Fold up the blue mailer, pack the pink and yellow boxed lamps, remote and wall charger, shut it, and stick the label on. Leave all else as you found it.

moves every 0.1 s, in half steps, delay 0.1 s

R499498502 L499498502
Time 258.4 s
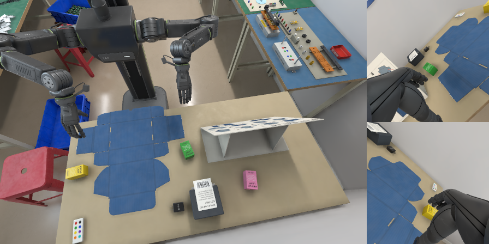C564 R390658321500600500510500401080t513490603i518589604m503590605r489590602l476588586e319608379 L493664366500600500489500599081t513510603i518411604m503410605r489410602l476412586e528637452

R499496502 L499494502
R497488503e501490498 L499486502e500486497
R497476503e500478500 L497474503e500474497
R497462503e500464500 L497462503e500462500
R497450503e501456498 L497450503e500454497
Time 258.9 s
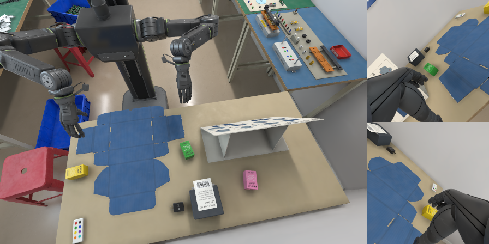C564 R390656321500600500510500401080t513490603i518589604m503590605r489590602l476588586e319606379 L493662366500600500489500599081t513510603i518411604m503410605r489410602l476412586e528635452

R499438502e503448500 L497440503e500444497
R497438500e503448500 L499440502e500444497
R497448500e501452498 L499446502e500448497
R497450503e501452498 L499448502e500448497
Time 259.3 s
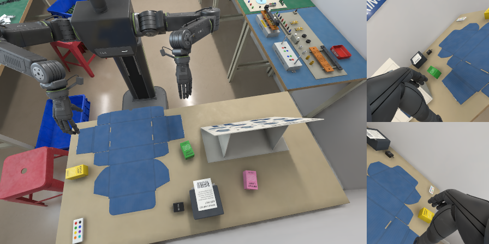C564 R390646321500600500510500401080t513490603i518589604m503590605r489590602l476588586e319597380 L493652366500600500489500599081t513510603i518411604m503410605r489410602l476412586e528626452

R497448503e501450498 L496448502e500448497
R497446503e501448498 L496446502e500446497
R499446502e501448498 L497446503e500446497
R499448502e501448498 L499446502e500444500
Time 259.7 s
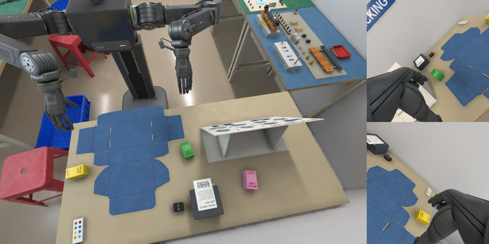C564 R390637322500600500510500401080t513490603i518589604m503590605r489590602l476588586e319588380 L493643366500600500489500599081t513510603i518411604m503410605r489410602l476412586e528617452

R497448500e501448498 L499446502e500444500
R496448502e501448498 L499446502e498444499
R497446503e500448500 L497446503e500446497
R497448503e501450498 L497448503e500448497
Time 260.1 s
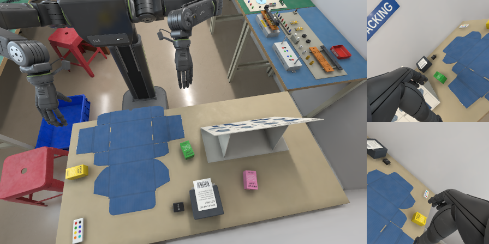C564 R390628321500600500510500401080t513490603i518589604m503590605r489590602l476588586e319578380 L493633366500600500489500599081t513510603i518411604m503410605r489410602l476412586e528608452

R497448503e501450498 L497448503e500448497
R499448502e501450498 L499448502e500446497
R499448502e501450498 L499446502e500446497
R499448502e501450498 L497448503e500446497
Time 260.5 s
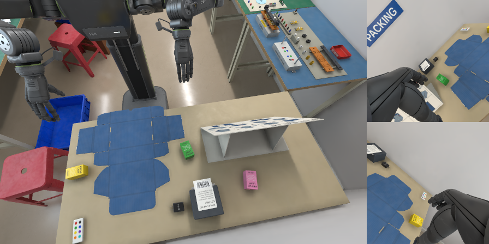C564 R390619321500600500510500401080t513490603i518589604m503590605r489590602l476588586e319569380 L493624366500600500489500599081t513510603i518411604m503410605r489410602l476412586e528599452

R497456503e500452497 L497456503e500448500
R497466503e500460497 L496466502e500456500
R496480502 L496480502
hold
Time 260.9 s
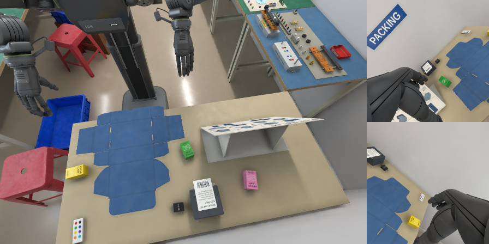C564 R390611321500600500510500401080t513490603i518589604m503590605r489590602l476588586e319560379 L493616366500600500490500599081t513510603i518411604m503410605r489410602l476412586e528590452

L499496502
hold
hold
hold
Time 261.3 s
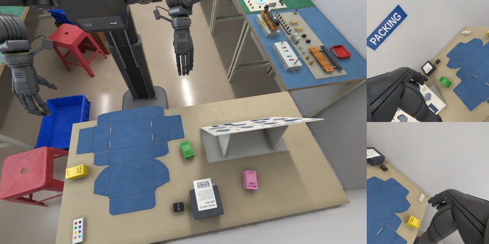C564 R390610321500600500510500401080t513490603i518589604m503590605r489590602l476588586e319559379 L493615366500600500489500599081t513510603i518411604m503410605r489410602l476412586e528589452

B501501501
B509504507
B521508516
R504502495 B529512522
B529512521
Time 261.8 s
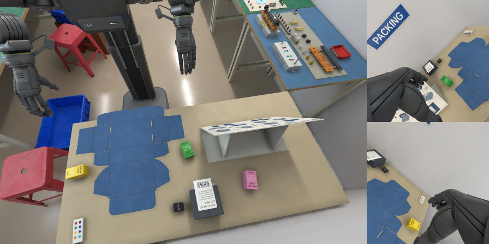C564 R394609319500600499513499401080t513490603i518589604m503590605r489590602l476588586e323559373 L496614365500600500487500599081t513510603i518411604m503410605r489410602l476412586e531588451

B520508514
hold
hold
hold
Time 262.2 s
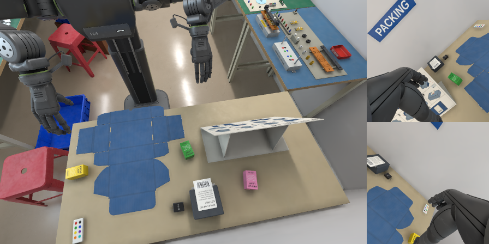C564 R408611307499600501517501401080t513490603i518589604m503590605r489590602l476588586e331559362 L508616358499600501483499599081t513510603i518411604m503410605r489410602l476412586e536589449

hold
hold
hold
hold
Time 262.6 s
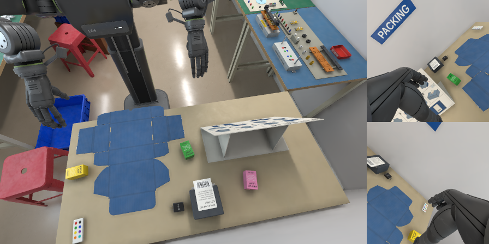C564 R405609310500600500517500401080t513490603i518589604m503590605r489590602l476588586e331559363 L505615361500600500483500599081t513510603i518411604m503410605r489410602l476412586e535588449

hold
hold
hold
hold
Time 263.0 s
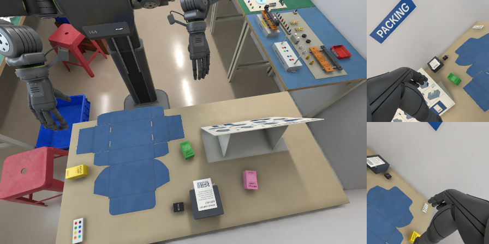C564 R406609310500600500517500401080t513490603i518589604m503590605r489590602l476588586e331559363 L506615361500600500483500599081t513510603i518411604m503410605r489410602l476412586e536589449

hold
hold
L499498502
L500498497500500497500
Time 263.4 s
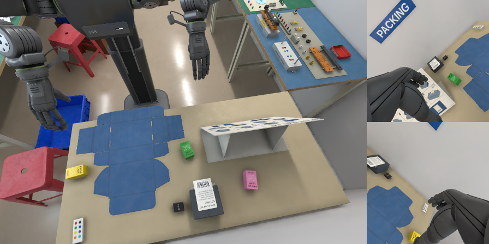C564 R406610309500600500517500401080t513490603i518589604m503590605r489590602l476588586e331559362 L506615360500600500483500599081t513510603i518411604m503410605r489410602l476412586e536589449

L502500489500500494500
L503504479501500490500
L504508471501502490500e499484467
L500512463499504489500e499488462
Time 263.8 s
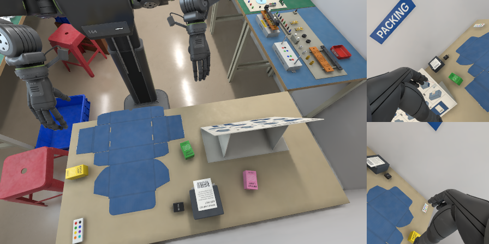C564 R406610309500600500517500401080t513490603i518589604m503590605r489590602l476588586e331559363 L506615358503600500483500599081t513510603i518411604m503410605r489410602l476412586e535587447

L495516456499506489500e500496455
L489522448499506489500e496494441
L480532443499508489500e495504435
L470542437498510493500e492516427
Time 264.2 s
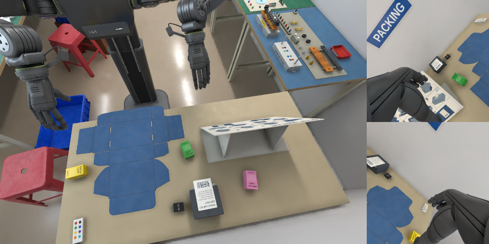C564 R406610309500600500517500401080t513490603i518589604m503590605r489590602l476588586e331559363 L507618350510600501486501599081t513510603i518411604m503410605r489410602l476412586e535585439

L460552433498512496500e492532427
L453562433499514502500e487546423
Re501502498 L446574437498514506500e483560427
Re501502498 L441586443498510511500e480576435
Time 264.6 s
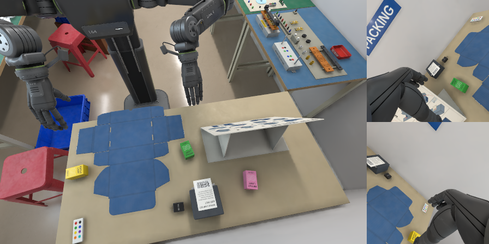C564 R406610309500600500517500401080t513490603i518589604m503590605r489590602l476588586e331559363 L501627338513599500493501600081t513510603i518411604m503410605r489410602l476412586e533589426

L438594452498508514500e476588445
R497498503 L441602462500504518500e473600458
L445606471500500521500e470606471
L455608482502496523500e466608484
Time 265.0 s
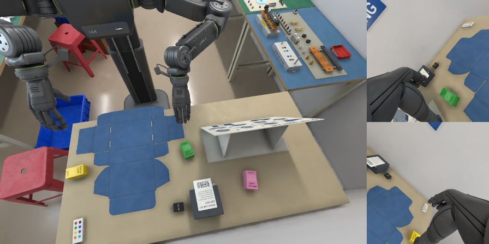C564 R406610309500600500517500401080t513490603i518589604m503590605r489590602l476588586e331559363 L490644329504600500499500600081t513510603i518411604m503410605r489410602l476412586e529604416

L463608494502492523500e464606498
L470606504503490521500e465600510
L480600511504488520500e466592518
L486592517507486517500e468580522
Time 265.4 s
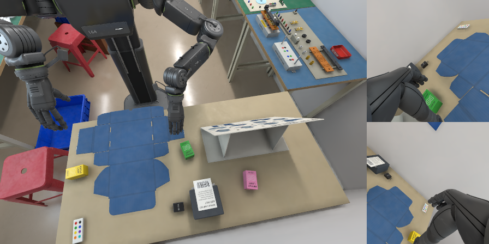C564 R405610309500600500517500401080t513490603i518589604m503590605r489590602l476588586e331559363 L482663326490600501495498600081t513510603i518411604m503410605r489410602l476412586e523623415

L491580519507486514500e469566523
L496566520506488511500e475552523
L497550519503490508500e480540520
L498532514503494505500e487526512
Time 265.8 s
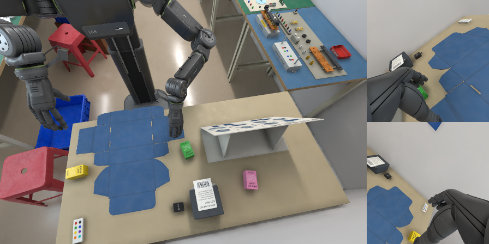C564 R405610309500600500517500401080t513490603i518589604m503590605r489590602l476588586e331559363 L480679329481598505487493599081t513510603i518411604m503410605r489410602l476412586e518635419

L498516509
hold
hold
L499498502
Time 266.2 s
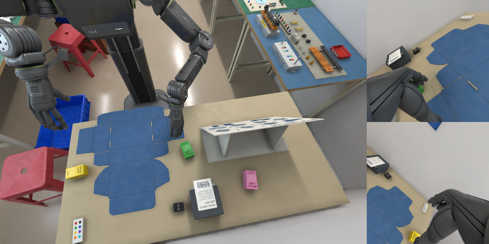C564 R405610309500600500517500401080t513490603i518589604m503590605r489590602l476588586e331559363 L480683331478597505485491598081t513510603i518411604m503410605r489410602l476412586e517638421

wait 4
L499496504
hold
hold
hold
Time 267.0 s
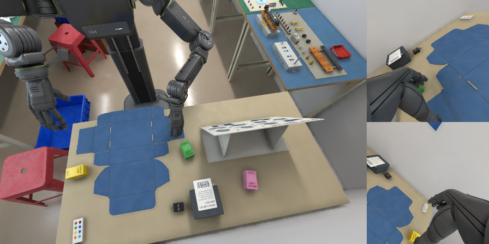C564 R405610309500600500517500401080t513490603i518589604m503590605r489590602l476588586e331559363 L480683331478597505485491598081t513510603i518411604m503410605r489410602l476412586e517638421

hold
R503502505503500497500
R517512514510502485500
R540528530524508466500
R567542550544516443500e494542482
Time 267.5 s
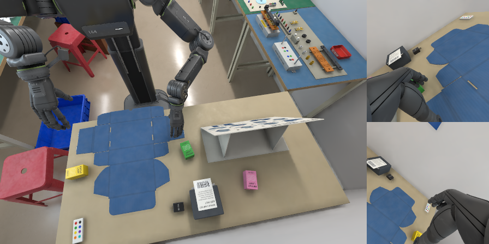C564 R408611311505600504516503401080t513490603i518589604m503590605r489590602l476588586e331560362 L480683331478597506485491598081t513510603i518411604m503410605r489410602l476412586e517638421

R593548570568526419500e493558478
R612536584591542398500e490576475
R618510584616560384500e484596476
R610476566643578375500e477612480
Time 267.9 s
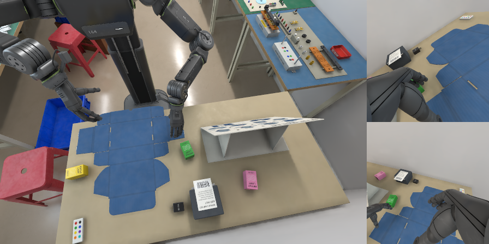C564 R427618324556574537508539408080t513490603i518589604m503590605r489590602l476588586e330569359 L480683331478597506485491598081t513510603i518411604m503410605r489410602l476412586e517638421

R583450524671594370500e474628488
R540444466695606370500e470634498
R486470406716616372500e465642512
R429526359732622376500
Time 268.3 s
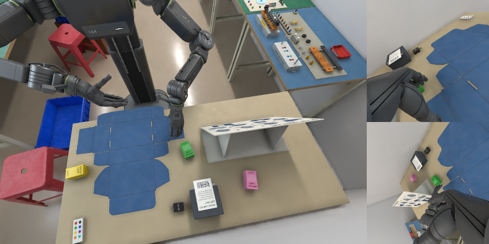C564 R442607325595472511530593478080t513490603i518589604m503590605r489590602l476588586e326589356 L480683331478597506485491598081t513510603i518411604m503410605r489410602l476412586e517638421

R374602343741626378500
R333686363740630382500
R311744416730634387500
R312748470712634390500
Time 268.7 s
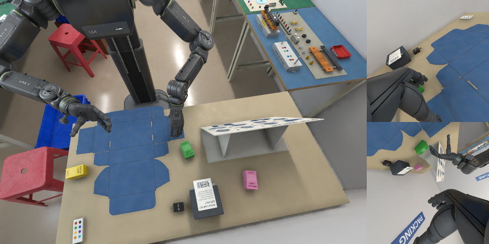C564 R418627296530492405594522527080t513490603i518589604m503590605r489590602l476588586e318613363 L480683331478597506485491598081t513510603i518411604m503410605r489410602l476412586e517638421

R329710508686632392500
R351666535660628398500e475570563
R373632554635620411500e478562563
R397608567615608425500e481552558
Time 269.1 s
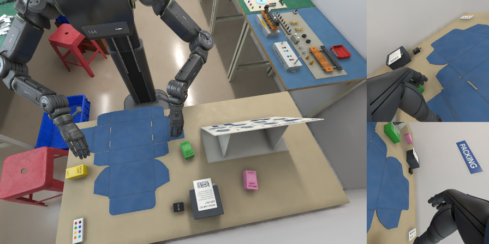C564 R387666298492586449576472441080t513490603i518589604m503590605r489590602l476588586e312630375 L480683331478597506485491598081t513510603i518411604m503410605r489410602l476412586e517638421

R419582570595592442500e485540551
R438560563576574458500e489528541
R455538549555554471500e491520529
R474522530534532482500e496512517
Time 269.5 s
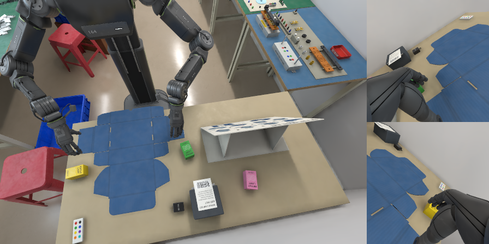C564 R374681311513599503525500403080t513490603i518589604m503590605r489590602l476588586e308637385 L480683331478597506485491598081t513510603i518411604m503410605r489410602l476412586e517638421

hold
R498502506
hold
hold
hold
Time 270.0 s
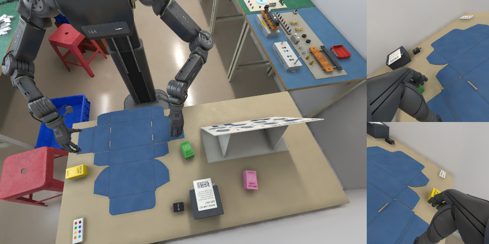C564 R372683314519597512516509402080t513490603i518589604m503590605r489590602l476588586e308639387 L480683331478597506485491598081t513510603i518411604m503410605r489410602l476412586e517638421

hold
R499498502500502500500
R499496504
hold
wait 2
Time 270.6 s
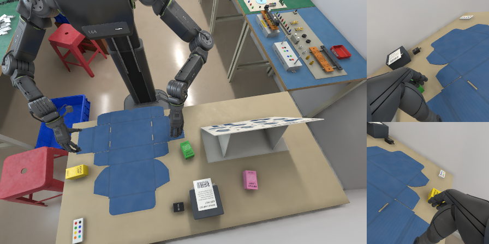C564 R372683314519597512515509402080t513490603i518589604m503590605r489590602l476588586e307639387 L480683331478597506485491598081t513510603i518411604m503410605r489410602l476412586e517638421

R499502502 L499502502
R499518502 L499518502
R500536503 L499534502
R500548503 L499548502
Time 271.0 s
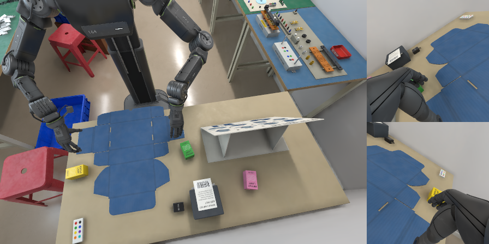C564 R372685314519597512515509402080t513490603i518589604m503590605r489590602l476588586e308639387 L480685331478597506485491598081t513510603i518411604m503410605r489410602l476412586e517638421

R500552500 L500552500
R500552500 L500554500
R499552502 L499552502
R499550502 L499550502
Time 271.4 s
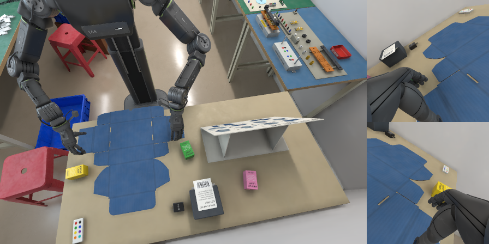C564 R372694314519597512515509402080t513490603i518589604m503590605r489590602l476588586e310642389 L480694331478597506485491598081t513510603i518411604m503410605r489410602l476412586e514642422

R500546503 L500546503
R500532503 L500530503
L500514503
R500504503 L500504503
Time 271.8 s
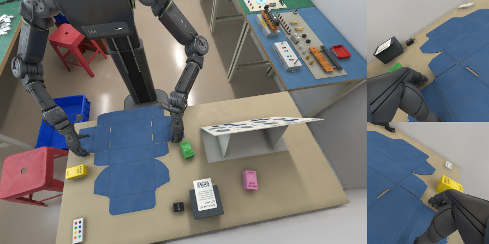C564 R372701314519597511515508402080t513490603i518589604m504589605r489590602l476588586e312645390 L480701331478597505485491598081t513510603i518411604m503411605r489410602l476412586e512644422

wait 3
L499504502
R502504501
Lm499500501
Rm499500501
hold
hold
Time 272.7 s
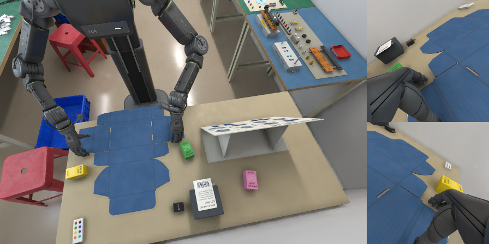C564 R372701314519598510515507401080t513490603i518589604m503589605r489590602l476588586e312645390 L480701331478598504485492599081t513510603i518411604m503411605r489410602l476412586e511645422

hold
R499504507503498503500 L500506506
R498504511 L501506511503498500500
R497504516m500500501 L500506516m499500501
R497504519 L499504520
R496504520m500496501 L497504521
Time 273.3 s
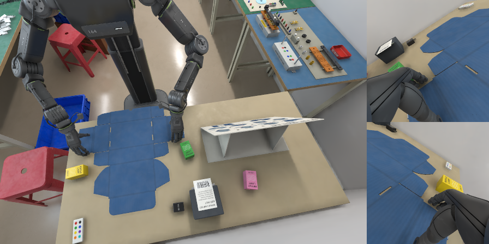C564 R372701316518598510516508402080t513490603i518589604m503594605r489590602l476588586e311645390 L480701332479598504484493598081t513510603i518411604m504406605r489410602l476412586e512645423

R496502523m499493502 L497504524m498506501
R495502527m499491502 L496504529m498508502
R497502531m499490502 L494504534m498510502
R494504537m499490502 L493504542m498510502
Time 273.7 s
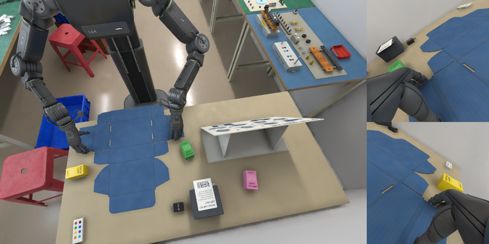C564 R371701319518598510516507402080t513490603i518589604m504594605r490591602l476588586e309645393 L480701336479598504484493598081t513510603i518411604m503405604r490409602l476412586e513645426

R492504543 L492504546m499511502
R492504549m499491501r500498501 L491504553m499511502
R492504552m499490501 L490504555504498501500r500502501
R492504549 L490504552m500510502
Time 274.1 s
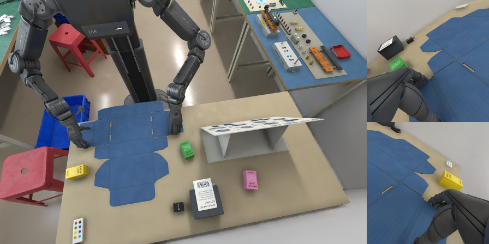C564 R370701326518598510516507402080t513490603i518589604m503591605r490590602l476588586e306644397 L478701343479598503484493598081t513510603i518411604m503409605r490409602l476412586e515644432

R492502543r500499500 L492504546r500501500
R493502536504498501500 L493504539m500509501
R496504526 L494506529m500509501
R498504514r500501500 L498504514
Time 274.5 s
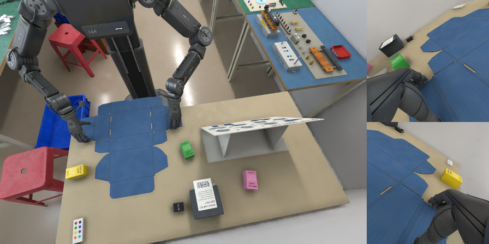C564 R369701333518598511516508402080t513490603i518589604m503588605r490589602l476588586e302643401 L477701350479598504483493598081t513510603i518411604m503411605r490410602l476412586e517643437

R500504503503500500500m500494502 L500504503
Rm500494502 Lr500499500
R500504500
Rm500496501 Lm499505502
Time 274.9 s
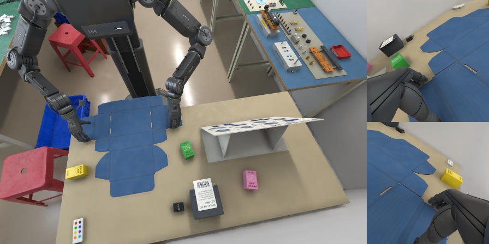C564 R369701333518598510517507402080t513489603i518589604m503587606r490590602l476588586e302643401 L477701351479598504483492598081t513511603i518411604m504413605r490410602l476412586e518643438

Rm500497501
Rm500498501 Lm499504502
R500500503t500503501i500498501r500497500l500498501 L499502504
R498476499t500505501i500495501m500501500r500495500l500497502 L500478503m499503501
R497450492501496498500 L496454502500500503500m499503501
R496440483495486496500t500505500i500495500m500502499r500496500 L468442507496502507500m499500500
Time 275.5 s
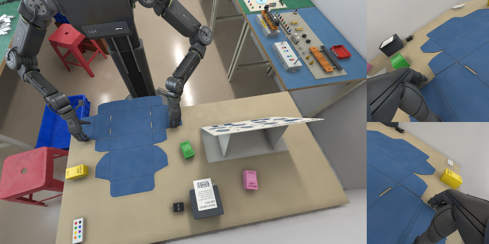C564 R369699333518598511517508402080t513493604i518585605m503587606r490586603l476586587e302643401 L477699351479598505483492598081t513511603i518411604m503415607r490410602l476412586e518643438

R496452480492474493500t500506500i500495500r500496500l500497502 L433450516492504512500m501496499
R496474478489464491500t500506500i500495500r500496500l500496502 L404470525487506515500m501495499
R497492476488460490500t500506500i500495500r500496500 L389488528484508518500
R498500477486460488500t500506500i500495500r500496500l501497501 L382498530484508518500m500498499e461544514
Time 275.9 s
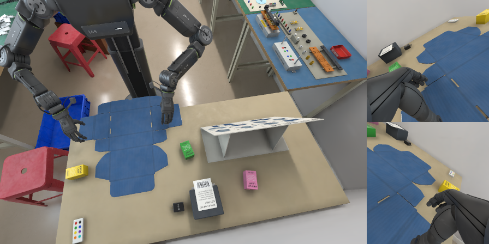C564 R368692329520597510533503406071t513500604i518579605m503589605r490582602l476582589e298637399 L465692353472596500486496599081t513511603i518411604m503411606r490410602l476412586e518643439

R498502477485460490500t500506500i500495500r500496500l501497501 L379500530486508519500
R498502477485460490500t500507500i500495500r500496500l500498501 L380500531486508519500
R498502477485460490500t500506500i500495500r500496500l500495502 L387500529484508518500
R497502476484458488500t500505500i500495500r500496500l500490502 L403500527486508517500
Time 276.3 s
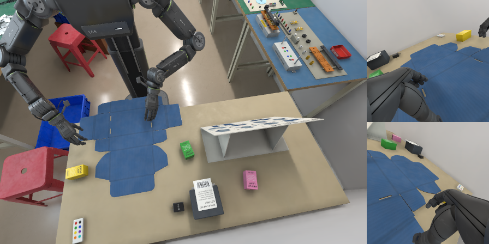C564 R368693324524597507556492417061t513507604i518573605m503589605r490577602l477579590e297633395 L443692358461592493491504600081t513511603i518411604m503410605r490410602l476412586e509651442

R498502475484458488500t500505500i500495500r500496500l500497501 L424500521488506514500
R500502476485460490500i500495500r500496500l500495500 L454502513
R503502476486460488500t500503500i500495500r500495500l500496500 L479500506
R501502477486458488500t500503500i500495500r500495500l500496500
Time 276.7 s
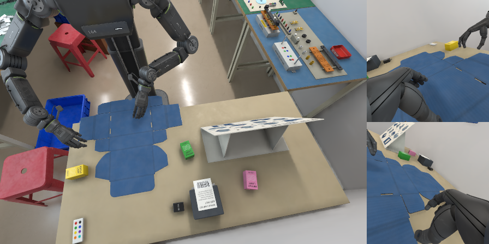C564 R367693319529596505574481435052t513513604i518567605m503589605r490572602l477571592e300634392 L430692361454588488494510599081t513511603i518411604m503410605r490410602l476412586e501658445

R501502477484458488500t500503500i500495500r500495500l500496500
R501502477484458488500i500495500r500495500l500496500
R501502477485458490500t500503500i500495500r500495500l500496500
R501502477485458490500i500495500r500495500l500496500
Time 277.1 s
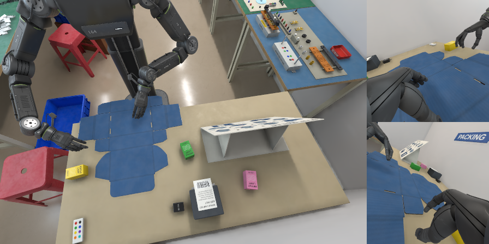C564 R368694315535594505586470458046t513515604i517560605m503589605r490565602l477566592e307639388 L430692361454588488494510599081t513511603i518411604m503410605r490410602l476412586e501658445

R500502479485462490500t500503500i500495500r500495500l500496500
R500500487490474494500t500503500i500495500r500494500l500496500
Ri500495500r500494500l500496500
R500498500t500503500i500495500r500494500l500495500
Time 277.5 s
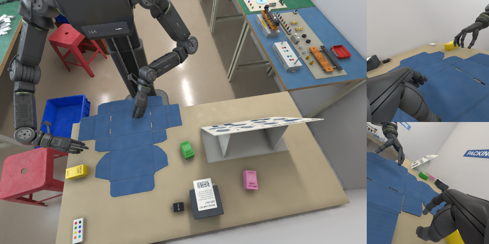C564 R368694311539592506590463479040t513519604i517554605m503589605r490559602l477561592e316641381 L430692361454588489494510599081t513511603i518411604m503410605r490410602l476412586e501658445

Rt500503500i500495500r500494500l500495500
Rt500503500i500495500r500494500l500495500
Rt500503500i500494500r500494500l500494500
Rt500503500i500494500r500494500l500494500
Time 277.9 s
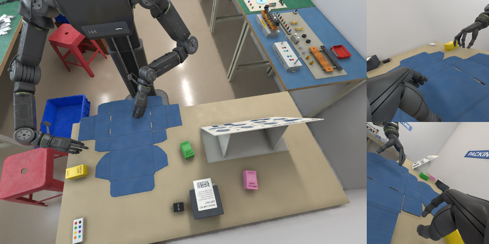C564 R368694311539592506591463480034t513522604i517548606m503589605r490551603l477555592e317641380 L430692361454588488494510599081t513511603i518411604m503410605r490410602l476412586e501658445

Rt500504500i500494500r500494500l500494500 L502500501
Rr500494500l500494500 L503502503
Rt499503500l500494500
Rt499504500r500497499
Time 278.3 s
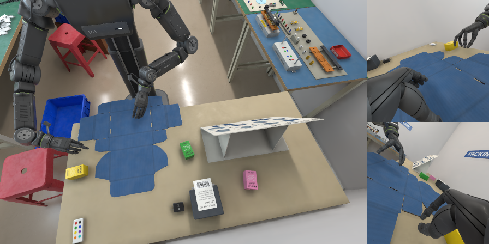C564 R368694311539592506591463479027t513526604i518542606m503589605r490544603l476547592e317641380 L430692361454588488494510599081t513511603i518411604m503410605r490410602l476412586e501658445

Rt500504500
Rt500504500
Rt500504500
Rt500504500
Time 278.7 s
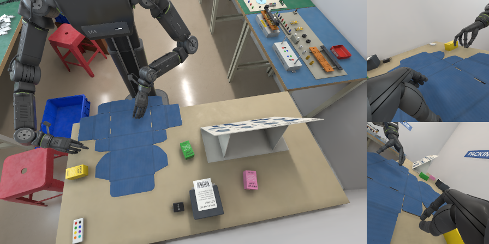C564 R368694311538592506591463479022t513530605i517542605m503589605r490542602l476544592e317641380 L430692361454588488494510599081t513511603i518411604m503410605r490410602l476412586e501658445

Rt500504500
Rt500505500
Rt500503499i500498499m500499500r499509501l500506500
Rt502515494i499491497m500494501r500516500l501516500
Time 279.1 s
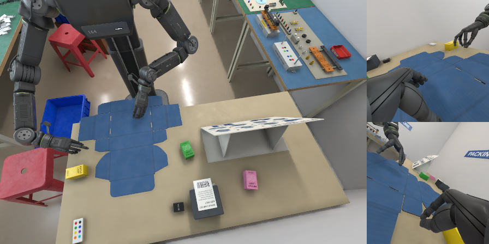C564 R368694311538592506591463479019t512534605i518543606m503589605r490542602l476544592e317641380 L430692361454588488494510599081t513511603i518411604m503410605r490410602l476412586e501658445

Rt500503499i500499499m500496500r500499500l500503500
Rt500502500i500499500m500495500r500495500l501494499
Rm500496500r500495500l501493499
Rm500495500r500495500l501494500
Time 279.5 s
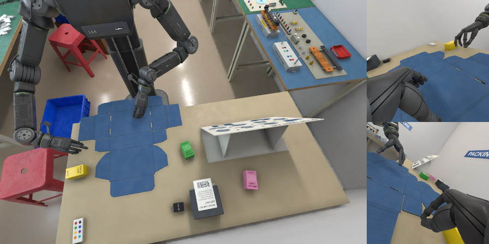C564 R368694311539592506591463479015t512535604i518544606m503583605r489546602l476547592e317641380 L430692361454588488494510599081t513511603i518411604m503410605r490410602l476412586e501658445

Rm500495500
Rt501502500m500495500l500498500
Rm500495500
Rm500495500
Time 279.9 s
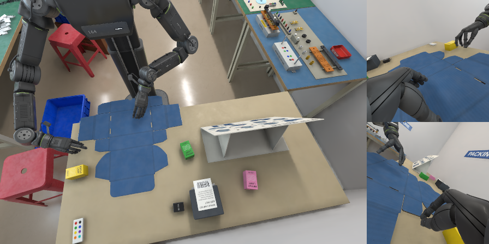C564 R368694311538592506591463479012t512535605i518543606m503577605r489542603l477544592e317641380 L430692361454588488494510599081t513511603i518411604m503410605r490410602l476412586e501658445

Rm500495500
Rm500495500
Rm500495500
Rm500495500
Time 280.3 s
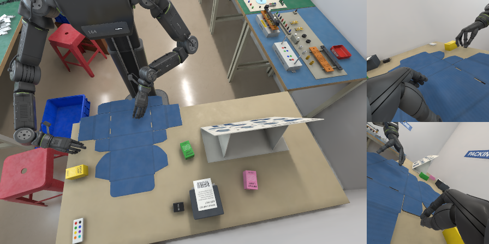C564 R368694311538592506591463479009t512535605i518543606m503571605r489542603l477544592e317641380 L430692361454588488494510599081t513511603i518411604m503410605r490410602l476412586e501658445

Rm500495500 L499502502
Rm500495500 L499516502
Rm500495500 L497532503
Rm500495500 L496542505499500502500
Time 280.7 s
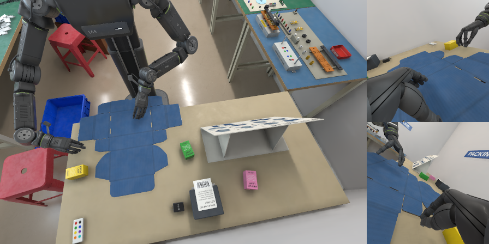C564 R368694311538592506591463479006t512535605i518543606m504565605r489542603l477544592e317641380 L430694361454588489494510599081t513511603i518411604m503410605r490410602l476412586e500658445

Rm500495500 L496542505
Rm500495500 L498530506
Rm500495500 L499514504
Rm500495500
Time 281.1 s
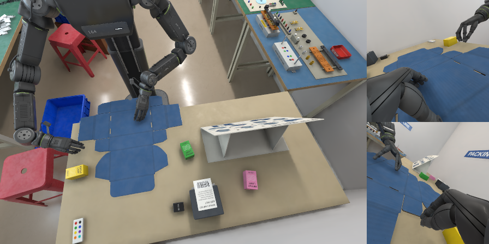C564 R368694311538592506591463479003t512535605i518543606m504559605r489542603l477544592e317641380 L429701362454588488494510599081t513511603i518411604m503410605r490410602l476412586e498660447

Rm500495500
Rm500495500
Rm500495500
Rm500494500 L499500502
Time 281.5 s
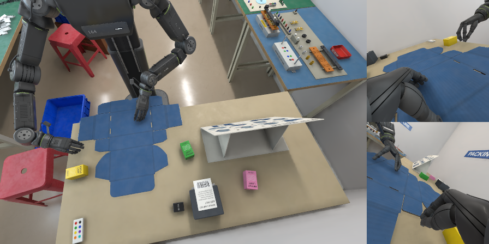C564 R368694311538592506591463479000t512535605i518543606m504553606r489542603l477544592e317641380 L429701362454588488494510599081t513511603i518411604m503410605r490410602l476412586e498660447

Rm500494500 L499502502
Rm500494499 L497504503493500499500
Rm500494499 L498504506483500498500
Rt501505498i500497499m500499499 L498504509473500495500
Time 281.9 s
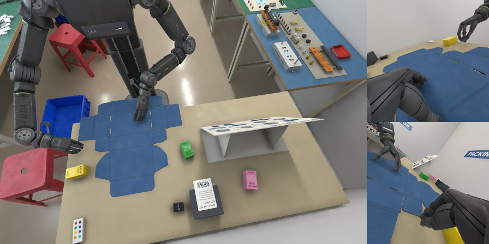C564 R368694311538592506591463479000t512535605i518543606m504545605r489542603l477544592e317641380 L429701362454588486494513599081t513511603i518411604m503410605r490410602l476412586e498660448

Rt501506498m500501500 L498506511466500494500
Rt501505498 L497506513461500493500
Rt501506498i499496498 L497506513457500492500
Rm500499500 L497508513454500492500
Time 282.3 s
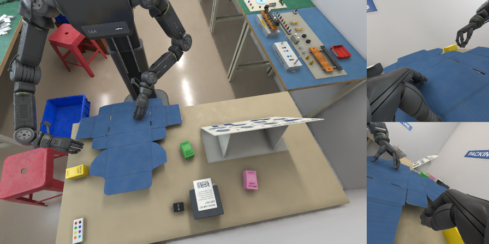C564 R368694311539592506591463479000t512537604i518543606m504545605r489542603l477544592e317641380 L428702363457584468495533594081t513511603i518411604m503410605r490410602l476412586e493662456

L497510513454498492500
L497510513454498492500t500498500
L498512511456500493500t500498501
L498514511455500490500
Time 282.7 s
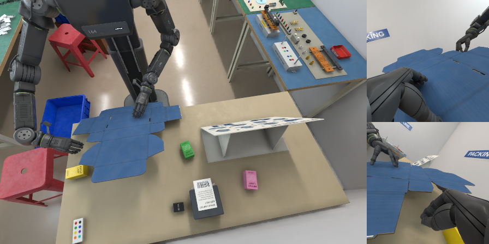C564 R368694311539592506591463479000t511537604i518544606m503545605r489542603l477544592e317641380 L428702364460574446497558581081t513512603i518411604m503410605r490409602l476412586e476664471

L498514511457498492500r500501500
L498514509461498493500t499498501
Rt501504499i500496499 L499512507470498495500r499503501
L500510503477498496500
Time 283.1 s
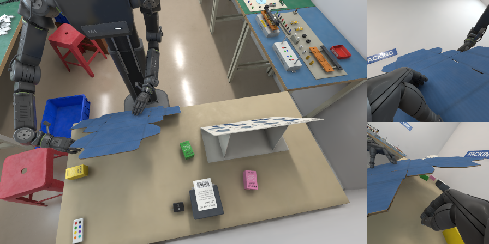C564 R368694311539592506591463479000t511537604i518544606m503545605r489542603l477544592e317641380 L427703365463560429500577564081t513510603i518411604m503410605r490408601l476412586e451664476

L502508501486500498500r499504501
L502506501493500499500t499500500
L501504498497500500500t499500500r499505502
hold
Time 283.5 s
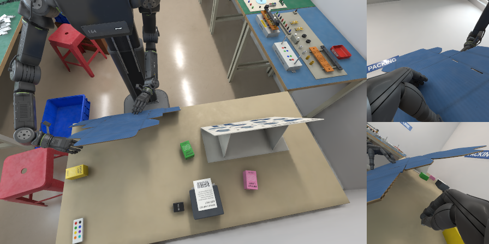C564 R368694311539592506591463479000t511537604i518543606m503545605r489542603l477544592e317641380 L427704365464554424501582557081t513509604i518411604m503410605r490408601l476412586e446663475

L501502498t499501499r498506502
Lt499501499
R506500502500498500500 L501504498t498501499
R526500507498492499500 Lr499506502
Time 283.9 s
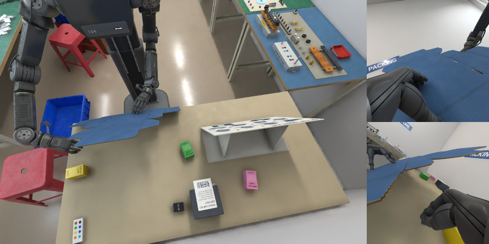C564 R368694311539592506591463479000t511537604i518543606m503545605r489542603l477544592e317641380 L427704365464554424501582557081t513510603i518411604m503410605r490409602l476412586e446663475

R550500512498486499500 Lt499501500
R573502516498482499500 Lr499506502
R585502518498478499500e538504480 Lt499500500
R591502520497476497500
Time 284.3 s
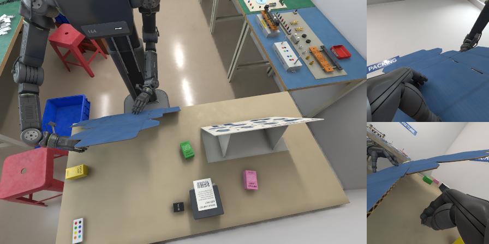C564 R377695313539592508592462488000t511537604i518543606m503545605r489542603l477544592e321642378 L427704365464554423501582557081t513510603i518411604m503410605r490409602l476412586e445663475

R592502522497474497500 Lt498499500
R592502522497474497500 Lr499506501
R589502519497476497500t501504498 Lt498498500
R579502518498480499500 Lr499506501
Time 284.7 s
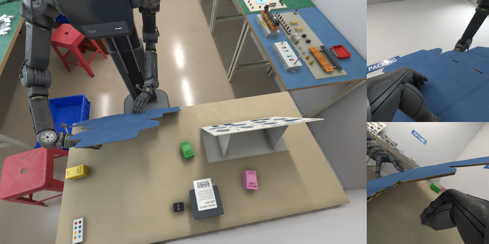C564 R393695317539591513592461503000t511537604i518543606m503545605r489542603l477544592e330643374 L427704365464554423501582557081t513510603i518411604m503410605r490410602l476412586e445663475

R563500515498484499500 Lt498497500
R539500510498490499500
Lt498496501
R504500501500498500500 Lt498495501
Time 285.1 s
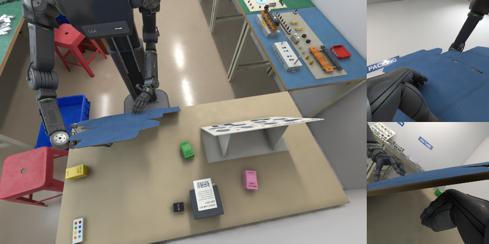C564 R403696319538591516591460512000t511537604i518543606m503545605r489542603l477544592e338644371 L427704365464554424501582557081t514510603i518411604m503410605r490410602l476412586e445663475

Lr498505502
Lt497496500
hold
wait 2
L501502496504500501500
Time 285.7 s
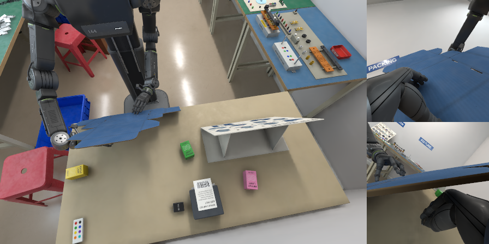C564 R403695319538591516591460512000t511537604i518543606m503545605r489542603l477544592e339644371 L427704366464554424501582557081t513509603i518411604m503410605r489410602l476412586e446663475

L501500493513500503500
L501500490524500505500
L500500487534500506500t497497501r499505501
R500500500 L500498484542500507500
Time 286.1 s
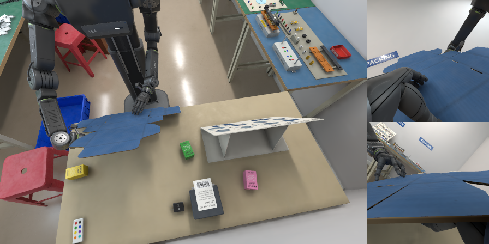C564 R403695320538591516591460512000t511537604i518543606m503545605r489542603l477544592e339644371 L427704365463560429500576565081t513509602i518411604m503410605r489410602l476412586e448663476

L500500484543500508500
L500502484545500510500
L500506484546500508500
L500508484549500508500
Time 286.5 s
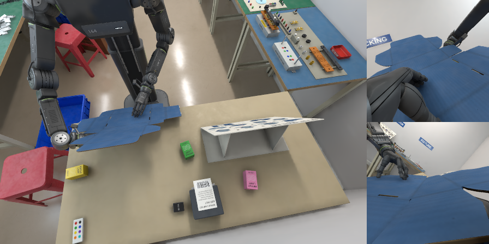C564 R403696320538591516591460512000t511537604i518543606m503545605r489542603l477544592e339644371 L427702364460574445496558581081t511507603i518411604m503410605r492411601l476412586e468664474

L502510486550502509500t501501500r496504502
L500512487550504509500
L500512487549504508500t502501500
L501514490544504507500r495502502
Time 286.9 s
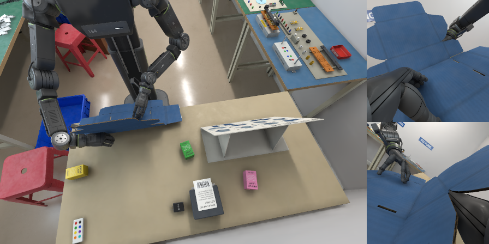C564 R404696320538591516591460512000t511537604i518543606m503545605r489542603l477544592e339644371 L427702363457584466493535594081t512508603i518411604m503410605r492412602l476412586e489663459

L498514493537504506500
Rt503519492i499489496m500496498 L498512496530502505500r494501502
Rt506532480i498481490m500492495 L497512497523502504500r494501501
Rt508538473i496476487m501490494 L498512499516502503500t499498500r493501501
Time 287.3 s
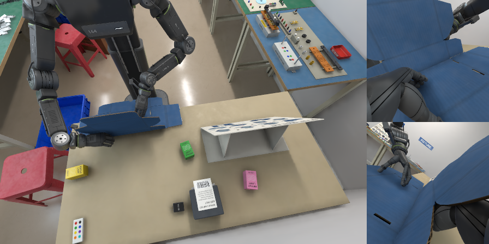C564 R404696319538591516591460512000t511540603i519542605m503545605r489542603l477544592e339644371 L428702362454587483493516599081t514509603i518411604m503410605r491412603l476412586e497660448

Rt506528482i497483490m501492495 Lt499497500r494500501
Rt508530478i498481489m501489494 L499514502r494500500
Lr494500500
Ri498482489
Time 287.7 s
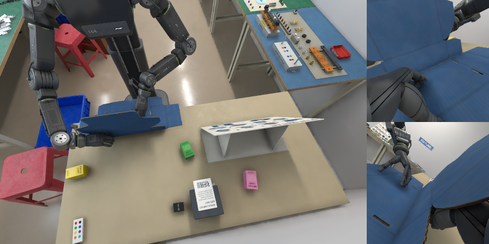C564 R403696319538591516591460512000t511547600i517537604m501545604r489542603l477544592e339644371 L427702362454588487494512599081t514508603i518411604m503410605r490411603l476412586e498660445

Rt508525480 Lr494500500
Rt507516489i498486492m502495498
Rt504508496i500492495m502497499 L498514499504498501500
Rt503501502i501497497m502500500 Lr493500500
Rt501493506i502500499m501501501
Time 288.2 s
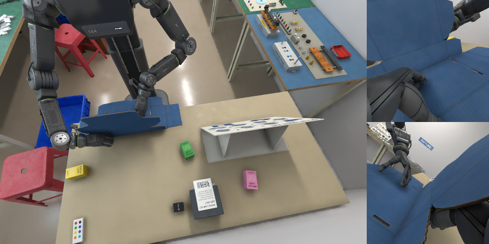C564 R403696319538591516591460512000t510553597i517536603m502542603r489542602l477544592e339644371 L427702362454588487494512599081t513509603i518411604m503410605r490411602l476412586e498660445

Rt500488506i502503500m501502501 Lr493499500
Ri500503500 L500514500
Rt499492503i499501500m500501500
Rt500504498i499494498m500497498
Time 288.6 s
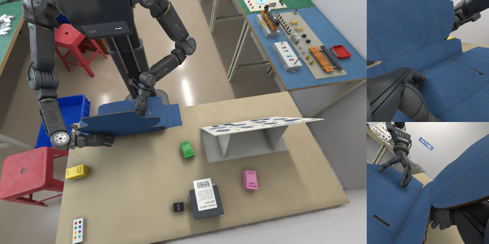C564 R403696319538591516591460512000t512551600i520539602m503543604r489542602l477544592e339644371 L427702362454588487494511599081t513509603i518411604m503410605r490411602l476412586e498660445

R501496514502500491500t502513491i498489495m501494497
R504492532507500482500t505523480i496484491m501491495 Lr493499500
R506490548504504474500i497485492
R506490551497510473500t506519483i499484491e449532553
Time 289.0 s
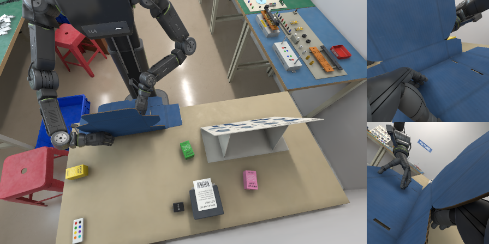C564 R404695322542589518589456512000t511554598i517536602m503543604r489542602l477544592e338645373 L427702362453588487494511599081t513509603i518411604m503410605r490411602l476412586e498660445

R506492551490518475500t507517486e440534567 Lr493498500
R504494551486522477500i499486492
R502500549487522481500 L500512500
R500506543493518483500
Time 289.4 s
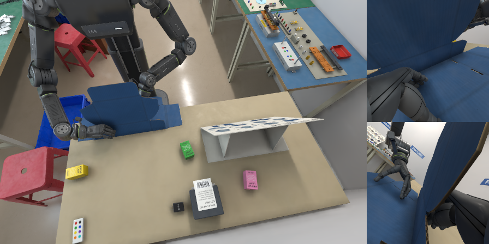C564 R405693330556582509582443507000t510556595i517534601m502541603r489542602l477544592e328651383 L427702362454588487494511599081t513509603i518411604m503410605r489409602l476412586e498660445

R501508530
R500506513 Lr495501500
R497502482505498507500t507517489i498484490m502495497r500496500l500496500 L501514498
R492502451510494516500t505510494i499488493m502497498
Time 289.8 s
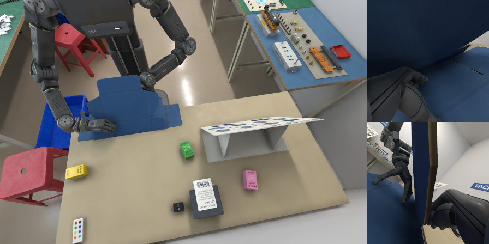C564 R406693335562578502578438502000t510556595i517536603m502540603r489542602l477544592e324654391 L427702362453588488494511599081t513508603i518411604m503410605r489408602l476412586e498660445

R489504424515492526500t504503498i499492496m501499499
R485504410518492531500t502494502i500498500m500501501r500503499l500502500 Lr495502501
R479502421519502530500t500486506i501502502m500503502
R472502441519516527500t500485507i501503501m500504502l500503500 Lr495502501
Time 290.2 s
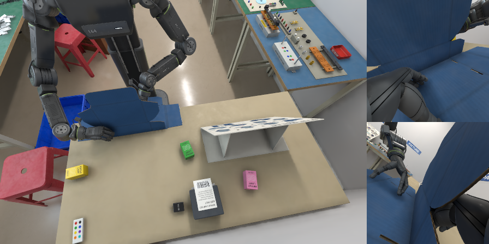C564 R403694324552585511585448501000t511555596i518538604m503541603r489539602l477541592e331649380 L427702362453588488494511599081t513509603i518411604m503410605r489409602l476412586e498660445

R467506461517528526500t499485507i501501499 Lr495502501
R465508470516534524500t499486507i501501499m499504501 Lr495502501
R465508473514534523500t498488507i501498498r500497500l500499500
R467508474513534522500t498487507i501501498r500500501l500501500 Lt499497501r495503501
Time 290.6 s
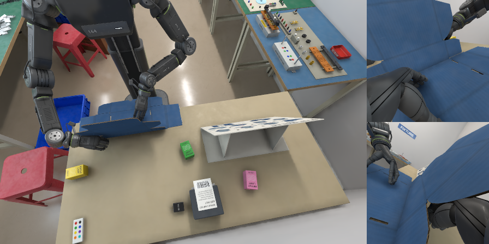C564 R398695316539591516592463484000t512551598i520540605m503541603r489542602l477544592e332644374 L427702362454588487494511599081t513509603i518411604m503410605r489409602l476412586e498660445

R467508474513536522500t498486506i501503498m500505502l500501500e470482498
R468508475514536520500t498485505i501504498m500504502l500501500e471480496
R470510479514538515500t497487504i501504500m500503502r500501500 Lt498497500
R476510482513540506500t497490503i501502500
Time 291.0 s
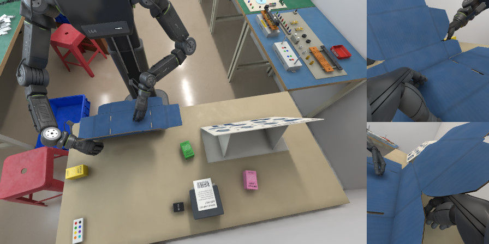C564 R391697311530594516590478461000t512548601i520540602m503542603r489542603l477544592e327642374 L427702362454588487494511599081t513509603i518411604m503410605r489410602l476412586e498660445

R481510486511542499500t497491503i501501501m500502501
R485508487510542495500t496491503
R486510488510542495500 Lt498497501r495504501
R486510488510540495500
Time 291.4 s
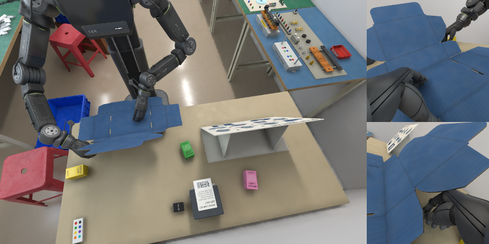C564 R387699308533593516577483438000t513548602i521540602m503541603r489542602l477544592e322641376 L427702362454588487494511599081t513509602i518411604m503410605r489409602l476412586e498660445

R488508492507530495500t496491502i501502500 Lr496504501
hold
hold
Rt496492503i501501501 Lr496504502
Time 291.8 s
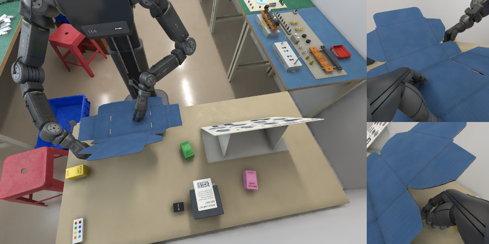C564 R385700306538591513563484424000t513548601i521540602m503541603r489542602l477544592e320642379 L427702362454588487494511599081t513510603i518411604m503410605r489410602l476412586e498660445

hold
Ri501501501
hold
R501500498
R501502498
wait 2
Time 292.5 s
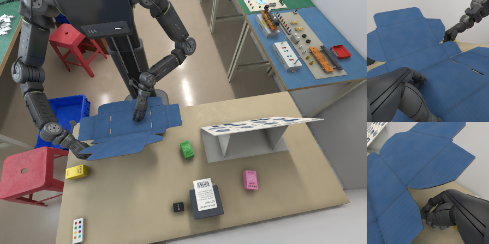C564 R385700306538591513563484424000t513547602i522540602m503541603r489542602l477544592e320642379 L427702362454588487494511599081t513509603i518411604m503410605r489409602l476412586e498660445

hold
Lt497497500r496505501
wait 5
Lr496506502
hold
Ri500501500
hold
hold
hold
Lr497506503
hold
hold
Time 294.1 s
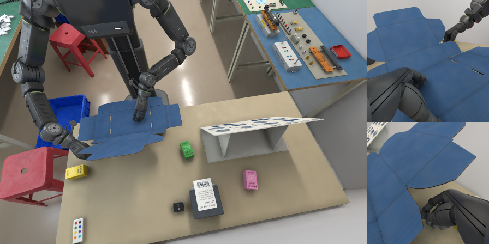C564 R386700306538591513563484424000t513547602i521540602m503541603r489542602l477544592e320642379 L427702362454588487494511599081t513509603i518411604m503410605r490409602l476412586e498660445

R497498516 Lr496507502
R490494539499502502500
R485486561498502506500
R485476569495502509500
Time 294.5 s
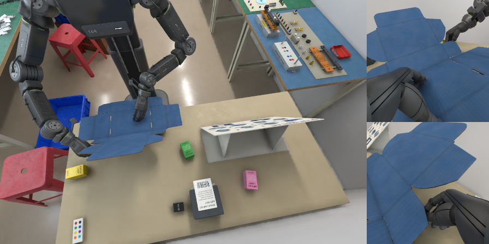C564 R385700310538592512562484423000t513547602i521540602m503541603r489542602l477544592e317642381 L427702362454588487493512599081t513509603i518411604m503410605r490410603l476412586e498660445

R489472570491500513500 Lr496507501
R498470567487496518500 Lt496496500
R504470562483494525500
R512470553481492531500
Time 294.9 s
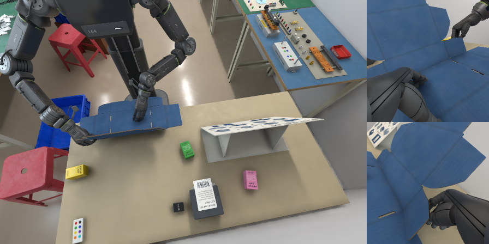C564 R383695322529596506564485425000t513547602i521540602m503541603r489542602l477544592e306637387 L427702362454588487494511599081t513510602i518411604m503410605r489409602l476412586e498660445

R523472547478494534500
R534472543476494534500t499508495i499493498m501498499
R548476533472498529500t502522484i497486494m501494497e524528500
R563482525473504522500t503526478i496484493m501492496e541540496
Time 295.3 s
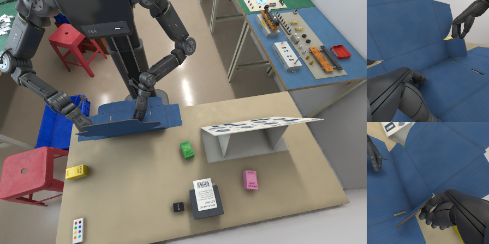C564 R386690330508599493570489429000t513549600i521538602m504541603r489542602l477544592e304637389 L427702362454588487494511599081t513509602i518411604m503410605r489409602l476412586e498660445

R572490515475508513500t504523481e556550496
R578498507479510506500i500484491 Lr497508503
R576508497483512501500t506521483
R571516488486512498500t506525483i499481489r500496500l500496500 Lr497509503
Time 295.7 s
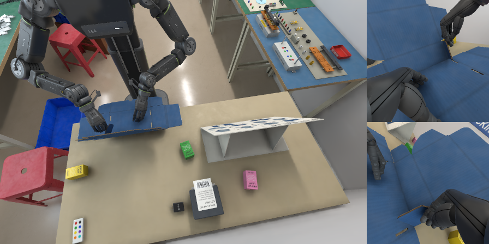C564 R398688332500598479567484428000t511553598i517536602m503537601r489542602l477544592e313645389 L427702362454588487494511599081t513509602i518411604m503410605r489409602l476412586e498660445

R558520482490512496500t507525483
R544524480494510495500t506523485i498482489m500498500
R533524481497510492500t506519488i497482491m500499501 Lt496497501
R527522481498510493500t506514491i498485492m500500501
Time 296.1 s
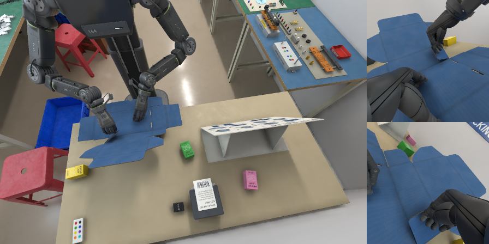C564 R408692329501596473561479424000t510554599i518538604m503536600r489539603l476540592e324653389 L427702362454588487494511599081t513509602i518411604m503410605r489409602l476412586e498660445

R519516484500508494500t505509495i498488494m501502502 Lr497509502
R511510491500504497500t503502499i498491496m500504502
R503504497t501484505i500504501m500508504r500503500l500501500
Rt500483505i501503501m499508504r500504500l500504500
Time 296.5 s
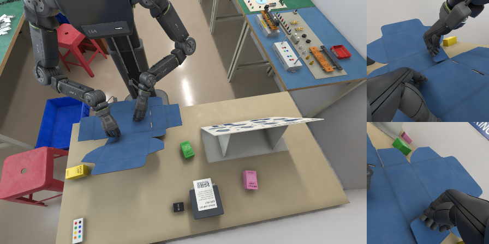C564 R412694326503596473557476422000t511553599i518541605m504536601r489538602l477540592e329656390 L427702361454588487493511599081t513510603i518411604m503410605r490410602l476412586e498660445

Rt500486505i501501500m499508504
Rt501495502i500497498m499506503
Rt501498501i499495498m499505503
Rt502500500i499496498
Rt502501500i499496499m499504503
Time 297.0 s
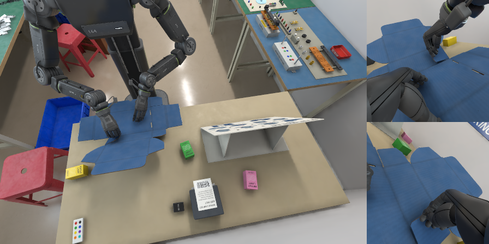C564 R412695327503596473557476422000t511551598i518538603m504536600r489542602l476544592e329656390 L427702361454588487493511599081t513510603i518411604m503410605r490410602l476412586e498660445

R489492506500500497500t502496502i499499500m499507504r500503500l500503501
R474482517501502493500t501479506i500512503m499518505r500511501l498512502
R461472527501504490500t500462507i500526501m498528505r500521501l500520501 Lt495496500
R454468532502506489500t499457508i501530500m498534505r500522500l500521500
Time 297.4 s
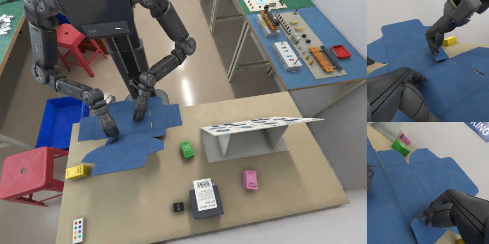C564 R409693328505596473556475421000t512551598i518540604m504537600r489549603l475551593e327655391 L427702361453588487493511599081t513510603i518411604m503410605r490410602l476412586e498660445

R441468526500512487500t499458508m498529506r501515499l501515499
R427468517502518486500t498459508i502528503m499523506r501510499l501510498
R415472522497524485500t500484500i500511500m501509501e430478550
R411480542493528486500i499504500m501505500e427478572
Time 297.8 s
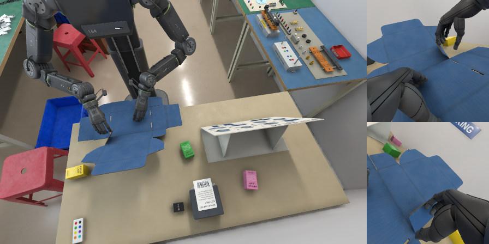C564 R398686333511596473547471417044t511511606i520569605m502566605r490569603l476571592e316653397 L427702362453588487494511599081t513509603i518411604m503410605r490409602l476412586e498660445

R413488567486530488500t501498500i499501500m501504500
R417496590481530491500
R424502603480530493500t501500499i499499500
R427506609477530493500t501501499e457474632 Lr497509503
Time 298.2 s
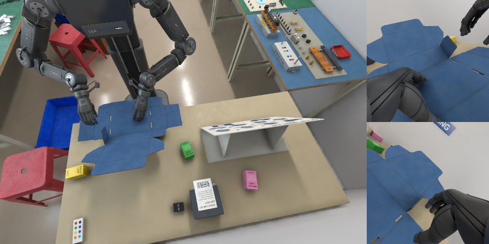C564 R382684345512592463529461413051t511507605i519572605m503571605r490571602l477573592e304649413 L427702362454588487493511599081t513509603i518411604m503410605r489409602l476412586e498660445

R435516608475522489500
R448534606471510485500 Lr497510503
R465552602470496482500e483462602
R479566598469486481500e491472569 Lr497510502
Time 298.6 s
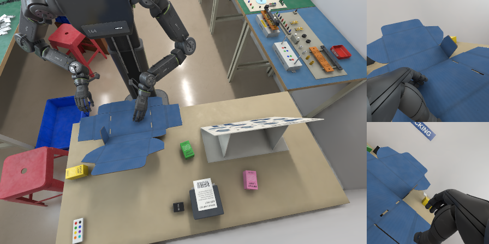C564 R371687364514584447516445418050t512508604i518571605m503571605r490571602l477573592e297643436 L427702362454588487493511599081t513509603i518411604m503410605r489409602l476412586e498660445

R488572593470478479500e497486534
R492576588470476479500e504502511
R492576586469476478500
R495576583469476478500 Lr497511502
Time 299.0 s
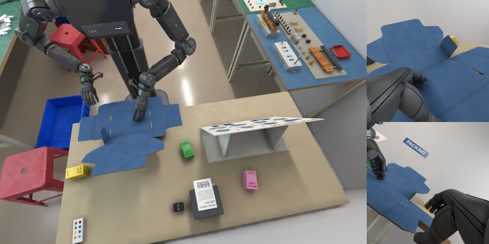C564 R369699380530569434517428432050t512508604i518571605m503571605r490571602l477573592e296640445 L427702362453588487494511599081t513509603i518411604m503410605r489409602l476412586e498660445

R500580564474478481500
R510588535485484487500
R516590500492492493500
R519584474 Lr498511503
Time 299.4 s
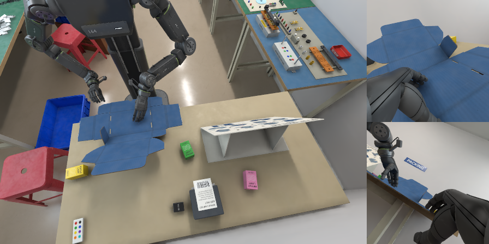C564 R370714390545555430516417446050t512508604i518571605m503571605r490571602l477573592e303648444 L427702362454588487494511599081t513509603i518411604m503410605r489409602l476412586e498660445

R520558456
R517526443 L499514502
R510486448
R503454466 Lr498512503
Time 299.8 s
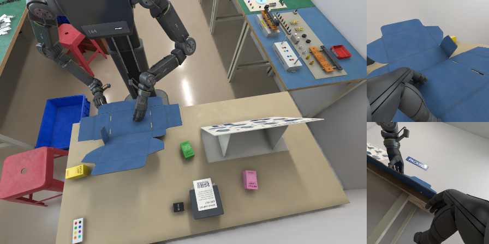C564 R373723382546554429516417447050t512508604i518571605m503571605r490571602l477573592e312656439 L427702362454588487494511599081t513509603i518411604m503410605r489409602l476412586e498660445

R499432486e455462512
R501422496503500500500
R513422500504500501500
R526426504509500502500
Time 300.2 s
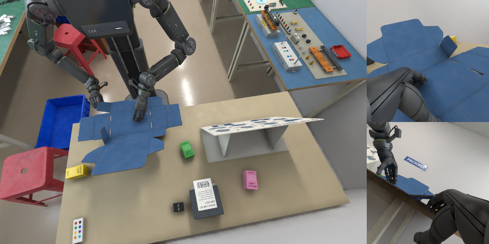C564 R373711379545555430516418445049t512508604i518570605m503571605r490571602l477573592e305651439 L427702362454588487494511599081t513509603i518411604m503410605r489409602l476412586e498660445

R543436508513500503500
R557448510516500503500i500501501
R569468512517500504500
R575488514517498504500 Lr499513503
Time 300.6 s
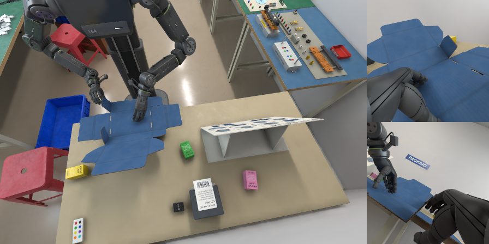C564 R381701381544562435518423439049t512508604i518570605m503571605r490571602l477573592e301646443 L427702362454588487494511599081t513509603i518411604m503410605r489409602l476412586e498660445

R568508514515498505500
R555522510510498504500i500501500
R540530506
R529534504
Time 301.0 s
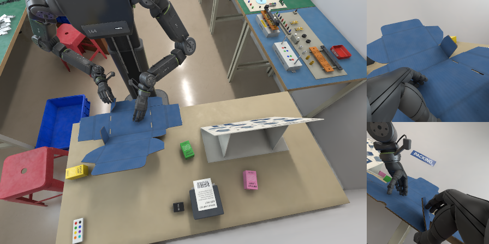C564 R392702383542568440520429433050t512508604i517571606m503571605r490571602l477573592e308651447 L427702362454588487493511599081t513509603i518411604m503410605r489409602l476412586e498660445

R519526503
R510516501
Ri501499499
hold
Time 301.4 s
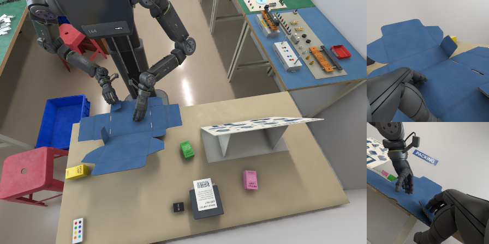C564 R395706384542568441520429432050t512508604i517572606m503571605r490571602l477573592e312654447 L427702362454588487493511599081t513509603i518411604m503410605r489409602l476412586e498660445

Lr499514503
Lt496497500
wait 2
Ri500498500 L499514502
Lt496497500
R499498502i500498501 L499514502504504501500
R494494519 L504514501507514498500t497497500
R491488537e491482526 L510514504510528495500r499515504
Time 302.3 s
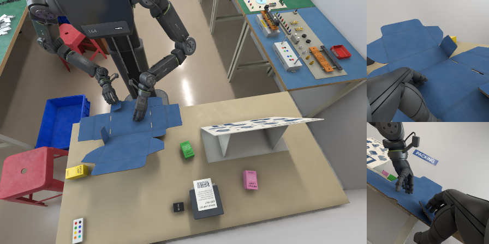C564 R395706384542569441520429432050t512508604i518571605m503571605r490571602l477573592e312654447 L427702362454588488494511599081t513509602i518411604m503410605r489409602l476412586e498660445

R495486546499504504500e497484537 L513512503514538493500
R504488541495510509500 L516512503515542492500
R520496523490516518500 L516512503517542493500
R536504505486520525500 L517512502518542492500t499500500
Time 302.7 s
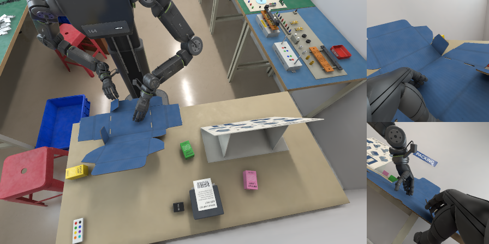C564 R395704392538569438520429433049t512508604i518570606m503571605r490571602l477573592e311652453 L430702362457590500516507598081t511507602i518411604m503410605r491411603l476412586e506654436

R545510491484522528500i500501499 L517510502518540492500t501502501r497513503
R547510482484522528500 L516510500518540492500t502504501
R536506468487516518500i500501500 L516510500518540492500r496512502
R523500452492510509500 L517510499519542490500
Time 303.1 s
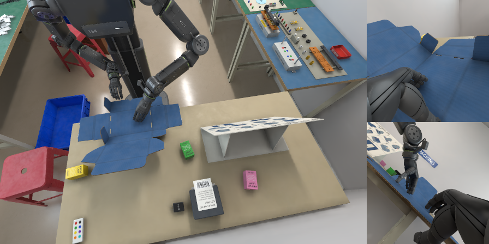C564 R402705390517567428524426437049t512508604i518570605m503571605r490571602l477573592e325657459 L433701362464592515540501592081t511510603i518411604m503410605r492411603l476412586e513645425

R513496442495504503500 L515510497519542490500t501500500r495512502
R509488441496500499500 L515508497520540489500r495512503
R505470454498500499500 L514510496519540487500r494511503
R505450470503500500500e503494515 L513510498518538489500
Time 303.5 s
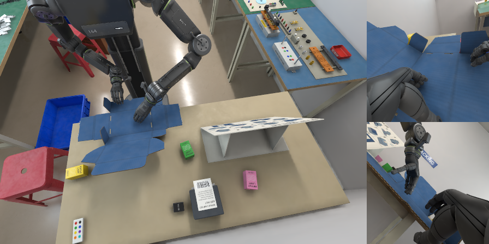C564 R404704380514564425524424440049t512508604i518571606m503571605r490571602l477573592e331661457 L436700361475592529561492579081t512510603i518411604m503410605r492412602l476412586e514638416

R504440477510500504500e511486539 L510512501515528492500r494510503
R505438476518500507500e523484549 Lr493508502
R506442466526500509500e540488545
R505448457533500510500e547498528 Lr494508502
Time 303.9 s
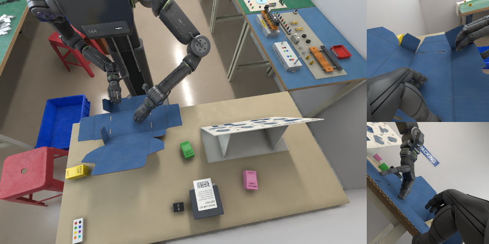C564 R405694376512570430526430434055t513503604i518571606m503571605r490571602l477573592e333659462 L437699360482592535572488568081t513510603i518411604m503410605r490412602l476412586e513636410

R506458450537500509500t500507501e533514489
R506472450540498506500t499508501e510530445 Lr494508503
R505488454541496504500t498510500e499536422
R503500457544496504500t498511500e500536415
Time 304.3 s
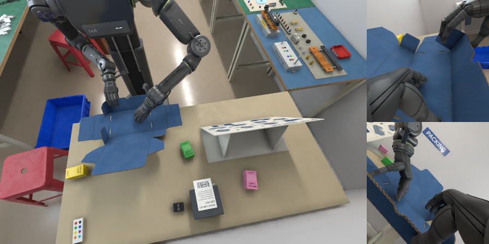C564 R406688369508585448528448420056t514502605i518571606m503571605r490571602l477573592e339661461 L438699361482592535572488568081t513510603i518411604m503410605r490411602l476412586e513636410

R500508457546498502500t498512500e508532414 Lr494508502
R498514459545500500500t498511500e513528418 Lr494507502
R496528468545502497500t497512500
R493542475542502494500
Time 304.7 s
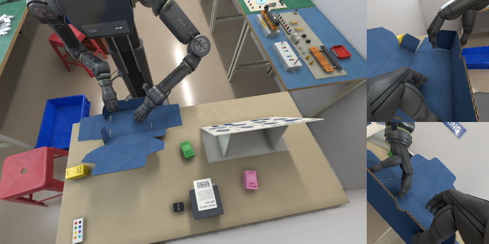C564 R406689363509596473529471409052t514506605i518571606m503571605r490571602l477573592e340666447 L438699361482592535572488568081t513510603i518411604m503410605r490411603l476412586e513636410

R492552482536504495500t498511499 Lr494506502
R491554487528504495500
R495550490
R495546493 Lr494506501
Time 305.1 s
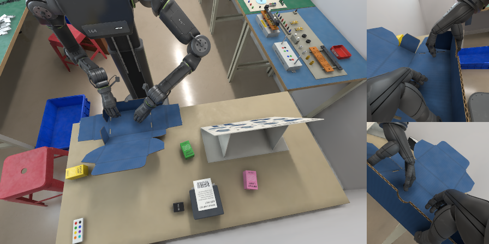C564 R405697361513599492526489404047t512511604i518571606m503571605r490571602l477573592e341668440 L438699361482592535572488568081t513510603i518411604m503410605r490411603l476412586e513636410

R497532495t499505500
Rt499503500 Lr494505501
Rt500501500
R497510497t500501500 Lr494505502
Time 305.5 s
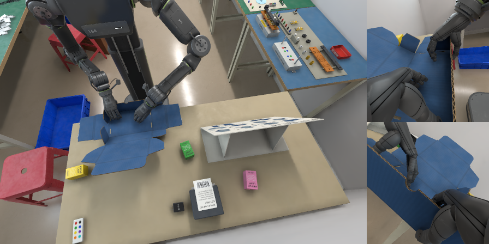C564 R405701361513599493526490404045t512513604i518571606m503571605r490571602l477573592e341668440 L438699361482592535572488568081t513510603i518411604m503410605r489411602l476412586e513636410

Rt500500501
Rt500499501
R497514497t500498501 Lr494505502
R497518497t500498500
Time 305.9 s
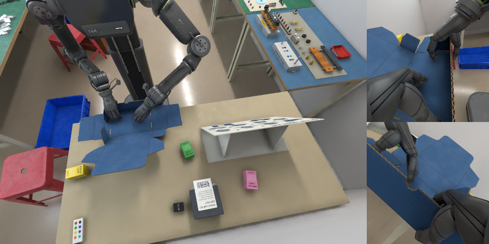C564 R405701361513599493526490404046t512512605i518571606m503571605r490571602l477573592e341668440 L438699361482592535572488568081t513510603i518411604m503410605r490411602l476412586e513636410

R497520497t501498500 Lr494504502
R498516499t501498499
R498516499
R498518499504500501500t500498500 Lr494504502
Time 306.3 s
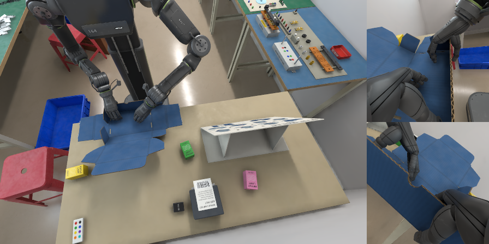C564 R405703361513599493526490404048t512509605i518571606m503571605r490571602l477573592e341668440 L438699361482592535572488568081t513510603i518411604m503410605r490411602l476412586e513636410

Rt500498500
R498518499m500500501 Lr494504502
hold
Rm501499502
hold
L502512501t500493501i500502501m500503500r497504500l500502501
R497522500t501501500 L502490501t500487501i500508501m500509500r499508500l500506503
R497524500m500500502 L502460501t500485501i500512501m500513500r500512500l500508504e509478489
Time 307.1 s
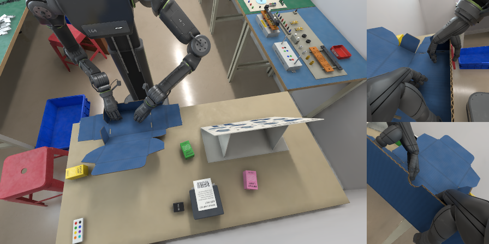C564 R405703361513599492527489404051t512507604i518571606m503571605r490571602l476573592e341668440 L438699361482592535572488568081t513509604i518411604m503411605r489410602l476413586e513636410

L500430500t500488500i500512500m500513500r501513500e518464489
Rm500501503 L502412501501500498500t500495500i500510500m500511500r501511500l501506503
Rm500502503 L508414509494496498500t500497500i500504500m500505500r500505500l501508502
Rt500501500 L518426516484490494500t500496500i500501500m500501500r500505500
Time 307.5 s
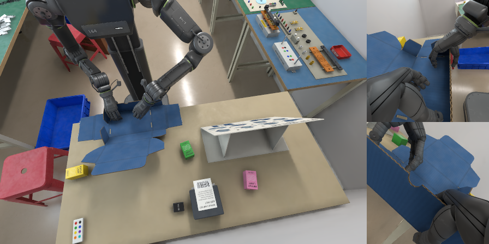C564 R405703361513599492527489404049t513508604i518571606m504569604r490571602l476573592e341668440 L438689361484591537572485568055t513494604i518426605m503426605r490424602l477421590e516631409

L527452524475486492500t500490500i500503500m500501500
Rm500503503 L532478530468484491500t500498500i500501500
Rt499501500 L536494534465482491500t500502500i500502500m500502500
L537500537463482491500t500505500
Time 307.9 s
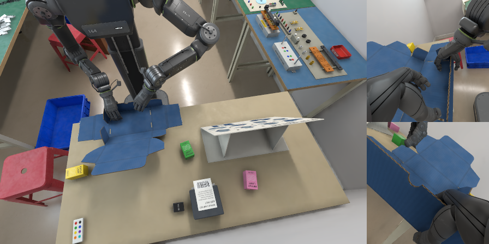C564 R405703361513599492527489404049t513508604i518571606m504569605r490571602l476573592e341668440 L443679365486596523566492575046t513487605i518429605m503428605r490429602l477428592e523625416

Rt499500500m500503503 L538500536463482491500
Rm500504503 L536500534461482490500
L535502533462482489500
R497526500 L533506532464482490500
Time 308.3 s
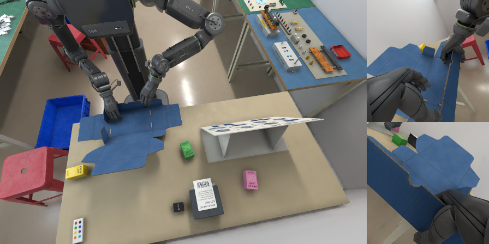C564 R405703361513599492527488404049t512508604i518571606m503570605r490571602l476573592e341668440 L450679371490599498556507582050t513492605i518430605m503429605r490429602l477428592e528623431

L526528522471486494500
Rm500504503 L516552512481490497500
L508568494489494501500
Rm500504503 L506564478493498502500
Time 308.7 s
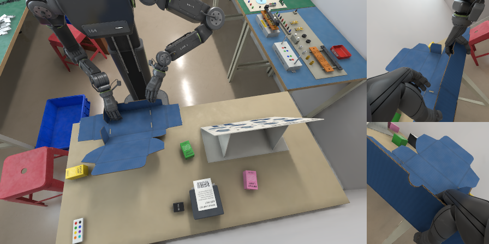C564 R405703361513599491527488404049t512508604i518571606m503570605r490571602l476573592e341668440 L455683375495598479549521585050t513492605i518430605m503429605r490429602l477428592e530624442

L502542454496506502500
Rm500505503 L501518435498514499500
L491502428498526499500
Rt500500501 L474496432499534502500
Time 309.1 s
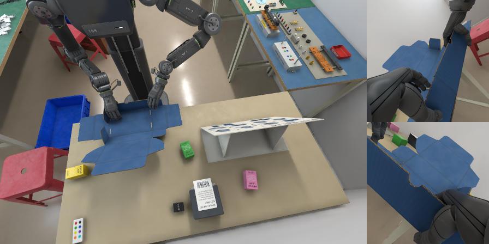C564 R405703361513599491527488404049t512508604i518571606m503570605r490571602l476573592e341668440 L456691369493597476551524583050t513492605i518430605m503429605r490429602l477428592e527629440

L456496441496534505500e489494424
Rm500506503 L443496450495530506500t500497500
Rt501500500 L431496467492518506500
Rt501503499i500498499m500501501r500496500l501496500 L425498483492506506500
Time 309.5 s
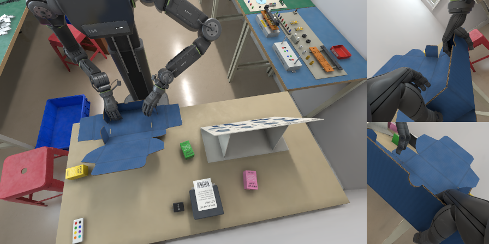C564 R405703361513599491527488404050t512508605i518571606m503570605r490571602l476573592e341668440 L449691358487596476566527570052t512494604i518430605m503429605r490429602l477428592e525628427

Rt501511499i500494500m500497500r500494500l501494500 L426500500493494508500t501496500
Rt501519497i499490499m500495499 L436500510493488508500t501496500
Rt500511499i500495500m500496501l500498500 L449500516495488506500
Rt500506500i499500500m500497501 L460500518495490503500
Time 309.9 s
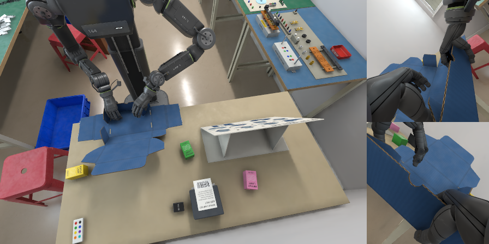C564 R405703361513599492527489404042t513512605i518565605m503569604r490567602l477567592e341668440 L436690357483594472565533569050t512492604i518430605m503429605r490429602l477428592e519637425

Rt500502500i500504500m500498501 L477500512t502498500
Rt499500500i500505500 L490500505499496502500
Rt500499500m500499501 L496502502t503500500
Rt500498500i500503500 L497502500t504501500
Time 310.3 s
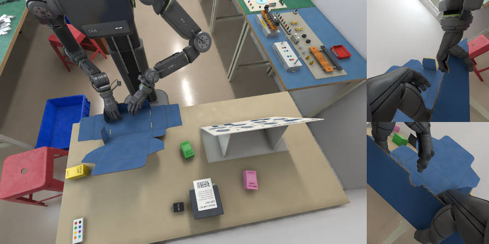C564 R405703361512599492527488404044t513511605i517566605m503570604r490567602l477567592e341668440 L432690360483593469561535571047t511489604i518430605m503429605r490429602l477428592e516642428

Rt500498500 Lt504502501
Rt500497500i500502500m500500501 L500502497501500498500t503497501i500502500m500503500r500503500l500503500
L515502486505502494500t503495500i500505500m500505500r500505500l500506500
L533498471511506491500t502496500m500505500r500505500
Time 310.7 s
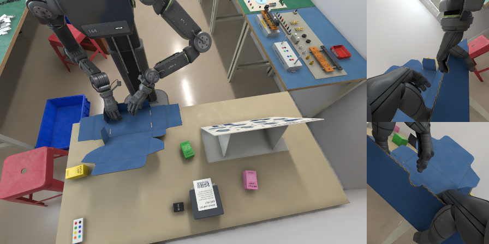C564 R405703361512599491527488404049t513508605i517569605m503570604r490567602l477567592e341668440 L432690360482594469561535571045t511488605i518431605m503431605r490431602l477429592e516642428

L547478464511506491500t501496500i500505500m500505500r500505500l500505500
Rt500499500 L554454465508502494500t500496500i500505500m500505500r500505500l500505500
L562442469508494499500i500505500m500505500r500505500l500505500
L573446471513486506500t500496500i500506500m500505500r500505500l500505500
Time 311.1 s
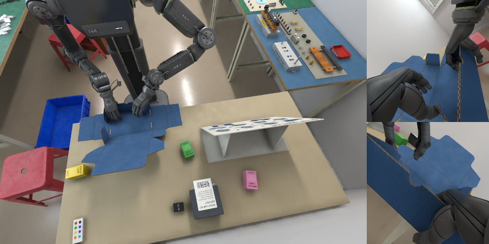C564 R405703360512599492527489404050t513507605i517570605m503569604r490567602l477567592e341668440 L440685354486596475565528571033t513483605i518437605m503437605r490437602l477436592e520634422

L584466470518478513500t500496500i500506500m500505500r500505500l500505500
Rt500501500 L591486471522472517500t500496500i500506500m500505500r500505500l500505500
Rt500502500 L594498471525468517500t500495500i500506500m500505500r500505500l500505500
Rt500503500i500499500 L594502471525466517500t500495500i500506500m500505500r500505500l500505500
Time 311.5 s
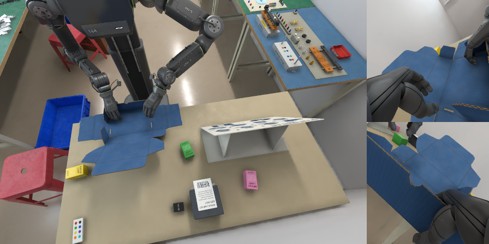C564 R405703360512599492527489404050t513507605i517570605m503569604r490567602l477567592e341668440 L455680350481597484552524582022t513478605i518444606m503443605r490443602l477442592e527623424

Rt500502500 L596504469525466517500t500496500i500506500m500505500r500505500l500505500e518458507
Rt499500500i500500501 L591508465525468517500t500495500i500506500m500505500r500505500l500505500
Rt500499500 L577522450521478516500t500495500i500506500m500505500r500505500l500505500
Ri500501500 L559536435514488515500t500495500i500506500m500505500r500505500l500505500
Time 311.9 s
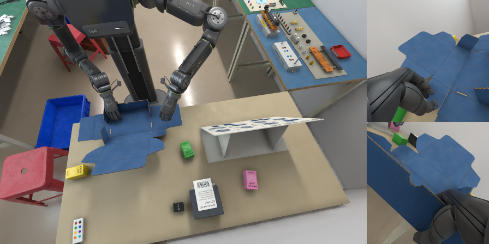C564 R405703360512599492527489404048t513508605i517570605m503569604r490567602l477567592e341668440 L472681344473596495532514594010t513473605i518451606m503450605r490449602l477449592e530616425

Rt500499500 L540548421507498514500t500495500i500506500m500505500r500505500l500505500
Rt500499500 L525554416501504511500t500495500m500505500r500505500l500505500
L515556415498508509500t500495500m500505500r500505500
Rt500499500 L508558417498508509500t500495498i500504498m500502499
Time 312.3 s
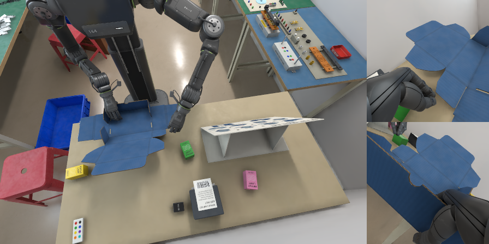C564 R405703360512599492527489404050t513507605i517570605m503569604r490567602l477567592e341668440 L479689331465594499530512594000t513467605i518458606m503456605r490455602l477455592e526618416

L497556424498508509500t502481492i499510496m500505497
L484552433498508509500t501489496i500505498m500502499
Rt500502500 L463540457t501495499i500501500m500500501
Rt500503500i500499500m500500502 L445526484
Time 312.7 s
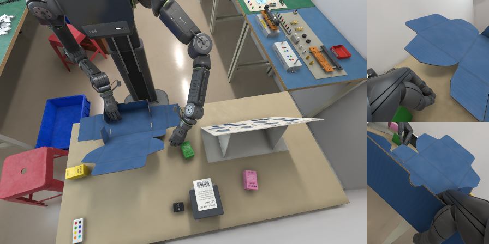C564 R405703360512599492527489404050t513506605i517570605m503569603r490566602l477567592e341668440 L478698318460592500535515593000t511465604i518459605m503458604r490458602l477456592e514631406

L444512515t501496499
Rt500501500 L455502540
L472492560498500496500t501497498i500502499e546468535
Rt500499500i500501500 L481482571497498492500e556448536
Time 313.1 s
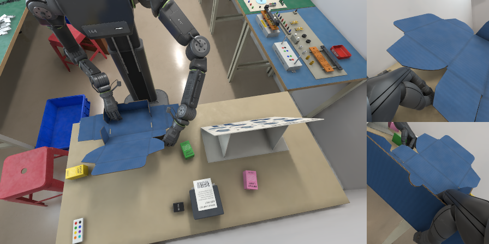C564 R405703360512599492527489404048t513508604i517570605m504569604r490566602l477567592e341668440 L470700321460592499535516592000t512465604i518458605m503458605r490458602l477456592e511633405

Rm500501502 L485476572496500486500m500501499
Rt500498500 L482472569497502482500t501495499e547432522
L476468561495506475500t501495499e533464529
L471464549493508468500e521492534
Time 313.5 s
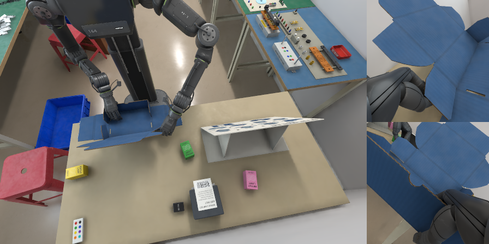C564 R405703360512599492527489404050t513507604i517570605m504569604r490566602l477567592e341668440 L468696333470595497537515592000t511466604i518460605m503458605r490458602l477456592e521622410

L463462534490506460500
L452462522487504457500t503484493i499506497m500503498
L440468509483500462500t505470483i498514492m501507496
L430476498481498467500t508461473i497520488m501510494
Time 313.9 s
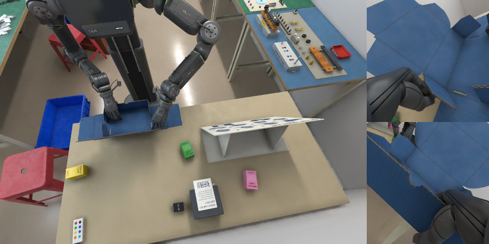C564 R405703360512599492527489404050t513506604i517570605m503569604r490566602l477567592e341668440 L462690340493599492543511590000t511464604i518461605m503458604r490458602l477456592e523623415

L422486486480494477500t508464475i497520488
L419496480482490484500t508468477
L423510473484488491500m500512493
L431522467484486497500t506473482i498515492m500510495e438554468
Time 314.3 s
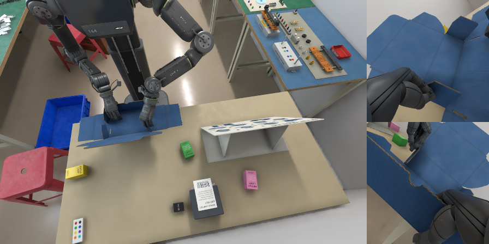C564 R405703360512599492527489404050t513506604i517570605m503569604r490566602l477567592e341668440 L449688337507598480541515590000t511458602i518462604m504457605r490458602l477456592e516632411

L447528467487486502500t504480488i499511495m499508497
L464530471492488503500t503488493i500507497m499505498
L476530476495490506500t502496497i501502499m500503499
L480528477498492506500t501505501i502497501m501500501
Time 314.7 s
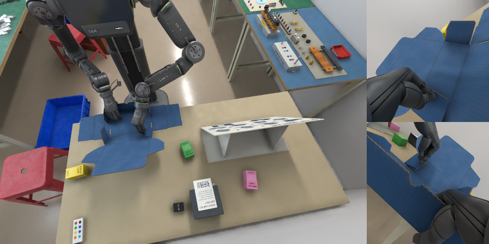C564 R405703360512599492527489404050t513506604i517570605m504569604r490566602l477567592e341668440 L440692332508596474533522592000t511458601i519463604m502457605r490458602l477456592e507640406

L485522484499494504500t500503500m501500500
hold
hold
hold
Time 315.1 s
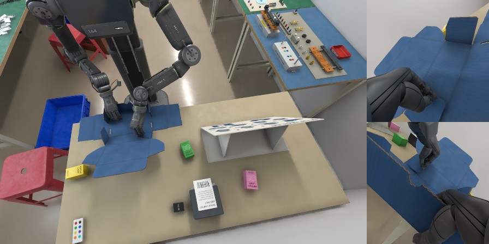C564 R405703360512599492527489404050t513506604i517570605m504569604r490566602l477567592e341668440 L438695329506596474530523593000t510461601i519461604m503457605r490458602l477456592e502643406

Lt500501500
hold
L500500497
L498502496i501497501
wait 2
Lt499501500
Li501498501
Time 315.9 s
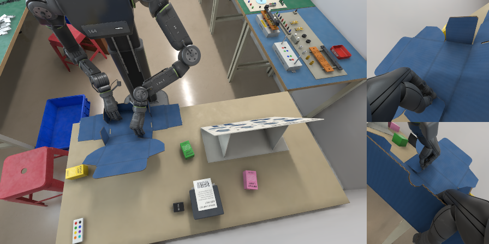C564 R405703360512599492527489404050t513506604i517570605m504569604r490566602l477567592e341668440 L438696329506596474530524593000t510462601i519461605m503457605r490458602l477456592e502643405

hold
L503496503499500502500t499502500i501497501m500500501r500499500l500499500
L514482515498498506500t499509501i501492502m499493501r499493500l499493501
L527470526498496509500t499518502i501483503m498484502r500485500l499486501
L532464533496494510500t500520502i500481502m500483501r500483500l500485500
L536462534496492510500t501514501i500484500m501488499
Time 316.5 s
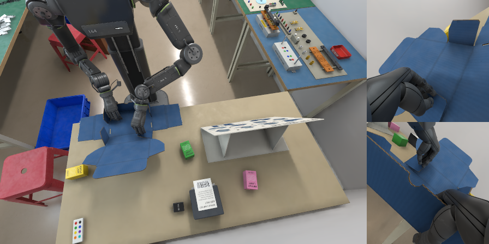C564 R405703360512599492527489404050t513506604i517570605m504569604r490566602l477567592e341668440 L440693331504596472528525593005t509470602i521453607m502450606r489451602l476449593e505643408

L546458532496488510500i499487498l501493499
L556452530498486511500t501502501i498495498e553466543
L563450525500488513500t501500501i498500499r500499500e557454541
L555456519504498511500t501499501i499503500
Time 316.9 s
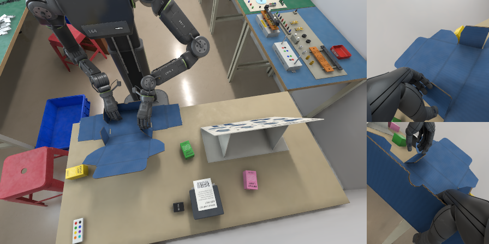C564 R405703360512599492527489404050t513506604i517570605m504569604r490566602l477567592e341668440 L448685338499595470520529594033t510483603i520436606m503439605r489439602l477438592e514639416

L533472510509516508500t501499500
L513486503512530505500m500501500
L503494500515538505500t502500501i499501500
L498496499516540503500t501500501
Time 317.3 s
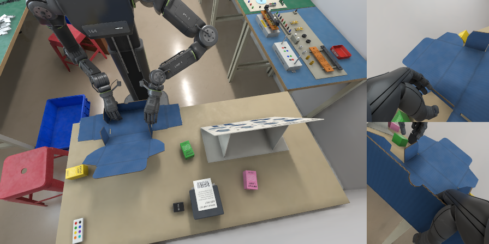C564 R405703360512599492527489404050t513506604i517570605m504569604r490566602l477567592e341668440 L455679340492596474524527593031t511482604i519438606m503439605r489439602l477437592e522630420

L498496499516540503500
L497496497514540502500
L497498497514540502500
L497498497516540503500
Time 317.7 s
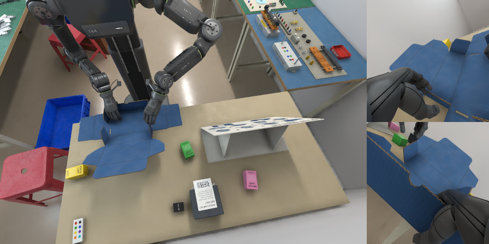C564 R405703360512599492527489404050t513506604i517570605m504569604r490566602l477567592e341668440 L455679341486598486547519586030t512482605i518439606m503439605r489439602l477437592e525621416

L497496497516540503500
L498496496514540502500
L497496497514540502500
L496496499516540503500
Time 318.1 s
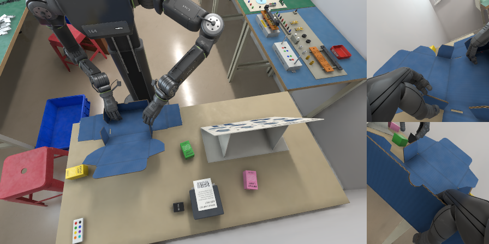C564 R405703360512599492527489404050t513506604i517570605m504569604r490566602l477567592e341668440 L454678341483599499566512574030t512482605i518439606m503439605r489439602l477437592e524613409

L493496499516540503500
L494496498516540503500
L494498498514542502500e475510468
L494498500514542502500
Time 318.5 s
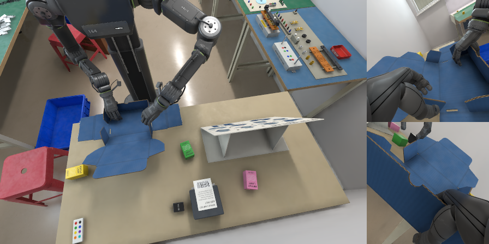C564 R405703360512599492527489404050t513506604i517570605m504569604r490566602l477567592e341668440 L454678341483598513582507556030t512482605i518439606m503439605r489439602l477437592e521613404

L494498500514540502500
L496498499516540503500
L494498498516540503500
L494498498513536500500
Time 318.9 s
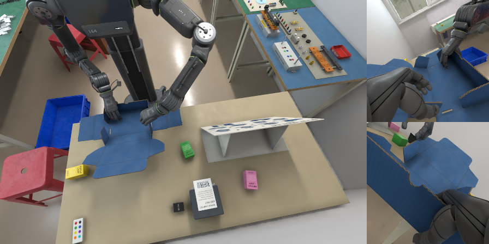C564 R405703360512599492527489404050t513506604i517570605m504569604r490566602l477567592e341668440 L454677342486596525594504534030t512482605i518439606m503439605r489439602l477437592e516615398

L496498499507522501500
hold
hold
hold
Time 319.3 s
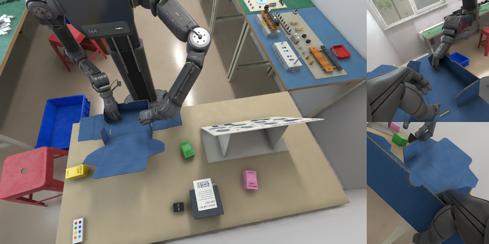C564 R405703360512599492527489404050t513506604i517570605m504569604r490566602l477567592e341668440 L453677342490594533598504519030t512482605i518439606m503439605r489439602l477437592e511617393

L497520497503500500500
L497540495503498500500
L497554495506498500500e476522488
L497556495506496500500e477522490
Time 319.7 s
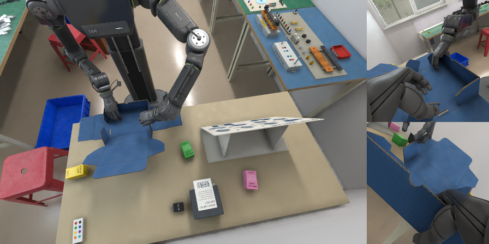C564 R405703360512599492527489404050t513506604i517570605m504569604r490566602l477567592e341668440 L453680342490594534598504519030t512482605i518439606m503439605r489439602l477437592e509618392

L497556495e475524489
L497550495503498500500
L498534496502498501500
hold
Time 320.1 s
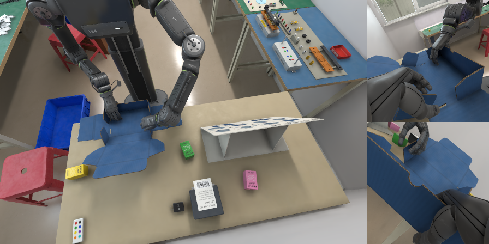C564 R405703360512599492527489404050t513506604i517570605m504569604r490566602l477567592e341668440 L453689341489592536598504521030t512482605i518439606m503439605r489439602l477437592e505623390

L498504499
hold
hold
Lt500494500i500507500m501505500r500505500l500505500
hold
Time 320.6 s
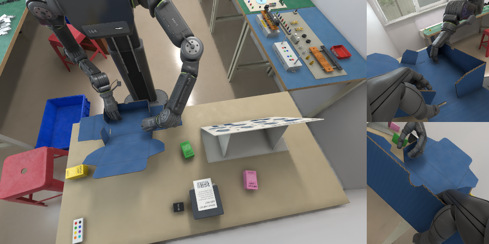C564 R405703360512599492527489404050t513506604i517570605m504569604r490566602l477567592e341668440 L453691341488592537598504521030t512482605i518439606m503440605r489439602l477437592e504624390

Lt500494500i500508500m500506500r500506500l500505500
Lt500495500i500508500m500505500r500506500l500505500
Lt500495500i500507500m500505500r500506500l500505500
Lt500494500i500508500m500506500r500506500l500505500
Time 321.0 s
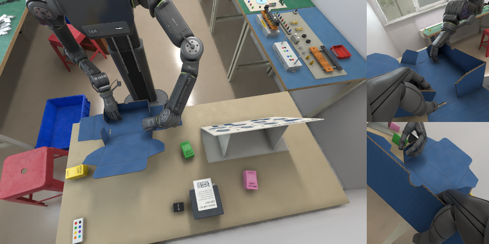C564 R405703360512599492527489404050t513506604i517570605m504569604r490566602l477567592e341668440 L453691341488592537598504521014t512475605i518449606m503447606r489447602l477444592e504624390

Lt500494500i500508499m500506500r500506500l500505500
Lt500494500m500506500r500506500l500505500
Lt500494500m500506500r500506500l500505500
Lt500497499m500502499r500506500l500506500
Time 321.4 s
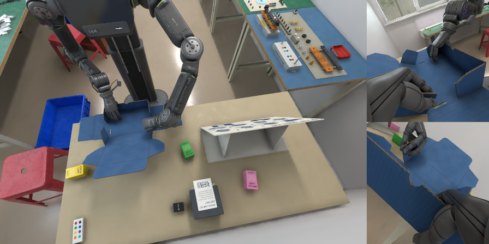C564 R405703360512599492527489404050t513506604i517570605m504569604r490566602l477567592e341668440 L453691341488592537598504521002t512469605i518456606m503454606r489454603l476450592e504624390

Lt502485494i499509497m500502498r501503499l500509500
Lt503473486i498516493m500505496r501506497
Lt505465479i498519490m501508495r501507497l502503499
L500500500501500498500t505466480m501507496r501506497l503505498
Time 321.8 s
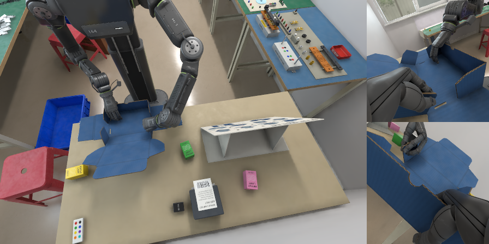C564 R405703360512599492527489404050t513506604i517570605m504569604r490566602l477567592e341668440 L452691341488592537598504521000t512468605i518458605m503456604r489456603l475455593e504624390

Li498520490m500507497
Lr501507497l502504499
Li498521489r501506497
Ll503504498
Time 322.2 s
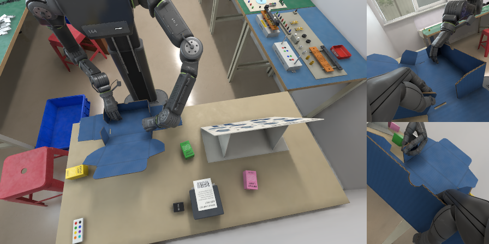C564 R405703360512599492527489404050t513506604i517570605m504569604r490566602l477567592e341668440 L452691341489592537598504520000t512467604i517458605m502456604r489456603l476456593e503624390

hold
hold
L502504507487498497500
L503508515471500494500
L502510523463500491500
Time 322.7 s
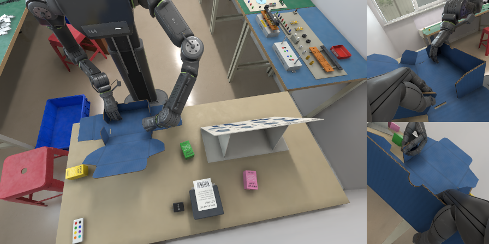C564 R405703360512599492527489404050t513506604i517570605m504569604r490566602l477567592e341668440 L452692341490594533598504520000t512467604i518458605m502457604r489456603l476456592e504624391

L500512524460500492500
L499512523460498492500
L499514520460496492500e541486541
L497516519460494492500
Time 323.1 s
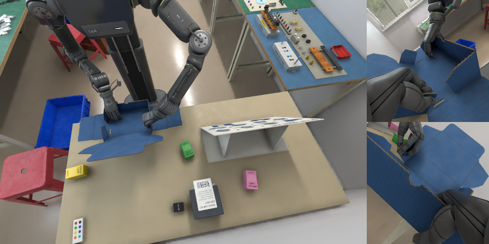C564 R405703360512599492527489404050t513506604i517570605m504569604r490566602l477567592e341668440 L452694345495599509598503519000t512467604i518458605m502456604r489456603l476455592e513622398

L497516519460494492500
L496518517460494492500i498519490
Rt500501500 L496518517460492492500
L490520515461488493500
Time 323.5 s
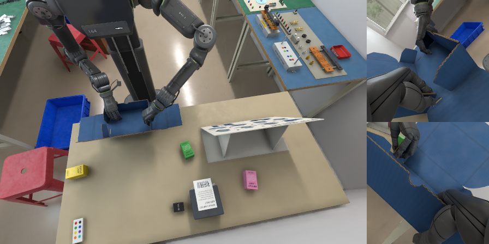C564 R405703360512599492527489404050t513506604i517570605m504569604r490566602l477567592e341668440 L451697347501599484598502520000t512467604i518459605m502456604r489455603l476455592e518620404

L485520514464486493500
L482518511464484493500
L482518508463482491500
Rt500499500 L483518507462482489500
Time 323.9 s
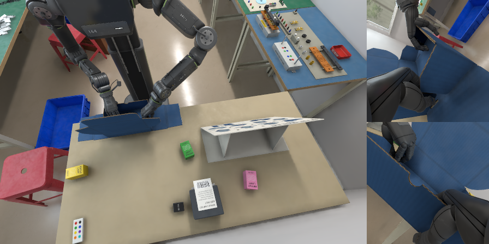C564 R405703360512599492527489404050t513507604i517570605m504569604r490566602l477567592e341668440 L449700349508592462596503527000t512467604i517458605m502457604r489456602l476456592e520626410

L485516505464482490500
L490510505474486493500
L495506503487492497500
Rt500501500
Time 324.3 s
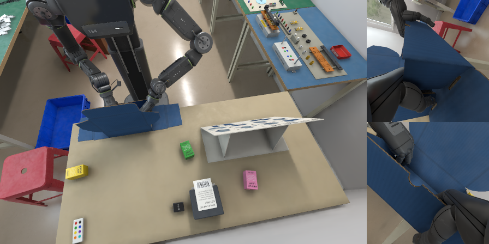C564 R405703360512599492527489404051t513506604i517570605m504569604r490566602l477567592e341668440 L447701349517583447593504535000t512467604i517458605m502457604r489457602l476456592e517639421

Rt500502500 L499506502
hold
Rt500501500
L499512502
L499514502
Rt500499500 L499518502
Lt506466480m502507496l501502499
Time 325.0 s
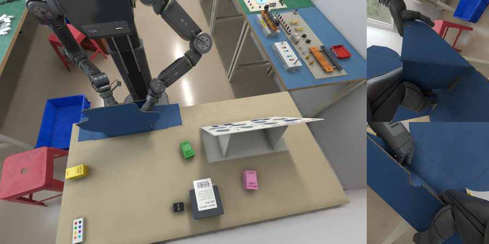C564 R405703360512599492527489404050t513507604i517570605m504569604r490566602l477567592e341668440 L447701349517583447593504536000t512467604i517459605m502457604r489457602l476456592e516640422

L499518502
L499520502
hold
hold
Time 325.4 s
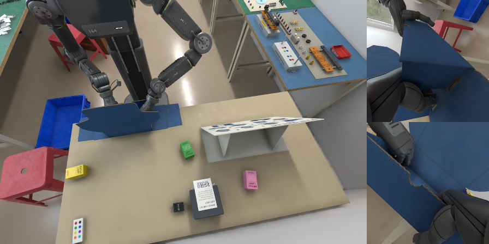C564 R405703360512599492527489404050t513506604i517570605m504569604r490566602l477567592e341668439 L447702349517583447593504536000t512468604i517459605m504457604r489457602l476457592e516640422

R496498507501502498500r499499500
R495472512497502497500t500496501i500505501m500506502r499505501l500505500
R493446515493500496500t500488500i500512501m500512501r500513501l500515497
R491428513489498498500t500485499i500517499m500518500r500522500l500517495
R485424508489492498500t500488498m500515499r500518499l500513496
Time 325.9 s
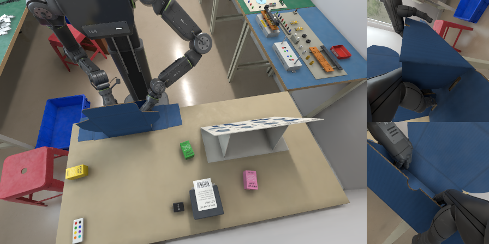C564 R405698362513599490527486405061t513502605i517576606m504575606r489571603l476573591e340668442 L447702349517583447593504536000t512468604i517459605m504458604r490457602l476457592e516640422

R477424499490482499500r500511498
R465430488494470500500i500502499r500504499
R458438482497462503500l500502499
R453452483500458503500l500502499
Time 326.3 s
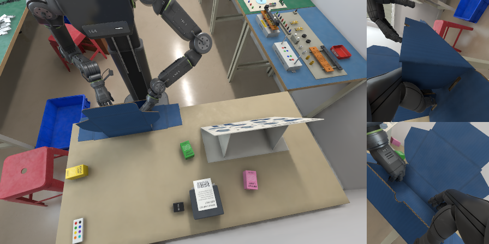C564 R401685362515598485536480409080t513490603i517588605m503590605r489589602l476586587e333666439 L447702349517583447593504536000t512468604i517459605m504458604r490457602l476457592e516640422

R454468492503456500500
R453482502505456497500
R452494509510456495500
R451500513511456494500
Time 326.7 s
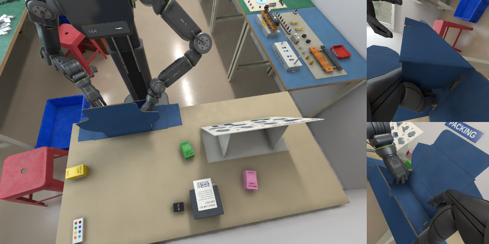C564 R393678361518598490559481421080t513490603i517586605m504590605r489590602l476588586e314659428 L447702349517583447593504536000t512468604i517459605m504458604r490457602l476457592e516640422

R453502515511456494500
R453502515509456492500
R454502513511458494500
R453502512511458494500
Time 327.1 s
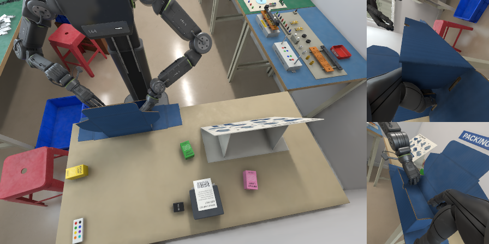C564 R385678364522597501578483440080t513490603i517586605m504590605r489590602l476588586e297643421 L447702349517583447593504536000t512468604i517460605m504458604r490457602l476457592e516640422

R453502512511458494500
R453502512512458492500
R453504515509460492500
R447512518502468486500
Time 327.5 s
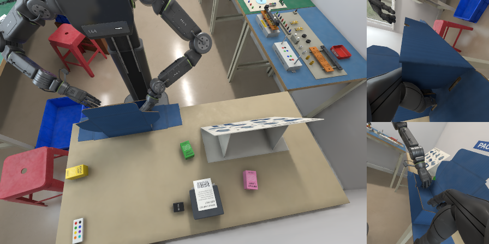C564 R376678367524596514590483461080t513490603i517586605m504590605r489590602l476588586e288629414 L447702349517583447593504536000t512468604i517460605m504458604r490458602l476457592e516640422

R442522521493480481500
R446530522484500478500e481474558
R453536520479516479500
R460540518476526479500
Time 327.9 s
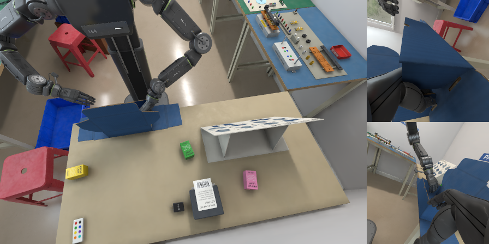C564 R367681370532594515593472474080t513490603i517586605m504590605r489590602l476588586e284622419 L447702349517583447593504536000t512468605i517460605m504458604r490458602l476457591e516640422

R459540517476530479500
R459540517476532479500
R460540518476532479500
R463542518476530479500
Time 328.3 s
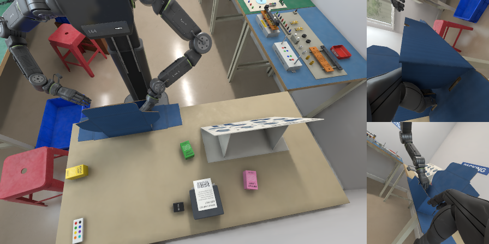C564 R360687373546589494582455464080t513490603i517586605m504590605r489590602l476588586e287628440 L447702349517583447593504536000t512468605i517460605m504458604r490458602l476457591e516640422

R463544515476530479500
R464550514477530480500
R465560512477528480500
R474580506483522486500e578560520
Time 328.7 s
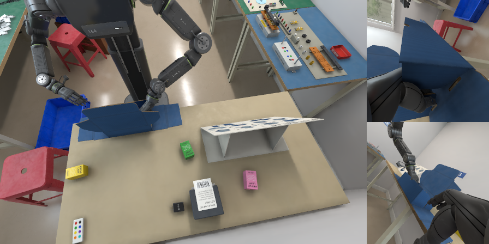C564 R353695376554579472568439458080t513490603i517586605m504590605r489590602l476588586e303640459 L447702349517583447593504536000t512468605i517460605m504458604r490458602l476457591e516640422

R483598498489514491500e560560486
R489606491e545556460
R495606485e537554445
R502590473
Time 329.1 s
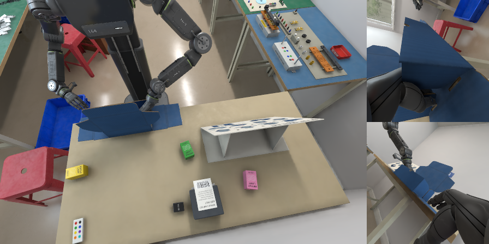C564 R349711376556572459558431457080t513490603i517586605m504590605r489590602l476588586e315651459 L447702349517583447593504536000t512468605i517460605m504458604r490458602l476457591e516640422

R510570458
R519540448
R522512447
R514474462
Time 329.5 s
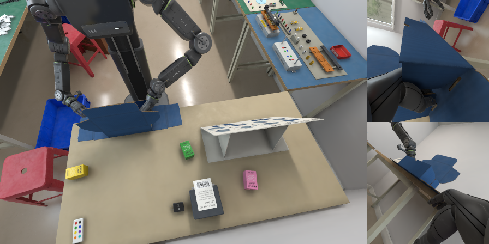C564 R350724370556572459558431457080t513490603i517587605m504590605r489590602l476588586e320659447 L447702349517583447593504536000t512468605i517460605m504458604r490458602l476457591e516640422

R501444477
R496426489499498502500e461470527
R497420492498496499500
R499420489498492499500
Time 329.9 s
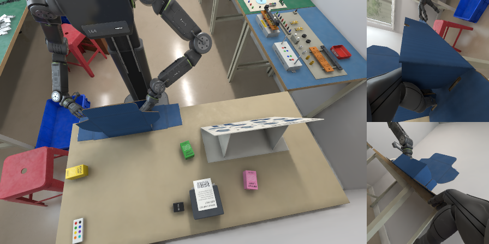C564 R351717364555573460559432457080t513490603i517587605m504590605r489590602l476588586e318657448 L447702349517583447593504536000t512468605i517460605m504458604r490458602l476457591e516640422

R503420484498488496500
R512422484497484495500
R520424483497482492500e468482482
R526426483496480489500m499502500e471486475
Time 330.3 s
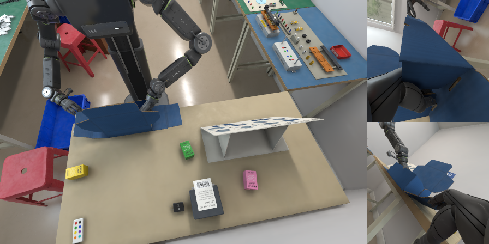C564 R352702362559572463561430462080t513490603i517587605m504588605r489590602l476588586e310652449 L447702349517583447593504536000t512468604i517460605m504458604r490458602l476457591e516640422

R531430482495480488500e478490470
R546442484493480486500e491502468
R560456486493480483500
R568468485495480485500i501504499
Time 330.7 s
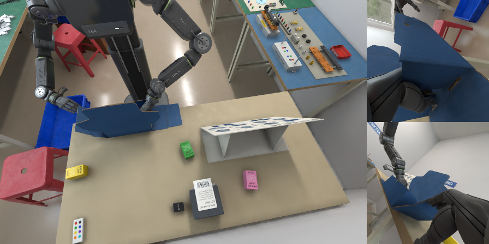C564 R358690360568567468560425471080t513490603i517586605m503590605r489590602l476588586e306650445 L447702349517583447593504536000t512468605i517460605m504458604r490458602l476457591e516640422

R574474485495478485500i501505498
R573480483496478489500
R566486485498480490500
R543492490m500499500
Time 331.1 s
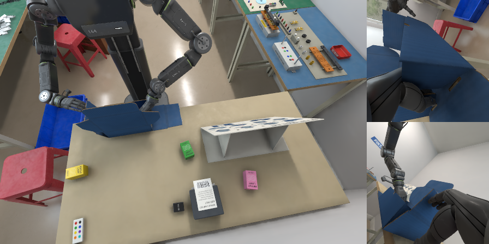C564 R371684357577559476556419482080t513490603i518589604m503590605r489590602l476588586e309655437 L447702349517583447593504536000t512468605i517460605m504458604r490458602l476457591e516640422

R521496494500494497500
hold
hold
hold
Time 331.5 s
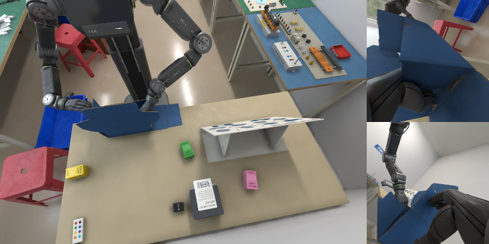C564 R376683356580557480555418485080t513490603i518590604m503589605r489590602l476588586e311657433 L447702349517583447593504536000t512468605i517460605m504458604r490458602l476457591e516640422

hold
Ri499500500
hold
Ri500499500
hold
Ri500498500
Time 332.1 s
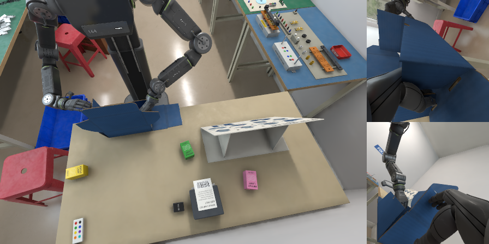C564 R376683356580557480555418485080t513490603i517590604m503589605r489590602l476588586e311657433 L447702349517583447593504536000t512468605i517460605m504458604r490458602l476457591e516640422

Ri500497501
Ri500495502
Ri500494502
Ri500494502
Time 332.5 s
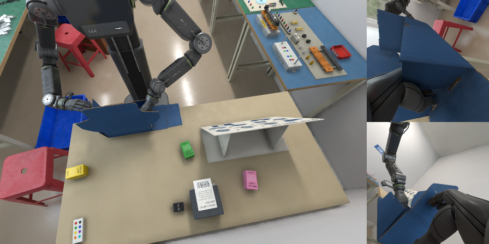C564 R376683356580557480555418485080t513490603i517586605m503589605r489590602l476588586e311657433 L447702349517583447593504536000t512468605i517460605m504458604r490458602l476457591e516640422

hold
Ri501497501
hold
Ri501499500
hold
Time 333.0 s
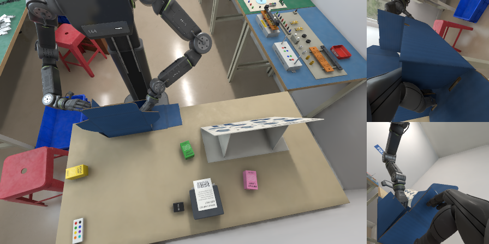C564 R376683356580557480555418485080t513490603i518580606m503589605r489590602l476588586e311657433 L447702349517583447593504536000t512468605i517460605m504458604r490458602l476457591e516640422

Ri500501499
hold
Ri500501500
hold
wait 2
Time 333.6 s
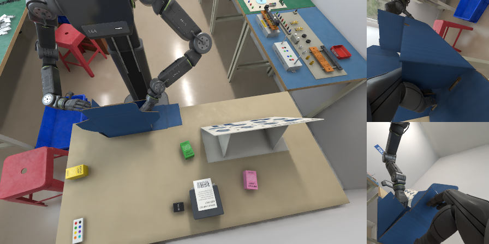C564 R376683356580557480555418485080t513490603i517580606m503589605r489590602l476588586e311657433 L447702349517583447593504536000t512468605i517460605m504458604r490458602l476457591e516640422

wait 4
Ri500502499
hold
hold
Ri500500501
Ri500499501
Ri500501500
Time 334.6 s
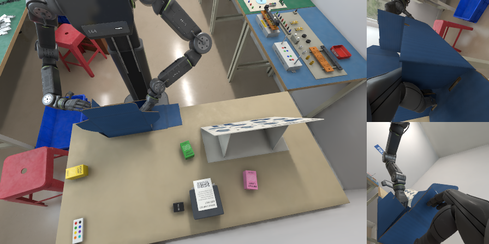C564 R376683356580557480555418485080t513490603i517581606m503589605r489590602l476588586e311657433 L447702349517583447593504536000t512468605i517460605m504458604r490458602l476457591e516640422

R503500500t500507501i500498500m500498500r500498500l500499501
R520492496499494502500t500513501i500496499m500492500r500492500l500494503
R541484493497488500500t500516501i500492499m500488500r500488500l501491504e501502469
R558482492499482504500t500512500i500493499m500488500r500488500
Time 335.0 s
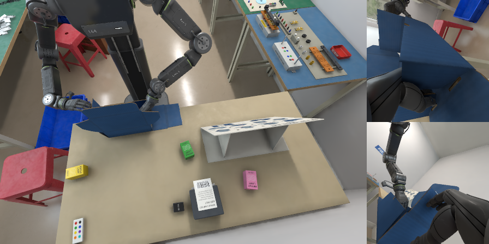C564 R378682356580557482555418487069t513499604i517577606m503584605r490585602l476584588e311657433 L447702349517583447593504536000t512468605i517460605m504458604r490458602l476457591e516640422

R566486494501478508500i500498499m500489500r500489500l500494503
R562494496503474518500i500498500m500495500r500495500l500493502
R555500497502472525500m500499500r500496500
R542508494501474533500i501501500m500498500l500497500
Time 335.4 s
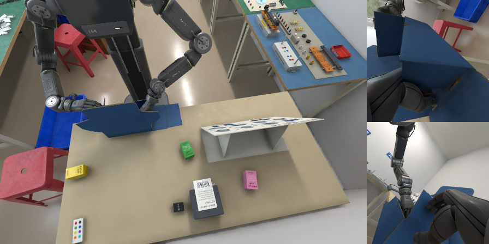C564 R389680355578563493562422495050t513508604i517569605m503573605r490573602l477574592e312657424 L447702349517583447593504536000t512468605i517460605m504458604r490458602l476457591e516640422

R529514491500478537500
R520518489499482541500
R516518490499484541500i500502500
R512520495497486543500
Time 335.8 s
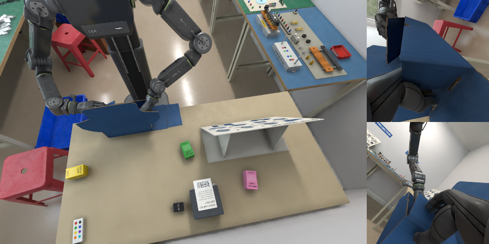C564 R394683354562579503578438504050t513508604i518571605m503571605r490571602l477573591e310654411 L447702349517583447593504536000t512468605i517460605m504458604r490458602l476457591e516640422

R510522498496488541500
R510524501495488543500i500499500m500499500
R510528504495490543500
R509532502493490542500
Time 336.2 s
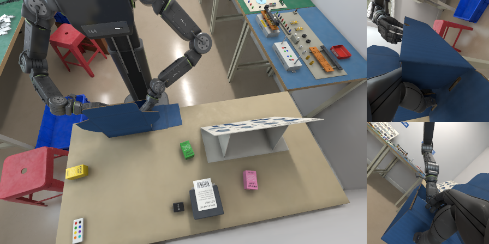C564 R395687354539592505591461512050t513508604i518571605m503571605r490571602l477573591e309650402 L447702349517583447593504536000t512468605i517460605m504458604r490458602l476457591e516640422

R509534502493490539500
R504538501494492534500
R500540500495492530500
R494536498496494523500
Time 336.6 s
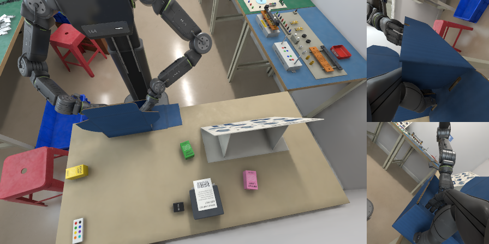C564 R395694354516599503597483519050t513508604i518571605m503571605r490571602l477573591e312649396 L447702349517583447593504536000t512468605i517460605m504458604r490458602l476457591e516640422

R490528496497496519500m500499501
R490518496497500513500
hold
R497504500499500502500m500498500
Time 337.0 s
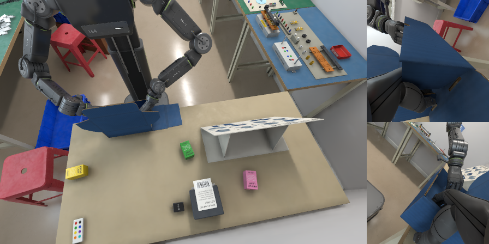C564 R394698354506600501598494521050t513508604i518571605m503571606r490571602l477573591e314649394 L447702349517583447593504536000t512468605i517460605m504458604r490458602l476457591e516640422

Ri500499501
hold
Rt500503500r500498500l500496501
R500502500500500503500t500506501i500501500m500499500r500495500l500493501
R500502500500500506500t500506500i500503499l500494500
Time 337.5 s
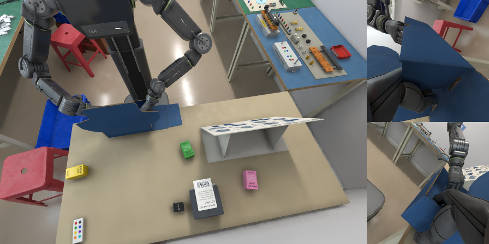C564 R394699354506600501598494521049t513509604i518571606m503570606r490570602l477571592e314649394 L447702349517583447593504536000t512468605i517460605m504458604r490458602l476457591e516640422

Rt500505500r500495500l500496500
R500502500t500504500r500500499l500496500
R500502500499500502500t500504500r500501500l500495500
Rr500501500
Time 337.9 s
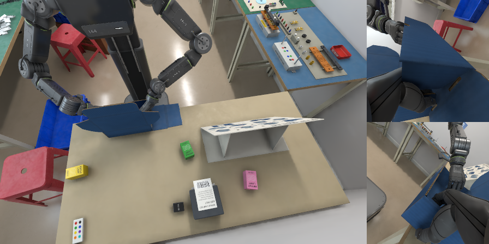C564 R394699354503600501598496521044t513515604i518574605m503570606r489568602l477565592e314649393 L447702349517583447593504536000t512468605i517460605m504458604r490458602l476457591e516640422

Rt500503500l500496500
Rt499503500l500495500
Rt499503500l501500500
Rt500503500
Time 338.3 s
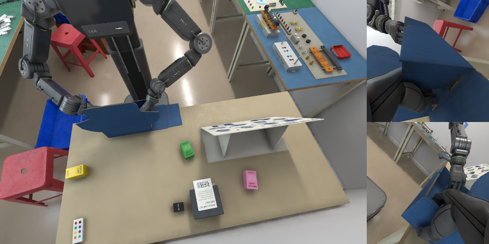C564 R394699354503600501598497521040t513519604i518574605m503570606r489569602l476561592e314650393 L447702349517583447593504536000t512468605i517460605m504458604r490458602l476457591e516640422

R496500499t500501500
Rt501513497i500491500m500495499r500498500l500505500
R494500498t503528489i499482499m500490498r500496500l500505500
R493502499t505538480i499476496m500486496r500494499
R496500499r500494499l499500500
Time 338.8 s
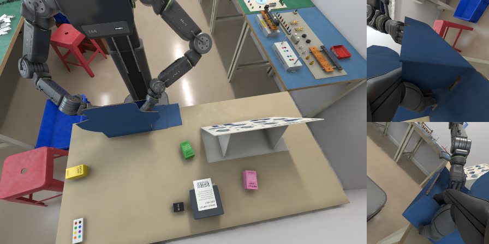C564 R393699354503600501598497521030t513525604i518567605m503567605r489567602l477566592e314649393 L447702349517583447593504536000t512468605i517460605m504458604r490458602l476457591e516640422

R500498500t505534481i500480495m501488497r500494499l500498500
R502498501m501488498r500495500
R500498500i500480495m500488498l500498500
R500498500t504534480i499481494m500489497r500496500l500498500
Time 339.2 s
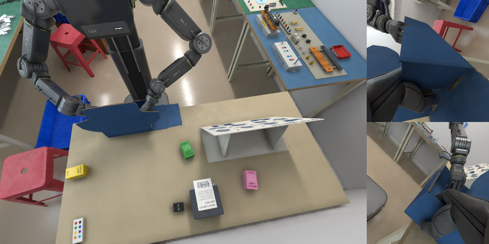C564 R392699353503600501598497521017t513531602i518561605m504561604r489561601l477565592e313649394 L447702349517583447593504536000t512469605i517460605m504458604r490458602l476457591e516640422

R502498501m500490498r500495499
R503496503t504532481i499484495l500498500
R504496501t505530481m500494499r500496499l500498500
Rl500498500
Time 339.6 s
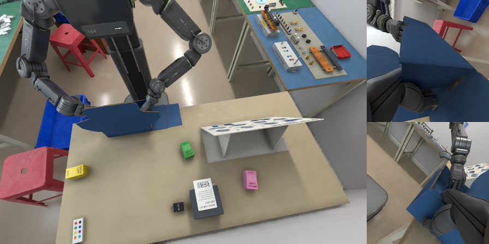C564 R390699353503600501598497521003t513537601i517553603m504553603r489555601l477563592e313649394 L447702349517583447593504536000t512469605i517460605m504458604r490458602l476458591e516640422

R504498501i500486495m500493498r500498500l500498500
R503498500l500498500
Rr501497500l500498500
R500498500i500485494l500497500
Rt504530481i500483494m501491497r500496499
Rl501497500
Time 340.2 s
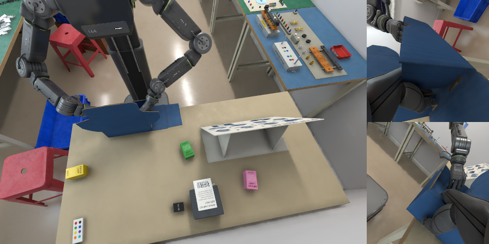C564 R390699353503600501598497521003t513538601i517554604m503554604r490554601l477559592e312648394 L447702349517583447593504536000t512469605i517460605m504458604r490458602l476458591e516640422

hold
Rm500490496r501495499l500497500
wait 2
R503502500t503524486i500486495m500492497l500498499
R504512501501500496500t502518491i500490497m500494498r500496499
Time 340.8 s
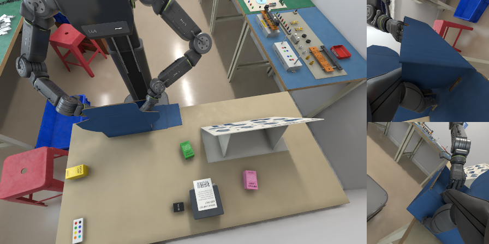C564 R390699353503600501598497521003t513538602i517554604m503554604r490554602l477555592e312648394 L447702349517583447593504536000t512469605i517460605m504458604r490458602l476457591e516640422

R507520501t501514494i500493498m500496499r500497499l500499500
R504528501501500496500t500511495i500495498m500498499
R504532501t501512495i500496499r500499500 L502518501
R504530501t501511495i500497499
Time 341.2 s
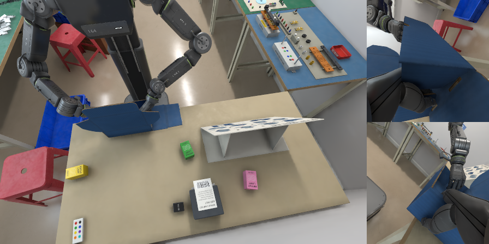C564 R390701353506600501598494521004t513536603i518553604m503553604r490553601l477554592e313649395 L447702349517583447593504536000t512469605i517460605m504458604r490458602l476457591e516640422

R504532501t501510496i500498500m500499500 L502520501
R503532500i500499500
R502532501t501510496
Rt501509497
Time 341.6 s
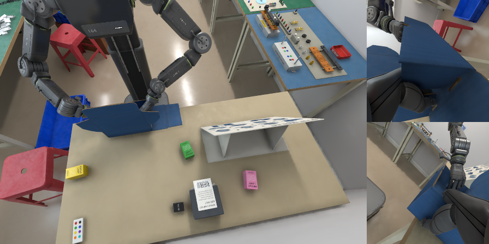C564 R391701353507600501598493521005t513535603i518553604m503553604r490553602l477553592e313649395 L447702349517583447593504536000t512469605i517460605m504458604r490458602l476457591e516640422

R502532501
hold
hold
Rt501509497
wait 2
R502530501 Lt503479491i499510495m500503498r500502499
Lt500498500i500501500m500501500r500501500l501500500
Lt499501500i499499500m500499500r500499500l500499500
Lt499500499i498497500m500498500r500497500l499498500
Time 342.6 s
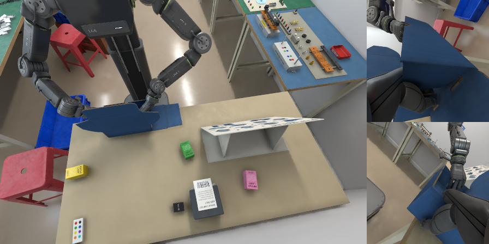C564 R391701353507600501597493521006t513534603i518553604m503553604r490552602l477553592e313649395 L447701348517582446593504536000t513471605i519461604m505459604r489458601l477458591e516640422

Lt500499499i500495501m500496500r500496500l499497500
Lt501500499i500495501m500496500r500496500l499496500
Ri499500500 Lt502504499i500485501m500491501r500491500l500490500
Lt502510499i500479501m500486501r500487500l500487501
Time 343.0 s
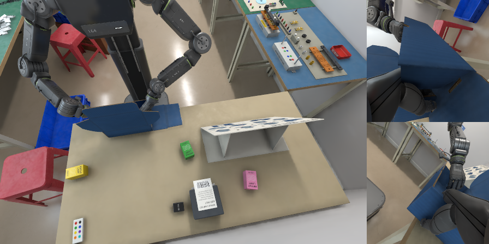C564 R391701353507600501597493521006t513534603i518553604m503553604r490552602l477553592e313649395 L446702349517583447593504536003t511474605i517460604m505455604r490455601l476455591e516640422

Lt502517499i500472500m499485501r500484501l500483501
Lt503523499i501465500m499484501r500482501l500482501
Ri501500500 Lt503528498i501460496m499482501r500481500l498481499
Lt504531497i502465495m500480501r500481500l500483497
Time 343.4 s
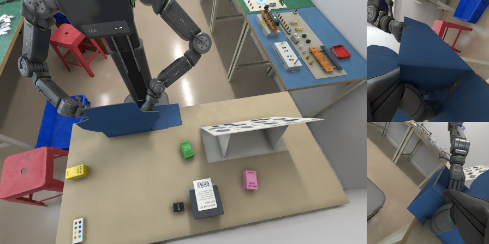C564 R391701353507600501597493521006t513534603i517553604m503553604r490552602l477553592e313649395 L447702349517583448593503536036t511486604i516437603m504439605r489437602l476436593e516640422

Lt503531493i501479497m500479500r500484500l501487495
Lt505523492i500499503m500484499r500487500l502491496
Lt506514493i500509506l501493497
Lt505505497i500507504r500494500l500494497
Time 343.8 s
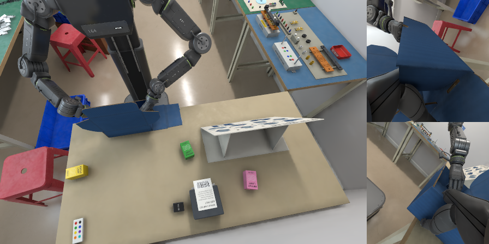C564 R391701353507600501597493521006t513534603i518554604m503553604r490552602l477553592e313649395 L447702349517584448593503536081t514522598i518403600m504414606r489416603l477419589e516640422

Lt503498501m500499500l499496498
Lt499494503
L505504497497500500500t499491505i500501500
L507484498504504501500t498490505
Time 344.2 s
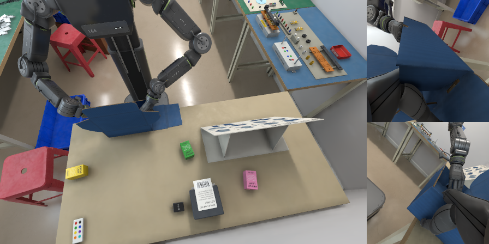C564 R391701353507600501597493521006t513534603i518554604m503553604r490552602l477553592e313649395 L447702349517584448593503536081t518525597i518410604m504410605r489410603l476413586e516640422

L510466501513506506500t498490504
L510450504521506510500t498492503
L515452507527506515500t497495502
L514462512529504522500
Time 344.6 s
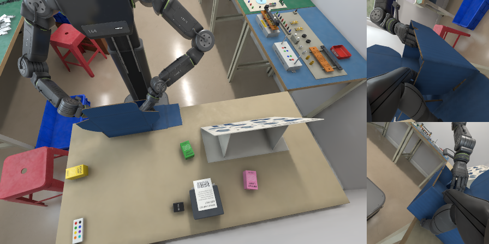C564 R391701353507600501598493521006t513534604i518554604m503553604r490552602l477553592e313649395 L448698350513588454594503534081t515513602i518414605m504410605r489410603l476412586e519633419

L515472516530502526500
R500526503 L517476517532500527500
R500528503 L518478516532500527500
L519478514532500527500
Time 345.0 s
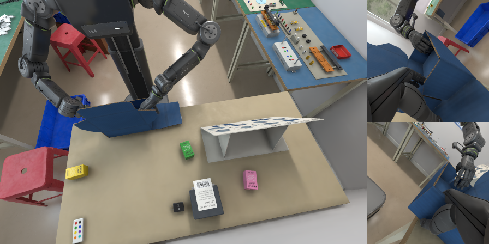C564 R391702353506600500598494521006t514534604i518553604m503553604r490552602l476553592e313650395 L450692353499596471594511533081t513510603i518414605m504410605r489410603l476412586e524622416

L518480513532500527500
Rm500501500 L517480514532500527500
R500530503 L514478515532500527500
L513478516532500530500
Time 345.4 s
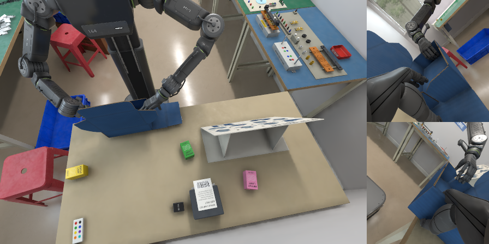C564 R391702353506600500598494521006t514534604i518553604m503553604r490552602l476553592e313650395 L453688357483598490591519536081t513510603i518414605m504410605r489410603l476412586e526616416

L514480515532500530500
L514482515532502530500
L515482516532502527500
L515482516532500527500e500504506
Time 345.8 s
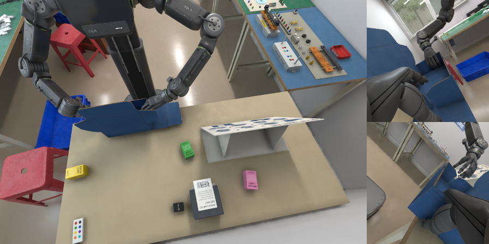C564 R391702353506600500598494521007t514534604i518553604m503553604r490552602l476553592e313650395 L455684361466594509587528540081t513510603i518414605m504410605r489410603l476412586e527619419

L512484513526500522500
L508490507517500514500
hold
hold
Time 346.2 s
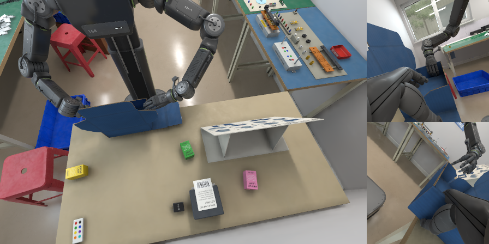C564 R391702353506600500598494521007t514534604i518553604m503553604r490552602l476553592e313650395 L457680364453586523583533545081t513510603i518414605m504410605r489410603l476412586e527619420

hold
hold
hold
hold
hold
hold
hold
L500502497
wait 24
Le497520513
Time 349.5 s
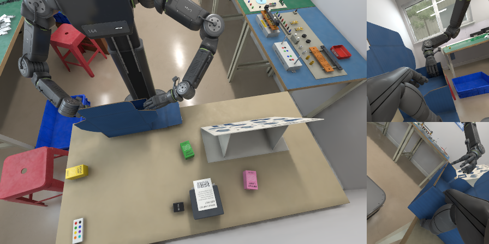C564 R391702353506600500598494521007t514534604i518553604m503553604r490552602l476553592e313650395 L457680364453585524583533545081t513510603i518414605m504410605r489410603l476412586e527620420

Le492538522
L498502499e488548529
Le485550527
Le482552527
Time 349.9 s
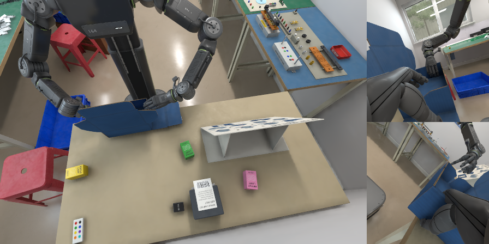C564 R391702353506600500598494521007t514534604i518553604m503553604r490552602l476553592e313650395 L457680364453585524583533545081t513510603i518414605m504410605r489410603l476412586e526625423

Le478554529
Le472556526
Le468558525
Le473546519
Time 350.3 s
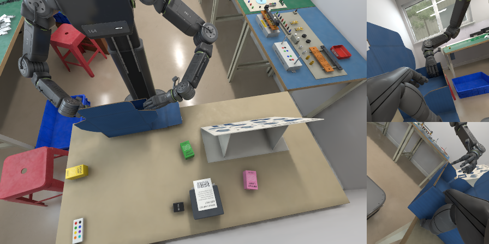C564 R391702353506600500598494521007t514534604i518553604m503553604r490552602l476553592e313650395 L457680364453585524583533545081t513510603i518414605m504410605r489410603l476412586e522634428

hold
hold
hold
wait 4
R500526500t500508497i500501500m500501500r500501500l501502500 L514512517492488501500
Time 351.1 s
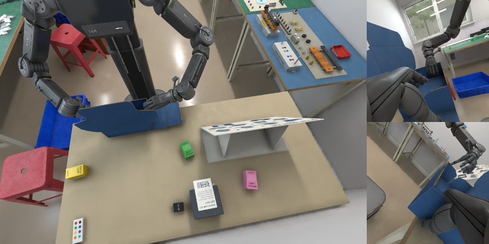C564 R391702353506600500598494521007t514534604i518553604m503553604r490552602l476553592e313650395 L457680364453585524583533545081t513510603i518414605m504410605r489410603l476412586e519640431

R500520500504500501500t499495501i500509502m500509502r499509501l500509501 L525520538482478503500
R500514497t499476502i500519502m500518502r500518502l498520501 L535528554475470502500
R501506496t499468500i500523501m500520501r500522501l500520499 L534528559472466502500
R499498492503500503500i500523500m500517500 L533530560472466502500
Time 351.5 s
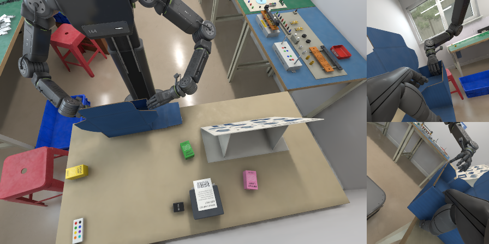C564 R391702353506600500598494521019t513527605i518558605m503560605r489561603l475563593e313650395 L460683369450586511577539550081t513510603i518414605m504410605r489410603l476412586e522637442

R498492490t500483498i500516499m500515499r500510499l502507497 L531530559475466502500
R498492493505502504500t500494500i500504500m500506500r500504499l501506498 L530532560475466502500
R502494501503502505500i500498500m500501500 L530532563475466502500
R503496505499502507500t500501500 L532532564472466502500
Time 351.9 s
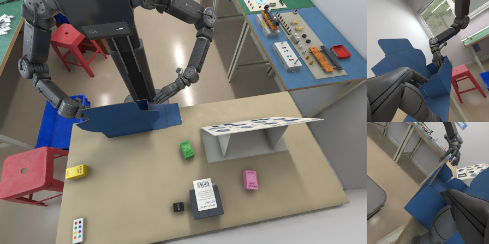C564 R391701351504600501598496521068t513500604i518581605m503580605r490578603l477576591e314649393 L466688378449585485565549558081t513510603i518414605m504411605r489410603l476412586e523633461

R502498507498500506500 L533532566472466502500
R502500507499500507500 L533534563473466501500
R502500504499502507500 L533538563475466502500
R502500504499502507500 L529556555477470502500
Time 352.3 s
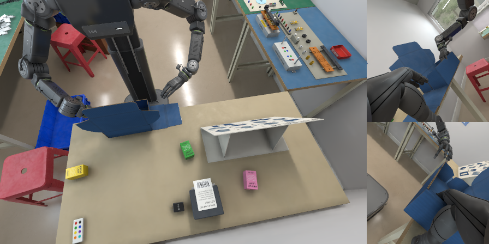C564 R392701352500600501598500520064t513501604i518578605m503578605r490578602l477579590e314649393 L473693389454579460551560561081t513510603i518414605m504411605r489410603l476412586e510637482

R502500504499502507500 L527574545480474501500e399554534
R503500505499500507500 L517592526486484501500e426558494
R505500504496500507500 L509602508492492501500e452560464
R505500504496502507500 L505602491
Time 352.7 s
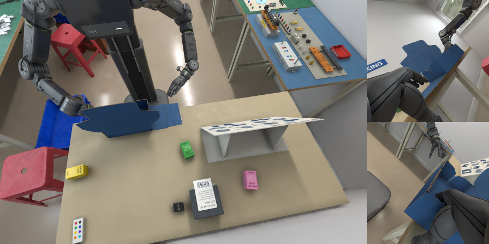C564 R392701353495600501598504519064t513501604i518578605m503578605r490578602l477579590e315649392 L478705396461573444541569560081t513510603i518414605m504411605r489410603l476412586e493646490

R503500505499502507500 L504596483
R503498505499502507500 L503574466
R503498505499500507500 L499546452
R503498505498502506500 L499512446
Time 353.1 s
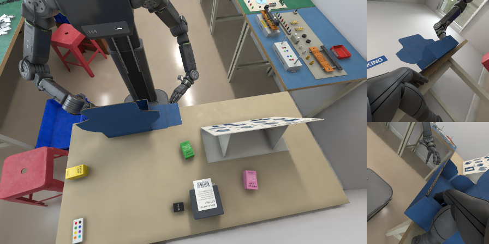C564 R393701353491600499598509518064t513501604i518578605m503578605r490578602l477579590e316650391 L480722393461571442540570559081t513510603i518414605m504411605r489410603l476412586e488656479

R503500505498502506500e501492490 L500484455
R503506505e498490487 L504454474e523484510
R500510503500500503500e498490487 L506434490e530470529
R500512503e500496494 L508424497500504500500
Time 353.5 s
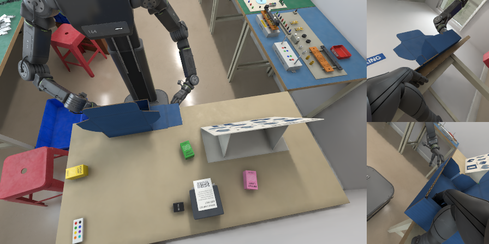C564 R393701354487599498598513517064t513501604i518578605m503578605r490578602l477579590e316649390 L480721385461572442540569560081t513510603i518414605m504411605r489410603l476412586e489658474

R497516503 L505422494499508502500
R497520503t500500501 L502422489497510503500
R496522502 L499422486496512505500
R496524502 L492424482493516505500m499498500
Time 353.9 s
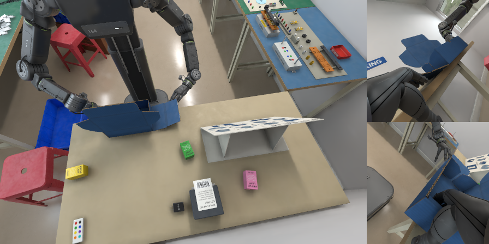C564 R394701354488599498598512517064t513501604i518577605m503577604r490578602l477579590e316648389 L481707384459572444542570558081t513510603i518414605m504412605r489410603l476412586e496652479

Rm501501501 L484426481492518506500e536478492
Rm501501502 L477430478491520508500m499498500e534484485
Rt499501500i500501501 L471434475491520511500e530490481
L461446469491520511500m500498499
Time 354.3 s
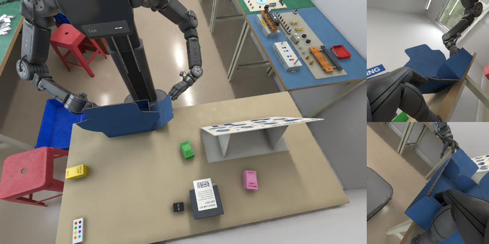C564 R394701354490599499598510517064t513500605i518577605m503577604r490578602l477579590e316648389 L478694381451568445545573551081t513510603i517415605m503411606r489410603l476412586e502647478

L451460462490520512500i500494498m501500500
Rt500501499i499502500 L443470459490520512500i500493498
Rt500502500i500499500m500499501r500496500l500496501 L441476455491520511500i501493498
Rt501508501i500496500m500497500r500494500l500494502 L443480456493520508500i501495498
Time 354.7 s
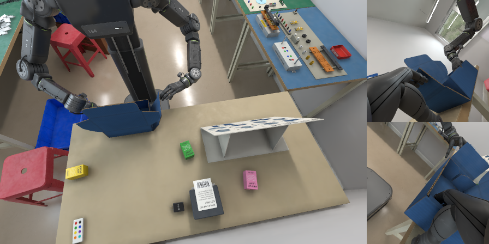C564 R394701354490600499598510517063t512501605i518576606m503577605r490578602l477579590e316648389 L470685375440561448546579540081t513510603i517413605m503410605r489410603l476412586e504650472

Rt500505501i500497500m500498500l500495501 L449486458495518506500
L465492470496512505500e500512460
Rt500501500i500498500
Rt500498500i500499501
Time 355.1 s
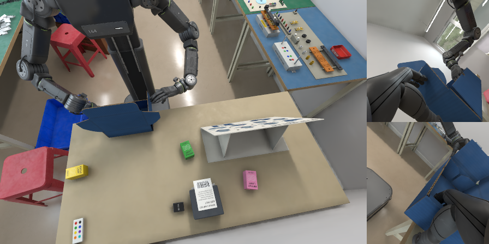C564 R394701354491600499598509518058t513505605i518576605m503576604r490572602l477573592e316648389 L460683368432556453546583532081t513510603i518410604m504410606r489410603l476412586e503654463

Rt500497500m500499501
Rt500497500i500500501 Li500498499
Rt500497500 L497500497501502498500t500493501i500502501m500503500r500503500l500502501
Rt500501500i500499500 L484494488501510498500t500488501i500508501m500509500r500509499l500506503
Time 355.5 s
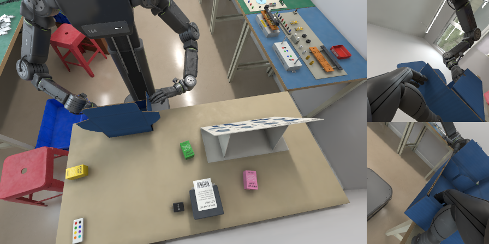C564 R394701354491600499598510518062t513502605i518576606m503576605r490572602l477573592e316648389 L460682368431556453546583531081t513510603i518411604m504410606r489410603l476412586e503654462

Rt500506500i500497500m500498500 L467486477503520497500t500485501i500512501m500512500r500511499l500508504
L451486471505526491500t499488500i500512500m500511500r500511499
L445490471507526485500t499495500i500511500m500511500r500511500l501506503
L449498477510526479500t500497500i500505500m500505500r500506500l501508502
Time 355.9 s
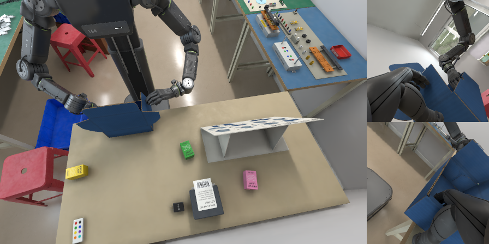C564 R394701354490600499598510518058t513505605i518576605m503576604r490572602l477573592e316648389 L454680364428559463552581527058t513494605i518424605m504423606r489423602l476420590e505654456

Rt500501501i500498501 L459504480512524474500i500503500m500505500r500504500l500503501
Rt500499500i500499501 L472510481512522468500t500493500i500501500m500500499l500503500
Rt500497500m500499501 L482514481512520465500t500488499i500504500m500501499l499500499
Rt500497500 L487516484511518462500t500501500i500499500m500501500l500502500
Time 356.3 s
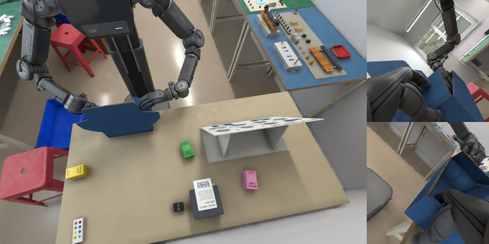C564 R394701354491600499598509518059t513505605i518576605m503576605r490572602l477573592e316648389 L447682362435572477568569523049t513491605i518430605m504428605r490428602l478428593e509652445

Rt500497500i500500501 L488520487511516462500l499498499e524470444
Rt500498500i500501500 L488522490513514461500e520472449
Rt500502500i500499500 L488524495511512459500t499502500m499501500e515476452
Rt500506500i500497500m500498500 L490524496508510460500
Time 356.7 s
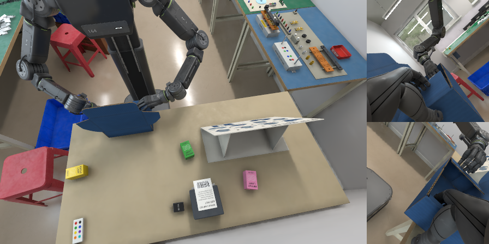C564 R394701354491600499598509518062t513501605i518576606m503576605r490572602l477573592e316648389 L445685360452587489585549520051t513493605i518429605m504429605r490428602l478430593e513647435

L490528499508510460500
L491532498507508461500t500499500
L493536499507508464500m500500501
Rt500499500i500498500m500499500 L497538500506508468500
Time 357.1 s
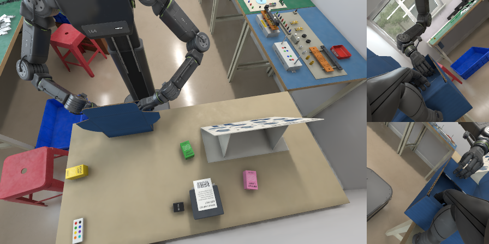C564 R394701354491600499598509518058t513505605i518576605m503576604r490572602l477573592e316648389 L444691360474597495595526517052t513493605i518429605m503429605r490428602l478430593e514644427

Rt500498500i500499500 L500538500505508473500i500501500
Rt500497500m500500501 L506534500504506477500
Rt500497500i500500501 L510526501503502481500m501502500
Rt500497500 L510516501
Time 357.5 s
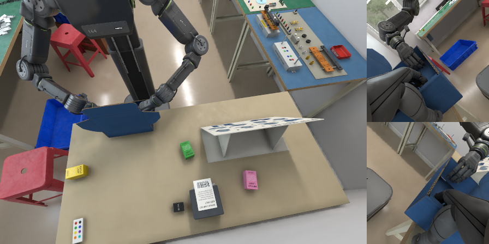C564 R394701354490600499598510518060t513503605i518577605m503576604r490572602l477573592e316648389 L445697360490600499599510513051t513493605i518429605m503429606r490428602l478430593e512645422

L506508502500500494500
hold
Li500502501m500501500l500501500
Rt500501500 Ll499497499
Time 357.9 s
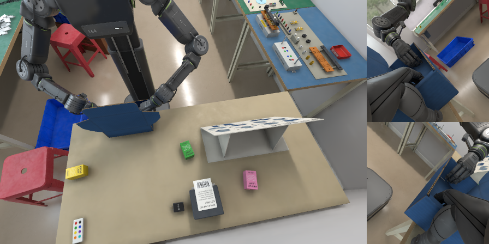C564 R394701354490600499598510518063t513500605i518576605m503576605r490572602l477573592e316648389 L446699361494600499599506513051t513493605i518429606m504429606r490428602l478431593e512644422

Rt500503500i500499500 Lt500497500i500501500r500503500
L500502500501500496500t500495500i500499500r500505500l499497498
Rt500501500 Lr500505500l499499499
Ri500500501 L498502499501500496500t500495500i500499500m500500499r500505500l499499499
Rt500499500 Lt500496500i500499500r500500501l499498498
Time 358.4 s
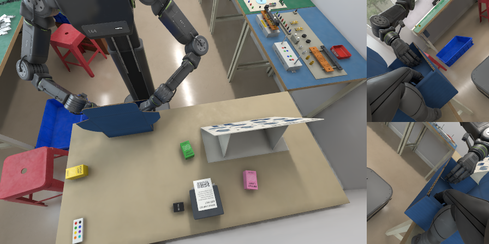C564 R394701354490600499598510518061t513502605i518576605m503576604r490572602l477573592e316648389 L446699361496600499599504513047t513488605i518428606m504429605r489432602l478432593e512644422

Rt500498500 Lt500496500r500499500l499497498
L501502498t500496500m500500501l499493498
Lt500496500i500499500m500500501
Ri500501500 Lt500496500l500496500
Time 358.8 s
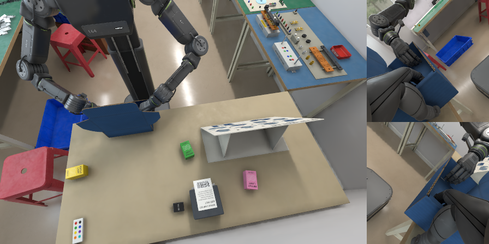C564 R394701354490600499598510518063t513500605i518576605m503576605r490572602l477573592e316648389 L446699361496600500599504513043t513484605i518427606m504429605r489431602l477426592e511644421

Rt500502500i500499500 Lt499500500l500501500
Rt500503500 Lt501485496i500508500m500505499r500502500
Rt500504500i500498500m500498500r500498500l500499500 L503502500t503469489i500517498m500510498r500504500
Rt500502500m500499501 Lt505460481i499523496m500513497r500507500l500499500
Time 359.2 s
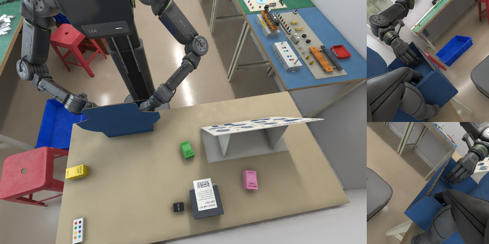C564 R394701354490600499598510518061t513502605i518576605m503575604r490572602l477573592e316648389 L447699361496600500599504513038t513480604i518430606m504430605r489432602l477428593e511644421

Rt499500500i500499501 L502498501
L497496500t504463480i499517495m500510498r500506499
L497496500i500518495m500510498r500505499
Rt500499500 L497496500t505464480i500518495m500510498r500505499
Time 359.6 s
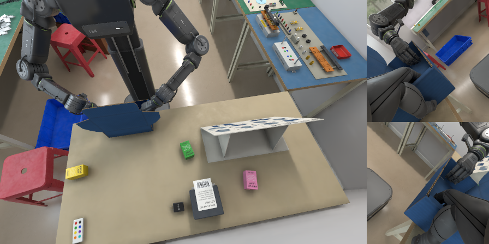C564 R394701354491600499598509518061t513502605i518576605m503575605r490570602l477572592e316648390 L448699361497600500599503513021t513473603i517439605m503439604r489439602l477427592e512644422

L497498500
L496496499r500504500
R495522503 L496496499i500513496r500503500
hold
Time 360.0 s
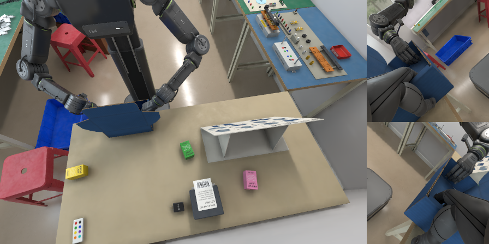C564 R394701354491600499598509518062t513500604i518575605m503575605r490570602l477572592e316648390 L449699361497600500599503513011t513468602i517444604m503444603r490444601l477426592e513644422

L494496500t505466479i500515495m500508498r500503500
L494496500t505467480r500503500
L494494500t505467480r500503500
Ri500501500 L493494499r500503499
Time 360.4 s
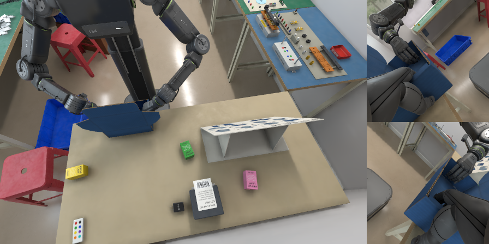C564 R394701354491600499598509518062t513500604i518575605m503575605r490570602l477572592e316648390 L450700361497600500599503513004t513465602i518448603m503448603r490447601l477426592e513644423

L494494500r500503499
L496494499m501506498
hold
L497496500i499513495
Lr501503499
hold
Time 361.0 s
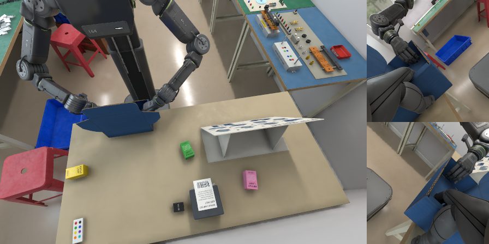C564 R394701354490600499598510518063t513500604i518576605m503575605r490570602l477572592e316648390 L450700361497600500599503513003t513463602i517447604m504447603r489447601l477426592e513643423

Lt505471481m500507497
L496496499500500500500
Lt505469480i500515494m500509496
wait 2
L494500500500500503500t503475486i500511496m500507498r500503499
L490508502499500504500t502481491i500508498m500505499r500502499
L489516501500500506500t502485493i500505499m500504499r500502500l500499500
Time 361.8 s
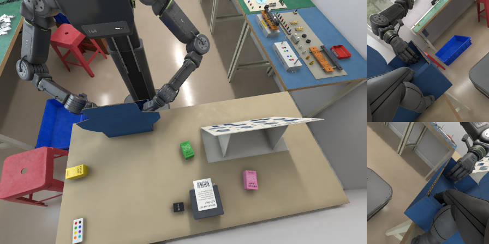C564 R394701354490600499598510518063t513500604i518576605m503575605r490570602l477572592e316648389 L450700361496600500599504513004t513464603i517447604m503447603r490447601l477426592e513643423

L489526501t501487495i500503500m500503499r500501500
L490532502t501489496i500501500m500501500
L492532501t502487495i500502499r500500501
L493530502t502487495i500500499m500499501
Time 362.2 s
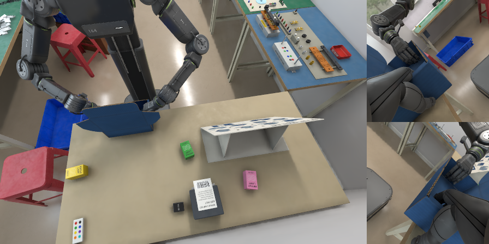C564 R394701354490600499598510518063t513500604i518576605m503575605r490570602l477572592e316648389 L450701361494600499599506513006t513467604i518449604m503449603r490448601l477426592e512644423

L496530502t501487495
L496530502502502501500t501488496i500499501r500501500
L496530502
Lt501488496m500499500
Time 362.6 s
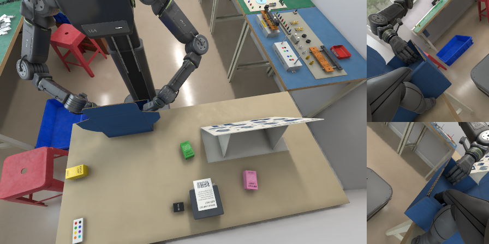C564 R394701354490600499598510518063t512500604i517576605m503575605r490570602l477572592e316648389 L449702361495600498599505512008t513468604i518448604m503448604r490448602l476426592e512645423

hold
R501502496500500500500 L501502496500500500500
hold
R500502497
L498504499
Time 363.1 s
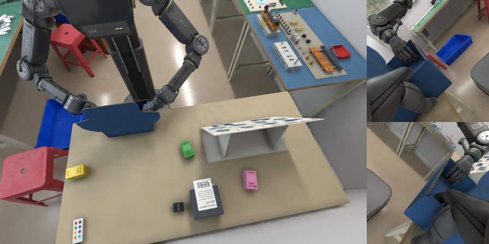C564 R394701354492600499598508518062t513500604i518576605m503575605r490570602l477572592e316648390 L450702360496600497599505512008t514468604i518448604m503447604r490449602l477426592e512645423

Ll500499500
Li500499500
Lt499489496
hold
L497508500
L497520503505500504500
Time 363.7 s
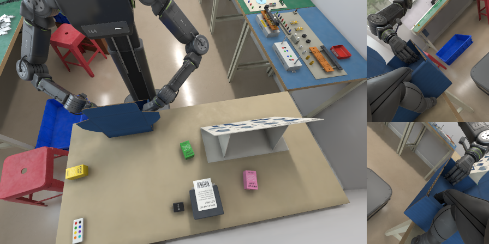C564 R394701354491600499598509518062t513500604i518576605m503575605r490570602l477572592e316648390 L450702360496600497599505512008t514468604i518447604m503447604r490449602l477425592e512644423

L496530505506500505500
L498530506506500505500
hold
Lt500488496
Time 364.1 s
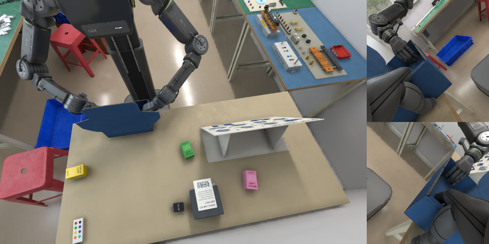C564 R394701354491600499598509518062t513500604i518576605m503575605r490570602l477572592e316648389 L449702361494600498599506512009t514469604i518447604m503447604r490449602l476425592e512645423

hold
hold
L499530504
hold
L499532504
L499530504
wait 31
L499516504504500501500
R500504500 L500504506503500500500
L499502504503500500500
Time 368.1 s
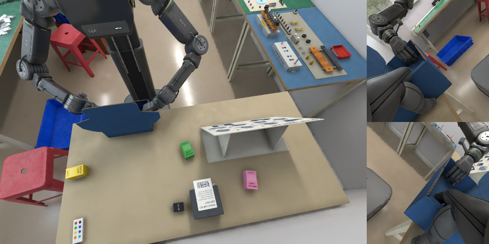C564 R394701354491600499598509518062t513500604i518576605m503575605r490570602l477572592e316648389 L449702361495600498599506512009t513469604i518447604m503447604r490449602l476425592e512645423

L500502503
R498504496 L498502499
R499504489 L499502492
R504504474 L503504479
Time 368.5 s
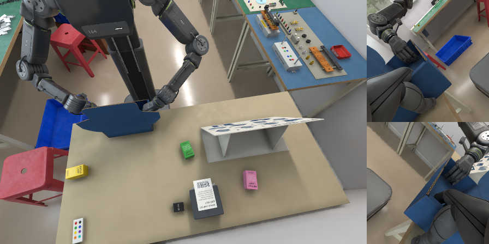C564 R394701354491600499598509518062t513500604i518576605m503575605r490570602l477572592e315648390 L450702361496600499599504512008t513468604i518447604m503447604r490449602l476425592e512645423

R506504463499498502500 L505504464500498503500
R509504447 L507504453
R510504437500496503500 L509504441502496501500
R512504428 L509504434502496501500
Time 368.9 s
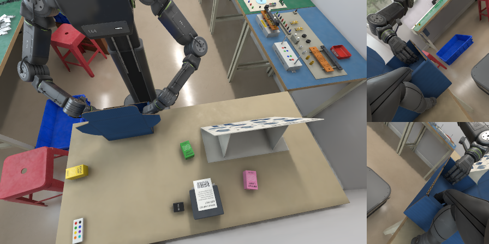C564 R395701348491600498598509519062t513500604i518576605m504575605r490570602l477572592e319648387 L450702356496600499599504513008t514468604i518447604m503447604r490449602l477425592e510645420

R512504425500496503500 L511504430502496501500
R512504425 L509504431502496504500
R512504428499498502500 L509506434502496504500
R511504435499498502500e543482460 L509506441
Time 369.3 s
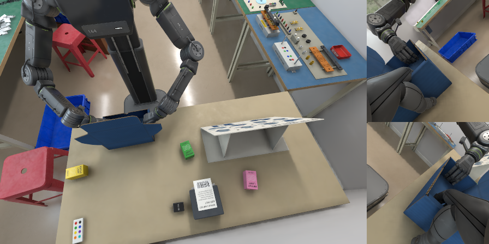C564 R396701335491600499597509521062t513500604i518576605m504575605r490570602l477572592e327647379 L452702344496600499599504515008t514468604i518447604m503447604r490449602l477425592e505645412

R509504444499498502500e535476459 L508504448502496501500
R507504456499498502500e527478468 L506506460
R505504470 L504506471
R504502483 L502506483
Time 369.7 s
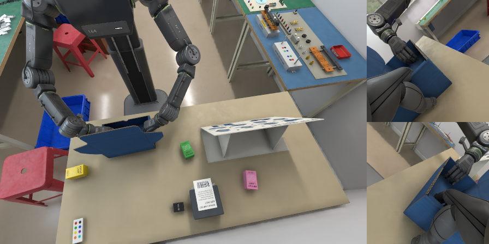C564 R398701325491600498597509522062t513500604i518576605m504575605r490570602l477572592e333643373 L453702335496600499598504517008t514468604i518447604m503447604r490449602l477425592e501644405

R502502491
hold
hold
hold
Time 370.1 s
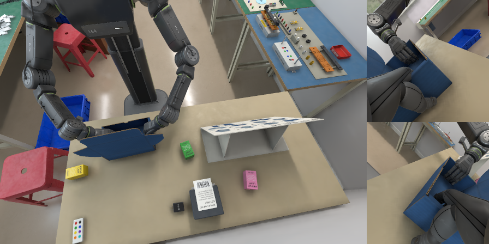C564 R398701323491600498597509522062t513500604i518576605m504574605r490570602l477572592e335643372 L454702333496600498598504517008t515468604i518447604m503447604r490449602l477425592e500644404

hold
hold
hold
L500500500500500500500
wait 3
L499500502500500500500
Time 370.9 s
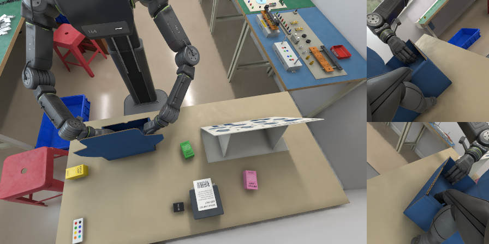C564 R398701323491600498597509522062t513500604i518576605m504574605r490570602l477572592e334643372 L454702333497600498599503517008t515468604i518447604m503447604r490449602l477425592e500644404

hold
hold
L499500502
L499498502500500500500
hold
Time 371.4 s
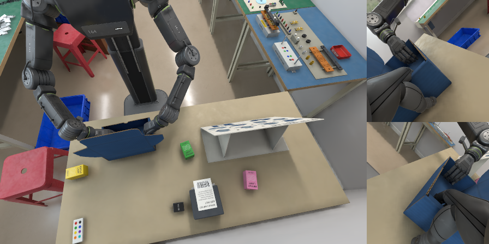C564 R398701323491600498597509522062t513500604i518576605m503574605r490570602l477572592e334643372 L454702333498600498599503517008t514467604i518447604m503447604r490449602l477425592e500644404

Lt500489496i500501499m500501500r500501500
hold
Li500501500
Lt500494498
Lt500499500i500500501m500499500r500500499
R499500502 Lt500501500i500499500r500499500l500499500
R499496502 Lt500501500i500498500m500498500r500498500l500498499
R499494502 Lt500501500i500497500m500497500r500497500l500497499
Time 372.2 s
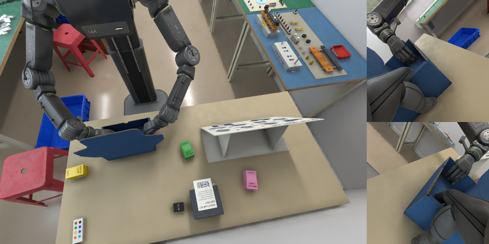C564 R398701323491600498597509522062t513500604i518576605m503575605r490570602l477572592e334643372 L454702333498600498599502517009t514469605i518447605m503447604r490449602l477425592e500644404

L500500503t500502499i500496500m500496500r500496500l500497499
Ri500501500m500503500r500508500l500505499 Lt499511499i500492500m500493500r500492500l500493497
Rt500501500 Lt498513500i500494501m500495501l500496498
Lt499510500i500497501l500498499
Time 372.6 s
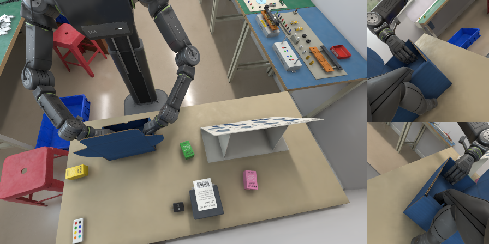C564 R398701323491600498597510522062t513501605i518576605m503575605r490572602l477573591e334642372 L454702333498600498599503517018t514473604i518442604m503442604r490444602l477422591e500644404

Li500501501l500501500
Lt500501500l500501500
R500498503 Li500501500l500501500
L502498504502500504500l499501500
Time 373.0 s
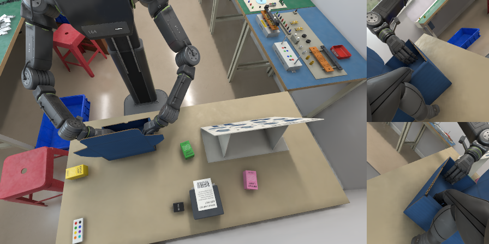C564 R398701323491600498597510522063t513501605i518577605m503577605r490578602l477577591e334642372 L454702333498600498599503517030t513482604i518439606m503439605r490439602l478424591e500644404

R500496503 L502498504502498507500l499500500
Ll499502500
R500498503 Ll500501499
Ll500502499
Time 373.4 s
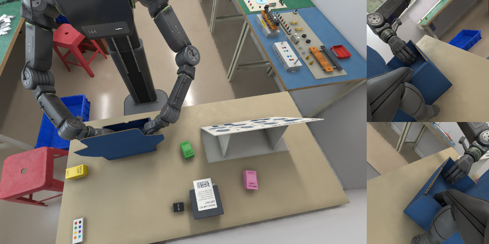C564 R398700323491600498597510522063t513501605i518577605m503577605r490578602l477577591e334642372 L454702333495600499598505518030t513482604i518440606m503439605r490439602l477428593e500644405

Ll500503499
R499496502t500498500i500502500m500502500r500502500l500502500 L499496502l499503499
R500474503t500497500i500504500m500503500r500503500l500503499 L499476502
R500444503t500497500m500503500l500503499e479468482 L499452502l499500499
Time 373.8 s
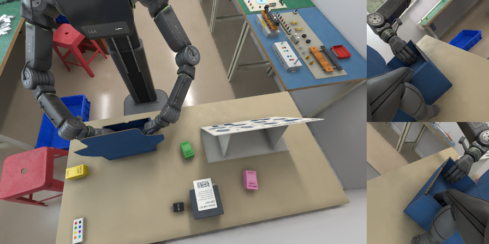C564 R398700323490600498597510522064t513501605i518577605m503578605r490578602l477577591e334642372 L454701333495600499598505518030t513482604i518440606m503439605r490439602l478434593e500644405

R500418503l500503499e468446470 L499424502l500502499
R499404502e465434467 L499408502l500503499
R485408495500508500500e461436474 L506406508502494504500
R471422488501520498500e457450489 L517418517502486507500l500501500
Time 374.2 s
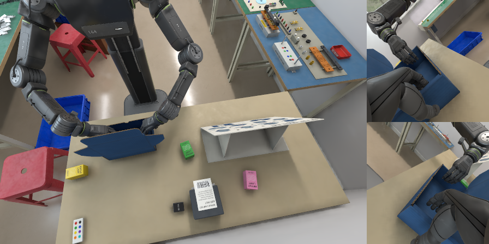C564 R399688323490600498597510522070t513498604i518581605m503580605r490581602l477581589e329635368 L454690333495600499598505518030t513482604i518440606m503439605r490439602l477436592e504641405

R455448479500532497500 L529446528504476511500
R444468473500538497500 L538474536504468517500
R438484470498542499500 L544492541504462520500
R440490469498544499500 L547498543504460520500
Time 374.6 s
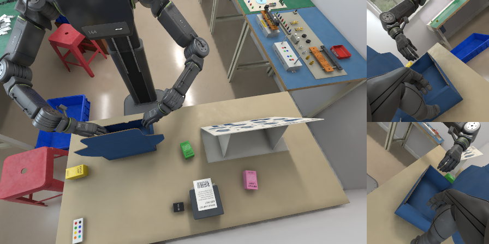C564 R392677319491600499599509506070t513498604i518581605m503580605r490581602l477582589e320628368 L458679337489599499595511530030t513482604i518440606m503439605r490439602l477437592e512638411

R445492468497544497500 L547498543506460518500
R449490467497544497500 L546500542506460518500
R456490465497544497500 L546500542504460520500
R463492463497544497500 L544500541503462518500
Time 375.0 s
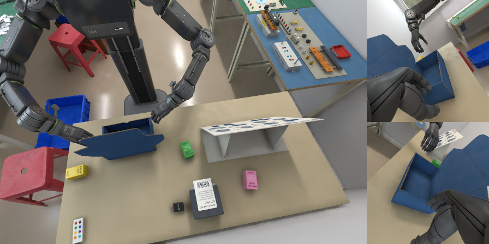C564 R382676313492600500597507479070t513498604i518581605m503580605r490581602l477582589e313626371 L466679344478597498582520553030t513482604i518440606m503439605r490439602l477437592e519637426

R474492459497544497500 L532498530502474513500
R483494459497544497500
R488494455497544497500 L503500505
R492494454497544497500
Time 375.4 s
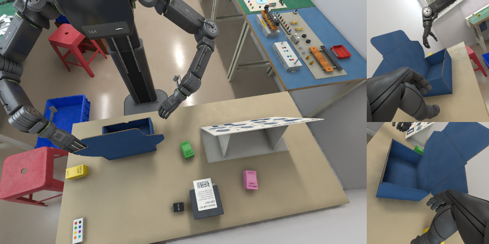C564 R376674306494600501588506453070t513498604i518581605m503580605r490581602l477582589e311625373 L472678350470595495569526567030t513482604i518440606m503439605r490439602l477437592e524634436

R492492454497544497500 L499500502
R492490454497544497500 L499498502500500500500
R491490452497544497500
R489490451497544497500
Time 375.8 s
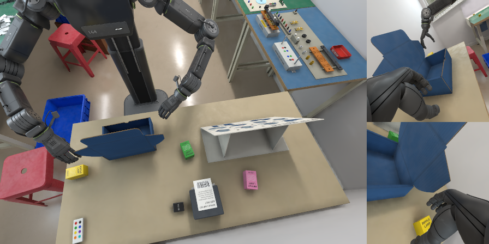C564 R375673297496600501572504430070t513498604i518581605m503580605r490581602l477582589e313626371 L472679349470595495569525567030t513482604i518440606m503439605r490439602l477437592e524634436

R488490450497542497500
R485490450497544497500 L500500503
R485496450497544497500
R487504451497542497500
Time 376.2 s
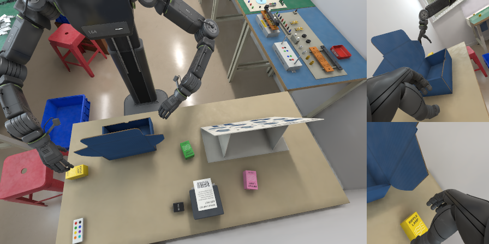C564 R373672288498600501550502414070t513498604i518581605m503580605r490581602l477582589e318626368 L472679349470595495569525567030t513482604i518440606m503439605r490439602l477437592e524634436

R490524465498530499500
R493544481497518500500
R497540495
R499522502
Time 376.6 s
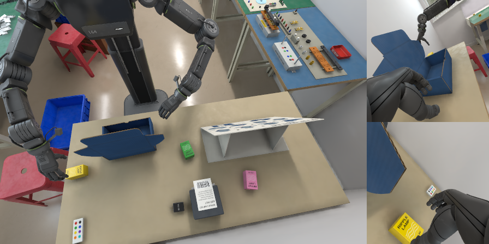C564 R371675281499600500532500405070t513498604i518581605m503580605r490581602l477582589e323628366 L472679350470595495569525567030t513482604i518440606m503439605r490439602l477437592e524634436

hold
hold
hold
R499518502
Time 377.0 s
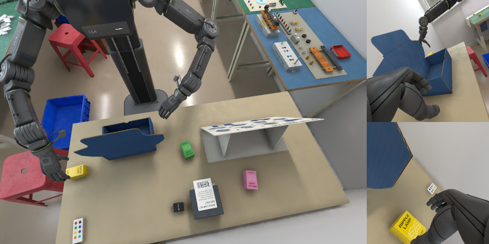C564 R371678281499600499531500405070t513498604i518581605m503580605r490581602l477582589e323629366 L472679350470595495569525567030t513482604i518440606m503439605r490439602l477437592e524634436

R497536500500502500500
R497548500
R497550500500502500500
R499550502500502500500
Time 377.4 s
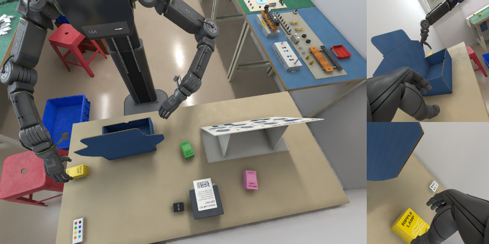C564 R370685280499600500530500405070t513498604i518581605m503580605r490581602l477582589e325631367 L472679350470595495569525567030t513482604i518440606m503439605r490439602l477437592e524634436

R497550503
R497548503500502500500
R497546503500504500500
R497530500
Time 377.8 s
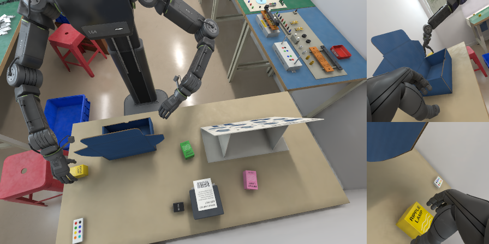C564 R370694280499600500529500404070t513498604i518581605m503580605r490581602l477582589e328634367 L472679350470595495569525567030t513482604i518440606m503439605r490439602l477437592e524634436

R499514502
R499502502
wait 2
Rt500505500i500495500m500495500r500495500l500496502
hold
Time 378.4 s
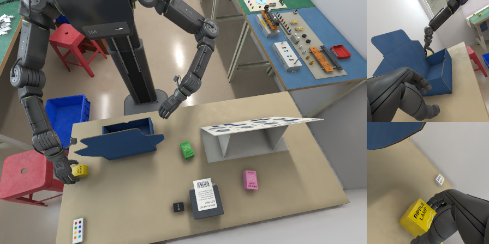C564 R370697280499600500528500404070t513498604i518581605m503580605r490581602l477582589e330635367 L472679350470595495569525567030t513482604i518440606m503439605r490439602l477437592e524634436

Rt500505500m500495500r500495500l500496502
Rt500505500i500496500m500495500r500495500l500496501
Rt500505500i500495500m500495500r500495500l500495501
Rt500505500m500495500r500495500l500495500
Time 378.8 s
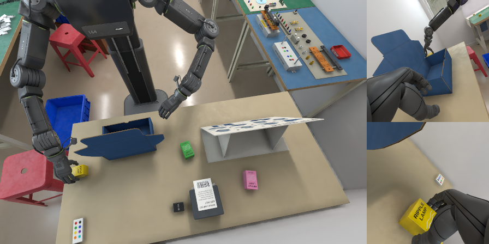C564 R370697280499600500528500404058t513504605i518575605m503575605r490575602l477576591e330635367 L472679350470595495569525567030t513482604i518440606m503439605r490439602l477437592e524634436

Rt500504500i500495500m500495500r500495500l500498499
Rt500504500i500495500m500495500r500495500
Rt500504500i500495500m500495500r500495500
Rt500504500i500495500m500495500r500495500l500498499
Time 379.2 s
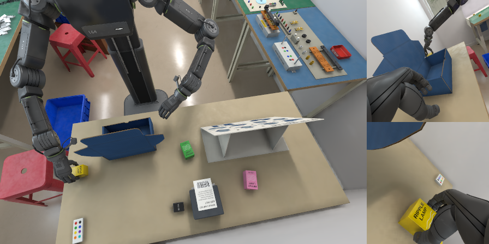C564 R370697280499600500528500404047t513509605i518569605m503568605r490568602l477570592e330635367 L472679350470595495569525567030t513482604i518440606m503439605r490439602l477437592e524634436

Rt500499500i500495500m500499500r500495500l500495500
Rt499500500i500499500m500499500r500499500l500494500
Rt500506500i500499500l500494500
Rt500512499i500497499m500497499r500499500
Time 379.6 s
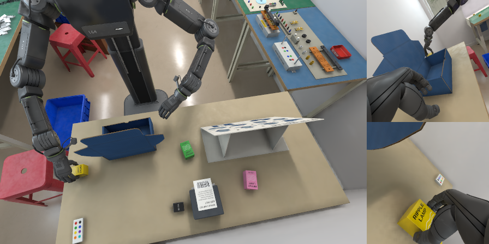C564 R370697280499600500528500404044t513508605i518565606m503566606r490564602l477566592e330635367 L472679350470595495569525567030t513482604i518440606m503439605r490439602l477437592e524634436

Rt501515498i500495499m500496499
Rt500513498l500499500
Rt500513498i500493499m500495499r500498499l500499500
Rt499512498r500497499
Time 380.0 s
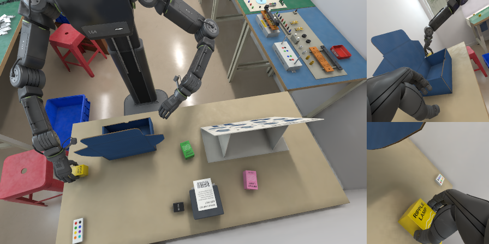C564 R370697280499600500528500404041t514511605i518566605m503565605r490565602l477563591e330635367 L472679350470595495569525567030t513482604i518440606m503439605r490439602l477437592e524634436

hold
Rt499513498r500498500
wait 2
R500474503
R499450504
R503430515500496500500
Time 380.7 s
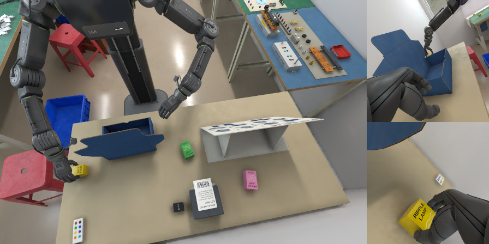C564 R370696280499600500528500404041t514511604i518565605m503564605r489564602l477563591e330635367 L472679350470595495569525567030t513482604i518440606m503439605r490439602l477437592e524634436

R505428534500492500500
R509442563500486500500t498513498l501498500e441484523
R512462593500482500500e432490536
R522476612501478498500e435494542
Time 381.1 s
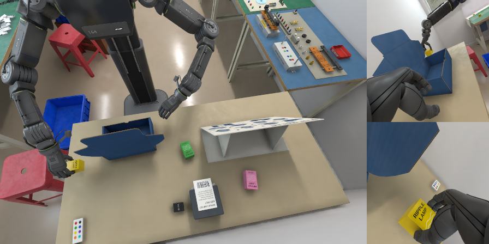C564 R371684285499600499531500405041t514511604i518565605m503564605r489564602l477563591e322632369 L472679350470595495569525567030t513482604i518440606m503439605r490439602l477437592e524634436

R532480615501476498500e446496538
R552468598503476500500
R571456577503476500500
R587444549503480500500
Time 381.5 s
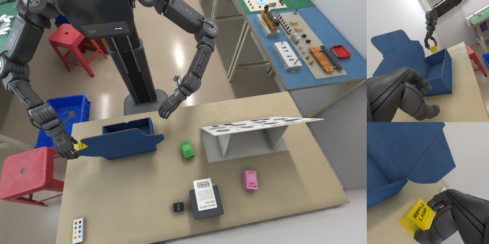C564 R377680304499600499544499410041t513511604i518565605m503564605r489564602l477563591e311631376 L472679350470595495569525567030t513482604i518440606m503439605r490439602l477437592e524634436

R598440527501482498500
R608446516501484498500
R609462518501482498500 L499498502
R607488526500478500500
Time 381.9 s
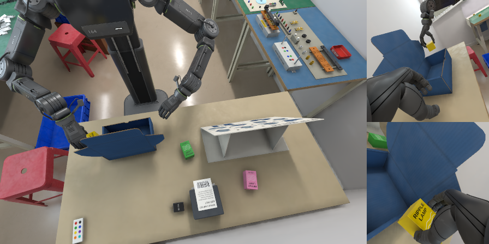C564 R394670310499600499554500416041t513511604i518565605m503564605r489564602l477563591e318631371 L472679350470595495569525567030t513482604i518440606m503439605r490439602l477437592e524634436

R599512533500476500500
R576532531500480500500
R550538522500486500500
R524528512
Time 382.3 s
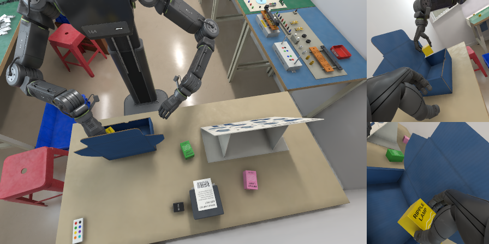C564 R411671314499600500565501424041t513511604i518565605m503564605r489564602l477563591e330634367 L472679350470595495569525567030t513482604i518440606m503439605r490439602l477437592e524634436

hold
hold
hold
hold
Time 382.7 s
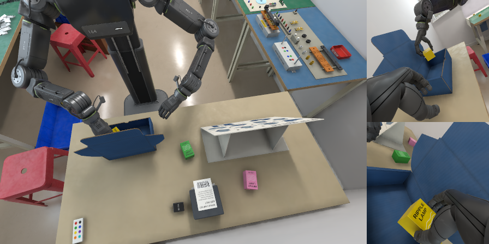C564 R415674316499600500567501426041t513511604i518565605m503564605r489564602l477563591e332635367 L472679350470595495569525567030t513482604i518440606m503439605r490439602l477437592e524634436

hold
hold
R496498502
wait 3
R499520502
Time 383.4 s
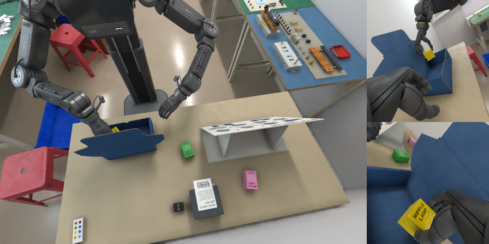C564 R414674316499600500567501426041t513511604i518565605m503564605r489564602l477563591e332635367 L472679350470595495569525567030t513482604i518440606m503439605r490439602l477437592e524634436

R499540502
R497558500e505516510
R497564500t497513499i499495500m501497500l500499500e505516510
R497566500
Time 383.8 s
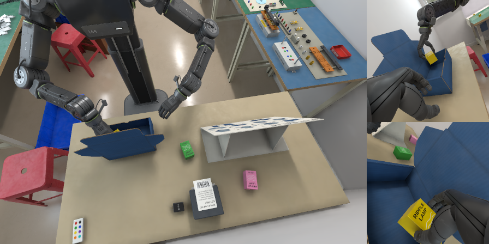C564 R414682315499600500567501426041t513511604i518565605m503564605r489564602l477563591e333637368 L472679350470595495569525567030t513482604i518440606m503439605r490439602l477437592e524634436

R500562500498498499500
R499550502
R499538502
R497528500
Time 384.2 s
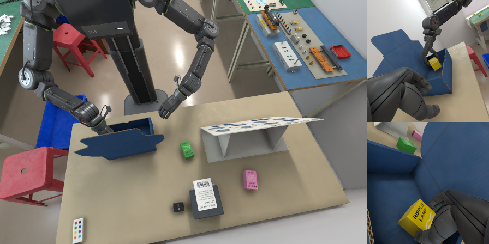C564 R414692315499600500568500426041t512511605i517565605m504565606r489564602l477563591e334641370 L472679350470595495569525567030t513482604i518440606m503439605r490439602l477437592e524634436

R499522502t499514498m500496499
R499514502
hold
hold
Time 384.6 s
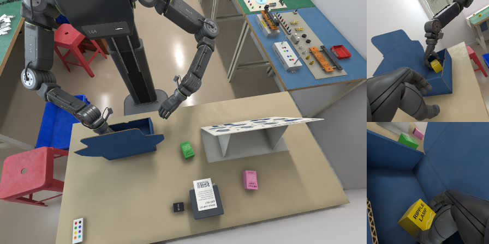C564 R414696315499600500568500426041t512511605i517565605m503564606r489564602l477563591e335642371 L472679350470595495569525567030t513482604i518440606m503439605r490439602l477437592e524634436

hold
Rt500507500i500497500m500498500r500499500l500499500
Rt500499500i500499500m500499500r500499500l500499500
Ri500501500m500501500r500501500l500501500
Rt500499500i500502500m500502500r500502500l500502500
Rt500499500i500503500m500503500r500503500l500503500
Rt500498500i500503500m500503500r500503500l500504500
Rt500496500i500504500m500504500r500504500l500504500
Rt500499500m500504500r500505500l501505500
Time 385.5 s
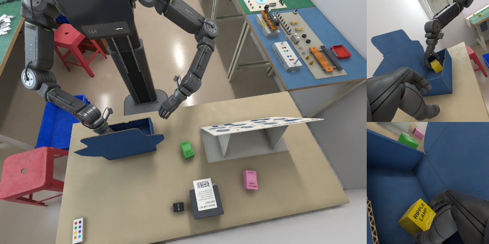C564 R414696315499600500568500426048t513507605i517568606m503568606r489567602l476567592e335642371 L472679350470595495569525567030t513482604i518440606m503439605r490439602l477437592e524634436

hold
hold
Rt500501500l500502500
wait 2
R499470502l500501500
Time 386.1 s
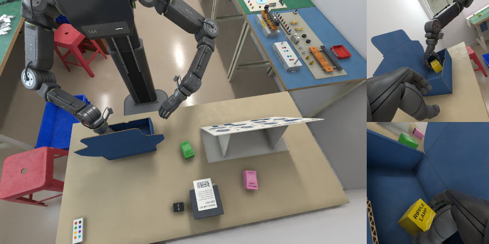C564 R414696315499600499568500426051t513507605i517571606m503571606r489572602l477573591e335642371 L472679350470595495569525567030t513482604i518440606m503439605r490439602l477437592e524634436

R499440502
R497412503
R496400505501500498500
R489394509501500496500
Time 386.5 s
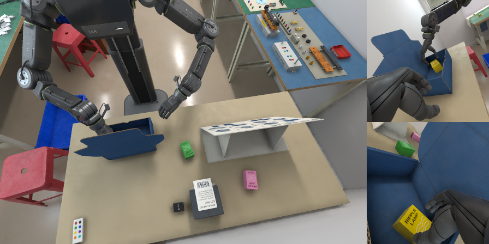C564 R414686315499600499568500426051t512507605i517571606m503571606r489572602l477573591e333640370 L472679350470595495569526567030t513482604i518440606m503439605r490439602l477437592e524634436

R480394514499498492500
R472394520498498490500e453460493
R468396522498498487500
R466396524498498487500
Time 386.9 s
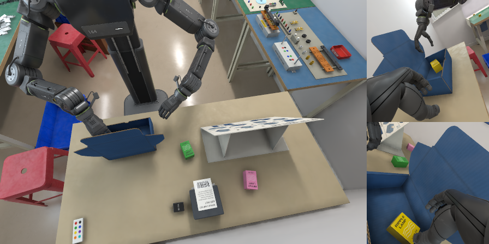C564 R411667317504600498568496427051t512507605i517571606m503571606r489572602l477573591e327634368 L472679350470595495569526567030t513482604i518440606m503439605r490439602l477437592e524634436

R466398524499496489500
R466398524499496489500
R466398524499498486500
R468396522499498486500
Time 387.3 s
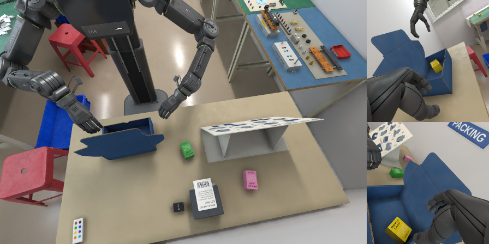C564 R406648321511599497569490428051t512507605i517571606m503571606r489572602l477573591e318627368 L472679350470595495569526567030t513482604i518440606m503439605r490439602l477437592e524634436

R468396522498498487500
R468398522498496487500
R468398522498496487500e466454505
R466398524498498487500e458440509
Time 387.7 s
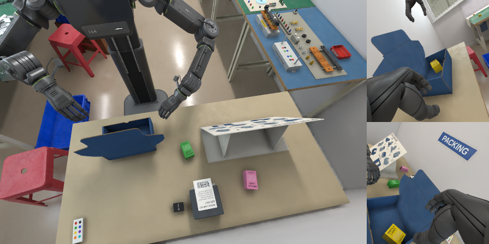C564 R400630325520598496569483429051t512507605i517571606m503571606r489572602l477573591e312620370 L472679350470595495569525567030t513482604i518440606m503439605r490439602l477437592e524634436

R466396524498498487500e460438510
R468398525500498487500
R469400523500496487500
R472410520499496489500e478462510
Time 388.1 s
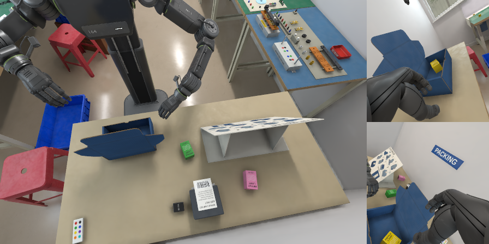C564 R395611329527596495568477430051t512507605i517571606m503571606r489572602l477573591e305610371 L472679350470595495569525567030t513482604i518440606m503439605r490439602l477437592e524634436

R477424517498498490500e475454513
R485452511
hold
R497494503
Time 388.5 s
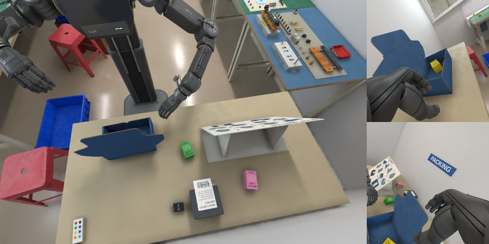C564 R391599332532594494568473432051t512507605i517571606m503571606r489572602l477573591e301603373 L472679350470595495569525567030t513482604i518440606m503439605r490439602l477437592e524634436

hold
hold
hold
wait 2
R500500503
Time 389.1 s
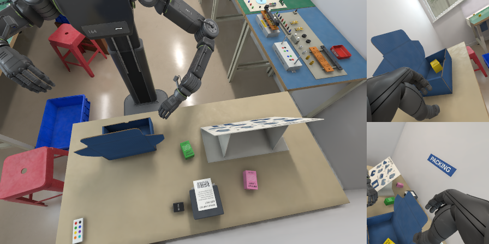C564 R391599332532594494568473432051t512507605i517571606m503571606r489572602l477573591e301602374 L472679350470595495569525567030t513482604i518440606m503439605r490439602l477437592e524634436

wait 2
Re495488503
Re485464511
Re477446517
R499498504e479438521 Le498504499
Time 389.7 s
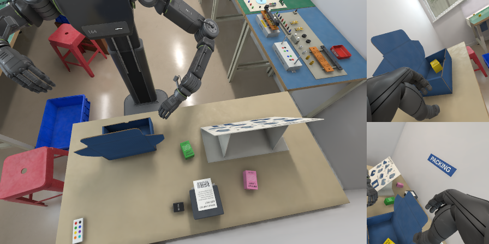C564 R392599332532594494568473432051t512507605i517571606m503571606r489572602l477573591e300600374 L472679349470595495569525567030t513482604i518440606m503439605r490439602l477437592e524634436

Re482440521
Re486444519
Re489446519
Re491446519
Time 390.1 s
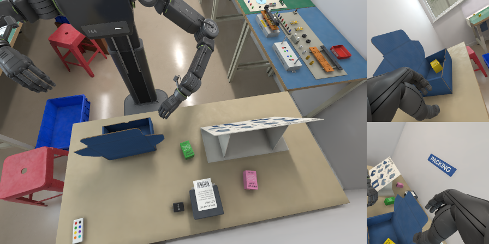C564 R392599332532594494568473432051t512507605i517571606m503571606r489572602l477573591e296589378 L472679350470595495569525567030t513482604i518440606m503439605r490439602l477437592e523634436

Re494446519
Re497446519
Re498450517
hold
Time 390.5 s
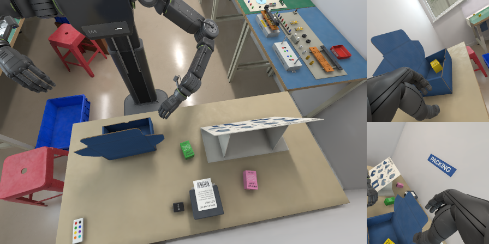C564 R392599332533594494568473432051t512507605i517571606m503571606r489572602l477573591e295579382 L472679350470595495569525567030t513482604i518440606m503439605r490439602l477437592e524634436

hold
hold
hold
hold
B502504505
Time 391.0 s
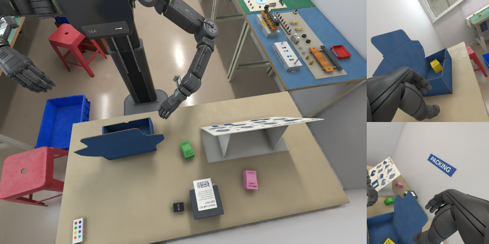C564 R391599332533594494568473432051t512507605i517571606m503571606r489572602l477573591e295575383 L472679349470595495569525567030t513482604i518440606m503439605r490439602l477437592e523634436

B505512515
B508521528
B511530539
B514539549
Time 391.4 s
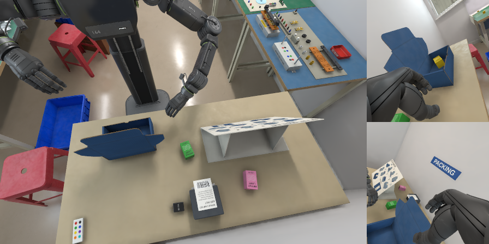C564 R404599330533594496571472436051t512507605i517571606m503571606r489572602l477573591e303575377 L484678352471595493565525571030t513482604i518440606m503439605r490439602l477437592e529634440

B516546558
B517551565
B518555571
B519559575
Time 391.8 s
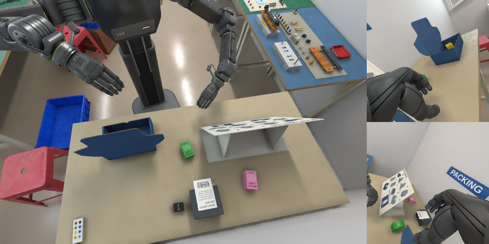C564 R449599329533594502582473450051t512507605i517571606m503571606r489572602l477573591e338575358 L523679366472595488551525582030t513482604i518440606m503439605r490439602l477437592e550634459

B520561577
B520561577
B520559575
B519556572
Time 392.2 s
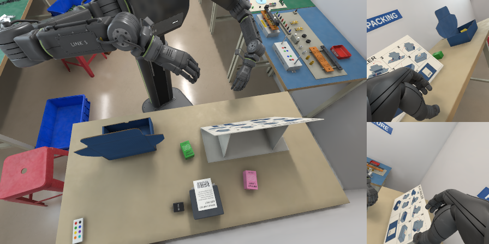C564 R505599340531594510592473470051t512507605i517571606m503571606r489572602l477573591e388575343 L568679393476595482531525592030t513482604i518440606m503439605r490439602l477437592e572634490

B517552567
B515546559
B514539550
B512532541
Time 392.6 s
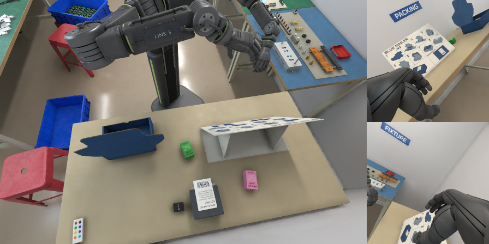C564 R548599360529595516596473489051t512507605i517571606m503571606r489572602l477573591e435575339 L600679424479595477512526596030t513482604i518440606m503439605r490439602l477437592e585634521

B508523530
B505514518
B503504507
B507495501
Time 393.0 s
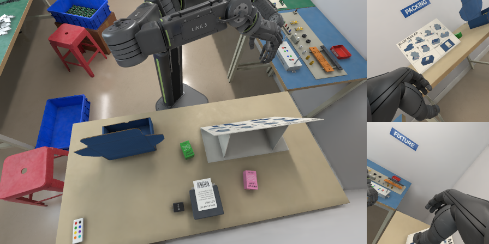C564 R564599370527595518596473496051t512507605i517571606m503571606r489572602l477573591e457576341 L611679438481595476505526597030t513482604i518440606m503439605r490439602l477437592e589634536

B516484499
B527475499
B535468499
B541463499
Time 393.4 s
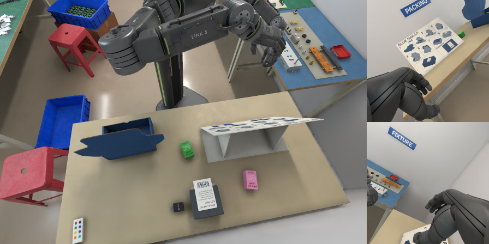C564 R565599359528594518596472496051t512507605i517571606m503571606r489572602l477573591e459576332 L612678427482595475505526596030t513482604i518440606m503439605r490439602l477437592e590634527

B544460500
B544460500
B540464499
B533470499
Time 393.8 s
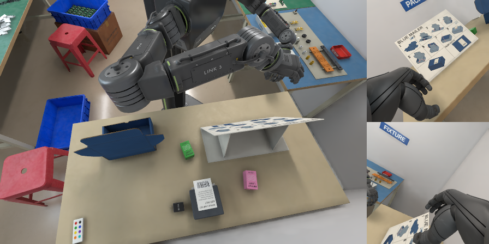C564 R570599333528594518596473496051t512507605i517571606m503571606r489572602l477573591e464575308 L617679400481595476505525597030t513482604i518440606m503439605r490439602l477437592e595634502

B524477499
B514486500
hold
hold
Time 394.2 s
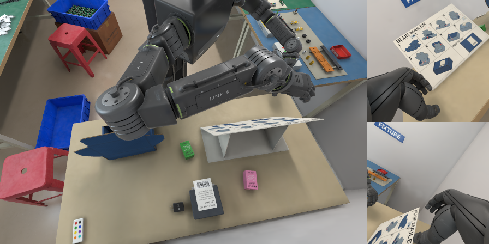C564 R572600319528594518596473496051t512507605i517571606m503571606r489572602l477573591e466575293 L619679387481595476505525597030t513482604i518440606m503439605r490439602l477437592e598634488

hold
hold
hold
hold
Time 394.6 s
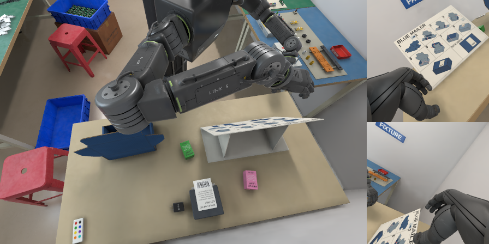C564 R572599322528594518596473496051t512507605i517571606m503571606r489572602l477573591e466575293 L619679389481595476505526597030t513482604i518440606m503439605r490439602l477437592e598634487

hold
hold
hold
hold
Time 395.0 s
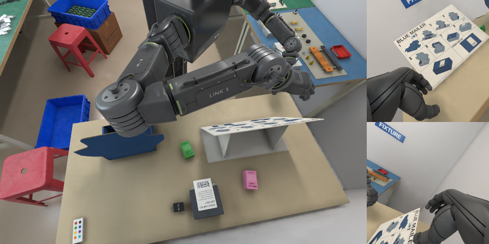C564 R572599321528594518596473496051t512507605i517571606m503571606r489572602l477573591e466575293 L619679389481595476505525597030t513482604i518440606m503439605r490439602l477437592e598634487

hold
hold
R497506500e501508498 L499506502e501508498
R497522503e501522498 L499522502e501524498
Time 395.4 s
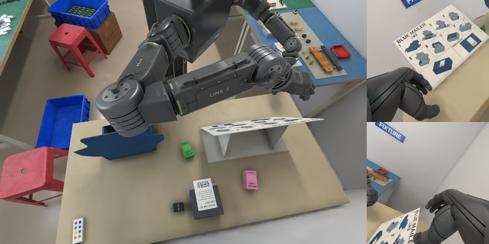C564 R572599321528594518596473496051t512507605i517571606m503571606r489572602l477573591e466575293 L619679389481595476505525597030t513482604i518440606m503439605r490439602l477437592e598634487

R497540503e501540498 L499540502e500542497
R499552502e501550498 L497552500e500552497
R499552502e501552498 L499552502e500554497
R497544500e502548501 L499544502e501550498
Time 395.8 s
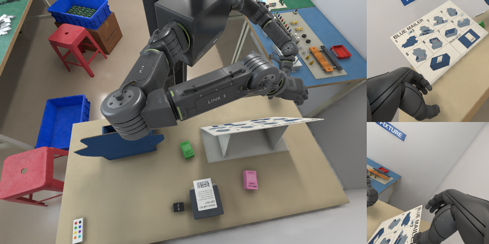C564 R572607321528594518596473496051t512507605i517571606m503571606r489572602l477573591e466581293 L619686389481595476505525597030t513482604i518440606m503439605r490439602l477437592e598640487

R497528500e502534501 L499528502e503534500
hold
hold
hold
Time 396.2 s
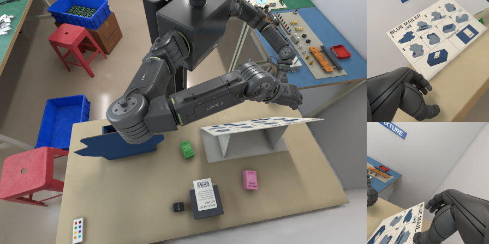C564 R572612321528594518596473496051t512507605i517571606m503571606r489572602l477573591e466588293 L619691389481595476505525597030t513482604i518440606m503439605r490439602l477437592e598646487

R501512477t500496500i501505500m500504500r500504500l500503500
R504524450502502501500t500491500i501510500m500509500r500509500l500508498
R507538419503502503500
R509548402503502505500
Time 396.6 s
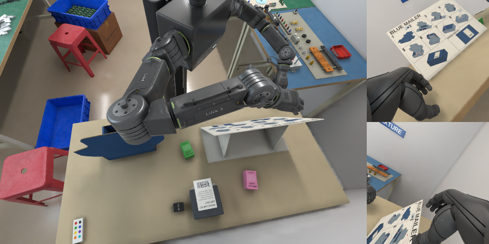C564 R572614315527594518596473495063t512502605i518578606m503577606r489578602l477579590e465589292 L619691389481595476505525597030t513482604i518440606m503439605r490439602l477437592e598646487

R509554392503504505500
R509558389503504505500
R508566393502504504500
R505574399502504504500
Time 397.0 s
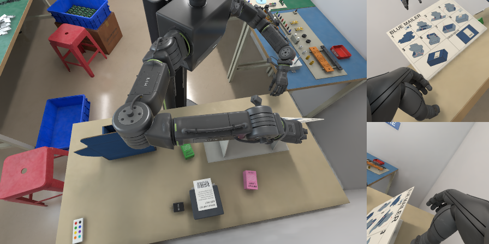C564 R574624296524595521597477493069t512498605i518581606m503580606r489581602l477581590e466594291 L619691389481595476505525597030t513482604i518440606m503439605r490439602l477437592e598646487

R502584409502504504500e521524494
R500594421502504504500
R497604434502504504500
R492612445502504507500
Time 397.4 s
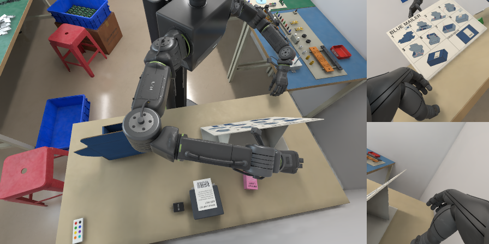C564 R575640280522595522597479491069t512498605i518581606m503580606r489581602l477581590e470599290 L619691389481595476505525597030t513482604i518440606m503439605r490439602l477437592e598646487

R490616457
R488618465502504504500
R488616474502504504500e524544500
R491606479e526542501
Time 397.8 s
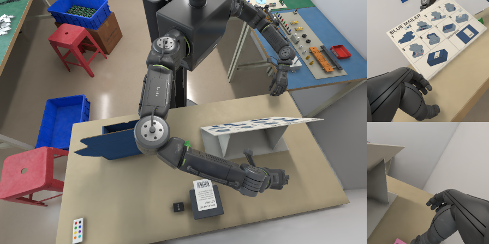C564 R573661272519595524598483489069t512498605i518581606m503580606r489581602l477581589e474608290 L619691389481595476505525597030t513482604i518440606m503439605r490439602l477437592e598646487

R493592486500502503500e524540503
R497574495e521536503
R497544500
R499520502
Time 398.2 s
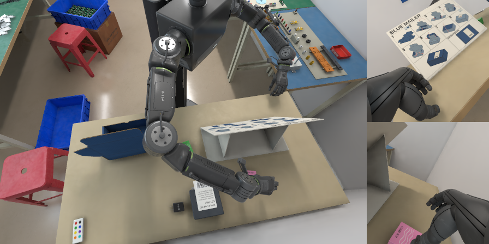C564 R572677269518595524598485487069t512498605i518581606m503580606r489581602l477581590e478615290 L619691389481595476505525597030t513482604i518440606m503439605r490439602l477437592e598646487

hold
hold
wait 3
R500496503
hold
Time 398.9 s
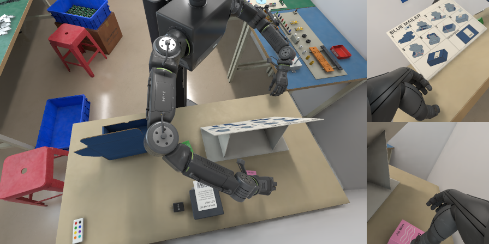C564 R572679269518595524598485487069t512498605i518581606m503580606r489581602l477581589e478616290 L619691389481595476505525597030t513482604i518440606m503439605r490439602l477437592e598646487

hold
R499498502
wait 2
R492516509500498500500
R487532518500494500500
R488546516
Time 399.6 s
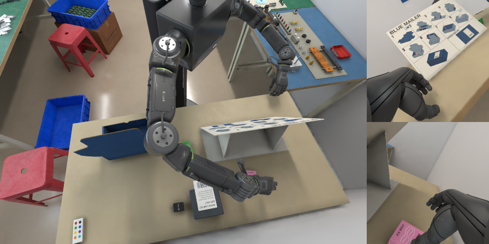C564 R572679270518595524598485488069t512498605i518581606m503580606r489581602l477581589e478616290 L619691389481595476505525597030t513482604i518440606m503439605r490439602l477437592e598646487

R494550510
R498552506
R497552503
R497552503
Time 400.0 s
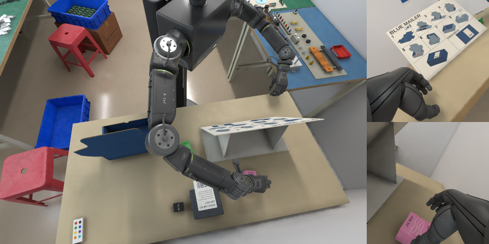C564 R571688272517595524598485490069t512498605i518581606m503580606r489581602l477581589e479621291 L619691389481595476505525597030t513482604i518440606m503439605r490439602l477437592e598646487

R499546502
R499532502
hold
hold
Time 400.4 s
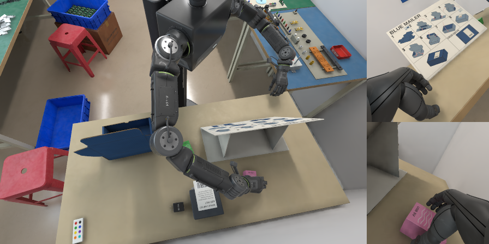C564 R571696272517595525598485490069t512498605i518581606m503580606r489581602l477581589e481626292 L619691389481595476505525597030t513482604i518440606m503439605r490439602l477437592e598646487

hold
Rt500502500i500498500m500498500r500498500l500498501
Rt500504500i500496500m500496500r500496500l500496502
Rr500495500l500496502
Rt500503500i500496500m500496500r500495500l500496501
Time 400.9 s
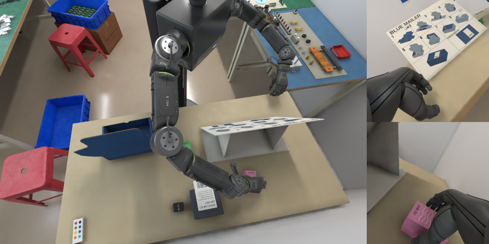C564 R571697272517595524598485490064t513501605i518578606m503578606r489578602l477578591e481627292 L619691389481595476505525597030t513482604i518440606m503439605r490439602l477437592e598646487

Rt500503500i500496500m500495500r500495500l500496501
Rt500503500r500495500l500495500
Rt500503500i500496500m500495500r500495500l499498499
Rt500503500i500496500m500495500r500495500l499504499
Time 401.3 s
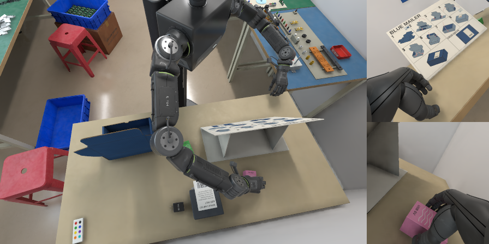C564 R571697272517595524598485490056t513504605i518574606m503573606r489572602l478570593e481627292 L619691389481595476505525597030t513482604i518440606m503439605r490439602l477437592e598646487

Rt500503500i500496500m500494500r500495500
Rt500503500i500496500m500494500r500495500l500504499
Rt500503500i500496500m500494500r500495500
Rt500504500i500495500m500494500r500495500l500501500
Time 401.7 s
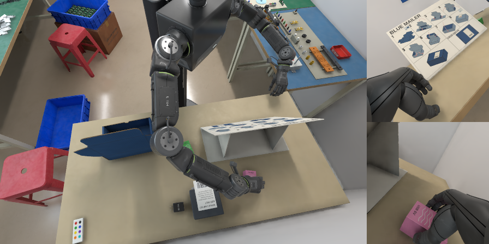C564 R571697272517595524598485490047t513507605i518568606m503566606r489566602l477575592e481627292 L619691389481595476505525597030t513482604i518440606m503439605r490439602l477437592e598646487

Rt500499500i500495500m500499500r500495500
Ri500495500m500500499r500495500
Ri500494500r501500500
Rt500503500i500498500m500498500r500499500
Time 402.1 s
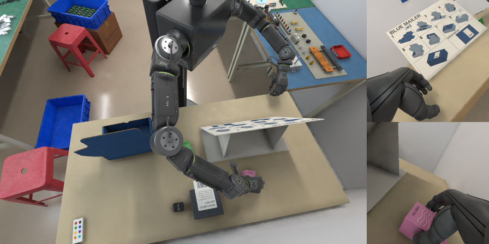C564 R571697272517595524598485490045t513506605i518563606m503564605r489561603l477576592e481627292 L619691389481595476505525597030t513482604i518440606m503439605r490439602l477437592e598646487

Rt500509499i500498499m500497499
Rt500514499i500496499m500496499r500498499
Ri499494499m500496499
Rt500513499i499492499m500495499r500497499
Rr500498500
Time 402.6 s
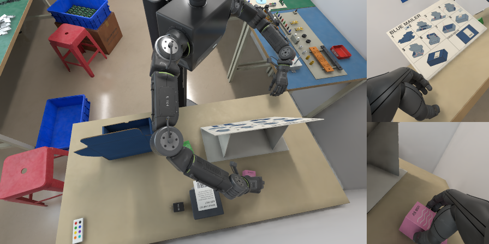C564 R571697272517595524598485490042t513508604i518563605m503562605r489561602l477576592e481627292 L619691389481595476505525597030t513482604i518440606m503439605r490439602l477437592e598646487

hold
Ri500493499
hold
R499494502 L499494502
R499472502e497480495 L499470502
R499446502e489464491 L499442504
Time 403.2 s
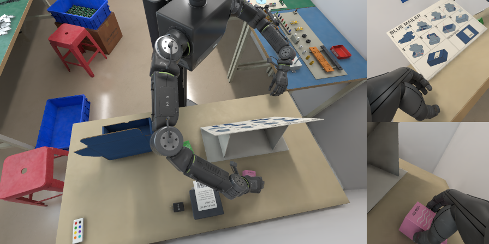C564 R571697272517595524598485490041t513508605i517562606m503562605r489561602l477576592e481627292 L619691389481595476505525597030t513482604i518440606m503439605r490439602l477437592e598646487

R499424502e486454488 L502420513492500501500
R499414504e485452490 L508414528480500501500
R502402507500498500500e487450491 L513424543469502502500
R507392514500496500500t499513499r500498499e484448494 L517438557462502501500
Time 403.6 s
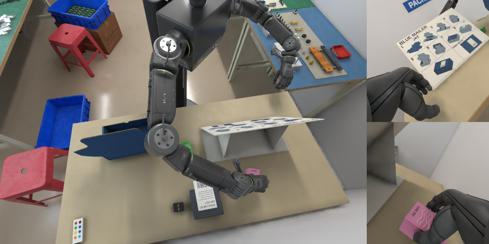C564 R571684272517595524598485490041t513508605i517562606m503561605r489561602l477576592e478619290 L620677391481593469505532595030t513482604i518440606m503439605r490439602l477437592e599641491

R511382520500494500500e488448495 L515446571458502503500
R514378523500492500500e494450498 L509452584461500503500e445486561
R516376527500490500500e500450497 L485468593480500501500e444466565
R516374527501490498500e506452500 L461488591506500500500e447448565
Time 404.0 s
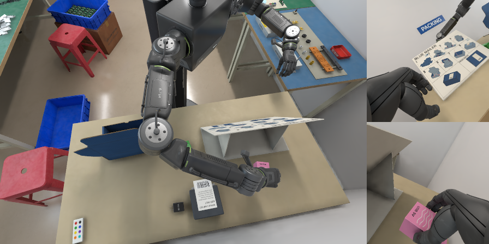C564 R573663275517596525599485494041t513508605i517562606m503561605r489561602l477576592e475610289 L622667403480583449505553584030t513482604i518440606m503439605r490439602l477437592e592636502

R516374527501492498500 L444510573527500499500e461438554
R518376529500492500500 L439522553538500499500e474442539
R517380533500490500500 L440530538541500498500e485450527
R517386541500490500500 L447528531539500497500e490464518
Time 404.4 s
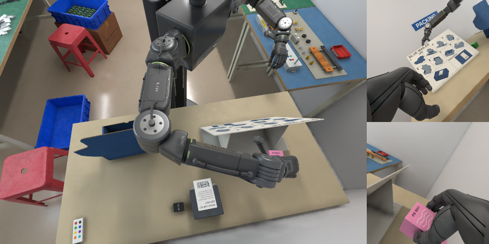C564 R577640280515595525599484499041t513508605i517562606m503561605r489561602l477576592e476601289 L613669416481590462505540592030t513482604i518440606m503439605r490439602l477437592e584627512

R514396557500490500500 L463520521527500499500e495480509
R511410573500490500500 Le497496503
R509430587500488500500
R507452599500488500500
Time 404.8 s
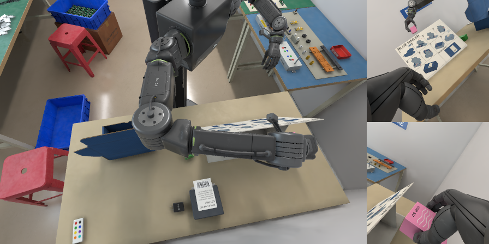C564 R579623291514596526599484505041t513508605i517562606m503561605r489561602l477576592e478594290 L607673420481595476505526596030t513482604i518440606m503439605r490439602l477437592e582623515

R505472605503490500500
R503484606501490498500
R501494606501490498500e510482504
R501498606500490500500t499513499r501499500
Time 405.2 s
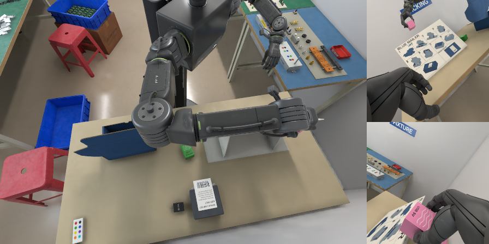C564 R581618309512595527598484512041t513508605i517562606m503561605r489561602l477576592e479590291 L608673420481595476505526596030t513482604i518440606m503439605r490439602l477437592e582623515

R499500608502490501500
R501502606502490501500
R500500595501492498500
R499500578501494498500
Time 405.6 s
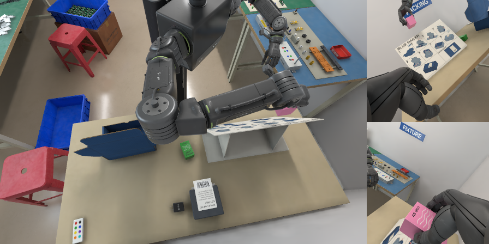C564 R582618328510596528597485517041t512508605i517562606m503561605r490561602l477576592e482587292 L608673420481595476505526596030t513482604i518440606m503439605r490439602l477437592e582623515

R498500548e516484506
hold
R496500505500498500500
hold
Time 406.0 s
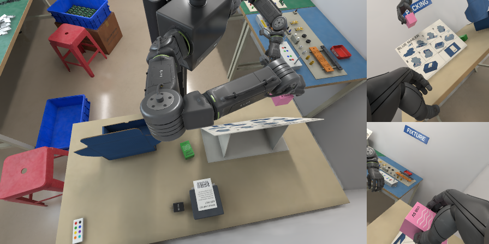C564 R582618337510595528597484519041t512508605i517562606m503561605r490561602l477576592e485584293 L608673420481595476505526596030t513482604i518440606m503439605r490439602l477437592e582623515

R497498500
R497498500 B499501500
B494506500
B484515500
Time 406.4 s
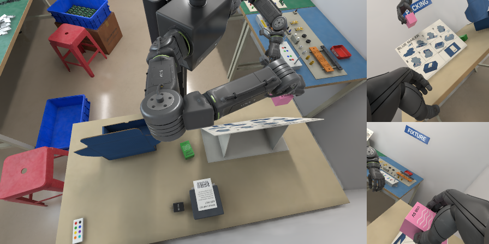C564 R582618337510595528597484520041t512508605i517562606m503561605r490561602l477576592e485584293 L608673420481595476505526597030t513482604i518440606m503439605r490439602l477437592e582623515

B473525500
B464533500
Rt501513499r499499500 B459537500
B459537500
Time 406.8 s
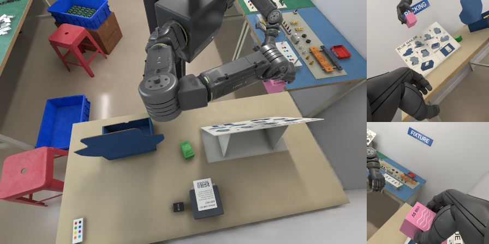C564 R578618354510595528597484520041t512508605i517562606m503561605r490561602l477576592e482584307 L604673437481595476505526596030t513482604i518440606m503439605r490439602l477437592e579623529

B464533499
B471527499
B481518500
L498498493501500498500 B492507500
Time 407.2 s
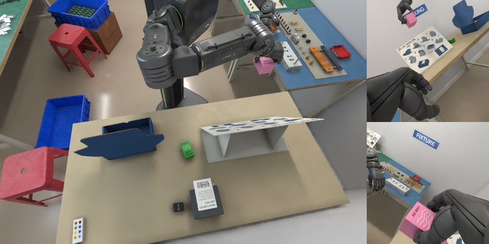C564 R575618374510596528597484520041t513508605i517562606m503561605r489561602l477576592e479584328 L601673457481595475505526596030t513482604i518440606m503439605r490439602l477437592e576623550

B499499496
B500494487
B499491478
B497488469
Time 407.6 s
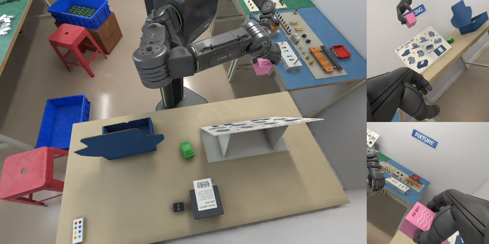C564 R572618371510595528597484517041t513508605i517562606m503561605r489561602l477576592e475584330 L600673454481595476508525596030t513482604i518440606m503439605r490439602l477437592e577623551

B496485461
B495482453
B495480445
B494477438
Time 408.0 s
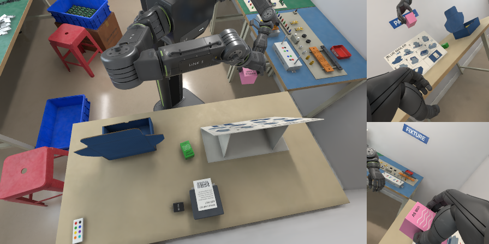C564 R555618358514595526599484505041t513508605i517562606m503561605r489561602l477576592e456584329 L593673436478595479520526595030t513482604i518440606m503439605r490439602l477437592e581623537

B493475433
B493473429
B492472425
B492470422
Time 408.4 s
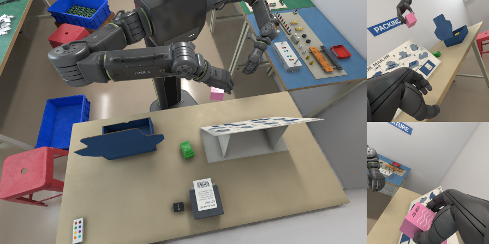C564 R523618340519595523598484484041t513508605i517562606m503561605r489561602l477576592e422584332 L577673409474595484539526588030t513482604i518440606m503439605r490439602l477437592e586623511

B492470420
B492470419
B491470419
B492470420
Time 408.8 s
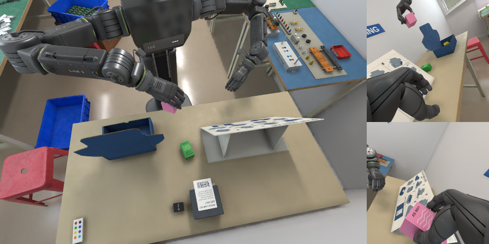C564 R482618328524595518591484461041t513508605i517562606m503561605r489561602l477576592e383584345 L551673382471595491560526576030t513482604i518440606m503439605r490439602l477437592e585623479

B492471423
B492472426
B493474431
B494476436
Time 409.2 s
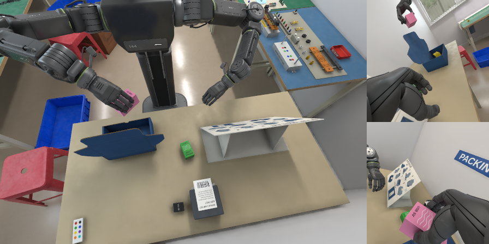C564 R442618327528595512579484441041t513508605i517562606m503561605r489561602l477576592e349584367 L521673363470595498576525560030t513482604i518440606m503439605r490439602l477437592e577623449

B495478442
B495481449
B496484457
B497487465
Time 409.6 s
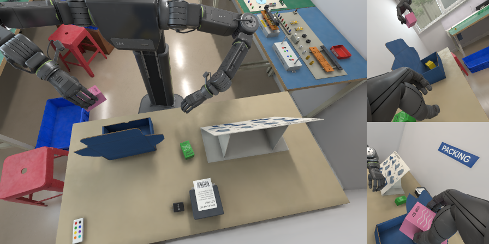C564 R413618331529595507568484429041t513508605i517562606m503561605r489561602l477576592e327584388 L497673353470595503585525547030t513482604i518440606m503439605r490439602l477437592e566623427

B498490474
B498493483
B499497491
B505501498
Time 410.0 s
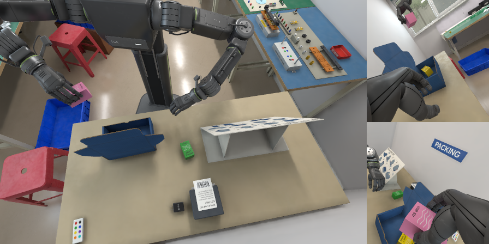C564 R401618335530595505563484424041t513508605i517562606m503561605r489561602l477576592e318584399 L487673351470595505588525541030t513482604i518440606m503439605r490439602l477437592e559623418

B518506500
B530511500
B536513500
B533512500
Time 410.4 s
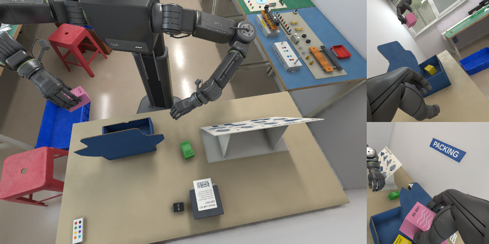C564 R403618327530595504563484424041t513508605i517562606m503561605r489561602l477576592e319584392 L489672342470595504588526540030t513482604i518440606m503439605r490439602l477437592e560623410

B522508500
hold
hold
hold
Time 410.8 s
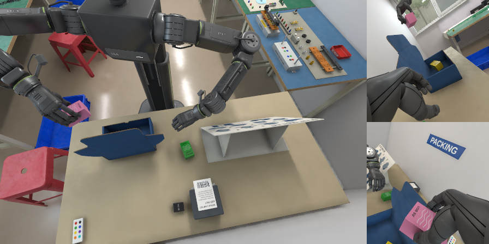C564 R405618316529595505563485424041t513508605i517562606m503561605r489561602l477576592e320584382 L490673332470595505588526540030t513482604i518440606m503439605r490439602l477437592e562623401

hold
hold
hold
hold
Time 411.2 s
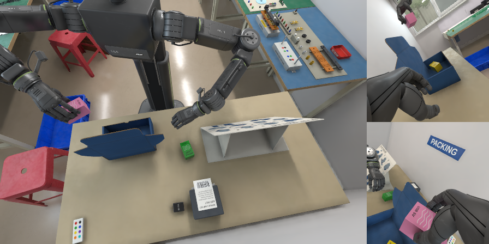C564 R404618317530595505563484424041t513508605i517562606m503561605r489561602l477576592e320584382 L490673333470595505588526541030t513482604i518440606m503439605r490439602l477437592e562623401

hold
hold
hold
hold
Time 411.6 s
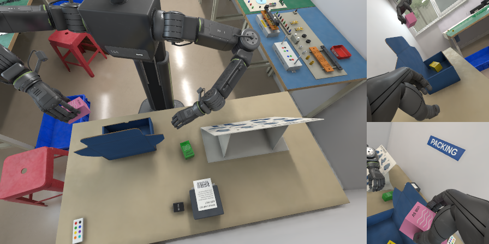C564 R404618318530595504563484424041t513508605i517562606m503561605r489561602l477576592e320584383 L490672334470595505588526540030t513482604i518440606m503439605r490439602l477437592e562623401

R516522500500506500500
R533544505500512500500
R553570509500518500500
R566584509500522500500
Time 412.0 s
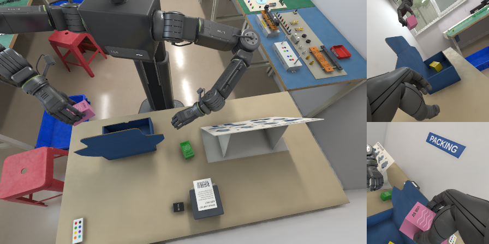C564 R408623318530595503559484421041t513508605i517562606m503561605r489561602l477576592e321583381 L490673334470595505588526540030t513482604i518440606m503439605r490439602l477437592e562623401

R573594508500524500500
R574598509500526500500
R576600510498526499500
R577600509498526499500
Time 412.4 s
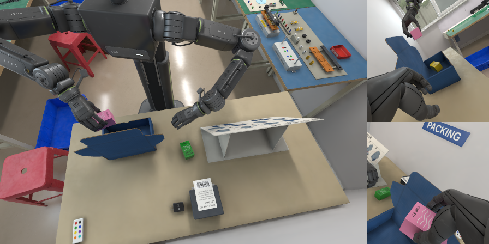C564 R421640318529596500547486413041t513508605i517562606m503561605r489561602l477576592e329584371 L490673334470595505588526540030t513482604i518440606m503439605r490439602l477437592e562623401

R577598509498528499500
R576598507498528499500e573592431
R576596507498526499500e582590439
R570594508498524499500e584590451
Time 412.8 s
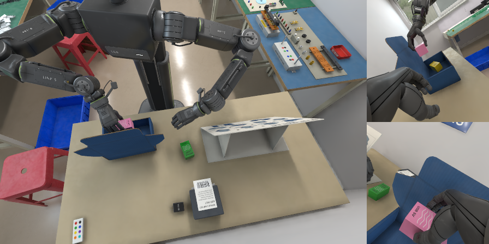C564 R435658319529596495532485406041t513508605i517562606m503561605r489561602l477576592e340598358 L490673333470595505588526540030t513482604i518440606m503439605r490439602l477437592e562623401

R553584506498520499500e567582468
R533568505498514499500e547562482
R515542505e525536493
Re510518498
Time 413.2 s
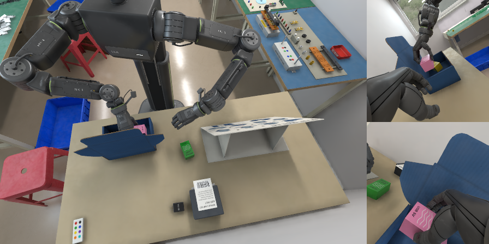C564 R444673320529595492522485404041t513508605i517562606m503561605r489561602l477576592e352612351 L490673333470595505588526540030t513482604i518440606m503439605r490439602l477437592e562623401

hold
hold
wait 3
R496500502
hold
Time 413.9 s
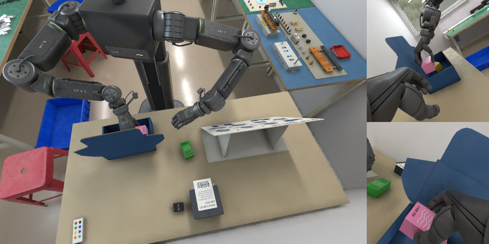C564 R444674320529595491521485403041t513508605i517562606m503561605r489561602l477576592e354615351 L490673334470595505588526540030t513482604i518440606m503439605r490439602l477437592e562623401

hold
hold
R497524503
R497548503
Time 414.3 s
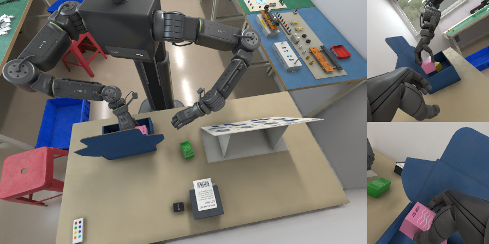C564 R444674320529595491521485403041t513508605i517562606m503561605r489561602l477576592e353615351 L490673334470595505588526540030t513482604i518440606m503439605r490439602l477437592e562623401

R499568504e510544504
R499574504
R499570504
R499562504
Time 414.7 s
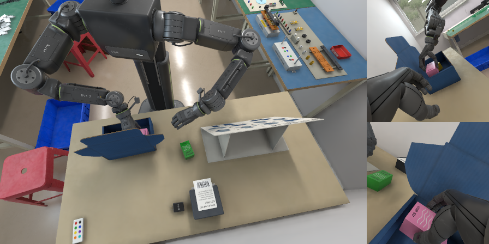C564 R444685320529595491521485403041t513508605i517562606m503561605r489561602l477576592e355622352 L490673334470595505588526540030t513482604i518440606m503439605r490439602l477437592e562623401

R497548503
R497534503
R497520503
hold
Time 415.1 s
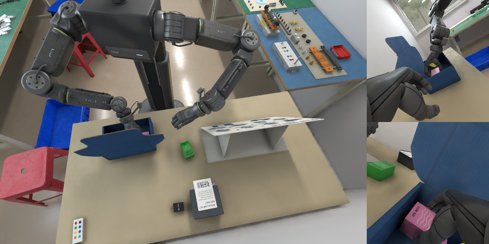C564 R444694320529595491521485404041t513508605i517562606m503561605r489561602l477576592e356629353 L490673334470595505588526540030t513482604i518440606m503439605r490439602l477437592e562623401

R499500502
hold
hold
hold
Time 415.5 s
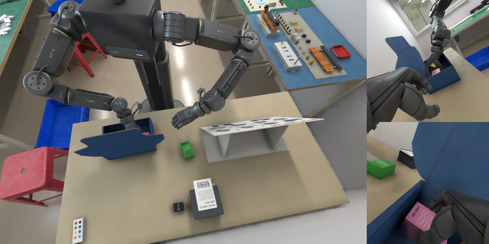C564 R444696320529595491521485403041t513508605i517562606m503561605r489561602l477576592e356630353 L490673334470595505588526540030t513482604i518440606m503439605r490439602l477437592e562623401

Rt500510499i500495499m500497500r501499500
Rt500503500i500498500m500499500r500499500
Rt500499500i500501500m500501500r500501500
Rt500499500i500501500r500502500l500501499
Rt500499500i500502500m500502500r500503500l500502499
Rt500498500i500503500m500503500r500503500l500504499
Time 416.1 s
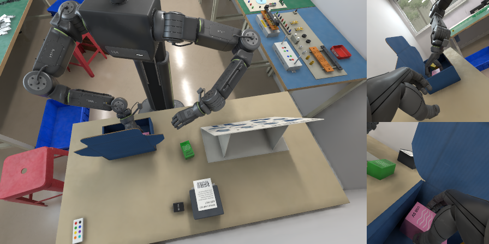C564 R444696320529595491521485403044t513506604i517563606m503563605r489562602l477575592e356630353 L490673334470595505588526540030t513482604i518440606m503439605r490439602l477437592e562623401

Rt500496500i500504500m500504500r500504500l500502499
Rt500497500i500504500m500504500r500504500l500501500
Rt500501500i500505500m500506500r500506500l500499500
Rt500504500r500505500l500499500
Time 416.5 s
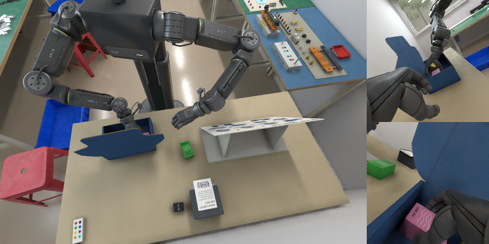C564 R444696320529595491521485403051t513503605i517567606m503567605r489567602l477577591e356630353 L490673334470595505588526540030t513482604i518440606m503439605r490439602l477437592e562623401

Rl500498501
Rt500503500l500497501
Rl500497501
hold
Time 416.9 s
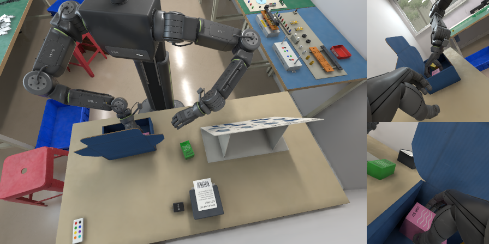C564 R444696320529595491521485403052t513506605i518571606m503571605r489571602l477576591e356630353 L490673334470595505588526540030t513482604i518440606m503439605r490439602l477437592e562623401

hold
R499472502e501476493 L501500490496484502500t500505500i500494500m500494500r500494500l500494500
R499444502m501500500e496456489 L503502479492470503500t500511500i500488500m500489500r500488500l500488500e493528526
R495418503e489440488 L502502470490460505500t500515500i500485500m500485500r500486500l500488500e492532530
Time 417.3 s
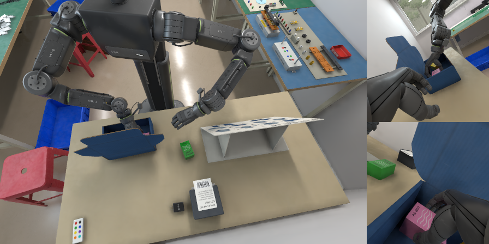C564 R444694320529595491521485403051t513507605i518571606m503571605r489571602l477574592e356629353 L490673333470595504587526542032t513483604i518438606m503438605r490438602l477436592e562623401

R486410504499500502500 L502502467490456505500r500489500e493526526
R456428505496498502500 L502502467490456505500l501497499e492524522
R427456505495498503500 L502504467489454504500l500497499e490526521
R404478507495498503500 L502504467488456505500e489532519
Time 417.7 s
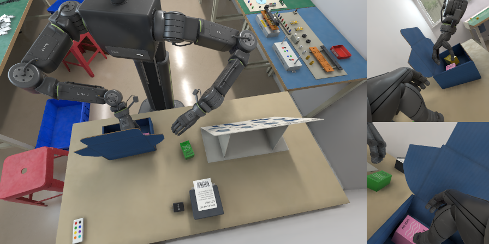C564 R441680320528595490521484404051t513507605i518571606m504571605r489571602l477574592e352618352 L491674326468594490572531562061t513497604i518424606m503424605r490423602l477424591e561628406

R396488508495498503500 L502504467488456505500e482546521
R396492508495498503500 L502502467488456505500e466574527
R396494508495498503500 L502502467489456504500e447602531
R396494508493498502500 L502504464489456504500e432612526
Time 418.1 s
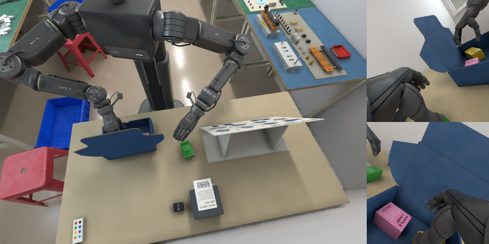C564 R424677321527596487523480405051t513507605i518571606m504571605r489571602l477574592e336613361 L492674320469592475552538576062t513498604i518424606m503423605r490423602l477421590e557636410

R396494508493498502500 L500504463489456504500e422612520
R394494506493498505500 L500500460489454504500e410608509
R397494506493498505500 L498496453492456503500e402606491
R408496505495498503500 L494486431494460500500e408592447
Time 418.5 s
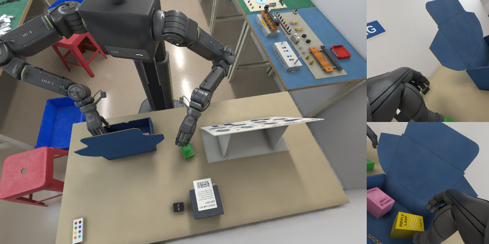C564 R405676322525595483524477406051t513507605i518571606m504571605r489571602l477574592e322610375 L492675312475589462528544585062t513498604i518424606m503423605r490423602l477421590e544656414

R425496507496498502500 L486474406500468497500e423570399
R454496505 L479462387507484495500e454532357
R479498503499500502500 L477456380515498492500
L480464377519502490500
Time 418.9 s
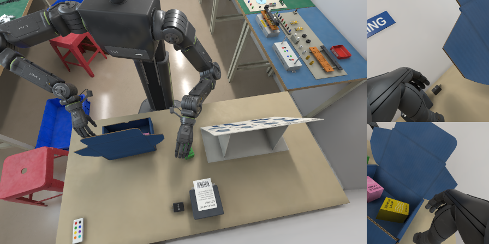C564 R390675323524595480526474407051t513507605i518571606m504571605r489571602l477574592e314608387 L490672297484589457511545589062t513498604i518424606m503423605r490423602l477421590e530669400

R502500501 L485478373522498490500
R502498501 L489500372522490490500
L494518373522482490500
L500536375521474491500
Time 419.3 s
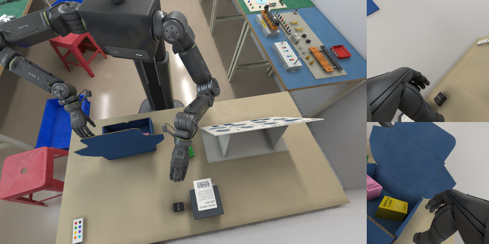C564 R390676323523595480526474407051t513507605i518571606m504571605r489571602l477574592e314608387 L486668274489595469512532594062t513498604i518424606m503423605r490423602l477421590e525664371

L504548379521470491500
L506558389519470493500
L506562405517472493500
L505566436511482494500
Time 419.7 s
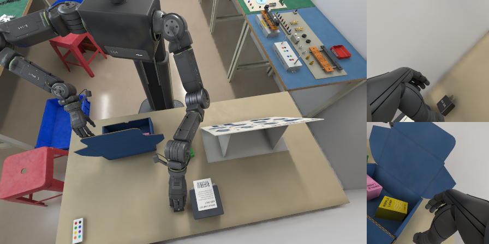C564 R390675323523595480526474407051t513507605i518571606m504571605r489571602l477574592e314608387 L486676252498598481496519598062t513498604i518424606m503423605r490423602l477421590e510658352

L505564470504490495500
L505548494
hold
hold
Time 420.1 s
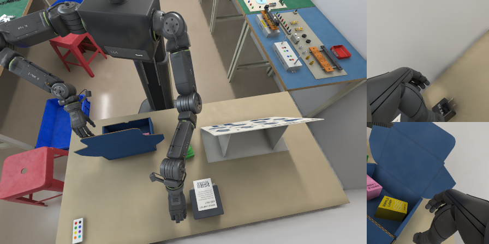C564 R390675323524595480526474407051t513507605i518571606m504571605r489571602l477574592e314608387 L487687244502599486489514598062t513498604i518424606m503423605r490423602l477421590e502654346

hold
L502500501
hold
hold
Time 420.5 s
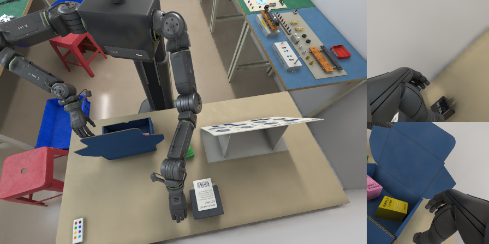C564 R390675323524595480526474407051t513507605i518571606m504571605r489571602l477574592e314608387 L487688244502599486488514598062t513498604i518424606m503423605r490423602l477421590e502654346

hold
hold
R503498503
hold
hold
R502500501
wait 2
L503516503
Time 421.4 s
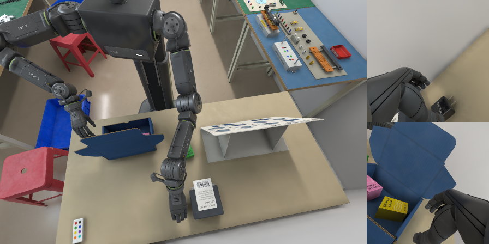C564 R390675323524595480526474407051t513507605i518571606m504571605r489571602l477574592e314608387 L487688244502599486488514598062t513498604i518424606m503423605r490423602l477421590e502654346

L505532504
L503546505500498500500
L503548505
L503548505500498500500
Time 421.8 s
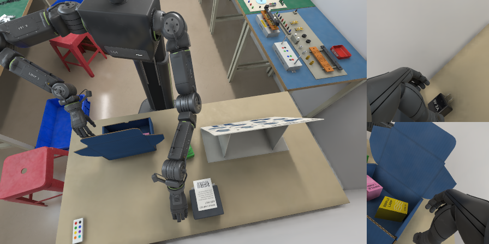C564 R390675323524595480526474407051t513507605i518571606m504571605r489571602l477574592e314608387 L488693244502599486488514598062t513498604i518424606m503423605r490423602l477421590e501655347

L503544505
L502530504
hold
L502502501
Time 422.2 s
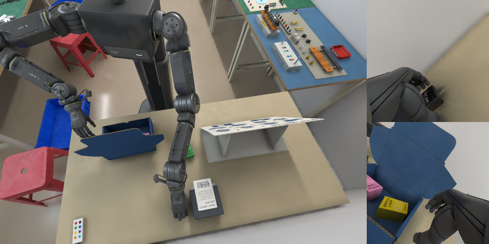C564 R390675323524595480526474407051t513507605i518571606m504571605r489571602l477574592e314608387 L488701244502599486487514598062t513498604i518424606m503423605r490423602l477421590e500656347

hold
hold
L500498503t500496500i500501500m500503500r500503500l500503501
Lt500494500i500504500m500505500r500505500l500505501
Lm500505500r500505500l500504501
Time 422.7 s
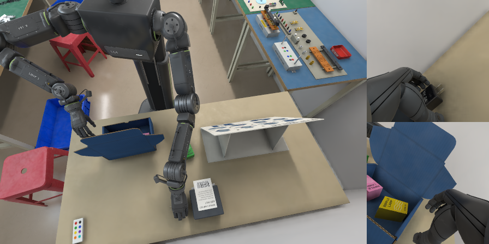C564 R390676323524595480526474407051t513507605i518571606m504571605r489571602l477574592e314608387 L488701244502599486487514598059t513496604i518424606m503425605r490424602l477423591e500656347

Lt500495500i500504500m500505500r500505500l500506500
Lt500495500i500504500m500505500r500505500l500506500
Lt500495500i500504500m500505500r500505500
Lt499495500i500504500m500505500r500505500l500505500
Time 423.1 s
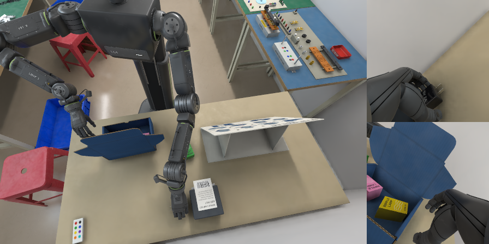C564 R390675323524595480526474407051t513507605i518571606m504571605r489571602l477574592e314608387 L488701244502599486487514598047t513490604i518429606m503431605r490431602l477431592e500656347

Li500504500m500505500r500505500l500506500
Lt500496500i500505500m500505500r500505500
Lt500496500i500505500m500505500r500505500l500505500
Lt500496500i500506500m500505500r500505500l500505500
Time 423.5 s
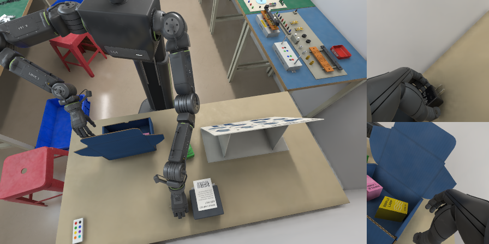C564 R390675323524595480526474407051t513507605i518571606m504571605r489571602l477574592e314608387 L488701244502599486487514598037t513485604i518435606m503437605r490437602l477437592e500656347

Lt500501500i500506500m500502500r500505500l500505500
Li500506500m500499500r499500500l500505500
Lt500496499i500502499m500501499r499500500l500502500
Lt500489498i500502499m500503499r500501500
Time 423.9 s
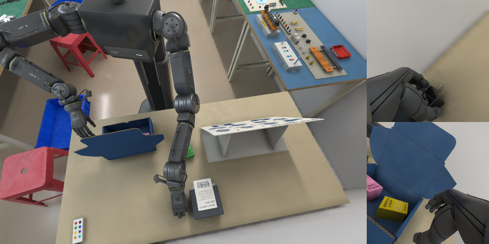C564 R390675323524595480526474407051t513507605i518571606m504571605r489571602l477574592e314608387 L488701244502599486487514598035t513487605i518440606m503438605r489440602l476443592e500656347

Lt501484497i500505498m500504499
Lt501487498i500506499
Lr500503499
hold
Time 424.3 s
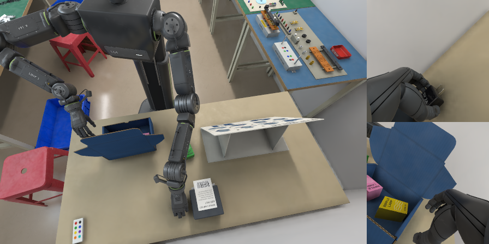C564 R390675323524595480526474407051t513507605i518571606m504571605r489571602l477574592e314608387 L488701244502599486487514598032t513484604i518439605m503439605r489439602l476443592e500656347

hold
R482512506496512499500 L502472501t500488498r500502500
R462526510490524499500 L502444501
R447538515486532498500 L500416503
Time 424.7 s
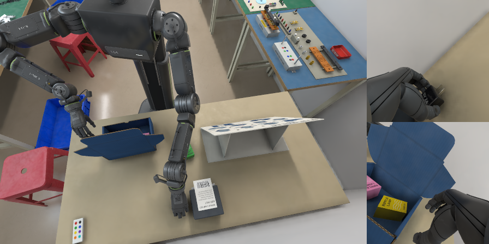C564 R389677323523595478522473406051t513507605i518571606m504571605r489571602l477574592e314609388 L488699244502599486487514598032t513484604i518439605m503439605r489440602l476443592e500656347

R444540515484536500500 L500402506
R443542514484536500500 L498396514500504500500
R444542513484536500500 L498398527500508500500
R444540513484536500500 L497408553502516501500
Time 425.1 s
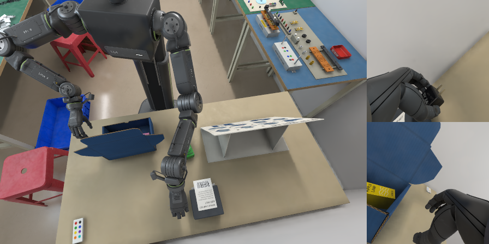C564 R378684325517592465502464407051t513507605i518571606m504571605r489571602l477574592e312617395 L488682245502599486488514598032t513484604i518439605m503439605r489440602l476443592e503655347

R453536512487532500500e501526511 L494416577502524501500
R468524509492522501500 L493422594500530500500e574504537
L490426603500532500500e595484537
R497502503 L489430604501532498500e610462535
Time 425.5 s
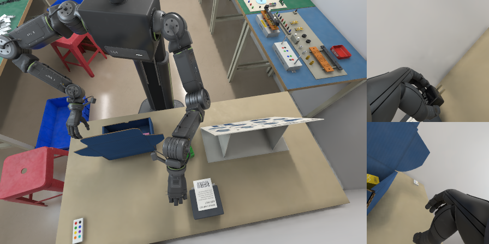C564 R370690326511589456486458410051t513507605i518571606m504571605r489571602l477574592e312623399 L487666258500599485502515599032t513484604i518439605m503439605r489440602l476443592e512656351

L484436608503530500500e613446532
L478446611504526501500e609434533
L474460615503522503500e599428535
L471482615t499488498r501503499e588426539
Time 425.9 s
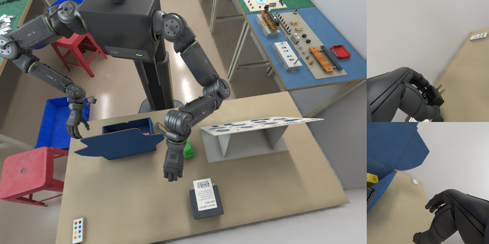C564 R370690326510589456485458411051t513507605i518571606m504571605r489571602l477574592e312623399 L483655277498599485519515597032t513484604i518439605m503439605r489440602l476443592e532648358

L476508614503502503500e575432541
L493538600504486501500e562438541
L512560584504472501500e547458541
L529574565502464501500e530482539
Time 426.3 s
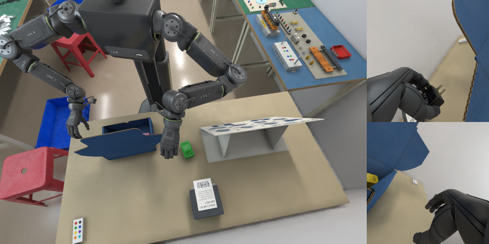C564 R370690326510589456485458411051t513507605i518571606m504571605r489571602l477574592e312623399 L480658296498599485518515597032t513484604i518439605m503439605r490440602l476443592e546636365

L535576551502460501500e518502534
L536572541502462501500
L532562533502466501500
L521540521500478500500
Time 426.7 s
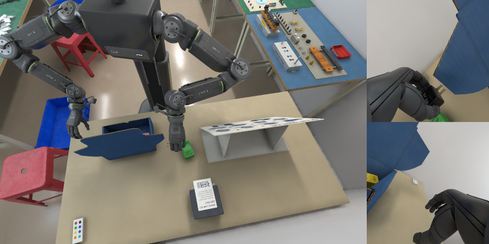C564 R370690326510589456485458411051t513507605i518571606m504571605r489571602l477574592e312623398 L486671305501599486494514599032t513484604i518439605m503439605r490440602l476443592e551634372

hold
hold
hold
hold
B500498502
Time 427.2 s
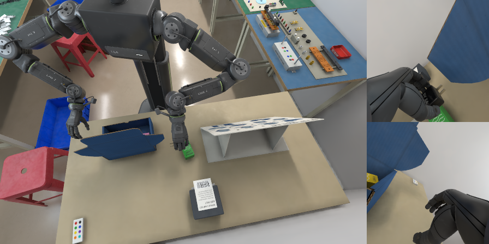C564 R370690326510589456485458411051t513507605i518571606m504571605r489571602l477574592e312623398 L488675307502599486487514598032t513484604i518439605m503439605r490440602l476443592e551636374

Lt499488498m501504499r500502500 B500492509
B501484520
B502475531
B503467540
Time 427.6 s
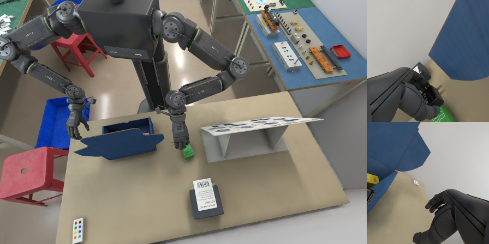C564 R371690325511589457488458410051t513507605i518571606m504571605r489571602l477574592e309623395 L489675308502599486484514598032t513484604i518439605m504440605r490440602l476443592e550636377

B503459548
B504453556
B505447564
B506442570
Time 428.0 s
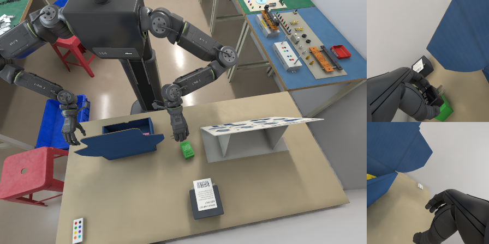C564 R368690317518589459501458409051t513507605i518571606m504571605r489571602l477574592e298623378 L488675318504599486471514595032t513484604i518439605m504440605r490440602l476443592e539636395

B507439574
B507437576
B507435578
B507434579
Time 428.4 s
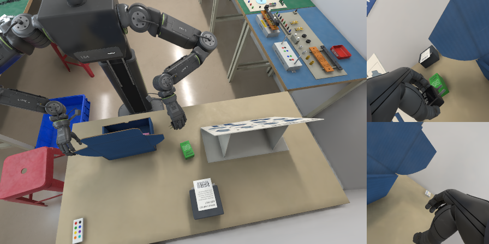C564 R368690305526589464521458412051t513507605i518571606m504571605r489571602l477574592e287623349 L485675332507599488451514586032t513484604i518439605m504440605r490440602l476443592e517636418

B508435578
B507438576
B507441572
B506445566
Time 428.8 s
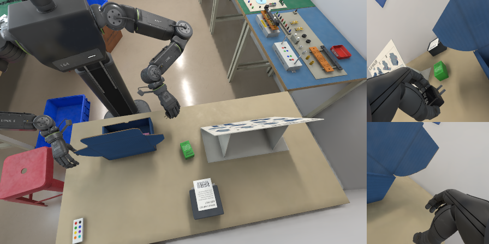C564 R371690292534589471541458419051t513507605i518571606m504571605r489571602l477574592e282623316 L478675346510599490432514572032t513484604i518439605m504440605r490440602l476443592e489636438

B505450560
B504457553
B503464544
B502471535
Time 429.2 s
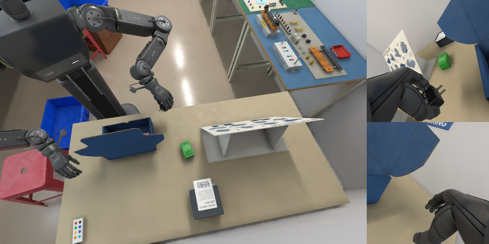C564 R376690282539589478555458428051t513507605i518571606m504571605r489571602l477574592e283623289 L471674356512599492420514558032t513484604i518439605m504440605r490440602l476443592e465636448

B501479525
B500488515
hold
hold
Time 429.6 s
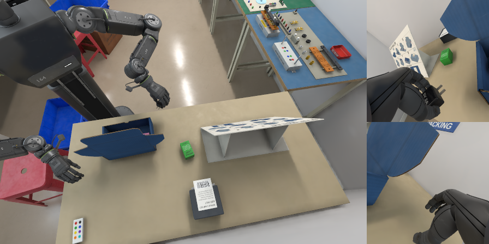C564 R378690279541589481561458433051t513507605i518571606m504571605r489571602l477574592e286623278 L467675359512599493415514551032t513484604i518439605m504440605r490440602l476443592e453636451

hold
Lt501488498r500503499
hold
hold
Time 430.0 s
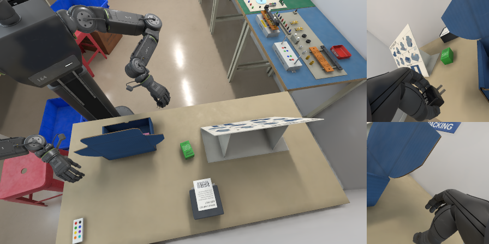C564 R379690279541589481561458433051t513507605i518571606m504571605r489571602l477574592e286623278 L467675360512599493415514551032t513484605i518439605m504440605r490440602l476443592e453636451

hold
hold
hold
Le508484497
Le518464494
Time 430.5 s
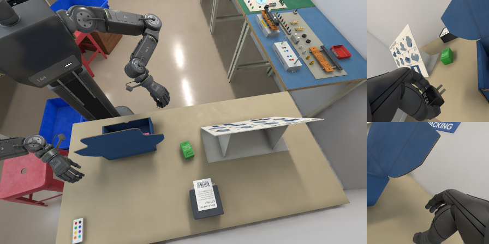C564 R378690279541589481561458433051t513507605i518571606m504571605r489571602l477574592e286623278 L467675360512599493415514551032t514484605i518439605m504440605r490441602l476443592e453636451

Le524450494
L499498502e523446491
Le522448490
Le519452490
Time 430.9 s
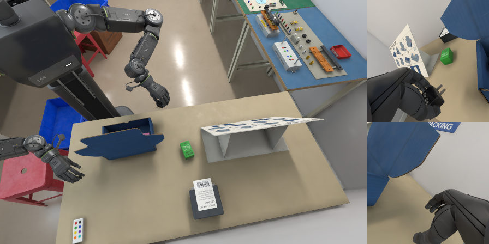C564 R378690279541589481561458433051t513507605i518571606m504571605r489571602l477574592e286623278 L467675360512599493415514551032t514484605i518439605m504440605r490441602l476443592e457628450

Le516456490
Lt499487497r500502500e515458489
Le513460488
Le513458488
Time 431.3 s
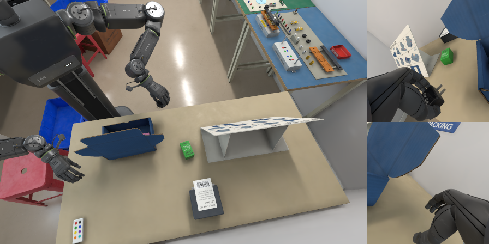C564 R378690279541589481561458433051t513507605i518571606m504571605r489571602l477574592e286623278 L467675360512599492415514551032t514484605i518439605m504440605r490440602l476443592e460620448

Le512460486
Le512460484
Le512458484
Le510460482
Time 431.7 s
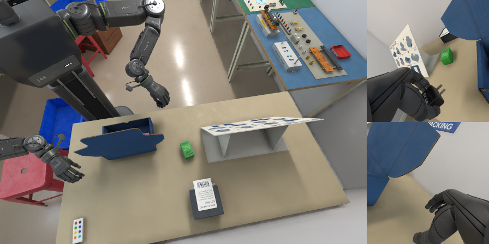C564 R378690279541589481561458433051t513507605i518571606m504571605r489571602l477574592e286623278 L467675360512599492415514551032t513484604i518439605m504440605r489440602l476443592e462613446

hold
hold
hold
hold
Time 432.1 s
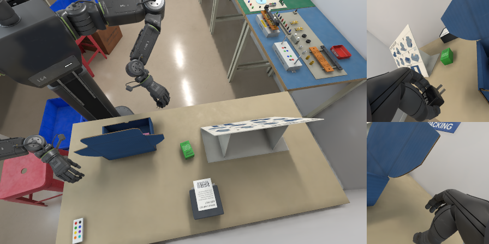C564 R378690279541589481561458433051t513507605i518571606m504571605r489571602l477574592e286623278 L467675360512599492415514551032t513484604i518439605m504440605r489440602l476443592e463608444

L515516495500514500500
L530530486500530500500
L531532474500542500500
L516520461500544500500
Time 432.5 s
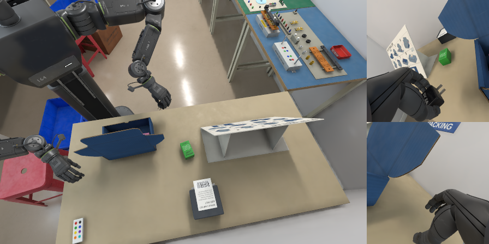C564 R378690279541589481561458433051t513507605i518571606m504571605r489571602l477574592e286623278 L469677359511599492419514557032t513484604i518439605m504440605r489440602l476443592e463609444

L491504447500546500500
L468488433498546499500e514488456
L448478423498546499500e517482441
L433476415498544499500
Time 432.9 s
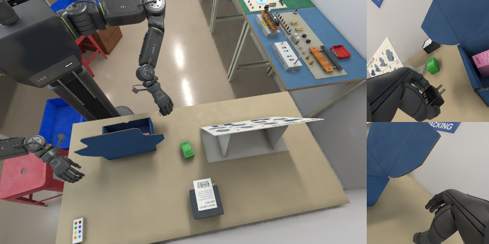C564 R379690279541589481561458433051t513507605i518571606m504571605r489571602l477574592e286623278 L469679350508599490438513577032t513484604i518439605m504440605r489440602l476443592e464608441

L421478413500542500500
L413482411499542502500
L409488413499540502500e507490403
L409496419499534502500e503492399
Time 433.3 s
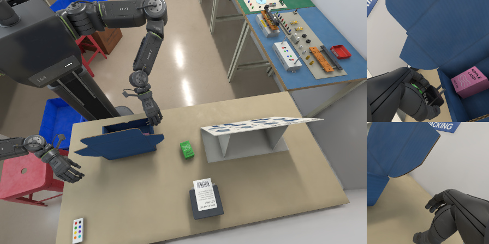C564 R378690279541589481561458433051t513507605i518571606m504571605r489571602l477574592e286623278 L456676334506599488461514591032t513484604i518439605m504440605r489440602l476443592e467605427

L427510437500526500500
L447520457500518500500
L473518479t499488498i500505499r500503499
L488510492
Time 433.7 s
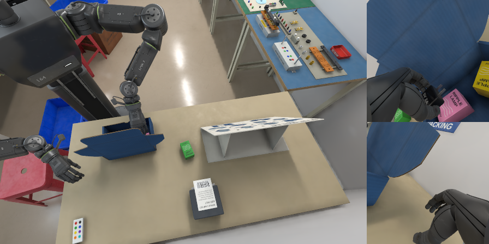C564 R378690279541589481561458433051t513507605i518571606m504571605r489571602l477574592e286623278 L443677321503599487478513597032t513484604i518439605m504440605r489440602l476443592e467605412

L497502500
hold
hold
L500518503
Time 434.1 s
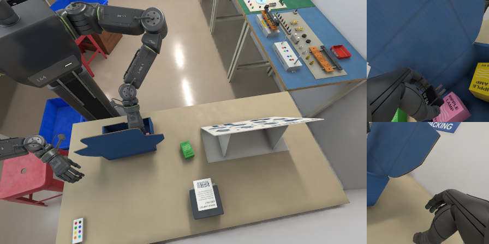C564 R378690279541589481561458433051t513507605i518571606m504571605r489571602l477574592e286623278 L441678320503599487479514597032t513484604i518439605m504440605r489441602l476443592e467606410

L500538503
L500546503
L499542502498502499500
L499532502
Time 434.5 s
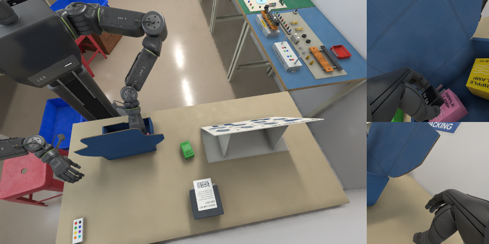C564 R378690279541589481561458433051t513507605i518571606m504571605r489571602l477574592e286623278 L441684320503599487479513597032t513484604i518439605m504440605r489441602l476443592e466610409

L499524502
L499514502
hold
hold
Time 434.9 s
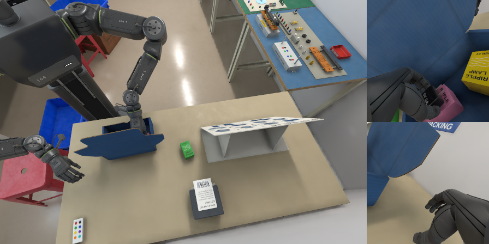C564 R378690279541589481561458433051t513507605i518571606m504571605r489571602l477574592e286623278 L441689320503599486480514597032t513484604i518439605m504440605r489441602l476443592e466614409

hold
Lt499491498i500504499m500503499r500502499
Lt500497500i500501500m500501500r500501500
Lt500501500i500499500m500499500r500499500
Lt500501500i500498500m500498500r500498500l500498500
Lt500501500i500498500m500498500r500498500l500497500
Lt500502500i500497500m500497500r500497500l500496500
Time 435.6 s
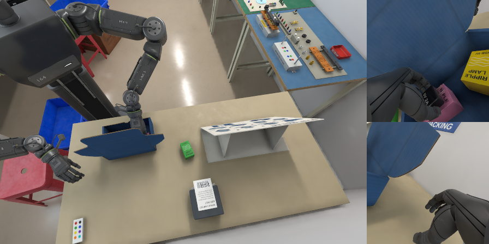C564 R378690279541589481561458433051t513507605i518571606m504571605r489571602l477574592e286623278 L441689320503599486480514597035t513486605i518438605m504439605r489439602l476443592e466614409

Lt500504500i500496500m500496500r500496500l500496500
Lt500503500m500496500r500494500l500494500
Lt500501500l500491500
Ll501494500
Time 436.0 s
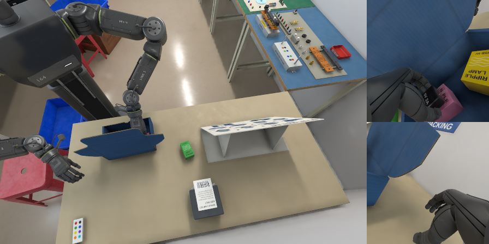C564 R378690279541589481561458433051t513507605i518571606m504571605r489571602l477574592e286623278 L441689320503599486480514597042t513489605i518434605m504435605r489435602l476438592e466614409

Ll501496500
hold
hold
R499472502t500494500i500506500m500506500r500506500l500505499 L499474502
R501446498t500491500i500510500m500509500r500510500l500507497 L500446503e505456504
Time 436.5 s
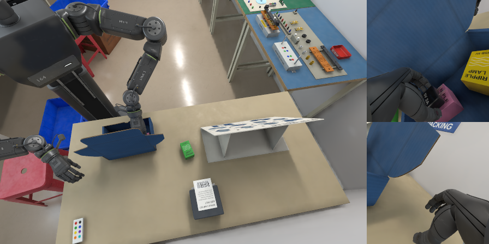C564 R378690279541589481561458433051t513507605i518571606m504571605r489571602l477574592e286623278 L441689320503599486480514597043t513489605i518434605m504433605r489432602l477431592e466614409

R512426484502494507500l500507497 L498416506499502502500
R527424465503488515500 L498398509499506504500t499500500
R543434444504480522500 L497386513498510506500
R555446431506474526500e538436480 L495380515498514506500e496416539
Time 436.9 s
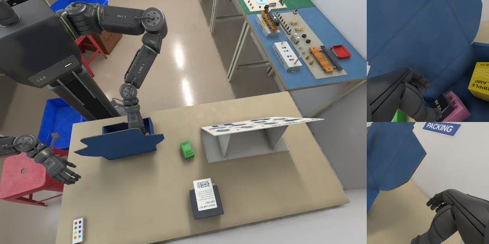C564 R380680276538591483565461435068t513499605i518580606m504580605r489581602l477578590e283617278 L441676321502599486481515597043t513489605i518434605m504433605r489432602l477431592e467605412

R560456422506472529500 L496380517496516505500e492414546
R558460421508472531500 L496380517495520506500e486418546
R551464425507474532500e579424482 L493386523494524510500e486442556
R543470432507476532500e581434488 L491398529492530512500e487462560
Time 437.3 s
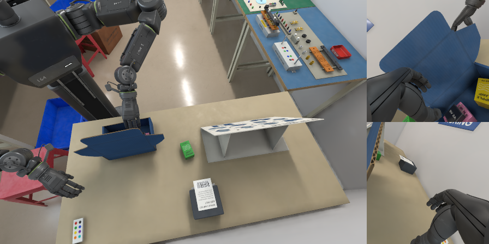C564 R390672263523597492581477446069t513498604i518581606m504580605r489581602l477579590e292605274 L440655323498599483490516598043t512489605i518433605m504433605r489432602l477431592e466591420

R531478440504476532500e575452493 L490444533491534513500
R519488448504476532500e569466496 L492496533491536513500
R504502459502476534500e555488497 L494548529491530513500
R489514467503476537500e542508497 L495576524494526510500
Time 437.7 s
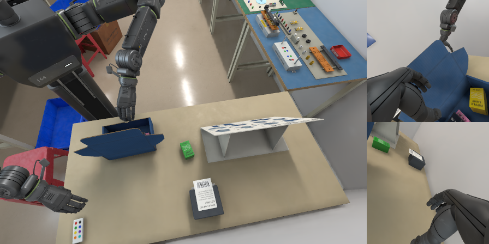C564 R396668251503600498591496458069t513498604i518581606m504580605r489581602l477579590e305595272 L439644328487597480508521597043t512489605i518433605m504433605r489432602l477431592e464587430

R474526472501476535500e532518496 L494582519493520508500
R463538473500474534500e524524497 L494572516495516506500
R457546458494472522500e511534496 L495546512
R459548441491468508500e497544497
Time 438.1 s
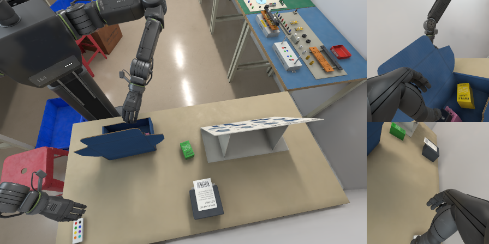C564 R392672245482598498595517472069t513498604i518581606m504580605r489581602l477579590e311597272 L438657332478595479520525595043t512489605i518433605m504433605r489432602l477431592e466597432

R465542427488468490500e487550497
R475536425487470478500e480560499 Le501500498
R481538428488472471500e483570501
R484544433490476472500
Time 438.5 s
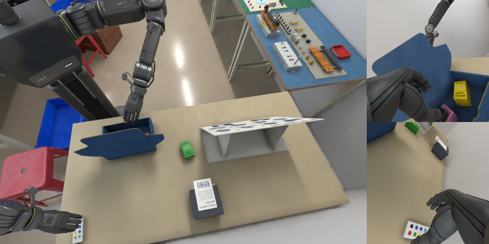C564 R386680233485598489599514490069t513498604i518581606m504580605r489581602l477579590e309605271 L438660333477595479521526594043t512489605i518433605m504433605r489432602l477431592e466599432

R490554454491484479500
R493556478
R497540495
R499518502
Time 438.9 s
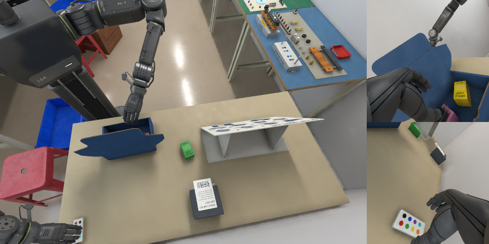C564 R384689224499599484600501501069t513498604i518581606m504580605r489581602l477579590e309617272 L437660332477595479521526594043t512489605i518433605m504433605r489432602l477431592e466599432

R500504503498500499500
hold
hold
R499518502
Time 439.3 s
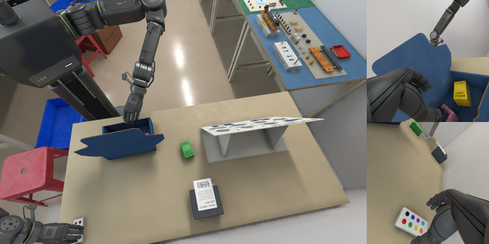C564 R384692223500599483600500501069t513498604i518581606m504580605r489581602l477579590e309619273 L437660333477595479521526594043t512489605i518433605m504433605r489432602l477431592e466599432

R500538500500498500500
R503554500500496500500
R503552500
R502536501
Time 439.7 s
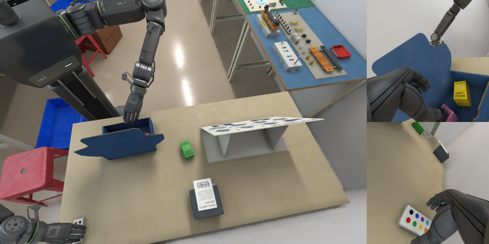C564 R385697223500599483600500502069t513498604i518581606m504580605r489581602l477579590e311623273 L437660333477595479521526594043t512489605i518433605m504433605r489432602l477431592e466599432

hold
hold
R497500503
hold
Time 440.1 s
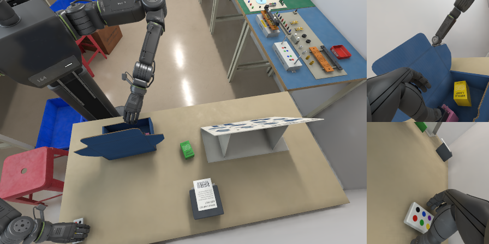C564 R385702223501599483600500503069t513498604i518581606m504580605r489581602l477579590e314627274 L437660333477595479521526594043t512489605i518433605m504433605r489432602l477431592e466599432

Rt500503500i500499500m500497500r500498500l500496501
Rt500505500i500496500m500495500r500495500l500494502
Rt500505500
Rt500505500i500497500m500495500r500495500l499497500
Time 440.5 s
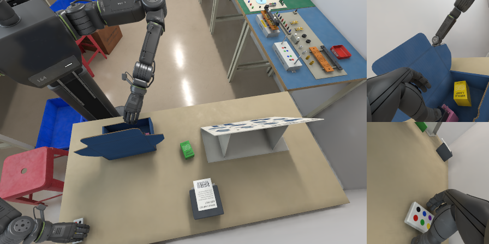C564 R385702223500599483600500503063t513502605i517578606m504577605r489578602l478572592e314627274 L438660333477595479521526594043t512489605i518433605m504433605r489432602l477431592e466599432

Rt500505500i500497500m500495500r500495500l499499499
Rt500505500i500497500m500495500r500495500l499501499
Rt500505500i500497500m500495500r500495500l499502498
Rt500504500i500497500m500495500r500495500
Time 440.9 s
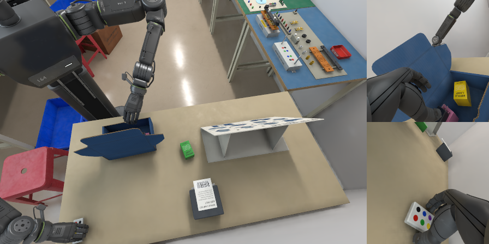C564 R385702223500599483600500503053t513507605i517575606m504571605r489572602l478568593e314627274 L438660333477595479521526594043t512489605i518433605m504433605r489432602l477431592e466599432

Rt500504500i500497500m500495500r500495500
Rt500504500i500496500m500495500r500495500l500498499
Rt500504500i500496500m500495500r500495500l500495500
Rt500504500i500496500m500495500r500495500l500494500
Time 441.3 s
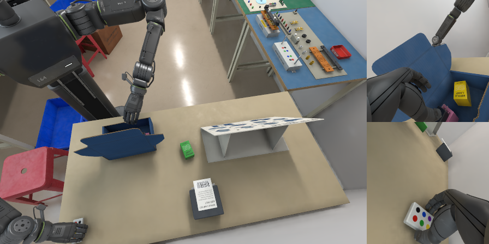C564 R385702223500599483600500503044t513511605i517571606m504565605r489566602l477569591e314627274 L438660333477595479521526594043t512489605i518433605m504433605r489432602l477431592e466599432

Rt500499500i500496500m499500500r500495500l500494500
Ri500496500r501500500l500494500
Ri500495500l500495500
Ri500495500l500495500
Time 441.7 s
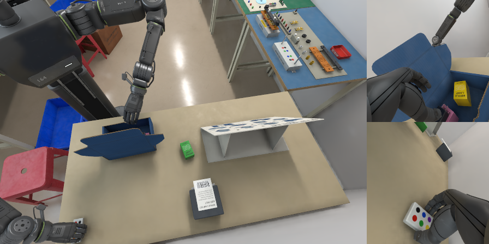C564 R385702223501599483600500503042t513510605i517567606m503564606r489564603l477561592e314627274 L438660333477595479521526594043t512489605i518433605m504433605r489432602l477431592e466599432

Ri500495500l500495500
Ri500494500l500495500
Ri500494500l500495500
Ri500493500l500495500
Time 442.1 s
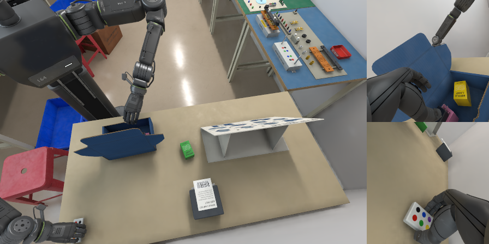C564 R385702223501599483600500503040t513510605i517562606m503565606r490565602l477555592e314627274 L438660333477595479521526594043t512489605i518433605m504433605r489432602l477431592e466599432

Rt500503500i500498500m501499500l500504500
Rt500509499i500496499m501498499r499499500
Rt500514498i500495498m500496499
Rt501514498i500493498r500498499
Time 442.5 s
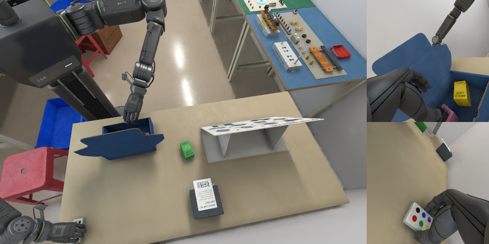C564 R385702223501599483600500503037t513512604i517561606m504563605r490564602l477557592e314627274 L438660333477595479521526594043t512489605i518433605m504433605r489432602l477431592e466599432

Rt501513498i500491498m500496499
Ri500490498l500499500
Rr500499500
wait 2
R499498502
R500498503500498500500e505514504
Re501528508
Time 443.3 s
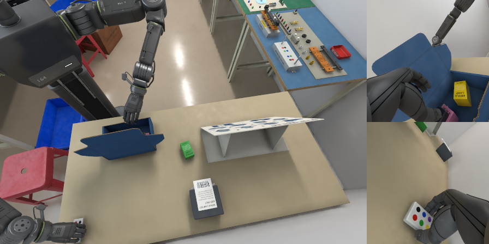C564 R385702223501599483600500503036t513513604i517561605m503563605r490563602l477557592e314627274 L438660333477595479521526594043t512489605i518433605m504433605r489432602l477431592e466599432

Rt500509499i500493499m500497500e498536511
Re495540515
Re498540514
Re501542517
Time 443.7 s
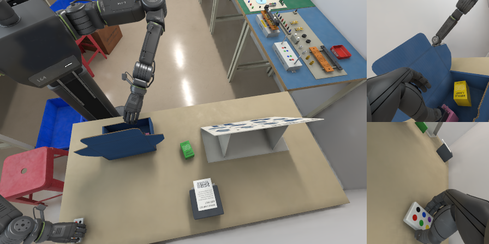C564 R385702223501599483600500504036t513512604i517560606m503563605r490563602l477557592e312632276 L438660333477595479521526594043t512489605i518433605m504433605r489432602l477431592e466599432

R499498502e506542518
R497498500e508538518
hold
hold
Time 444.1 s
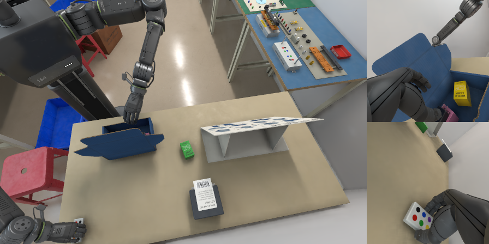C564 R385702223501599483600500504036t513512604i517560606m503563605r490563602l477557592e312639279 L438660333477595479521526594043t512489605i518433605m504433605r489432602l477431592e466599432

hold
hold
R500474503
R499448504
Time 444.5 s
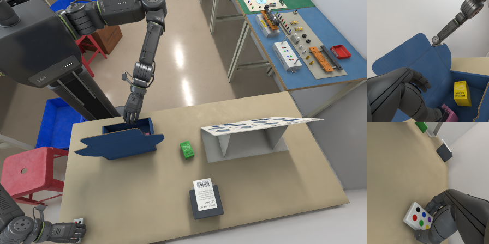C564 R385702223501599483600500503036t513512604i517560606m503563605r490563602l477557592e312640280 L438660333477595479521526594043t512489605i518433605m504433605r489432602l477431592e466599432

R495428515500504500500
R486424528499508502500
R477438554500516500500
R470454577500522500500t501511499i500492498r500499500
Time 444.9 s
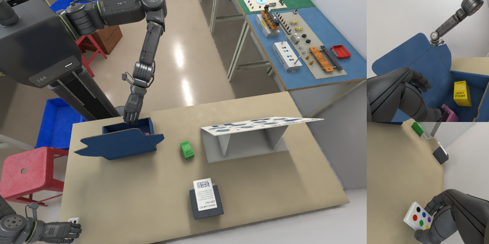C564 R384692225500598483600500501036t513512604i518560606m503563605r490563602l477557592e306636278 L438660332477595479521526594043t512489605i518433605m504433605r489432602l477431592e466599432

R464470593501526498500t501513499i500491498m500496499
R463478600501526498500t501513498
R462482602501528498500t501514498r500499500
R462482602501528498500
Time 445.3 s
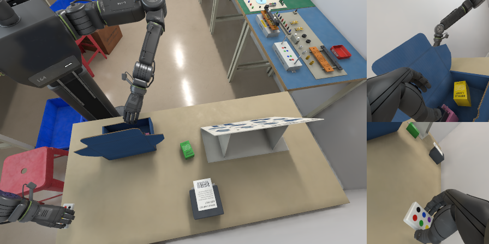C564 R379685239497598482599500487036t513512605i518560606m503562605r490562602l477557592e289632280 L437660333477595479521526594043t512489605i518433605m504433605r489432602l477431592e466599432

R463480600502528501500
R463482598502528501500
R467484587502524501500
R473486574501520498500
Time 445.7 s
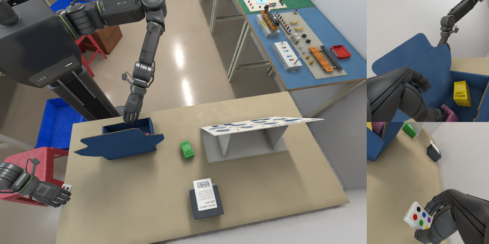C564 R372682257494598483595500470036t513513605i518560606m503562605r490562602l477557592e279629283 L437660333477595479521526594043t512489605i518433605m504433605r489432602l477431592e466599432

R482490548501514498500
hold
hold
Rt501509499i499493499m500498499
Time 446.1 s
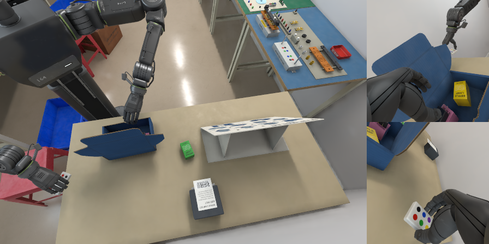C564 R369680267494598484592499460036t513513605i518560606m503562605r490562602l477557592e275628285 L437660333477595479521526594043t512489605i518433605m504433605r489432602l477431592e466599432

hold
hold
R499490502e503488497 L499490502e500490497
R499474502e503472497 L499474502e500474497
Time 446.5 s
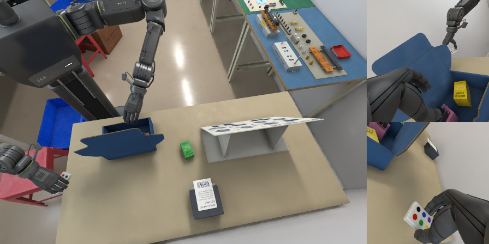C564 R369680267494599484592500460036t513512605i517561606m503562605r490562602l477557592e275628285 L437660333477595479521526594043t512489605i518433605m504433605r489432602l477431592e466599432

R499456502e501458498 L499456502e501460498
R499442502e501450498 L497442503e500450500
R497442503e501450498 L497442503e500450500
R499448502e501454498 L499448502e501454498
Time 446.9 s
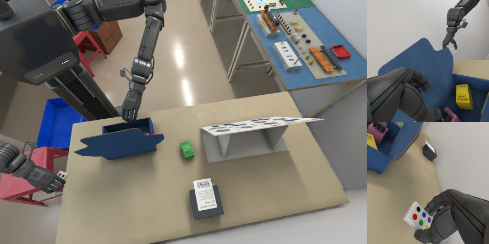C564 R369674267493599484592500460036t513512605i517561606m503562605r490562602l477557592e275621284 L438653332477595479521526594043t512489605i518433605m504433605r489432602l477431592e466593432

R499452502e503456500 L499452502e501456498
R499452502e503454500 L499452502e500454497
R499456502e503456500 L499458502e501454496
R499470502e503464500 L497470503e502462494
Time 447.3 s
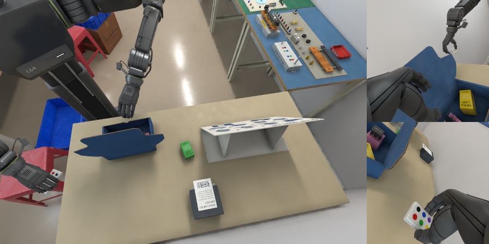C564 R368664267493598484592500460036t513512605i517561606m503562605r490562602l477557592e275613284 L438644332477595479521526594043t512489605i518433605m504433605r489432602l477431592e466585432

hold
L499496502
Rt499509499
hold
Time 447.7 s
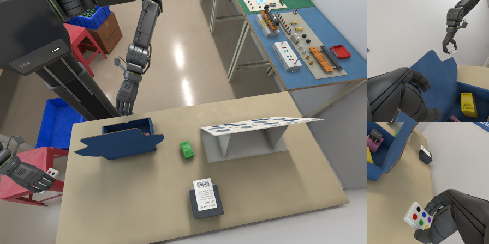C564 R368661267493599484592500460036t513512605i517561606m503562605r490562602l477557592e275608284 L437640333477595479522526594043t512489605i518433605m504433605r489432602l477431592e466580432

hold
hold
B499502498
B498509492
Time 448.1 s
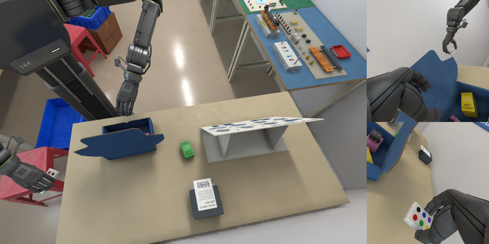C564 R368661267493599484592500460036t512512605i517560606m503562605r490562602l477557592e275608284 L438640332477595479521526594043t512489605i518433605m504433605r489432602l477431592e466580432

B495519484
B493530475
Rt501510499 B491539468
B489547461
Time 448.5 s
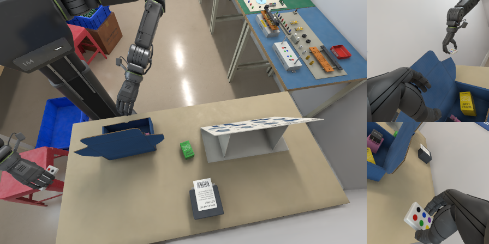C564 R366661271493599485590500456036t512512605i517560606m503562605r490562602l477557592e274608294 L438640334477595480526526593043t512489605i518433605m504433605r489432602l477431592e472580433

B488554455
B487559451
B487562448
B487564446
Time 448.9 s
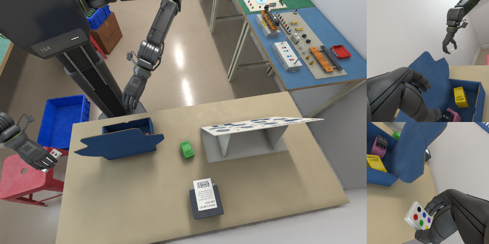C564 R364661288491599486583500445036t512512605i517560606m503562605r490562602l477557592e275608322 L444640341474595483538526589043t512489605i518433605m504433605r489432602l477431592e489580434

B487565445
B486564446
B486561449
Rt502510499 B488557453
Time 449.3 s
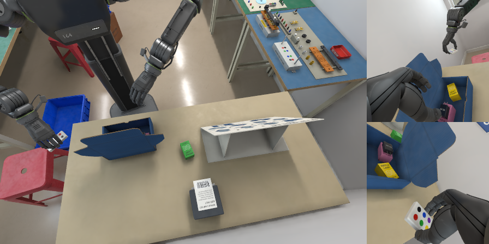C564 R364661309488599487573500432036t512512605i517560606m503562605r490562602l477557592e282608357 L451640347472595488552526581043t512489605i518433605m504433605r489432602l477431592e511580431

B489551457
R498500499 B490543463
B492534471
B494525479
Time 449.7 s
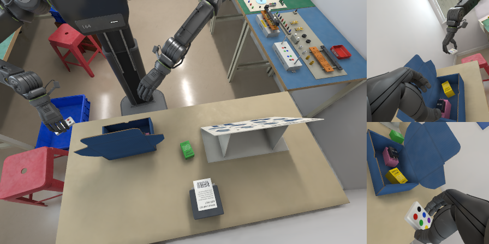C564 R366661325487598489563500423036t513512605i517561606m503562605r490562602l477557592e291608383 L458641351470595492562526574043t512489605i518433605m504433605r489432602l477431592e528580426

B496515487
hold
hold
B500500500
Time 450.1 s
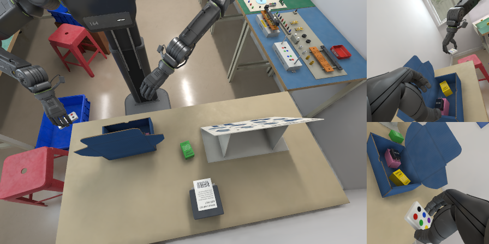C564 R368661330486598489560500420036t513512605i517561606m503562605r490562602l477557592e294608392 L460640353470595493565526571043t512489605i518433605m504433605r489432602l477431592e533580424

hold
Re503518505
Re505530510
Re506532511
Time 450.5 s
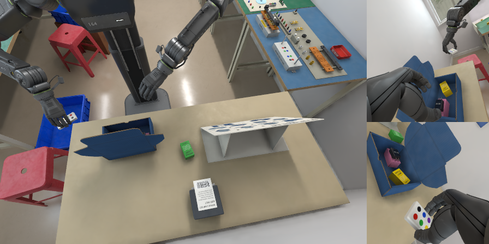C564 R367661330486599489560500420036t513512605i517561606m503562605r490562602l477557592e295608392 L459640352470595493565526571043t512489605i518433605m504433605r489432602l477431592e533580425

hold
hold
hold
hold
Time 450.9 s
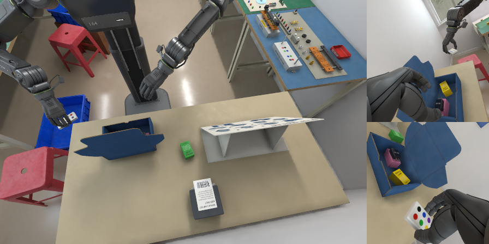C564 R367661330486599490560500420036t513512605i517561606m503562605r490562602l477557592e295612393 L459640352470595493565526571043t512489605i518433605m504433605r489432602l477431592e533580425

R504500501 L500494503
R524506497500498500500 L502470504
R547514488 L503442505
R575522480500496500500 L503424505
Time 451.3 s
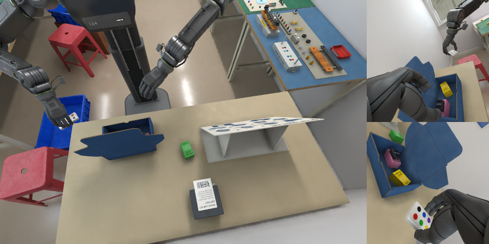C564 R369662329486599489560500420036t513512605i517561606m503562605r490562602l477557592e296613393 L460638353470595493565526571043t512489605i518433605m504433605r489432602l477431592e534579425

R594528473500494500500 L503424505
R607530471500494500500 L502448504
R611532469497494500500t500511498i500491498m501498500r500499500
R613532471497494500500t500513498
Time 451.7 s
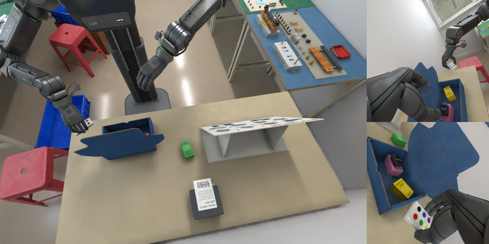C564 R386667324487599490563500422036t513512605i517561606m503562605r490561602l477557592e309625384 L460626353470595493565526571043t512489605i518433605m504433605r489432602l477431592e534576429

R613532471498492499500i500490498m501497500 L499498504
R610532471500492500500r500499500
R602534474500494500500t501513498m500497499
R578536480498496499500
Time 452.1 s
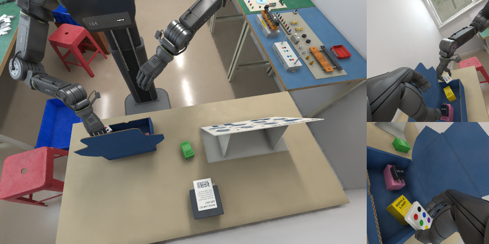C564 R406673318487599489566501425036t512513604i517560606m504562605r490560602l477557592e327633376 L460626353470595493565526571043t512489605i518433605m504433605r489432602l477431592e534576429

R550538488
R524526494498498499500
R507514498
Rt502511499i499491498m500498500
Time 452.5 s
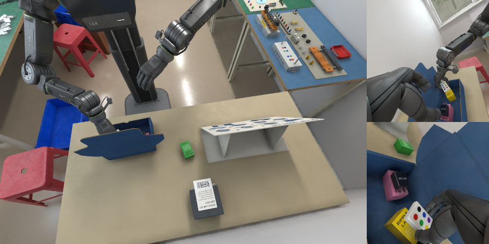C564 R415679316487599489567501426036t512513604i517560606m504562605r490560602l477557592e338637374 L460626353470595493565526571043t512489605i518433605m504433605r489432602l477431592e535576429

Rt502509499i499492498
hold
Ri500493498
hold
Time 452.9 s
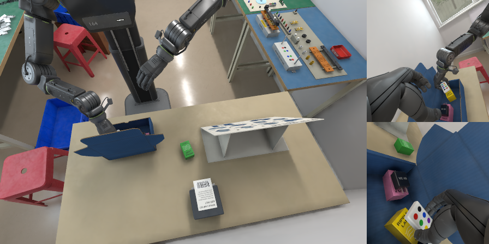C564 R415679316487599489567500426036t514512605i517560606m504562605r490560602l477557592e339637374 L460626353470595493565526571043t512489605i518433605m504433605r489432602l477431592e535576429

R496498502
L496500502
hold
hold
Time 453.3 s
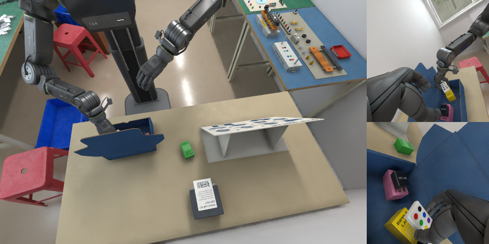C564 R415679316487599489567500426036t514512605i517561605m504562605r490560602l477557592e338637374 L460626353470595493565526571043t512489605i518433605m504433605r489432602l477431592e535576429

L497498500
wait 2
R496520505
R496540507
R496548507
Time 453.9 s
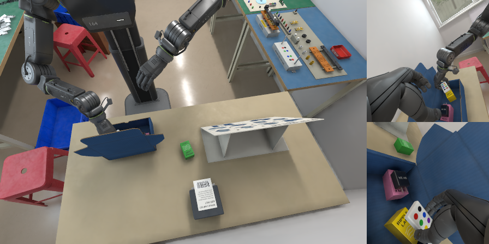C564 R415680316487599489567500426036t514512605i517561605m504562605r490560602l477557592e338637374 L460626353470595493565526571043t512489605i518433605m504433605r489432602l477431592e534576429

R498542506
R497532503
R497524503
R497514503
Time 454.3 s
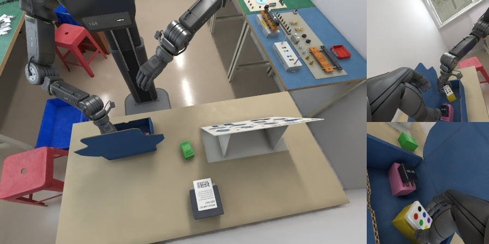C564 R414688316487599489567500426036t514512605i517561605m504562605r490560602l477557592e339640376 L460626353470595493565526571043t512489605i518433605m504433605r489432602l477431592e534576429

R499506502
hold
Rt499510499
hold
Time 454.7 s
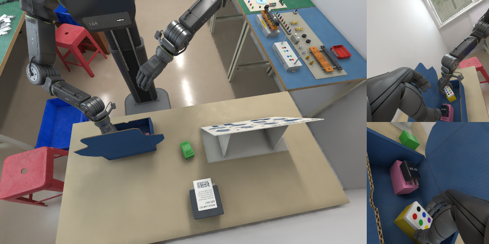C564 R414690316487599489567500426036t514512605i517561605m504562605r490560602l477557592e340640377 L460626353470595493565526571043t512489605i518433605m504433605r489432602l477431592e534576429

Rt500507499i500494499
Rt501502500i500498500m500499500
Rt501500500i500501500m500501500l500501500
Rt501499500i500501500m500502500r500502500l500502500
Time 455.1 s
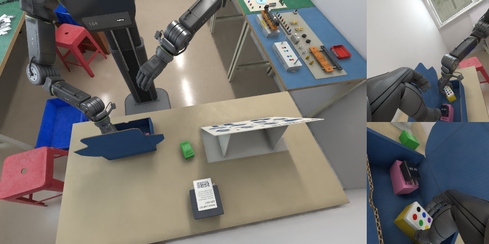C564 R414690316487599489567500426037t513512605i517561605m504562605r490560602l477557592e340640377 L460626353470595493565526571043t512489605i518433605m504433605r489432602l477431592e534576429

Rt500498500i500502500m500503500r500503500l500503500
Rt500497500i500502500m500503500r500504500l500503500
Rt500496500i500506500m500505500r500506500l500506500
Rt499499500r500506500l501508500
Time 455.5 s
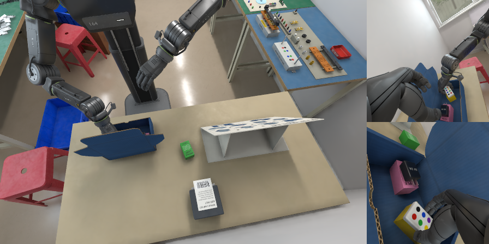C564 R414690316487599489567500426041t514510605i517563606m504565605r490563602l477560592e340640377 L460626353470595493565526571043t512489605i518433605m504433605r489432602l477431592e534576429

Rt499501500l500510500
Rm499501500
hold
Rt500501500
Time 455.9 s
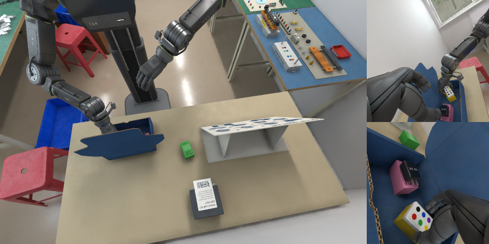C564 R414690316487599489567500426046t513509605i517568606m504569605r490568602l477571592e340640377 L460626353470595493565526571043t512489605i518433605m504433605r489432602l477431592e534576429

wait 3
Le503524500
Le504544501
Le506560502
Le506558502
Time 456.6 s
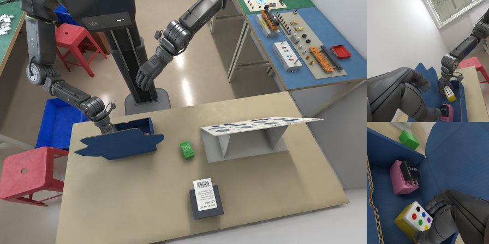C564 R414690316487599489567500426046t513510605i517568606m503569605r490569602l477571592e340640377 L460626353470595493566526571043t512489605i518433605m504433605r489432602l477431592e535579429

Re498494496 Le502558501
Le499560502
Le496558499
Le493556496
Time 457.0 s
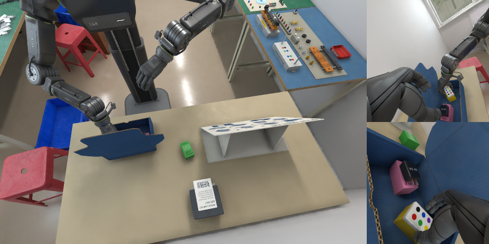C564 R414690316487599489567500426046t513510605i517568606m503569605r490569602l477571592e339640376 L460626353470595493566526571043t512489605i518433605m504433605r489432602l477431592e535590430

Le491560498
Le487566497
Le483570496
Le485556495
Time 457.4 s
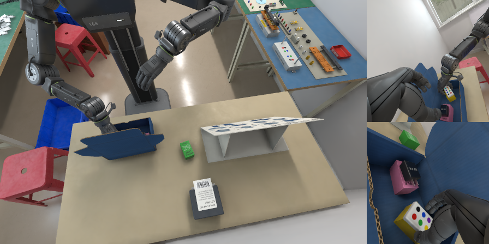C564 R414690316487599489567500426046t513510605i517568606m503569605r490569602l477571592e339640376 L460626353470595493566526571043t512489605i518433605m504433605r489432602l477431592e534600430

hold
hold
hold
hold
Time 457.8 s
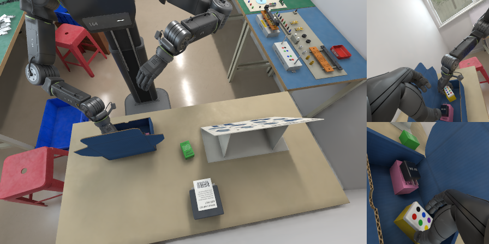C564 R414690316487599489567500426046t513510605i517568606m503569605r490569602l477571592e339640376 L460626353470595493565526571043t512489605i518433605m504433605r489432602l477431592e532607430

R499472502t500505500i500495500m500495500r500495500l500495500 L501512496502486504500t500497500i500501500r500502500l500502500
R497444503498500499500 L502526489504472511500t501491499i500504500m500502500
R490416505494502495500t500505500i500495500m500495500r500495500l500495500 L503536484504462517500t500497500i500502500m500501500
R483404507489504488500t500501500i500499500m500499500r500497500l500497500 L503540484504460517500t500501500i499500500
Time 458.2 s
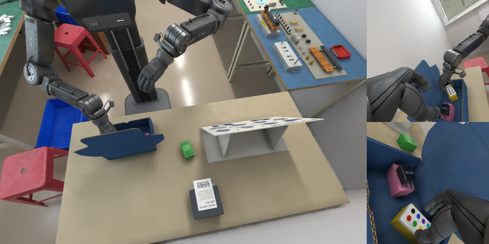C564 R414684316488599488567499426038t513514605i517564606m503565605r490564602l477567592e338639376 L460629351467594491557527578037t513484604i518436605m504434605r489434602l477432592e533608431

R474402509483508480500t500511498i500494499m500497499 L503540484504460517500i500498500
R467406511480510475500t500501500i500499500m500498500 L502538483504460517500
R472410510478512470500t500506499i500495499m500497499 L502538483504460517500
R484412510477512469500t500497500i500501500m500500501 L502538483503460515500
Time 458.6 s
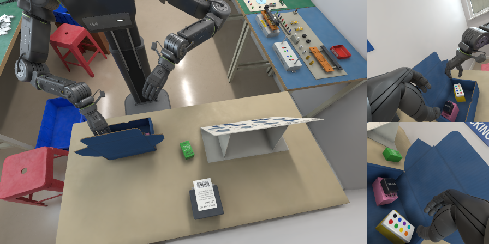C564 R410667317499598478563483424029t513519604i517561605m503562605r490562602l476564592e330636377 L461636348460590485532529590040t512487604i518434605m504435605r489434602l477432592e532612434

R502414510475514468500t500498500 L504538483503460515500
R519416509475514468500m500501500e500512516 L504540483504460517500
R536418505475514468500e522518508 L504540483504460517500
R545418500475514468500e539524504 L504540483504460517500
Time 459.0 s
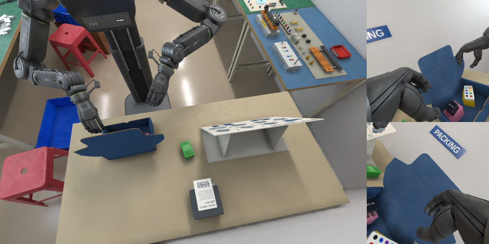C564 R412652318515592463551461423031t513517604i517561605m503562605r490562602l476564592e325638382 L462643344455586477506529595040t512487604i518434605m504435605r489434602l477432592e530618435

R548420497475514468500e551528502 L504540483504458517500
R549418492475516468500e559528499 L503540481504458517500
R547416485475516468500 L502540483504460517500
R545416478477516469500 L502538483505460515500
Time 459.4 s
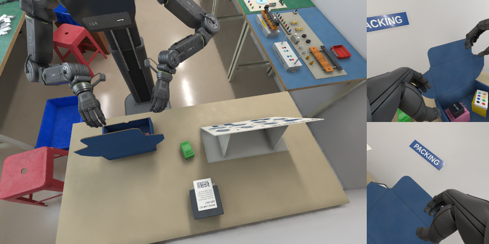C564 R421637316528581448534441427031t513517604i517561605m503562605r490562602l476564592e333642382 L462650340453582468479525594040t512487604i518434605m504434605r489434602l477432592e524629437

R542424470481514473500 L503538484505460515500
R538438462488512477500 L502540483504460517500
R529468454500508487500 L502540483503460515500
R521494452512504495500 L500540482503460515500
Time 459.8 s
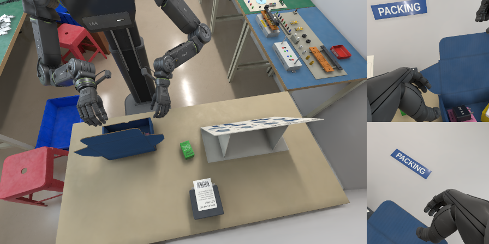C564 R429624310535570438518430431031t513517604i517561605m503562605r490562602l477564592e345644380 L463658336454578459454519587040t512487604i518434605m504434605r489434602l477432592e515639437

R509504465513502500500 L500540482505458515500
L499540483505460515500
L493546481504464514500
L487554478504472511500
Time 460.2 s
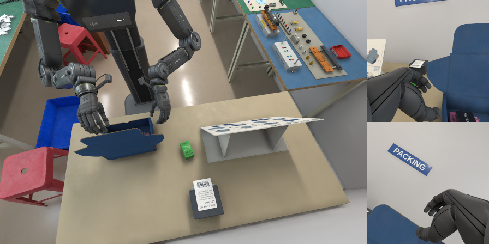C564 R431624304534574442517434426031t513517604i517561605m503562605r490562602l477564592e350642376 L464665332458575450433511573040t512487604i518434605m504434605r489434602l477432592e504649437

L478556476502482507500e446526483
R499500502 L474554478e459518483
L481536486
hold
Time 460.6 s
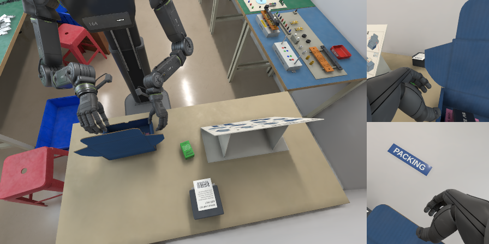C564 R431624304534574442517434427031t513517604i517561605m503562605r490562602l477564592e350642376 L460675328460574447425507566040t512487604i518434605m504434605r489434602l477432592e494654435

L497502500
hold
hold
hold
hold
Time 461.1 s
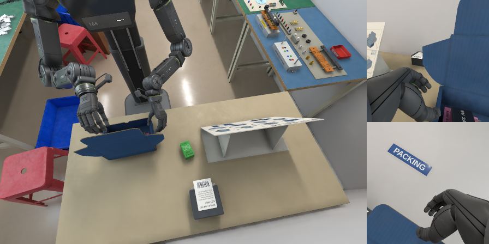C564 R431624304534574442517434427031t513517604i517561605m503562605r490562602l477564592e350642376 L460676327460574447425507566040t512487604i518434605m504434605r489434602l477432592e492655435

L502498501
hold
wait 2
R501510496507500501500t500502500i500498500m500498500r500498500l500497500 L501506496
R504520490516500503500t500504500i500496500m500496500r500496500l500495500 L504516493
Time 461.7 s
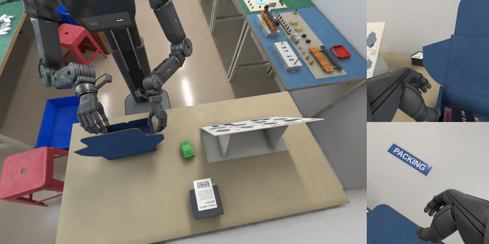C564 R431624304534574442517434427031t513517604i517561605m503562605r490562602l477564592e350642376 L460676327460574447425507566040t512487604i518434605m504434605r489434602l477432592e493655434

R505528485520500504500m500496500r500496500l500495500 L504522493500498500500
R505530488522500506500t500503500i500496500m500496500r500496500l500495500 L501522496
R501526493517500504500t500503500i500496500m500496500r500496500l500495500 L499520502
R500520497513500503500t500503500i500496500m500496500r500496500l500495500 L499518502
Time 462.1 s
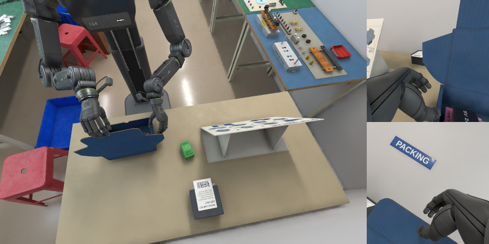C564 R432629302533580450518443420024t513521604i517557605m503558605r490558602l476559592e352641374 L460680326460574446425507565040t512487604i518434605m504434605r489434602l477432592e491655434

R498514499510500504500t500503500i500496500m500496500r500496500l501495500 L500512503
Rt500503500i501496500m500496500r500496500l501495500e499490492 L500508503
R500502500504500501500t500503500i501496500m500496500r500496500l500495500
Rt500503500i500495500m500495500r500496500l500495500 L499504502
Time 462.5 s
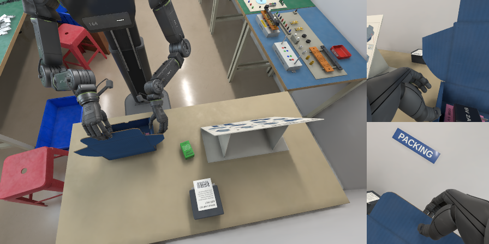C564 R432632301531584456519449416015t513524604i517552605m503553605r490553602l477553592e353640373 L460682326460574446425507565040t513487604i518434605m504434605r489434602l477432592e491656435

Rt500504500i500495500m500495500r500496500l500495500
Ri500495500m500495500r500496500l500495500
Rt499504500i500495500m500495500r500496500l500496500 Lt498501500
Rt499504500i500495500m500495500r500495500 Lt497501500
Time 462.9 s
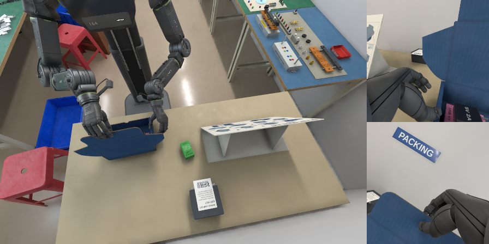C564 R432632301531585457519450416006t513528604i518546605m503547605r490548602l477547592e353639373 L460682326460574446425507565040t514487604i518434605m504434605r489434602l477432592e491656435

Rt500505499i500498499m500500499r500494500
R497500503t502515494i499492496m500498498l501498499
R496502517496500499500t503525488i498486492m500496497l501498499 Lt496501500
R491506532493500499500t503528486i498485492
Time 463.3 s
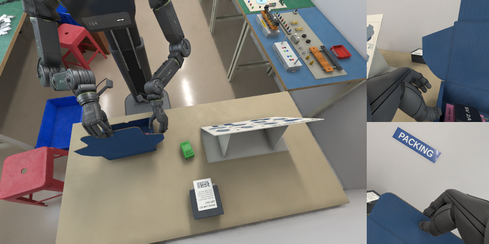C564 R432632302531585457519450416003t513529605i518544606m503544604r490542602l477545592e353639373 L460682326460574446425507565040t514487604i518434605m504434605r489434602l477432592e491656435

R489508543491500498500t503528486i500484492m501494498r501496498
R486508546490500496500t503526488i501486494r501495497
R488508548490500496500m501493497 Lt495501500
R488510548489500498500i499485493
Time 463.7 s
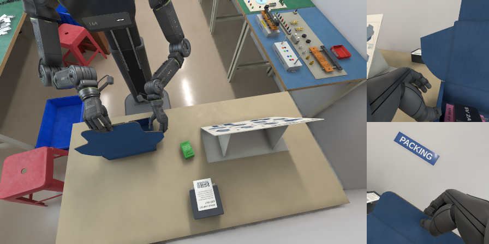C564 R430633308532582453519446418000t513532603i517543605m504543604r490542602l477545592e349643377 L460682326460574446425507565040t514487604i518434605m504434605r489434602l477432592e491656434

R488516548483500496500
R488522545474502493500
R490528539465502491500 Lt495501500
R491536529461502490500e475538568
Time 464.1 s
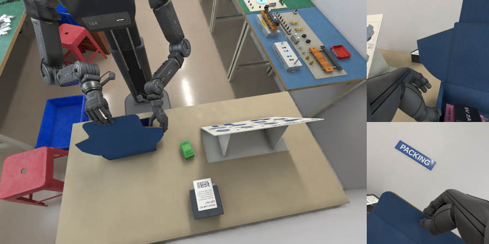C564 R428635316534576444517437425000t514532604i519542605m504542604r490542602l477544592e345648385 L460682326460574446425507565040t513487605i518434605m504434605r489434602l477432592e491656434

R495546515458500490500m500493496l499499500
R499554502458500490500
R500562487461500490500t502525487m500494497r501496498l500498500 Lt494503500
R504564477461500490500
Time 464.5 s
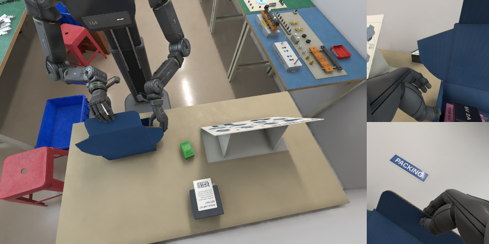C564 R427639320538557427513419443000t515534603i519543606m505543604r489543602l477545592e342654397 L460682326460574446424507565039t513486605i518434605m504434605r489434602l477432592e490656434

R507562474464500493500e534522540
R505560476467500492500
R505552476470500492500i497487493r500496498l500499499 Lt495502499
R507544474472498492500
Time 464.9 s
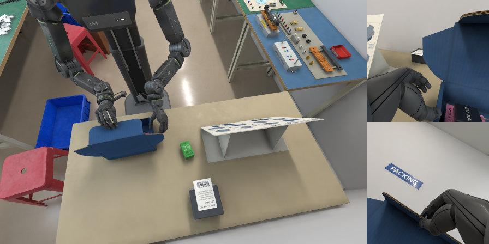C564 R428648316540536416508407464000t514532604i519542605m505544605r490544602l477543592e347659404 L461682326460574446425507565040t513487605i518434605m504434605r489434602l477432592e491656434

R506532481483498496500
R502522489m499490496
Lt495503500
hold
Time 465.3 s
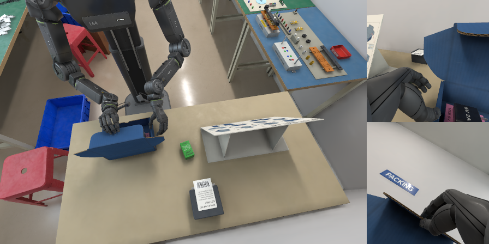C564 R429652313541521411505402479000t513532604i518544605m504547605r489547603l477542591e348656398 L460682326460574446425507565040t513487604i518434605m504434605r489434602l477432592e490656434

Rt505526486m501488494
L498500499500500500500
hold
hold
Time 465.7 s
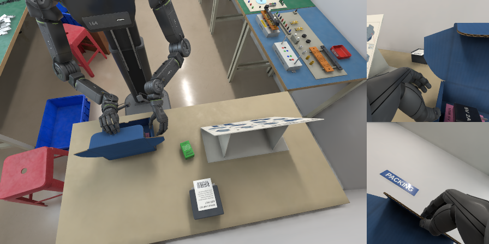C564 R429652312541521411505402479001t513532604i518544605m505547606r489547603l477542591e348656398 L460682326460574446424506565040t512487604i518434605m504434605r489434602l477432592e490656434

Rm499488494l499500500
hold
L500500500t496502500
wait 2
Lt497501500
R499510502508498499500t504521491i498489496m499490496r501495498 Lt497502500i500499500m500499500r500499500l500499500
R496502510519498503500t501507498i499496499m499497499r500498499
R494492522532498506500t500499500i501500500m500501500r500501500 Lt498502500
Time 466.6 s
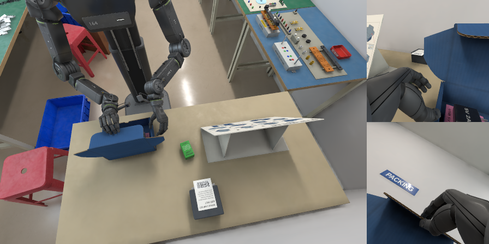C564 R429652313541522411505403478001t513532604i517544606m505547606r489547603l476543591e348656398 L461682326460574446424506565042t511488605i518434605m504434605r489434602l477432592e491656434

R490484536533498508500t500499500i501501500r500501500l500502500
R487478549529498506500t501499499i501501499m501501499r500501500l500503500
R486476559523498504500t500499499i500502499m501502499r500502500l500503500
R482476561521498503500t500495499i500507499m500505499r500508500l499507500 L500498503t499501500
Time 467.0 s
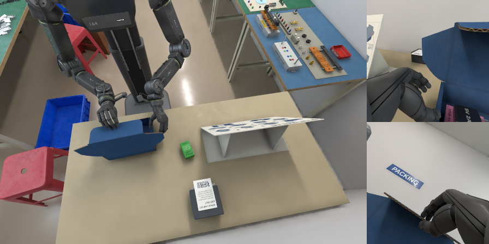C564 R427650319540540417510409461006t513529604i519547606m505549606r489549603l476545591e348660408 L461682326460574446424506565043t511489605i518433605m504434605r489433602l477432592e491656434

R468476549524498503500t500490500i500514499m499510500r501513499l500515501 L515486507498500499500
R453476533530496502500t500485501i500520498m499514500r501514499l501515501 L532470512
R434478503534494500500t500487501i499515499m499512500l500514501 L545454512498502499500t501499500
R420480476539492497500i499507501m499510500r500507500l500511500 L549446511499506502500t502499500
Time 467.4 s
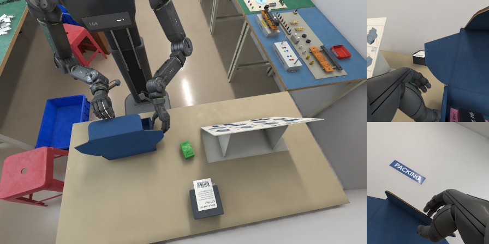C564 R421646327541553426512416447032t513518604i519564604m505562605r490563602l477560592e341660414 L464679327460574446425507565043t511489605i518433605m504434605r489433602l477432592e493655435

R410480457541492496500m499504500r500503500 L551440496496516507500
R407480449544492495500m499501500l501504499e387412423 L547438482494526513500
R407482449544492495500i500499500e391400430 L546434471491532516500
R410484448543492493500m500499500e401392440 L543436469491536519500
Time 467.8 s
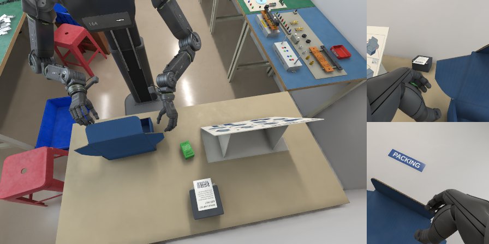C564 R405643320546569443513432428043t513512605i518567606m503567605r490567602l477569592e322649402 L473668325451571449432505573042t512489605i518433605m504434605r489433602l477432592e504649436

R416488451543492490500 L544436467491536519500
R426492451540494487500 L542438467490538521500
R440500450537494482500 L539440465490536521500
R453508451537496476500 L531448464491532519500
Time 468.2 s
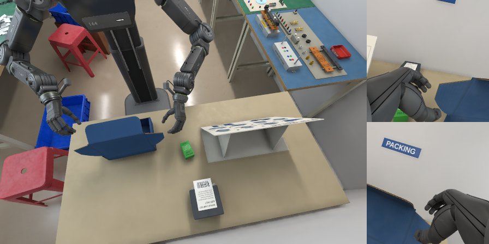C564 R391642312553577465513452413042t513512605i518567605m504567605r490567602l477569591e306631393 L479657320432561460450502587042t512489605i518433605m504434605r489433602l477432592e518635431

R462514452536498473500 L509472465494522513500e517452456
R466518454535498472500 L484500473e495486464
R468520454534498473500 L476510485497504503500e488502474
R467518453532498472500
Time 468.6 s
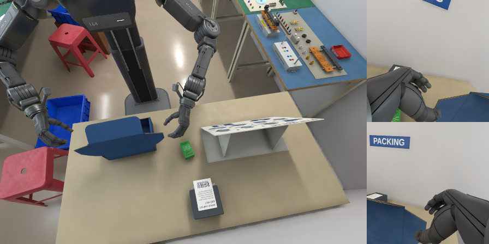C564 R385645303566573483509470405042t513512605i518567605m504567605r490567602l477569591e302621389 L480653314423555467461502592042t512489605i518433605m504434605r489433602l477432592e522625424

R468518454532500472500 L494502500
R471518454532500472500
R480524456532498472500
R494528461528498474500
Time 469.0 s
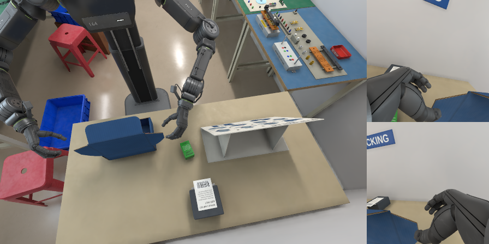C564 R379648295577563497506488401042t513512605i518567605m504567605r490567602l477569591e304616383 L478654313423554466461502592042t512489605i518433605m504434605r489433602l477432592e521625422

R520532477519498482500
R538532493511500491500
R533524502
R519510503
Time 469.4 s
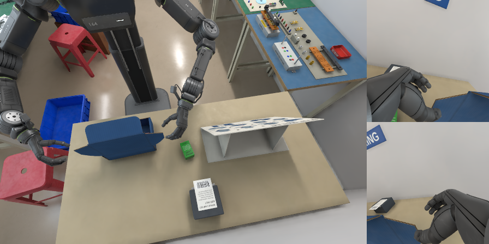C564 R383654290584555505506499400042t513512605i518567605m504567605r490567602l477569591e311622379 L478654313423554466461502592042t512489605i518433605m504434605r489433602l477432592e521625422

hold
hold
hold
hold
hold
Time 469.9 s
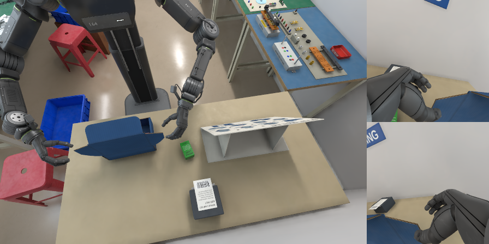C564 R384655290584555505506500400042t513512605i518567605m504567605r490567602l477569591e313623378 L478654313423554466461502592042t512489605i518433605m504434605r489433602l477432592e521625422

R502498504
hold
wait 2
R511504515500502500500t500505500i500495500m500495500r500495500l500494500 L484508500503502500500t500495500i500505500m500505500r500505500l500504500
R520510525500504500500 L469518497
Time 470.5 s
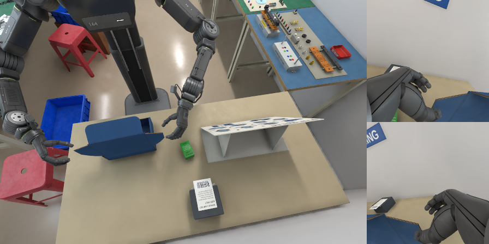C564 R384655291584555505506500400042t513512605i518567605m504567605r490567602l477569591e313623379 L478654313423554466461502592042t512489605i518433605m504434605r489433602l477432592e521625422

R530516523500504500500t500505500i500495500m500495500r500495500l500494500e498494499 L461522493t500495500i500505500m500505500r500505500l500504500
R532520515t500504500i500495500m500495500r500495500l500494500e509500492 L464522490t500495500i500505500m500505500r500505500l500504500
R529518506t499504500i500495500m500495500r500495500l500495500 L469518489t500495500i500505500m500505500r500505500l500505500
R526514504t499504500i500495500m500495500r500495500l500495500 L477516493t500496500i500505500m500505500r500505500
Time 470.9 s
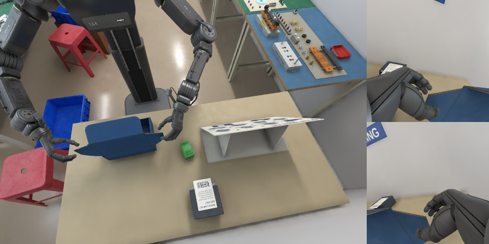C564 R389658294584555503504500400031t513517605i518561605m504561605r490561602l477562591e312622379 L473658312423555468462501593031t513483605i518439605m504440605r489439602l477437592e518628420

R516508503t500505500i500495500m500495500r500495500l500495500 L484510497t500495500i500505500m500505500r500505500l500505500
R510504504t500505500i500495500m500495500r500495500l500495500 Lt500495500i500505500m499505500r500505500l500505500
Rt500505500i500494500m500495500r500495500l500496500 Lt500495500i500505500m499505500r500505500l500505500
Rt500505500i500494500m500495500r500495500l500496500 Lt500495500i500505500m500505500r500505500l500505500
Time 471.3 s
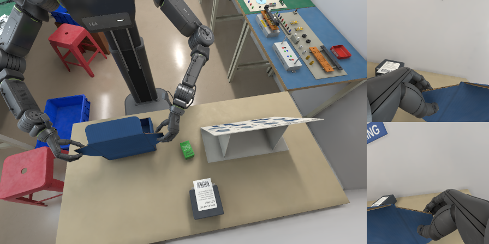C564 R392660294584555503504500400019t513522605i518554605m504554605r490555602l477555591e314623378 L470660310423555468462501593019t513477605i518446605m504446605r489446602l477443592e516630418

Rt500505500i500494500m500495500r500495500l500496500 Lt500495500i500505500m500505500r500505500l500505500
Rt500505500i500494500m500495500r500494500l500496500 Lt500495500i500505500m500505500r500505500l500505500
Rt500505500i500494500m500495500r500494500l500496500 Lt500495500i500506500m500505500r500505500l500505500
Rt500505500i500494500m500495500r500494500l500496500 Lt500495500i500506500m500505500r500505500l500505500
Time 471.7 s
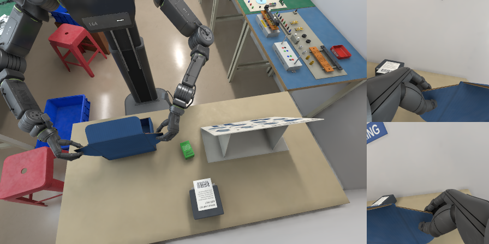C564 R392660294584555503504500400007t513528605i518547606m504548606r490548602l477550591e314623378 L469660310423555468462501593007t513472605i518451606m503452605r489452602l477449592e516630418

Rt500506500m500495500r500499499l500496500 Lt500497500m500503500r500505500l500506500
Rt500503499m500499499r500498499l500493500 Lt500495498i499502499m500500499r501502499l500506500
Rt501508497i500497499r500497499 Lt501490496i499503498m500501499r501503499
R500498503t501512495i499495498m500498498r500498499 Lt501487494i499504497m500501498r501503499
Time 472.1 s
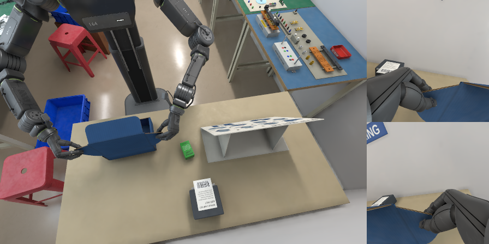C564 R392660294584555503504500400000t512530606i518543606m504544606r489546602l477545592e314623378 L470660310423555468462501593001t513470605i518457606m503456605r489455603l476456592e516630418

Rt501513495r501498499l500498500 Lt501488496m500502499r500503499
Rt501514495i499493497m500496498r501497499 Lt501488496i500505498m501503499l500501500
Rm500497499r500498499l500499500 Lr501504498
hold
hold
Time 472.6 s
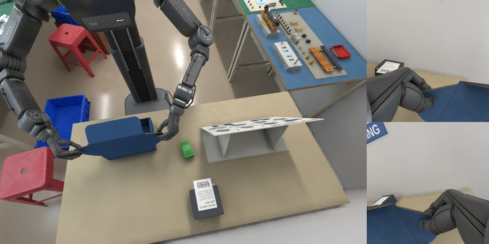C564 R392660294584555503504500400000t512531605i517541605m503543605r489544602l477540592e314623378 L469660310423555468462501593000t513468604i517457605m504456605r489455603l476458592e516630418

R498500509502514501500 L496498510502488501500r500503499
R498500517502526501500 L493498518502476501500
R502500525500534500500 L492498522500466500500
R503498527498538499500 L490500521500460500500
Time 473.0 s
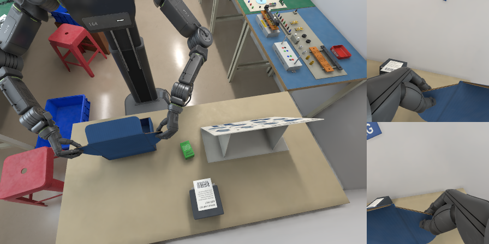C564 R392660295583556496494501400000t512531605i517541605m503543605r489545602l477540592e312621378 L469660312425555462455500589000t513468604i518457605m504456605r489455603l476459592e515633420

R503498527498542499500 L486498522499456502500
R505498528498546499500 L482500524499454502500t502488496m500503498r501505498l501501499
R508500531498546499500 L479500527499456502500e416570530
R511500533498546499500 L476500527499456502500e412560525
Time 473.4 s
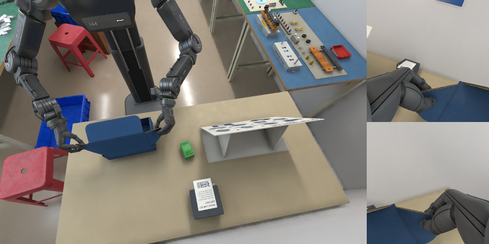C564 R393660299580555475470500405000t512531605i517541605m503544605r489545602l477540592e314635388 L467660315438555444433501574000t512468604i517457605m504455605r489454603l476458592e504646428

R517500536498546499500 L471500525499456502500e405554518
R523500538500544500500 L463500524499456502500e396548513
R530500536500544500500 L456500520499456502500e400538503
R534500534500544500500 L453500518499456502500t502490497m500504499e412526492
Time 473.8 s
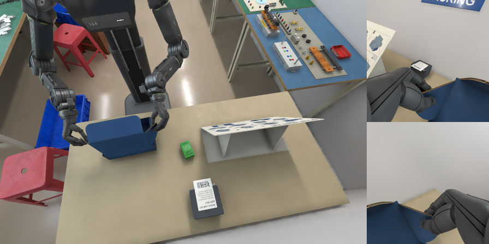C564 R395660304570555455446500416000t512532605i517542605m503543605r489544602l477540592e325648398 L463660319455555429416501554000t513467604i518456605m504455605r489456602l477459591e489656432

R538504536497542497500 L452504516497458500500e428516488
R537510540493540496500 L449510519493462499500i500506498r500501500e440510490
R533518544487534497500 L451518526487468500500e446510504
R528526548483528496500 L454526532481474497500e450512521
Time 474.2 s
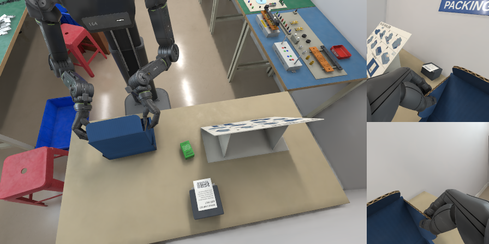C564 R400661310557553437426499433000t513531605i517543606m503543605r489543601l477540592e340657405 L456661322475552418405502531000t514467604i518453606m504455605r490459601l477459591e475660431

R518536547480518493500 L463536537479484497500t499491497e464514535
R508542546477508493500 L472542539477492496500e483512544
R500546540478500494500 L480546535479502497500
R498546533480496496500 L485546529480506496500
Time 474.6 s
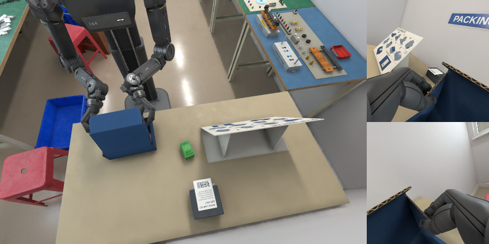C564 R401666317550541424419493442000t514532604i518545606m503543605r489543601l477540592e347662416 L452666328486541410402508518002t515466604i519450607m504453606r490458602l477459591e469662437

R499544526484494497500 L490546523483508496500
R497544521486492498500 L493544520485510495500t498493497i498512496m500506496r500501500
R494542516487490500500 L497542516488510495500
R492538512489488501500t499513496i499489496m500499500 L501538511490512496500
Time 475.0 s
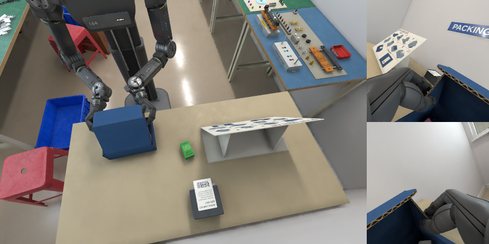C564 R400672322552531421420487442000t513532604i518546606m503543605r489543601l477540592e345662423 L452673333485530406403513520002t514466604i519450607m503454606r490459602l477459591e471663443

R495528506492490501500 L503528508493510496500
hold
hold
R503506500 L496506499
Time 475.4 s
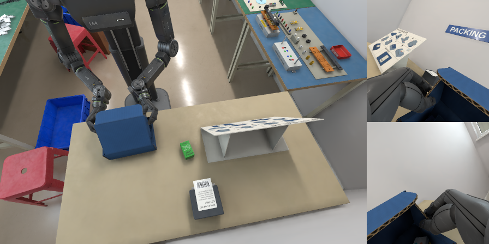C564 R399676323556526421422484439001t513531605i518545606m503544605r489543601l477540592e342662425 L452676334482525405404516523001t513467604i518451607m503454605r490459602l477459591e474662445

hold
Rt500512496i499490497
R502504501t500505499i500496499m500499500
R502504504t500499500i500501500m500501500
R499502510t500499500r500501500l500501500
R496500517t500498500i499501501m500502500r500502500l500502500
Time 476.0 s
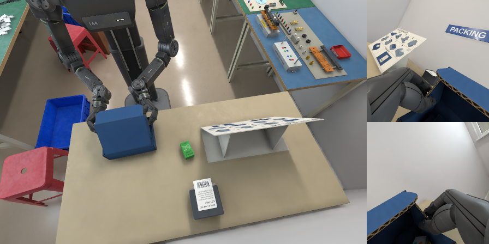C564 R399676323556526421422484439003t513530605i518547607m503545606r489543601l477540592e341662425 L452676334481525405404516523001t513467604i518451607m503454605r490459602l477459591e474662445

R489496528t500498500i499502501m500502500r500503500l500503500e477494517 Lt501493498i499511496m500505498
R483494538503498500500t500496500i499503500m500504500r500505500l499504500 Li499512495
R473490532505492507500t500492500i500509498m500509500r500509500l499516501
R466488515510482516500t500488499i500514499m500513499r500514501l499517500
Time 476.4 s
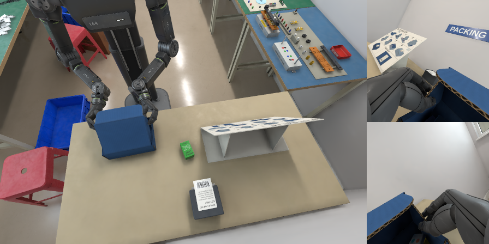C564 R397676328557528423423484438009t513527605i517549607m503548606r489547601l477544592e338661428 L452676334481525405404516523001t513467604i519452606m503456605r490459602l477459591e474662445

R460484497514474523500t500484499i500517498m500516499r500517501l500521500
R459482489517470526500t500484500i500516499m500517500r500518501l500515500
R462482486516468527500t500490500l501510500
R463484484516468527500t500496500l501506500
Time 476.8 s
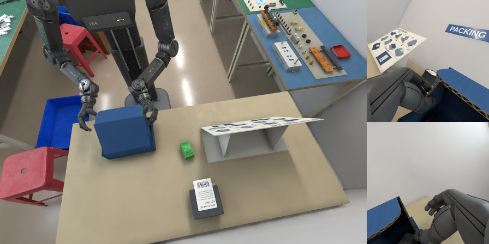C564 R390673328563542435436481426045t512509605i517568606m503567605r489567603l476567592e325656426 L452676334481526405404516523001t513467604i519453606m503456605r490459602l477459591e474662445

R465482483516468527500l500504499
R468480482515468529500
R478472486509468529500
R492464491502468531500l500501500e447426436
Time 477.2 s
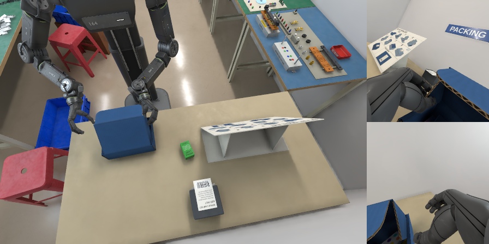C564 R384671326565559453456479413050t512508605i517571605m503571605r489571602l477572592e309644415 L452676334481526405404516523001t513467604i519453606m503456604r490459602l477459591e474662445

R502460491497468531500e460432442
R508456491494468532500e471438445 Lt500492498i498512496r500501500
R509456492492468530500e477440451
R511454494494468529500 Li498513495
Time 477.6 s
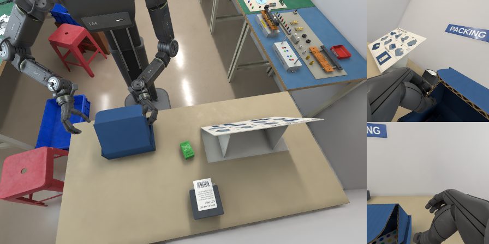C564 R384664324561571464479471407050t512508605i517571605m503571605r489571602l477573592e301632404 L452676334481526405404516523001t513468604i518453606m503456605r490459602l477459591e474662445

R511456494494468529500
R511456494494468529500
R521454497491468529500 Lt500491497i500511496r500502499
R537454503489470528500
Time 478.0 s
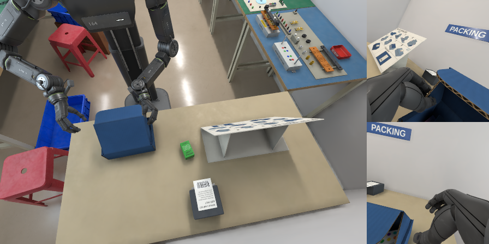C564 R386657323553580472503465406050t512508605i517571605m503571605r489571602l477573592e298622396 L452676334481526405404516523001t513468604i517453606m503456604r489460602l477459591e474662445

R559460511490478521500
R582470521491486511500
R596478527492494503500
R599484530491498498500e567556465
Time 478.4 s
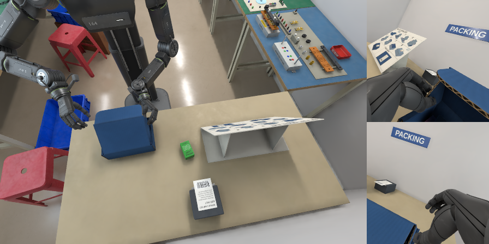C564 R397651325547584474519461410050t512508605i517571605m503571605r489571602l477573592e302620389 L452677334481526405404516523000t513467604i518453606m503456604r489460602l477459591e474662445

R590492528494500498500
R578498526496500499500
R570504523
R564510521
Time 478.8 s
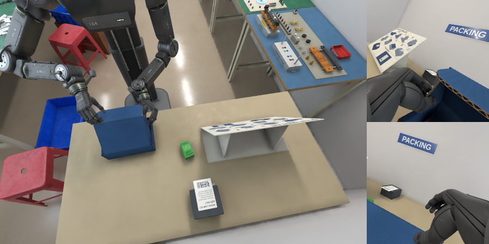C564 R413649329548583471519458411050t512508605i517571605m503571605r489571602l477573592e313630384 L452677334481526405404516523000t513467604i518453606m503456604r489460602l477459591e474662445

R562512520
R560512520
R544508514
R523502510
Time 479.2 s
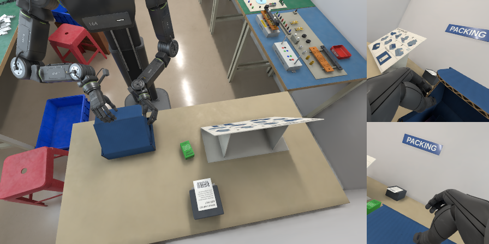C564 R424652332548583471519458411050t512508605i517571605m503571605r489571602l477573592e324637382 L452677334481526405404516523000t513467604i518453606m503456604r489460602l477459591e474662445

hold
hold
R499500502
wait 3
R497500500
hold
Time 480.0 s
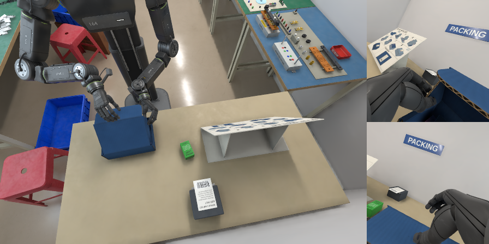C564 R426652333548583471519458411050t512508605i517571605m503571605r489571602l477573592e327639382 L452677334481526405404516523000t513468604i518453606m503456604r489460602l477459591e474662445

hold
hold
R498510506498500499500e496500505 Lt498492497m501502499
R495520512497500497500e492506512 Lt499496499i499505499m500501500r500501500
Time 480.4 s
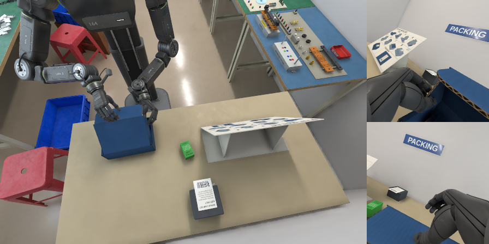C564 R426652332548583471519458411050t512508605i517571605m503571605r489571602l477573592e327638382 L452677334481526405404516523000t513468604i518453606m503456604r489460602l477459591e474662445

R495524515496500499500e494510516 L496502505t500501500i500499500m499500500r500499500
R497522513496500499500e497512516 L495502509m499499500l500499500
R498520511e498510514 L495500515t500502500i500499500m500498500r500498500l500498500
R499518510497500497500e498508511 L497496521t500502500i500499500m500498500r500497500l500497500
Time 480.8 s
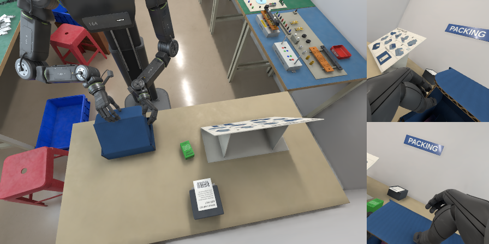C564 R425656334548582469519455412050t513508605i517571605m503571605r489571602l477573592e325640384 L452677335481526405404516524004t513469605i519450607m502455605r489459602l477459591e474662446

L500492534t500504500i500497499m500496499r500496500l499495500
L502490541503502500500t500509500i500490498m500490500r500489500l499488500
L509494532511510496500t500514500i499487499m501486500r499480501l499483501
L517496514522516493500t500514500i499487500m501485501r500483500l500481501
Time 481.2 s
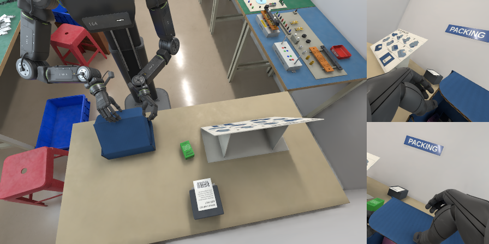C564 R425658335549581468518454413050t513508605i517571605m503571605r489571602l477573592e325641386 L452676340480528406404516525016t513475605i518445605m502448605r489451602l476450591e475662450

R502500501 L520496499530522489500r501489500l501488500e557486499
L522496490532526488500m500494500r501493500l501492500
L525496487535528488500
L525496487535526488500m500499500
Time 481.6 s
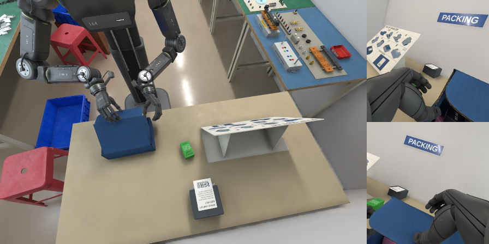C564 R425658335549581468518455413050t513508605i517571605m503571605r489571602l477573592e325641386 L455676340470545416410516541039t513487605i518434606m503435605r489435602l476434592e484660451

L523496486535526488500
L522498484535526488500
L523500483535526488500t500499500
L520500480533526489500
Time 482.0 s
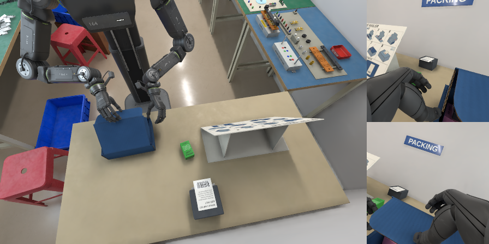C564 R425658335549581468518454413050t513508605i517571605m503571605r489571602l477573592e325641386 L459677338462564433419512557040t513487605i518434606m503434605r489434603l476432592e496655445

L511506472525518493500e535470448
R499500502 L500512463514510496500e509484450
L493520457
L488522458
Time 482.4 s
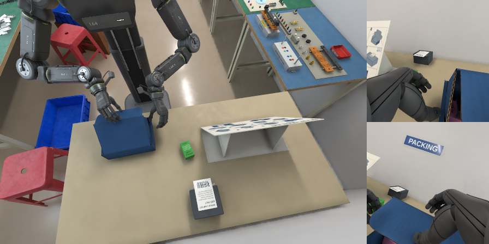C564 R425658335549581468518455413050t513508605i517571605m503571605r489571602l477573592e325641386 L460679332459574447426507567040t513487605i518434606m503434605r489434603l476432592e502650436

L492524472
L495522488
L497516497t500501500
hold
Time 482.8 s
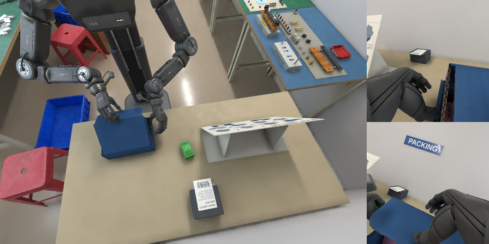C564 R425658335549581468518454413050t513508605i517571605m503571605r489571602l477573592e325641386 L459682328459574447426507567039t514486604i518434606m503434605r489434603l476432592e499651432

Lt498502500
L498506499
Lt497503500
hold
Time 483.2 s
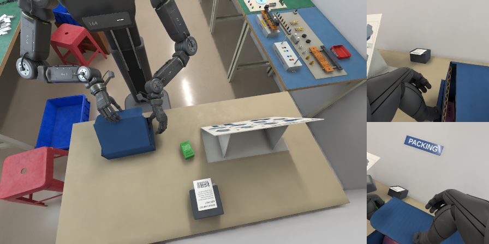C564 R425658335549581468518454413050t513508605i517571605m503571605r489571602l477573592e325641386 L459683328459574447426506567039t515486604i518434606m503434605r489434603l476432592e499651432

L497506500t496503500
L497508500
L497514500t495503501
L497516500
L496518502t494502501
Lt492503500
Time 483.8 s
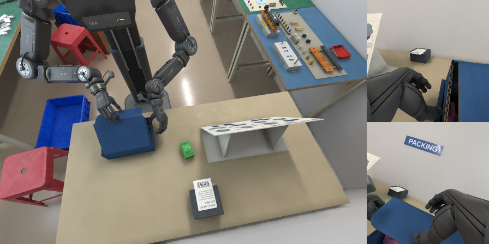C564 R425658335549581468518454413050t513508605i517571605m503571605r489571602l477573592e325641386 L460683328458574447426506567039t517486605i518434606m503434605r489434603l476432592e499651432

L496518499t490503500
Lt489503499
hold
Rt499500499 Lt487502499
hold
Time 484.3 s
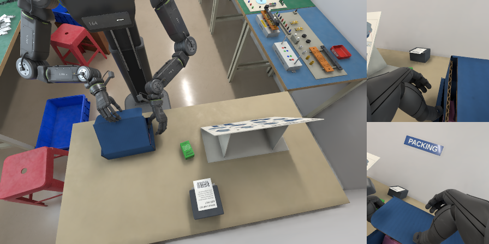C564 R425658335549581468518454413050t513508604i517571605m503571605r489571602l477573592e325641386 L459684327458574447426506567040t517487604i518434606m503434605r489434603l476432592e498651432

Lt486502499
Lt485502499
R501508498497500500500t499500500 L502514501t484502499
R502520491494500500500 L502516501t484502499
R503532487493500499500t499500501 L502520501t483502499
R503540484491500498500 Lt482502499
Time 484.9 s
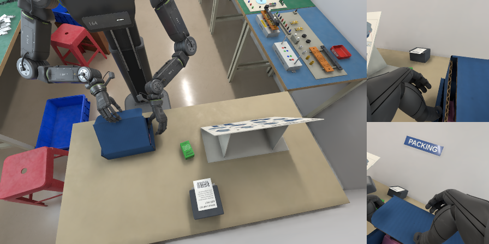C564 R425659335549580467518453414050t513508604i517571605m503571605r489572602l477573592e325641386 L459684327458574447426506567040t516487604i518434606m503434605r489434603l476432592e498651432

R503542484493500499500t499501501 Lt481502499
R504544483493502499500 L500520500t480502499
R504544483493502499500l500498500 L500522500t479503498
R504544483491500498500t500509500i500496500m500498500l500495500
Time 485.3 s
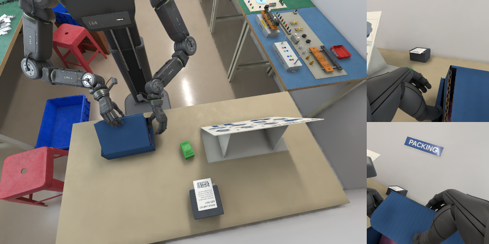C564 R425666332550578463518449416052t513506605i517571605m503571605r489572602l477573592e327644389 L459684328458574447426506567039t517486605i518434606m503434605r489434603l476432592e498651432

R502544489491500498500t501516498i500493499m500496499r500498500 Lt478504497
R503544497491500498500t500508500i500497500m500497500r500499500e509518523 Lt477504497
R499542507493500499500t500505500m500498500e506516524 Lt476504497
R498538511 Lt475505497
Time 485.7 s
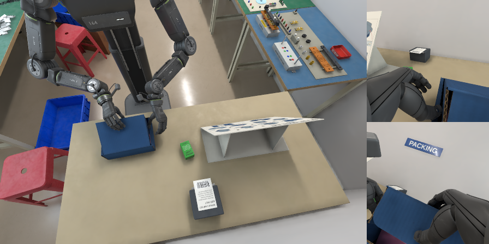C564 R426672331551575458517444419045t513511605i517568605m503570605r489572602l477569592e328648393 L459684328458573447426506567038t517485604i518434606m503434605r489434603l476432592e498652432

R498530511t500507499i500496500m500496500
Rt500508499r500499500 Lt474506496
Rt500506500i500497500r500499500
Rt500503500i500498500m500495500r500499500 Lt474506496
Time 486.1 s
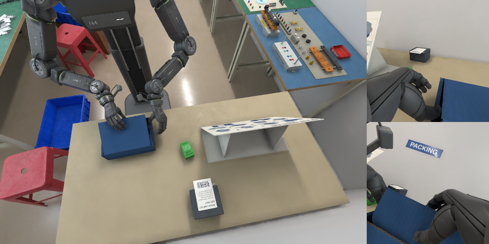C564 R425676333551574456517442421048t513510605i518569606m503572605r489574602l477570591e328649396 L459684328457573447426506567038t516485604i518434606m503434605r489434603l476432592e498651432

Ri500498500r500499500 L503522500t475507496
Rt499502500i500498500m500495500r500499500l499498500
Rt499501500i500498500r500499500
Ri500499500m500495500r500499500 Lt475507497
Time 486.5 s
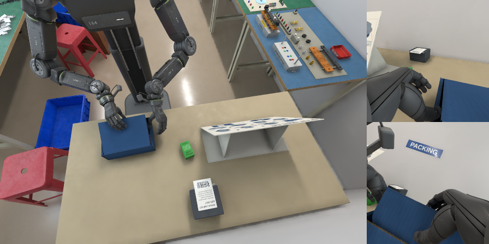C564 R425676333551574456517441421049t513510605i518570606m504573606r490575602l477571591e328649396 L459684327458573447426506567039t515486604i518434606m503434605r489434603l476432592e498651431

R501508498m500498500r500499500l500499500 L502516501t475507497
R500504500504502501500t500501500i500499500m500499500r500499500l500500501 L502506501
R500504503507502504500t500499500i500501500m500501500r500501500l500501500 L502496501
R500506506509502505500t500498500i500502500m500501500r500502500l500501500 L503486503t477508496
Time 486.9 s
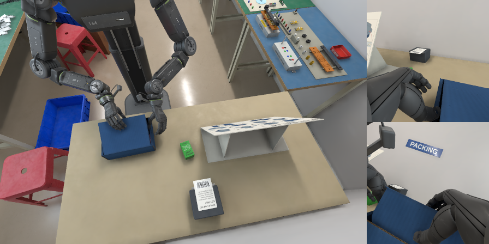C564 R425676333551575457517442420050t513509605i518571606m504574605r490575602l478572591e328649396 L459683327458574447426506567040t513486605i518434606m503434605r489434603l476432592e498651431

R499514510512504508500t500498500i500502500m500502500r500502500l500502500 L513478509t480507496
R498522517512506510500t499497500i500502500m500502500r500502500l500500501 L528466516t483506496
R499530520515506513500t499490500i500507500m499507500r499506500l499506499 L547460522t489500497
R500536521517506517500t499487500i499508500m499510500r499508500l499508497 L556456524500502497500t507496502e557468520
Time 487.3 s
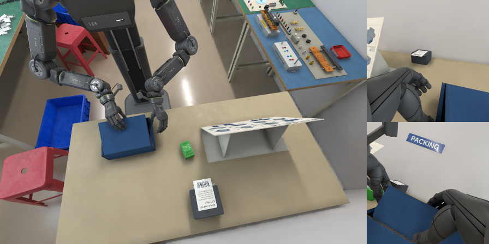C564 R425677335546579460518447417061t513506605i518578605m505581605r490582601l478578590e328649395 L461679328459574447426506567047t494494602i518434606m503434605r489434603l476432592e500651432

R500538518518508519500i499507500m498507501r499505501l499506497 L551462526498510493500t516494503
R500540516520508520500i499503500m498502501r499502501l498504498 L539470528496522486500t517494503
R500542516521508518500i498498501m498496502r498498502l498500500 L528480532493530481500
R500544516520506517500i498493503m498491503r498494504 L520486535491534479500
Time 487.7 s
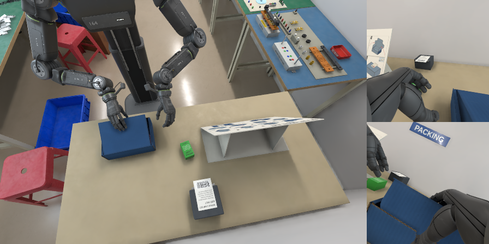C564 R424680337536586463519455413080t512494605i519595602m505598603r491598599l477591584e330649394 L470672333459576449432512572042t509489604i518434606m503434605r489434603l476432592e510644436

R500546513519506514500i498488504m497486504r498490505l498496502 L517488536491536479500
R499548510521506513500i498484506m497481505r498486506l498494504 L515488534494536479500
R499550507523504510500i498481507m497477505r498482507l499492505 L512490526494528482500
R499554507i498478508m497474505r498480507l500491506 L508494512498516490500
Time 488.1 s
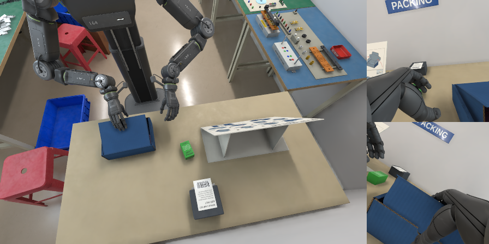C564 R425681339530589464519458411080t512494605i518599600m504603601r490602598l475593583e333650393 L473670340459579454451523584041t512488605i518434606m503434605r489434603l476432592e519636442

R498502496500500500500t500497499i498477508m498474506 L500502494500500500500
Ri498475508m498472506r498479508l500491505
Ri498475507m498472504r499478507l500492504
R498514506t500499500i499479505m499476502r500481504l501496502
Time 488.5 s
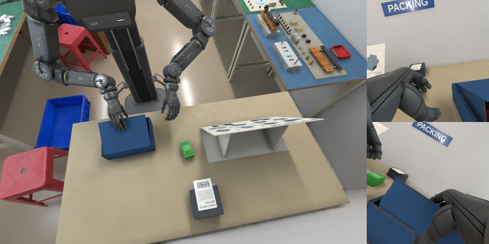C564 R425679337530587460520454413080t512492604i517589604m503592605r489593602l475585588e333650393 L474670340459579455453524585041t512488605i518434606m503434605r489434603l476432592e521635443

hold
Rr500484502l501500500
R496520507l501503498
R498520506r500487502l500504498
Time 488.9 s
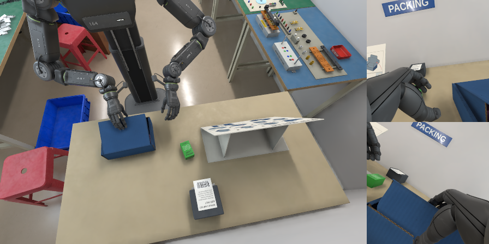C564 R425678337530587461519454413080t512491604i517585605m503588606r489588603l476582589e333650393 L473670340459579454453524585041t512488605i518434606m503434605r489434603l476432592e521635443

R498518506i500485503l500503499
R496516507i500486503
R496516507i500487502m500483500r501489501
R496514507i500488502m500484500l500501500
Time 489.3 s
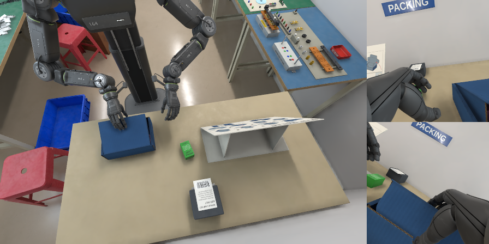C564 R425677336530587461519455413080t512491604i517584606m503587606r489587603l476586587e333650393 L473670340459579455453524585041t512488605i518434606m503434605r489434603l476432592e521635443

R498514506i500489502m500485500r501491501
R498514506i500491502m500487501r501493501
R499514504i500492501m500488501
R499512504t500505501i500499500m500494500r500497500l500497502
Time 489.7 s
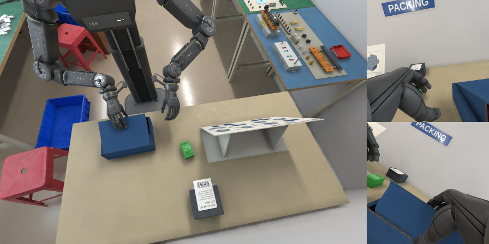C564 R425677336530587462519455413080t512491604i518583606m503585606r490586603l476586587e333650392 L473670340459579455453524585041t512488605i518434606m503434605r489434603l476432592e521635443

R498508506t500511501i500503499m500499500r500501500l500493504
R498504506t500513501i500504499m500501500r500501500l500490504
R498500506t500511500i500503499l500490503
R497498503503500500500t500501500i500499500m500498500r500499500l500503499
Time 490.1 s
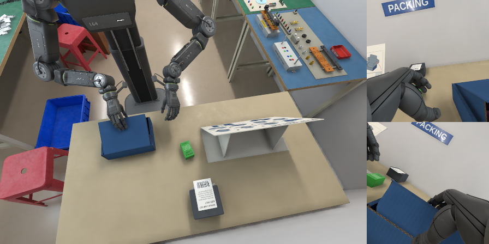C564 R425677336529588463519457412072t513503605i517586605m503589605r489588602l477579590e333650392 L473670340459579455453524585041t512488605i518434606m503434605r489434603l476432592e521635443

R497500500501498493500t500501501i500497501m500497500
R497502497496494486500t500504500i500495501m500494500l500502499
R495502496493492481500t500505500i500495501r500499500
R494500495490492481500l500501500
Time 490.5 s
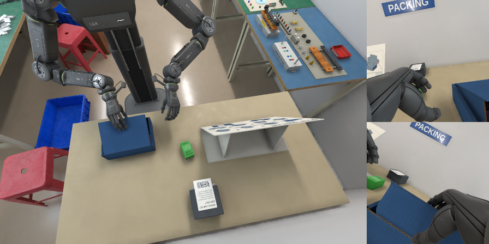C564 R425677336534586463519455413065t513507605i517583606m503586605r489588602l477580590e332649392 L473670340459579455453524585041t512488605i518434606m503434605r489434603l476432592e521635444

R494500495490492481500t500502500i500496500l500499500e481496510
R495500493492492482500t500502500i500496500m500496500r500499500l500499500
R497500495492494485500
R497500495494496489500t500503499i500497500m500497500r500499500l499499500
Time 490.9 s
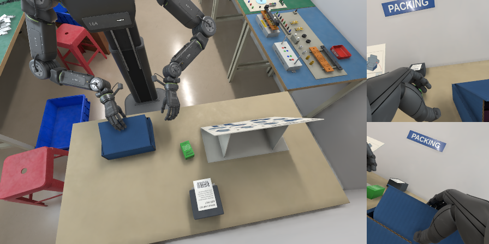C564 R425677334546580460518448416057t513510605i517578606m503581605r490587602l478577591e329649395 L473670340459579455453524585041t512488605i518434606m503434605r489434603l476432592e521635444

R500498487m500498500r500499500
R504494477500498497500i500498500m500498500l499499500
R504484474506500500500t500505500i500497500m500497500r500499500 L499500502
R503474481507500501500
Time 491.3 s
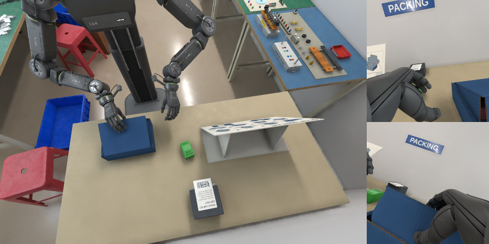C564 R425676332549577460517446418055t513509605i517576606m503579605r490586602l478574592e328649395 L473670340459579455453524585041t512488605i518434606m503434605r489434603l476432592e521635443

R500466494510500501500t500506500m500498500r500499500
R496464505509500502500i500498500m500498500
R496462510507500501500r500499500
R497462513504500501500t499506499i500498499r500499500
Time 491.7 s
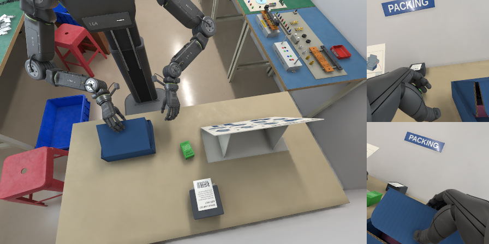C564 R425670331549580464518451415051t514511605i517573606m503576605r490585602l478574592e328646390 L473670340459579455453524585041t512488605i518434606m503434605r489434603l476432592e521635444

R498462511504500501500m500498500e493482481
R498462509504500501500t499505499i500497499m500497499r500499500
R499462507507500501500t500505500i500496500m500495500r500498500
R498462506507500501500t499492500i500499500m500497500r500488500l499500500
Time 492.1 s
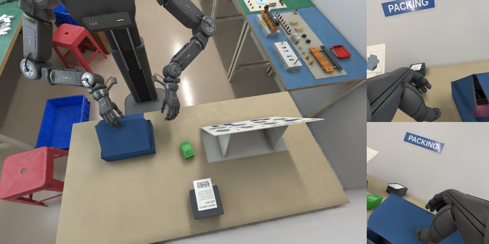C564 R425663332548581467518454413043t513516604i517570605m504573605r490584602l477573592e326643387 L473670340459579455453524585041t512488605i518434606m503434605r489434603l476432592e521635444

R497460503507500501500t499489500i500501500r500488500
R499468502t499491500
Rt500497500
Rl500502499
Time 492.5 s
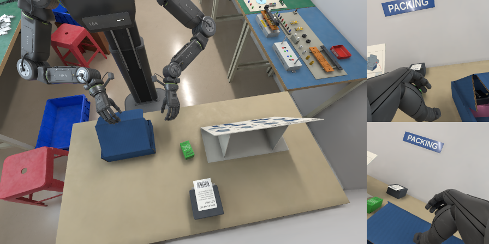C564 R425657333548583470518457411051t512507604i517570605m504571605r490572602l477571593e326641384 L473670340459579455453524585041t512488605i518434606m503434605r489434603l476432592e521635444

hold
R499498502t500501500
R497490503497500500500l499502499
R498480506494498498500l499503499
R498470506496498499500l499502499
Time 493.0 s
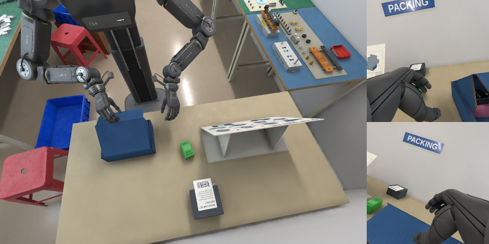C564 R425656333548582469518457412050t512508604i517570605m504571605r490572602l478570593e326640384 L473670340459579455453524585041t512488605i518434606m503434605r489434603l476432592e521635444

R499466504l499503499
R499472504502500501500
hold
R499494502
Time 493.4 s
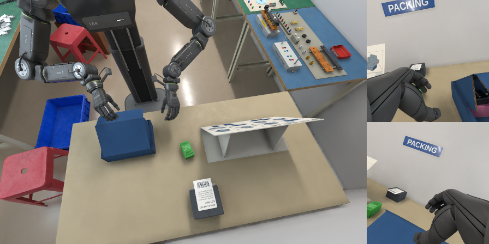C564 R425651333548582469519456412050t512508604i517570605m504571605r490572602l478570593e326639383 L473670340459579455453524585041t512488605i518434606m503434605r489434603l476432592e521635444

hold
hold
R499518504500502500500 L484508497503488508500
R499536510500504500500 L471516491506476518500
R499546510 L461522487509466523500
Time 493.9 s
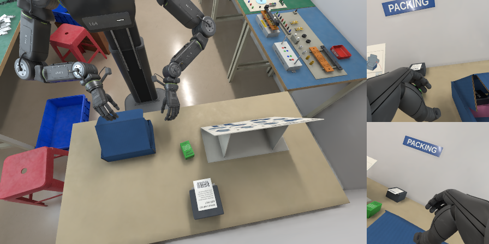C564 R425651333548582469518456412050t512508604i517570605m504571605r490572602l478570593e326639383 L473670340459579454451523584041t512488605i518434606m503434605r489434603l476432592e520635443

R498544506498504499500 L456524486507464525500
R500536500e504510511 L455528488506468521500
R500528497 L455532488505476515500
R501516496 L458532487503486508500
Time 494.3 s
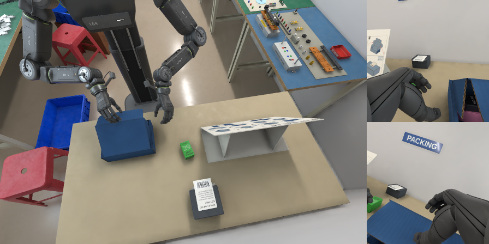C564 R425659334547582468516456412050t512508604i517570605m504571605r490571602l478570593e327643387 L466675337457575449432511573041t512488605i518434606m503434605r489434603l476432592e509646441

L465534488
L477532493
R500500503 L487528497e487508494
L494518500
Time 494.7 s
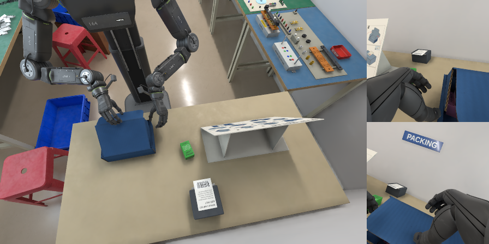C564 R425662333547582468516456412050t513508604i517570605m504571605r490571602l478570593e327643387 L459681335458574448428507569041t512488605i518434606m503434605r489434603l476432592e500652439

L499508502
Lt499500500
L498506499500500500500
Lt497500500
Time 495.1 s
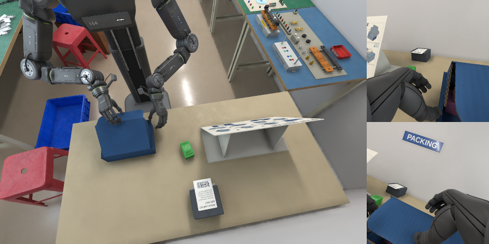C564 R425662334547582467516456412050t513508604i517570605m504571605r490571602l478570593e327643387 L459682335457574448428507569040t515487605i518434606m503434605r489434603l476432592e500652438

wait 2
L498510499t496500500
L497512500
Rt500500501 L497514500
L498516499t494501500
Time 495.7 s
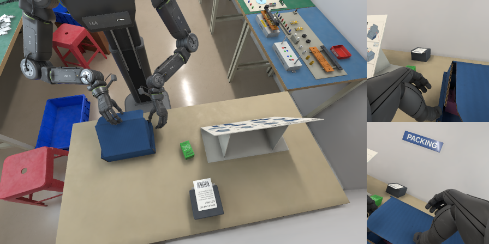C564 R425662334547582467516456412050t513508604i517570605m504571605r490571602l478570593e327643387 L459683335457574448428506569039t515486604i518434606m503434605r489434603l476432592e500652438

hold
Lt492502500
Rt500500499 L495514496
Lt490502500
Lt489502500
hold
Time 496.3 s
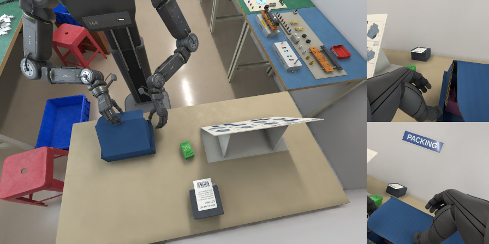C564 R425662334547582467516456412050t513508604i517570605m504571605r490571602l478570593e327643387 L459683335456574448428506569039t516486604i518434606m503434605r489434603l476432592e500652439

Lt488502500
R498502496 Lt487502500
R500514487497500500500 L497516497
R503526479493500499500 L497518497t486503499
R504536471491500498500
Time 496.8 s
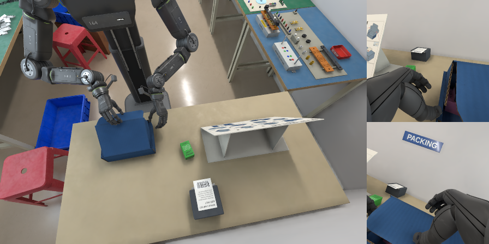C564 R425663333547582466516455412050t513507604i517570605m504571605r490571602l478570593e327643387 L459683335456573448428506569039t516485605i518434606m503434605r489434603l476432592e500652438

R505540470490500496500t499501501 Lt485504499
R504542471489500498500
R504544474489500498500 Lt484504499
R500544487489500498500t499503500
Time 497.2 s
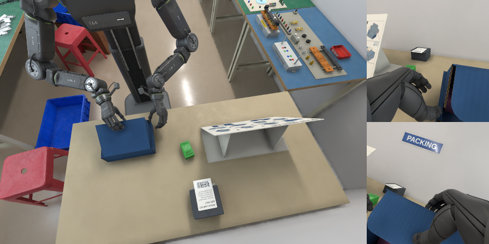C564 R426669328548579461516449416052t513506605i517570605m504571605r490571602l477570593e329646389 L459683335456573448428506569038t516485604i518434606m503434605r489434603l476432592e500652439

R499544502489500498500e508520528 Lt483505499
R498540511t498504500 Lt482505499
R497534516 L498518496
R498524511 Lt481506498
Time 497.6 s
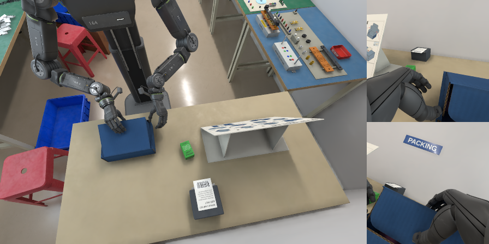C564 R426676329549576457515444419051t513507605i517570605m504571605r490572602l477571593e331649393 L459683335456573448428506569038t515485604i518434606m503434605r489434603l476432592e500652439

Rr500498500
Rt498505499m500498500r500497500l499502499 Lt481506498
Rt498506499m500497500r500496500l499503498 L497518497t480506498
Rt498507499r500495500l499503498
Rt498502500i500504500m500501500r500499500l499507497 L498516499t480506497
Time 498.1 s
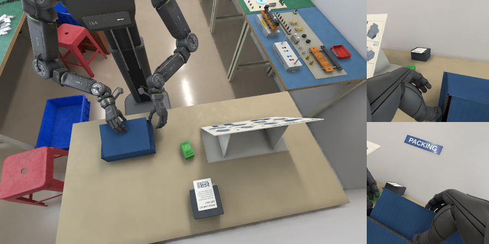C564 R426678330549576457515443419053t513506604i517570605m503573605r490574602l477572593e331650396 L459682335456573448428506569039t514486605i518434606m503434605r489434603l476432592e500652438

R498500499t498495500i500510500m500507500r500505500l499512495 L498508499t480506497
R499500502t498489501i500511501m500513500r500509500l500510496 L498498499t480506497
R499502504504502501500t499488500i500510500m500512500r500510500 L498488499
R499504507507502504500m500506500r500508500l499505498 L502478501
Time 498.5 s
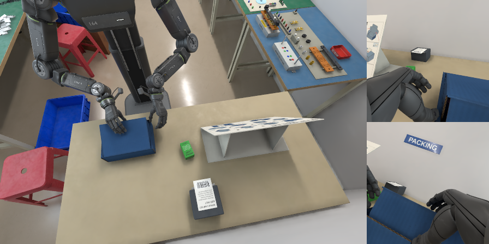C564 R425678330549576457515444419071t511498605i517581606m503582606r490580602l477580590e331650396 L459682335457574448428506569040t507487604i518434606m503434605r489434603l476432592e500652438

R500504513511504509500t502498500m500501500r500503500 L515468507
R498506514512504510500m500499500 L531458513t506501501
R500512516514506515500 L548456518500502497500t515497503
R500518516514506517500 L554460517500506494500t516496502e558460516
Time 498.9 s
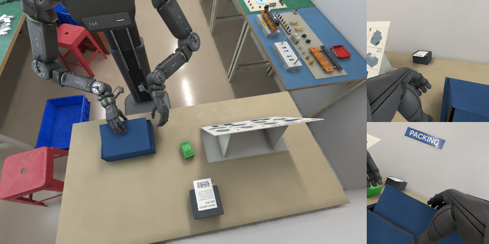C564 R425680332544581461516450415079t512494605i517584605m503586605r490587602l476584588e331650395 L462676336458574448428507569045t499491603i518434606m503434605r489434603l476432592e503650439

R500522516514508517500r500497501 L548468512498516490500
R500520516514508517500m500497500r500496501 L536476505495526485500t505498500
R501518514513506516500m500496500r500495501 L525482498492532482500t502499500
R500518513511504515500m500495500 L521486497491534479500
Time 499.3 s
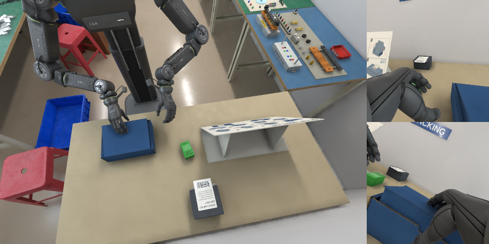C564 R425683334534588466517459410079t513494605i517585605m504588605r490588602l476584588e333650393 L470671337457576451436513576041t512488604i518434606m503434605r489434603l476432592e513643441

R499514510511504512500r500495501 L521486497491534479500
R499512507511502509500m500495501 L518488497491532479500
R500510503m499495501 L513490498493522486500
R499512502
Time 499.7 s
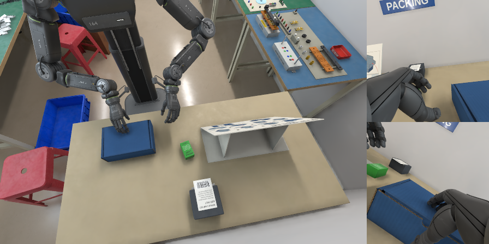C564 R425686336527592471518466408079t513494605i517585605m504586605r490584602l476584588e336650392 L474669336458579456455524586040t512487604i518434606m503434605r489434603l476432592e520635441

R499512502m500495501e501498496
R499510502
R497510500r499500500
R497510500r499500500
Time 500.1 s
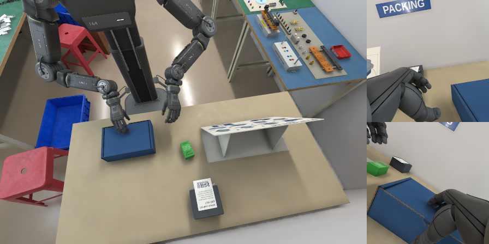C564 R425687336526592471518466408078t513494605i517585605m503586605r490584602l476584588e336650391 L474668336458579456458526587040t512487604i518434606m503434605r489434603l476432592e521634441

Rm500494501
L500500500
R499504502r499500500
R499496502m499493501
R499484502r500501500
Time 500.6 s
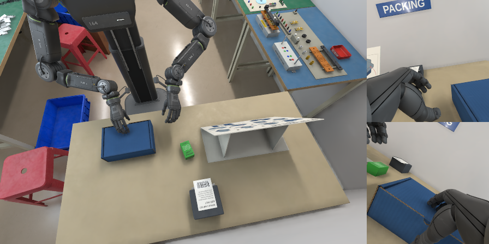C564 R425687336526592471518466408079t513494605i517585605m504586605r489584602l476584588e336650392 L474669336458579456458525587040t512487604i518434606m503434605r489434603l476432592e521634441

R497472500
R499460502m500497500
R499454502m500503500
R500454500m501505499
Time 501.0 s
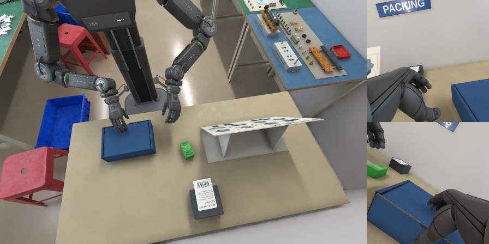C564 R425682336526592472518467407075t513494605i517585605m503579606r489585602l476584588e336649391 L474669336458579456458525587040t512487604i518434606m503434605r489434603l476432592e521634441

R500462500
R499476502
Rm500501500
hold
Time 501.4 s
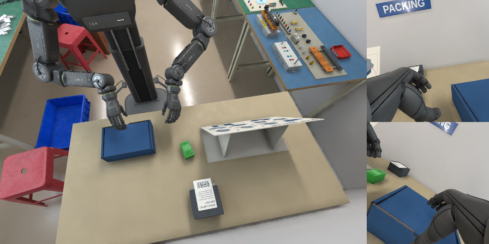C564 R425676336526592472518467407078t513494605i517585605m504584605r489585602l476584588e335648389 L475669336458579456458525587040t512487604i518434606m503434605r489434603l476432592e521634441

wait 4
L496500502
hold
hold
L499498502
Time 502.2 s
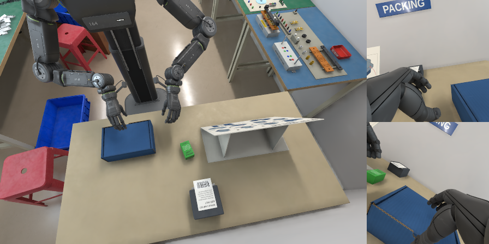C564 R425676336526592472518467407078t513494605i517585605m504585605r489585602l476584588e335648389 L474669336458579456458525587040t512487604i518434606m503434605r489434603l476432592e521634441

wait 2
R480494504497500500500e480492499 L486504528494506492500
R458490509e459486504 L473512556486512485500
R437486512494500500500e437480512 L459516584479518479500
R426484515492498501500e428474519 L452518598474520475500
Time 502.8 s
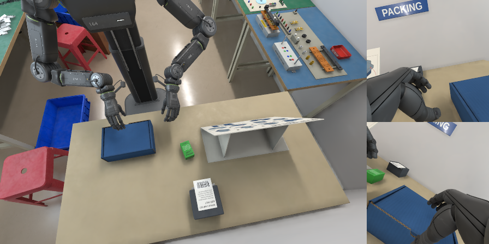C564 R422676336526592471518466408078t513494605i517585605m504585605r489585602l476584588e332647389 L473670340459579455462530587040t512487604i518434606m503434605r489434603l476432592e521634444

R420482516490498502500e422470523 L447516607473522474500
R420482516490498502500e424466524 L448512609473522474500
R430484514e434466522 L450508610473522474500e472506603
R444488510494500500500e447470518 L453504610471520472500e464500609
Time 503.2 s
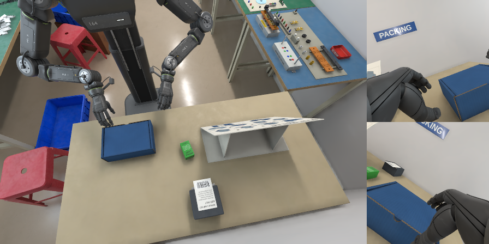C564 R409672338526591467519461410078t513494605i517585605m504585605r489585602l476584588e319642393 L464672358466577447479549585040t512487604i518434606m503434605r489434603l476432592e518637461

R467492508 L455500610471520472500e454496614
L458496607473520474500
L463492595478518476500
L470494580482514481500
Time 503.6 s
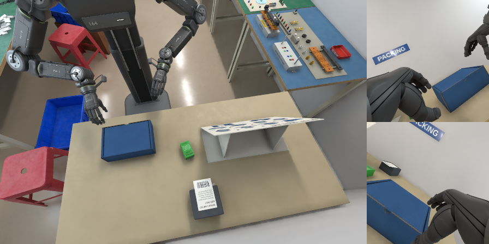C564 R401671340526590464519459411078t513494605i517585605m504585605r489585602l476584588e312638396 L457672377471572438499565576040t512487604i518434606m503434605r489434603l476432592e511637481

L481496550488508487500
L490498523
hold
hold
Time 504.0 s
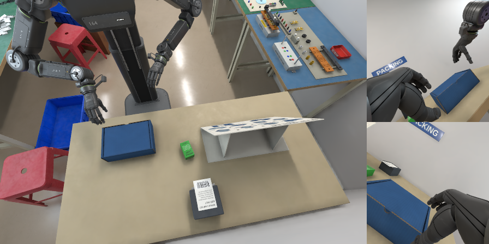C564 R401671340526590464519459411078t513494605i517585605m504585605r489585602l476584588e312638396 L453671387474570433510571570040t512487604i518434606m503434605r489434603l476432592e506634492

hold
hold
B503504500
B507512499
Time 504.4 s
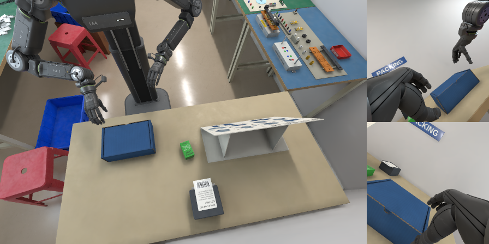C564 R401671340526590464519459411078t513494605i517585605m504585605r489585602l476584588e312638396 L453671387474570433510571570040t512487604i518434606m503434605r489434603l476432592e506634492

B512521498
R507500498 B517530497
B522537497
B526543497
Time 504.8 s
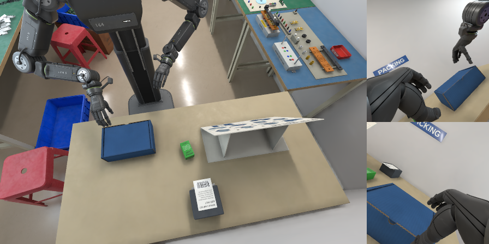C564 R411671336526590464519459411078t513494605i517585605m504585605r489585602l476584588e321638393 L463671384474570433511571570040t512487604i518434606m503434605r489434603l476432592e516634488

B529548497
B532553496
B533556495
B534558495
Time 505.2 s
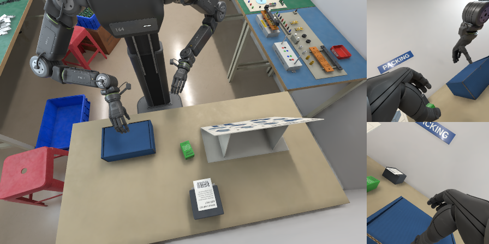C564 R434671328525590464518459410078t513494605i517585605m504585605r489585602l476584588e343638386 L487671375473570434511571570040t512487604i518434606m503434605r489434603l476432592e539634479

B535558495
B535557496
B533555496
B530551496
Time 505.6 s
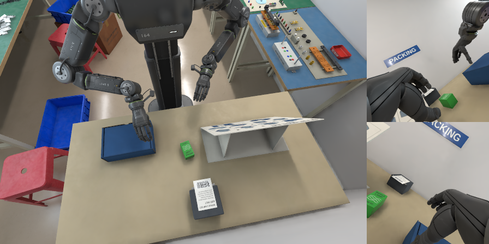C564 R461671318524590464517459410078t513494605i517585605m504585605r489585602l476584588e370638378 L514671364472570434512571570040t512487604i518434606m503434605r489434603l476432592e567634468

B528546496
B524541497
B520534497
B516526498
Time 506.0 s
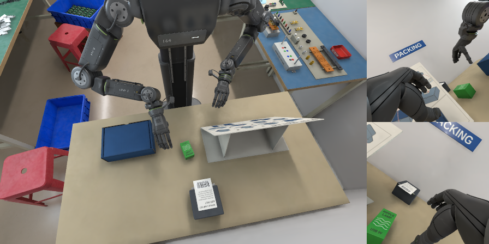C564 R481671310524590463516459410078t513494605i517585605m504585605r489585602l476584588e392638370 L535671355471570434513571569040t512487604i518434606m503434605r489434603l476432592e590634458

B511518499
B506510499
hold
hold
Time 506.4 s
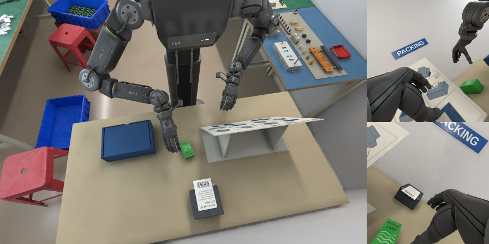C564 R488671307524590463515459410078t513494605i517585605m504585605r489585602l476584588e400638367 L542671352470570435513571569040t512487604i518434606m503434605r489434603l476432592e599634454

hold
hold
hold
hold
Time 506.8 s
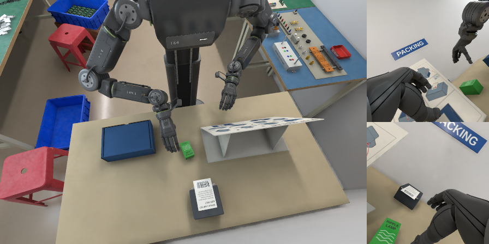C564 R487671307524590463515459410078t513494605i517585605m504585605r489585602l476584588e401638367 L541671352471570434513571569040t512487604i518434606m503434605r489434603l476432592e600634454

hold
hold
R514502481490494499500t500502500i500497500m500497500r500498500l500498501
R533508459479488500500t500508500i500492500m500491500r500492500l501493503
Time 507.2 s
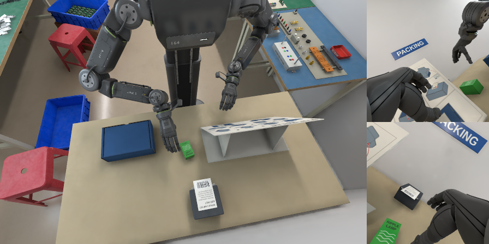C564 R487671307524590463515459410078t513494605i517585605m504585605r489585602l476584588e401638367 L541671352471570434513571569040t512487604i518434606m503434605r489434603l476432592e600634454

R544510443472482499500t500511500i500488500m500488500r500488500l501490504
R549512437469480499500t500510500i500489500m500488500r500488500l500490503
R549512434467480498500t500510500i500489500m500488500r500488500l500490501
R549512434466480500500t500511500i500489500m500488500r500488500l500488500e548522481
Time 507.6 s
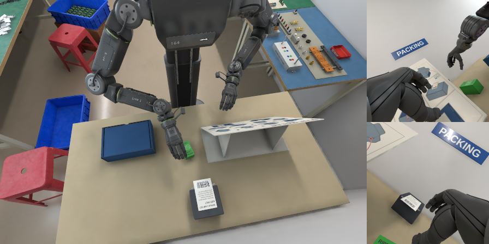C564 R495673296528583451524445420053t513505605i517571606m504571605r489572602l477573592e406641365 L541671352471570434513571569040t512487604i518434606m503434605r489434603l476432592e600634454

R549510434464480498500t500510500i500489500m500489500r500489500l500490500e553522482
R549510434464478498500t500510500i500495500m500495500r500495500l500496500
R548512438467480498500t500499500m500499500r500496500l500497500
R543512444472482499500t501510497i500492498m500496499
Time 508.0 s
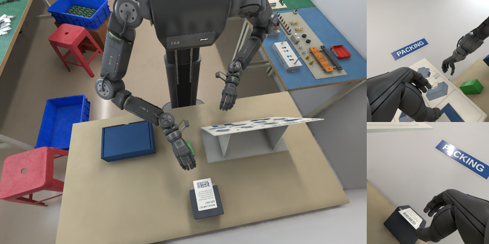C564 R504674283536570439533429437031t513517605i517561606m504560605r489561602l477563592e415645362 L541671352471570434513571569040t512487604i518434606m503434605r489434603l476432592e600634454

R530508465482488500500t500502500i500498500m500498500
R513504485t500509498i500496499
Rt501518495i500492498m500496499
Rt500499500i500502500m500501500
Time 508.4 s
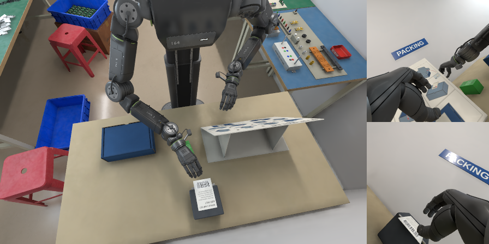C564 R509676277540564435537423447021t513523604i517556605m504558605r489559602l477561592e424649361 L541671352471570434513571569040t512487604i518434606m503434605r489434603l476432592e600634454

Ri500504501m500501500
R500502500t499489503
R503520497497500497500
R505542491493500496500
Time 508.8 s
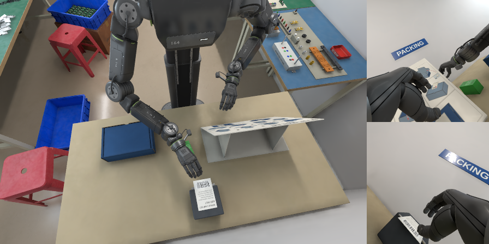C564 R509676277540564434536423448024t513521604i517558605m504558605r489559602l477561592e424649361 L541671352471570434513571569040t512487604i518434606m503434605r489434603l476432592e600634454

R509552487491500495500
R511546481491500495500
R514528478
R512514476
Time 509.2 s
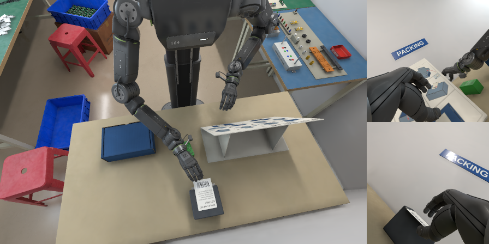C564 R511684274542559431534420451026t512520605i517558605m504558605r489559602l477561592e431651361 L541671352471570434513571569040t512487604i518434606m503434605r489434603l476432592e600634454

R512504476
R511500478
hold
hold
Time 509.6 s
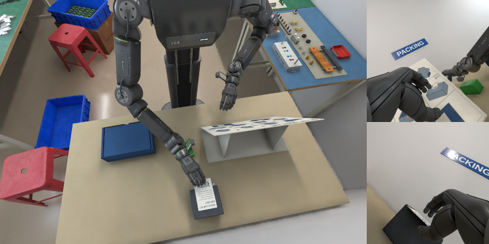C564 R514686269542559431534419452026t512520605i517558605m504558605r489559602l477561592e435649356 L541671352471570434513571569040t512487604i518434606m503434605r489434603l476432592e600634454

R500498500
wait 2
Rt500506500i500495500m500496500r500494500l500495500
hold
Rt500506500i500495500m500496500r500494500l500495500
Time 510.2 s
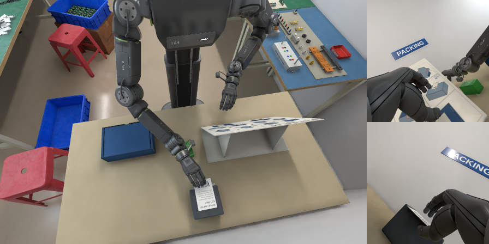C564 R514686269542559431534419452024t513521605i517558605m504558605r489558602l477560592e436649355 L541671352471570434513571569040t512487604i518434606m503434605r489434603l476432592e600634454

Rt500505500i500495500m500496500r500494500l500495500
Rt500504500i500495500m500496500r500494500l500495500
Rt500505500i500495500m500496500r500494500l500495500
Rt500505500i500495500m500496500r500494500l500495500
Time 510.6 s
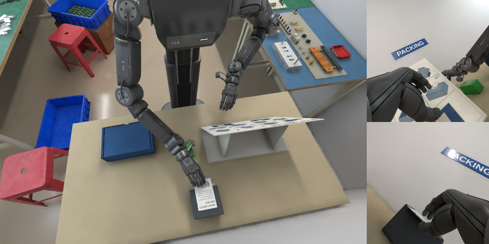C564 R514686269542559431534419452011t513528605i517551605m504552605r489550603l477553592e436649355 L541671352471570434513571569040t512487604i518434606m503434605r489434603l476432592e600634454

Rt500505500i500495500m500496500r500494500l500495500
Rt500505500i500494500m500496500l500495500
Rt500505499i500499499m500495500l500495500
Rt500502499m500495500
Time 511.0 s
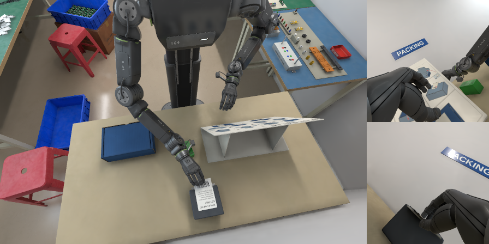C564 R514686269542559431534419452003t513532605i518547606m504547605r489543603l477547592e436649356 L541671352471570434513571569040t512487604i518434606m503434605r489434603l476432592e600634454

Rt500503499i500498499m500497500r500498499
Rt500508498i500493499m500500499l500496500
Rt501513496i500492499m500500499
Rt501516494i499491497m500498498r501498499
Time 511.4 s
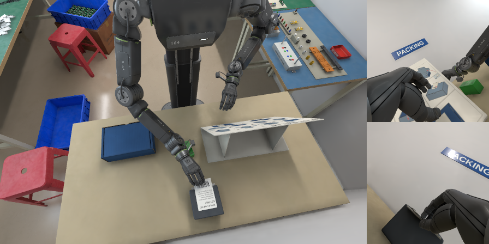C564 R514685269542559431534419452001t513532605i518546606m504545606r489542602l477543592e436649356 L541671352471570434513571569040t512487604i518434606m503434605r489434603l476432592e600634454

hold
Rt501514495i499490496
Rt501512496
hold
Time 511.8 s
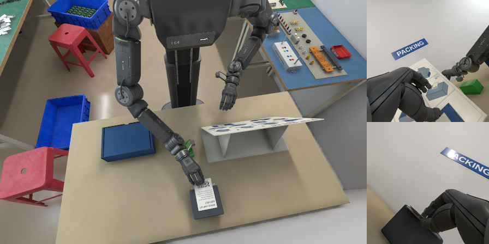C564 R514685269542559431534419452000t513535604i517546606m503545605r489542602l477540592e436649355 L541671352471570434513571569040t512487604i518434606m503434605r489434603l476432592e600634454

hold
R501492498
R501482496500500500500
R501474493
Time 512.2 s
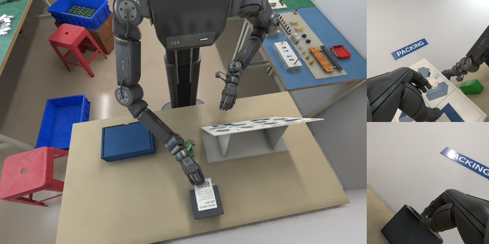C564 R514685269542559431534419452000t513534605i518545606m503545604r490542602l477540592e436649356 L541671352471570434513571569040t512487604i518434606m503434605r489434603l476432592e600634454

R501468493
R502460491
R502450491
R502442489
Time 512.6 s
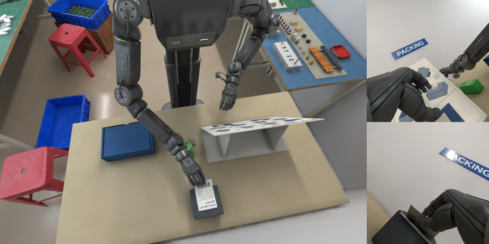C564 R514680267542559431534419452000t513535604i518545606m504544604r490540601l477540592e435649356 L541671352471570434513571569040t512487604i518434606m503434605r489434603l476432592e600634454

R502434489
R502428486
R502424483t501510496m500496498
R502428483
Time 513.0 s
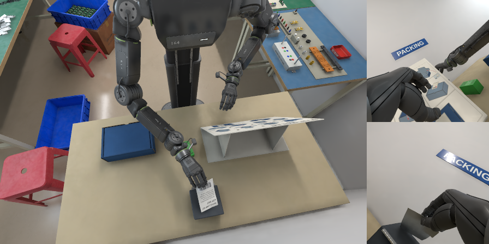C564 R515669265542559431534419452000t513536604i518544606m503546605r490540601l477540592e435650357 L541671352471570434513571569040t512487604i518434606m503434605r489434603l476432592e600634454

R500436484
R502460491
R500480497
hold
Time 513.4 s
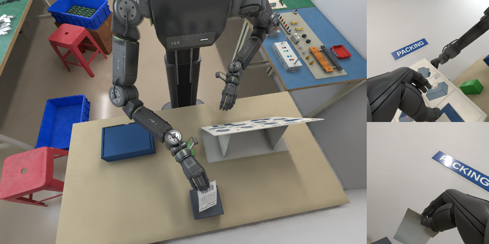C564 R515658261542559431534419452000t512536604i518544606m503545604r490540601l477540592e432645351 L541671352471570434513571569040t512487604i518434606m503434605r489434603l476432592e600634454

hold
hold
R474500512500494500500
R448500524500486500500
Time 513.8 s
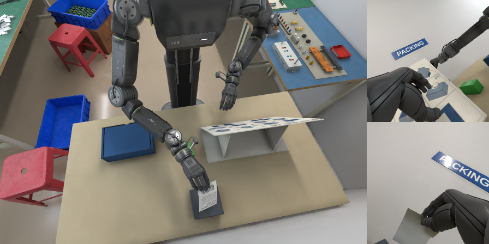C564 R515657261542559431534419452000t512536604i518544606m503545604r490540601l477540592e431644351 L541671352471570434513571569040t512487604i518434606m503434605r489434603l476432592e600634454

R418500537500478500500
R403498545500472497500
R392500549500468500500t502509497m501495498
R387502551500468500500
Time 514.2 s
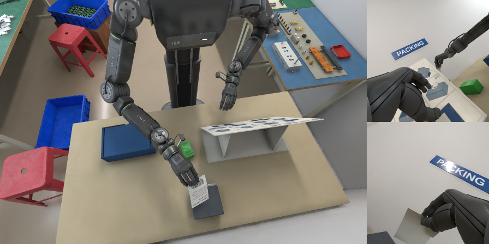C564 R504657267550558436539419456000t512536604i518544606m503545604r490540601l477540592e420645358 L541671352471570434513571569040t512487604i518434606m503434605r489434603l476432592e600634454

R385502554499468502500e462522581
R388498556500470500500e458508570
R394492564500474500500e446494562
R403482572500480500500
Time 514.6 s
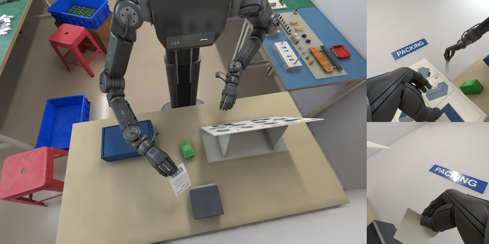C564 R484657277561559447547419464000t513535604i518544606m504544604r490540601l477540592e412649372 L541671352471570434513571569040t512487604i518434606m503434605r489434603l476432592e600634454

R422470584498492499500
R440456588498504499500
R445450582500520500500
R441448568501530498500
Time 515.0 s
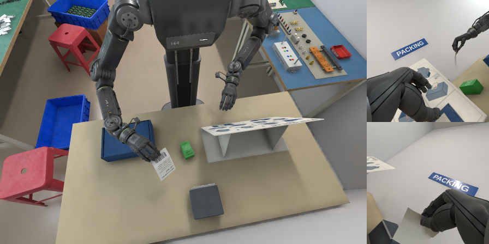C564 R469653291565559451549419468000t513535604i518544606m504544604r490540601l477540592e401645386 L541671352471570435513571569040t512487604i518434606m503434605r489434603l476432592e600634454

R434454549501538498500
R427460532498540499500
R428468519498540499500
R434474512500536500500
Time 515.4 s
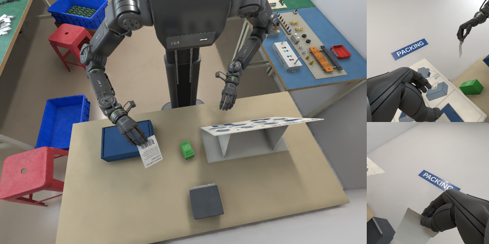C564 R457644300553559439541419458000t513535604i518544606m504544604r490540601l477540592e391636401 L541671352471570434513571569040t512487604i518434606m503434605r489434603l476432592e600634454

R455484506500524500500
hold
Ri499492497m500495497
hold
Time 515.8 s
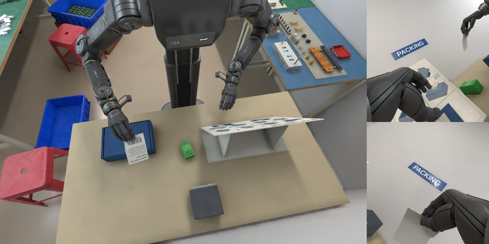C564 R448641301543559431534419452000t513535604i518544606m504544604r490540601l477540592e388632408 L541671352471570434513571569040t512487604i518434606m503434605r489434603l476432592e600634454

hold
hold
B497495500
B492486500
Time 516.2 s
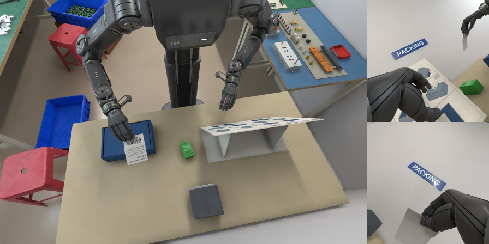C564 R448641301543559431534419452000t513535604i518544606m504544604r490540601l477540592e388632408 L541671352471570434513571569040t512487604i518434606m503434605r489434603l476432592e600634454

B486476499
B481468499
B476460499
R495498503 B472453499
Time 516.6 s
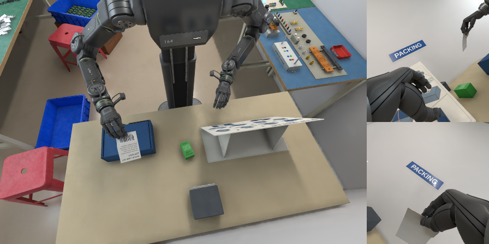C564 R438641305542559431534419452000t513535604i518544606m504544604r490540601l477540592e378632412 L532671356470570435513571569040t512487604i518434606m503434605r489434603l476432592e589634458

B469448499
B467445499
B467444498
B467444498
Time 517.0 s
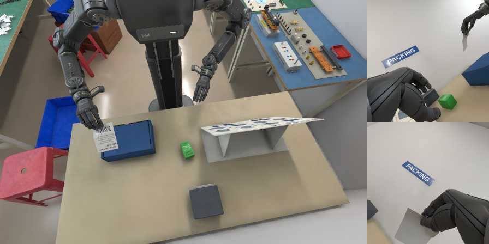C564 R414641315542559431533419452000t513535604i518544606m504544604r490540601l477540592e353632422 L507671365470570435514571569040t512487604i518434606m503434605r489434603l476432592e566634467

B468446499
B470450499
B473455499
B477462499
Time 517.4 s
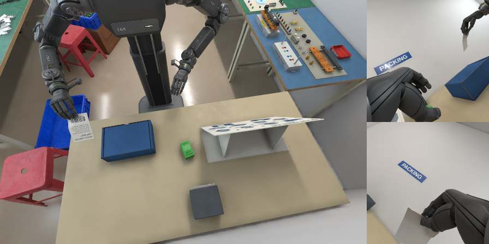C564 R387641325542558431533419452000t513535604i518544606m504544604r490540601l477540592e328632432 L480671375470570435514571569040t512487604i518434606m503434605r489434603l476432592e540634476

B482470499
B487479499
B493488500
hold
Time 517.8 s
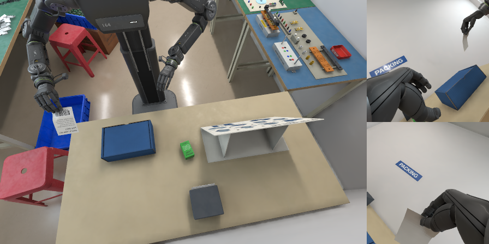C564 R371641332542558430533419452000t513535605i518543606m504544604r490540601l477540592e313632439 L465671382470570435514571569040t512487604i518434606m503434605r489434603l476432592e526634482

hold
hold
hold
hold
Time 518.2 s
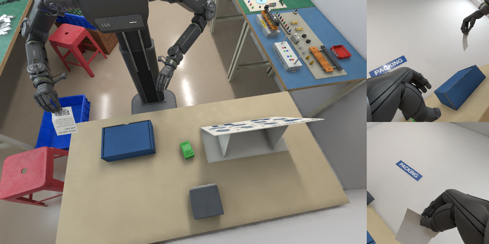C564 R371641331542559431533419452000t513535605i518543606m504544604r490540601l477540592e312632439 L465671381470570435514571569040t512487604i518434606m503434605r489434603l476432592e524634482

R522504496500502497500 L486494480498506499500t500498500i500503499m500502500r500503500l500501500
R550512488502504494500 L474490454496512499500t500495500i500505499m500505500r500505500l500503500
R578516480505504491500 L461482426493520499500i500504500
R590520475504504490500 L454480410493526499500t500495500i500502500m500501500l500504500
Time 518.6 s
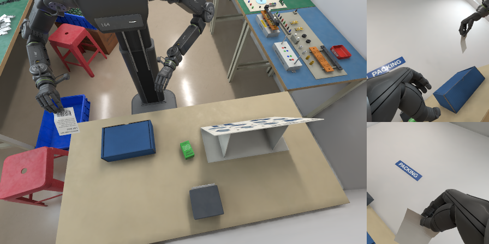C564 R375642331542558430531419451000t513535605i518543606m504544604r490540601l477540592e312632436 L462670378468569435517571568036t512486604i517437605m503436605r489436603l476433592e523637480

R596522475504506490500 L458486395498526496500t501483496i500509498m500504499
R598522476505506488500 L475502394507522492500t500498500i500502500m500501500
R599520477505506488500 L513526408516512487500t501489497i500506499m500505499
R599520477505506488500e562552440 L546548429527500484500t500508502i500496501m500499501
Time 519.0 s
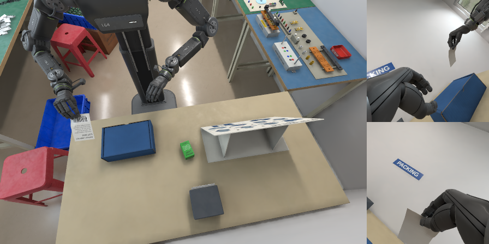C564 R391646326543557430524418448000t513535605i518543606m504543603r490540601l477540592e316638423 L455668361460569439527572564019t513474603i517444604m503440605r489439603l476437592e528643456

R599520480505506488500e573554447 L561556447533492481500
R598520482504504490500 L559550459535488480500
R592524482504504490500 L541536459537490482500m500499500
R581530483504504490500 L519520453538494480500
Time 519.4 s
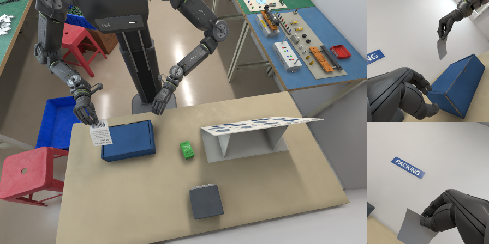C564 R409650321544556430516418445000t513535605i518543606m504543603r490540601l477540592e328648414 L463678350469582452532557576028t513481604i517440605m503440606r489439603l476437592e537634438

R553540488 L493504447538500480500
R526546494 L476490442538504480500
R507536501 L459476438538508483500
R500518503 L447468436538510483500e461432365
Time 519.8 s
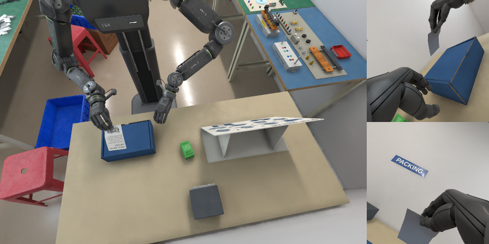C564 R420656318545555430511418443000t513535605i518543606m504543603r490540601l477540592e342656414 L465681341480594472536534587029t513482605i517440605m503439605r489439603l476437592e538625418

Re501500498 L441462433538512483500e445426365
L440460435538512483500
L443462437534510485500
L449466446530508486500
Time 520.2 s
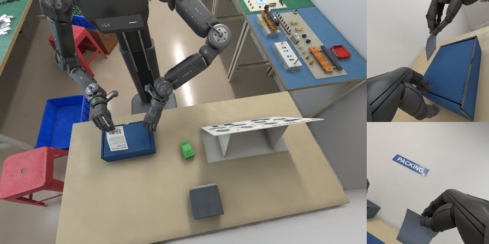C564 R420659319546555430511419443000t513535605i518543606m504543603r490540601l477540592e344657415 L455676330490599496545508589030t513482605i517440605m503439605r489439603l476437592e529613395

L465476467
L482486487508502497500
hold
hold
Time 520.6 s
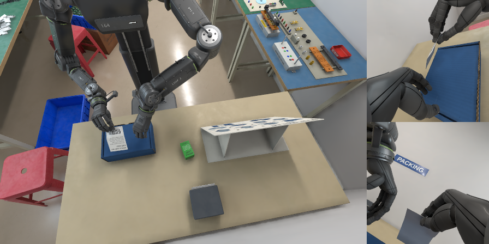C564 R420659318546555430511419443000t513535605i518543606m504543603r490540601l477540592e344656415 L448671323496599510548493587030t513482605i517440605m503439605r489439603l476437592e519607384

Ri499494498
L502500501
hold
R502504501
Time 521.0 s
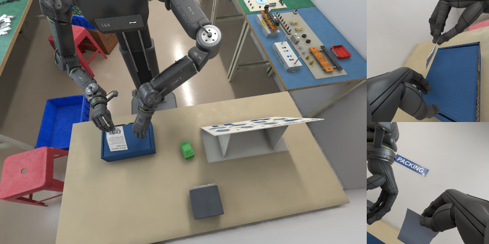C564 R420659319546555430511419443000t513535605i518544606m504543603r490540601l477540592e344656415 L449671323496599510548493587030t513482605i517440605m503439605r489439603l476437592e519607383

R504514501
R507522504
R509526505502500501500
R506528511
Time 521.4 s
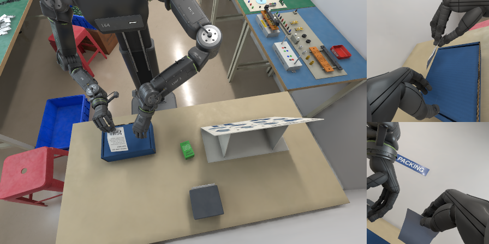C564 R420661318546555430511419443000t513535605i517544606m504543603r490540601l477540592e346658417 L449671322496599510548493588030t513482605i517440605m503439605r489439603l476437592e519607383

R500528518
R495528527e521512542
R495528530e526512549
R494530529e526510546 L489502501
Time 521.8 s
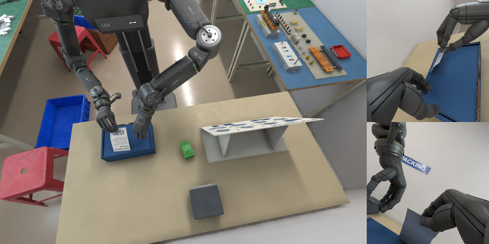C564 R421666321545556431511419442000t513535605i517544606m504543603r490540601l477540592e350660422 L449671322496599510548493588030t513482605i517440605m503439605r489439603l476437592e519607383

R496532526e514504533 L470506492
R496532523e494498513 L451512487
R496532520e482494500 L438514483
R494530516e480494493 L433516482
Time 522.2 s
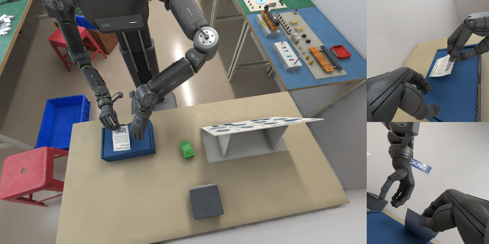C564 R420672326545556431512419442000t513535605i517544606m504543603r490540601l477540592e352661429 L445672321496599510548493588030t513482605i517440605m503439605r489439603l476437592e515608381

R497526513 L433516482500502500500
R498524511 L438516483
R498522509 L445518487
R499522510 L457520489
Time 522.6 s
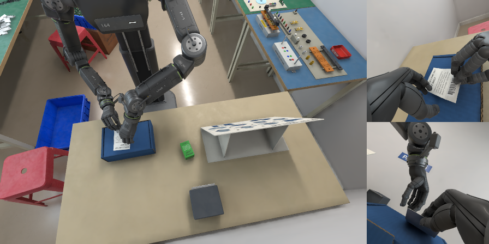C564 R420677328545556430511419442000t513535605i517544606m504543603r490540601l477540592e349659427 L433676318496599511549493587030t513482605i517440605m503439605r489439603l476437592e504611377

R499522510 L470524495
R498518509 L480524499
L484524500
R500504503 L490518499
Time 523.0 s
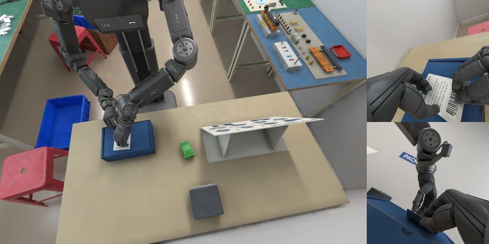C564 R419681329545556431512419442000t513534605i517543606m504543603r490541602l477540592e346659426 L426680316496599511549493587030t513482605i517440605m503439605r489439603l476437592e497614375

L494510500
hold
hold
Lm500498501
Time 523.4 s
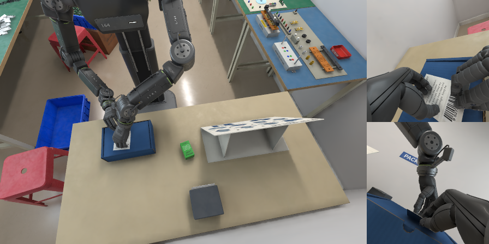C564 R419682329545556430512419443000t513534605i517543606m504543603r490542602l477540592e346659425 L425682315496599510549493587029t513482605i517440605m503441605r489439603l476437592e495615375

Rt500511496i500495498m500498499r501497498
hold
Lm500497501
hold
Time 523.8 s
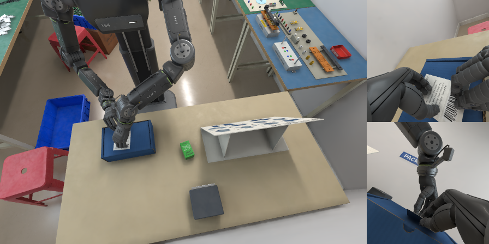C564 R419682329545556431512419442000t513534605i518543606m504543603r490542602l477540592e346659425 L425682315496599510549493587029t513482605i517440605m503441605r489439603l476437592e495615375

R502498501
L499502504502500501500m500496502
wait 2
Lm501495502
L500502503
L500504503
L500506503
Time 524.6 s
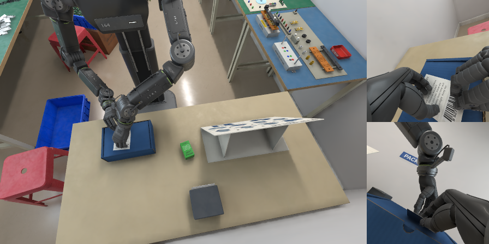C564 R419682329545556431512419442000t513534605i518543606m504543603r490542602l477540592e346659425 L425682315496599510548493587029t513482605i517440605m504441605r489439603l476437592e495615375

L499508504m500494502
hold
Lm500493503
R500500503
L502508504m500492503
Lr500500499
Lm500491503
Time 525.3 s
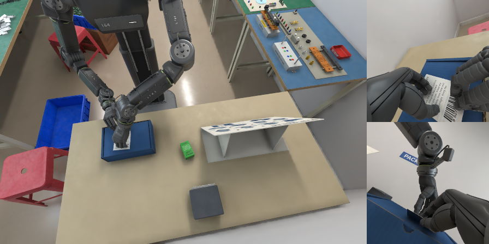C564 R419682329545556431512419442000t513534605i518543606m504543603r490542602l477540592e346659425 L425682315496599510548494587029t513482605i517440605m504441604r489439602l476437592e495616376

hold
hold
Re511504509 Lm500490504r500500501
Re523508522
Re532512530
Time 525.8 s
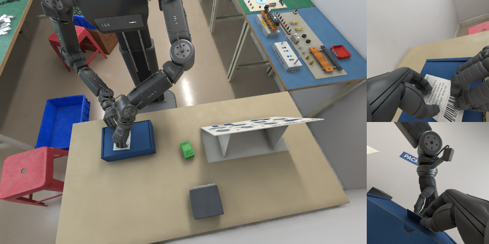C564 R419682329545556431512419443000t513534605i518543606m504543603r490542602l477540592e347659425 L425682315496599510549494587029t513482605i517440605m504441604r489439602l476437592e495616376

Re535512530 Lm499489504
hold
Lm499488504
L500510503
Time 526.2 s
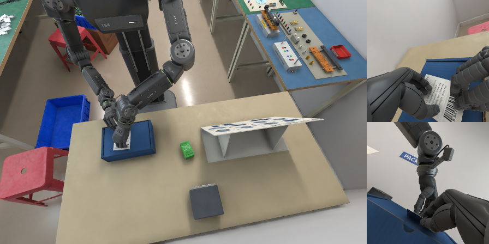C564 R420682329545556431512419443000t513534605i518543606m504543603r490542602l477540592e352660430 L425682315495599510549494587029t513482605i517440605m503441605r489439602l476437592e495616376

hold
Lm500487504
L502508504
Rt501508497i499497499m500498499 Lm500486504
Rt500503499i500499500m500499500r500499500
R502498501t500499500i500501500m500501500r500501500l500501500
Rt500499500i500501500m500502500r500502500l500502500 Lm500486504
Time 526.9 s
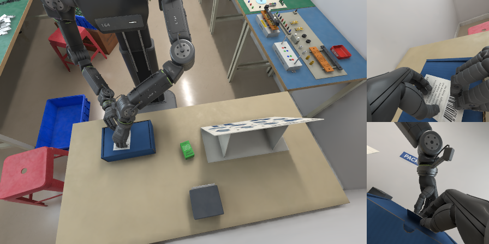C564 R420682330545556431512419443000t513534605i518544606m504543603r490542602l477540592e352661430 L425682315496599510549494587029t513482605i517440605m503441605r489439602l476437592e495616376

Rt500498500i500504501m500502500r500502500l500503500 Lm500485503
Rt501498500i500505500m500503500r500503500l500503500
Rt501494499i501510500m500506500r500507500l500506500
Rt501492499i500509499m500509501r500508500l500510500
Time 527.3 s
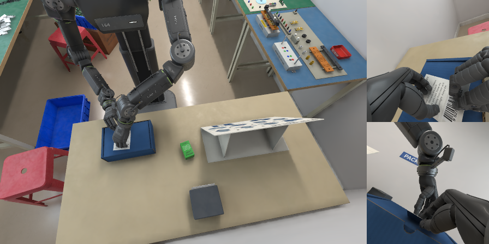C564 R420682330545556431512419442001t512531605i518544606m504545603r490544602l477543592e352661430 L425682316496599510548494587029t513482605i517440605m503440605r489439602l476437592e495616376

Rt501492499m500506502r500508500
Lm500485504
Rt501494500l499505500
R497498503m499500500 Lm499484504
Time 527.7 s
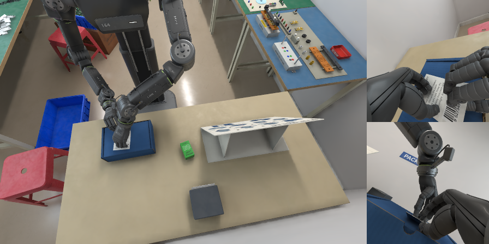C564 R420682329545556430512419443014t512526604i518553605m504553605r490553602l478553592e352661430 L425682316495599510549494587029t513482605i517440605m504440605r489439602l476437592e495616376

R499496502
R498494499t501495501
R498494499
R500492497
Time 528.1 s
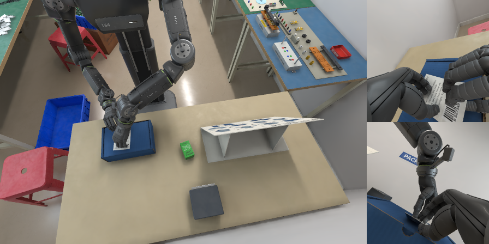C564 R420681329545556431511419442017t512523604i518553605m503553605r490554602l477556592e353661430 L425682316495599510549494587029t513482605i517440605m503440605r489439602l476437592e495616376

Rt501499500
R499494504t500502500
R497496513t500504500 Lm500484504
R496496520
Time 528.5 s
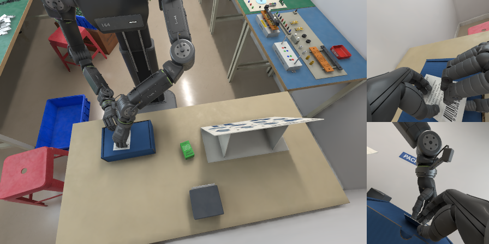C564 R420680329545556431512419442019t513521604i518553605m503553605r490554602l477556592e353661431 L425682316495599510549494587029t513482605i517440605m503440605r489439602l476437592e495616376

R493496520
R484490521
R473482519
R459468517
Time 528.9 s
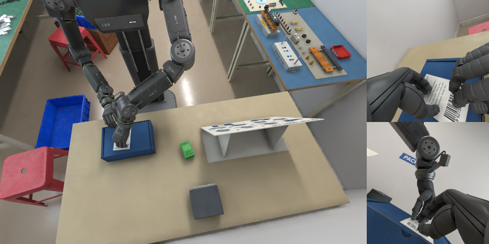C564 R419679332545556431512419442016t513525604i518553605m503553605r490554602l477556592e352660435 L425682316495599509548494587030t513482605i517440605m503439605r489439602l476437592e495616376

R448460511503496503500
R455466500509490511500
R467480492514482520500e546508529 Lm500484503
R479492487520476525500
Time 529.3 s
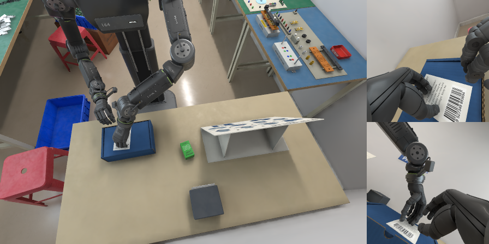C564 R411673335546559433515421441016t513525604i518553605m503553605r490554602l477556592e350659441 L425682316496599509548494587030t513482605i517440605m503439605r489439602l476437592e495616376

R483500486522474527500
R485502484523476528500
R486502485523476528500
R486500485523476528500 L499508502
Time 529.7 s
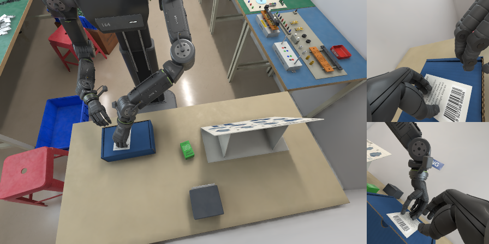C564 R408673333544573448536433436016t513525604i518553605m503553605r490554602l477556592e357661440 L425682316495599509548494587030t513482605i517440605m503439605r489439602l476437592e495616376

R488500487523474528500
R486500485523474528500
R486500485523474528500
R489500485523474528500
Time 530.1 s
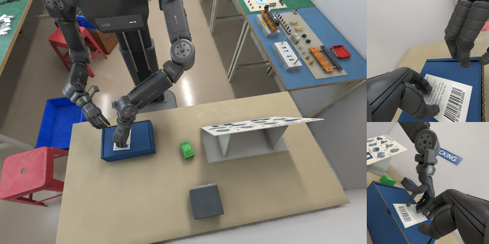C564 R405673331537587466557450434016t513525604i518553605m503553605r490554602l477556592e353661429 L425682316496599510548494587030t513482605i517440605m503439605r489439602l476437592e495616376

R489500485522474527500
R489500485522474527500
R489500485522474527500e471470417
R489500485523474528500e467462413 Lm499485503
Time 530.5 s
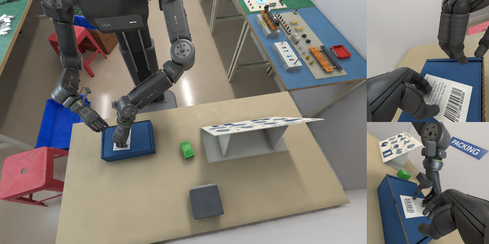C564 R403674329525595484574470439016t513525604i518553605m503553605r490554602l477556592e348658415 L425682316496599510548494587030t513482605i517440605m503439605r489439602l476437592e495616376

R489500485523474528500e464454413
R489500485523474528500e467450413
R489502488522476527500e474448420 Lm500485503
R491512489519480521500e480454435
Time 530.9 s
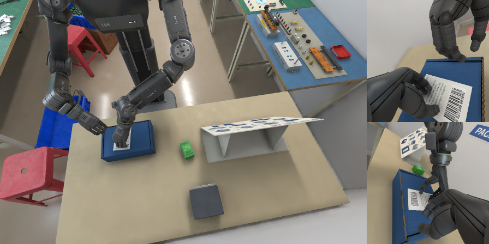C564 R400674327509600501586492450016t513525604i518553605m503553605r490554602l477556592e342650399 L425682316496599510548494587030t513482605i517440605m503439605r489439602l476437592e495615376

R494524492513486516500e485464453
R495534496508492509500e485474471
R498534499e486482485
R500524500e490490494
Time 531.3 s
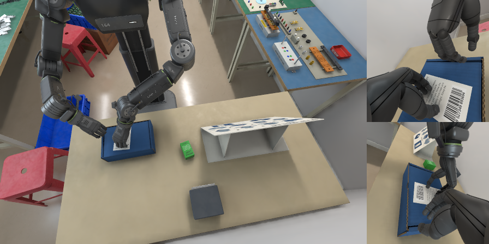C564 R399678325497599511591507459016t513525604i518553605m503553605r490554602l477556592e338643390 L425682316496599510548494587030t513482605i517440605m503439605r489439602l476437592e495616376

hold
hold
hold
R500500500 Lm501486503
R496508499
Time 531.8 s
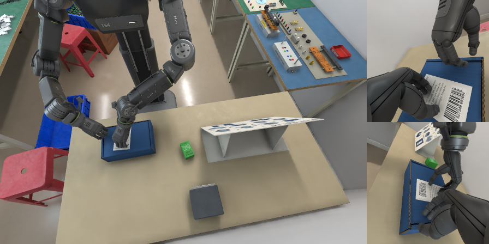C564 R398681325497599511591507459016t513525604i518553605m503553605r490554602l477556592e337642389 L425682316496599510548494587030t513482605i517440605m503439605r489439602l476437592e495616376

R493514499 L500506503
R493518499
R496516499 L497504500
R499512502r499500501 L485504484
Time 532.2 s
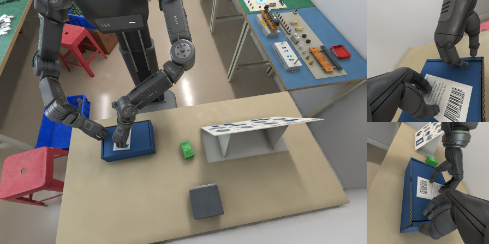C564 R398683325497599511591507459016t513525604i518553605m503553605r490554601l477556592e337642389 L425682316496599510548494587030t513482605i517440605m504438606r489439602l476437592e496616376

L471504472
R497506500r499501502 L467506492m500489502
Rm500501500 L469506526m499490502
Rr499502502 L476506556m499492502
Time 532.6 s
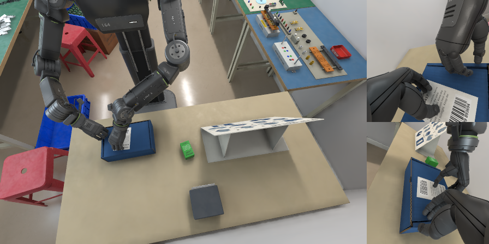C564 R398683325497599510591507459016t513525604i518553605m503553605r490553601l477556592e337643390 L421682313496599510548494587032t513482605i517440605m503434606r489439602l476437592e490616374

Rr499503502 L482504569m500496501
R496504502 L484502573m501502501
Rr499504502 L487502573m501506500
Rr499504502 L495500570m501508499
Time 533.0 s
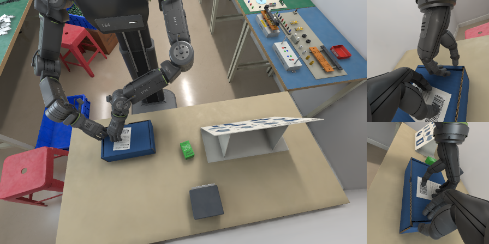C564 R398683325497599511591507459016t513525604i518553605m503554605r490553601l477556592e337643390 L417682324495599509548494587035t513482605i517440605m503428608r489439602l476437592e494617376

L509500563m501508499
L531498543m500507498
Rr499504502 L550502522
R499504502 L546504490
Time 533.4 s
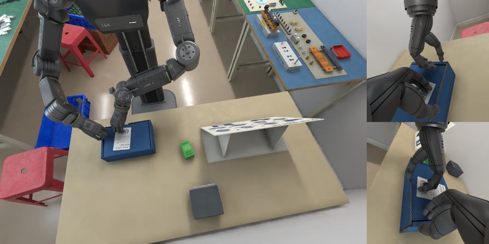C564 R398683325498599511591507459016t513525604i518553605m503554605r490554602l477556592e337642390 L420682334496599510549493587031t513482605i517440605m504438606r489439602l476437592e500619379

L534506461
L523506440501500498500m500501500
Rr499504502 L515504434
L514506432
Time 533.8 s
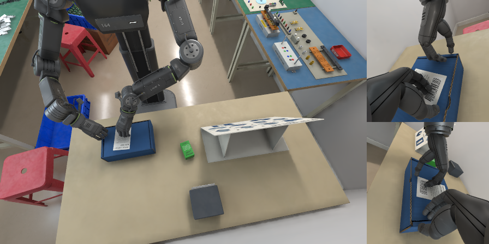C564 R398683325497599511591507459016t513525604i518553605m503554605r489554602l477556592e337642390 L426683327496599511549492587029t513482605i517440605m503441605r489439602l476437592e503618379

Rr499504502 L514506432m500497501
L514508435r500499500
L513510442m500495502r500498500
L510510461i500498501m500494502r500497501
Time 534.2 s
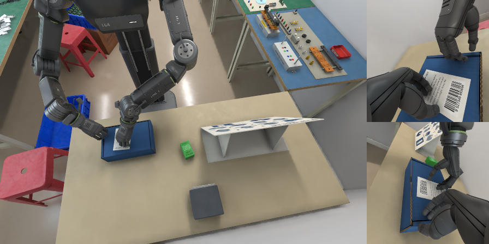C564 R397683325497599510591507459016t513525604i518553605m503554605r489554602l477556592e337642390 L428683315496599511549493587027t513482605i517442605m504443604r490442601l476437592e498617377

Rr500503502 Li500496501m500493503r500496501
Li500495501m499491503r499496501
Li500494501r499495501
Rr500503501 Li500493501m499490503
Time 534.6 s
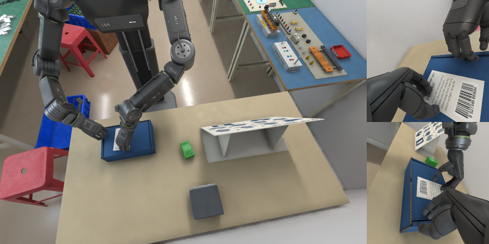C564 R397682325497599510591507459016t513525604i518553605m503554605r489554603l477556592e337642389 L429682312496599510549493587027t513482605i518442605m504443604r490440602l476437592e495616376

R500502500t500497500i500504500m500503500r500507501l500503500 L503508500t500502500i500492501m499488503r500494501l501498500
R500480500t500491500i500509500m500509500r500512500l500509500e489486491 L503488500t500507500i500485501m499481503r500488501l501493500
R498456499501502498500t500486500i500514500m500514500r500519500l500512500 L506468502500498500500t500513500i500478500m499474502r500485501l500487499
R492440493498510490500t500483500i500517500m500517500r500518499l500516499 L522450514495496506500t500513500i500482499m500472499r500484499l500488499
R485442493494520482500t500486500i500514500m500514500l500513499 L545442531487492512500i500495499m500491498r500493499
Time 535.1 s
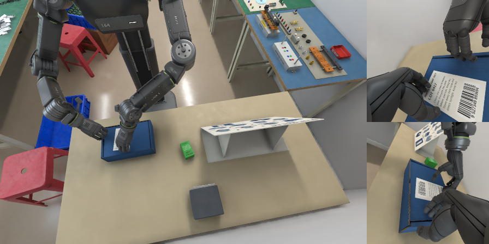C564 R397680325497599511591507459032t513517604i518562605m503562605r489565603l477564592e335641388 L429681311496599510548493587048t513488605i518428606m503427607r489429603l477430592e497615376

R481452491493526475500r500505499 L567448548480488520500i500503500m501504499r500499499
R479464490491530471500 L581458557476486524500m501510500
R478472486492532469500 L588468557475484526500r500502500e614516585
R478476483492532469500 L589472556475484526500
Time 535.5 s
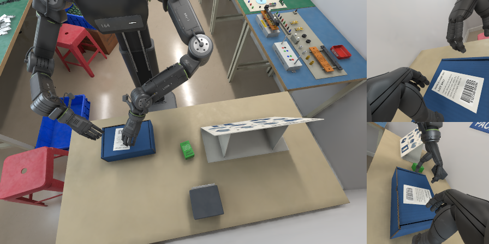C564 R395671322512599506584493446059t513504605i518575605m503576605r489576602l476577591e330640393 L439671317486599499542507590062t513497605i518423605m503421605r489423602l477423591e514615383

R478476483492532469500 L589472556475484526500
R476476485489532470500 L586472556475484526500
R478476486489530470500 L577474551478486523500
R479476487491530471500 L563480544481488518500
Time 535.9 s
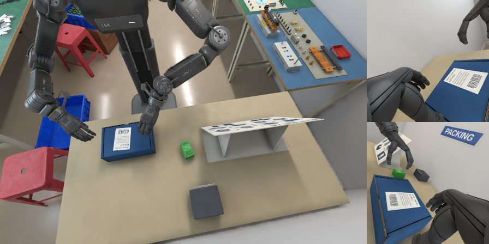C564 R391666319531595497569475432060t513503604i518576605m503576605r489576602l477577591e327642400 L454666326471594481530527591060t513497605i518424605m504424605r489424602l477423591e532619402

R485484493493520481500 L539488528488494511500
R493492496
hold
hold
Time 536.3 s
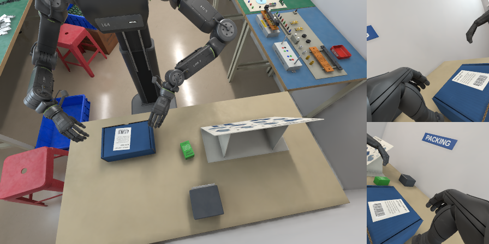C564 R389663317543589487555463425060t513503604i518576605m503576605r489576602l477577591e327644406 L463663331465589472523537590060t513497605i518424605m504424605r489424602l477423591e539620414

hold
R500500503500500500500
hold
hold
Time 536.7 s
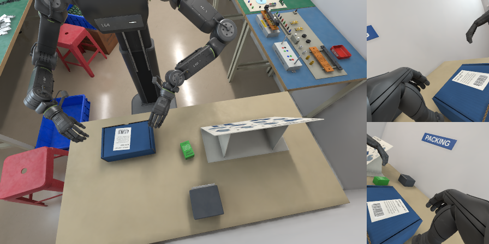C564 R389663316543589487555463425060t513503604i518576605m503576605r489576602l477577591e327644406 L463663331465589472523537590060t513497605i518424605m504424605r489424602l477423591e539620414

hold
hold
hold
hold
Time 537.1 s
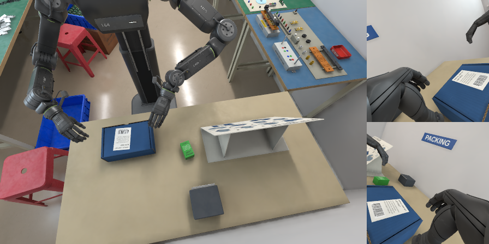C564 R389663316543589487555463425060t513503604i518576605m503576605r489576602l477577591e327644406 L463663331465589472523537590060t513497605i518424605m504424605r489424602l477423591e539620414

hold
hold
hold
hold
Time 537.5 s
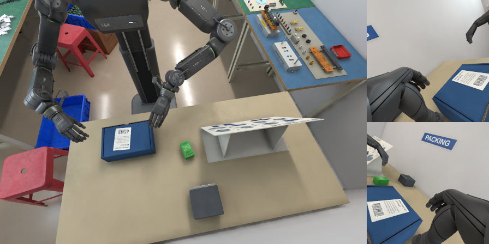C564 R389663316543589487555463425060t513503604i518576605m503576605r489576602l477577591e327644406 L463663331465589472523537590060t513497605i518424605m504424605r489424602l477423591e539620414

done
